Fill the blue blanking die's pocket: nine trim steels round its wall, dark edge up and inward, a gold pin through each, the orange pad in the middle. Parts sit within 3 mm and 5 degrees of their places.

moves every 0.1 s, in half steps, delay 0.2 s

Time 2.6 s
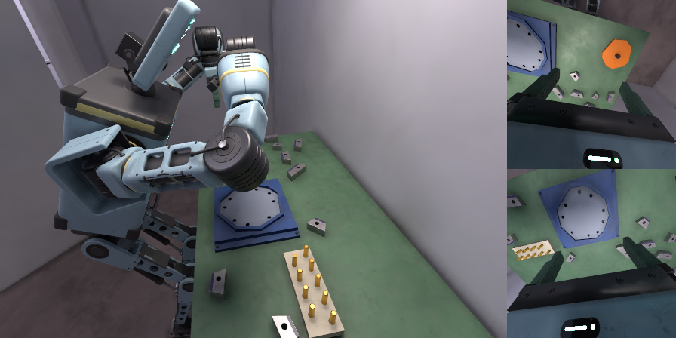C534 R490576411500600499485501599110e487555342 L459572477500600500486500599110e444543548

hold
B499498498
B497492493
B495484486
B493477480
B491472475
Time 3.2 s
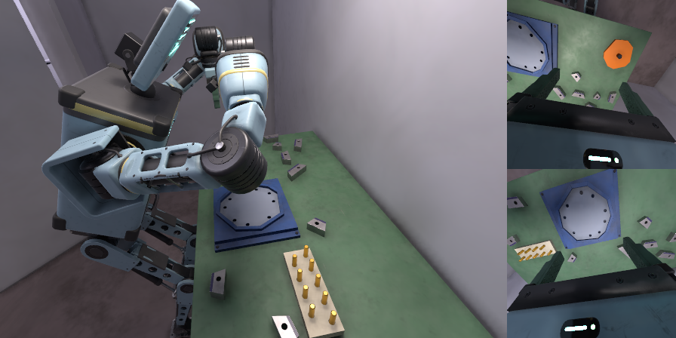C534 R490576407500600499487501599110e486555340 L460573474499600500488500599110e445543546

B490470473
B490470473
B490471474
B491475477
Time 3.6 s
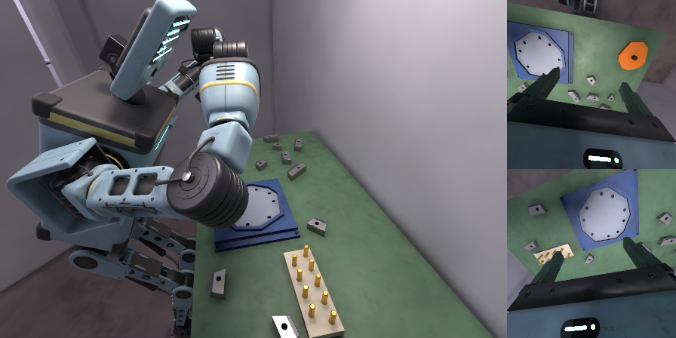C534 R485576386500600499495501600110e478555320 L461572455499600500496500600110e451543530

B493481482
B496488489
hold
hold
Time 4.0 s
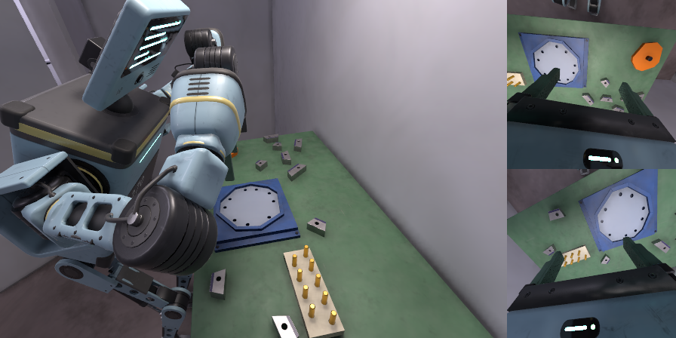C534 R480576368500600500501500600110e467555302 L460572439500600500502500600110e456543513

hold
hold
hold
hold
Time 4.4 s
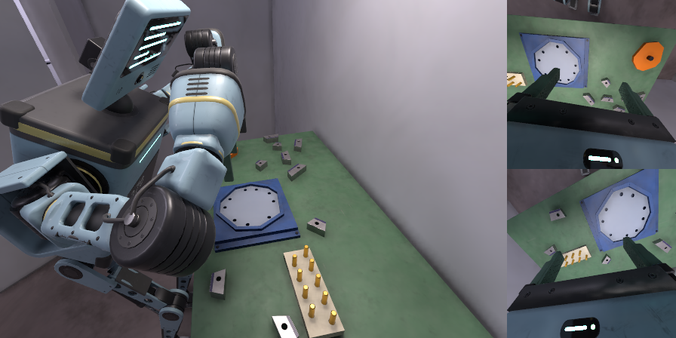C534 R480576368500600499501501600110e466556301 L460573439499600500502500600110e457543511

hold
hold
R508510480500508500460e488496478 L512512520500500500460e482500522
R517520456500516500460e471490452 L527526544500498500460e469512544
R529532430500530500460e451482431 L541540567500496500460e465536558
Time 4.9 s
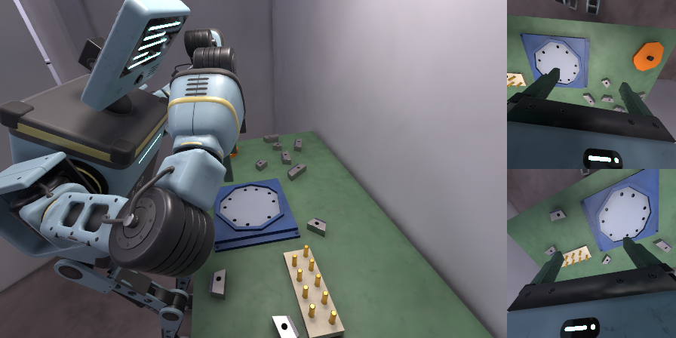C534 R480576368500600499501501600110e466555301 L460572439500600500502500600110e457543511

R537542410500544500460e435474421 L551550585500496500464
R541546397500554500473e433488423 L555556593500494500500
R543548393500558500500e445516435 L557558597500492500500
R543548395500562498500e453530445 L559558597500492498500
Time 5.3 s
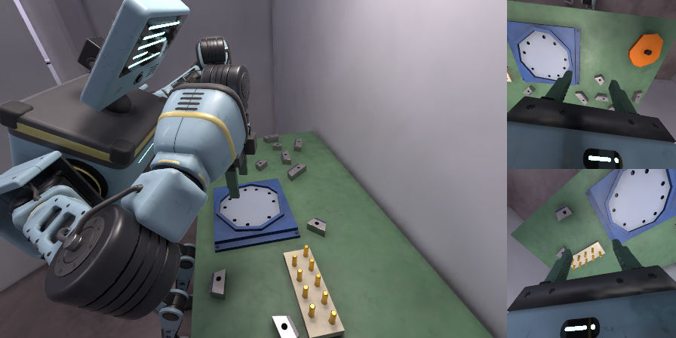C534 R486583353499600499524501597067e456552287 L468581452499600500500500600062e449550523

R543550395500564498500e457532453 L559558599502494498500
R543550395500562500500e461530460 L559558599502494500500
R541552397500558500500 L559556597500492500500
R539558405500554500500 L559558597500492498500
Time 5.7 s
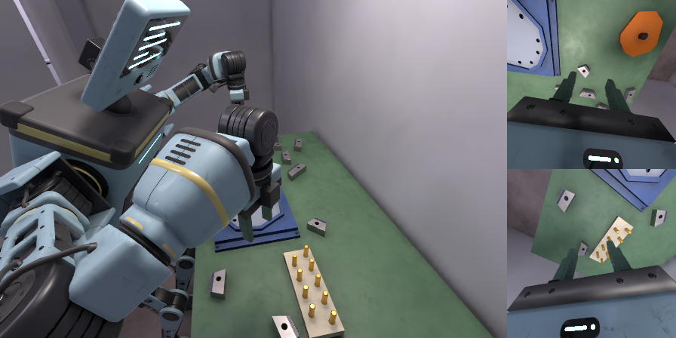C534 R495594330500600500565501576054e445557274 L481594474499600500495500600054e438561534

R533562418500546500500 L559558597502492498500
R521558444498530498500 L559558597502492498500
R512548470498516498500 L559556595500492498500
R506526492 L559558597500492498500
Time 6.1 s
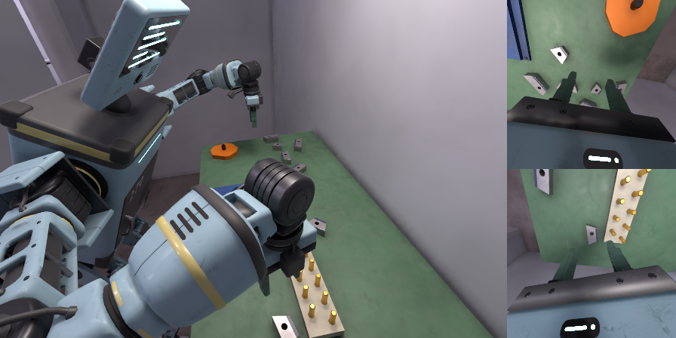C534 R503607309499600500590501543054e439563268 L494607496499600500489500599054e432568538

R502508500500502500500 L559560595500494498500e514510494
L555566587502494498500e520516490
R500500500 L549570575502494498500e528524486
L535564552e524520488
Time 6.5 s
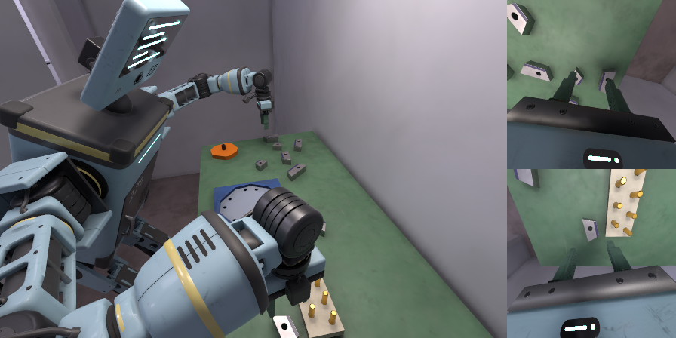C534 R505614305500600499593501536054e438566268 L507620517499600499484501599054e433571538

L520552528
L510536508
L504524500
L502514498
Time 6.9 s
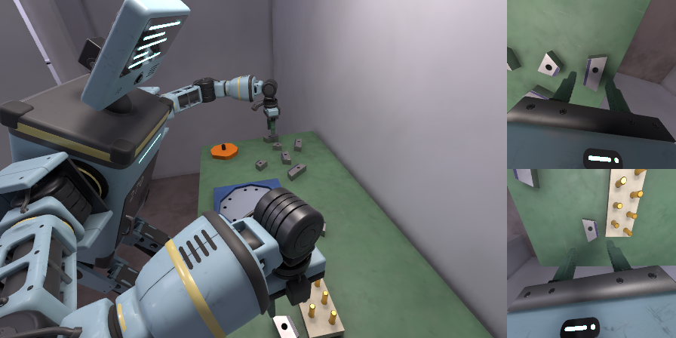C534 R505614305499600499593501536054e438566268 L514634529499600500481500598054e437576536

hold
L500502500
hold
hold
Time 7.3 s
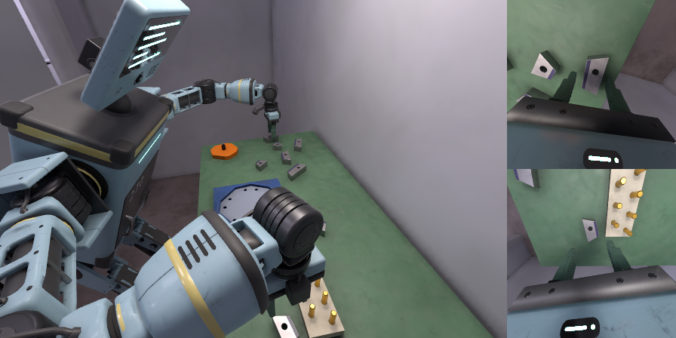C534 R505614305499600499593501536054e438566268 L514637529500600500481500598054e438577536

hold
L500516502
L498530504
L498530502
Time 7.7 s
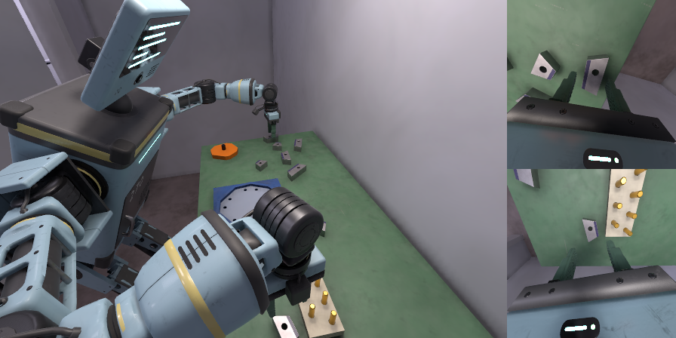C534 R505614305499600499593501536054e438566268 L514638529500600500481500598054e437577536

L498520502500498500460
L500508500500498500460
L500502500500500500460
L500500500500500500461
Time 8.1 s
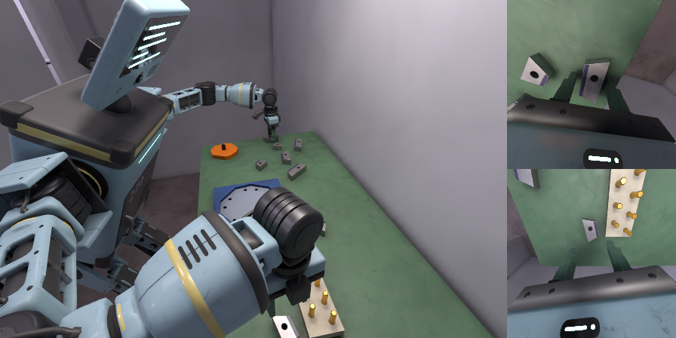C534 R505614305499600499593501536054e438566268 L514643530500600500480500598046e437579536

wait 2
L500496500
L498478496
L494454486500498500500
L483438454500492500500
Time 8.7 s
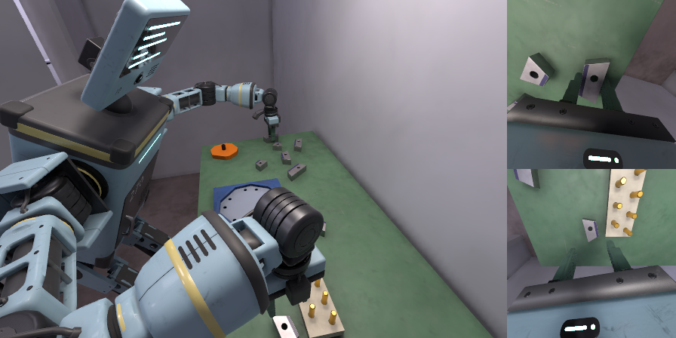C534 R505614305499600499593501536054e438566268 L514643530500600500480500598036e437579536

L471438420500488500500
L463454398500484500500e486482508
L461470390500482500500e498486502
Re498494500 L458482385500480500500e504494498
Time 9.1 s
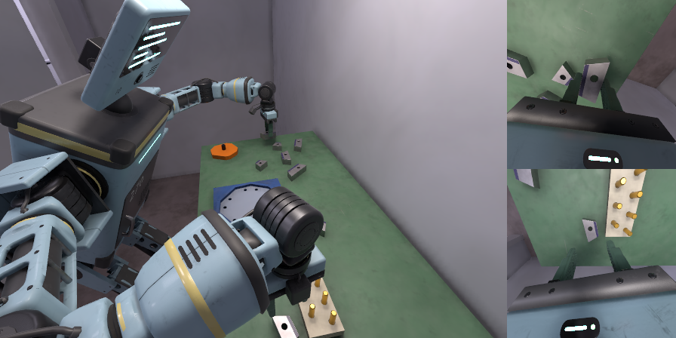C534 R505614305499600499593501536054e438566268 L509631517500600500474500596036e435576537

L458486383500478500500e512498494
L456490383500476500500e522498488
L456490383500476502500e532498482
L458488383498476500500e542496473
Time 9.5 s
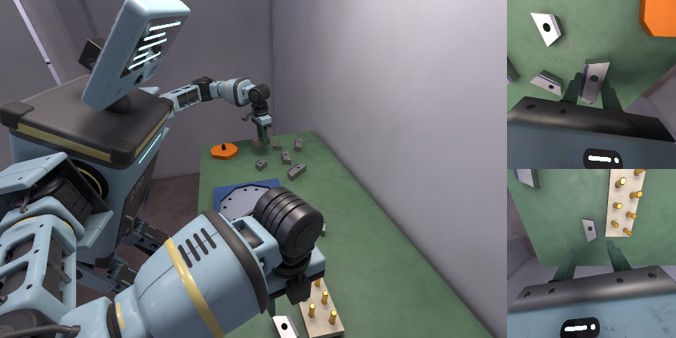C534 R505614305499600499593501536054e438566268 L500628492500600501458500591036e436574537

L458490383498476500500e548498469
L456488383500476500500e557498457
L457488385500476500500e561496449
L456488383498476500500e565494439
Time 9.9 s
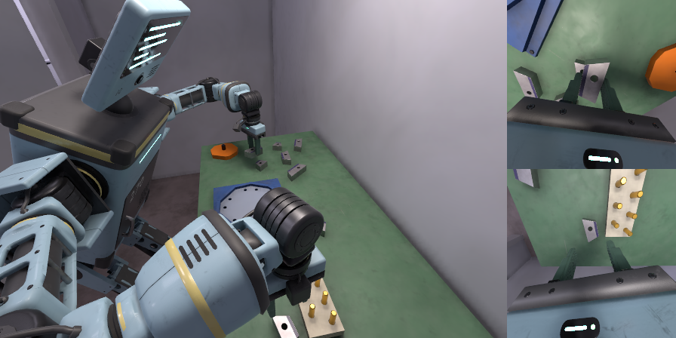C534 R505614305499600499593501536054e438566268 L490626467500600500442500582036e444574531

L456490383498476500500e567494429
L459488385500478500500e567490421
L459488385500480500500e565490411
L457492389500482500500e559492405
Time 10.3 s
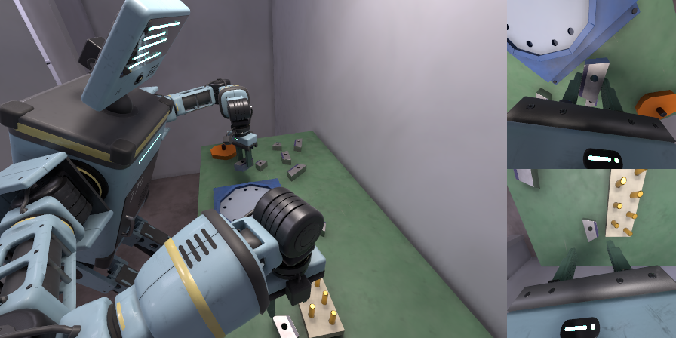C534 R505614305499600499593501536054e438566268 L480624441500600500428500570036e459573518

L461492396498486500500
L471504422498490500500
L481512450500492500500
L492518478
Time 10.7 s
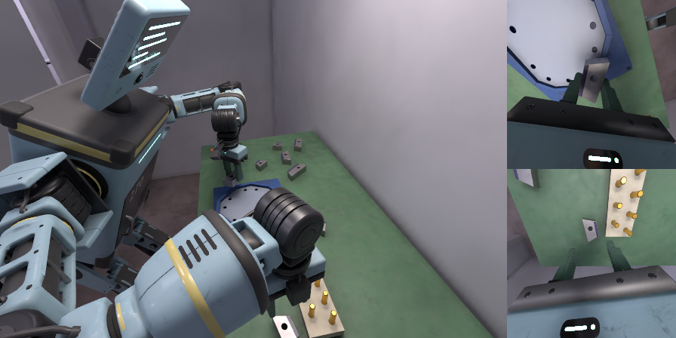C534 R505614305499600499593501536054e438566268 L471623418500600500420500561036e472571497

L498516494
L500510500
L500504500
hold
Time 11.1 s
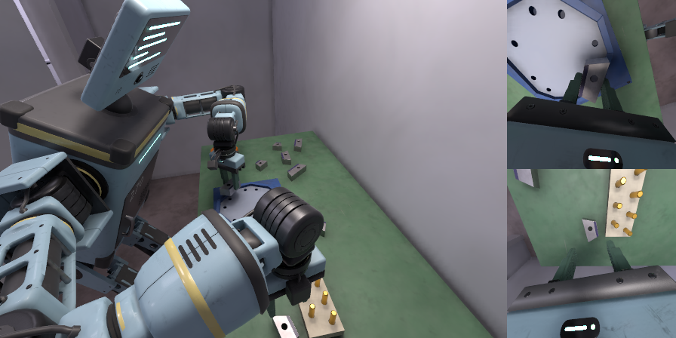C534 R505614305499600499593501536054e438565268 L470627413500600501419500558036e474574490

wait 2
L498496502
L494498504498500500500
L496512502
L498526502
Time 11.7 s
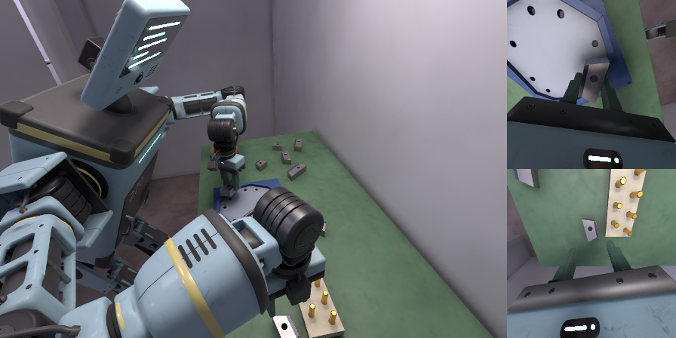C534 R505614305499600499593501536054e438565268 L470628413500600500419500558036e474574490

L498532500
L500530500
L498522500
L498512500
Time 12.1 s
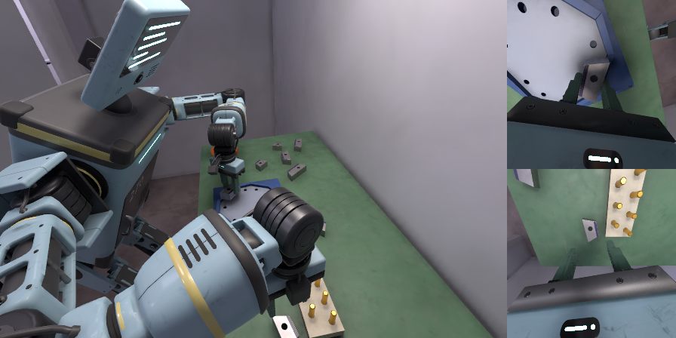C534 R505614305499600499593501536054e438565268 L469633414500600500419500558036e474578491

L500502500
hold
hold
L500502500500500500519
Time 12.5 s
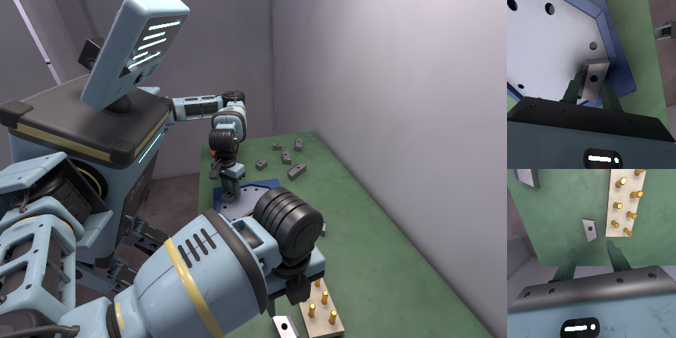C534 R505614305499600499593501536054e438565268 L469637414500600500419500558036e474580491

hold
hold
hold
L500488500
L500464500e502474500
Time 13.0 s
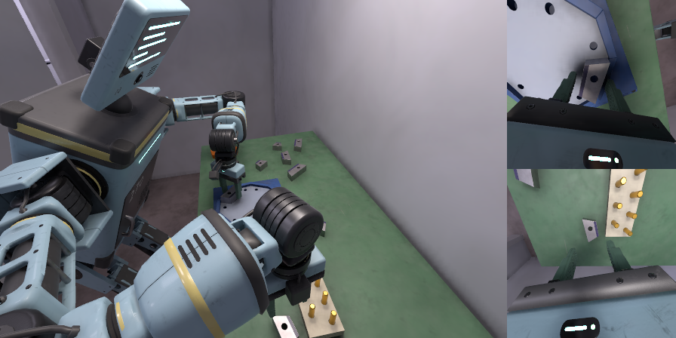C534 R505614305499600499593501536054e438565268 L469637414500600500419500558055e474580491

L506446514e496462516
L518440538
L531456566500502500500
L543486589
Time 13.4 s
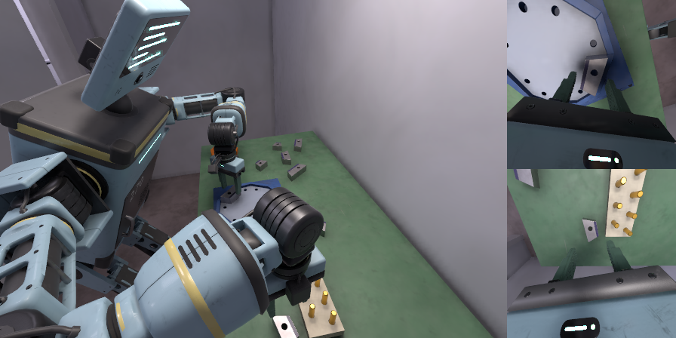C534 R505614305499600500593501536054e438565268 L469630415500600500419500558055e474575492

L551506603500504500500
L553512607
L553512605500504500500e445502573
L553512605e445500565
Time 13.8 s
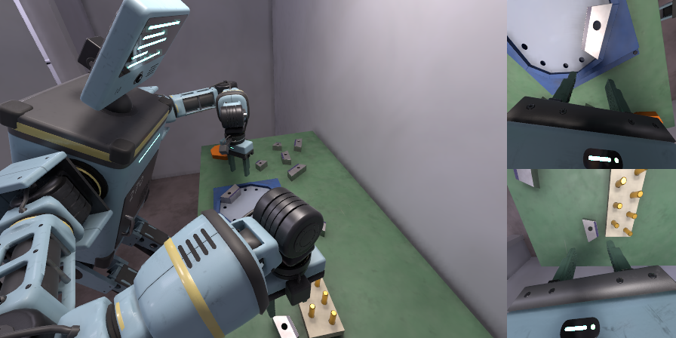C534 R505614305499600500593501536054e438565268 L479625433500600499420501560055e465573509

L551514603502502500500e451504551
L549520599502504500500e457506541
L539530578
L525536550
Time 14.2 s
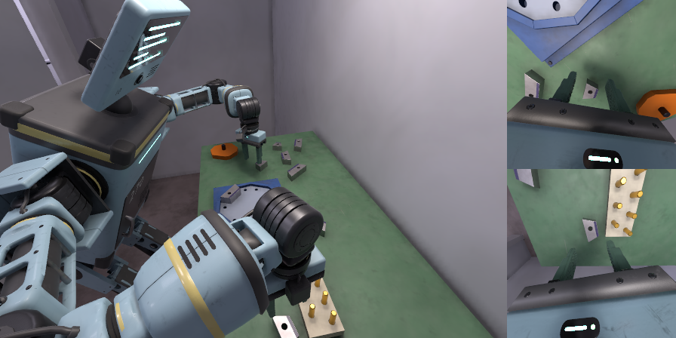C534 R505614305500600500593501536054e438565268 L491628456500600499421500562055e453574524

L512532524
L504526508
L502518502
L500510500
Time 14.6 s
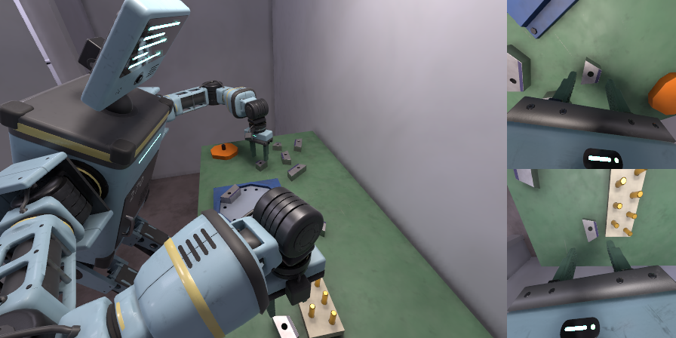C534 R505614305499600499593501536054e438566268 L497635469500600500422500563055e448577528

L500504498
hold
hold
hold
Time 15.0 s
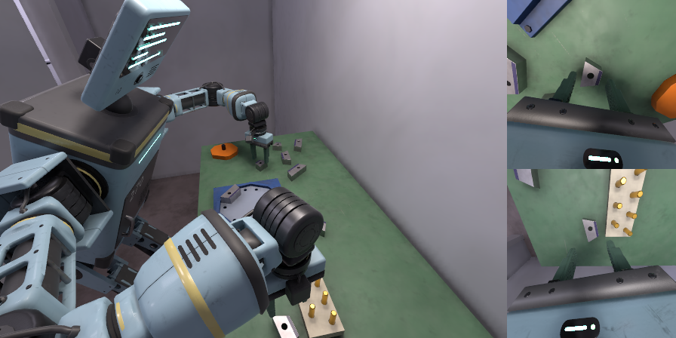C534 R505614305499600499593501536054e438566268 L497638469500600500422500563055e448578528

L500516500
L500528498
L500526498
L500518498498500500460
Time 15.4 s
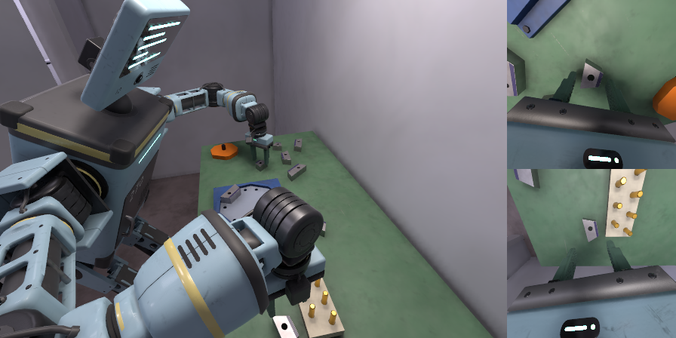C534 R505614305499600499593501536054e438566268 L497640469500600500422500563055e448579528

L498510500500500500460
L500502502500500500460
L500500500500500500464
L500496500
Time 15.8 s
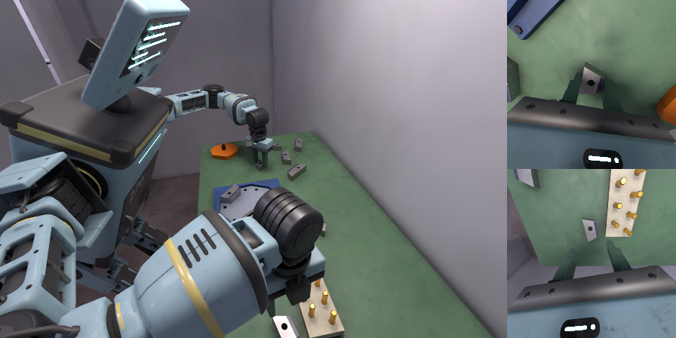C534 R505614305499600499593501536054e438566268 L497643468500600500422500563035e448581528

L498478498500502500500
L496454492500510500500
L486436468500534500500e514470490
L471430440500562500500e524468482
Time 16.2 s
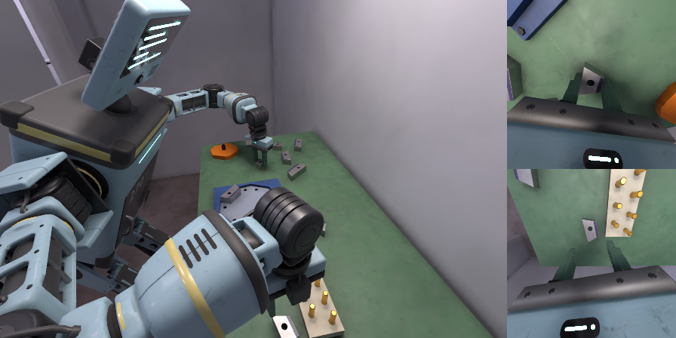C534 R505614305499600499593501536054e438566268 L496640468500600500423500564036e448580528

L463444422500578500500e534476472
L459462417500586500500e541486459
L461476417500590500500e543490453
L461484419500590500500e543492449
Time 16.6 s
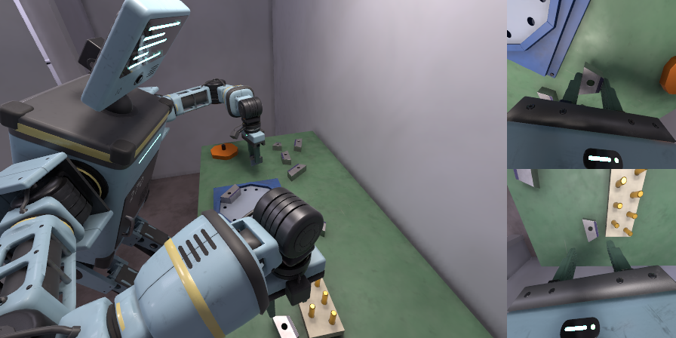C534 R505614305499600499593501536054e438566268 L490628455500600500462500593036e453574524

L461490420500590500500e541494449
L461492420500590500500e543496439
L461492420500590500500e541496437
L461492420500590500500e539498433
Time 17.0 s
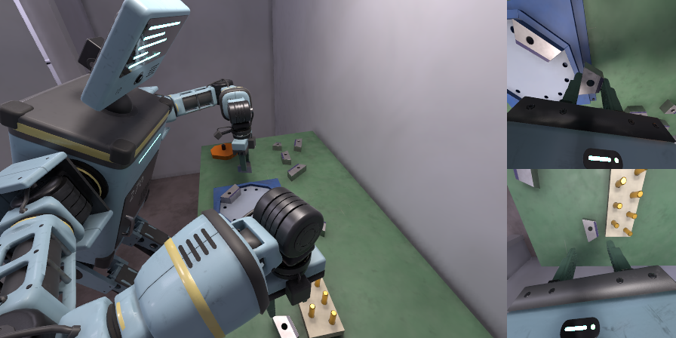C534 R505614305499600499593501536054e438565268 L481625437500600500531500595036e462573514

L459492417500590502500e539494425
L457494413500588502500
L457494411500584500500
L459496413500576500500
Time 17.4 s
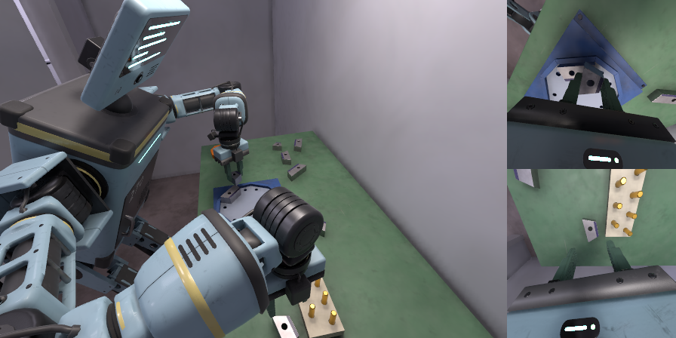C534 R505614305499600499593501536054e438565268 L472623419499600500585501553036e471572498

L469506432500554500500
L479514456498532500500
L490518482498514500500
L496518496
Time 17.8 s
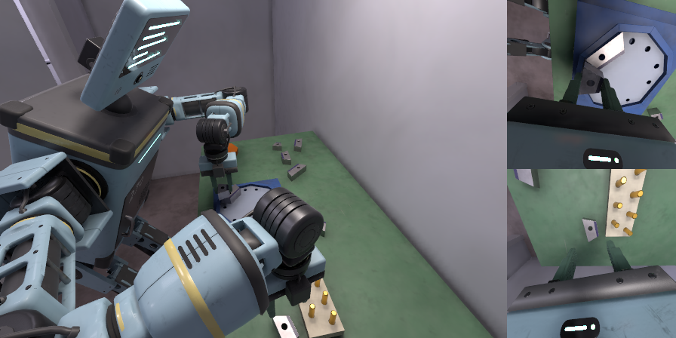C534 R505614305499600500593501536054e438565268 L464624402499600500600500506036e477572479

L500512500
L500506500
hold
hold
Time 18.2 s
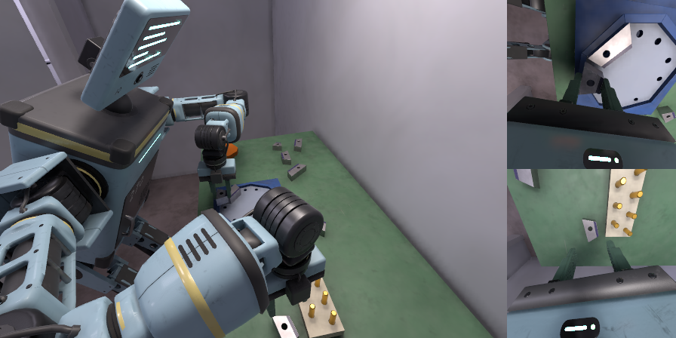C534 R505614305499600499593501536054e438565268 L463627401499600500600501503036e478575477

hold
L500502502
L500508502
L500516500
L502520500
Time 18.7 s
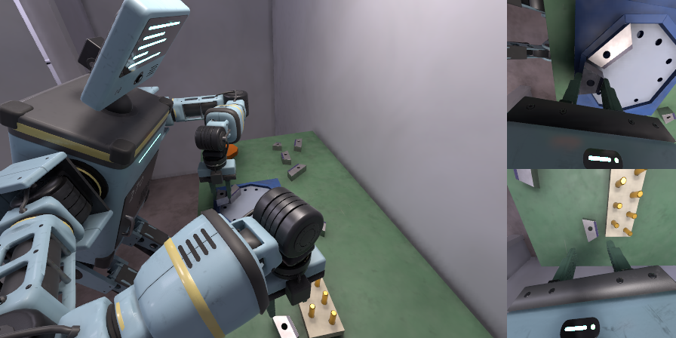C534 R505614305499600499593501536054e438565268 L463628401499600500600501503036e478575477

L504518502
L504516502
L502518502
L500520502
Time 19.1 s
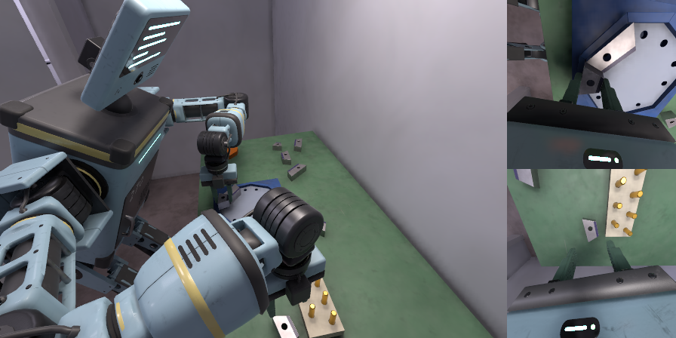C534 R505614305499600499593501536054e438565268 L464633401499600500600501503036e478578477

L500514500
L500508500
hold
hold
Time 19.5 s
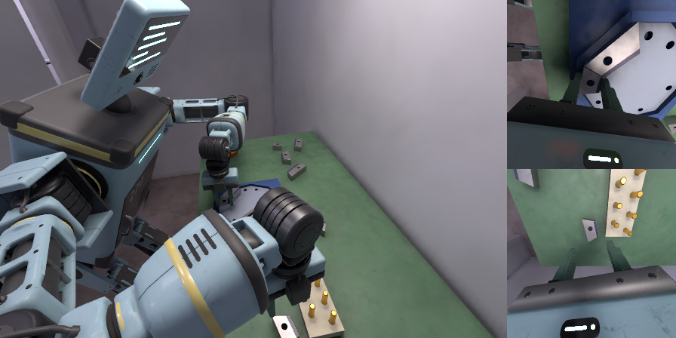C534 R505614305499600499593501536054e438565268 L464636401499600500600501503036e477580477

L500500498
L498502498500500500519
hold
hold
hold
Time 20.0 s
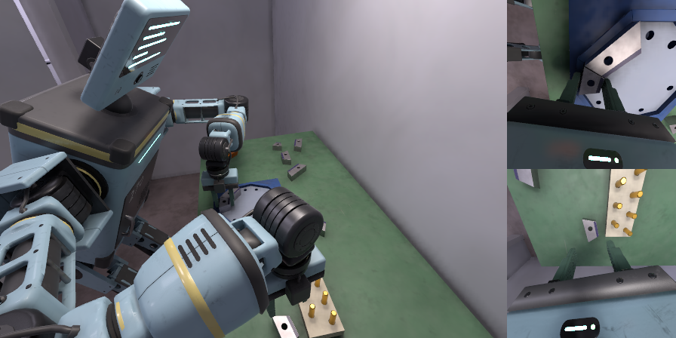C534 R505614305499600499593501536054e438565268 L464637401499600500600501503048e477580477

L500496500
L502474502e502476502
L504448506
L512432524500494500500
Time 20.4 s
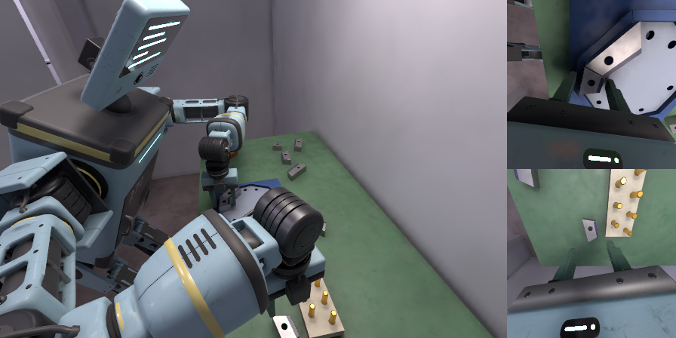C534 R505614305499600499593501536054e438565268 L463636401499600500600501503055e477580477

L525430550500486500500
L541458579500478500500
L553490603500472500500
L557506613500466500500
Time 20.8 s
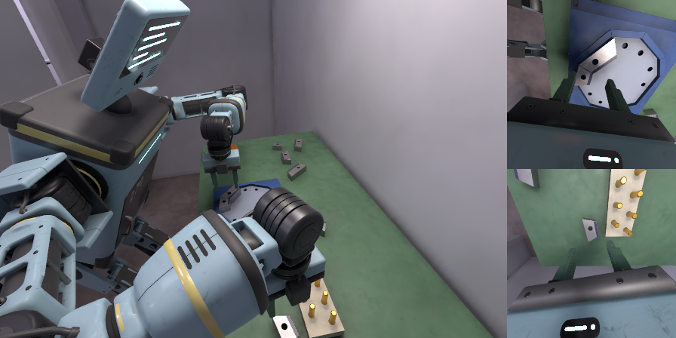C534 R505614305500600500593501536054e438566268 L468622409500600499599500510055e476572484

L557508611502462500500e451502597
L557508611502460502500e447500587
L557508611500458500500e443502581
L557510611500456500500e445504569
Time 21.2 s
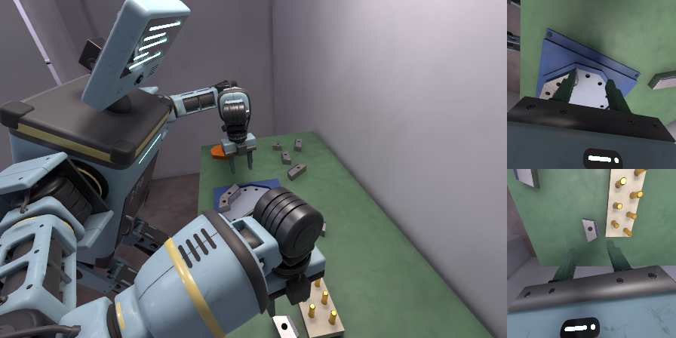C534 R505614305499600500593501536054e438566268 L481623433500600500593501536055e467573507

L557508611502456500500e447504561
L557508611502456500500e451502551
L557508611500456500500
L557508611500456498500
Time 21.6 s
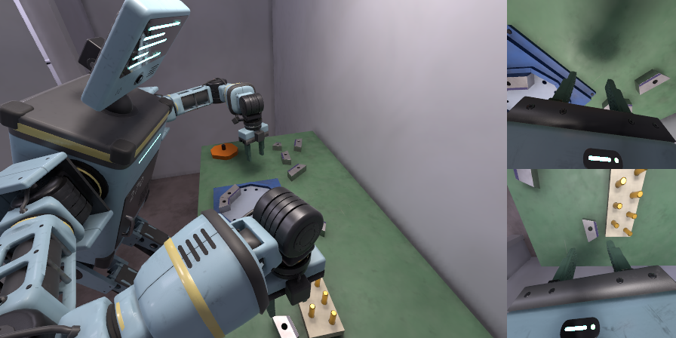C534 R505614305499600500593501536054e438566268 L494625458499600500576501565055e455573522

L557508611502458498500
L555508609502460500500
L557510609500462500500e486498510
L555514607500468498500e494498504
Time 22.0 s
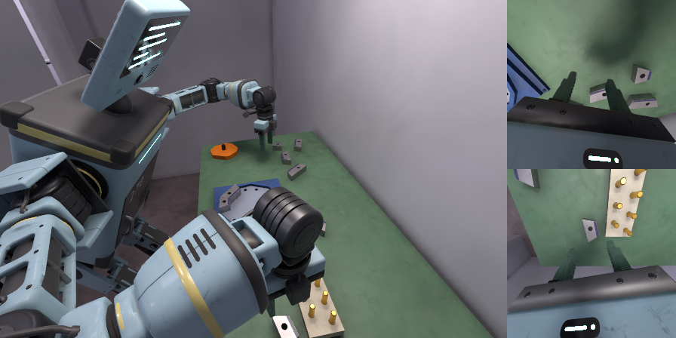C534 R505614305500600500593501536054e438566268 L506627483500600500551501586055e446574530

L551520597502472498500e502504498
L537532568502480500500
L520538536502490500500
L510532514500496498500
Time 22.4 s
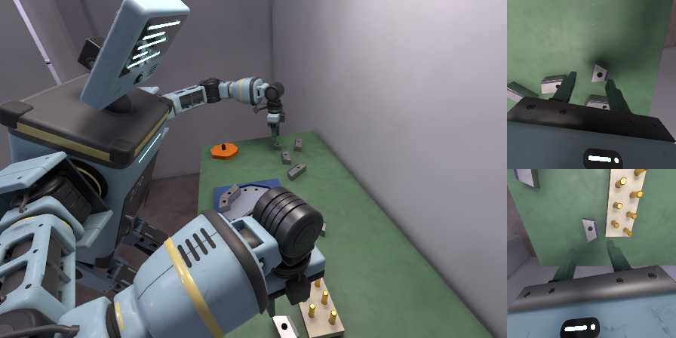C534 R505614305499600499593501536054e438565268 L518631505499600500528501596055e445575531

L504524504
L502512500
L500506498
hold
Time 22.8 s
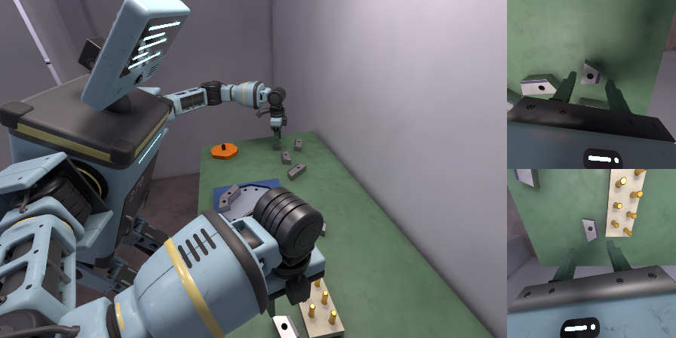C534 R505614305499600499593501536054e438566268 L520637508500600499525501597055e446578530

L500502500
hold
L500500500
L500502500
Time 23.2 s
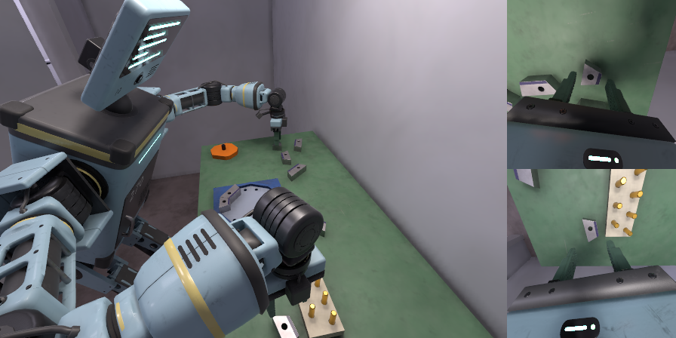C534 R505614305499600499593501536054e438566268 L520638508500600500525500597055e446578530

L500514500502498500500
L500528500502496500500
L500526500
L500518500500500500460
L500508500500500500460
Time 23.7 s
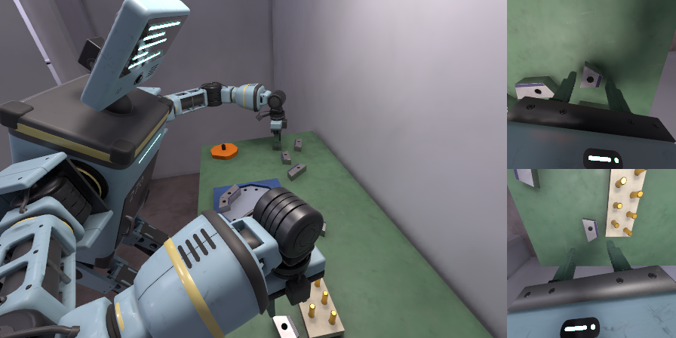C534 R505614305499600499593501536054e438566268 L520641508500600500524500597055e446579530

L500502500500500500460
L500500500500500500460
hold
hold
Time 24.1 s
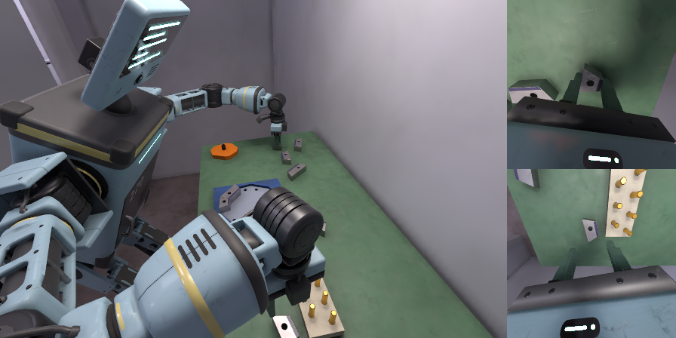C534 R505614305499600499593501536054e438566268 L520643508500600500524500597036e446580530

L500496500
L498478496500504500500
L498456488500516500500
L493444460500544500500
L487444430500572500500e510476494
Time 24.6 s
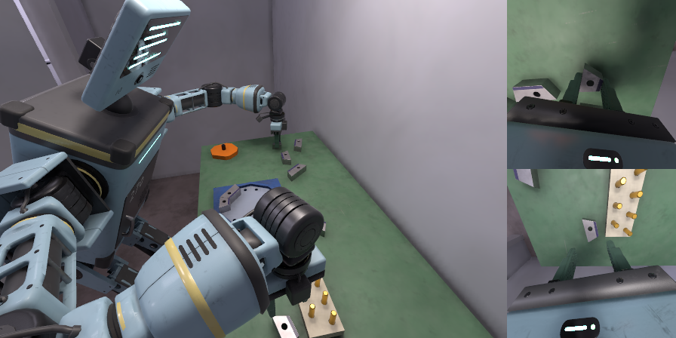C534 R505614305499600499593501536054e438566268 L520640508500600500527500596036e446580530

L485456416500588500500e514478490
L485474414500594500500e518488486
L485486418500594500500e520496484
L487488422500594500500e524496480
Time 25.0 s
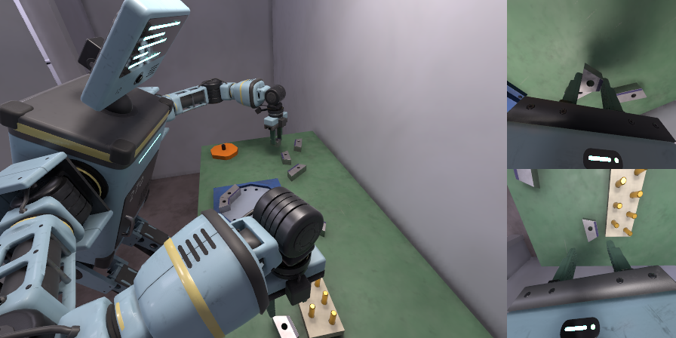C534 R505614305499600499593501536054e438565268 L517630493500600500574499567036e448575529

L487490424500594502500e522496480
L487490426500594502500e526498476
L487492428500594500500e524498476
L487492430500594500500e526496474
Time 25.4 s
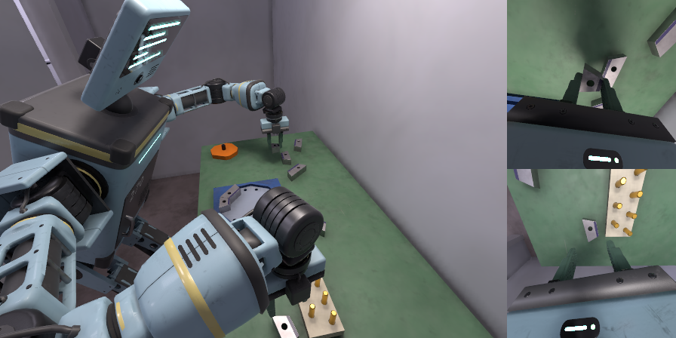C534 R505614305499600499593501536054e438566268 L514628475500600500600500500036e453574524

L487492430500594500500e526496472
L487492430500594500500e528498468
L489488428498594500500e528496466
L487494428500594500500e528498464
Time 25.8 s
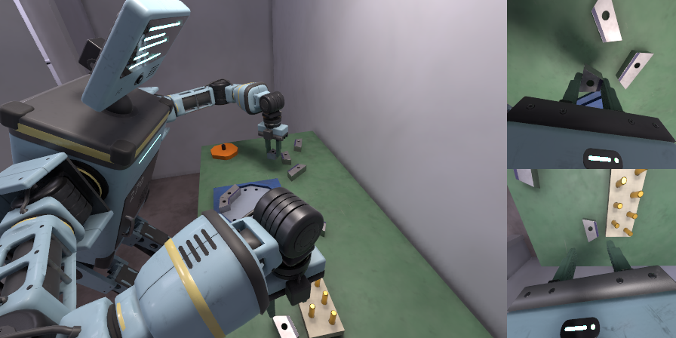C534 R505614305499600499593501536054e438566268 L511626460500600500575500434036e459574518

L487492426500594500500e529496458
L485490424500594500500e529496456
L485490420500594500500e529496452
L483490416500594500500e529496446
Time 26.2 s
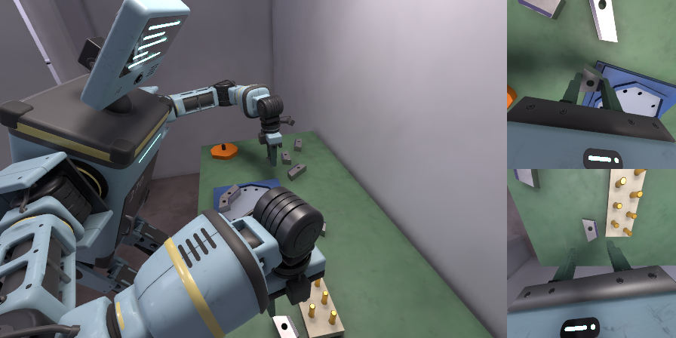C534 R505614305499600499593501536054e438565268 L508625443500600500512500401036e465573510

L483490410500592500500e531494436
L483496412500586500500e529498432
L487504428498566500500e521502446
L491512452498542500500
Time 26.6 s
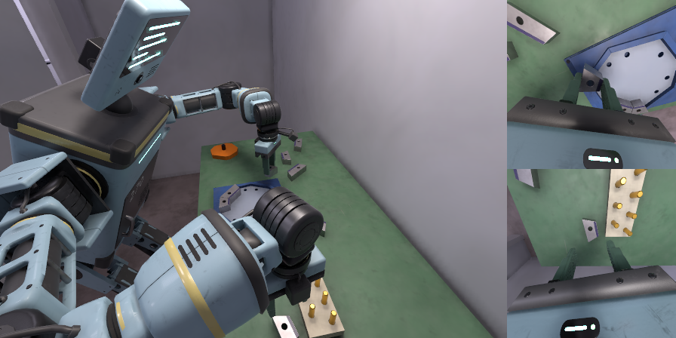C534 R505614305499600499593501536054e438566268 L504623424500600500444500417036e472572497

L496520478500520500500
L500518494
L500514500
hold
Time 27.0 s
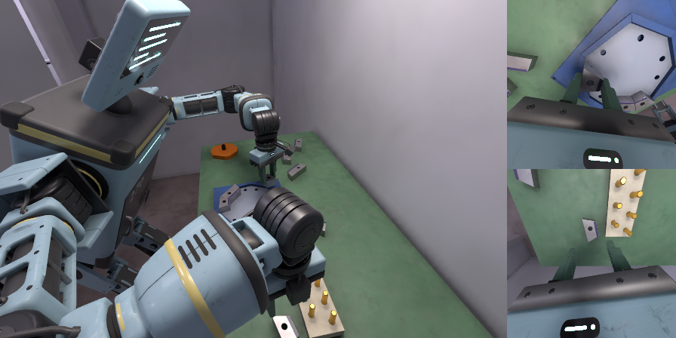C534 R505614305499600499593501536054e438566268 L502626416500600500423499436036e475573488

L500500500
hold
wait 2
L500512502500502500500
L498528502
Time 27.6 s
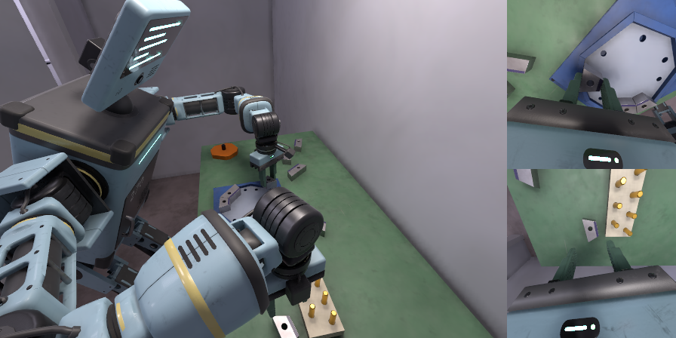C534 R505614305499600499593501536054e438566268 L502628416500600499424499435036e475574488

L498534502
L500532502
L502524500
L500514500
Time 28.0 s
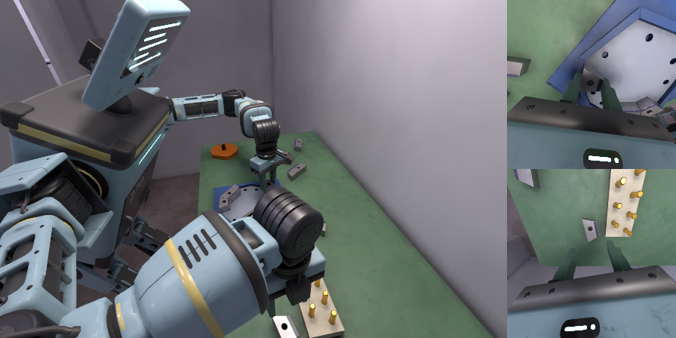C534 R505614305499600499593501536054e438566268 L502634416499600499423499436036e475577488

L500504500500500498500
hold
L500498500
hold
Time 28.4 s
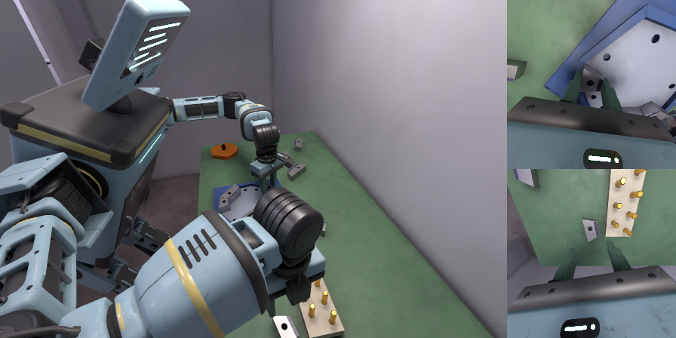C534 R505614305499600499593501536054e438566268 L502637416500600499423500436036e475579489

L500500500500500500519
hold
hold
hold
L500496500
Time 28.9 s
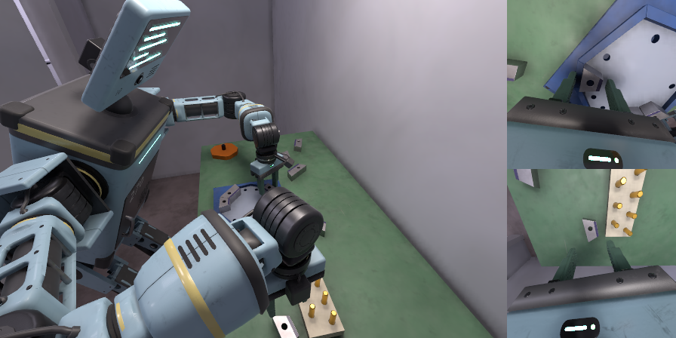C534 R505614305499600499593501536054e438566268 L502637416500600499423500436055e475579489

L500478500
L502458502500498500500
L516450518498480500500e496470514
L530456538500460500500
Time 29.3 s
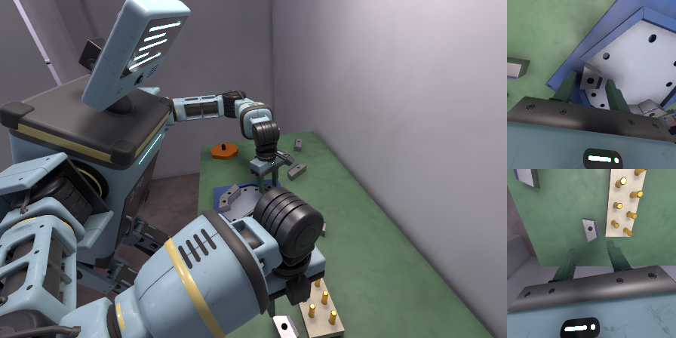C534 R505614305499600499593501536054e438566268 L502633416500600499423500436055e475578489

L545478555500436500500
L555500565500418500500
L557508565500410500500e490502524
L553510561500410500500e490500522
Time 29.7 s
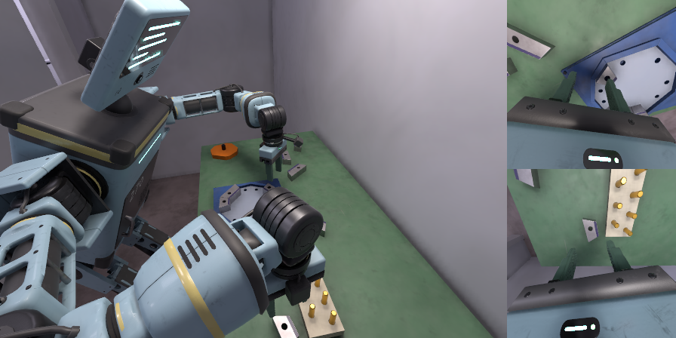C534 R505614305499600500593501536054e438566268 L510626425501600499453500412055e474574493

L551510561500410500500e492502518
L551510561500412500500e496504510
L553514563500414500500e496506508
L553520561500422500500e496508506
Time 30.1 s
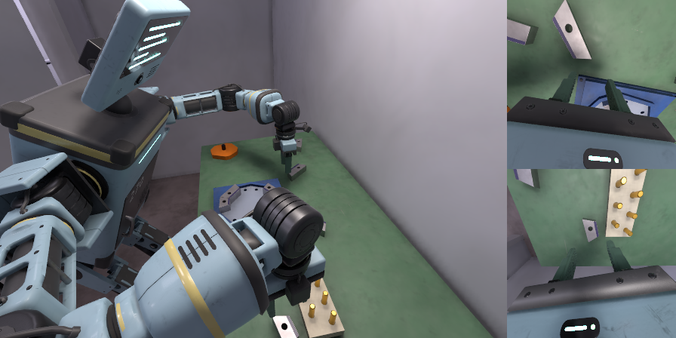C534 R505614305499600499593501536054e438566268 L522628439500600500520500402055e472574497

L539528548500442500500
L524530528500464498500
L512526512500484498500
L502520504
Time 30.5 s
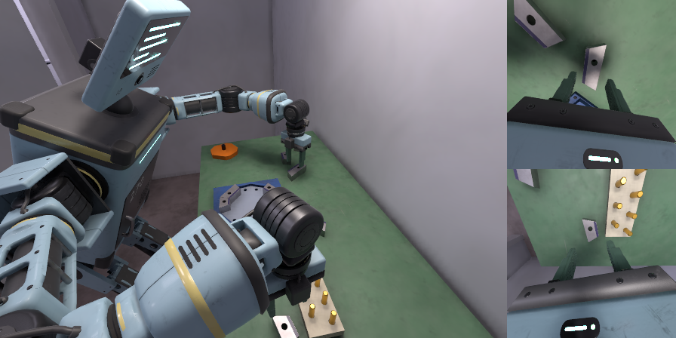C534 R505614305499600499593501536054e438566268 L532634451500600500566500425055e471576499

L500514500
L500508500
hold
hold
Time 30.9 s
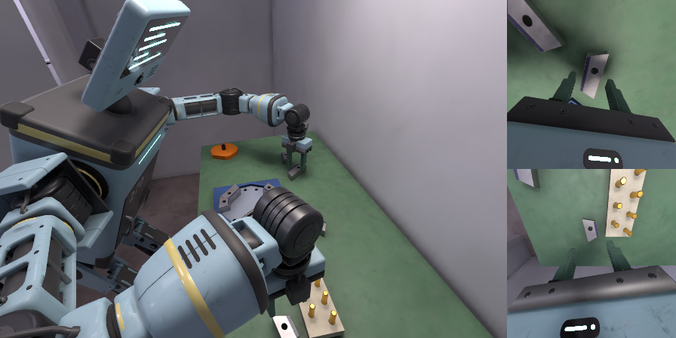C534 R505614305499600499593501536054e438566268 L533637452501600500569499428055e471579499

hold
L500516498
L500530498500502500500
L500528500
L500518500500500500460
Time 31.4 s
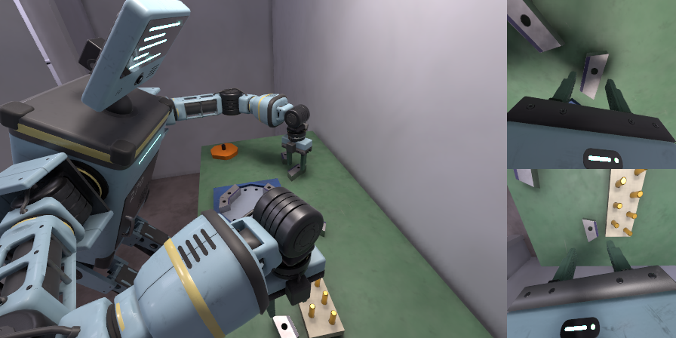C534 R505614305499600499593501536054e438566268 L533639452501600500569499428055e471580498

L500508500500500500460
L500502500500500500460
L500500500500500500461
hold
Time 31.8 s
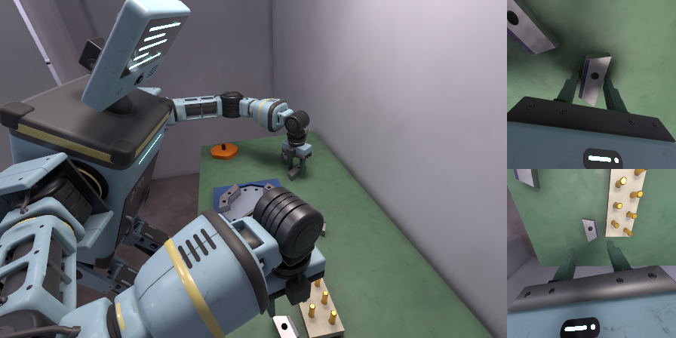C534 R505614305499600499593501536054e438566268 L533643452500600500569499427039e471582498

hold
L500496500
L498476498500498500500
L494448490500494500500
L481424460500480500500e506460492
L463418428500466500500
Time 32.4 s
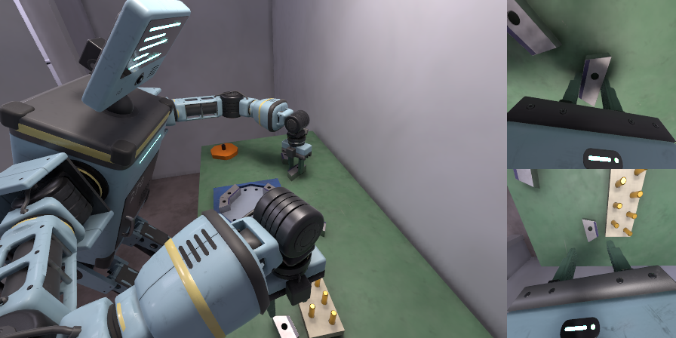C534 R505614305499600499593501536054e438566268 L533642452500600500569500428036e471581498

L451434405500456500500
L445456393500450500500
L443474389500446500500e519488446
L443482387498446500500e517488442
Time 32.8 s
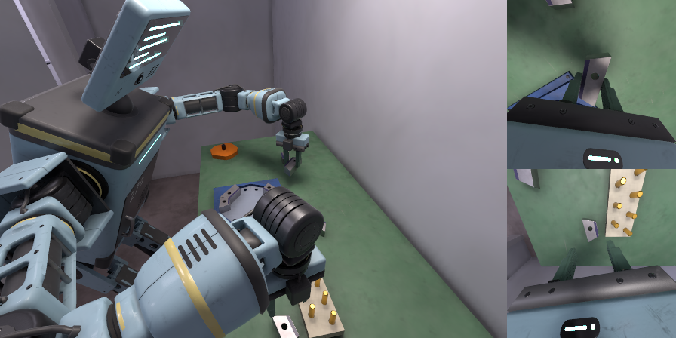C534 R505614305499600499593501536054e438566268 L526627438501600500584500446036e473574495

L443486389498450500500e517492434
L445490397500456500500e515496432
L459500423500470500500e509502448
L473512448500482500500e506506462
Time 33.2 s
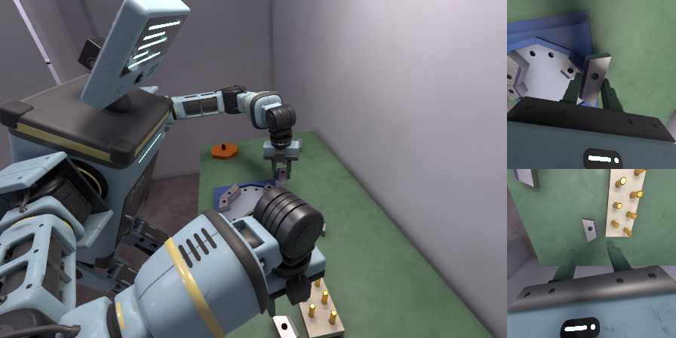C534 R505614305499600499593501536054e438565268 L513623413500600500599500483036e477572482

L488516476e502508482
L496516494e500510498
L500510502498500500500e500506504
L500504502e500502502
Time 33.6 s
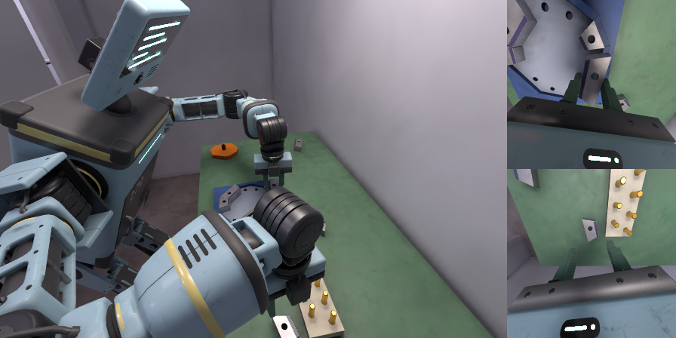C534 R505614305499600500593501536054e438565268 L506626401500600500600500499036e478574473

Le500498500
hold
hold
hold
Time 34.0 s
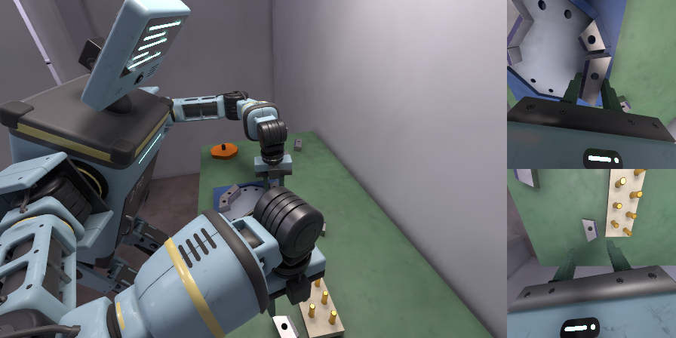C534 R505614305499600499593501536054e438565268 L506628401500600500600500499036e478575473

L498500500
L498504500502500502500
L498512500
L498516500
L496516502
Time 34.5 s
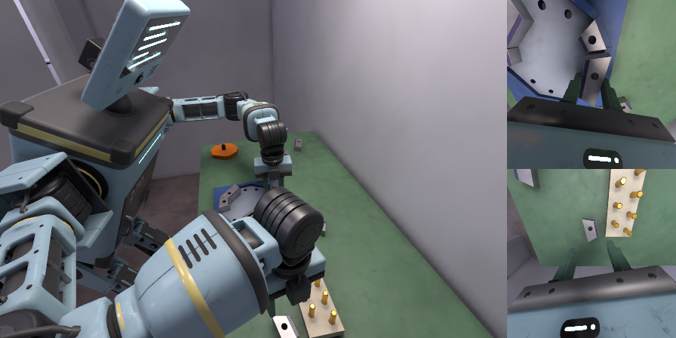C534 R505614305499600499593501536054e438566268 L506629401500600500600500499036e478575473

L496514504
L496516502
L498516500
L500512500
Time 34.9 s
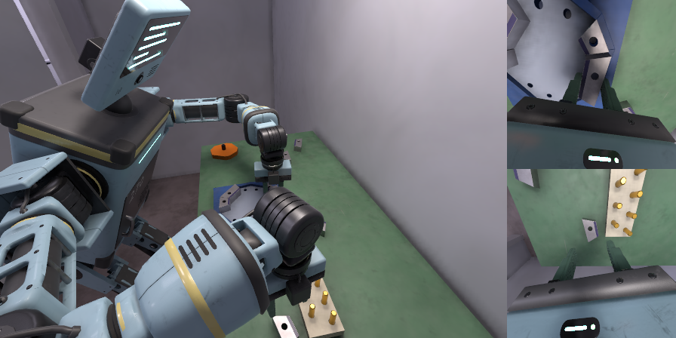C534 R505614305499600499593501536054e438566268 L505633401499600500600501499036e478578473

L500506500
L500500500
hold
hold
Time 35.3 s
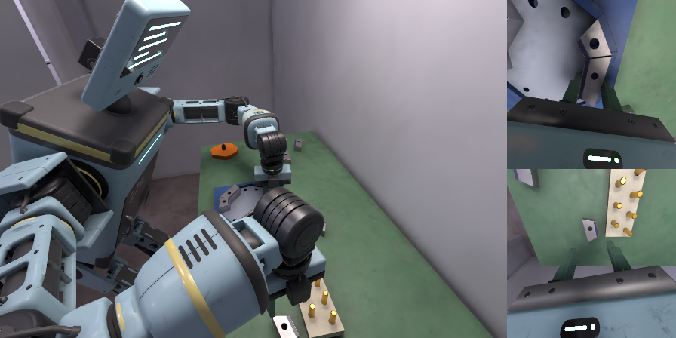C534 R505614305499600499593501536054e438566268 L505636401499600501600501499036e478580473

L500500500500500500519
hold
hold
hold
L500488500
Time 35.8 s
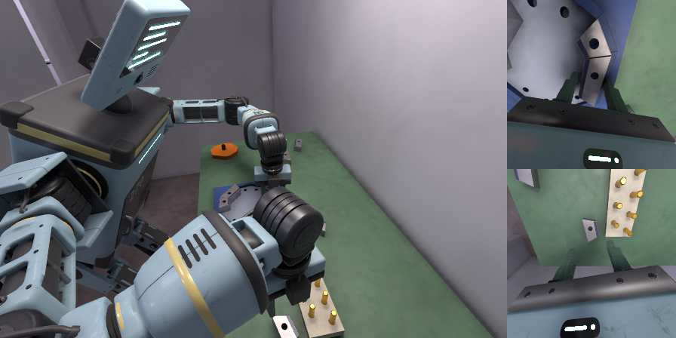C534 R505614305499600499593501536054e438566268 L505636401499600500600501499054e478580473

L498462500
L502442516e500464514
L511434544
L519450576
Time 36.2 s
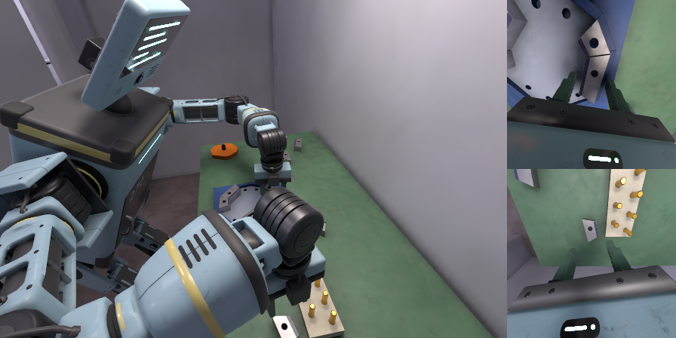C534 R505614305499600499593501536054e438566268 L505633401499600500600501499055e478578473

L527482606500498500500
L532506622500496502500e475502588
L532512624e469502586
L530510622500498500500e467504578
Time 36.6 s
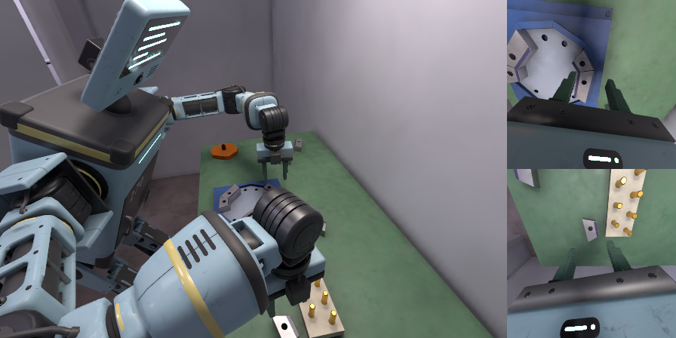C534 R505614305499600500593501536054e438566268 L509623417500600500600500500055e476573486

L532512624500496498500e461506579
L532512624e463506566
L532510624500498500500e463504558
L532514620500496500500e467504548
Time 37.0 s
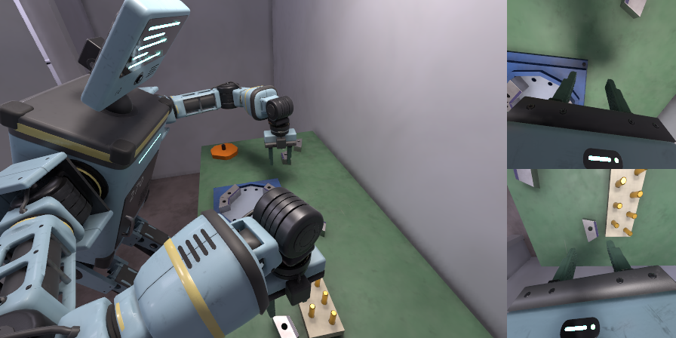C534 R505614305499600500593501536054e438566268 L516625444500600500600500502055e468574504

L530524616e472510538
L523530594e474512530
L515536560
L508536528
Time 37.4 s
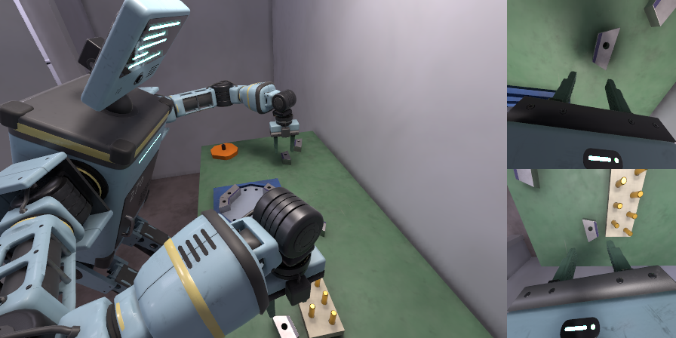C534 R505614305499600500593501536054e438566268 L523629471499600500600501504055e461575516

L504530510502498500500
L502516502
L500510498
hold
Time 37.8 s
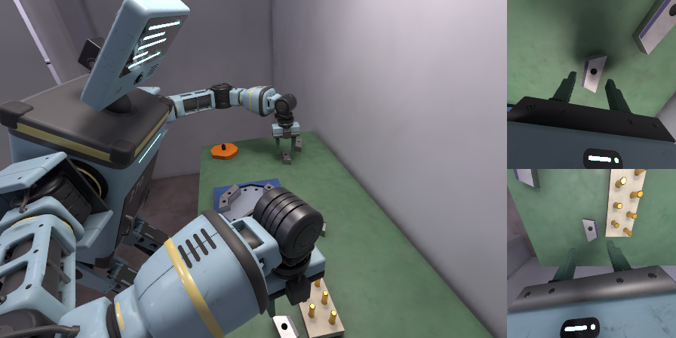C534 R505614305499600499593501536054e438565268 L526636480500600500600500504055e459578518

hold
hold
L498514500
L498530502
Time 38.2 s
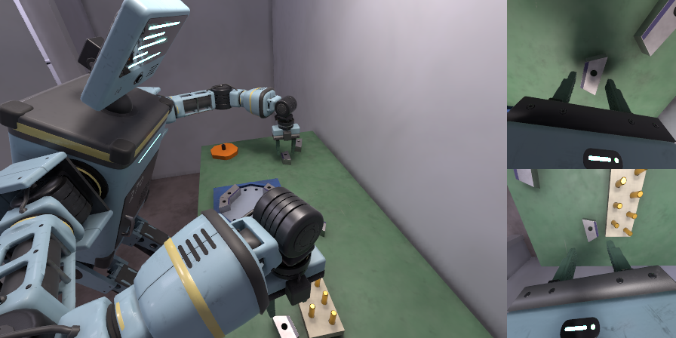C534 R505614305499600499593501536054e438565268 L526638479500600500600500505055e459579517

L500528502
L500518500500500498460
L500508500500500498460
L500502500498500500460
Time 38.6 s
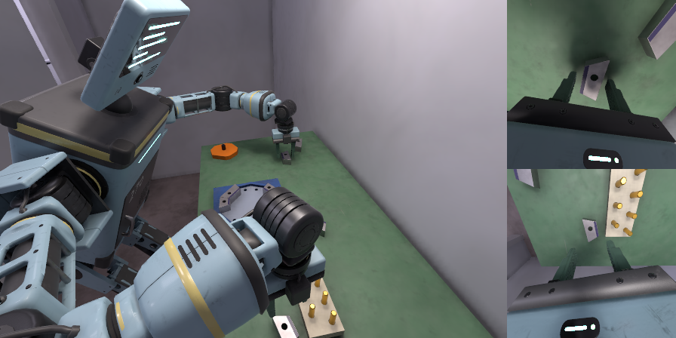C534 R505614305499600499593501536054e438565268 L525642480500600500600500505055e459581517

L500500500498500500460
L500500500500500500500
hold
L500496500
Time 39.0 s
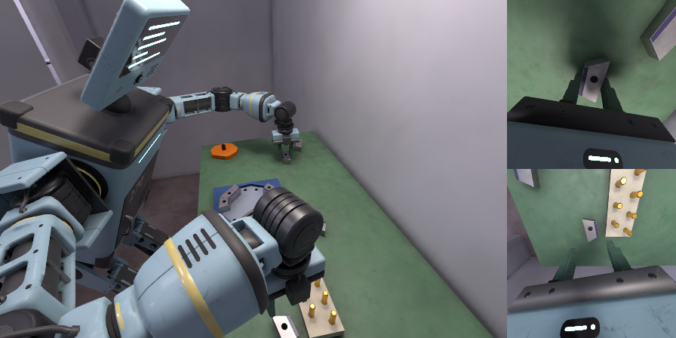C534 R505614305499600499593501536054e438565268 L525643480500600500600500505036e458582518

L498476496
L496450488500504500500
L489430456500514500500e510466492
L479424422500522500500
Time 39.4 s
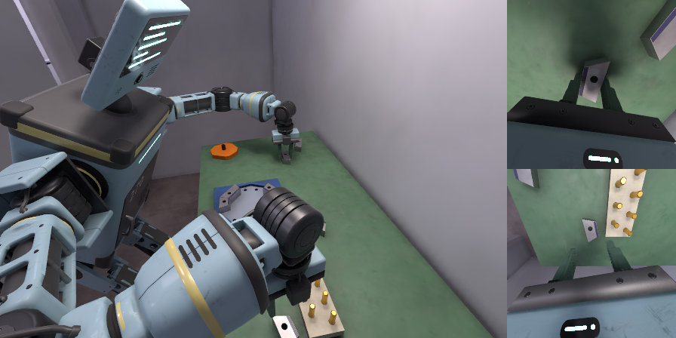C534 R505614305499600499593501536054e438565268 L525642479500600500600500505036e458581518

L471440396500528500500
L469462384500532500500
L466478380500536500500e535490450
L466484378500538500500e535490444
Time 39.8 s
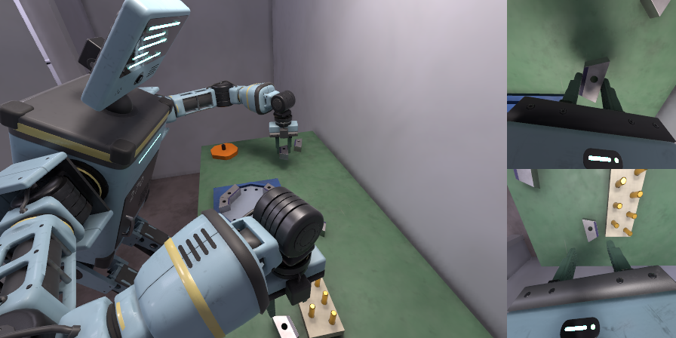C534 R505614305499600499593501536054e438566268 L521628464500600500599500490036e462575514

L466488378500540500500e537494434
L466490378500540500500e535494428
L466492378498540500500e533494422
L466490378498540500500e531494414
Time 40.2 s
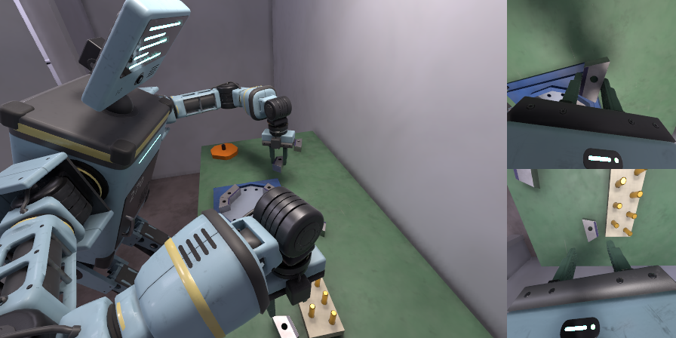C534 R505614305499600499593501536054e438566268 L514625438500600500592500461036e470574501

L466490378500536500500e527496408
L466490380500534500500e521494404
L464492382500532500500e515494400
L469494390500526500500e507496406
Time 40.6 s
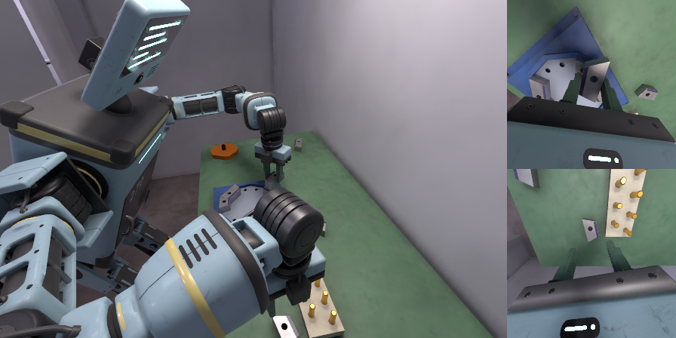C534 R505614305499600499593501536054e438566268 L506623411500600500577500436036e477573482

L477506418498518500500e503502428
L485514446498512500500
L494520476
L498518494
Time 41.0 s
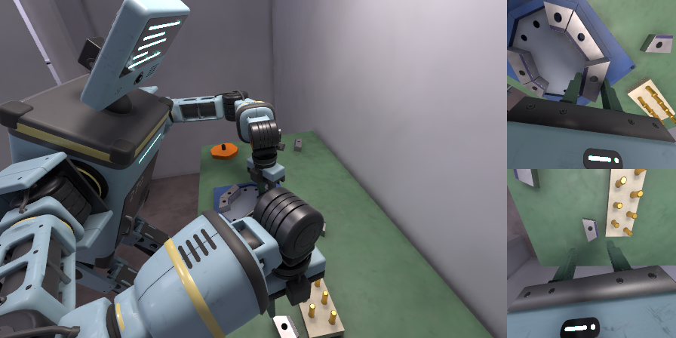C534 R505614305499600499593501536054e438566268 L499623387500600500562500422036e479572462

L500512502
L500502502
hold
hold
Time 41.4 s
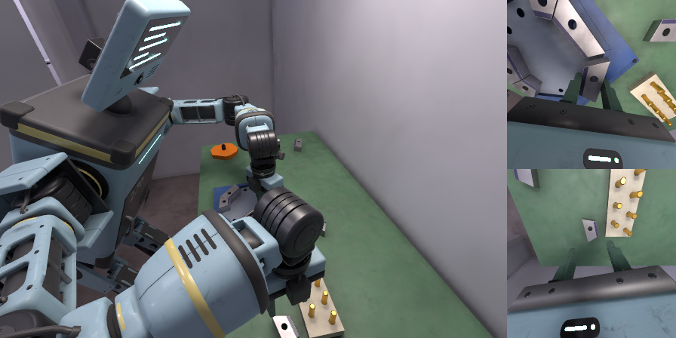C534 R505614305499600499593501536054e438566268 L498627384500600500561500420036e479575459

L500502500
L500508500500500498500
L498514500
L498518502
L500518506
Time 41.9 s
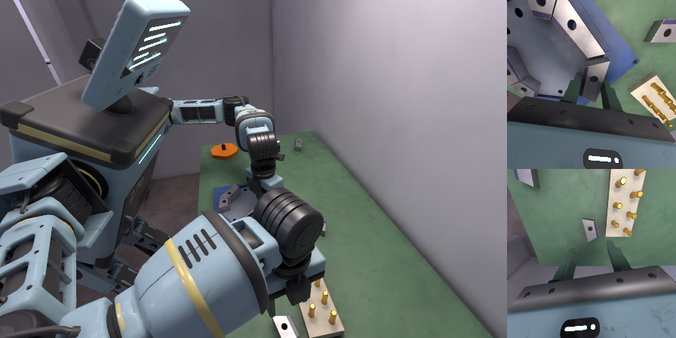C534 R505614305499600499593501536054e438566268 L498629384500600500561500420036e479575459

L500516508
L500516504
L500518500
L500514500
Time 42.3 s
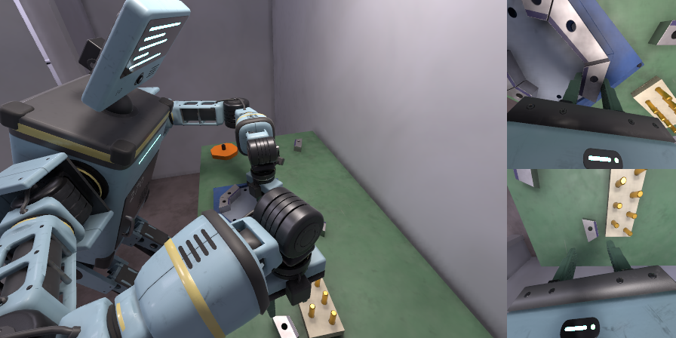C534 R505614305499600500593501536054e438566268 L498633385500600499560499420036e479578461

L500506500
L500500500
hold
hold
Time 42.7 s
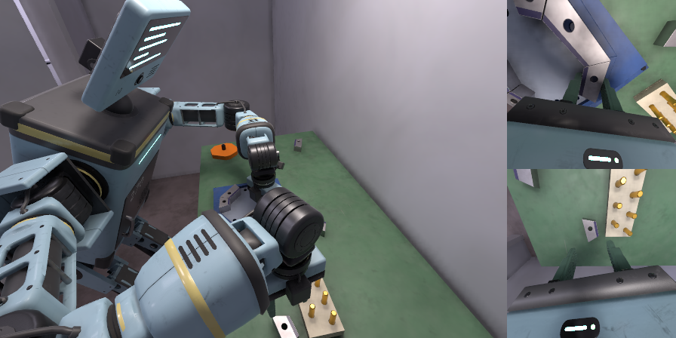C534 R505614305499600499593501536054e438566268 L498637385500600499561499420036e479580460

L500502500502500500519
hold
L500500500500500500500
hold
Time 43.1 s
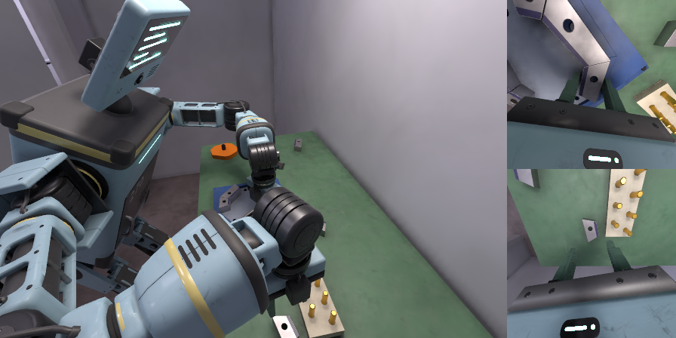C534 R505614305499600499593501536054e438566268 L498637385500600500560500420050e479580460

L500488500
L500464500
L504442512498498500500e502464514
L512432536498496500500
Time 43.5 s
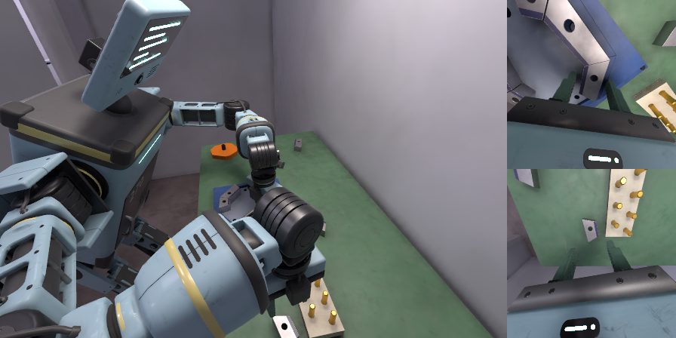C534 R505614305499600499593501536054e438566268 L498635385500600500560500420055e479579460

L523446568500492500500
L535476596500488500500
L541500611500486500500
L543506615500484500500e485500586
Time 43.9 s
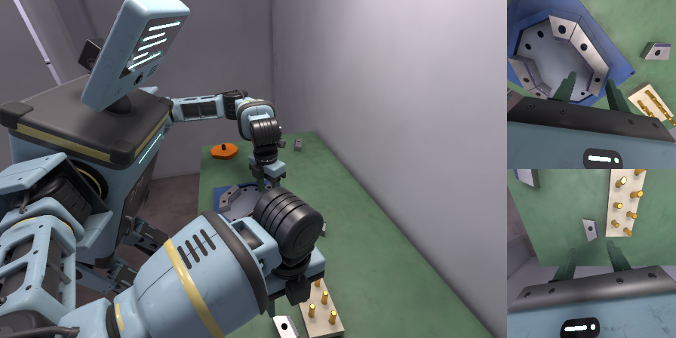C534 R505614305499600500593501536054e438566268 L502622396501600499564499423055e479572468

L543506615500482502500e479498584
L543506613500480500500e479500574
L541508613502480500500e475504570
L541506613502480500500e473502564
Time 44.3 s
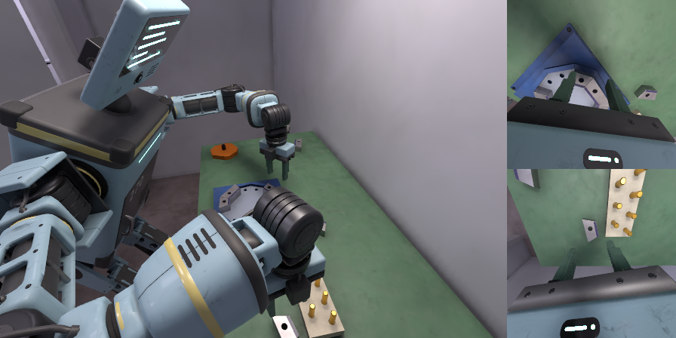C534 R505614305500600500593501536054e438565268 L512624422500600499574499432055e475572488

L544506615500478500500e473502558
L542508615500478500500e475504550
L541506613500478500500e477502542
L543504613502478500500e478500534
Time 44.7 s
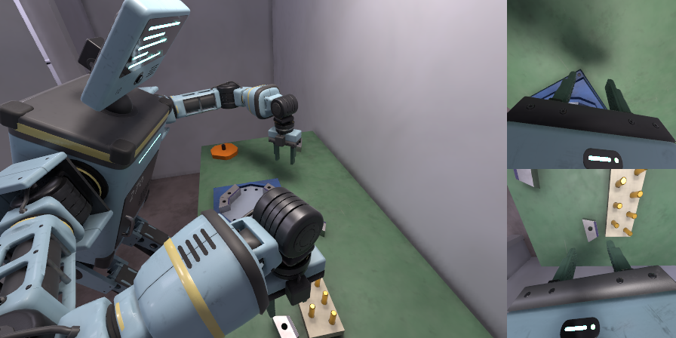C534 R505614305499600500593501536054e438566268 L522625447500600499584499445055e469573502

L543506615502480500500e484502526
L541506613500482500500e488502520
L541506613500482500500e492500512
L541506613500482498500e500498504
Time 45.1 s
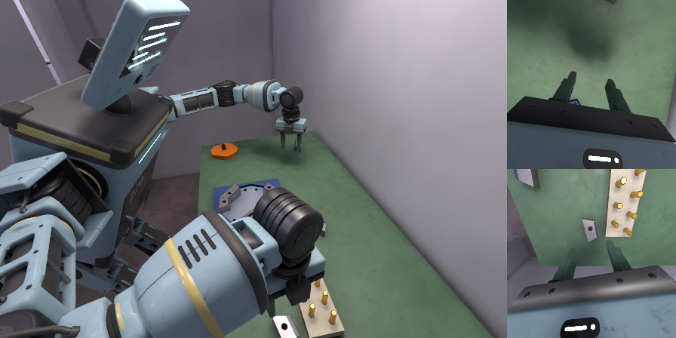C534 R505614305499600499593501536054e438566268 L531627472500600500591500459055e465574510

L541512609500482498500
L539518605502484500500
L531526584502490500500
L521536552502494498500
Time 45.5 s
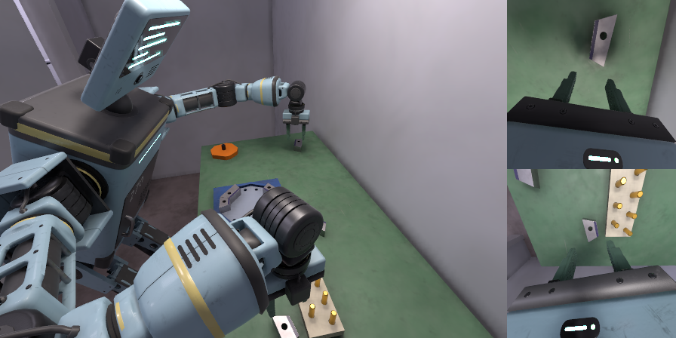C534 R505614305500600499593501536054e438566268 L541629498500600499596500472055e464574511

L512536524502496498500
L506526506
L502518500500500500500
L502510498
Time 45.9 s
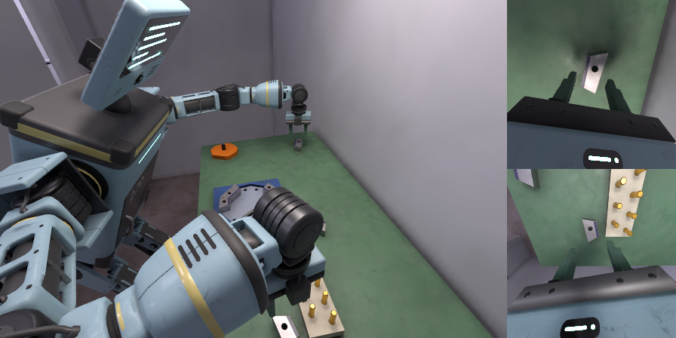C534 R505614305499600499593501536054e438566268 L545636508500600500597500477055e467577506

hold
hold
L500500500
hold
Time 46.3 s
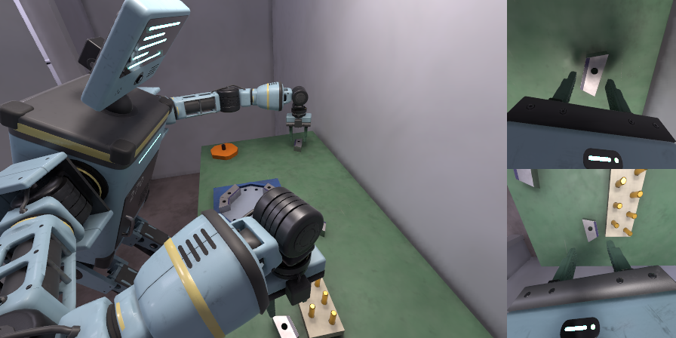C534 R505614305499600499593501536054e438566268 L545637508500600500597500477055e468578505

hold
L500516502
L500530502
L500528500
L500518500500500500460
L500508500500500500460
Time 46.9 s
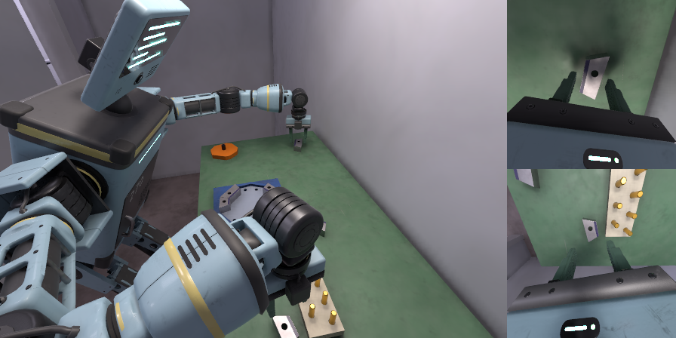C534 R505614305499600499593501536054e438566268 L545641508500600500597500477055e468580505

L500502500500500500460
L500500500500500500460
hold
hold
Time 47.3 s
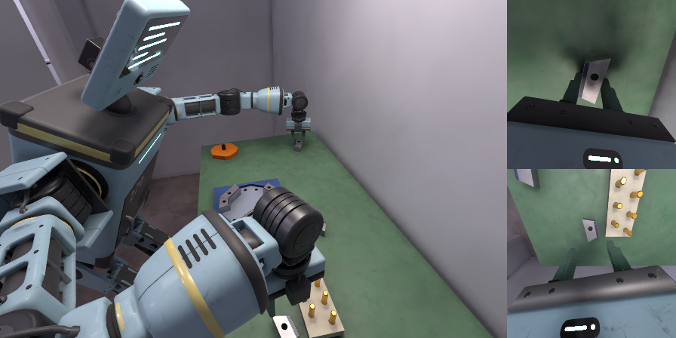C534 R505614305499600499593501536054e438566268 L545643508500600500597500477035e468581504

L500496500
L498476498500502500500
L494452492500506500500
L482436468500516498500e478466538
L467432444500526500500
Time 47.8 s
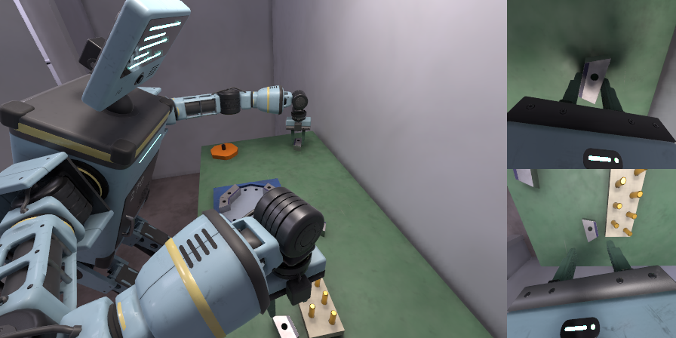C534 R505614305499600499593501536054e438566268 L544640508500600500597500475036e468581505

L455442427500534500500
L445458409500542500500
L437474397500550500500
L435482391500554500500e488492514
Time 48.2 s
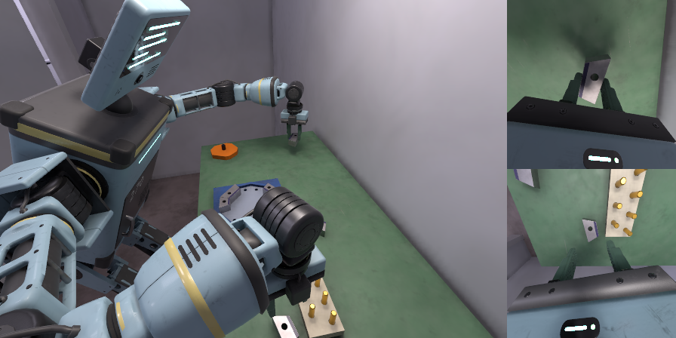C534 R505614305499600500593501536054e438566268 L536628495501600501589500455036e462575514

L435488391500556502500e498492502
L435490389500560502500e504496494
L433492389500564502500e512500486
L435492389498564502500e518498478
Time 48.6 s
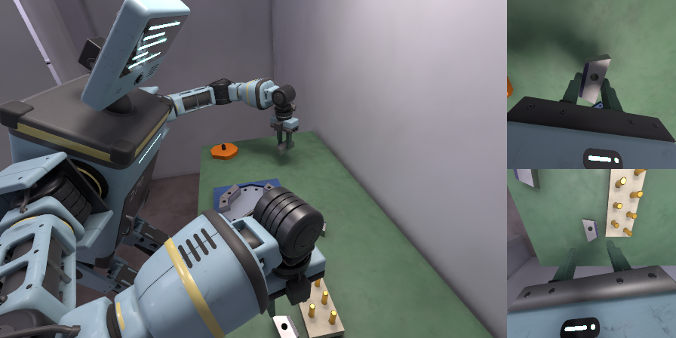C534 R505614305499600499593501536054e438566268 L522625471501600501563500423036e459573517

L435492389498564502500e526498466
L437490389500564500500e529496458
L433494389500564500500e531498452
L433492391500564500500e533498444
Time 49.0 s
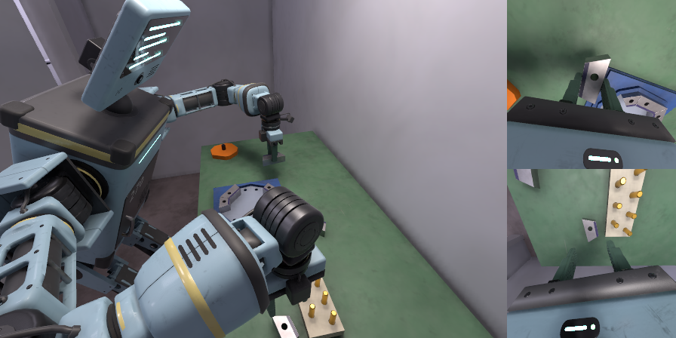C534 R505614305500600499593501536054e438566268 L507624447500600500519500402036e463573512

L435492391500562500500e535496434
L435492391500558502500e535496426
L435492391498556502500e533496416
L435492391498554500500e529496410
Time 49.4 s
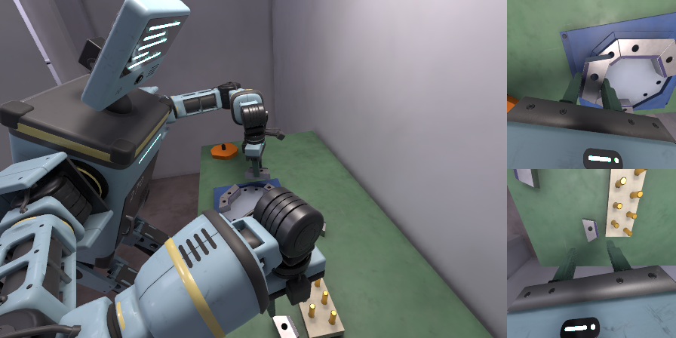C534 R505614305499600499593501536054e438566268 L492623423500600500471500404036e471573499

L435494393500548500500e525494402
L437494397500542500500e519496400
L447500413500534500500e511502414
L463510440498522500500e503506440
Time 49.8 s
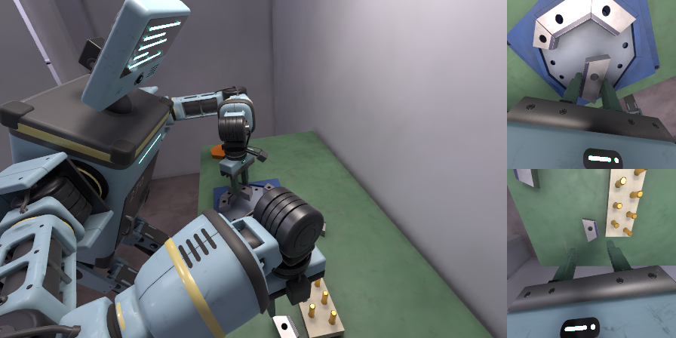C534 R505614305499600499593501536054e438566268 L477623399500600500437500423036e477572479

L480518468498512500500e500510466
L494520490e500510488
L500514498
L500504500
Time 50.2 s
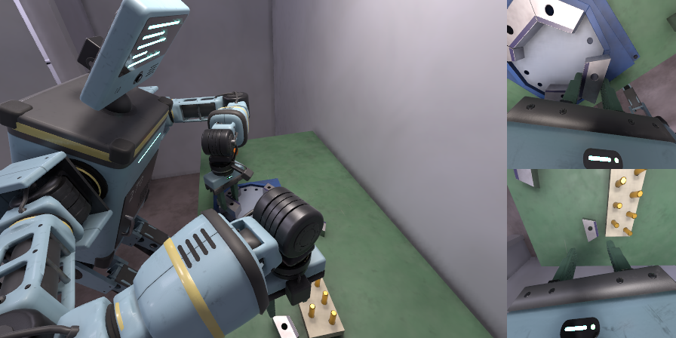C534 R505614305499600499593501536054e438565268 L470626388500600500425500433036e479573465

L500500500
hold
hold
hold
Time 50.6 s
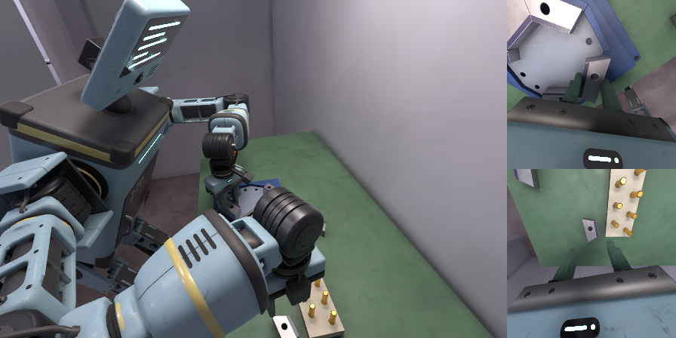C534 R505614305499600499593501536054e438565268 L470628387500600499426500433036e479575465

L500500502
L498504502
L498510502502500502500
L500516502
L500518504500500500500
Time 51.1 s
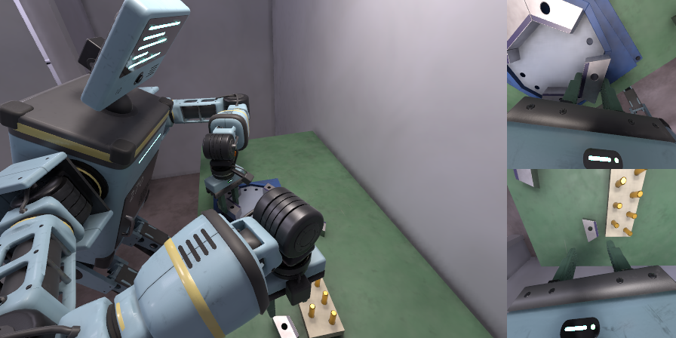C534 R505614305499600499593501536054e438566268 L470629388500600499426500433036e479575465

L502516506
L502514504
L498516502
L498514500
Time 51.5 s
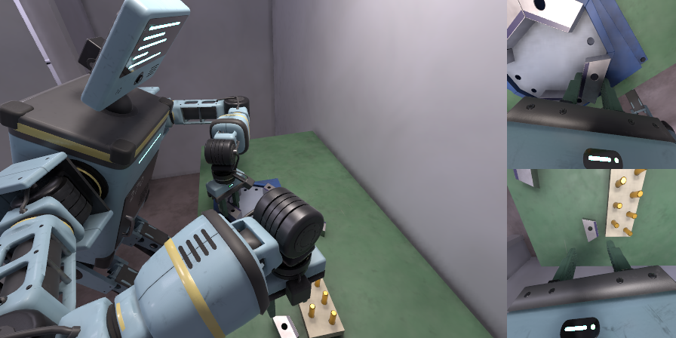C534 R505614305499600500593501536054e438566268 L471633388499600500426499433036e479578466

L498506500
L500500500
hold
hold
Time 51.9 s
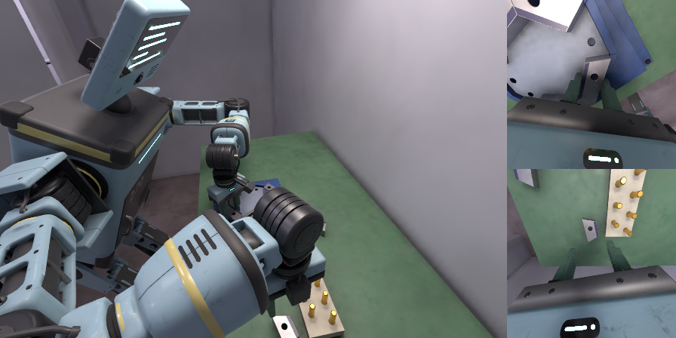C534 R505614305499600499593501536054e438566268 L470636389499600500426499433036e478580466

L500502500500500500519
hold
hold
hold
R500512500500500500492 L500486500
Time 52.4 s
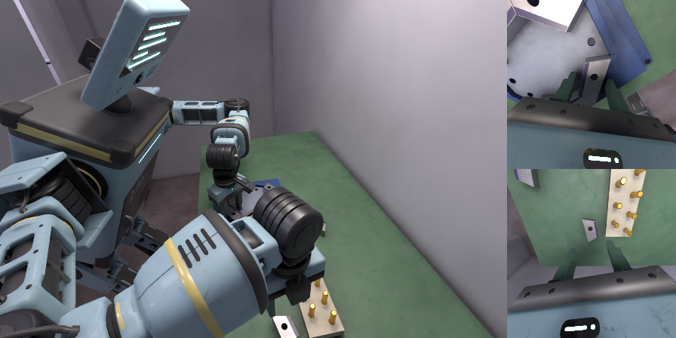C534 R505614305499600499593501536054e438566268 L470636389499600500426499433055e478580466

R500532500 L500462500
R500556500 L498442514500498500500
R500578500 L497432540500496500500
R500580502 L499440572500492500488e495464570
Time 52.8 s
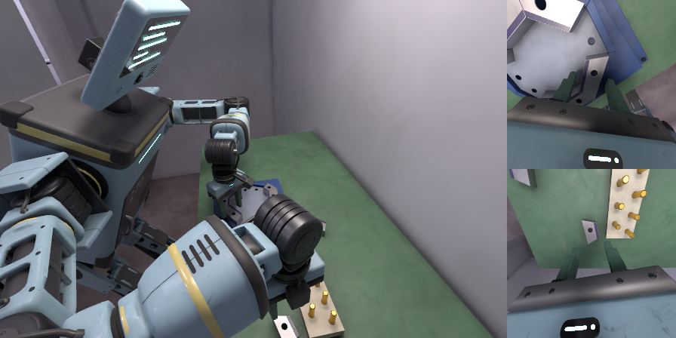C534 R505619305499600500593501536046e438567267 L470631389499600500426499433055e479578466

R500564502e500518500 L499464602500488500500e485478600
R500544502 L498482618500484500500e474490616
R502528500 L498488622500482500500e462490623
R500520500 L496490622502480502500
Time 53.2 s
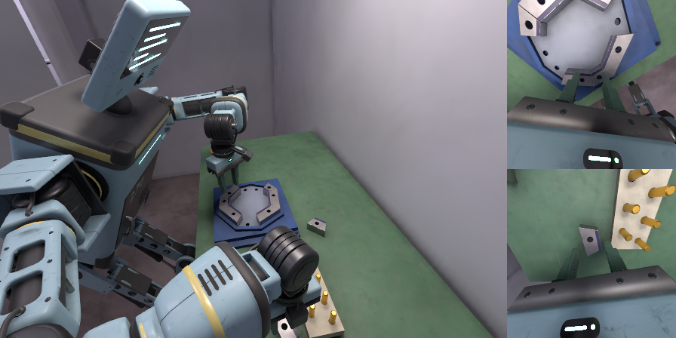C534 R505634305499600500593501537046e438572267 L470620407500600499431499428043e477571480

R500508500 L496488620502478502500
R500504500 L498490622502478502500
R500500500 L498490622500478500500
L498488622500478500500
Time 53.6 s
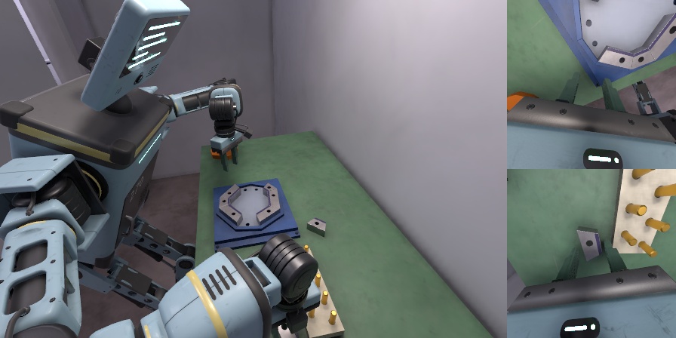C534 R505638305499600500593501537046e439573267 L469617433500600499443499418043e466570507

L496488620502478502500e399492591
L496488620502478502500
L498488620500478500500
L498490622500480500500
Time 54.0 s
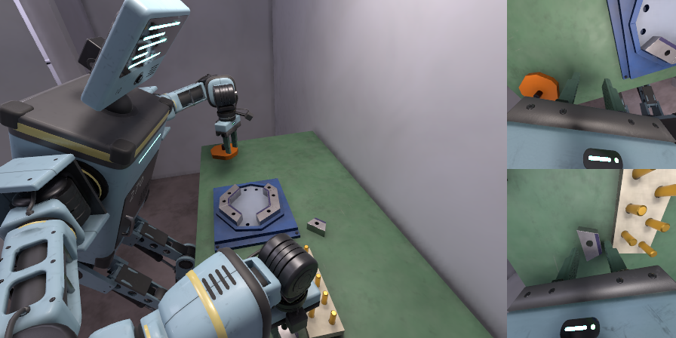C534 R505638305499600500593501537046e439573267 L469615460500600499458499409043e446570530

L496490622502482500500
L496488618502482500500
L497490612502484500500
L497498596502488500500
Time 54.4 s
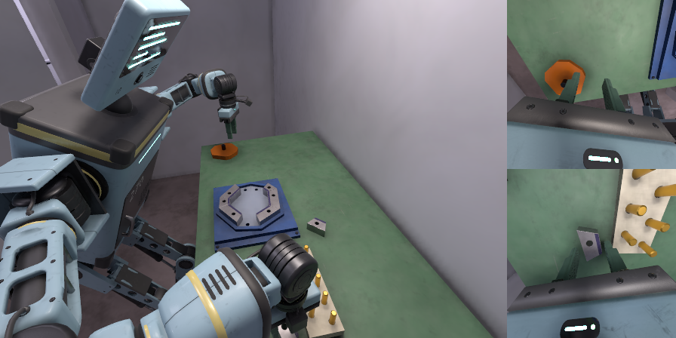C534 R505638305499600500593501537046e439573267 L468612487500600499472499404043e421571543

L499510568500492500500
L500514538500496500500
hold
hold
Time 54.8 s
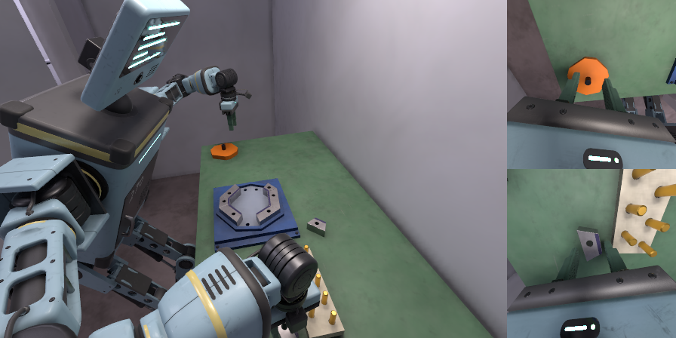C534 R505638305499600500593501537046e439573267 L468613505500600499480499402043e405572547

hold
L500500500
R500508502
R500524502
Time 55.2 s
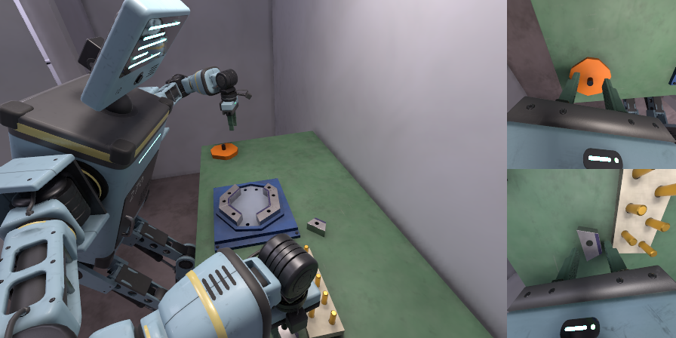C534 R505638305499600500593501537046e439573267 L468613506500600500480500402043e404572547

R500530500
R500524500
R500514502498500500460
R500506502498500500460
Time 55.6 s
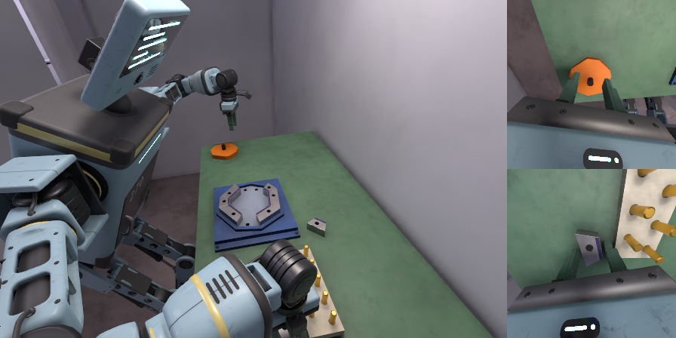C534 R505642305499600500593501537046e439575268 L468613506500600500480500402043e404572547

R500502500500500500460
R500500500
R500488500
R498468502500498500500
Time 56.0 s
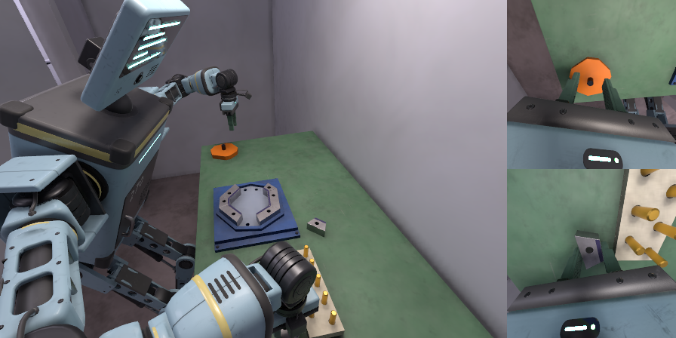C534 R505644306499600499593501536035e440575268 L468613506500600500480500402043e404572547

R494444522500490500500
R487426552500476500500
R479430580500464500500
R473450598500456500500e532476524
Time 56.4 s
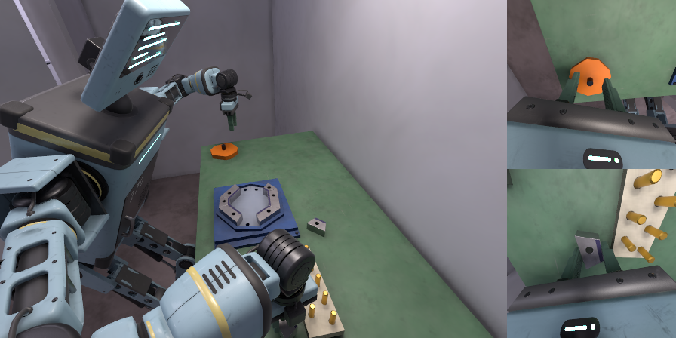C534 R504636309499600499591501542035e439574268 L468613506500600500480500402043e404572547

R471468606500450500500e540482531
R469478610500446500500e547486539
R469484612502446500500e551486547
R469490612500444502500
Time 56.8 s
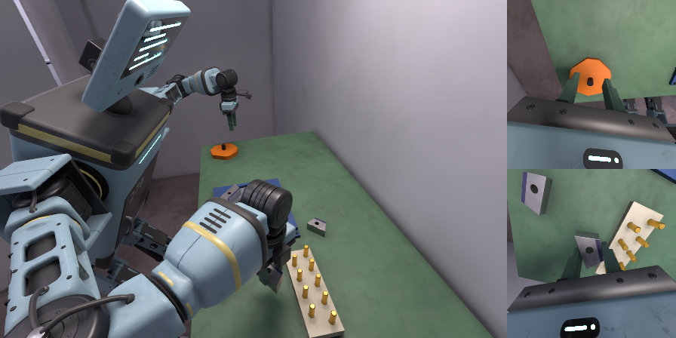C534 R498626331500600499571501571035e446569273 L468613506500600500480500402043e404572547

R469490614500444500500
R469492612500448500500
R469490610502452500500
R471492606502458500500e547490575
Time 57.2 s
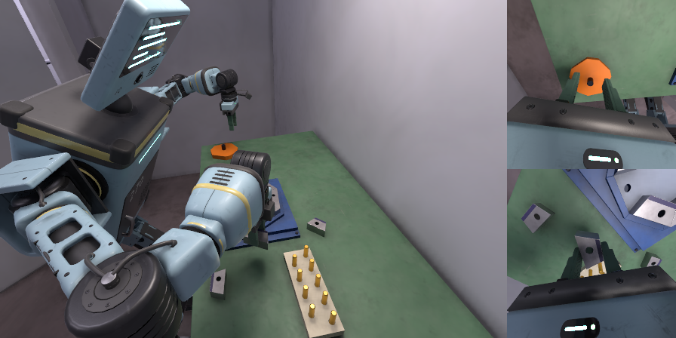C534 R491624356500600499535501594035e458567284 L468613506500600500480500402043e404572547

R477500588500468500500e539494570
R483510560500480500500e525502548
R490518532500490500500e512506524
R498518512
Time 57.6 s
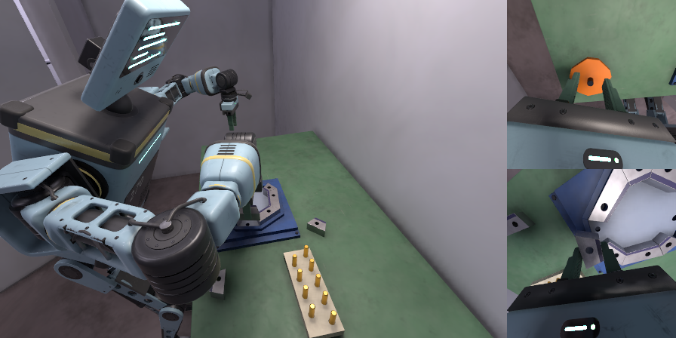C534 R486624377500600499507501600035e468566301 L468614506500600500480500402043e404572547

R500516502
R500506500
R500502498
hold
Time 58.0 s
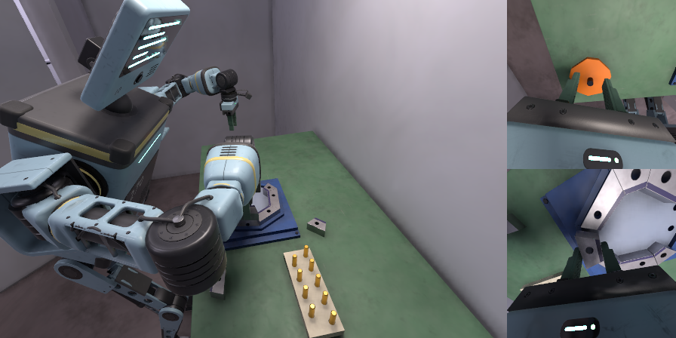C534 R485628380500600499504501600035e470568305 L468613506500600500480500402043e404571547

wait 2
R500500500
R500506502
R500514500
R500518500
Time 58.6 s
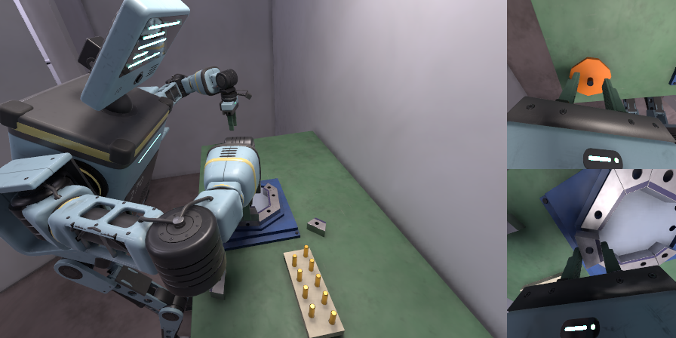C534 R485628379500600499504501600035e470568304 L468613506500600500480500402043e403571547

R500518504
R500516508
R500516506
R500518502
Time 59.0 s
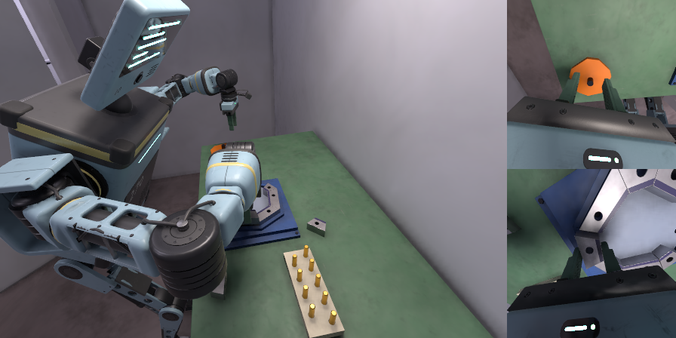C534 R485632380500600499504501600035e470571305 L468613506500600500480500402043e403571547

R500514500
R500508500
hold
hold
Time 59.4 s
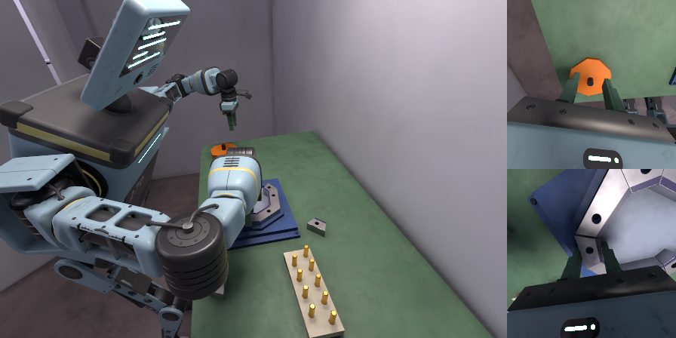C534 R485636380500600499504501600035e471573306 L468613506500600500480500402043e403571547

hold
R500500500500498500515
R500500500500498500512
hold
hold
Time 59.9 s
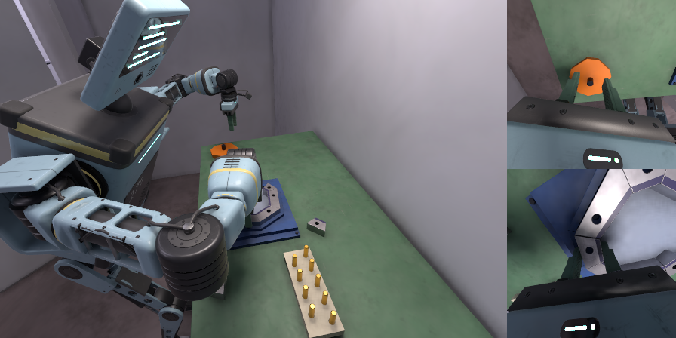C534 R485637381500600499504501600039e471573306 L468613506500600500480500402043e404571547

R498490500
R498470500500502500500
R496454488500510500500
R488448466500526500500
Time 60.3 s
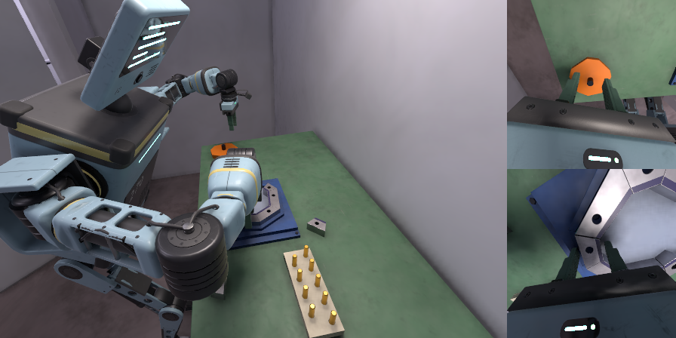C534 R485636381500600499503501600047e471573306 L468613506500600500480500402043e404571547

R475462440500546500507
R467486420500568500500e457490423
R463506410500582500500e447496417
R463510412500586500500e441504419
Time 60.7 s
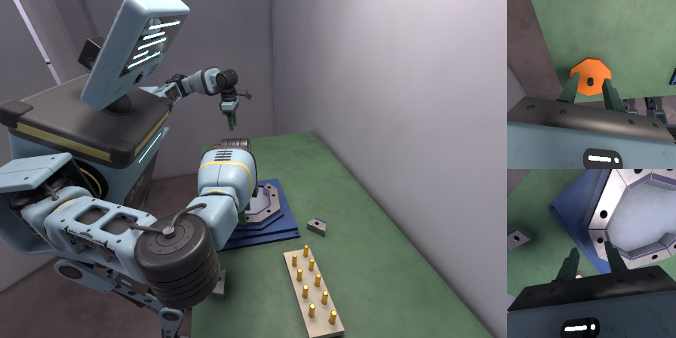C534 R482626373500600499524501597053e467568298 L468613506500600499480499402043e403571547

R465510416502586500500e435504425
R465512416500586502500
R465514416500584502500
R463520414500578500500
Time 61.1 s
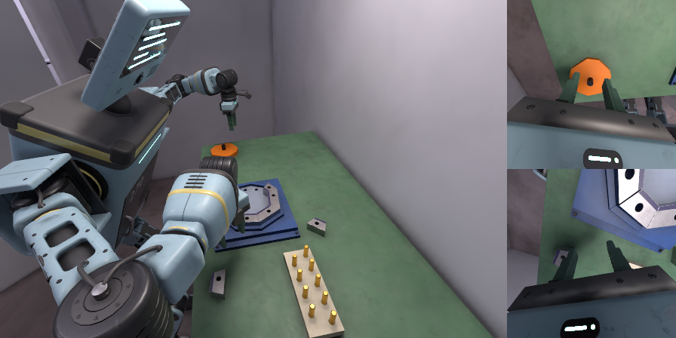C534 R474628354501600500577500563054e454568280 L468613506500600499480499402043e404572547

R469524428500562500500
R481528454500540500500
R492528476498522500500
R498524492
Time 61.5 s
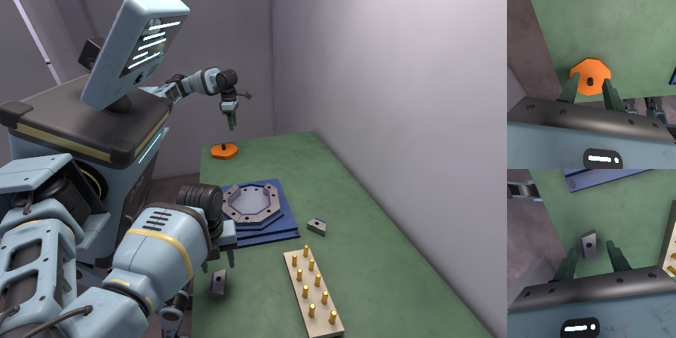C534 R466632337500600500599500511054e436572266 L468613506500600500480500402043e404572547

R500518498
R500510500
hold
hold
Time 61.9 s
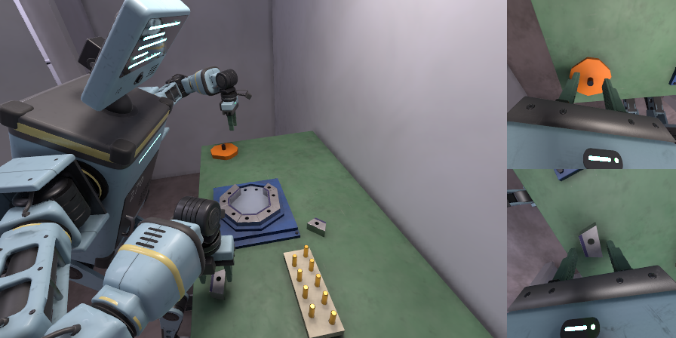C534 R465637333500600499600500501054e433574264 L468613506500600500480500402043e404572547

hold
R500516502
R500530502
R498528500e502502500
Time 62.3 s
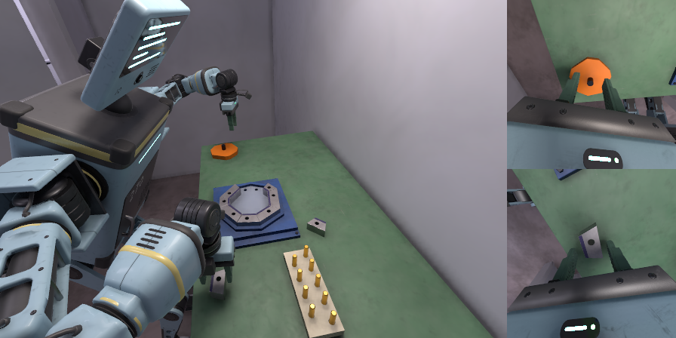C534 R465638334500600499600500501054e433574264 L468613506500600500480500402043e404572547

R500518500502500500460e500498500
R500508502502500500460e498502498
R500502500500500500460
R500500500500500500461
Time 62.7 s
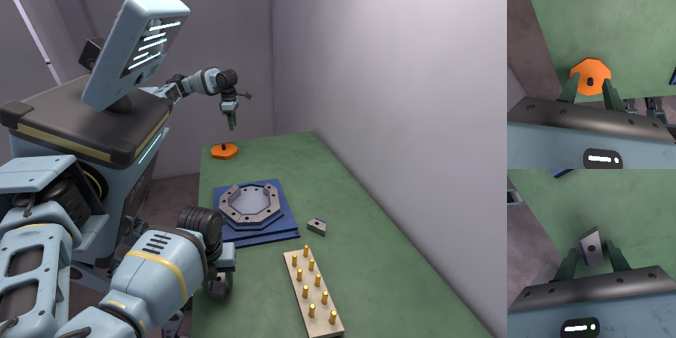C534 R465643334500600500600500501046e434575264 L468613506500600500480500402043e404572547

hold
hold
R500496500
R500478502500498500500
R504454510500494500500
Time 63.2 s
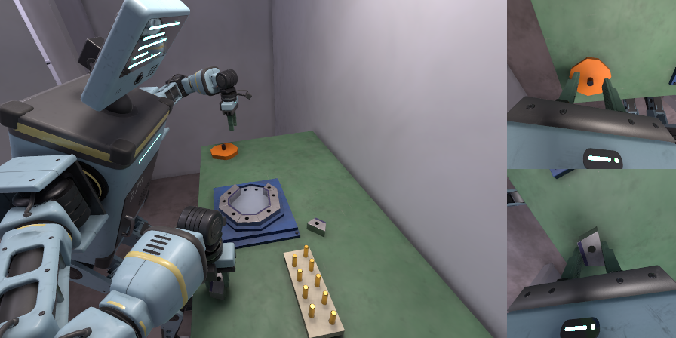C534 R465643334500600500600500501035e434576264 L468613506500600500480500402043e404572547

R512434538500484500500
R521428570500474500500
R529442596498464500500e595466571
R533462610500458500500e599472587
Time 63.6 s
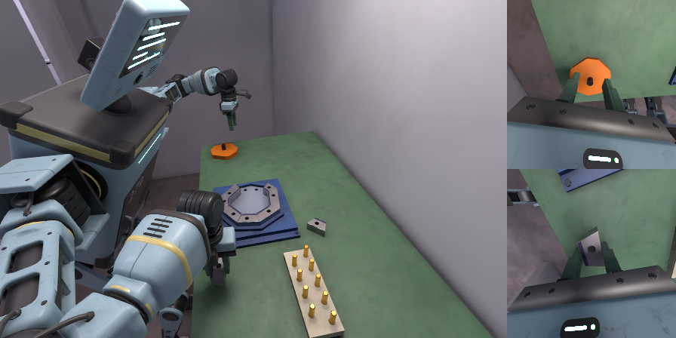C534 R467633339500600500599500510035e437573266 L468613506500600500480500402043e404572547

R535476614500454500500e593482599
R535484614500452500500e581488601
R535488616502452500500e569490605
R535490616502450500500
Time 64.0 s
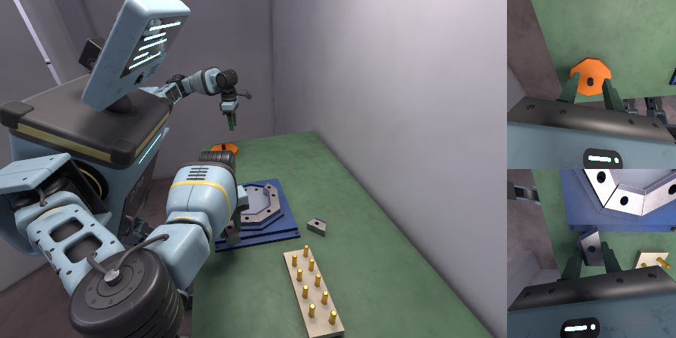C534 R474625363499600499591501542035e458567285 L468613506500600500480500402043e404572547

R535492614500450498500
R535492614500450498500
R536492616502452500500
R535492614502456500500
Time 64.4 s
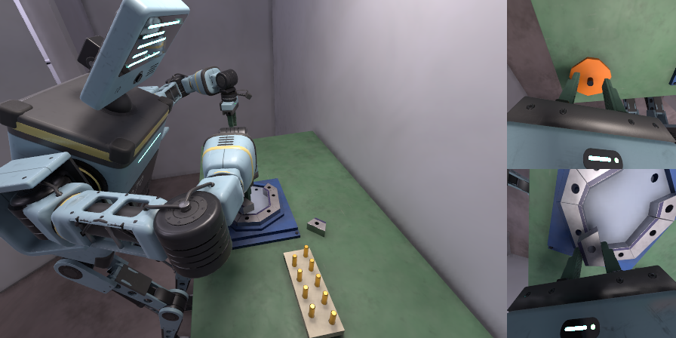C534 R482624389500600499568501573035e472566310 L468613506500600500480500402043e404571547

R535494610502460498500
R533496602502466498500
R527506578500476498500
R519516548500486498500
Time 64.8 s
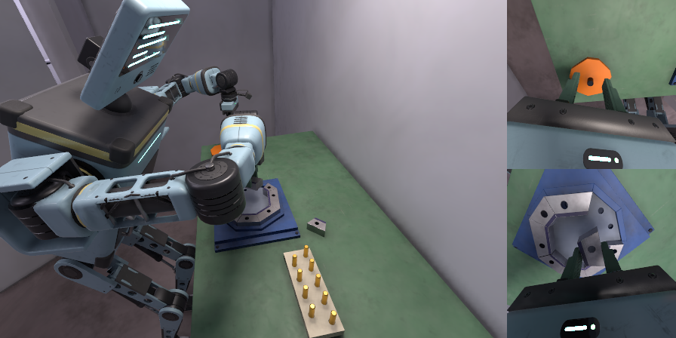C534 R490623413499600499541501591035e477567335 L468613506500600500480500402043e404571547

R510520520
R504518502
R502510498
R502504498
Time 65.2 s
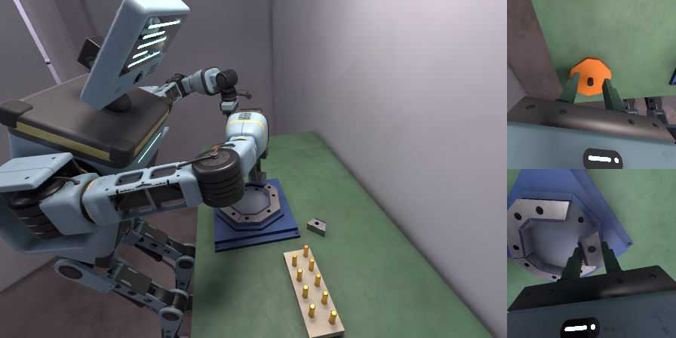C534 R493626423500600499533501595035e476569348 L468613506500600500480500402043e403571547

hold
R500500500
hold
hold
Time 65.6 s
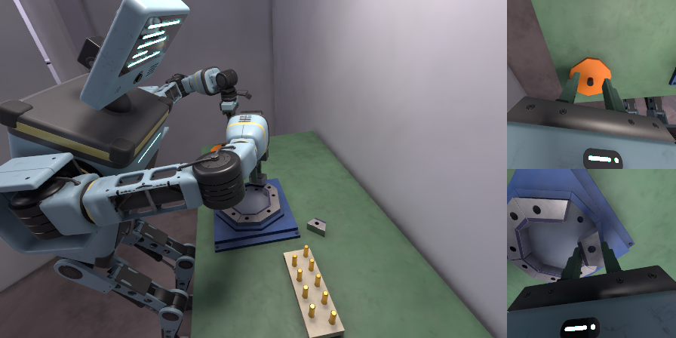C534 R493628423500600499533501594035e476570348 L468613506500600500480500402043e403571547

R500502498
R502508498
R502514498
R500518498
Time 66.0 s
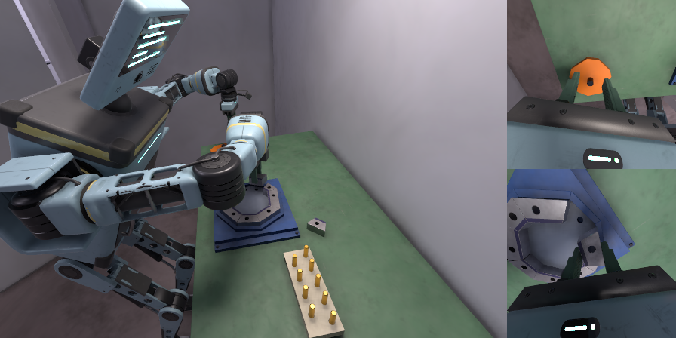C534 R493629423500600499533501594035e476570348 L468613506500600500480500402043e403571547

R500518496
R500516494
R500516496
R500518500
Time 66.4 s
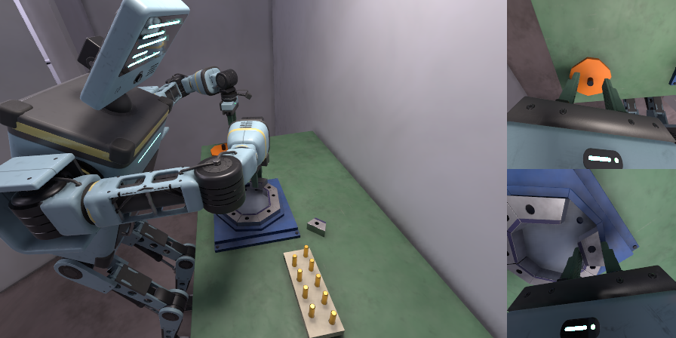C534 R493633422500600499533501594035e477572347 L468613506500600500480500402043e403571547

R500514502
R500508500
hold
R500498500
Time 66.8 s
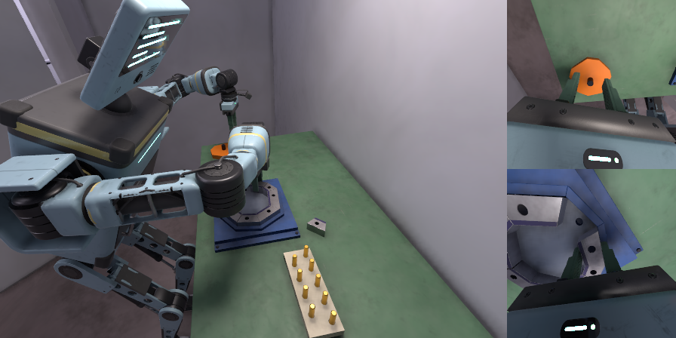C534 R493637422500600499533501594035e476575347 L468613506500600500480500402043e403571547

hold
hold
R500500500500500500519
hold
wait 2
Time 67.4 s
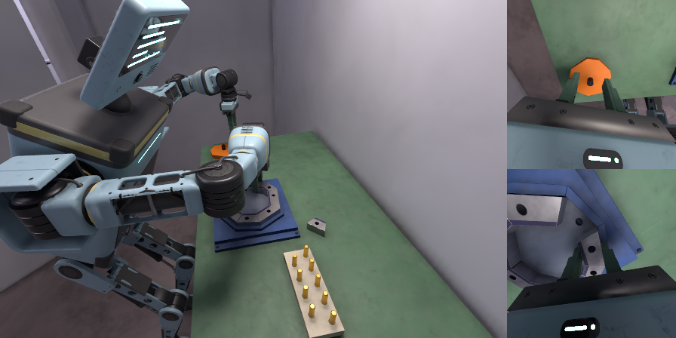C534 R493637422500600499533501594038e476575347 L468613506500600500480500402043e403571547

R500488500
R500464500
R510442490500502500500e502464492
R528430472500504500500e502458478
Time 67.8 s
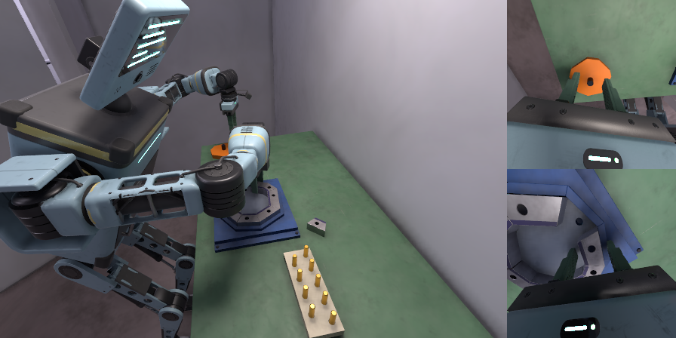C534 R493636422500600499533501594054e477575347 L468613506500600500480500402043e403571547

R549448449500508500500e502470464
R571482427500514500500
R585508415500518502500
R589516413500520500500
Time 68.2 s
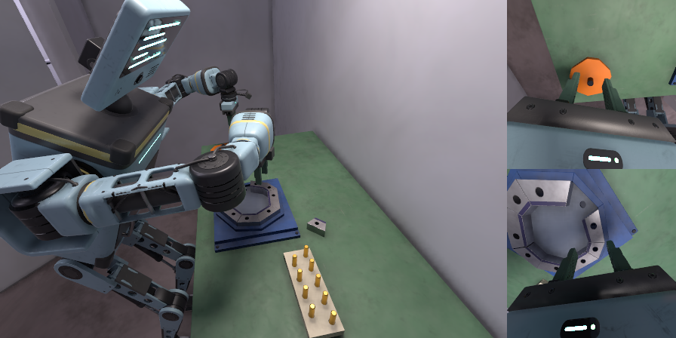C534 R499623416501600499536501593054e477567342 L468613506500600500480500402043e404572547

R587516413500520500500
R587516413500520500500
R585520415500518500500
R581524421500516500500
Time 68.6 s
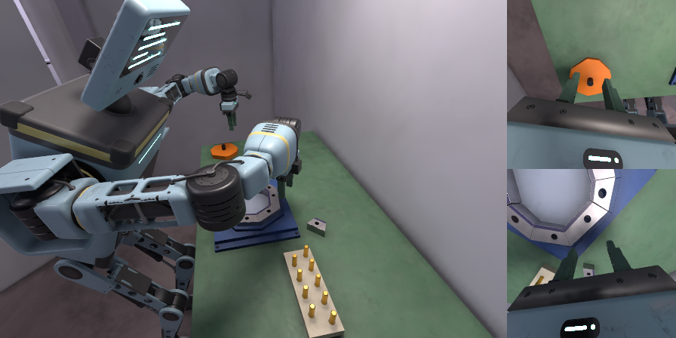C534 R518626397500600499549501587054e477569332 L468613506500600500480500402043e404572547

R567530435500514498500
R543536457498508498500
R522534480498504498500
R508528494
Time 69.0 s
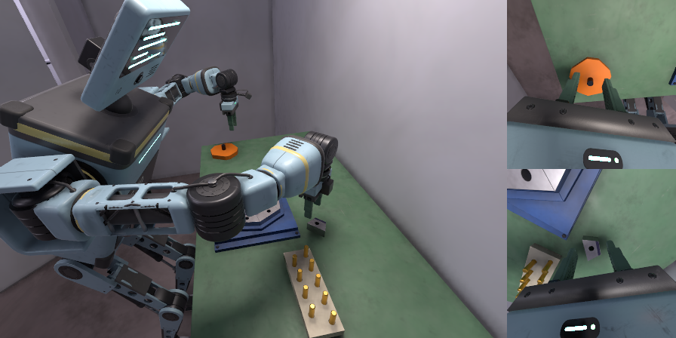C534 R536631379499600500560501580054e477573330 L468613506500600500480500402043e404572547

R502518500
R500510502500500500500
hold
hold
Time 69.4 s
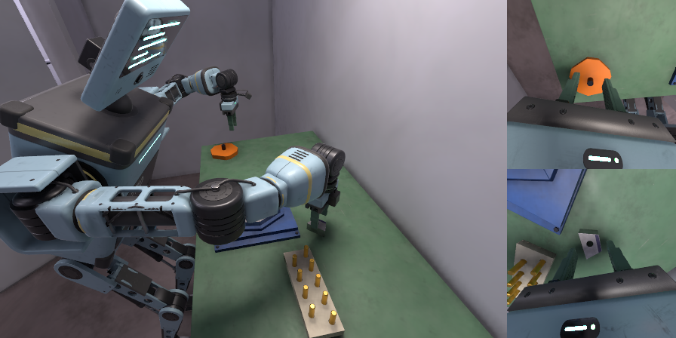C534 R539637376500600499561501579054e477576331 L468613506500600500480500402043e404572547

hold
R498516500
R498530500
R500530500
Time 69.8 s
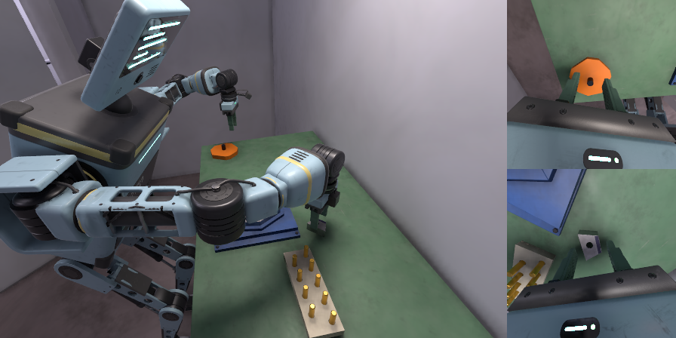C534 R539638377500600499561501579054e477576332 L468613506500600500480500402043e404572547

R502518500500500500460
R500510500500500500460
R498502500500500500460
R500500500500500500463
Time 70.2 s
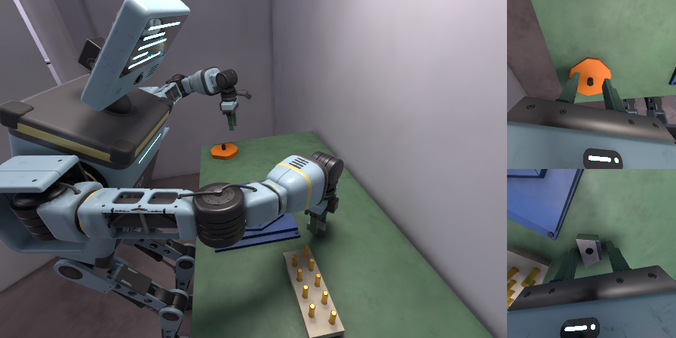C534 R538644377499600499561501579044e477579332 L468613506500600500480500402043e404572547

R500496500
R498476502500504498500
R492452508500512498500
R470434524500534500500
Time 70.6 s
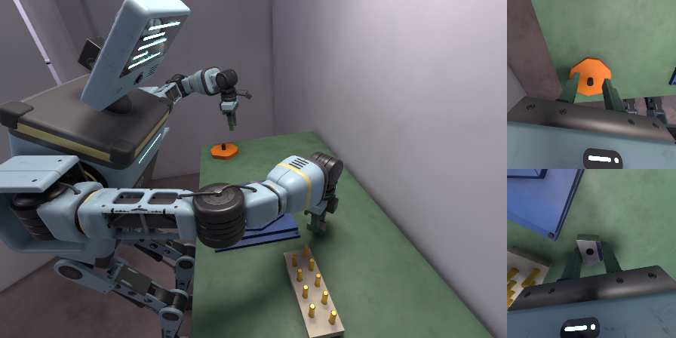C534 R538643377499600499562501579035e477579332 L468613506500600500480500402043e404572547

R447428543500558500500
R435442553500572500500
R431464557502576502500
R431476557502578502500e500476504
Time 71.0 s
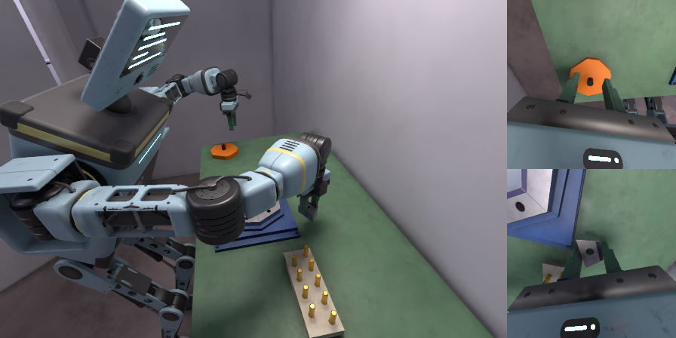C534 R530630383501600499584500555035e477573329 L468613506500600500480500402043e404572547

R431482555500582500500e500480508
R431486555500584500500e500486512
R431492557500584502500
R431492557500584502500
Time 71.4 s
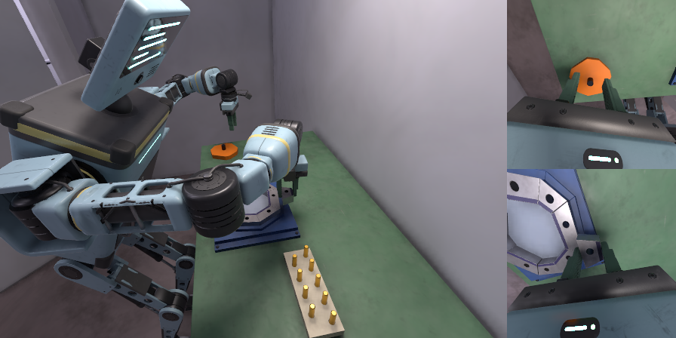C534 R515625396501600499600499497035e476568329 L468613506500600500480500402043e404572547

R429492557500584500500
R427490557500582500500
R423492563500582500500
R419494567500582500500
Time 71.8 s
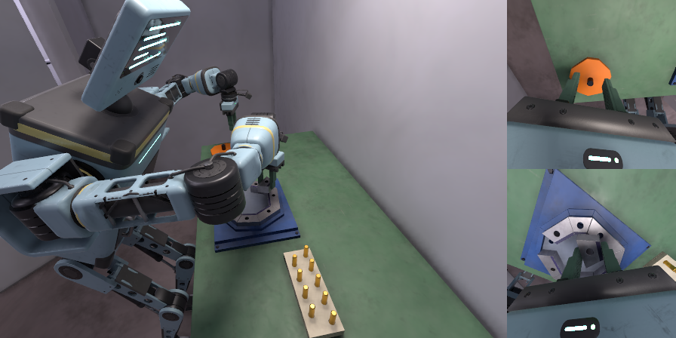C534 R499624408501600499578499437035e477566334 L468613506500600500480500402043e404572547

R427500559500570500500
R447510543502546500500
R470516522502524502500
R490518508500510502500
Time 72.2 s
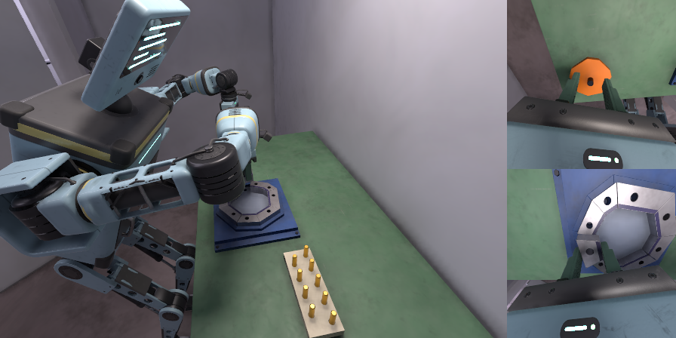C534 R483624422501600499534499406035e476563344 L468613506500600500480500402043e404572547

R500516502
R500510500
hold
hold
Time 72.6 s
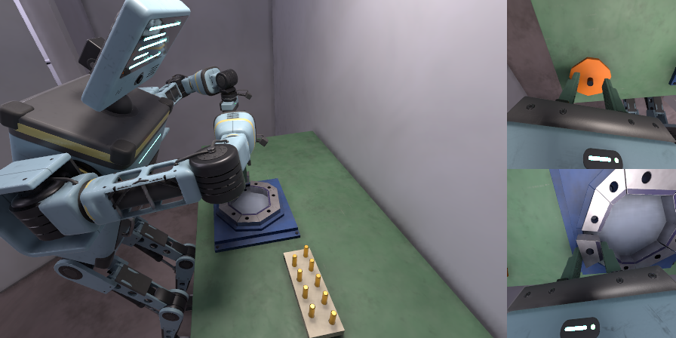C534 R480628424500600499527499404035e476566347 L468613506500600500480500402043e404572547

hold
R500504500500500498500
R502510500502502496500
R500516498
R500518498
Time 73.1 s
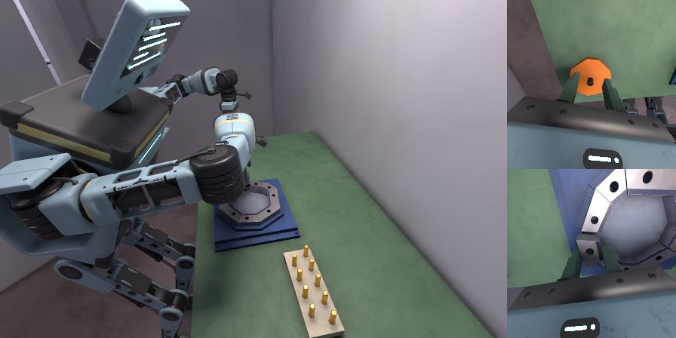C534 R480629424501600499527499404035e476566347 L468613506500600500480500402043e404572547

R500518496
R502518494
R502518494
R500518498
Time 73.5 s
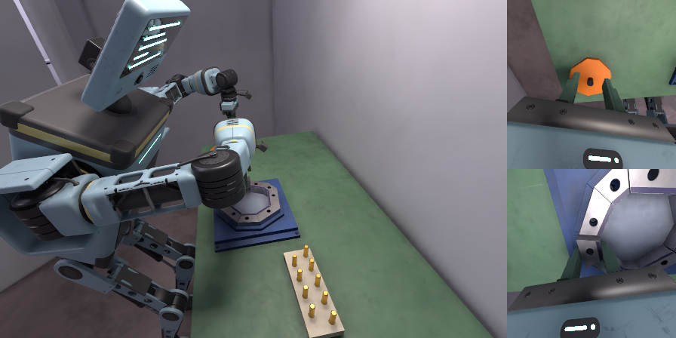C534 R481633423502600500526500404035e477568346 L468613506500600500480500402043e404572547

R498514500
R498508500
hold
hold
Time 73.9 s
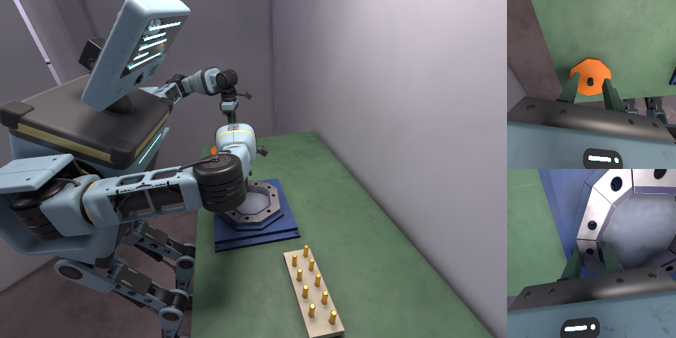C534 R481637423502600500526500404035e477570346 L468613506500600500480500402043e404572547

R498502500500500500519
hold
hold
hold
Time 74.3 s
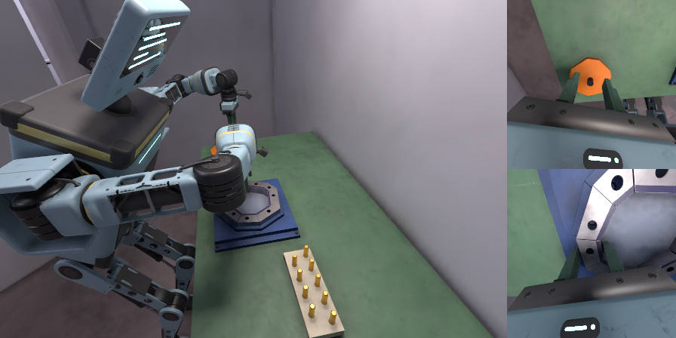C534 R480637423502600500526500404049e477571346 L468613506500600500480500402043e404572547

R502496500
R502474500e498476502
R502450496500498500500e498464494
R512436480500486500500
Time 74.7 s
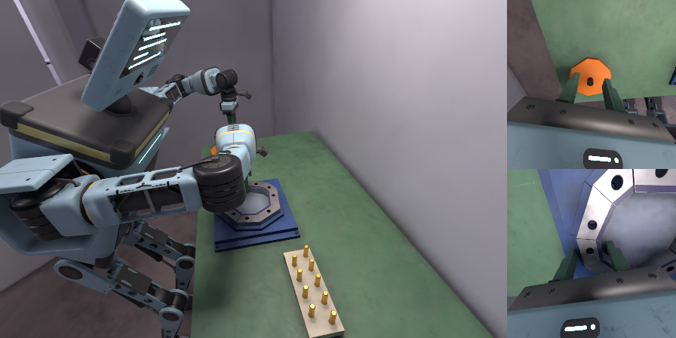C534 R481636423502600500526500404054e477571346 L468613506500600500480500402043e404572547

R525436456500468500474
R543458427500442500500
R555488407498422500500
R557502405498414500500
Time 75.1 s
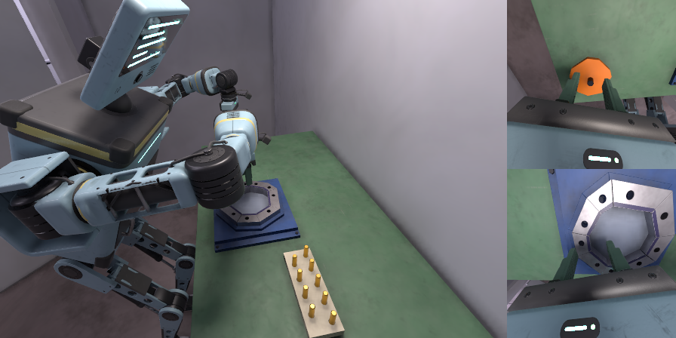C534 R485623416502600501543500410046e476563341 L468613506500600500480500402043e403571547

R553504411498412500500
R549502415498412500500
R547502419498412500500
R547504421498412500500
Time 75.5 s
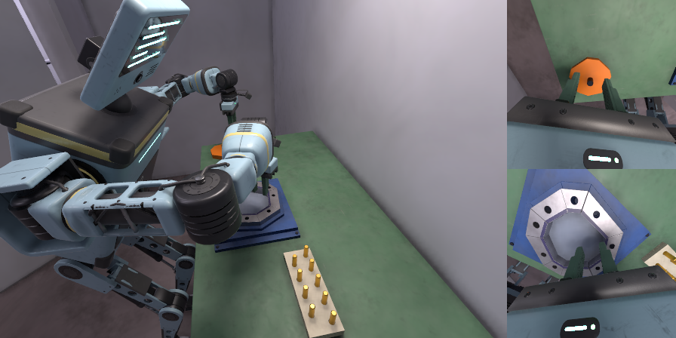C534 R497623395501600500589499455028e475565323 L468613506500600500480500402043e403571547

R549504419498410500500
R549502417498412498500e483498452
R549502417500414500500
R549502415500416500500
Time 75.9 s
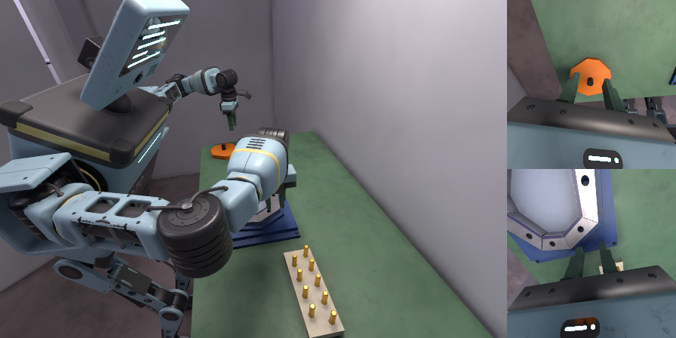C534 R507624377500600500598500521028e472567310 L468613506500600500480500402043e403571547

R553506411498418500500
R553508413498426500500
R539514433500446500500
R525522456500466500500
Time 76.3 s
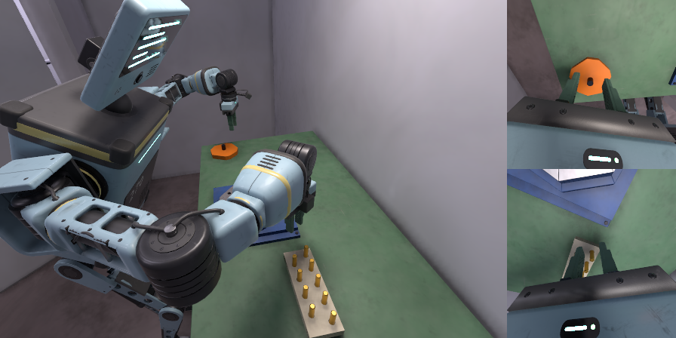C534 R519625358500600499567501574028e469568301 L468613506500600500480500402043e403572547

R512524480498484500500
R504520494
R500514502500498498500
R500506502
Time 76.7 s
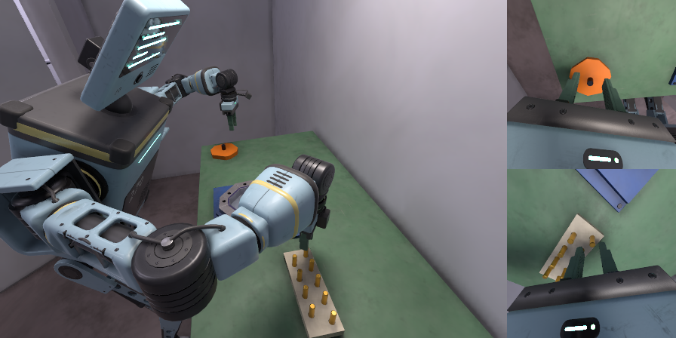C534 R523629350499600499549501587028e467571298 L468613506500600500480500402043e403572547

R500502500
hold
hold
R502514500
R502526502
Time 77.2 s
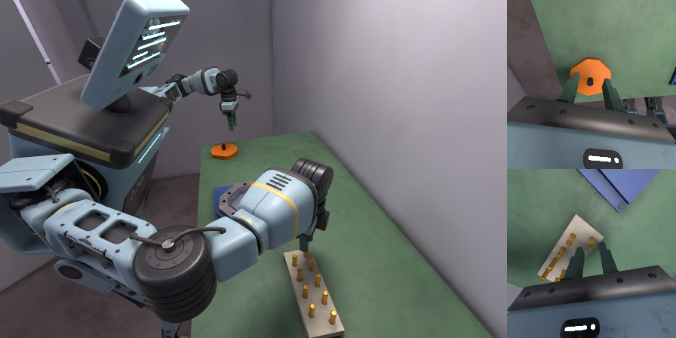C534 R523631350500600499549501587028e467572298 L468613506500600500480500402043e404572547

R502524502
R502514500500500500472
R500508500
hold
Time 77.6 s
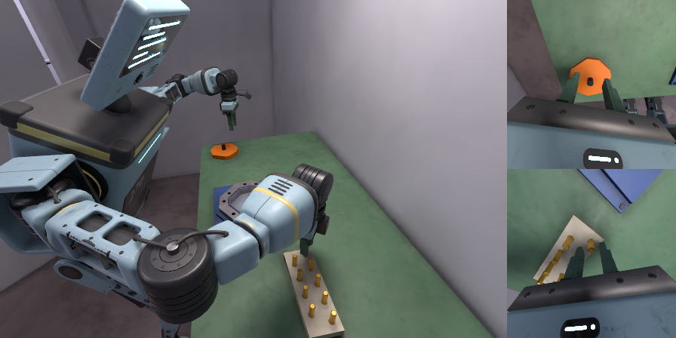C534 R524635350500600499549501587028e467574298 L468613506500600500480500402043e404572547

hold
R500496500
R500478500
R498456504
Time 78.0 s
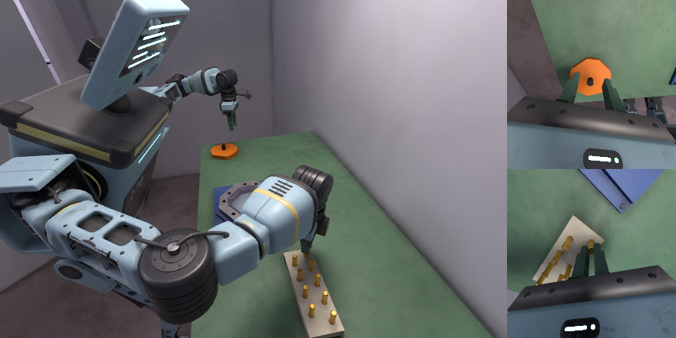C534 R524635350500600499549501587011e467574299 L468613506500600500480500402043e404572547

R488436520
R475428540e506460514
R461446567e510466524
R449470587e514478534
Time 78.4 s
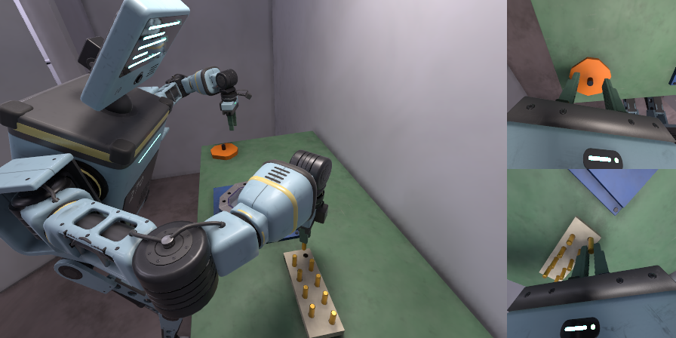C534 R522625353500600499549500587010e467570299 L468613506500600500480500402043e404572547

R443486597
R443490599
R443494599
R443492599
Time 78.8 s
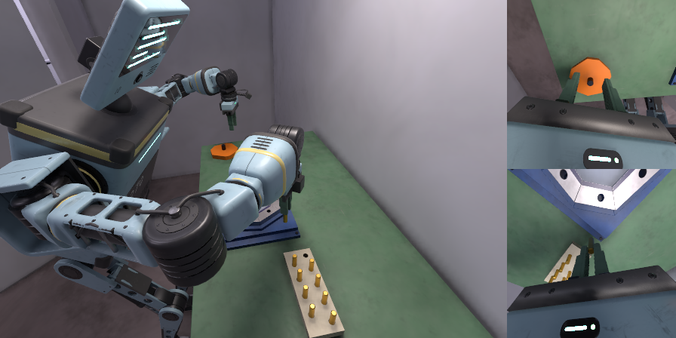C534 R511618372500600499549501587010e470565306 L468613506500600500480500402043e403571547

R441492599
R443492599
R443492599
R443492597
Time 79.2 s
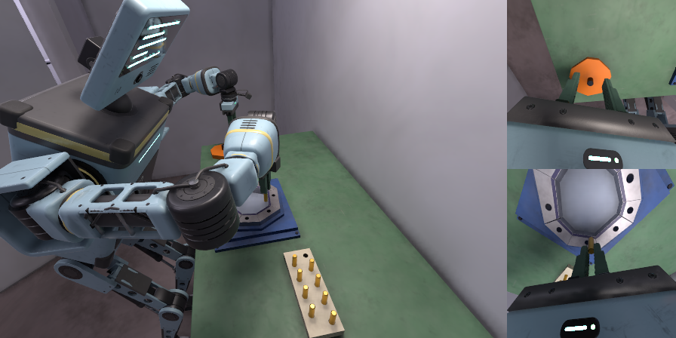C534 R498617394500600499549501587010e474563319 L468613506500600500480500402043e404571547

R445494595e503488582
R449498587e499490578
R463508564e497496556
R477516540e498508538
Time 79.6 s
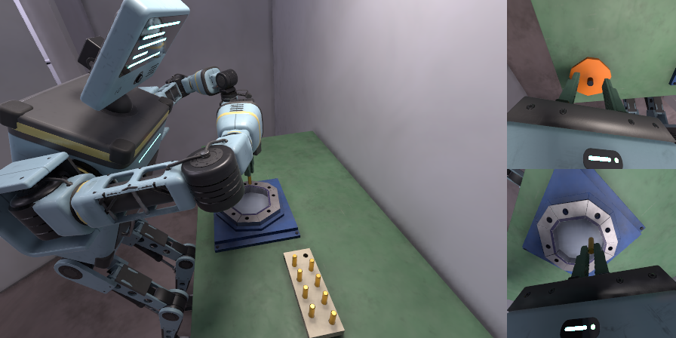C534 R486615416500600499549501587010e476561337 L468613506500600500480500402043e404571547

R490520518e500512518
R498520504
R500512500
hold
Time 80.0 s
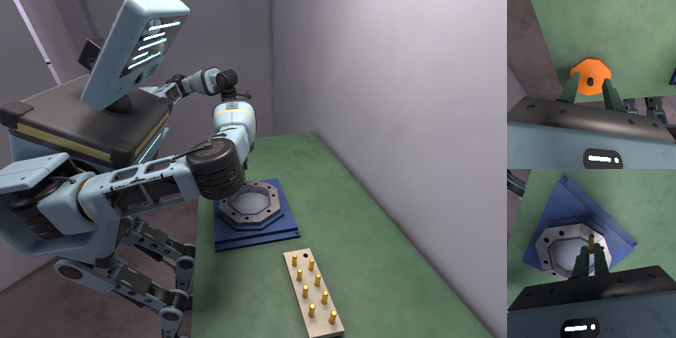C534 R482619423500600499549500587010e476562347 L468613506500600500480500402043e404572547

R500502500
hold
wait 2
R502508500
R502514500
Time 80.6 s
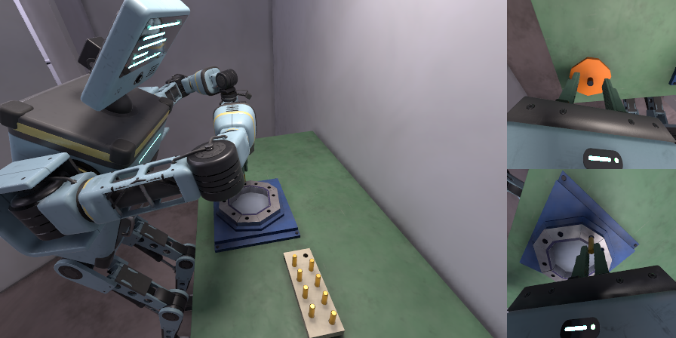C534 R482620423500600499549500587010e476563347 L468613506500600500480500402043e404572547

R502518498
R500522498
R500530500
R500536500
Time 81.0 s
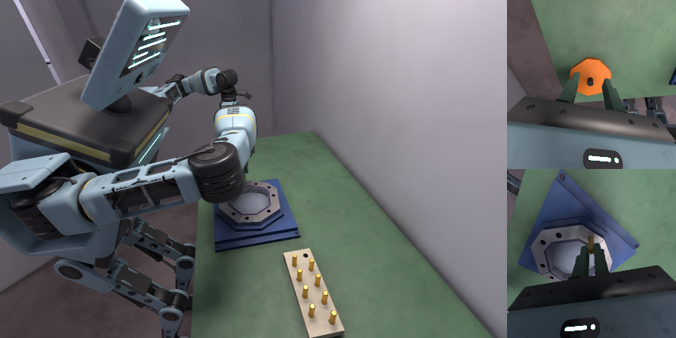C534 R482623423500600500549500587010e476565347 L468613506500600500480500402043e404572547

R500538500
R498534500
R498522500
hold
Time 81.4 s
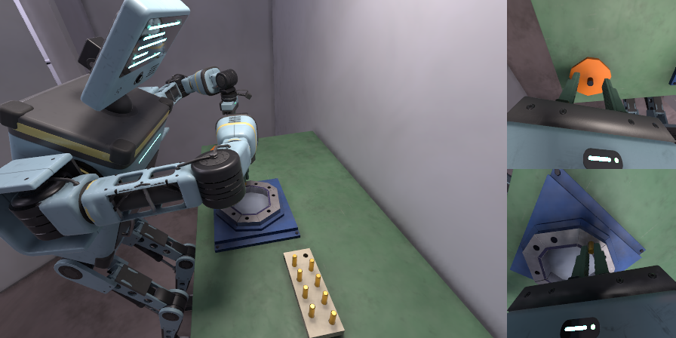C534 R482630423500600499549500587010e477569347 L468613506500600500480500402043e404572547

hold
hold
R500500500500500502517
hold
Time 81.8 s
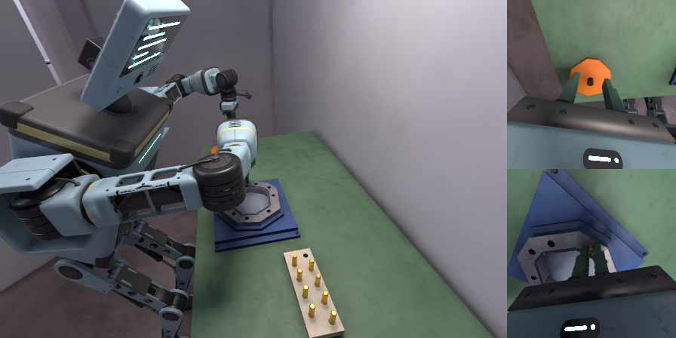C534 R482633423501600500549500587010e477570347 L468613506500600500480500402043e404572547

R500498500500500500500
hold
R500488500
R502466496
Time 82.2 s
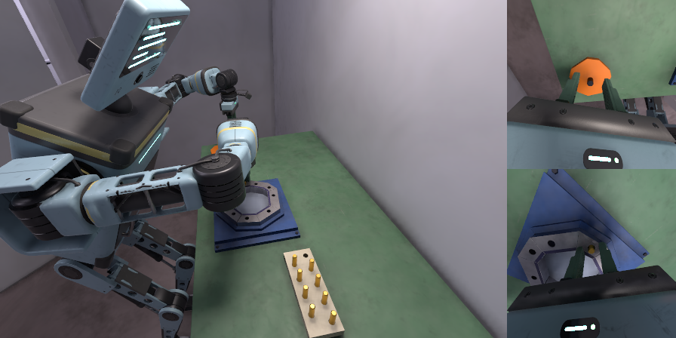C534 R482633423500600500549500587027e477571347 L468613506500600500480500402043e404572547

R514458470
R531468428
R543480397
R549490385
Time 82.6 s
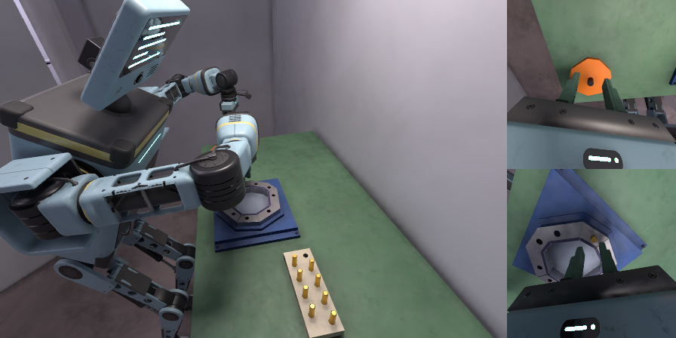C534 R484626418500600499549500587027e477567344 L468613506500600499480499402043e404572547

R549496383
R549496385e481494406
R549496385e475492410
R549496385
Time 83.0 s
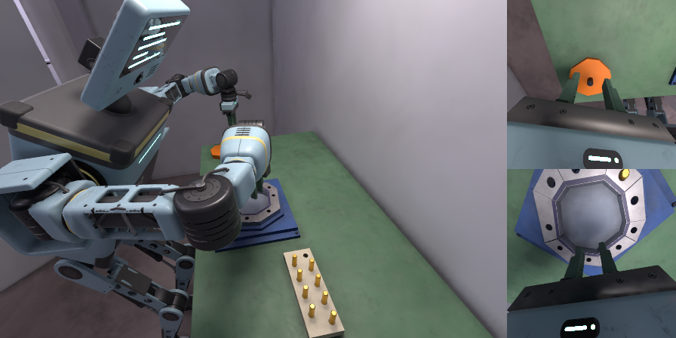C534 R494624393500600500549500587027e475567321 L468613506500600500480500402043e404572547

R549496383
R549496385
R549498387
R547504389
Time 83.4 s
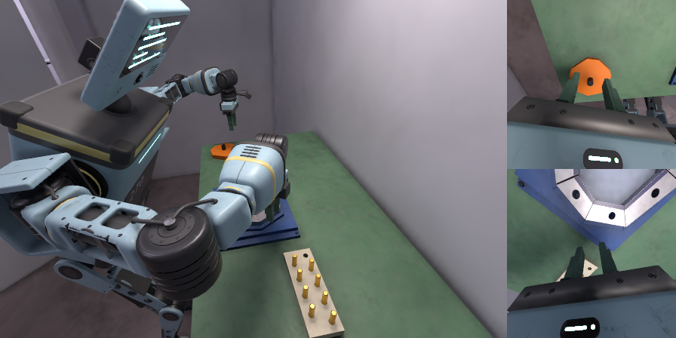C534 R505623368499600500549501587027e469566302 L468613506500600500480500402043e403572547

R537514410
R525526442e486506478
R514530470
R506526490
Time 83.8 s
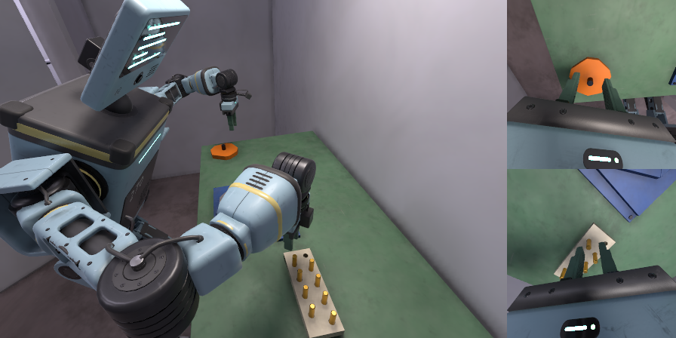C534 R514625346499600500549501587027e462568290 L468613506500600500480500402043e403572547

R500518500
R500510502
hold
R500502500
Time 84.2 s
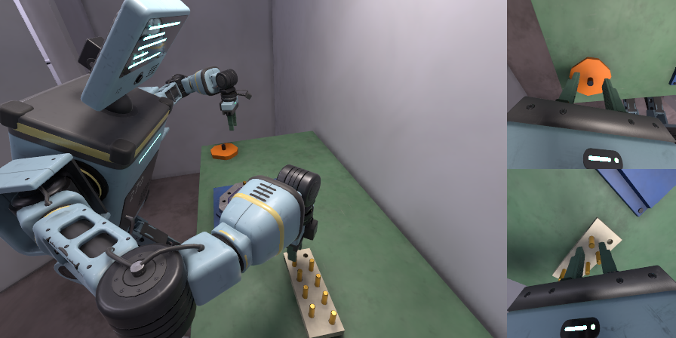C534 R515630344499600499549501587027e461570289 L468613506500600500480500402043e404572547

hold
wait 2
R500512500
R500524500
R500524500
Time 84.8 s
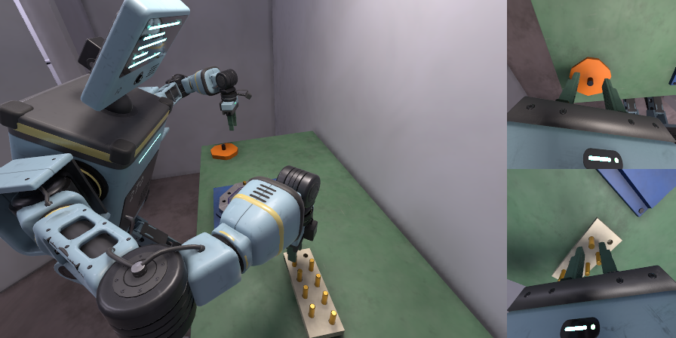C534 R515631344499600499549501587027e461570289 L468613506500600500480500402043e404572547

R500516500498500498472
hold
R500502500500500500500
hold
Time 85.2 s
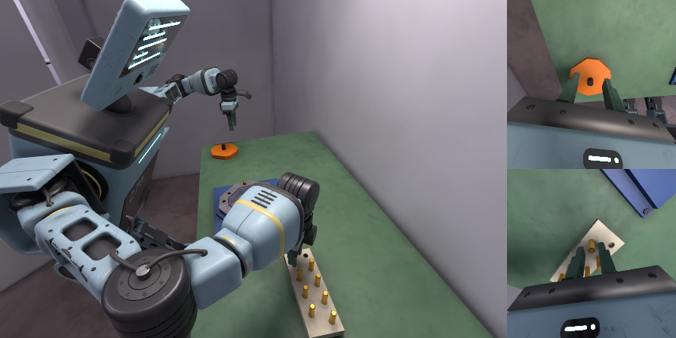C534 R515635344500600499549501587018e462572289 L468613506500600500480500402043e404572547

R500496500
R500478500
R498456504
R490436514
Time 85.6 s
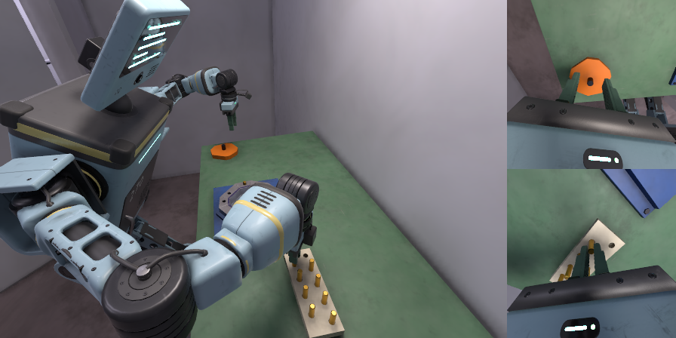C534 R515635344500600499549501587010e462572289 L468613506500600500480500402043e404572547

R478426530
R461444559
R443472583e516478528
R435488593e520480536
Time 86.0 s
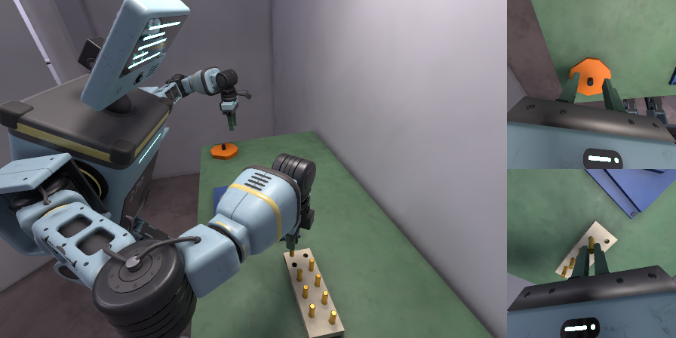C534 R513622347500600499549501587010e462567290 L468613506500600500480500402043e404572547

R435492593
R435492593
R435492593
R435492595
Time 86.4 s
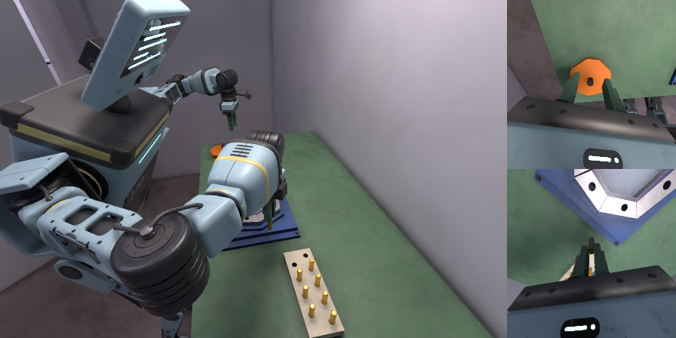C534 R499618366500600498549501587010e466563297 L468613506500600500480500402043e404572547

R435492595
R435492593
R435494591e519484580
R439496589e513484582
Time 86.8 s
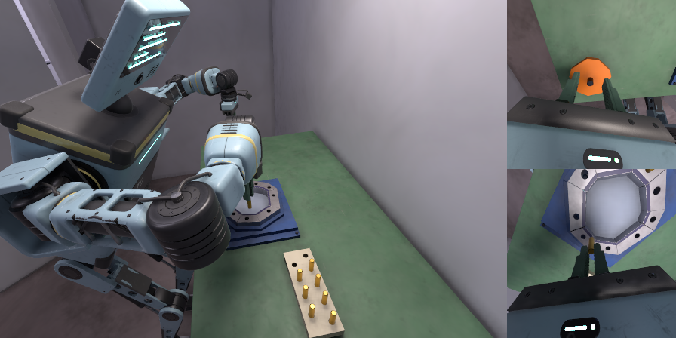C534 R485616387500600499549501587010e472561312 L468613506500600500480500402043e404572547

R443498581
R459506561
R474516538
R488520516
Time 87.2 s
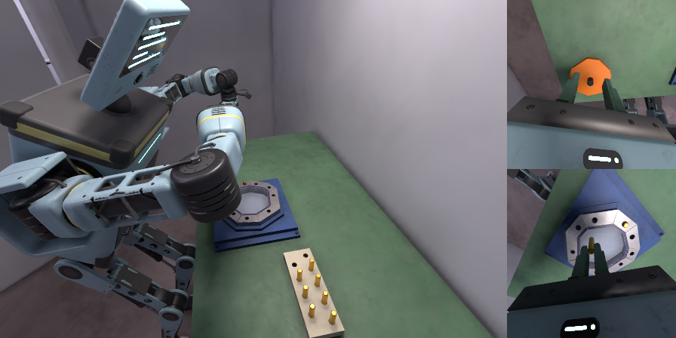C534 R471615407501600498549501587010e475558330 L468613506500600500480500402043e404571547

R496520504
R500514500
R500506500
R500502500
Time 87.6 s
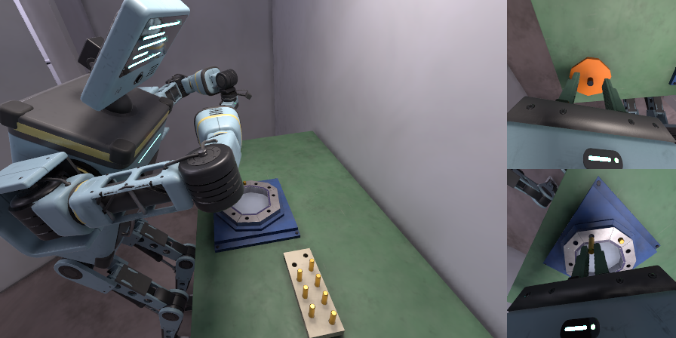C534 R468619412500600499549501587010e476560336 L468613506500600500480500402043e404572547

hold
hold
hold
R502506500
R502514500
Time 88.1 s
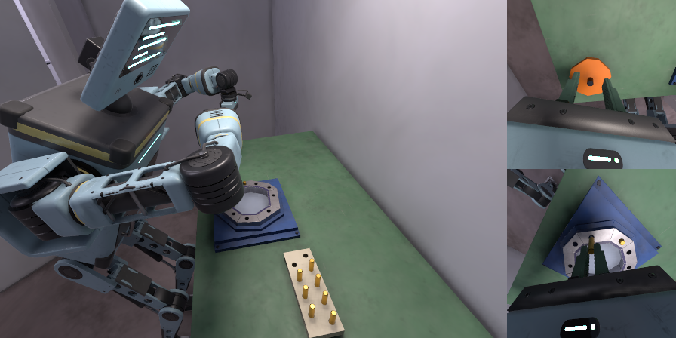C534 R468620412500600499549501587010e476561336 L468613506500600500480500402043e404572547

R500520498
R500522498
R500528500
R500536500
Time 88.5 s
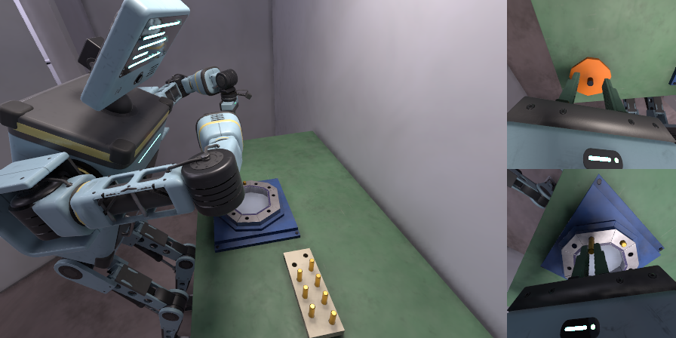C534 R468623411500600499549501587010e476562336 L468613506500600500480500402043e404572547

R500538500
R500536500
R500522500
hold
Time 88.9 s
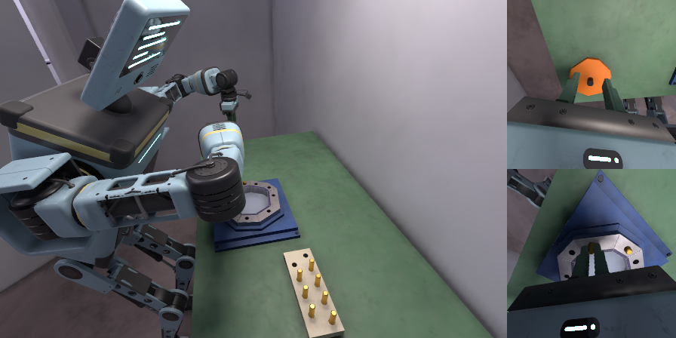C534 R468631412500600499549501587011e477566336 L468613506500600500480500402043e404572547

hold
R500500500502500500517
hold
hold
hold
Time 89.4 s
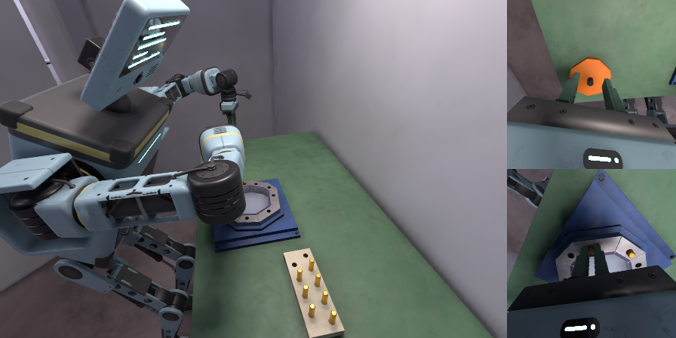C534 R468633412500600499549500587016e477568336 L468613506500600500480500402043e404572547

R500496500
R500478500498500500500
R504458494
R528456466
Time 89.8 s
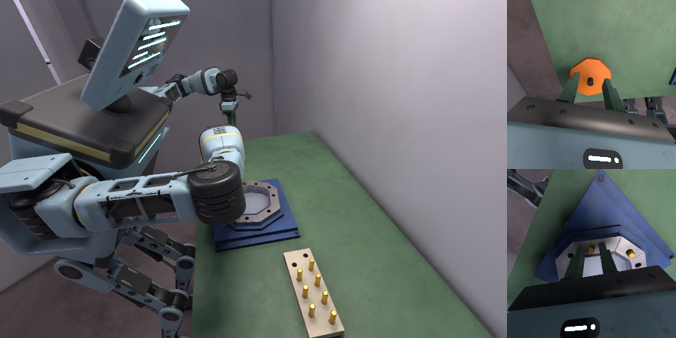C534 R468633412500600500549500587027e477568336 L468613506500600500480500402043e404572547

R553466433e491476430
R569482415 Le502502500
R571494409
R573498407
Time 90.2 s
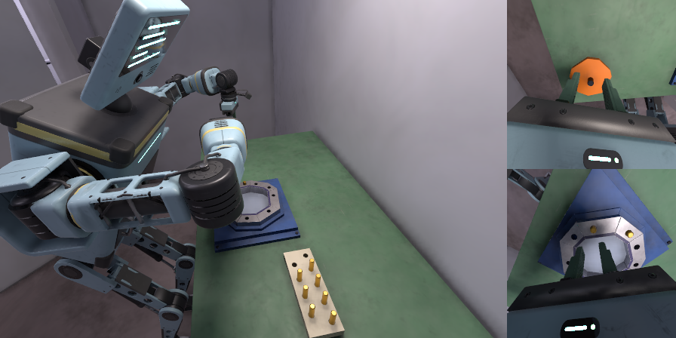C534 R474624404500600499549501587027e476563328 L468613506500600499480499402043e403571547

R575494409e477498426
R573500409e475500432
R575498409e475502440
R573498409e477504450
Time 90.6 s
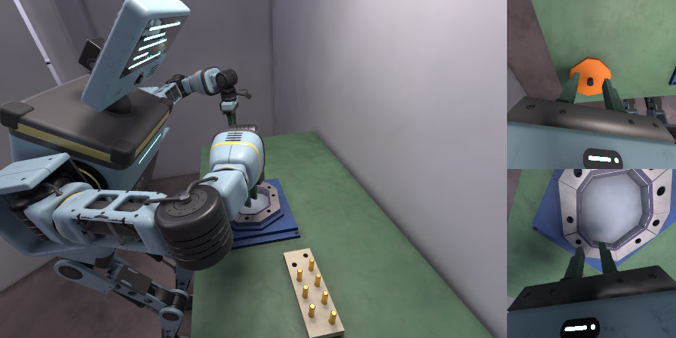C534 R490623384500600499549501587027e472564309 L468613506500600500480500402043e404572547

R573498407e479504458
R573498409e480504462
R573498409e486504474
R571504413
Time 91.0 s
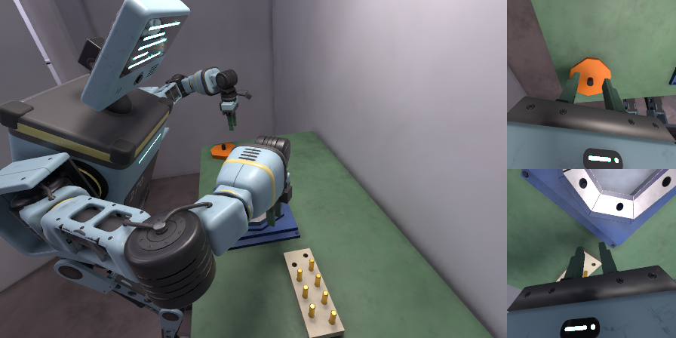C534 R506623363499600499549501587027e467565298 L468613506500600500480500402043e404572547

R565512421
R545524443
R528530468
R512528488
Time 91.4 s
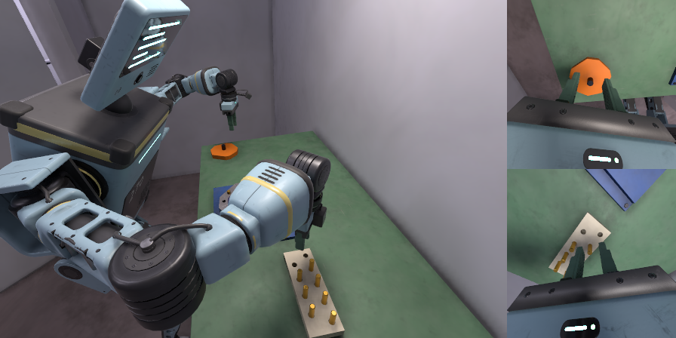C534 R522624344499600499549501587027e464567294 L468613506500600500480500402043e404572547

R502522498
R500514500
R500508500
hold
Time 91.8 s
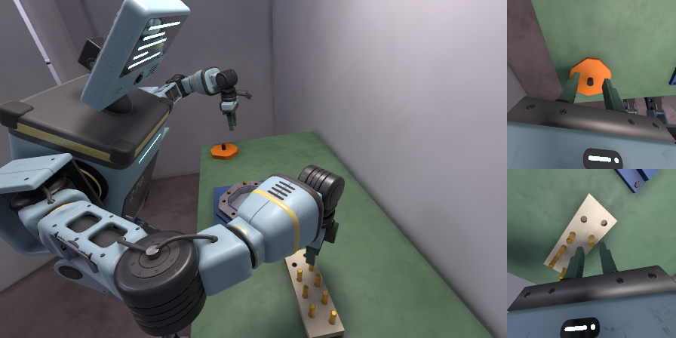C534 R525630340499600499549501587027e464570293 L468613506500600500480500402043e404572547

hold
hold
R500512500
R502524500
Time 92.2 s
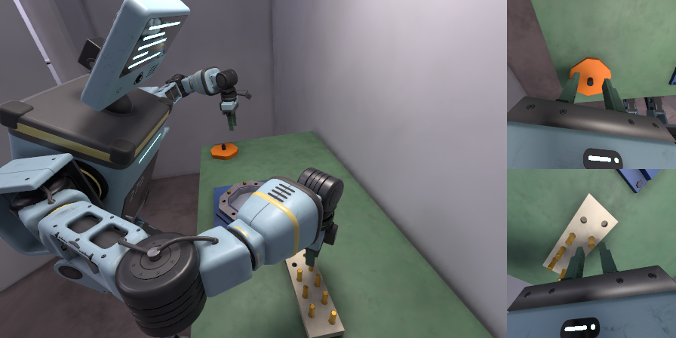C534 R525631340500600499549501587027e464570293 L468613506500600500480500402043e404572547

R502524500
R502516502502500500472
R500508502
hold
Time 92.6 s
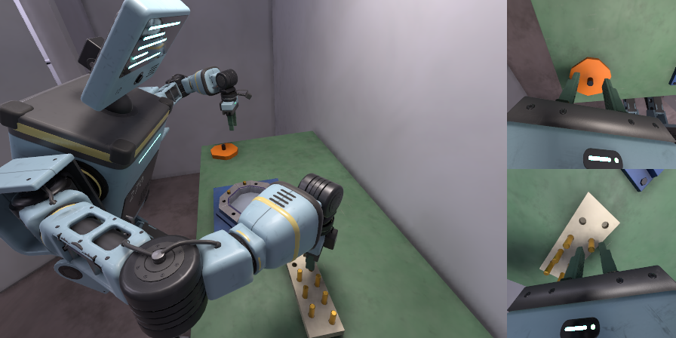C534 R525635340500600499549501587026e465572294 L468613506500600500480500402043e404572547

R500500500
R500496500
R500478500
R498454504
R488434524
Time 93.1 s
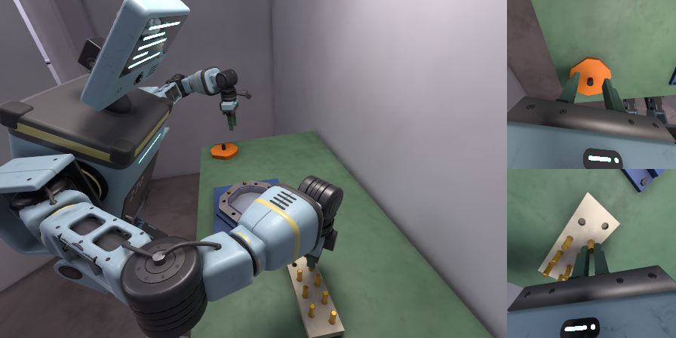C534 R525635340500600499549501587011e465572294 L468613506500600500480500402043e404572547

R479428548
R467446580e514464530
R459472601
R457486609
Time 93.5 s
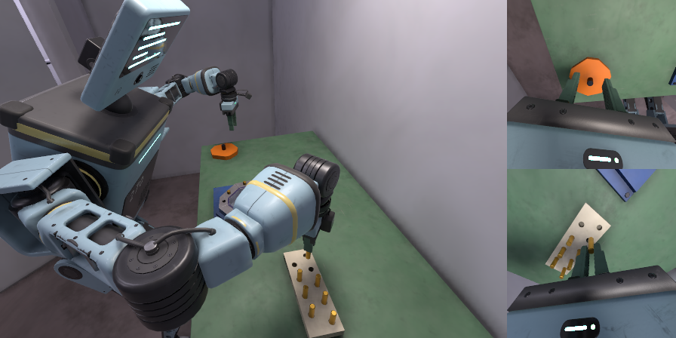C534 R523622345500600500549500587011e465567295 L468613506500600500480500402043e404572547

R455490611
R455492611
R455492611
R455492611
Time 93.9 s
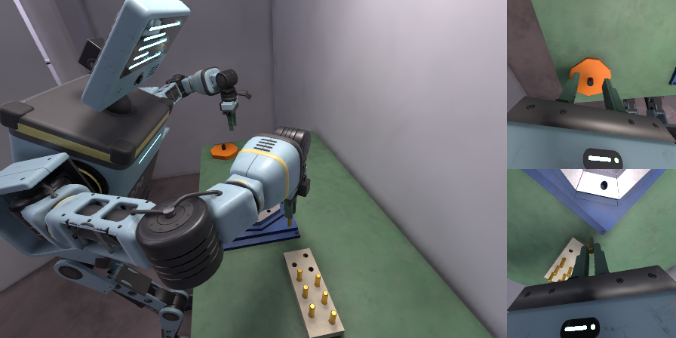C534 R514618369500600499549501587011e470563306 L468613506500600500480500402043e404572547

R455494609
R455494611e513486584
R455492611
R455494607
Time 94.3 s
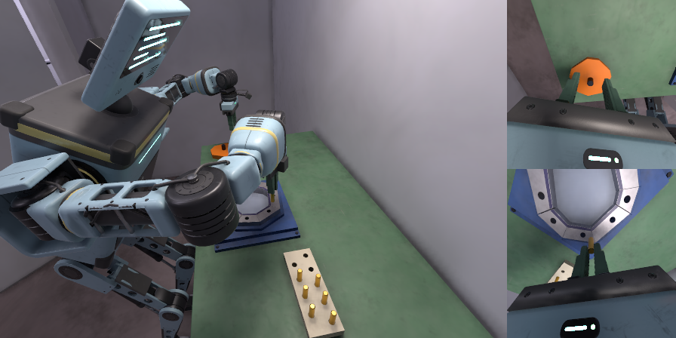C534 R504616393500600499549501587010e475562322 L468613506500600500480500402043e404572547

R459498599
R471506572
R481516546
R492522520
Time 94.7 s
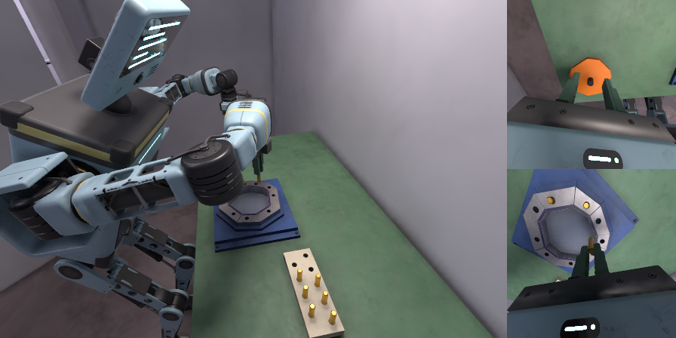C534 R494615417500600499549501587010e476560342 L468613506500600500480500402043e404572547

R498520506
R500514500
hold
R502502498
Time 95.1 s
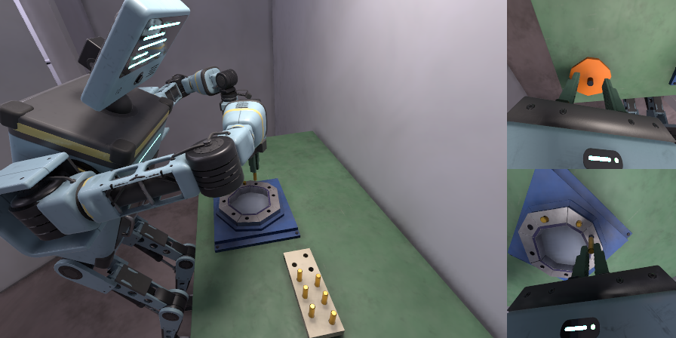C534 R492619423500600500549500587010e476562348 L468613506500600500480500402043e404572547

hold
R500500500
hold
hold
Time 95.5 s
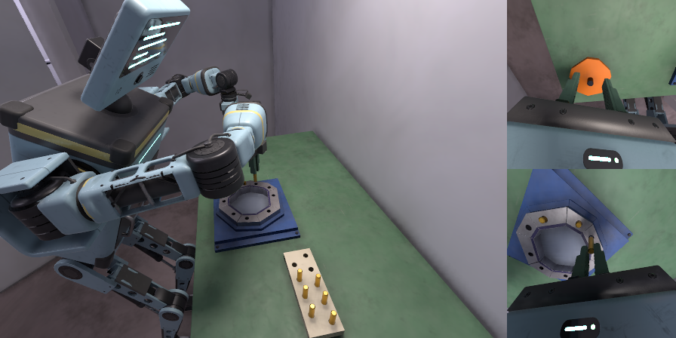C534 R492620423500600500549500587010e476562347 L468613506500600500480500402043e404572547

hold
R502506500
R502514498
R502520498
R500522500
R500528502
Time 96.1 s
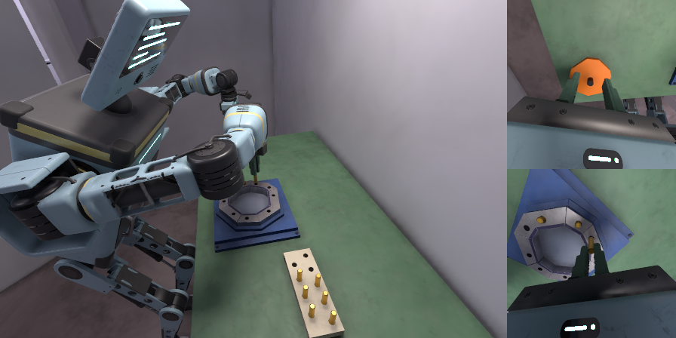C534 R492622423500600499549500587010e476563347 L468613506500600500480500402043e404572547

R500536500
R500538500
R500536500
R500520500
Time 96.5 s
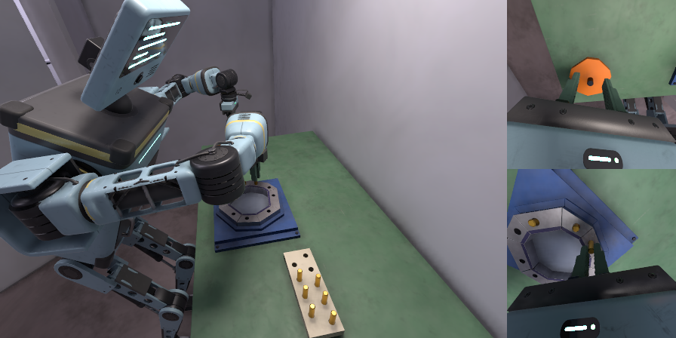C534 R492629423500600499549500587010e476567348 L468613506500600500480500402043e404572547

R500508500
hold
hold
R500498500500502500517
hold
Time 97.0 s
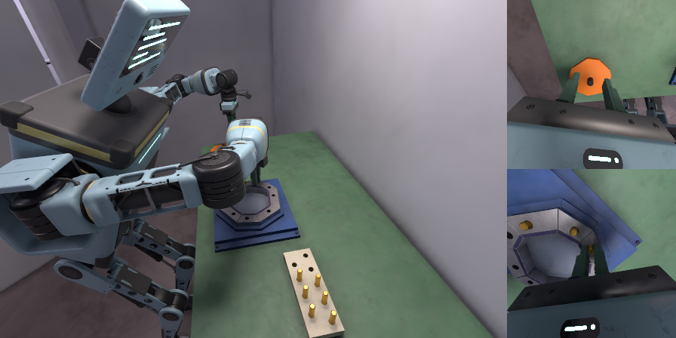C534 R492633423500600500549500587010e476569348 L468613506500600500480500402043e404572547

hold
hold
R500498500
R500478500500498500500
R502460492
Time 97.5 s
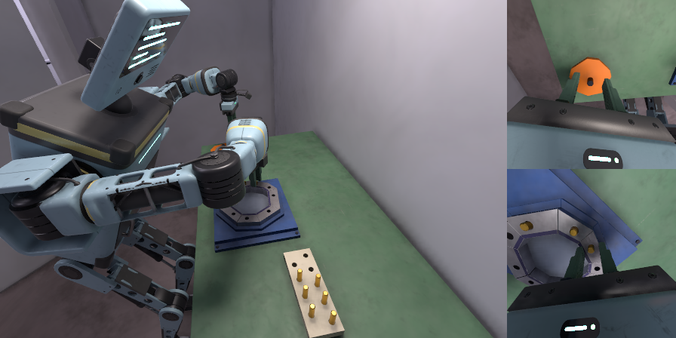C534 R492633423500600500550500587027e476569348 L468613506500600500480500402043e404572547

R511462454
R523472416
R531484392e499488404
R531494388e493492402
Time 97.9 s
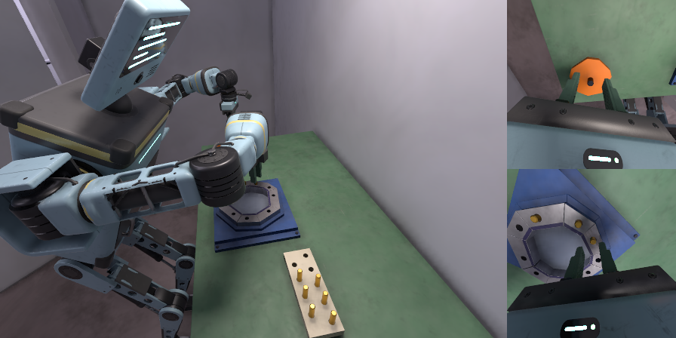C534 R493626419500600500549500587027e477566343 L468613506500600499480499402043e404572547

R531496388e487496404
R533496388e481498408
R533496386e475498410
R531498386e471498416
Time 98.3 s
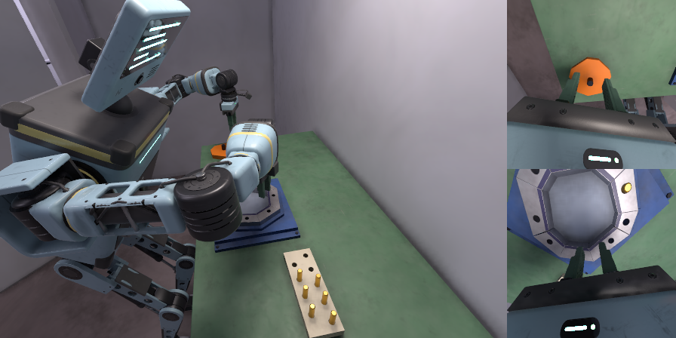C534 R500624394500600500549500587027e475564321 L468613506500600500480499402043e404572547

R531498386
R533496388
R533498388
R531498386
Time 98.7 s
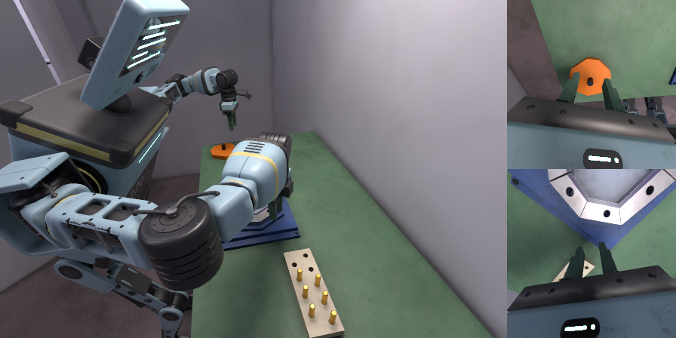C534 R507623369500600500549500587027e469564302 L468613506500600500480500402043e403571547

R529502392
R527510402
R521522430
R513530460e490508486
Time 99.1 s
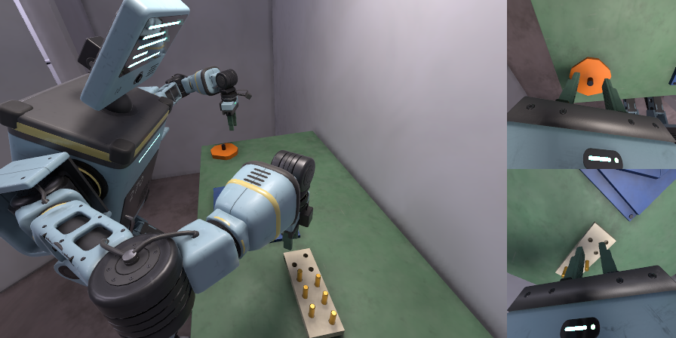C534 R514623344499600500549500587027e460566288 L468613506500600500480500402043e403571547

R506528484
R500520496
R500512500
R500508500
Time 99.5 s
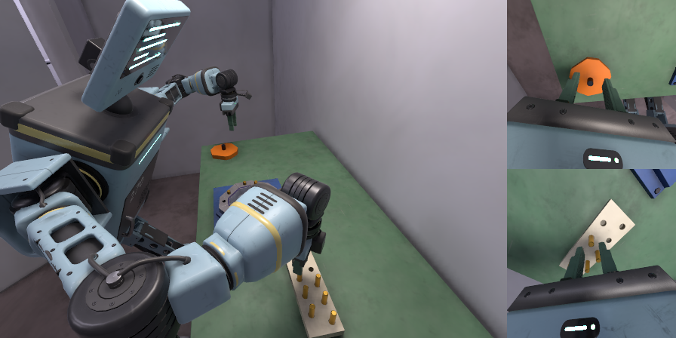C534 R517629333499600500549501587027e458568284 L468613506500600500480500402043e404572547

R500504500
hold
hold
R500512500
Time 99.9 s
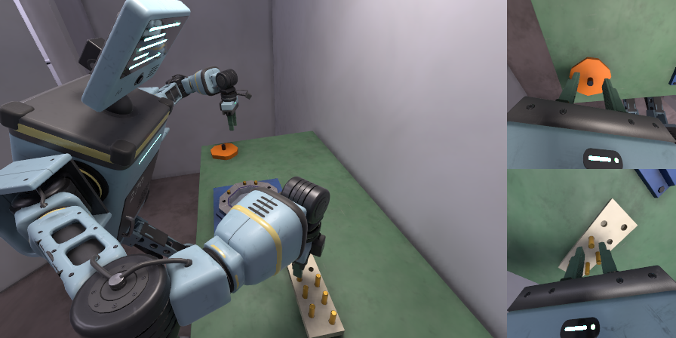C534 R517631333499600499549501587027e458569284 L468613506500600500480500402043e404572547

R500524500
R500524500
R500516502498500500472
hold
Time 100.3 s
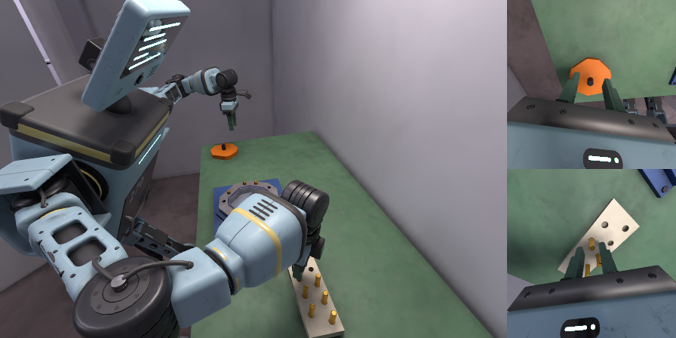C534 R516633333499600500549501587027e458570284 L468613506500600500480500402043e404572547

R500502500
hold
R500496500
R500478500
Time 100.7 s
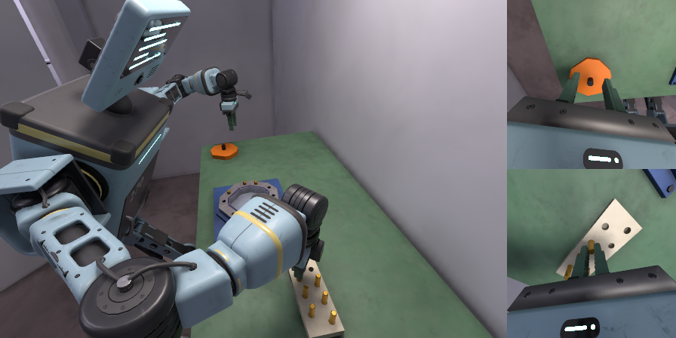C534 R516635333499600499549502587011e458571285 L468613506500600500480500402043e404572547

R498456504
R482438522
R465432542
R449446567e504468510
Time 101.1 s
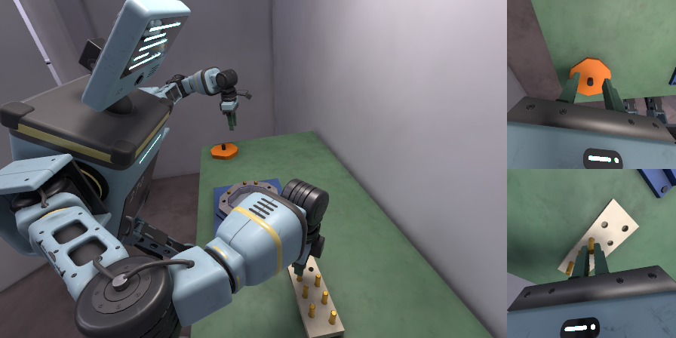C534 R516631334499600499549501587010e458569285 L468613506500600500480500402043e404572547

R437468583e512474520
R431482589e516486524
R431490589e520488530
R431492591e524486538
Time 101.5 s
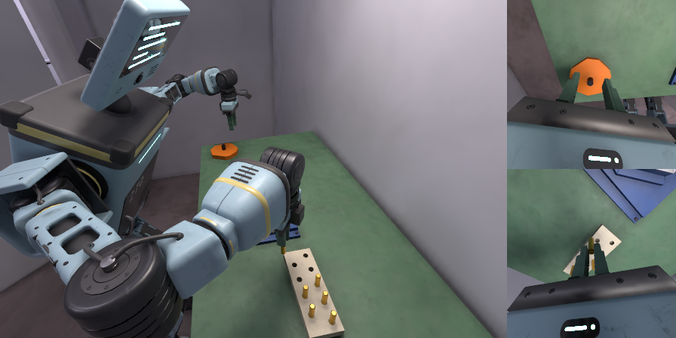C534 R506619347500600499549501587010e459563287 L468613506500600500480500402043e404572547

R429492591e529490546
R429494591502500500500e529490554
R431494591e529482562
R431492591
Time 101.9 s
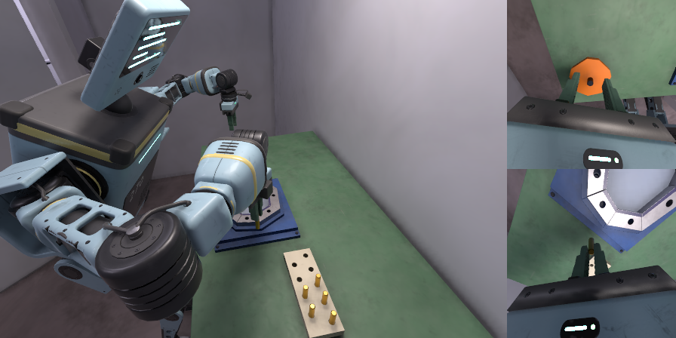C534 R490617367500600498549501587010e464560295 L468613506500600500480500402043e404572547

R431492589
R433494585
R439498579
R455508559
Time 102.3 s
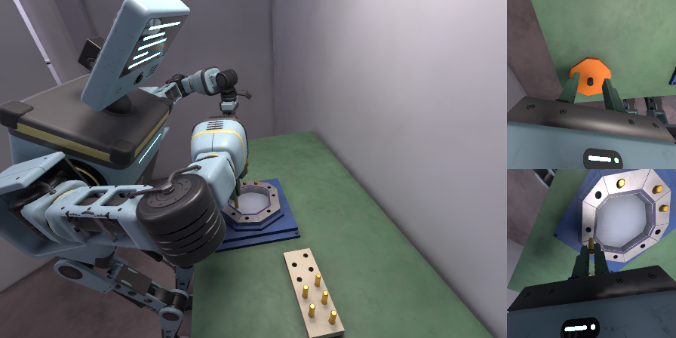C534 R475615387500600499549501587010e471557311 L468613506500600500480500402043e404572547

R472516536
R486520516
R496520504
R500514500
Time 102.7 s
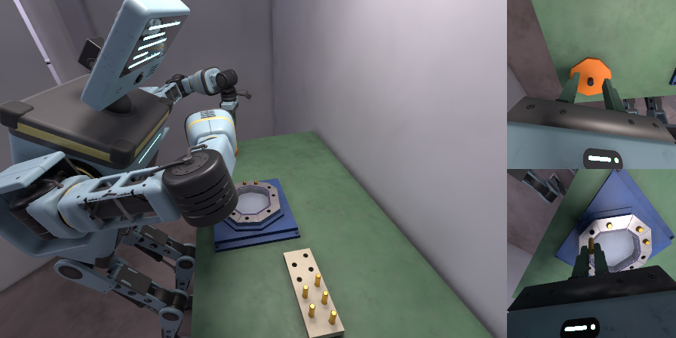C534 R465617401500600499549501587010e474556324 L468613506500600500480500402043e404572547

R502506500
R500502500
hold
R500500500
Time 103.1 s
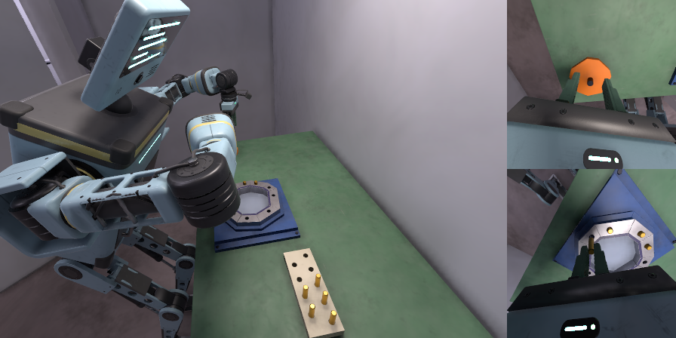C534 R464620401500600499549500587010e475558325 L468613506500600500480500402043e404572547

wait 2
R500506500
R500514500
R500520500
R500522500e502508498
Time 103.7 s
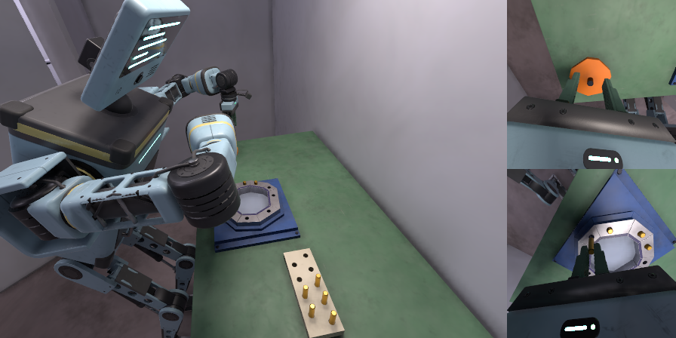C534 R464620401500600499549500587010e475558325 L468613506500600500480500402043e404572547

R500530500e502510500
R500536500e502516504
R500538500500500500500e504518504 Le502500500
R500536500
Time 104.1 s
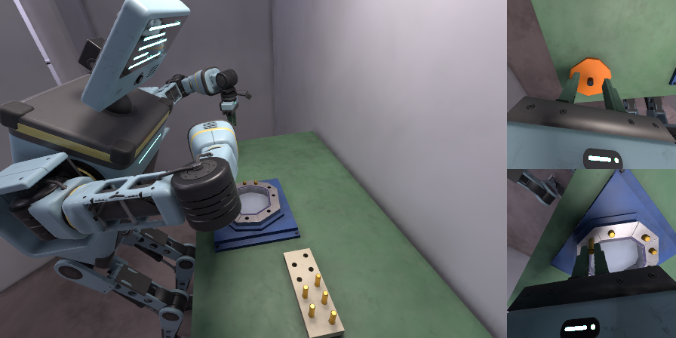C534 R464626401500600500549500587010e475561326 L468613506500600500480500402043e404572547

R500522498
hold
R500500500
hold
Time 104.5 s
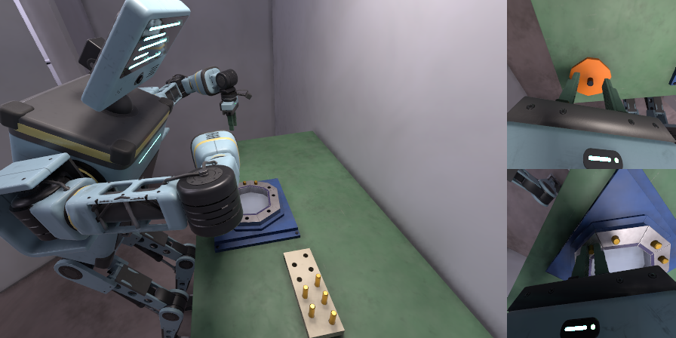C534 R464633401500600500549500587010e476564326 L468613506500600500480500402043e404572547

R500500500500500500517
hold
hold
hold
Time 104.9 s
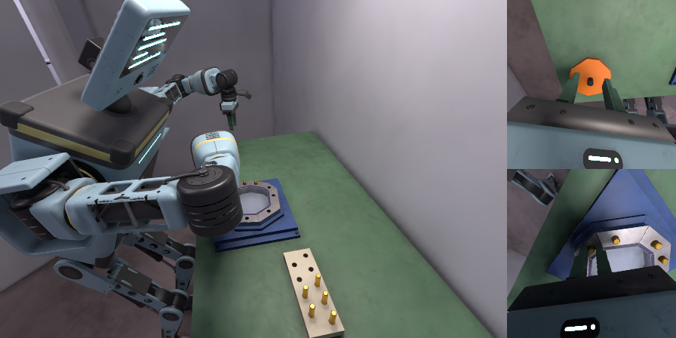C534 R464633401500600500549500587023e476565326 L468613506500600500480500402043e404572547

R500496500
R500476498
R508458492
R534462464
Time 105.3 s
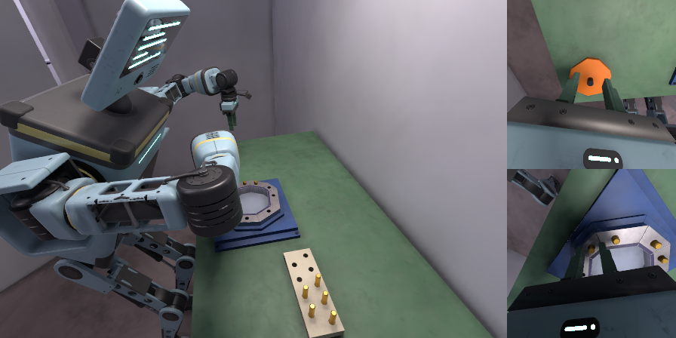C534 R464632401500600500549500587027e476564326 L468613506500600500480500402043e404572547

R561474431
R575486413
R579492409
R579496409e471502428
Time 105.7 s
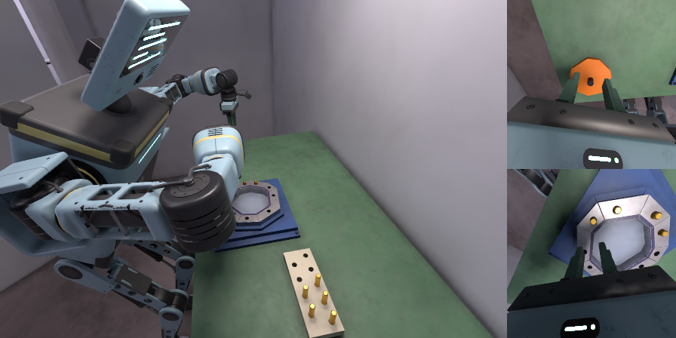C534 R473624391500600500549500587027e473561316 L468613506500600500480500402043e404572547

R579498409e469500434
R579496409e471500446
R579496409e473502454
R579498411498500500500
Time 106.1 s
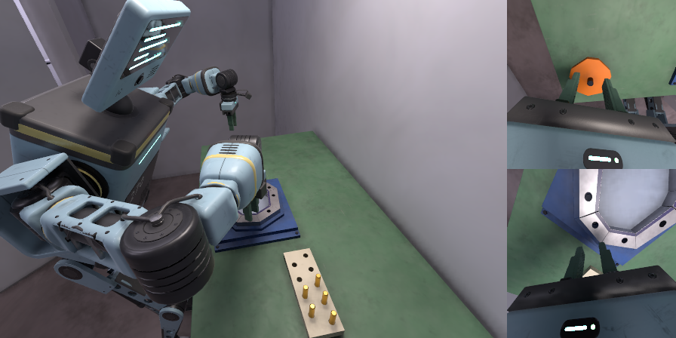C534 R491624371500600500549500587027e467562299 L468613506500600500480500402043e404572547

R581498411
R579496409
R577496411
R577502415
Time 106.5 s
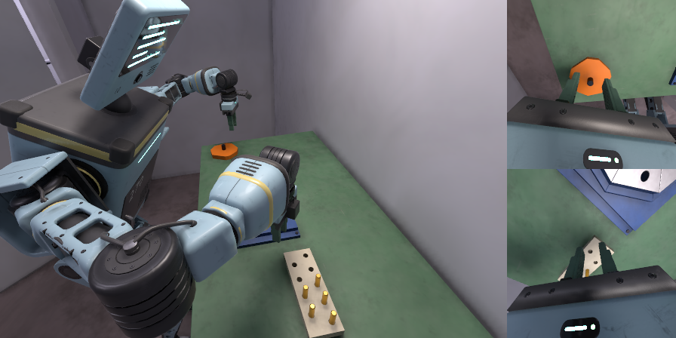C534 R509623350499600499549501587027e462563291 L468613506500600500480500402043e403571547

R571512421
R549524443
R530530468
R514528488
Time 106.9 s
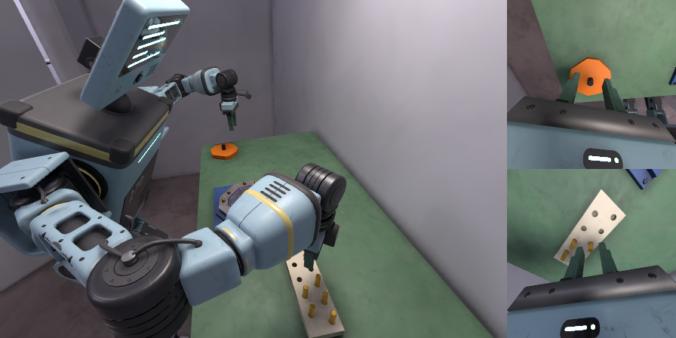C534 R524625332499600500549501587027e461566289 L468613506500600500480500402043e403571547

R504522498
R500514502
hold
R500504500
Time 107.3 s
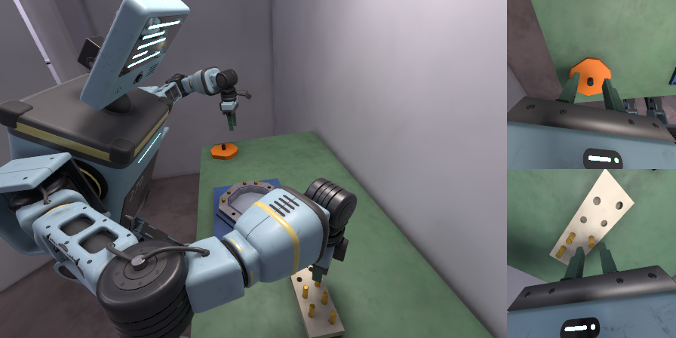C534 R527630329499600499549501587027e462569290 L468613506500600500480500402043e403571547

R500502500
hold
hold
R500512500
R500524500
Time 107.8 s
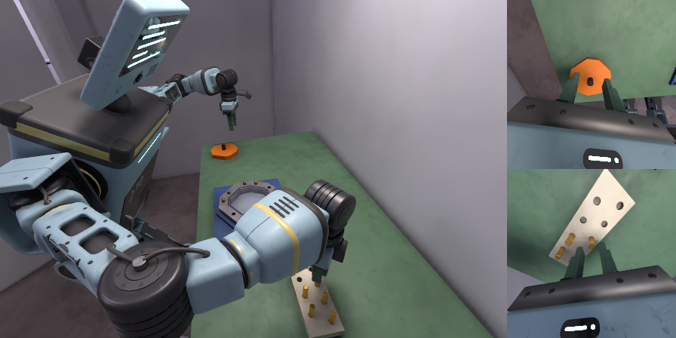C534 R527631329499600499549501587027e462569289 L468613506500600500480500402043e403571547

R500524500
R500514500500500500472
R500506500
hold
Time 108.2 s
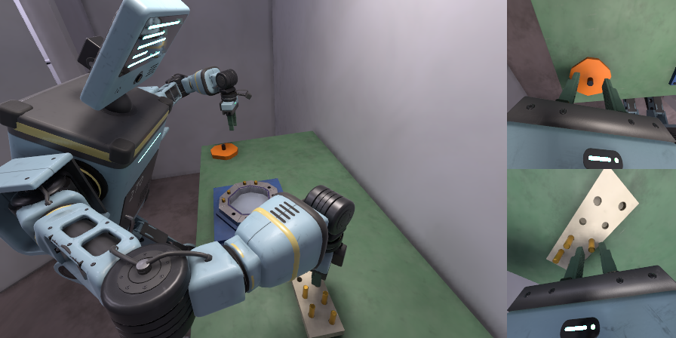C534 R527635329499600499549501587027e462571290 L468613506500600500480500402043e403571547

hold
R500498500
R500478502
R500454506e498472500
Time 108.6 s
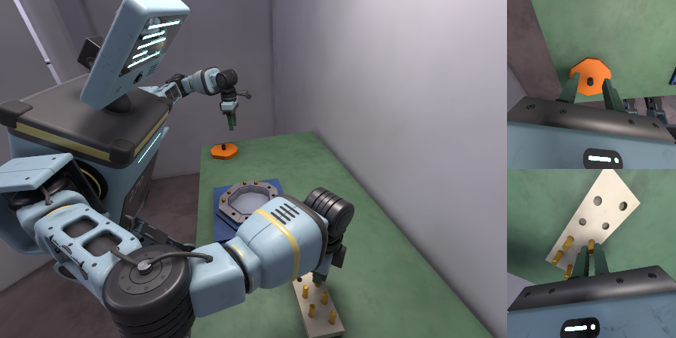C534 R527635329499600499549501587011e462571290 L468613506500600500480500402043e403571547

R492434526
R485426552
R477446582
R471472606
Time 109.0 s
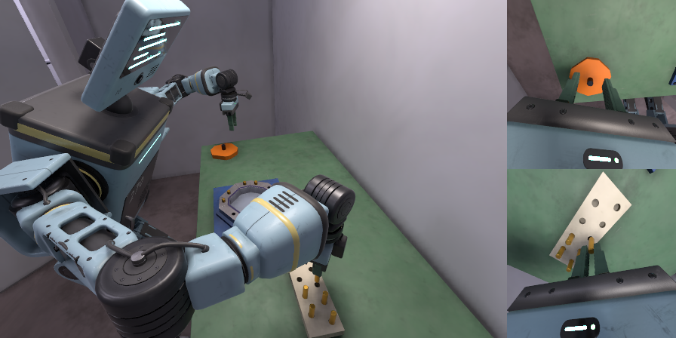C534 R526627332499600499549501587010e462566290 L468613506500600500480500402043e404572547

R469488614
R469490614
R469492614e527488562
R469494616e527484572
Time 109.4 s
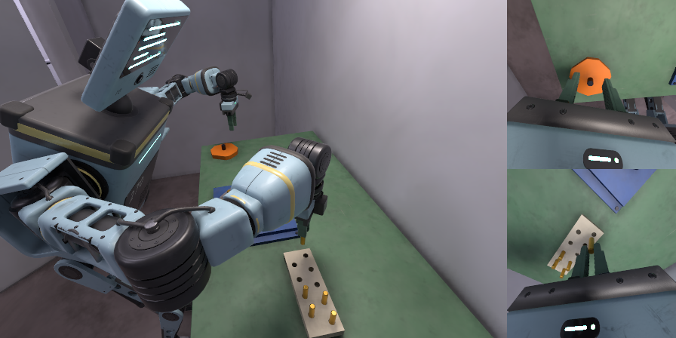C534 R520618353500600499549501587010e467562299 L468613506500600500480500402043e404572547

R470494616
R468492616
R467492614
R469492614
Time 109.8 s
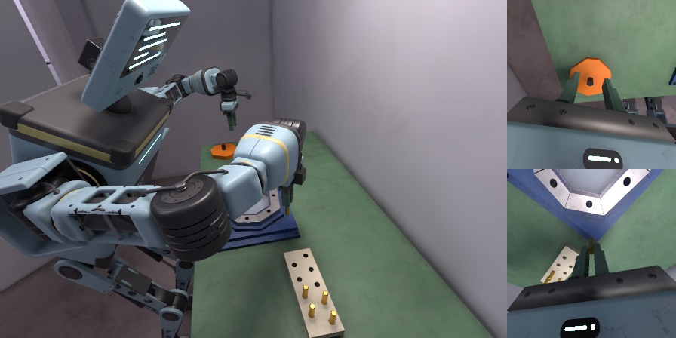C534 R514617379500600499549501587010e473560314 L468613506500600500480500402043e404572547

R471494612
R471498602
R479508576
R487516548
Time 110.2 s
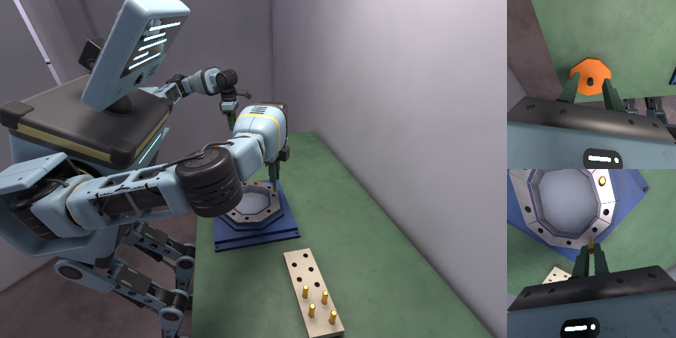C534 R507615404500600499549501587010e476559335 L468613506500600500480500402043e404572547

R494520522
R500520506
R502514498
R500506498
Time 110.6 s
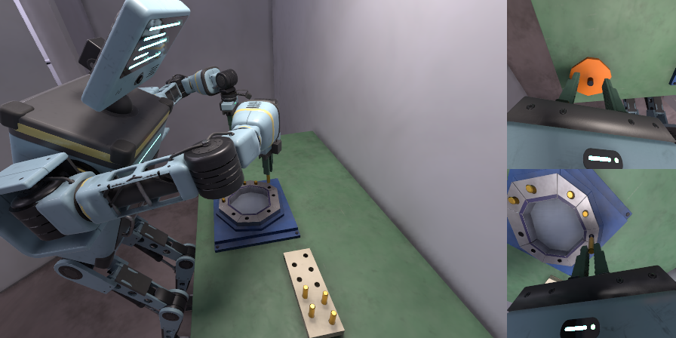C534 R503618417500600499549501587010e476561345 L468613506500600500480500402043e404572547

hold
hold
R500508498
R500516496
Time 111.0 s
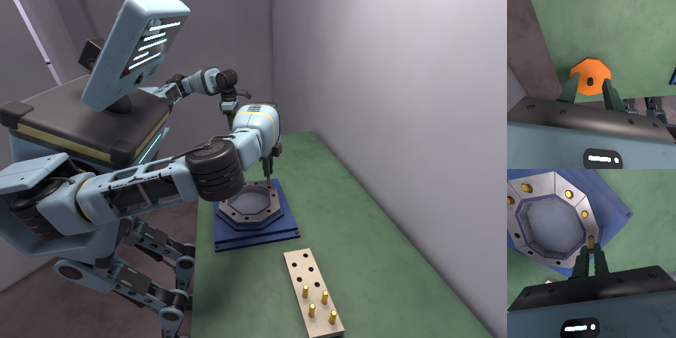C534 R504620416500600499549501587010e476562345 L468613506500600500480500402043e404572547

R500520498
R500522500
R500530500
R500536500e500512498
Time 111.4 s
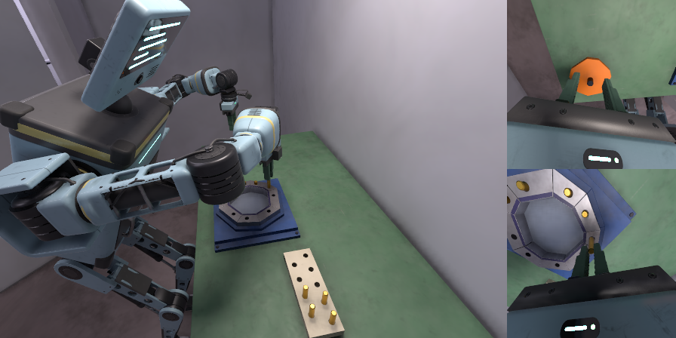C534 R504623416500600499549501587010e476563344 L468613506500600500480500402043e404572547

R500538500
R500534500
R500522500
R500506500
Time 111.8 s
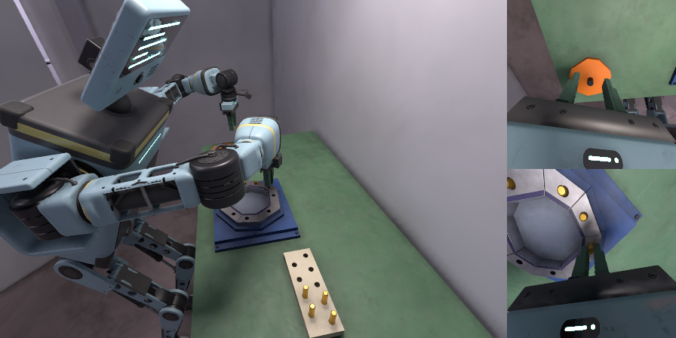C534 R504631416500600499549501587010e477567345 L468613506500600500480500402043e404572547

hold
hold
R500500500500500500517
hold
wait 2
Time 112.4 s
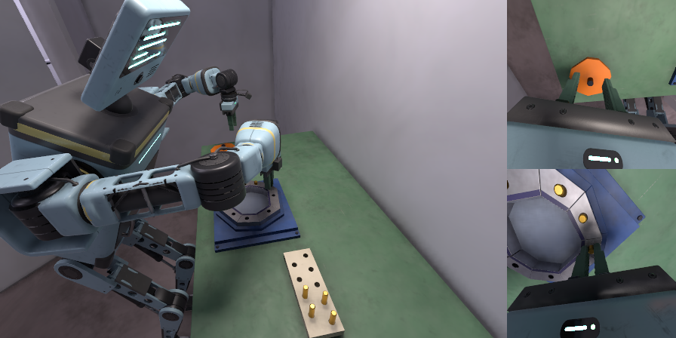C534 R504633416500600499549501587013e477568345 L468613506500600500480500402043e404572547

R500486500
R500466498
R504458474
R511468430
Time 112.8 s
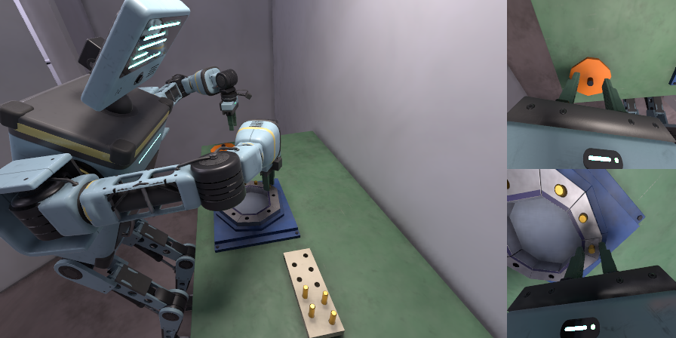C534 R504632416500600499549501587027e477568345 L468613506500600500480500402043e404572547

R519478396
R519490384
R519496384e485492402
R518496384
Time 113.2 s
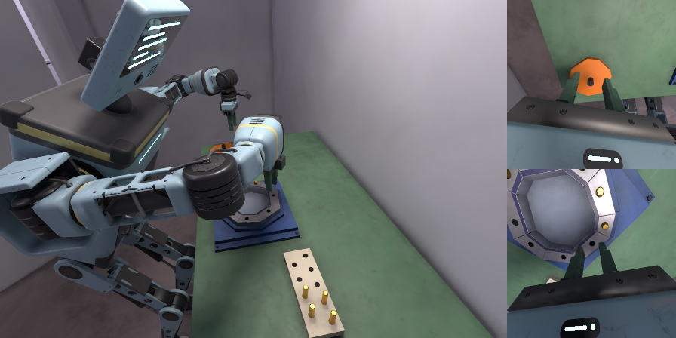C534 R506625402500600499549501587027e476564332 L468613506500600500480500402043e404572547

R518496382
R518496382
R518496382
R518496382e461496424
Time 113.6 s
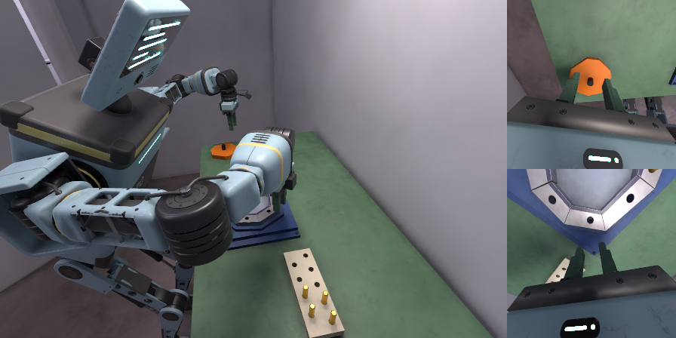C534 R510624376500600499549500587027e472563310 L468613506500600499480499402043e403572547

R518498382
R518496382
R518500384
R519506390
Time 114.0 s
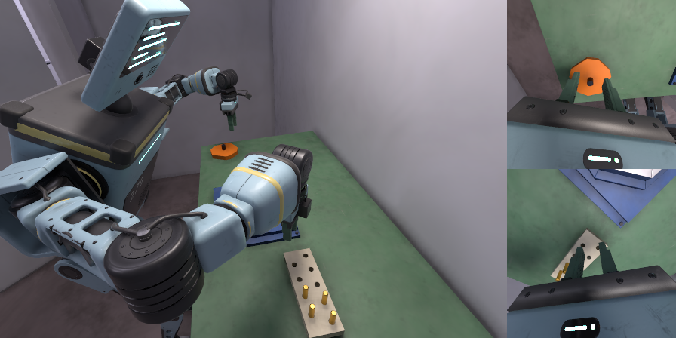C534 R514623350500600499549501587027e463563292 L468613506500600499480500402043e404572547

R515518410
R509528444
R506530472
R502526492
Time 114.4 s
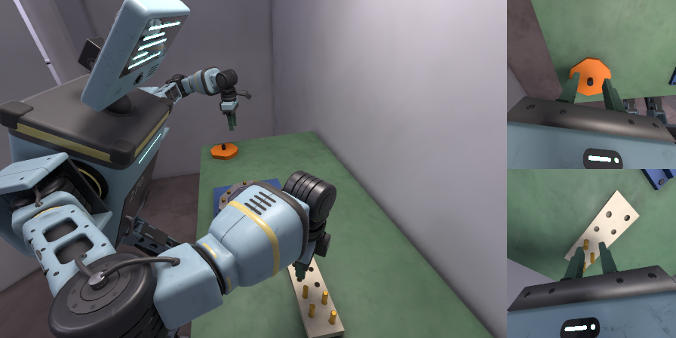C534 R517625327499600500549501587027e455566282 L468613506500600500480500402043e404572547

R500518498e500500500
R500510500
hold
hold
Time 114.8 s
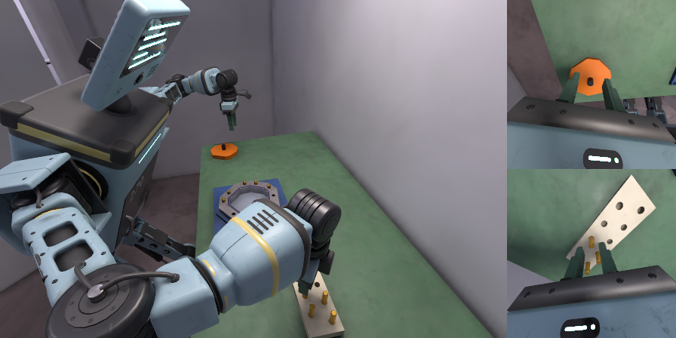C534 R518630323499600499549501587027e454568281 L468613506500600500480500402043e404572547

hold
R500512500
R500524500500500498500
R500524500
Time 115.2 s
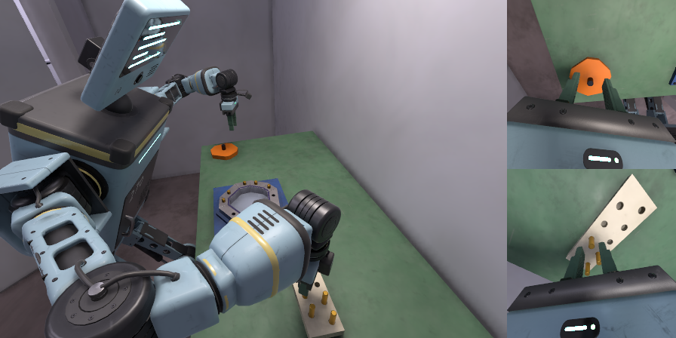C534 R518631323499600499549501587027e454568281 L468613506500600500480500402043e404572547

R500516500500500500472
R500508500
hold
hold
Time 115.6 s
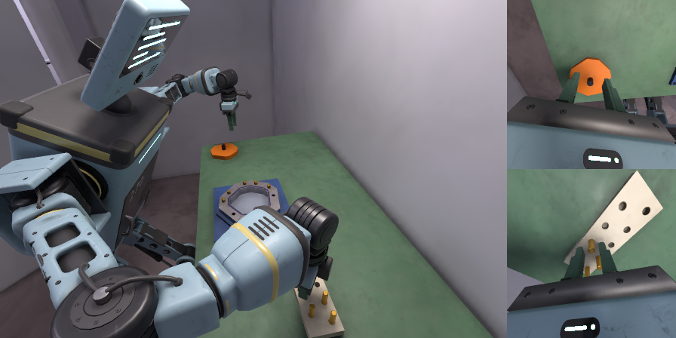C534 R518635323500600499549501587021e455570281 L468613506500600500480500402043e404572547

R500498500
R500480500
R500456504
R496432518
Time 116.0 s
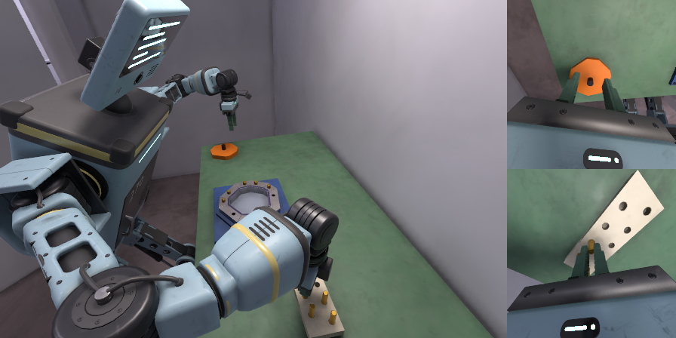C534 R518635323500600499549501587010e455570281 L468613506500600500480500402043e404572547

R492424538
R491446570
R487474598e535476544
R485488612
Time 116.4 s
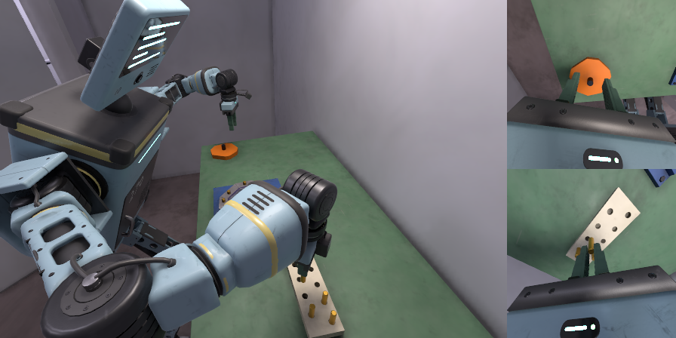C534 R517621329500600499549501587010e455565282 L468613506500600500480500402043e404572547

R483490614
R483492612
R483494612
R483494612
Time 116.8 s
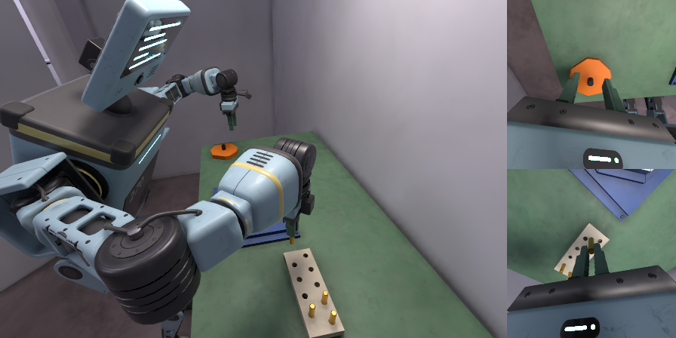C534 R514618353500600499549501587010e463561293 L468613506500600500480500402043e404572547

R483492612e533490580
R483492612e527486586
R483492612
R485494606
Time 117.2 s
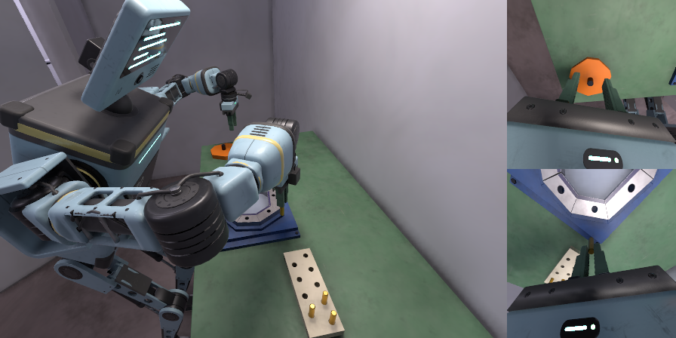C534 R510616378500600499549501587010e471559310 L468613506500600500480500402043e404572547

R487498598
R489508574
R493516544
R498520520
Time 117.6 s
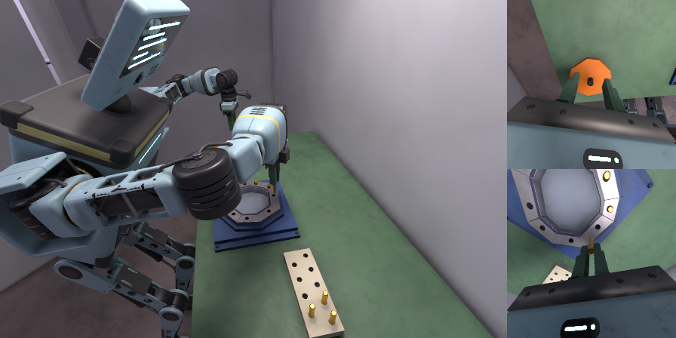C534 R507616401500600499549501587010e475558330 L468613506500600500480500402043e404572547

R500518506
R500514500
R500508498
hold
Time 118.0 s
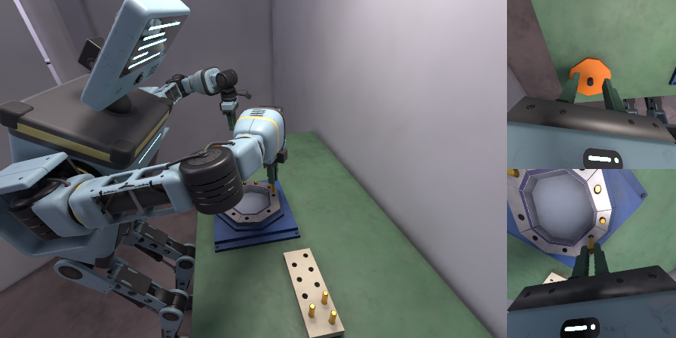C534 R507619405500600499549501587010e476560335 L468613506500600500480500402043e404572547

hold
hold
R502508498
R502514498
R500520498
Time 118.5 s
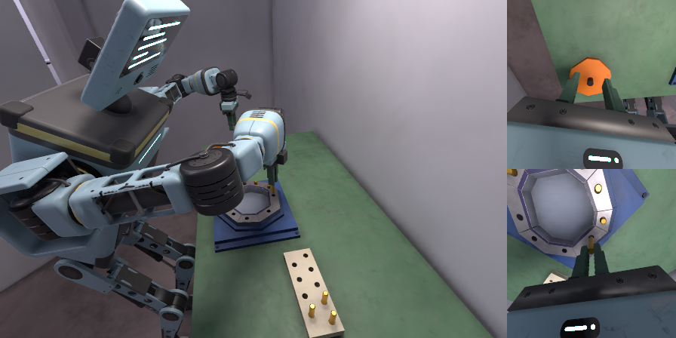C534 R507620405500600499549501587010e476561335 L468613506500600500480500402043e404572547

R500522500
R500528500
R500536500
R500538500
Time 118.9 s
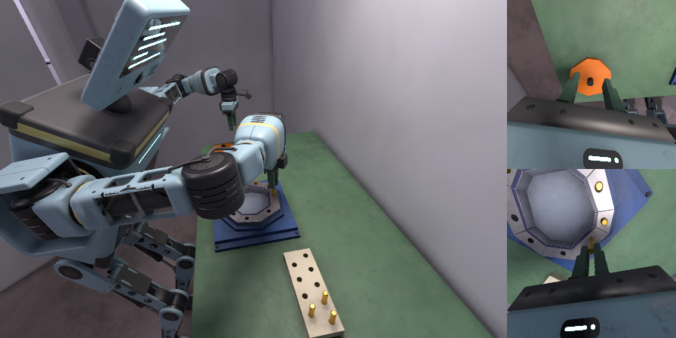C534 R507624405500600499549501587010e476563334 L468613506500600500480500402043e404572547

R500536500
R500522500
hold
hold
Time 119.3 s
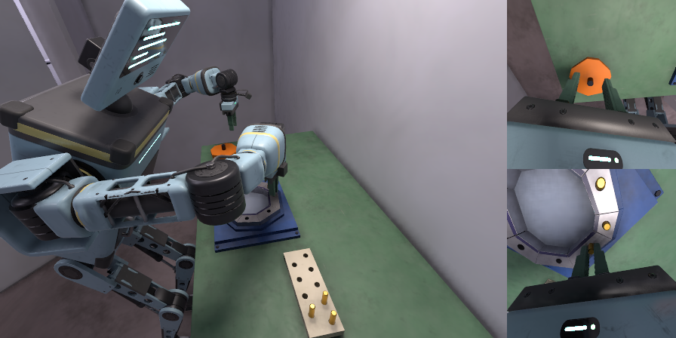C534 R507632405500600499549501587010e477568335 L468613506500600500480500402043e404572547

R500500498500500500517
hold
R500500500
hold
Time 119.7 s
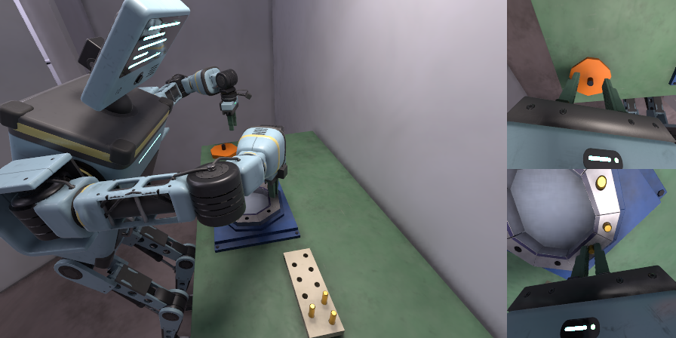C534 R507633405500600499549500587019e477568335 L468613506500600500480500402043e404572547

R500496502
R500478500
R502458494e498472496
R510450466e496468472
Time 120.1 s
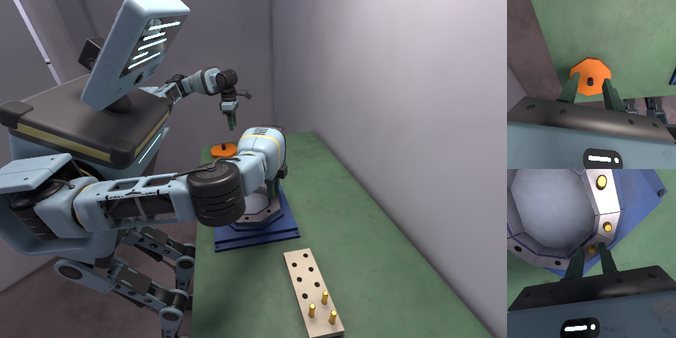C534 R507633405500600499549501587027e477568335 L468613506500600500480500402043e404572547

R517456432e491476440
R525474404e487484420
R527492392
R529500388
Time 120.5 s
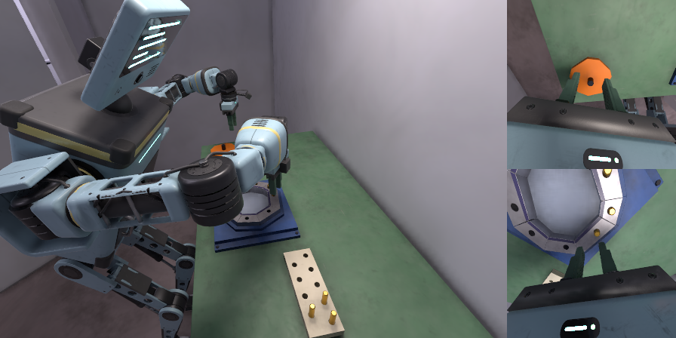C534 R509623397501600499549500587027e476562328 L468613506500600499480499402043e403572547

R529500388
R529502388
R529500388
R529500388e471500440
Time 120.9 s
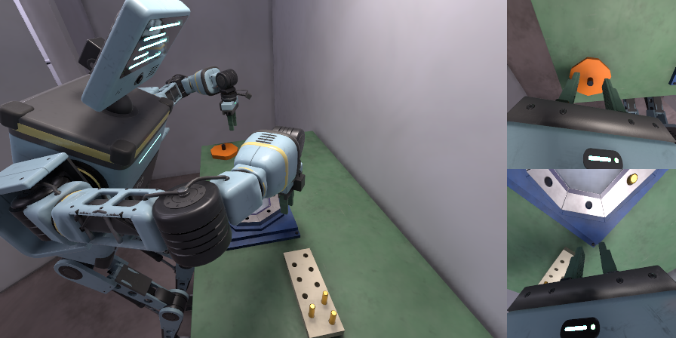C534 R515622373500600500549500587027e471562309 L468613506500600500480500402043e404572547

R529500388e469500444
R529500388e471504450
R529502388e473504458
R529506392
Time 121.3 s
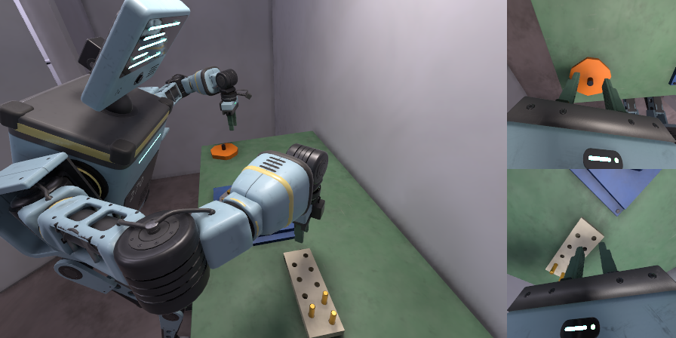C534 R521622348500600500549500587027e465563295 L468613506500600500480500402043e404572547

R525512404
R517526432
R510530462
R504528484
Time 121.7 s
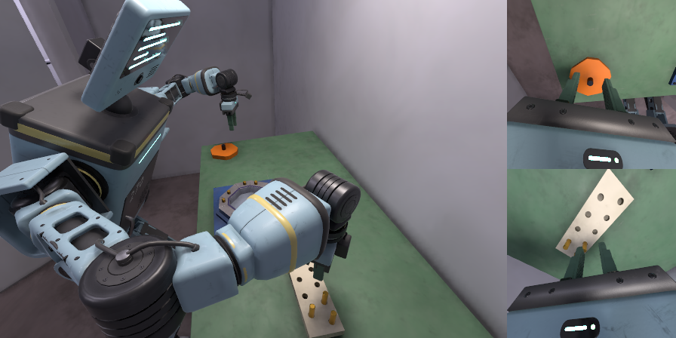C534 R527624324499600499549501587027e460565287 L468613506500600500480500402043e404572547

R502522496
R502514500
hold
R500502500
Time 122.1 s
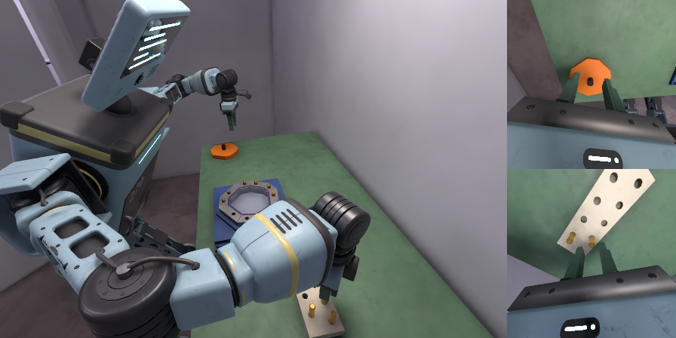C534 R528630319499600499549501587027e459568286 L468613506500600500480500402043e404572547

hold
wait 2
R500514502
R498524502
R498524500
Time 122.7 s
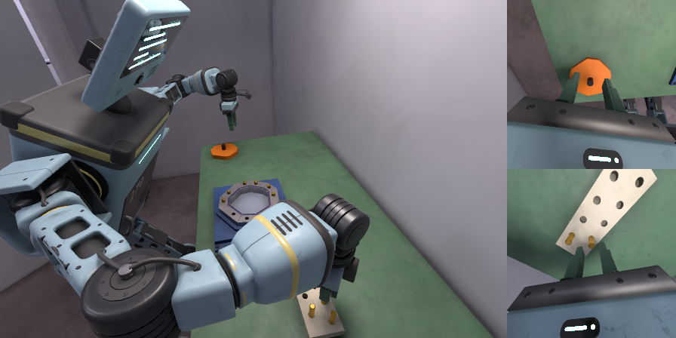C534 R528631319500600499549501587027e459568286 L468613506500600500480500402043e404572547

R500516500500500500472
hold
hold
hold
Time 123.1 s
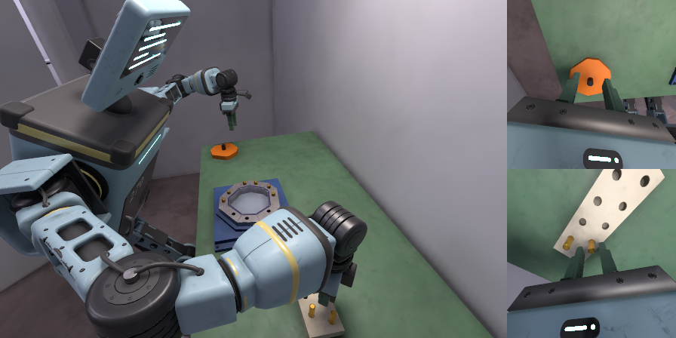C534 R528635319500600499549501587027e459570286 L468613506500600500480500402043e404572547

R500496500
R500478500
R498456504
R484436520
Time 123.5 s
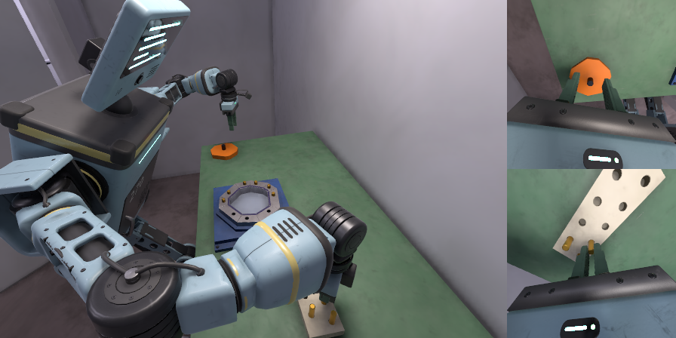C534 R528635319499600499549501587010e459570286 L468613506500600500480500402043e404572547

R465430540
R447446563e492468494
R433468581e496472498
R427484589
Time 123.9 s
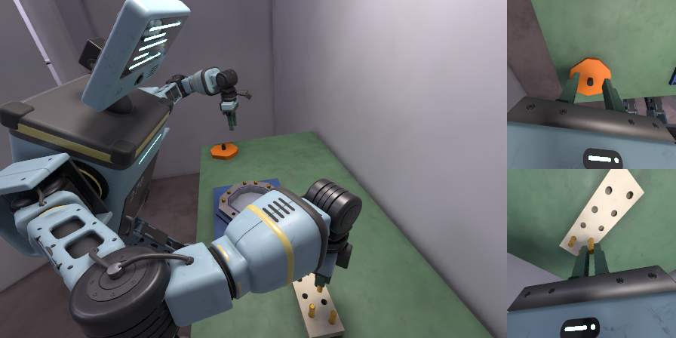C534 R524623324500600499549501587010e458565285 L468613506500600500480500402043e404572547

R425492589
R427494589
R427492589
R425492591
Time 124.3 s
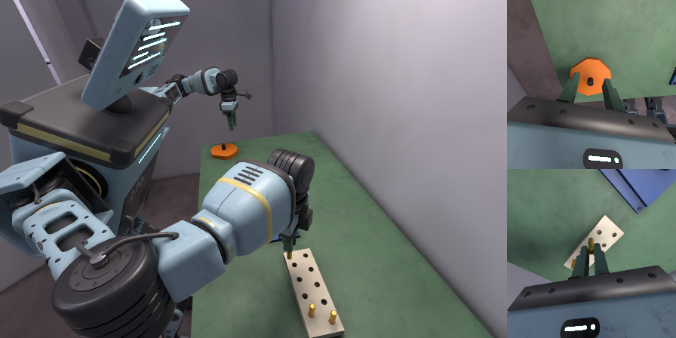C534 R509618342500600499549501587010e457561285 L468613506500600500480500402043e404572547

R425494591e522480538
R427494589
R427492589
R427494587
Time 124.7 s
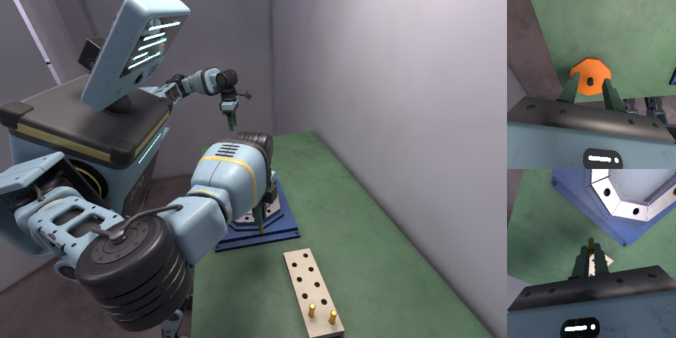C534 R493616362500600499549501587010e462558292 L468613506500600500480500402043e404572547

R435498579
R453508557
R470516536
R486520516
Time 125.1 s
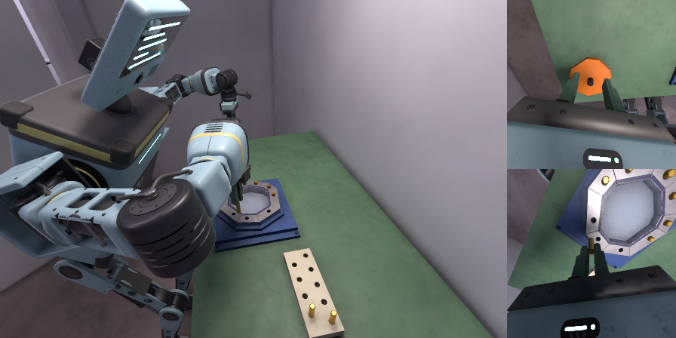C534 R477615381500600499549501587010e468555305 L468613506500600500480500402043e404572547

R496520504e502500506
R500514500e500498502
Re500500500
R500502500
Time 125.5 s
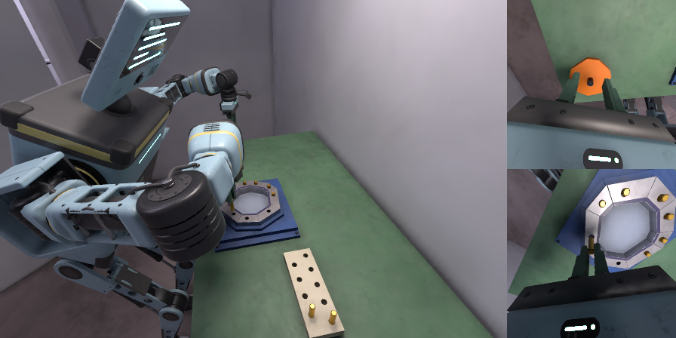C534 R473619386500600499549501587010e470555309 L468613506500600500480500402043e404572547

hold
hold
hold
R502508500
R502514500
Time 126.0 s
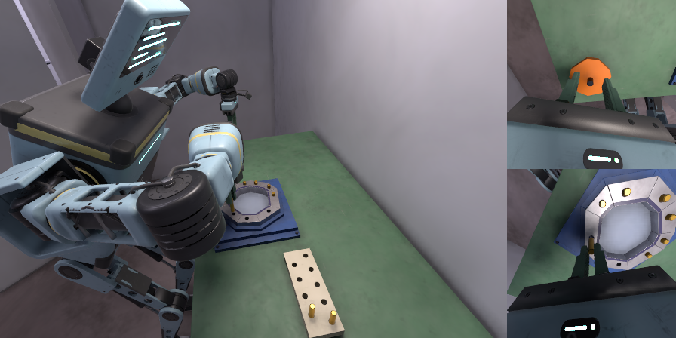C534 R473620386500600499549501587010e470556309 L468613506500600500480500402043e404572547

R500520500
R500524498
R500530498
R500534500
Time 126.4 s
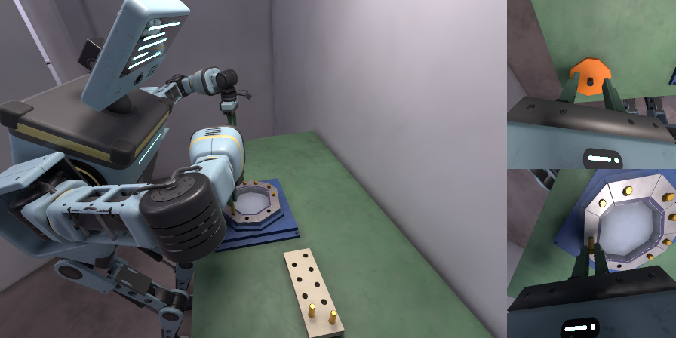C534 R473623386500600499549501587010e471557310 L468613506500600500480500402043e404572547

R500538500
R500534500
R500520500
hold
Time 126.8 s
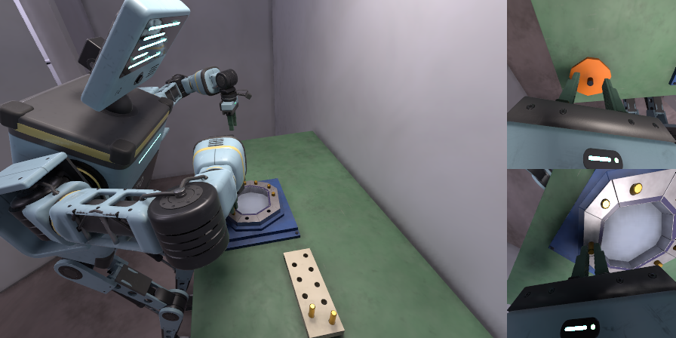C534 R473630386500600499549501587010e472562310 L468613506500600500480500402043e404572547

hold
hold
R500500500500500500517
hold
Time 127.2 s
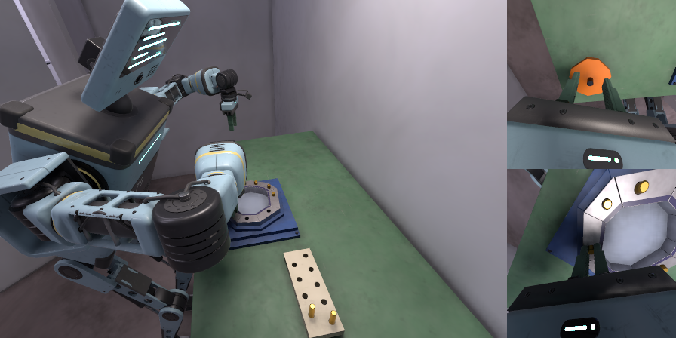C534 R473633386500600499549501587010e472563310 L468613506500600500480500402043e404572547

hold
hold
R500488498
R502464496
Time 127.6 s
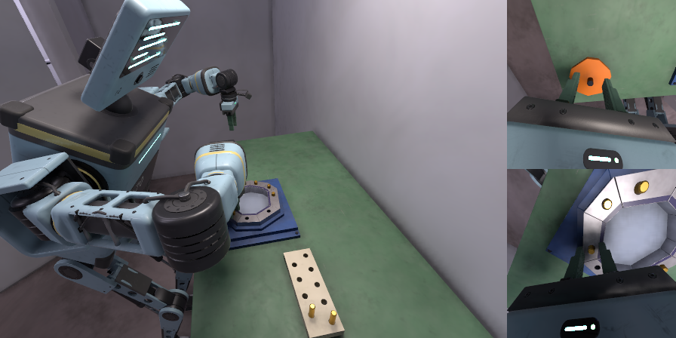C534 R473633386500600499549501587027e472563310 L468613506500600500480500402043e404572547

R518456474
R543466435
R559482405e463496420
R567492393e455500421
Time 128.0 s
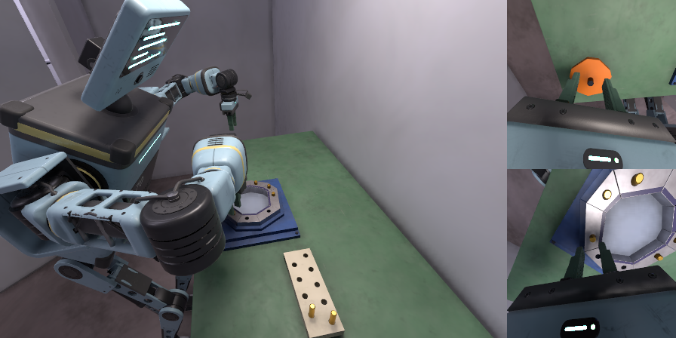C534 R476626381500600499549501587027e470560307 L468613506500600499480499402043e404572547

R567496395e457506431
R567496395e457506439
R567494395
R569494393
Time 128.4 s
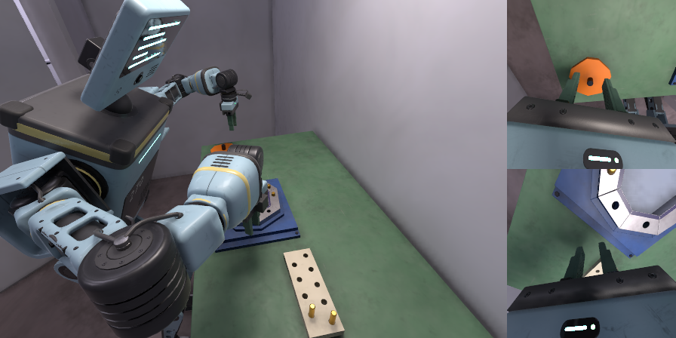C534 R491624358499600500549501587027e461561290 L468613506500600500480500402043e404572547

R567498393
R567496395
R567498397
R565504401e496502494
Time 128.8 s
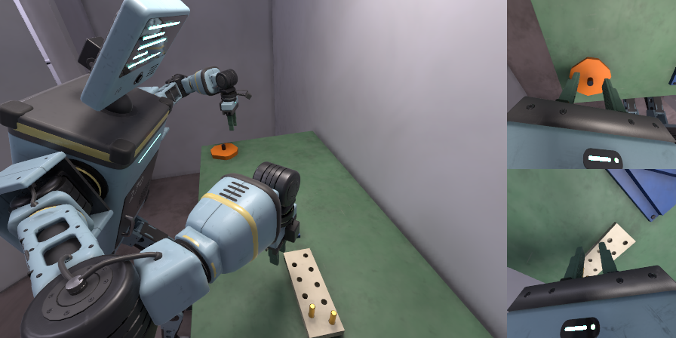C534 R506623334499600500549501587027e453563280 L468613506500600500480500402043e403572547

R553516417
R535526448
R518532474
R508526492
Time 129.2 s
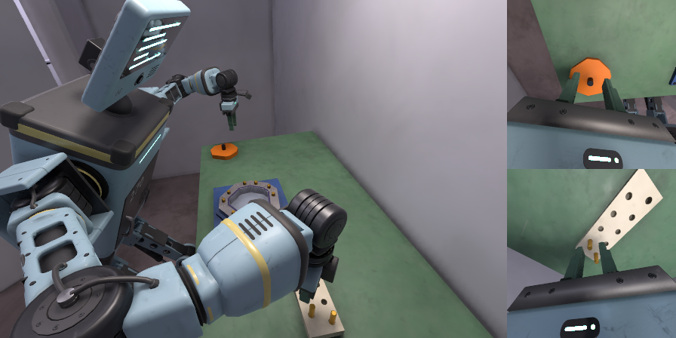C534 R518625314499600500549501587027e451564278 L468613506500600500480500402043e404572547

R502518500
R500510502
hold
hold
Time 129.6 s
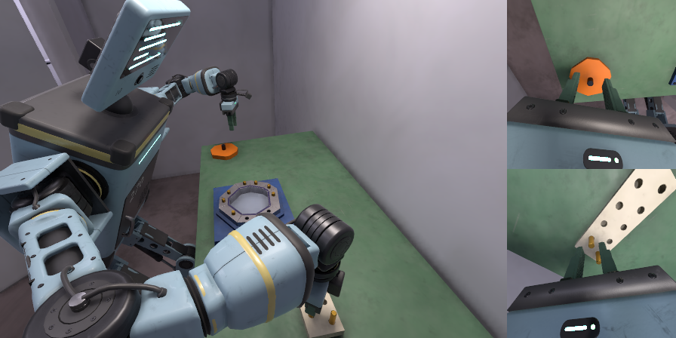C534 R519630313499600499549501587027e452567278 L468613506500600500480500402043e404572547

R500500500
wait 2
R500514500
R500524500
R502524500
R502516500500500500472
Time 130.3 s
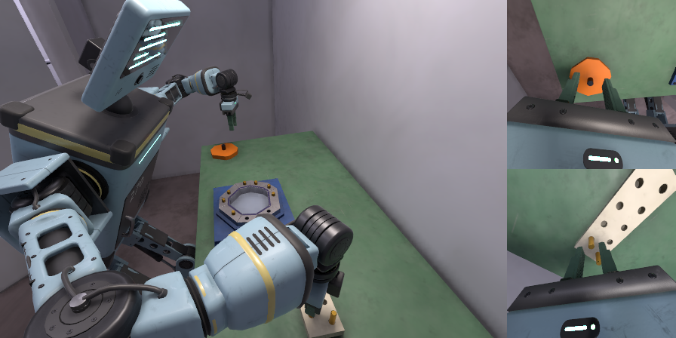C534 R519632313499600499549501587027e452568278 L468613506500600500480500402043e404572547

hold
hold
hold
R500496500
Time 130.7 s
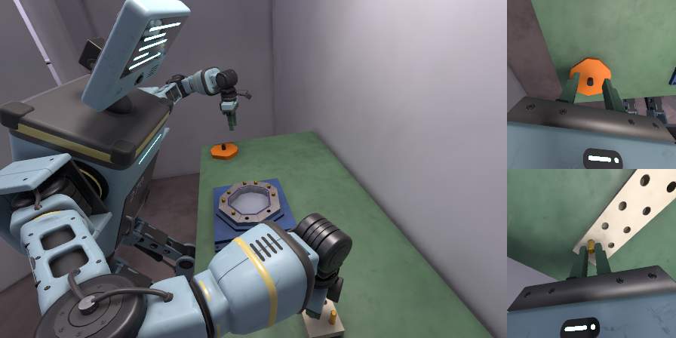C534 R520635313499600499549501587011e452569278 L468613506500600500480500402043e404572547

R500478500
R496454504
R486434522
R475428548e498464502
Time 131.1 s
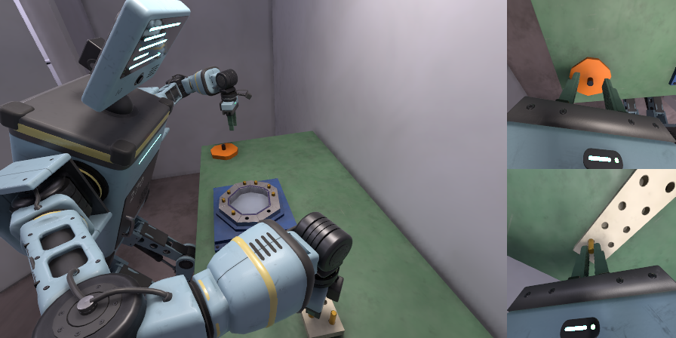C534 R520634313499600499549501587011e452569278 L468613506500600500480500402043e404572547

R461446577e504468510
R449470597e510480514
R445486603e516486520
R443490605500500500500e522484528
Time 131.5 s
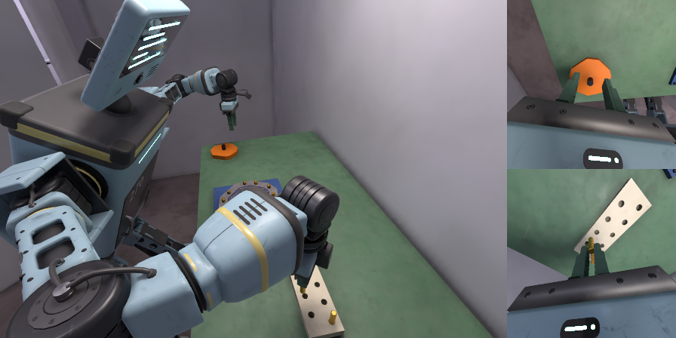C534 R514620323500600499549501587010e452562279 L468613506500600500480500402043e404572547

R443492605
R445490605
R445492607
R443492607
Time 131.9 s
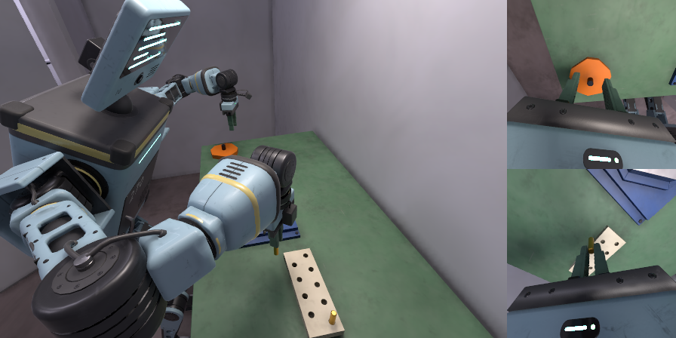C534 R502617346500600498549501587010e456559284 L468613506500600500480500402043e404572547

R445494603e535480562
R451496593
R463506570
R477516544
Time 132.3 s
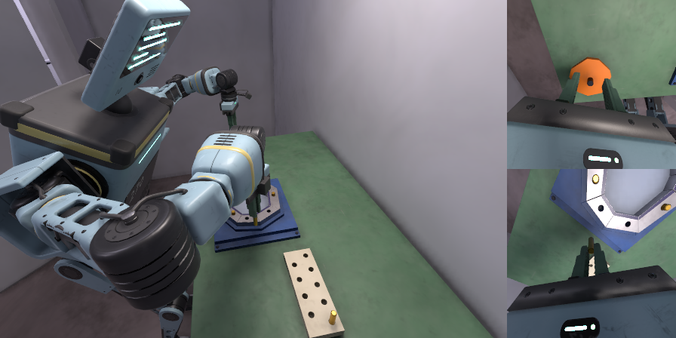C534 R490615369500600499549501587010e464555297 L468613506500600500480500402043e404572547

R488520520
R496520504
R500514500
R502506500
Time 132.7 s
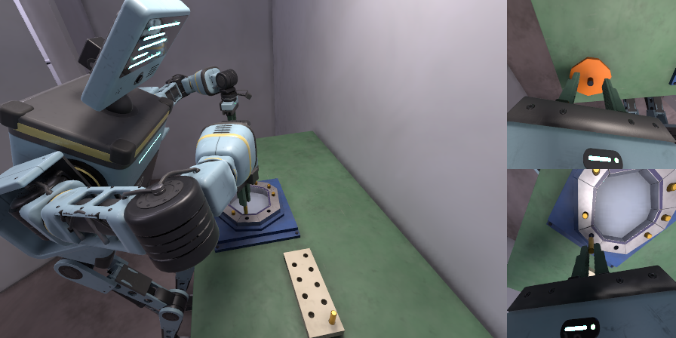C534 R484618380500600499549501587010e468555305 L468613506500600500480500402043e404572547

R502502500
hold
hold
R500506500
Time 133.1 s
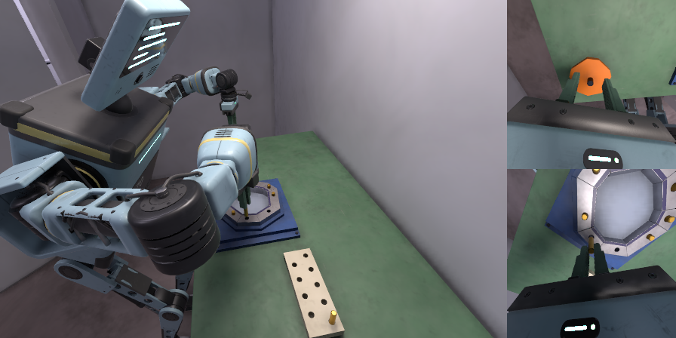C534 R484620380500600499549501587010e469557305 L468613506500600500480500402043e404572547

R502514500
R502520500
R500522500502500500500
R500528500
R500536498
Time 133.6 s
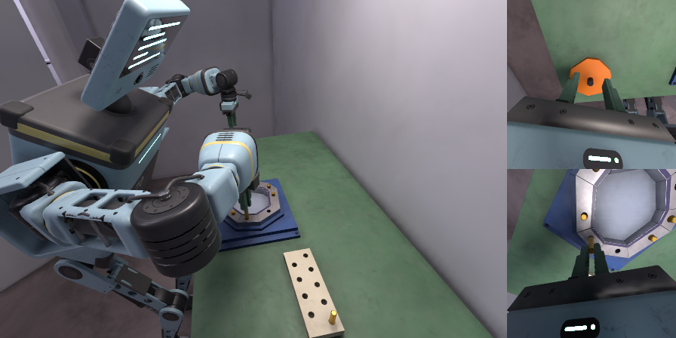C534 R484623380500600499549501587010e469558305 L468613506500600500480500402043e404572547

R500540500e504516504
R500536500e504514506
R500520500e502506504
hold
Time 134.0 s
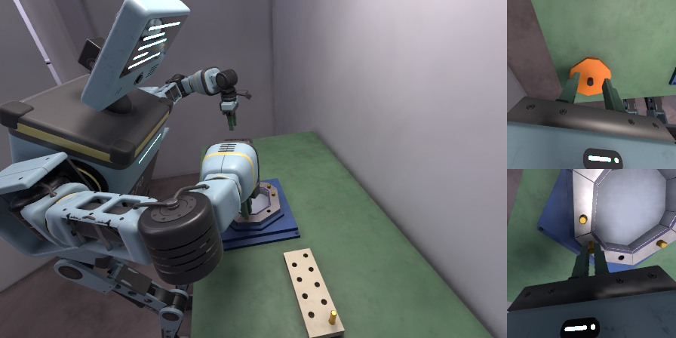C534 R484630380500600500549500587011e470562305 L468613506500600500480500402043e404572547

hold
hold
R500500500500500500517
hold
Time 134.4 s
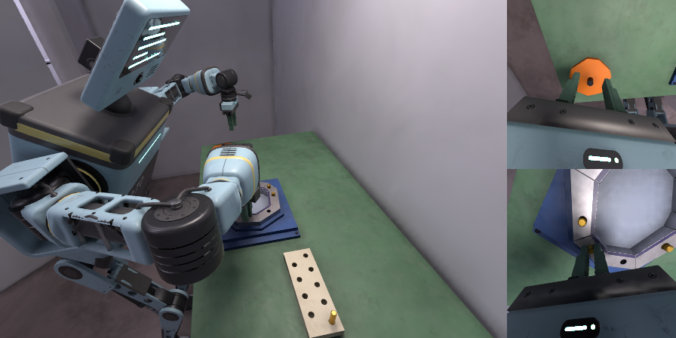C534 R484633380500600500549500587010e470563306 L468613506500600500480500402043e404572547

hold
hold
R500496500
R500476498
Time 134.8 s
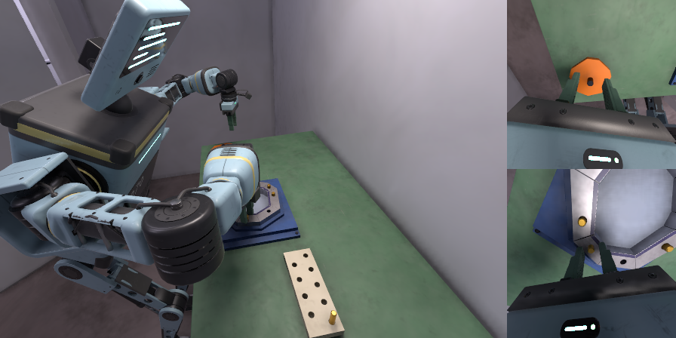C534 R484633380500600500549500587027e470563306 L468613506500600500480500402043e404572547

R506458490
R527460456
R551474419
R565486401
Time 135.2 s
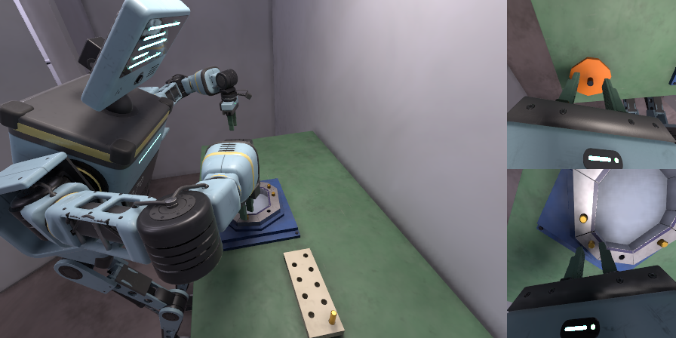C534 R485628379500600500549500587027e469561304 L468613506500600500480500402043e404572547

R567494397e467504442
R567496397e467502452
R567494397e471504460
R567496395e476506468
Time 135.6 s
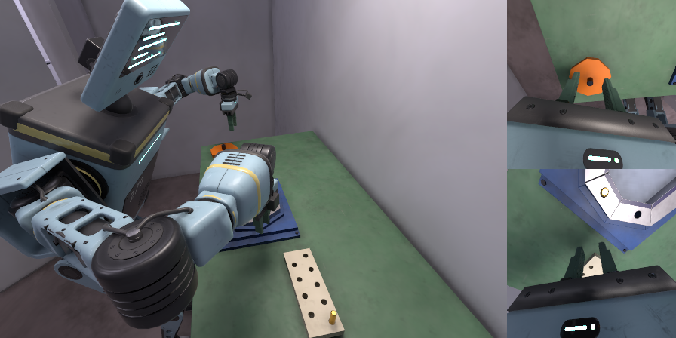C534 R498624359500600500549500587027e462561291 L468613506500600500480500402043e404572547

R567496395498500500500
R567496395
R567498397
R565502399
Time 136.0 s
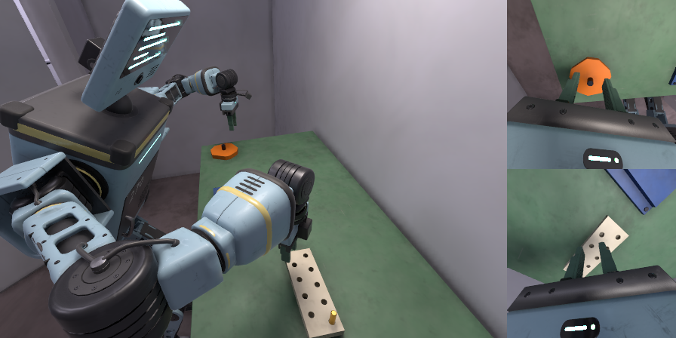C534 R512623336499600500549501587027e456562284 L468613506500600500480500402043e404572547

R559510409
R543522435
R526532464
R512530486
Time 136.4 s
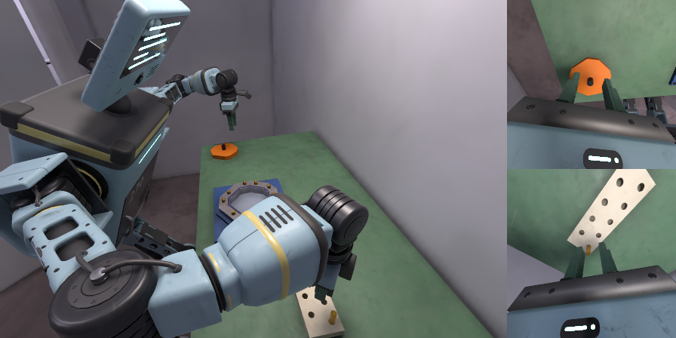C534 R526624314499600500549501587027e456565283 L468613506500600500480500402043e404572547

R504522496
R502514500
R500508502
hold
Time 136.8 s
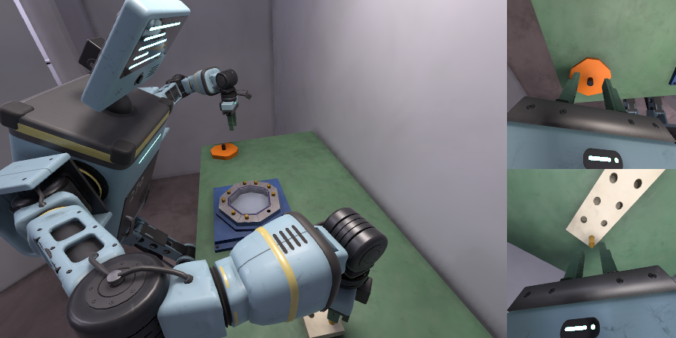C534 R530630308499600499549501587027e457568284 L468613506500600500480500402043e404572547

hold
hold
R500512500e502498502
R500524500
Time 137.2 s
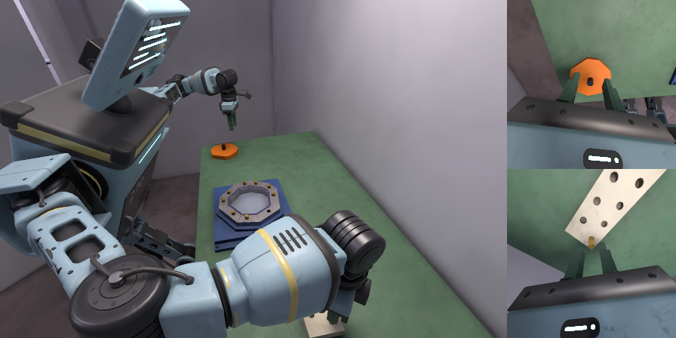C534 R530631309499600499549501587027e457568284 L468613506500600500480500402043e404572547

R502524502
R500518502500500500472
hold
hold
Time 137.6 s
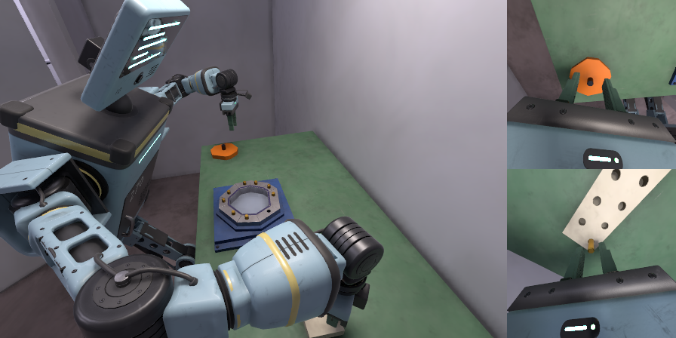C534 R530635309499600499549501587027e458569284 L468613506500600500480500402043e404572547

hold
R500496500
R500478500
R500456502
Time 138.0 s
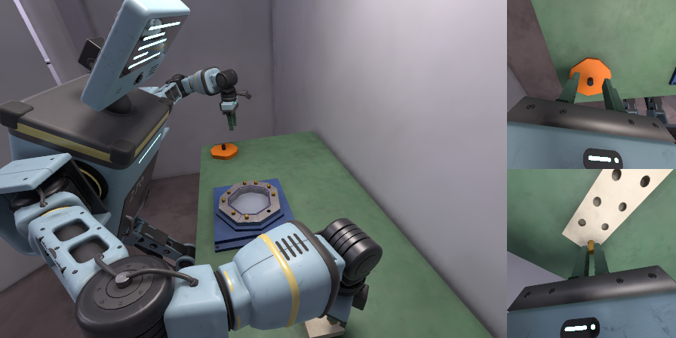C534 R530636309499600499549501587011e458570284 L468613506500600500480500402043e404572547

R494434516
R486426534
R475446566
R465474594
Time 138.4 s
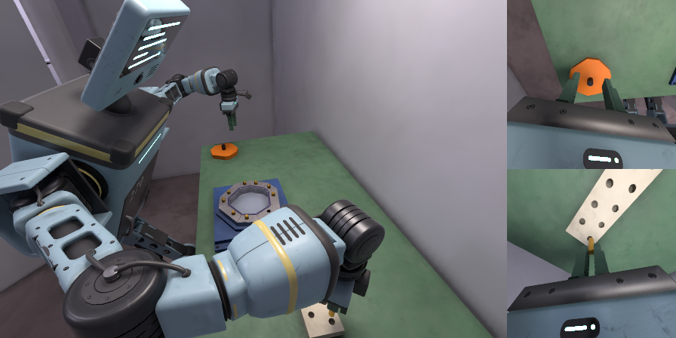C534 R529624311500600499549501587010e457566284 L468613506500600500480500402043e404572547

R461486607e514482518
R461490607e514480526
R461492607
R461494607
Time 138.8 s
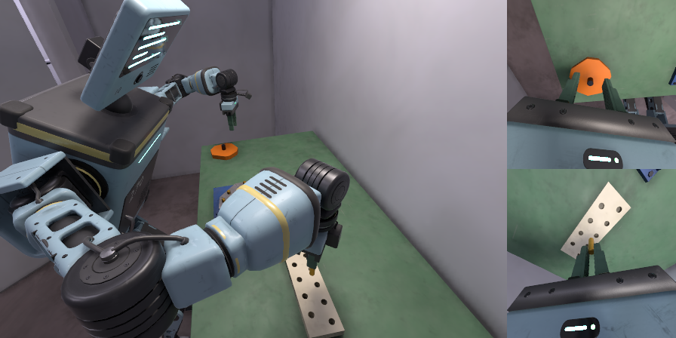C534 R521618332500600499549501587010e458561286 L468613506500600500480500402043e404572547

R461492607
R461492607
R461492607e527482556
R461492607
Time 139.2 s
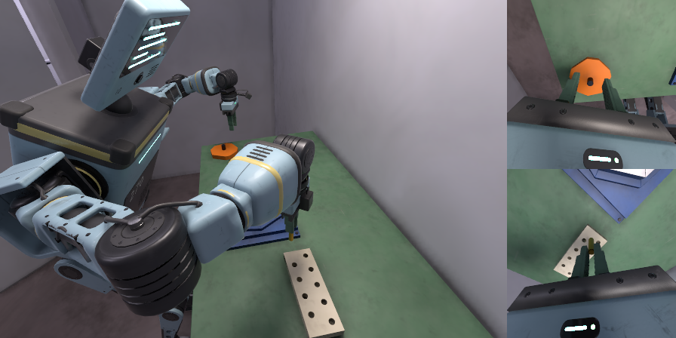C534 R513617355500600499549501587010e464559295 L468613506500600500480500402043e404572547

R461494603
R465498592
R475506568
R485516542
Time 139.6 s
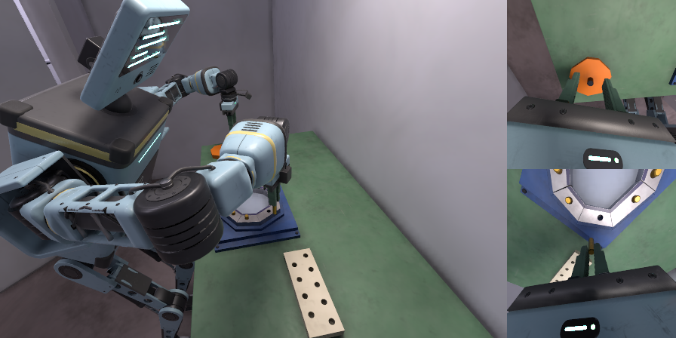C534 R504615378500600499549501587010e470556308 L468613506500600500480500402043e404571547

R492522520
R498520506
R500512500
R500506498
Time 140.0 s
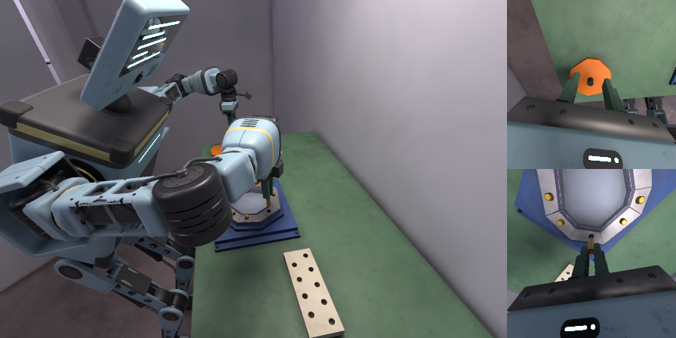C534 R501619387500600499549501587010e472557316 L468613506500600500480500402043e404571547

hold
hold
hold
R502508500
R500516500500500498500
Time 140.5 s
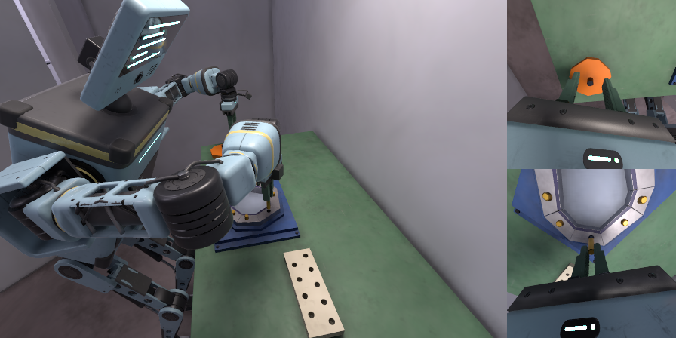C534 R501620386500600499549501587010e473558316 L468613506500600500480500402043e403571547

R500520500
R500522500
R500530500
R500536500
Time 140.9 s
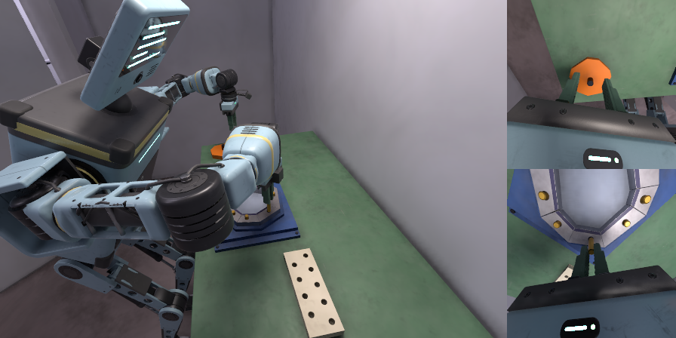C534 R501624386501600499549500587011e473559315 L468613506500600500480500402043e403571547

R500538500
R500534500e502510502
R500520500
R500506500
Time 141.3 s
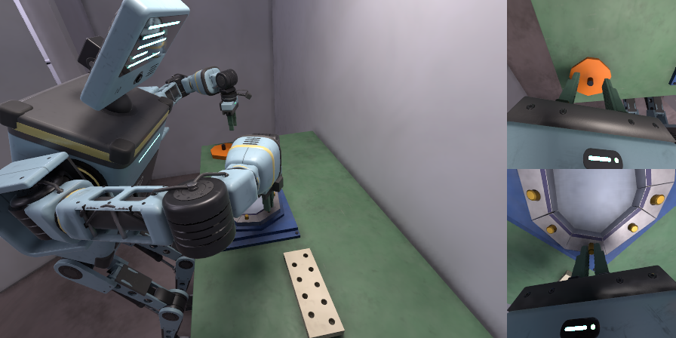C534 R501632386501600499549500587010e474563316 L468613506500600500480500402043e403571547

hold
hold
R500500500500500500517
hold
hold
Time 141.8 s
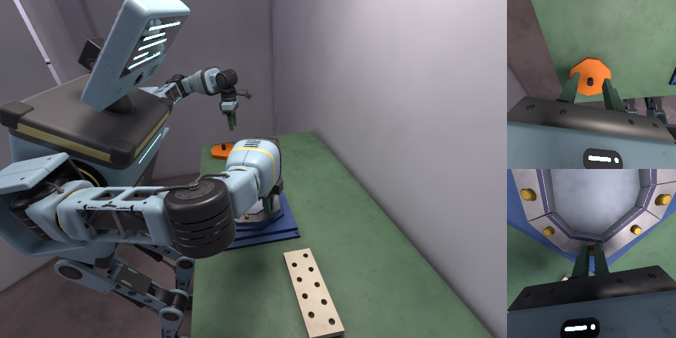C534 R501633386501600499549500587010e474564316 L468613506500600500480500402043e404572547

hold
R500496500 L498502500
R500476500 L482514500
R496456492 L464530500
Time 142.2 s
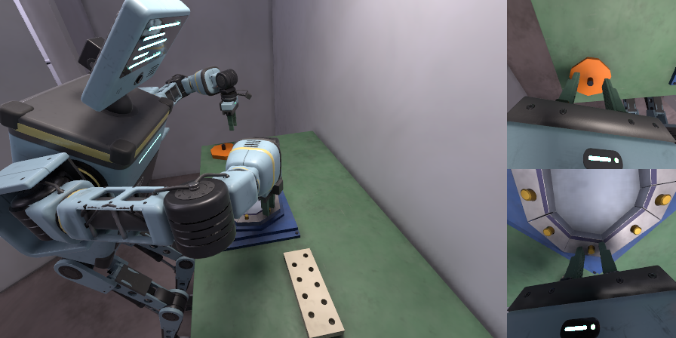C534 R501633386501600499549500587027e474564316 L468613506500600500480500402043e404572547

R479454458 L444550501
R463462418 L436562499e432504501
R455468397 L448556497
R451476393e443486397 L468546498
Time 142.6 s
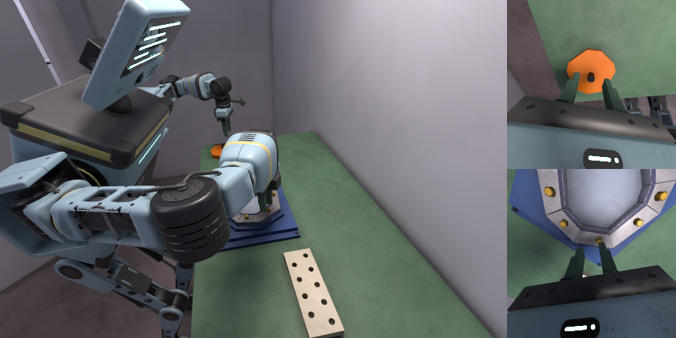C534 R498625380501600499549500587027e472560311 L459622506500600500480499402043e395572547

R451480393e433488399 L486534500
R453480393 L498524502
R451482391 L500514502
R449480389 L500506500
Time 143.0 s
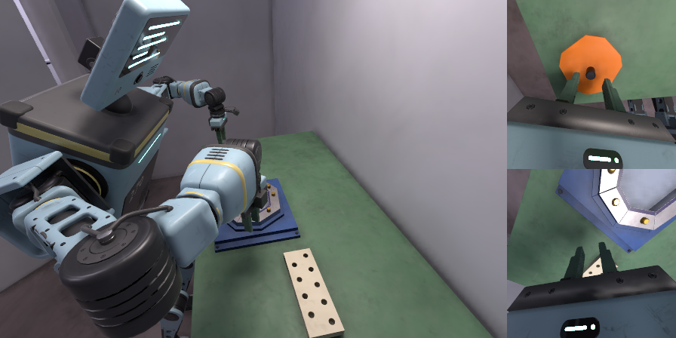C534 R488619357501600500549500587027e459557289 L453631506500600499480499402043e387572547

R449480389
R451478391498500502500e395514429
R453480395e395518441
R455486401e397526451
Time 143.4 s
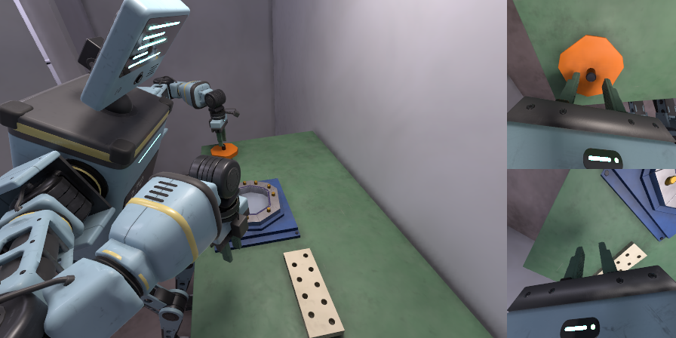C534 R477614333501600500549500587027e439560269 L453633506500600499480499402043e387572547

R465500424
R477510452
R490510476
hold
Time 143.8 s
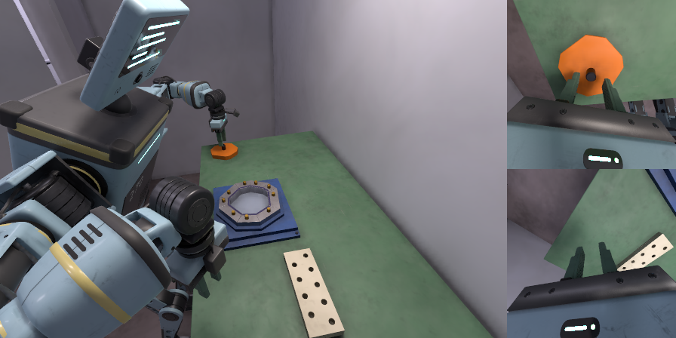C534 R468613314500600500549500587027e417565258 L453632506500600499480499402043e387572547

hold
hold
L500518500
L502536502500498500500
L502534502
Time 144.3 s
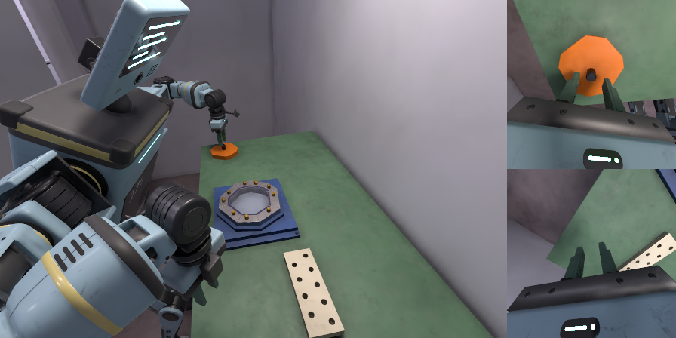C534 R467614312500600499549501587027e414566257 L453633506500600499480499402043e387572547

L500522502502500500460
L500510500500500500460
L500502500500500500460
hold
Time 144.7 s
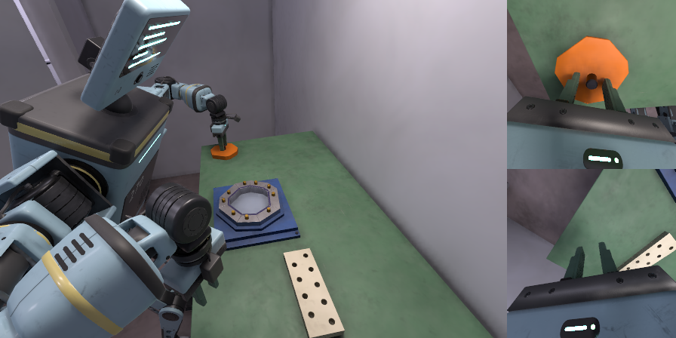C534 R467614312500600499549501587027e414566257 L453639506500600500481500402040e388572547

hold
hold
L500496500
L500474498500498500500
L504448490500494500500
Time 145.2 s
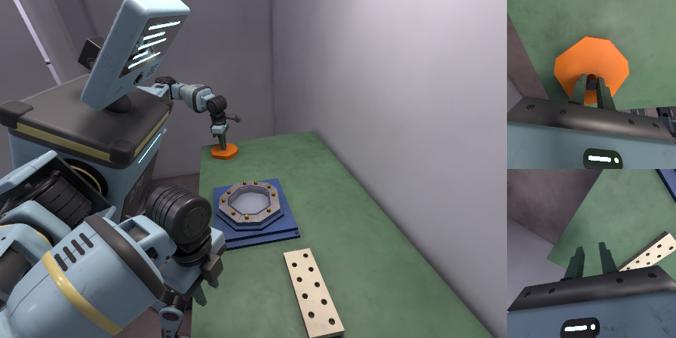C534 R467614312500600499549501587027e414566257 L453639506500600499481499402020e388572547

L513430460500480500500
L523422428500464500500
L531436406500452500500
L535458390500446500500
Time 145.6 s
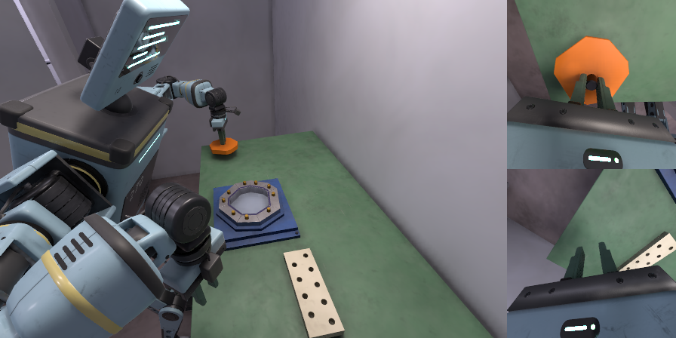C534 R467613312500600499549501587027e414566257 L455628501500600500492500400020e391572547

L537474386500442500500e644498472
L537482386500438500500e643492456
R500500500 L536488384500434500500e639490442
L536494382498430500500e633494426
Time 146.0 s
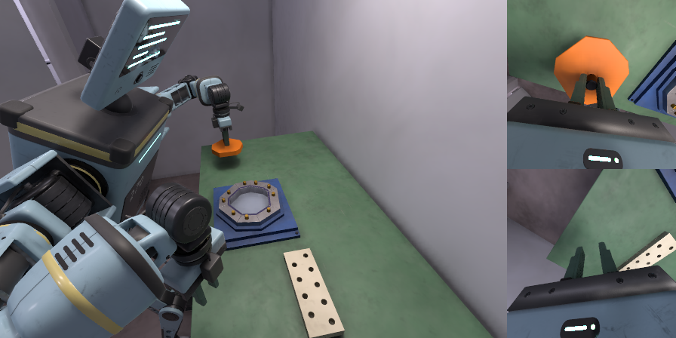C534 R467613312500600499549501587027e414566257 L462619477500600500534500406020e419572544

L538494381498430498500e621492416
L536494380500428498500e613490407
L536494380500430500500e601488397
L538496379498432500500e587486389
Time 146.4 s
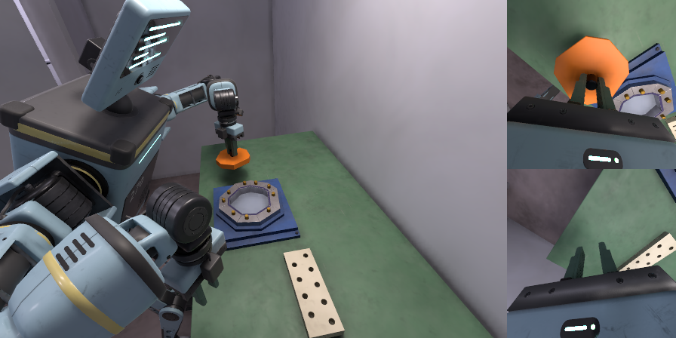C534 R467613312500600499549501587027e414566257 L470618451500600500577500436020e448571528

L538494379498434498500
L538492381500438498500
L537496386500446500500
L535500392498452500500
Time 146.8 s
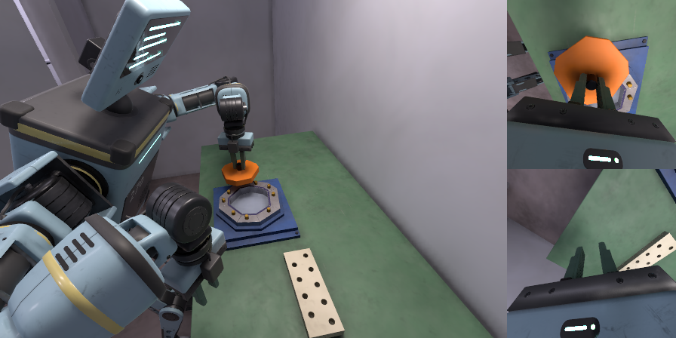C534 R467613312500600499549501587027e414566257 L478618424500600500598500482020e468568504

L525510418498466500500
L517520450498480500500e511504450
L510524478498490498500
L504518496
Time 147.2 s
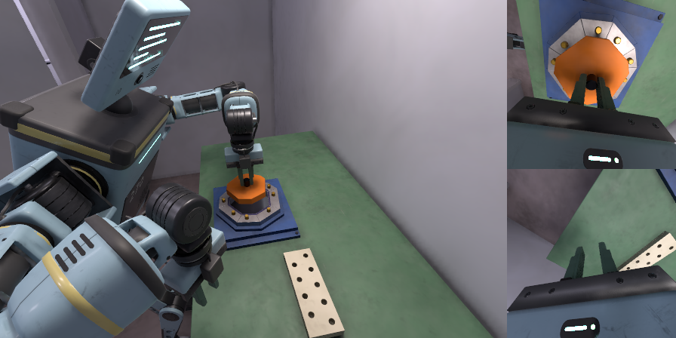C534 R467614312500600499549501587027e414566257 L485619403499600500599501513020e477568481

L500512502
L502506502
hold
hold
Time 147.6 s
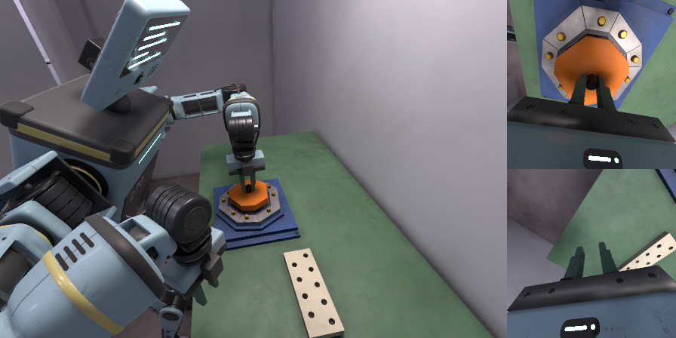C534 R467613312500600499549501587027e414566257 L485623402500600499599500516020e477570479

hold
L500504502502498502500
L500510502
L500516500
L500520500
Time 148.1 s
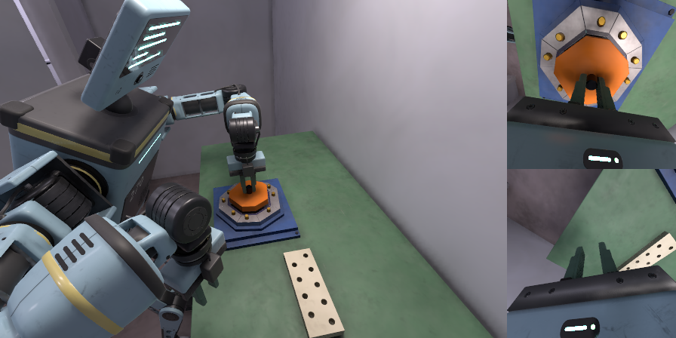C534 R467613312500600499549501587027e414566257 L486625402499600500599501517020e477570479

L500526500
L500528500
L500522500
L500512500
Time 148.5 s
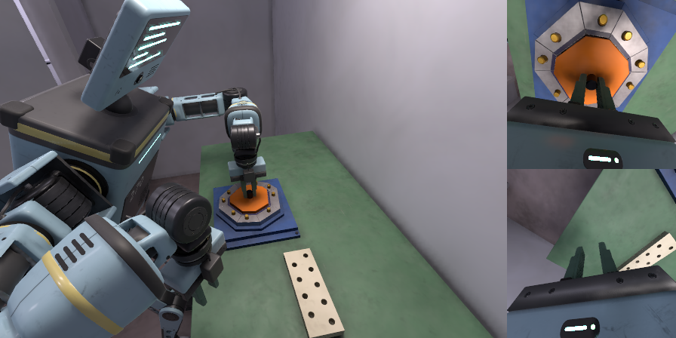C534 R467613312500600499549501587027e414566257 L486630402499600500599501517020e477573478

hold
hold
hold
L500500500500500500523
hold
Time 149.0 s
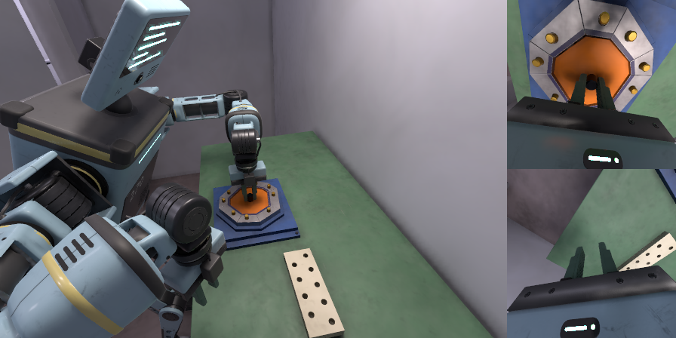C534 R467613312500600499549501587027e414566257 L486633402499600500599501517020e477575478

hold
hold
L500488500
L500464500
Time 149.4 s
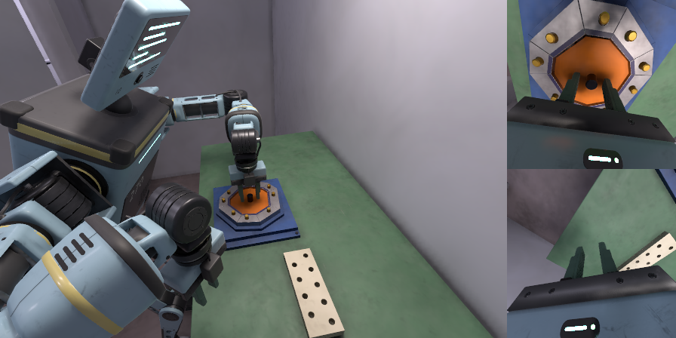C534 R467613312500600499549501587027e414566257 L486633402499600500599501517043e477575478

L494448524
L487448568e483464568
L481458602
L478472618
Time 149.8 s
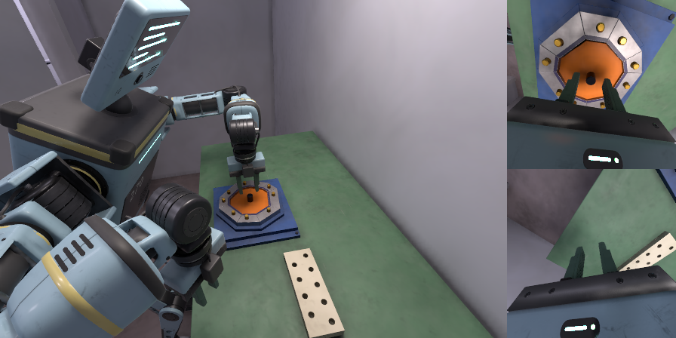C534 R467614312500600499549501587027e414566257 L485625406499600500599501516043e477572481

L478482622
L478482624
L476482624e423492609
L476482624
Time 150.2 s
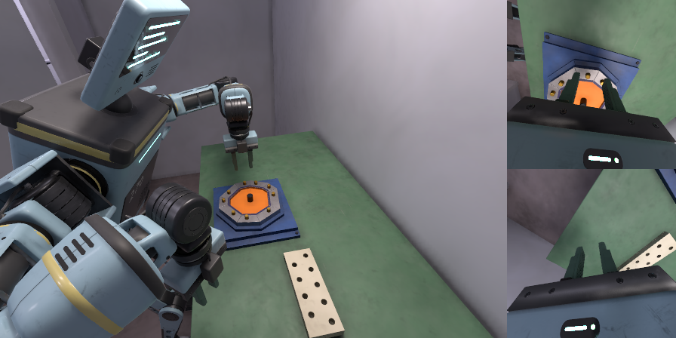C534 R467614312500600499549501587027e414566257 L480618432499600500599501517043e468568504

L478482624
L478482624
L476484624500500500500
L476484620
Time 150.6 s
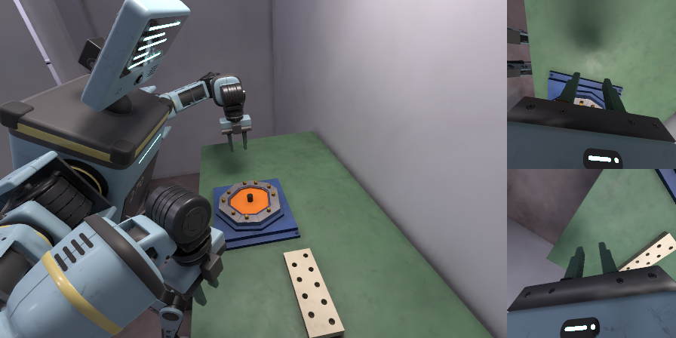C534 R467613312500600499549501587027e414566257 L475614459500600500599501517043e449568527

L481492600
L487508572
L495512540
L498506516
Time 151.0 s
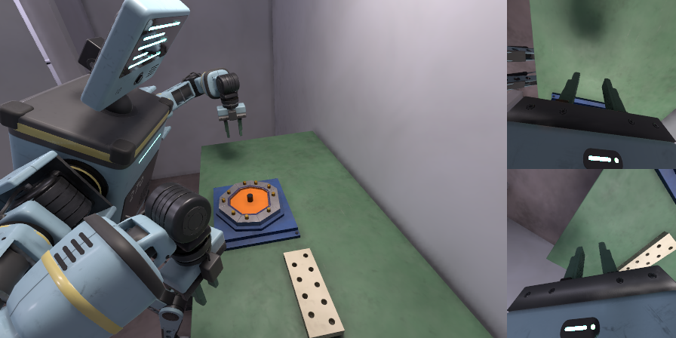C534 R467613312500600499549501587027e414566257 L471612483500600499599500517043e425570542

hold
hold
hold
hold
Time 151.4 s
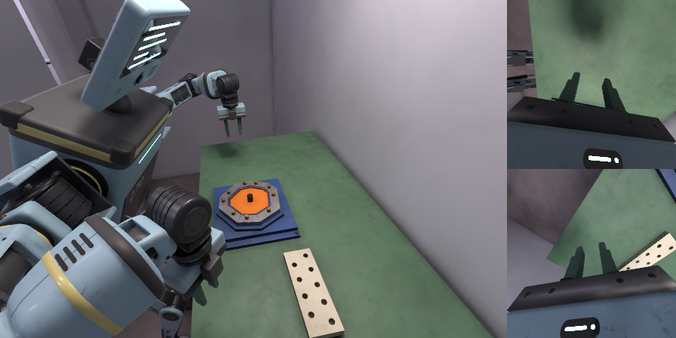C534 R467614312500600499549501587027e414566257 L470613486500600500599500517043e420571543

hold
hold
hold
hold
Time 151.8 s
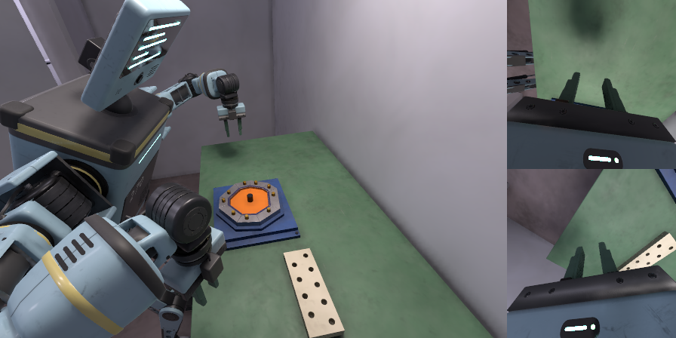C534 R467613312500600499549501587027e414566257 L470613486500600500599500517043e420571543

hold
hold
hold
hold
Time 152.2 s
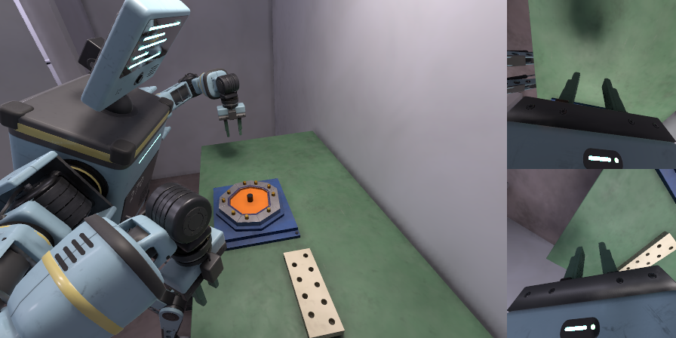C534 R467613312500600499549501587027e414566257 L470613486500600500599500517043e420571543

done
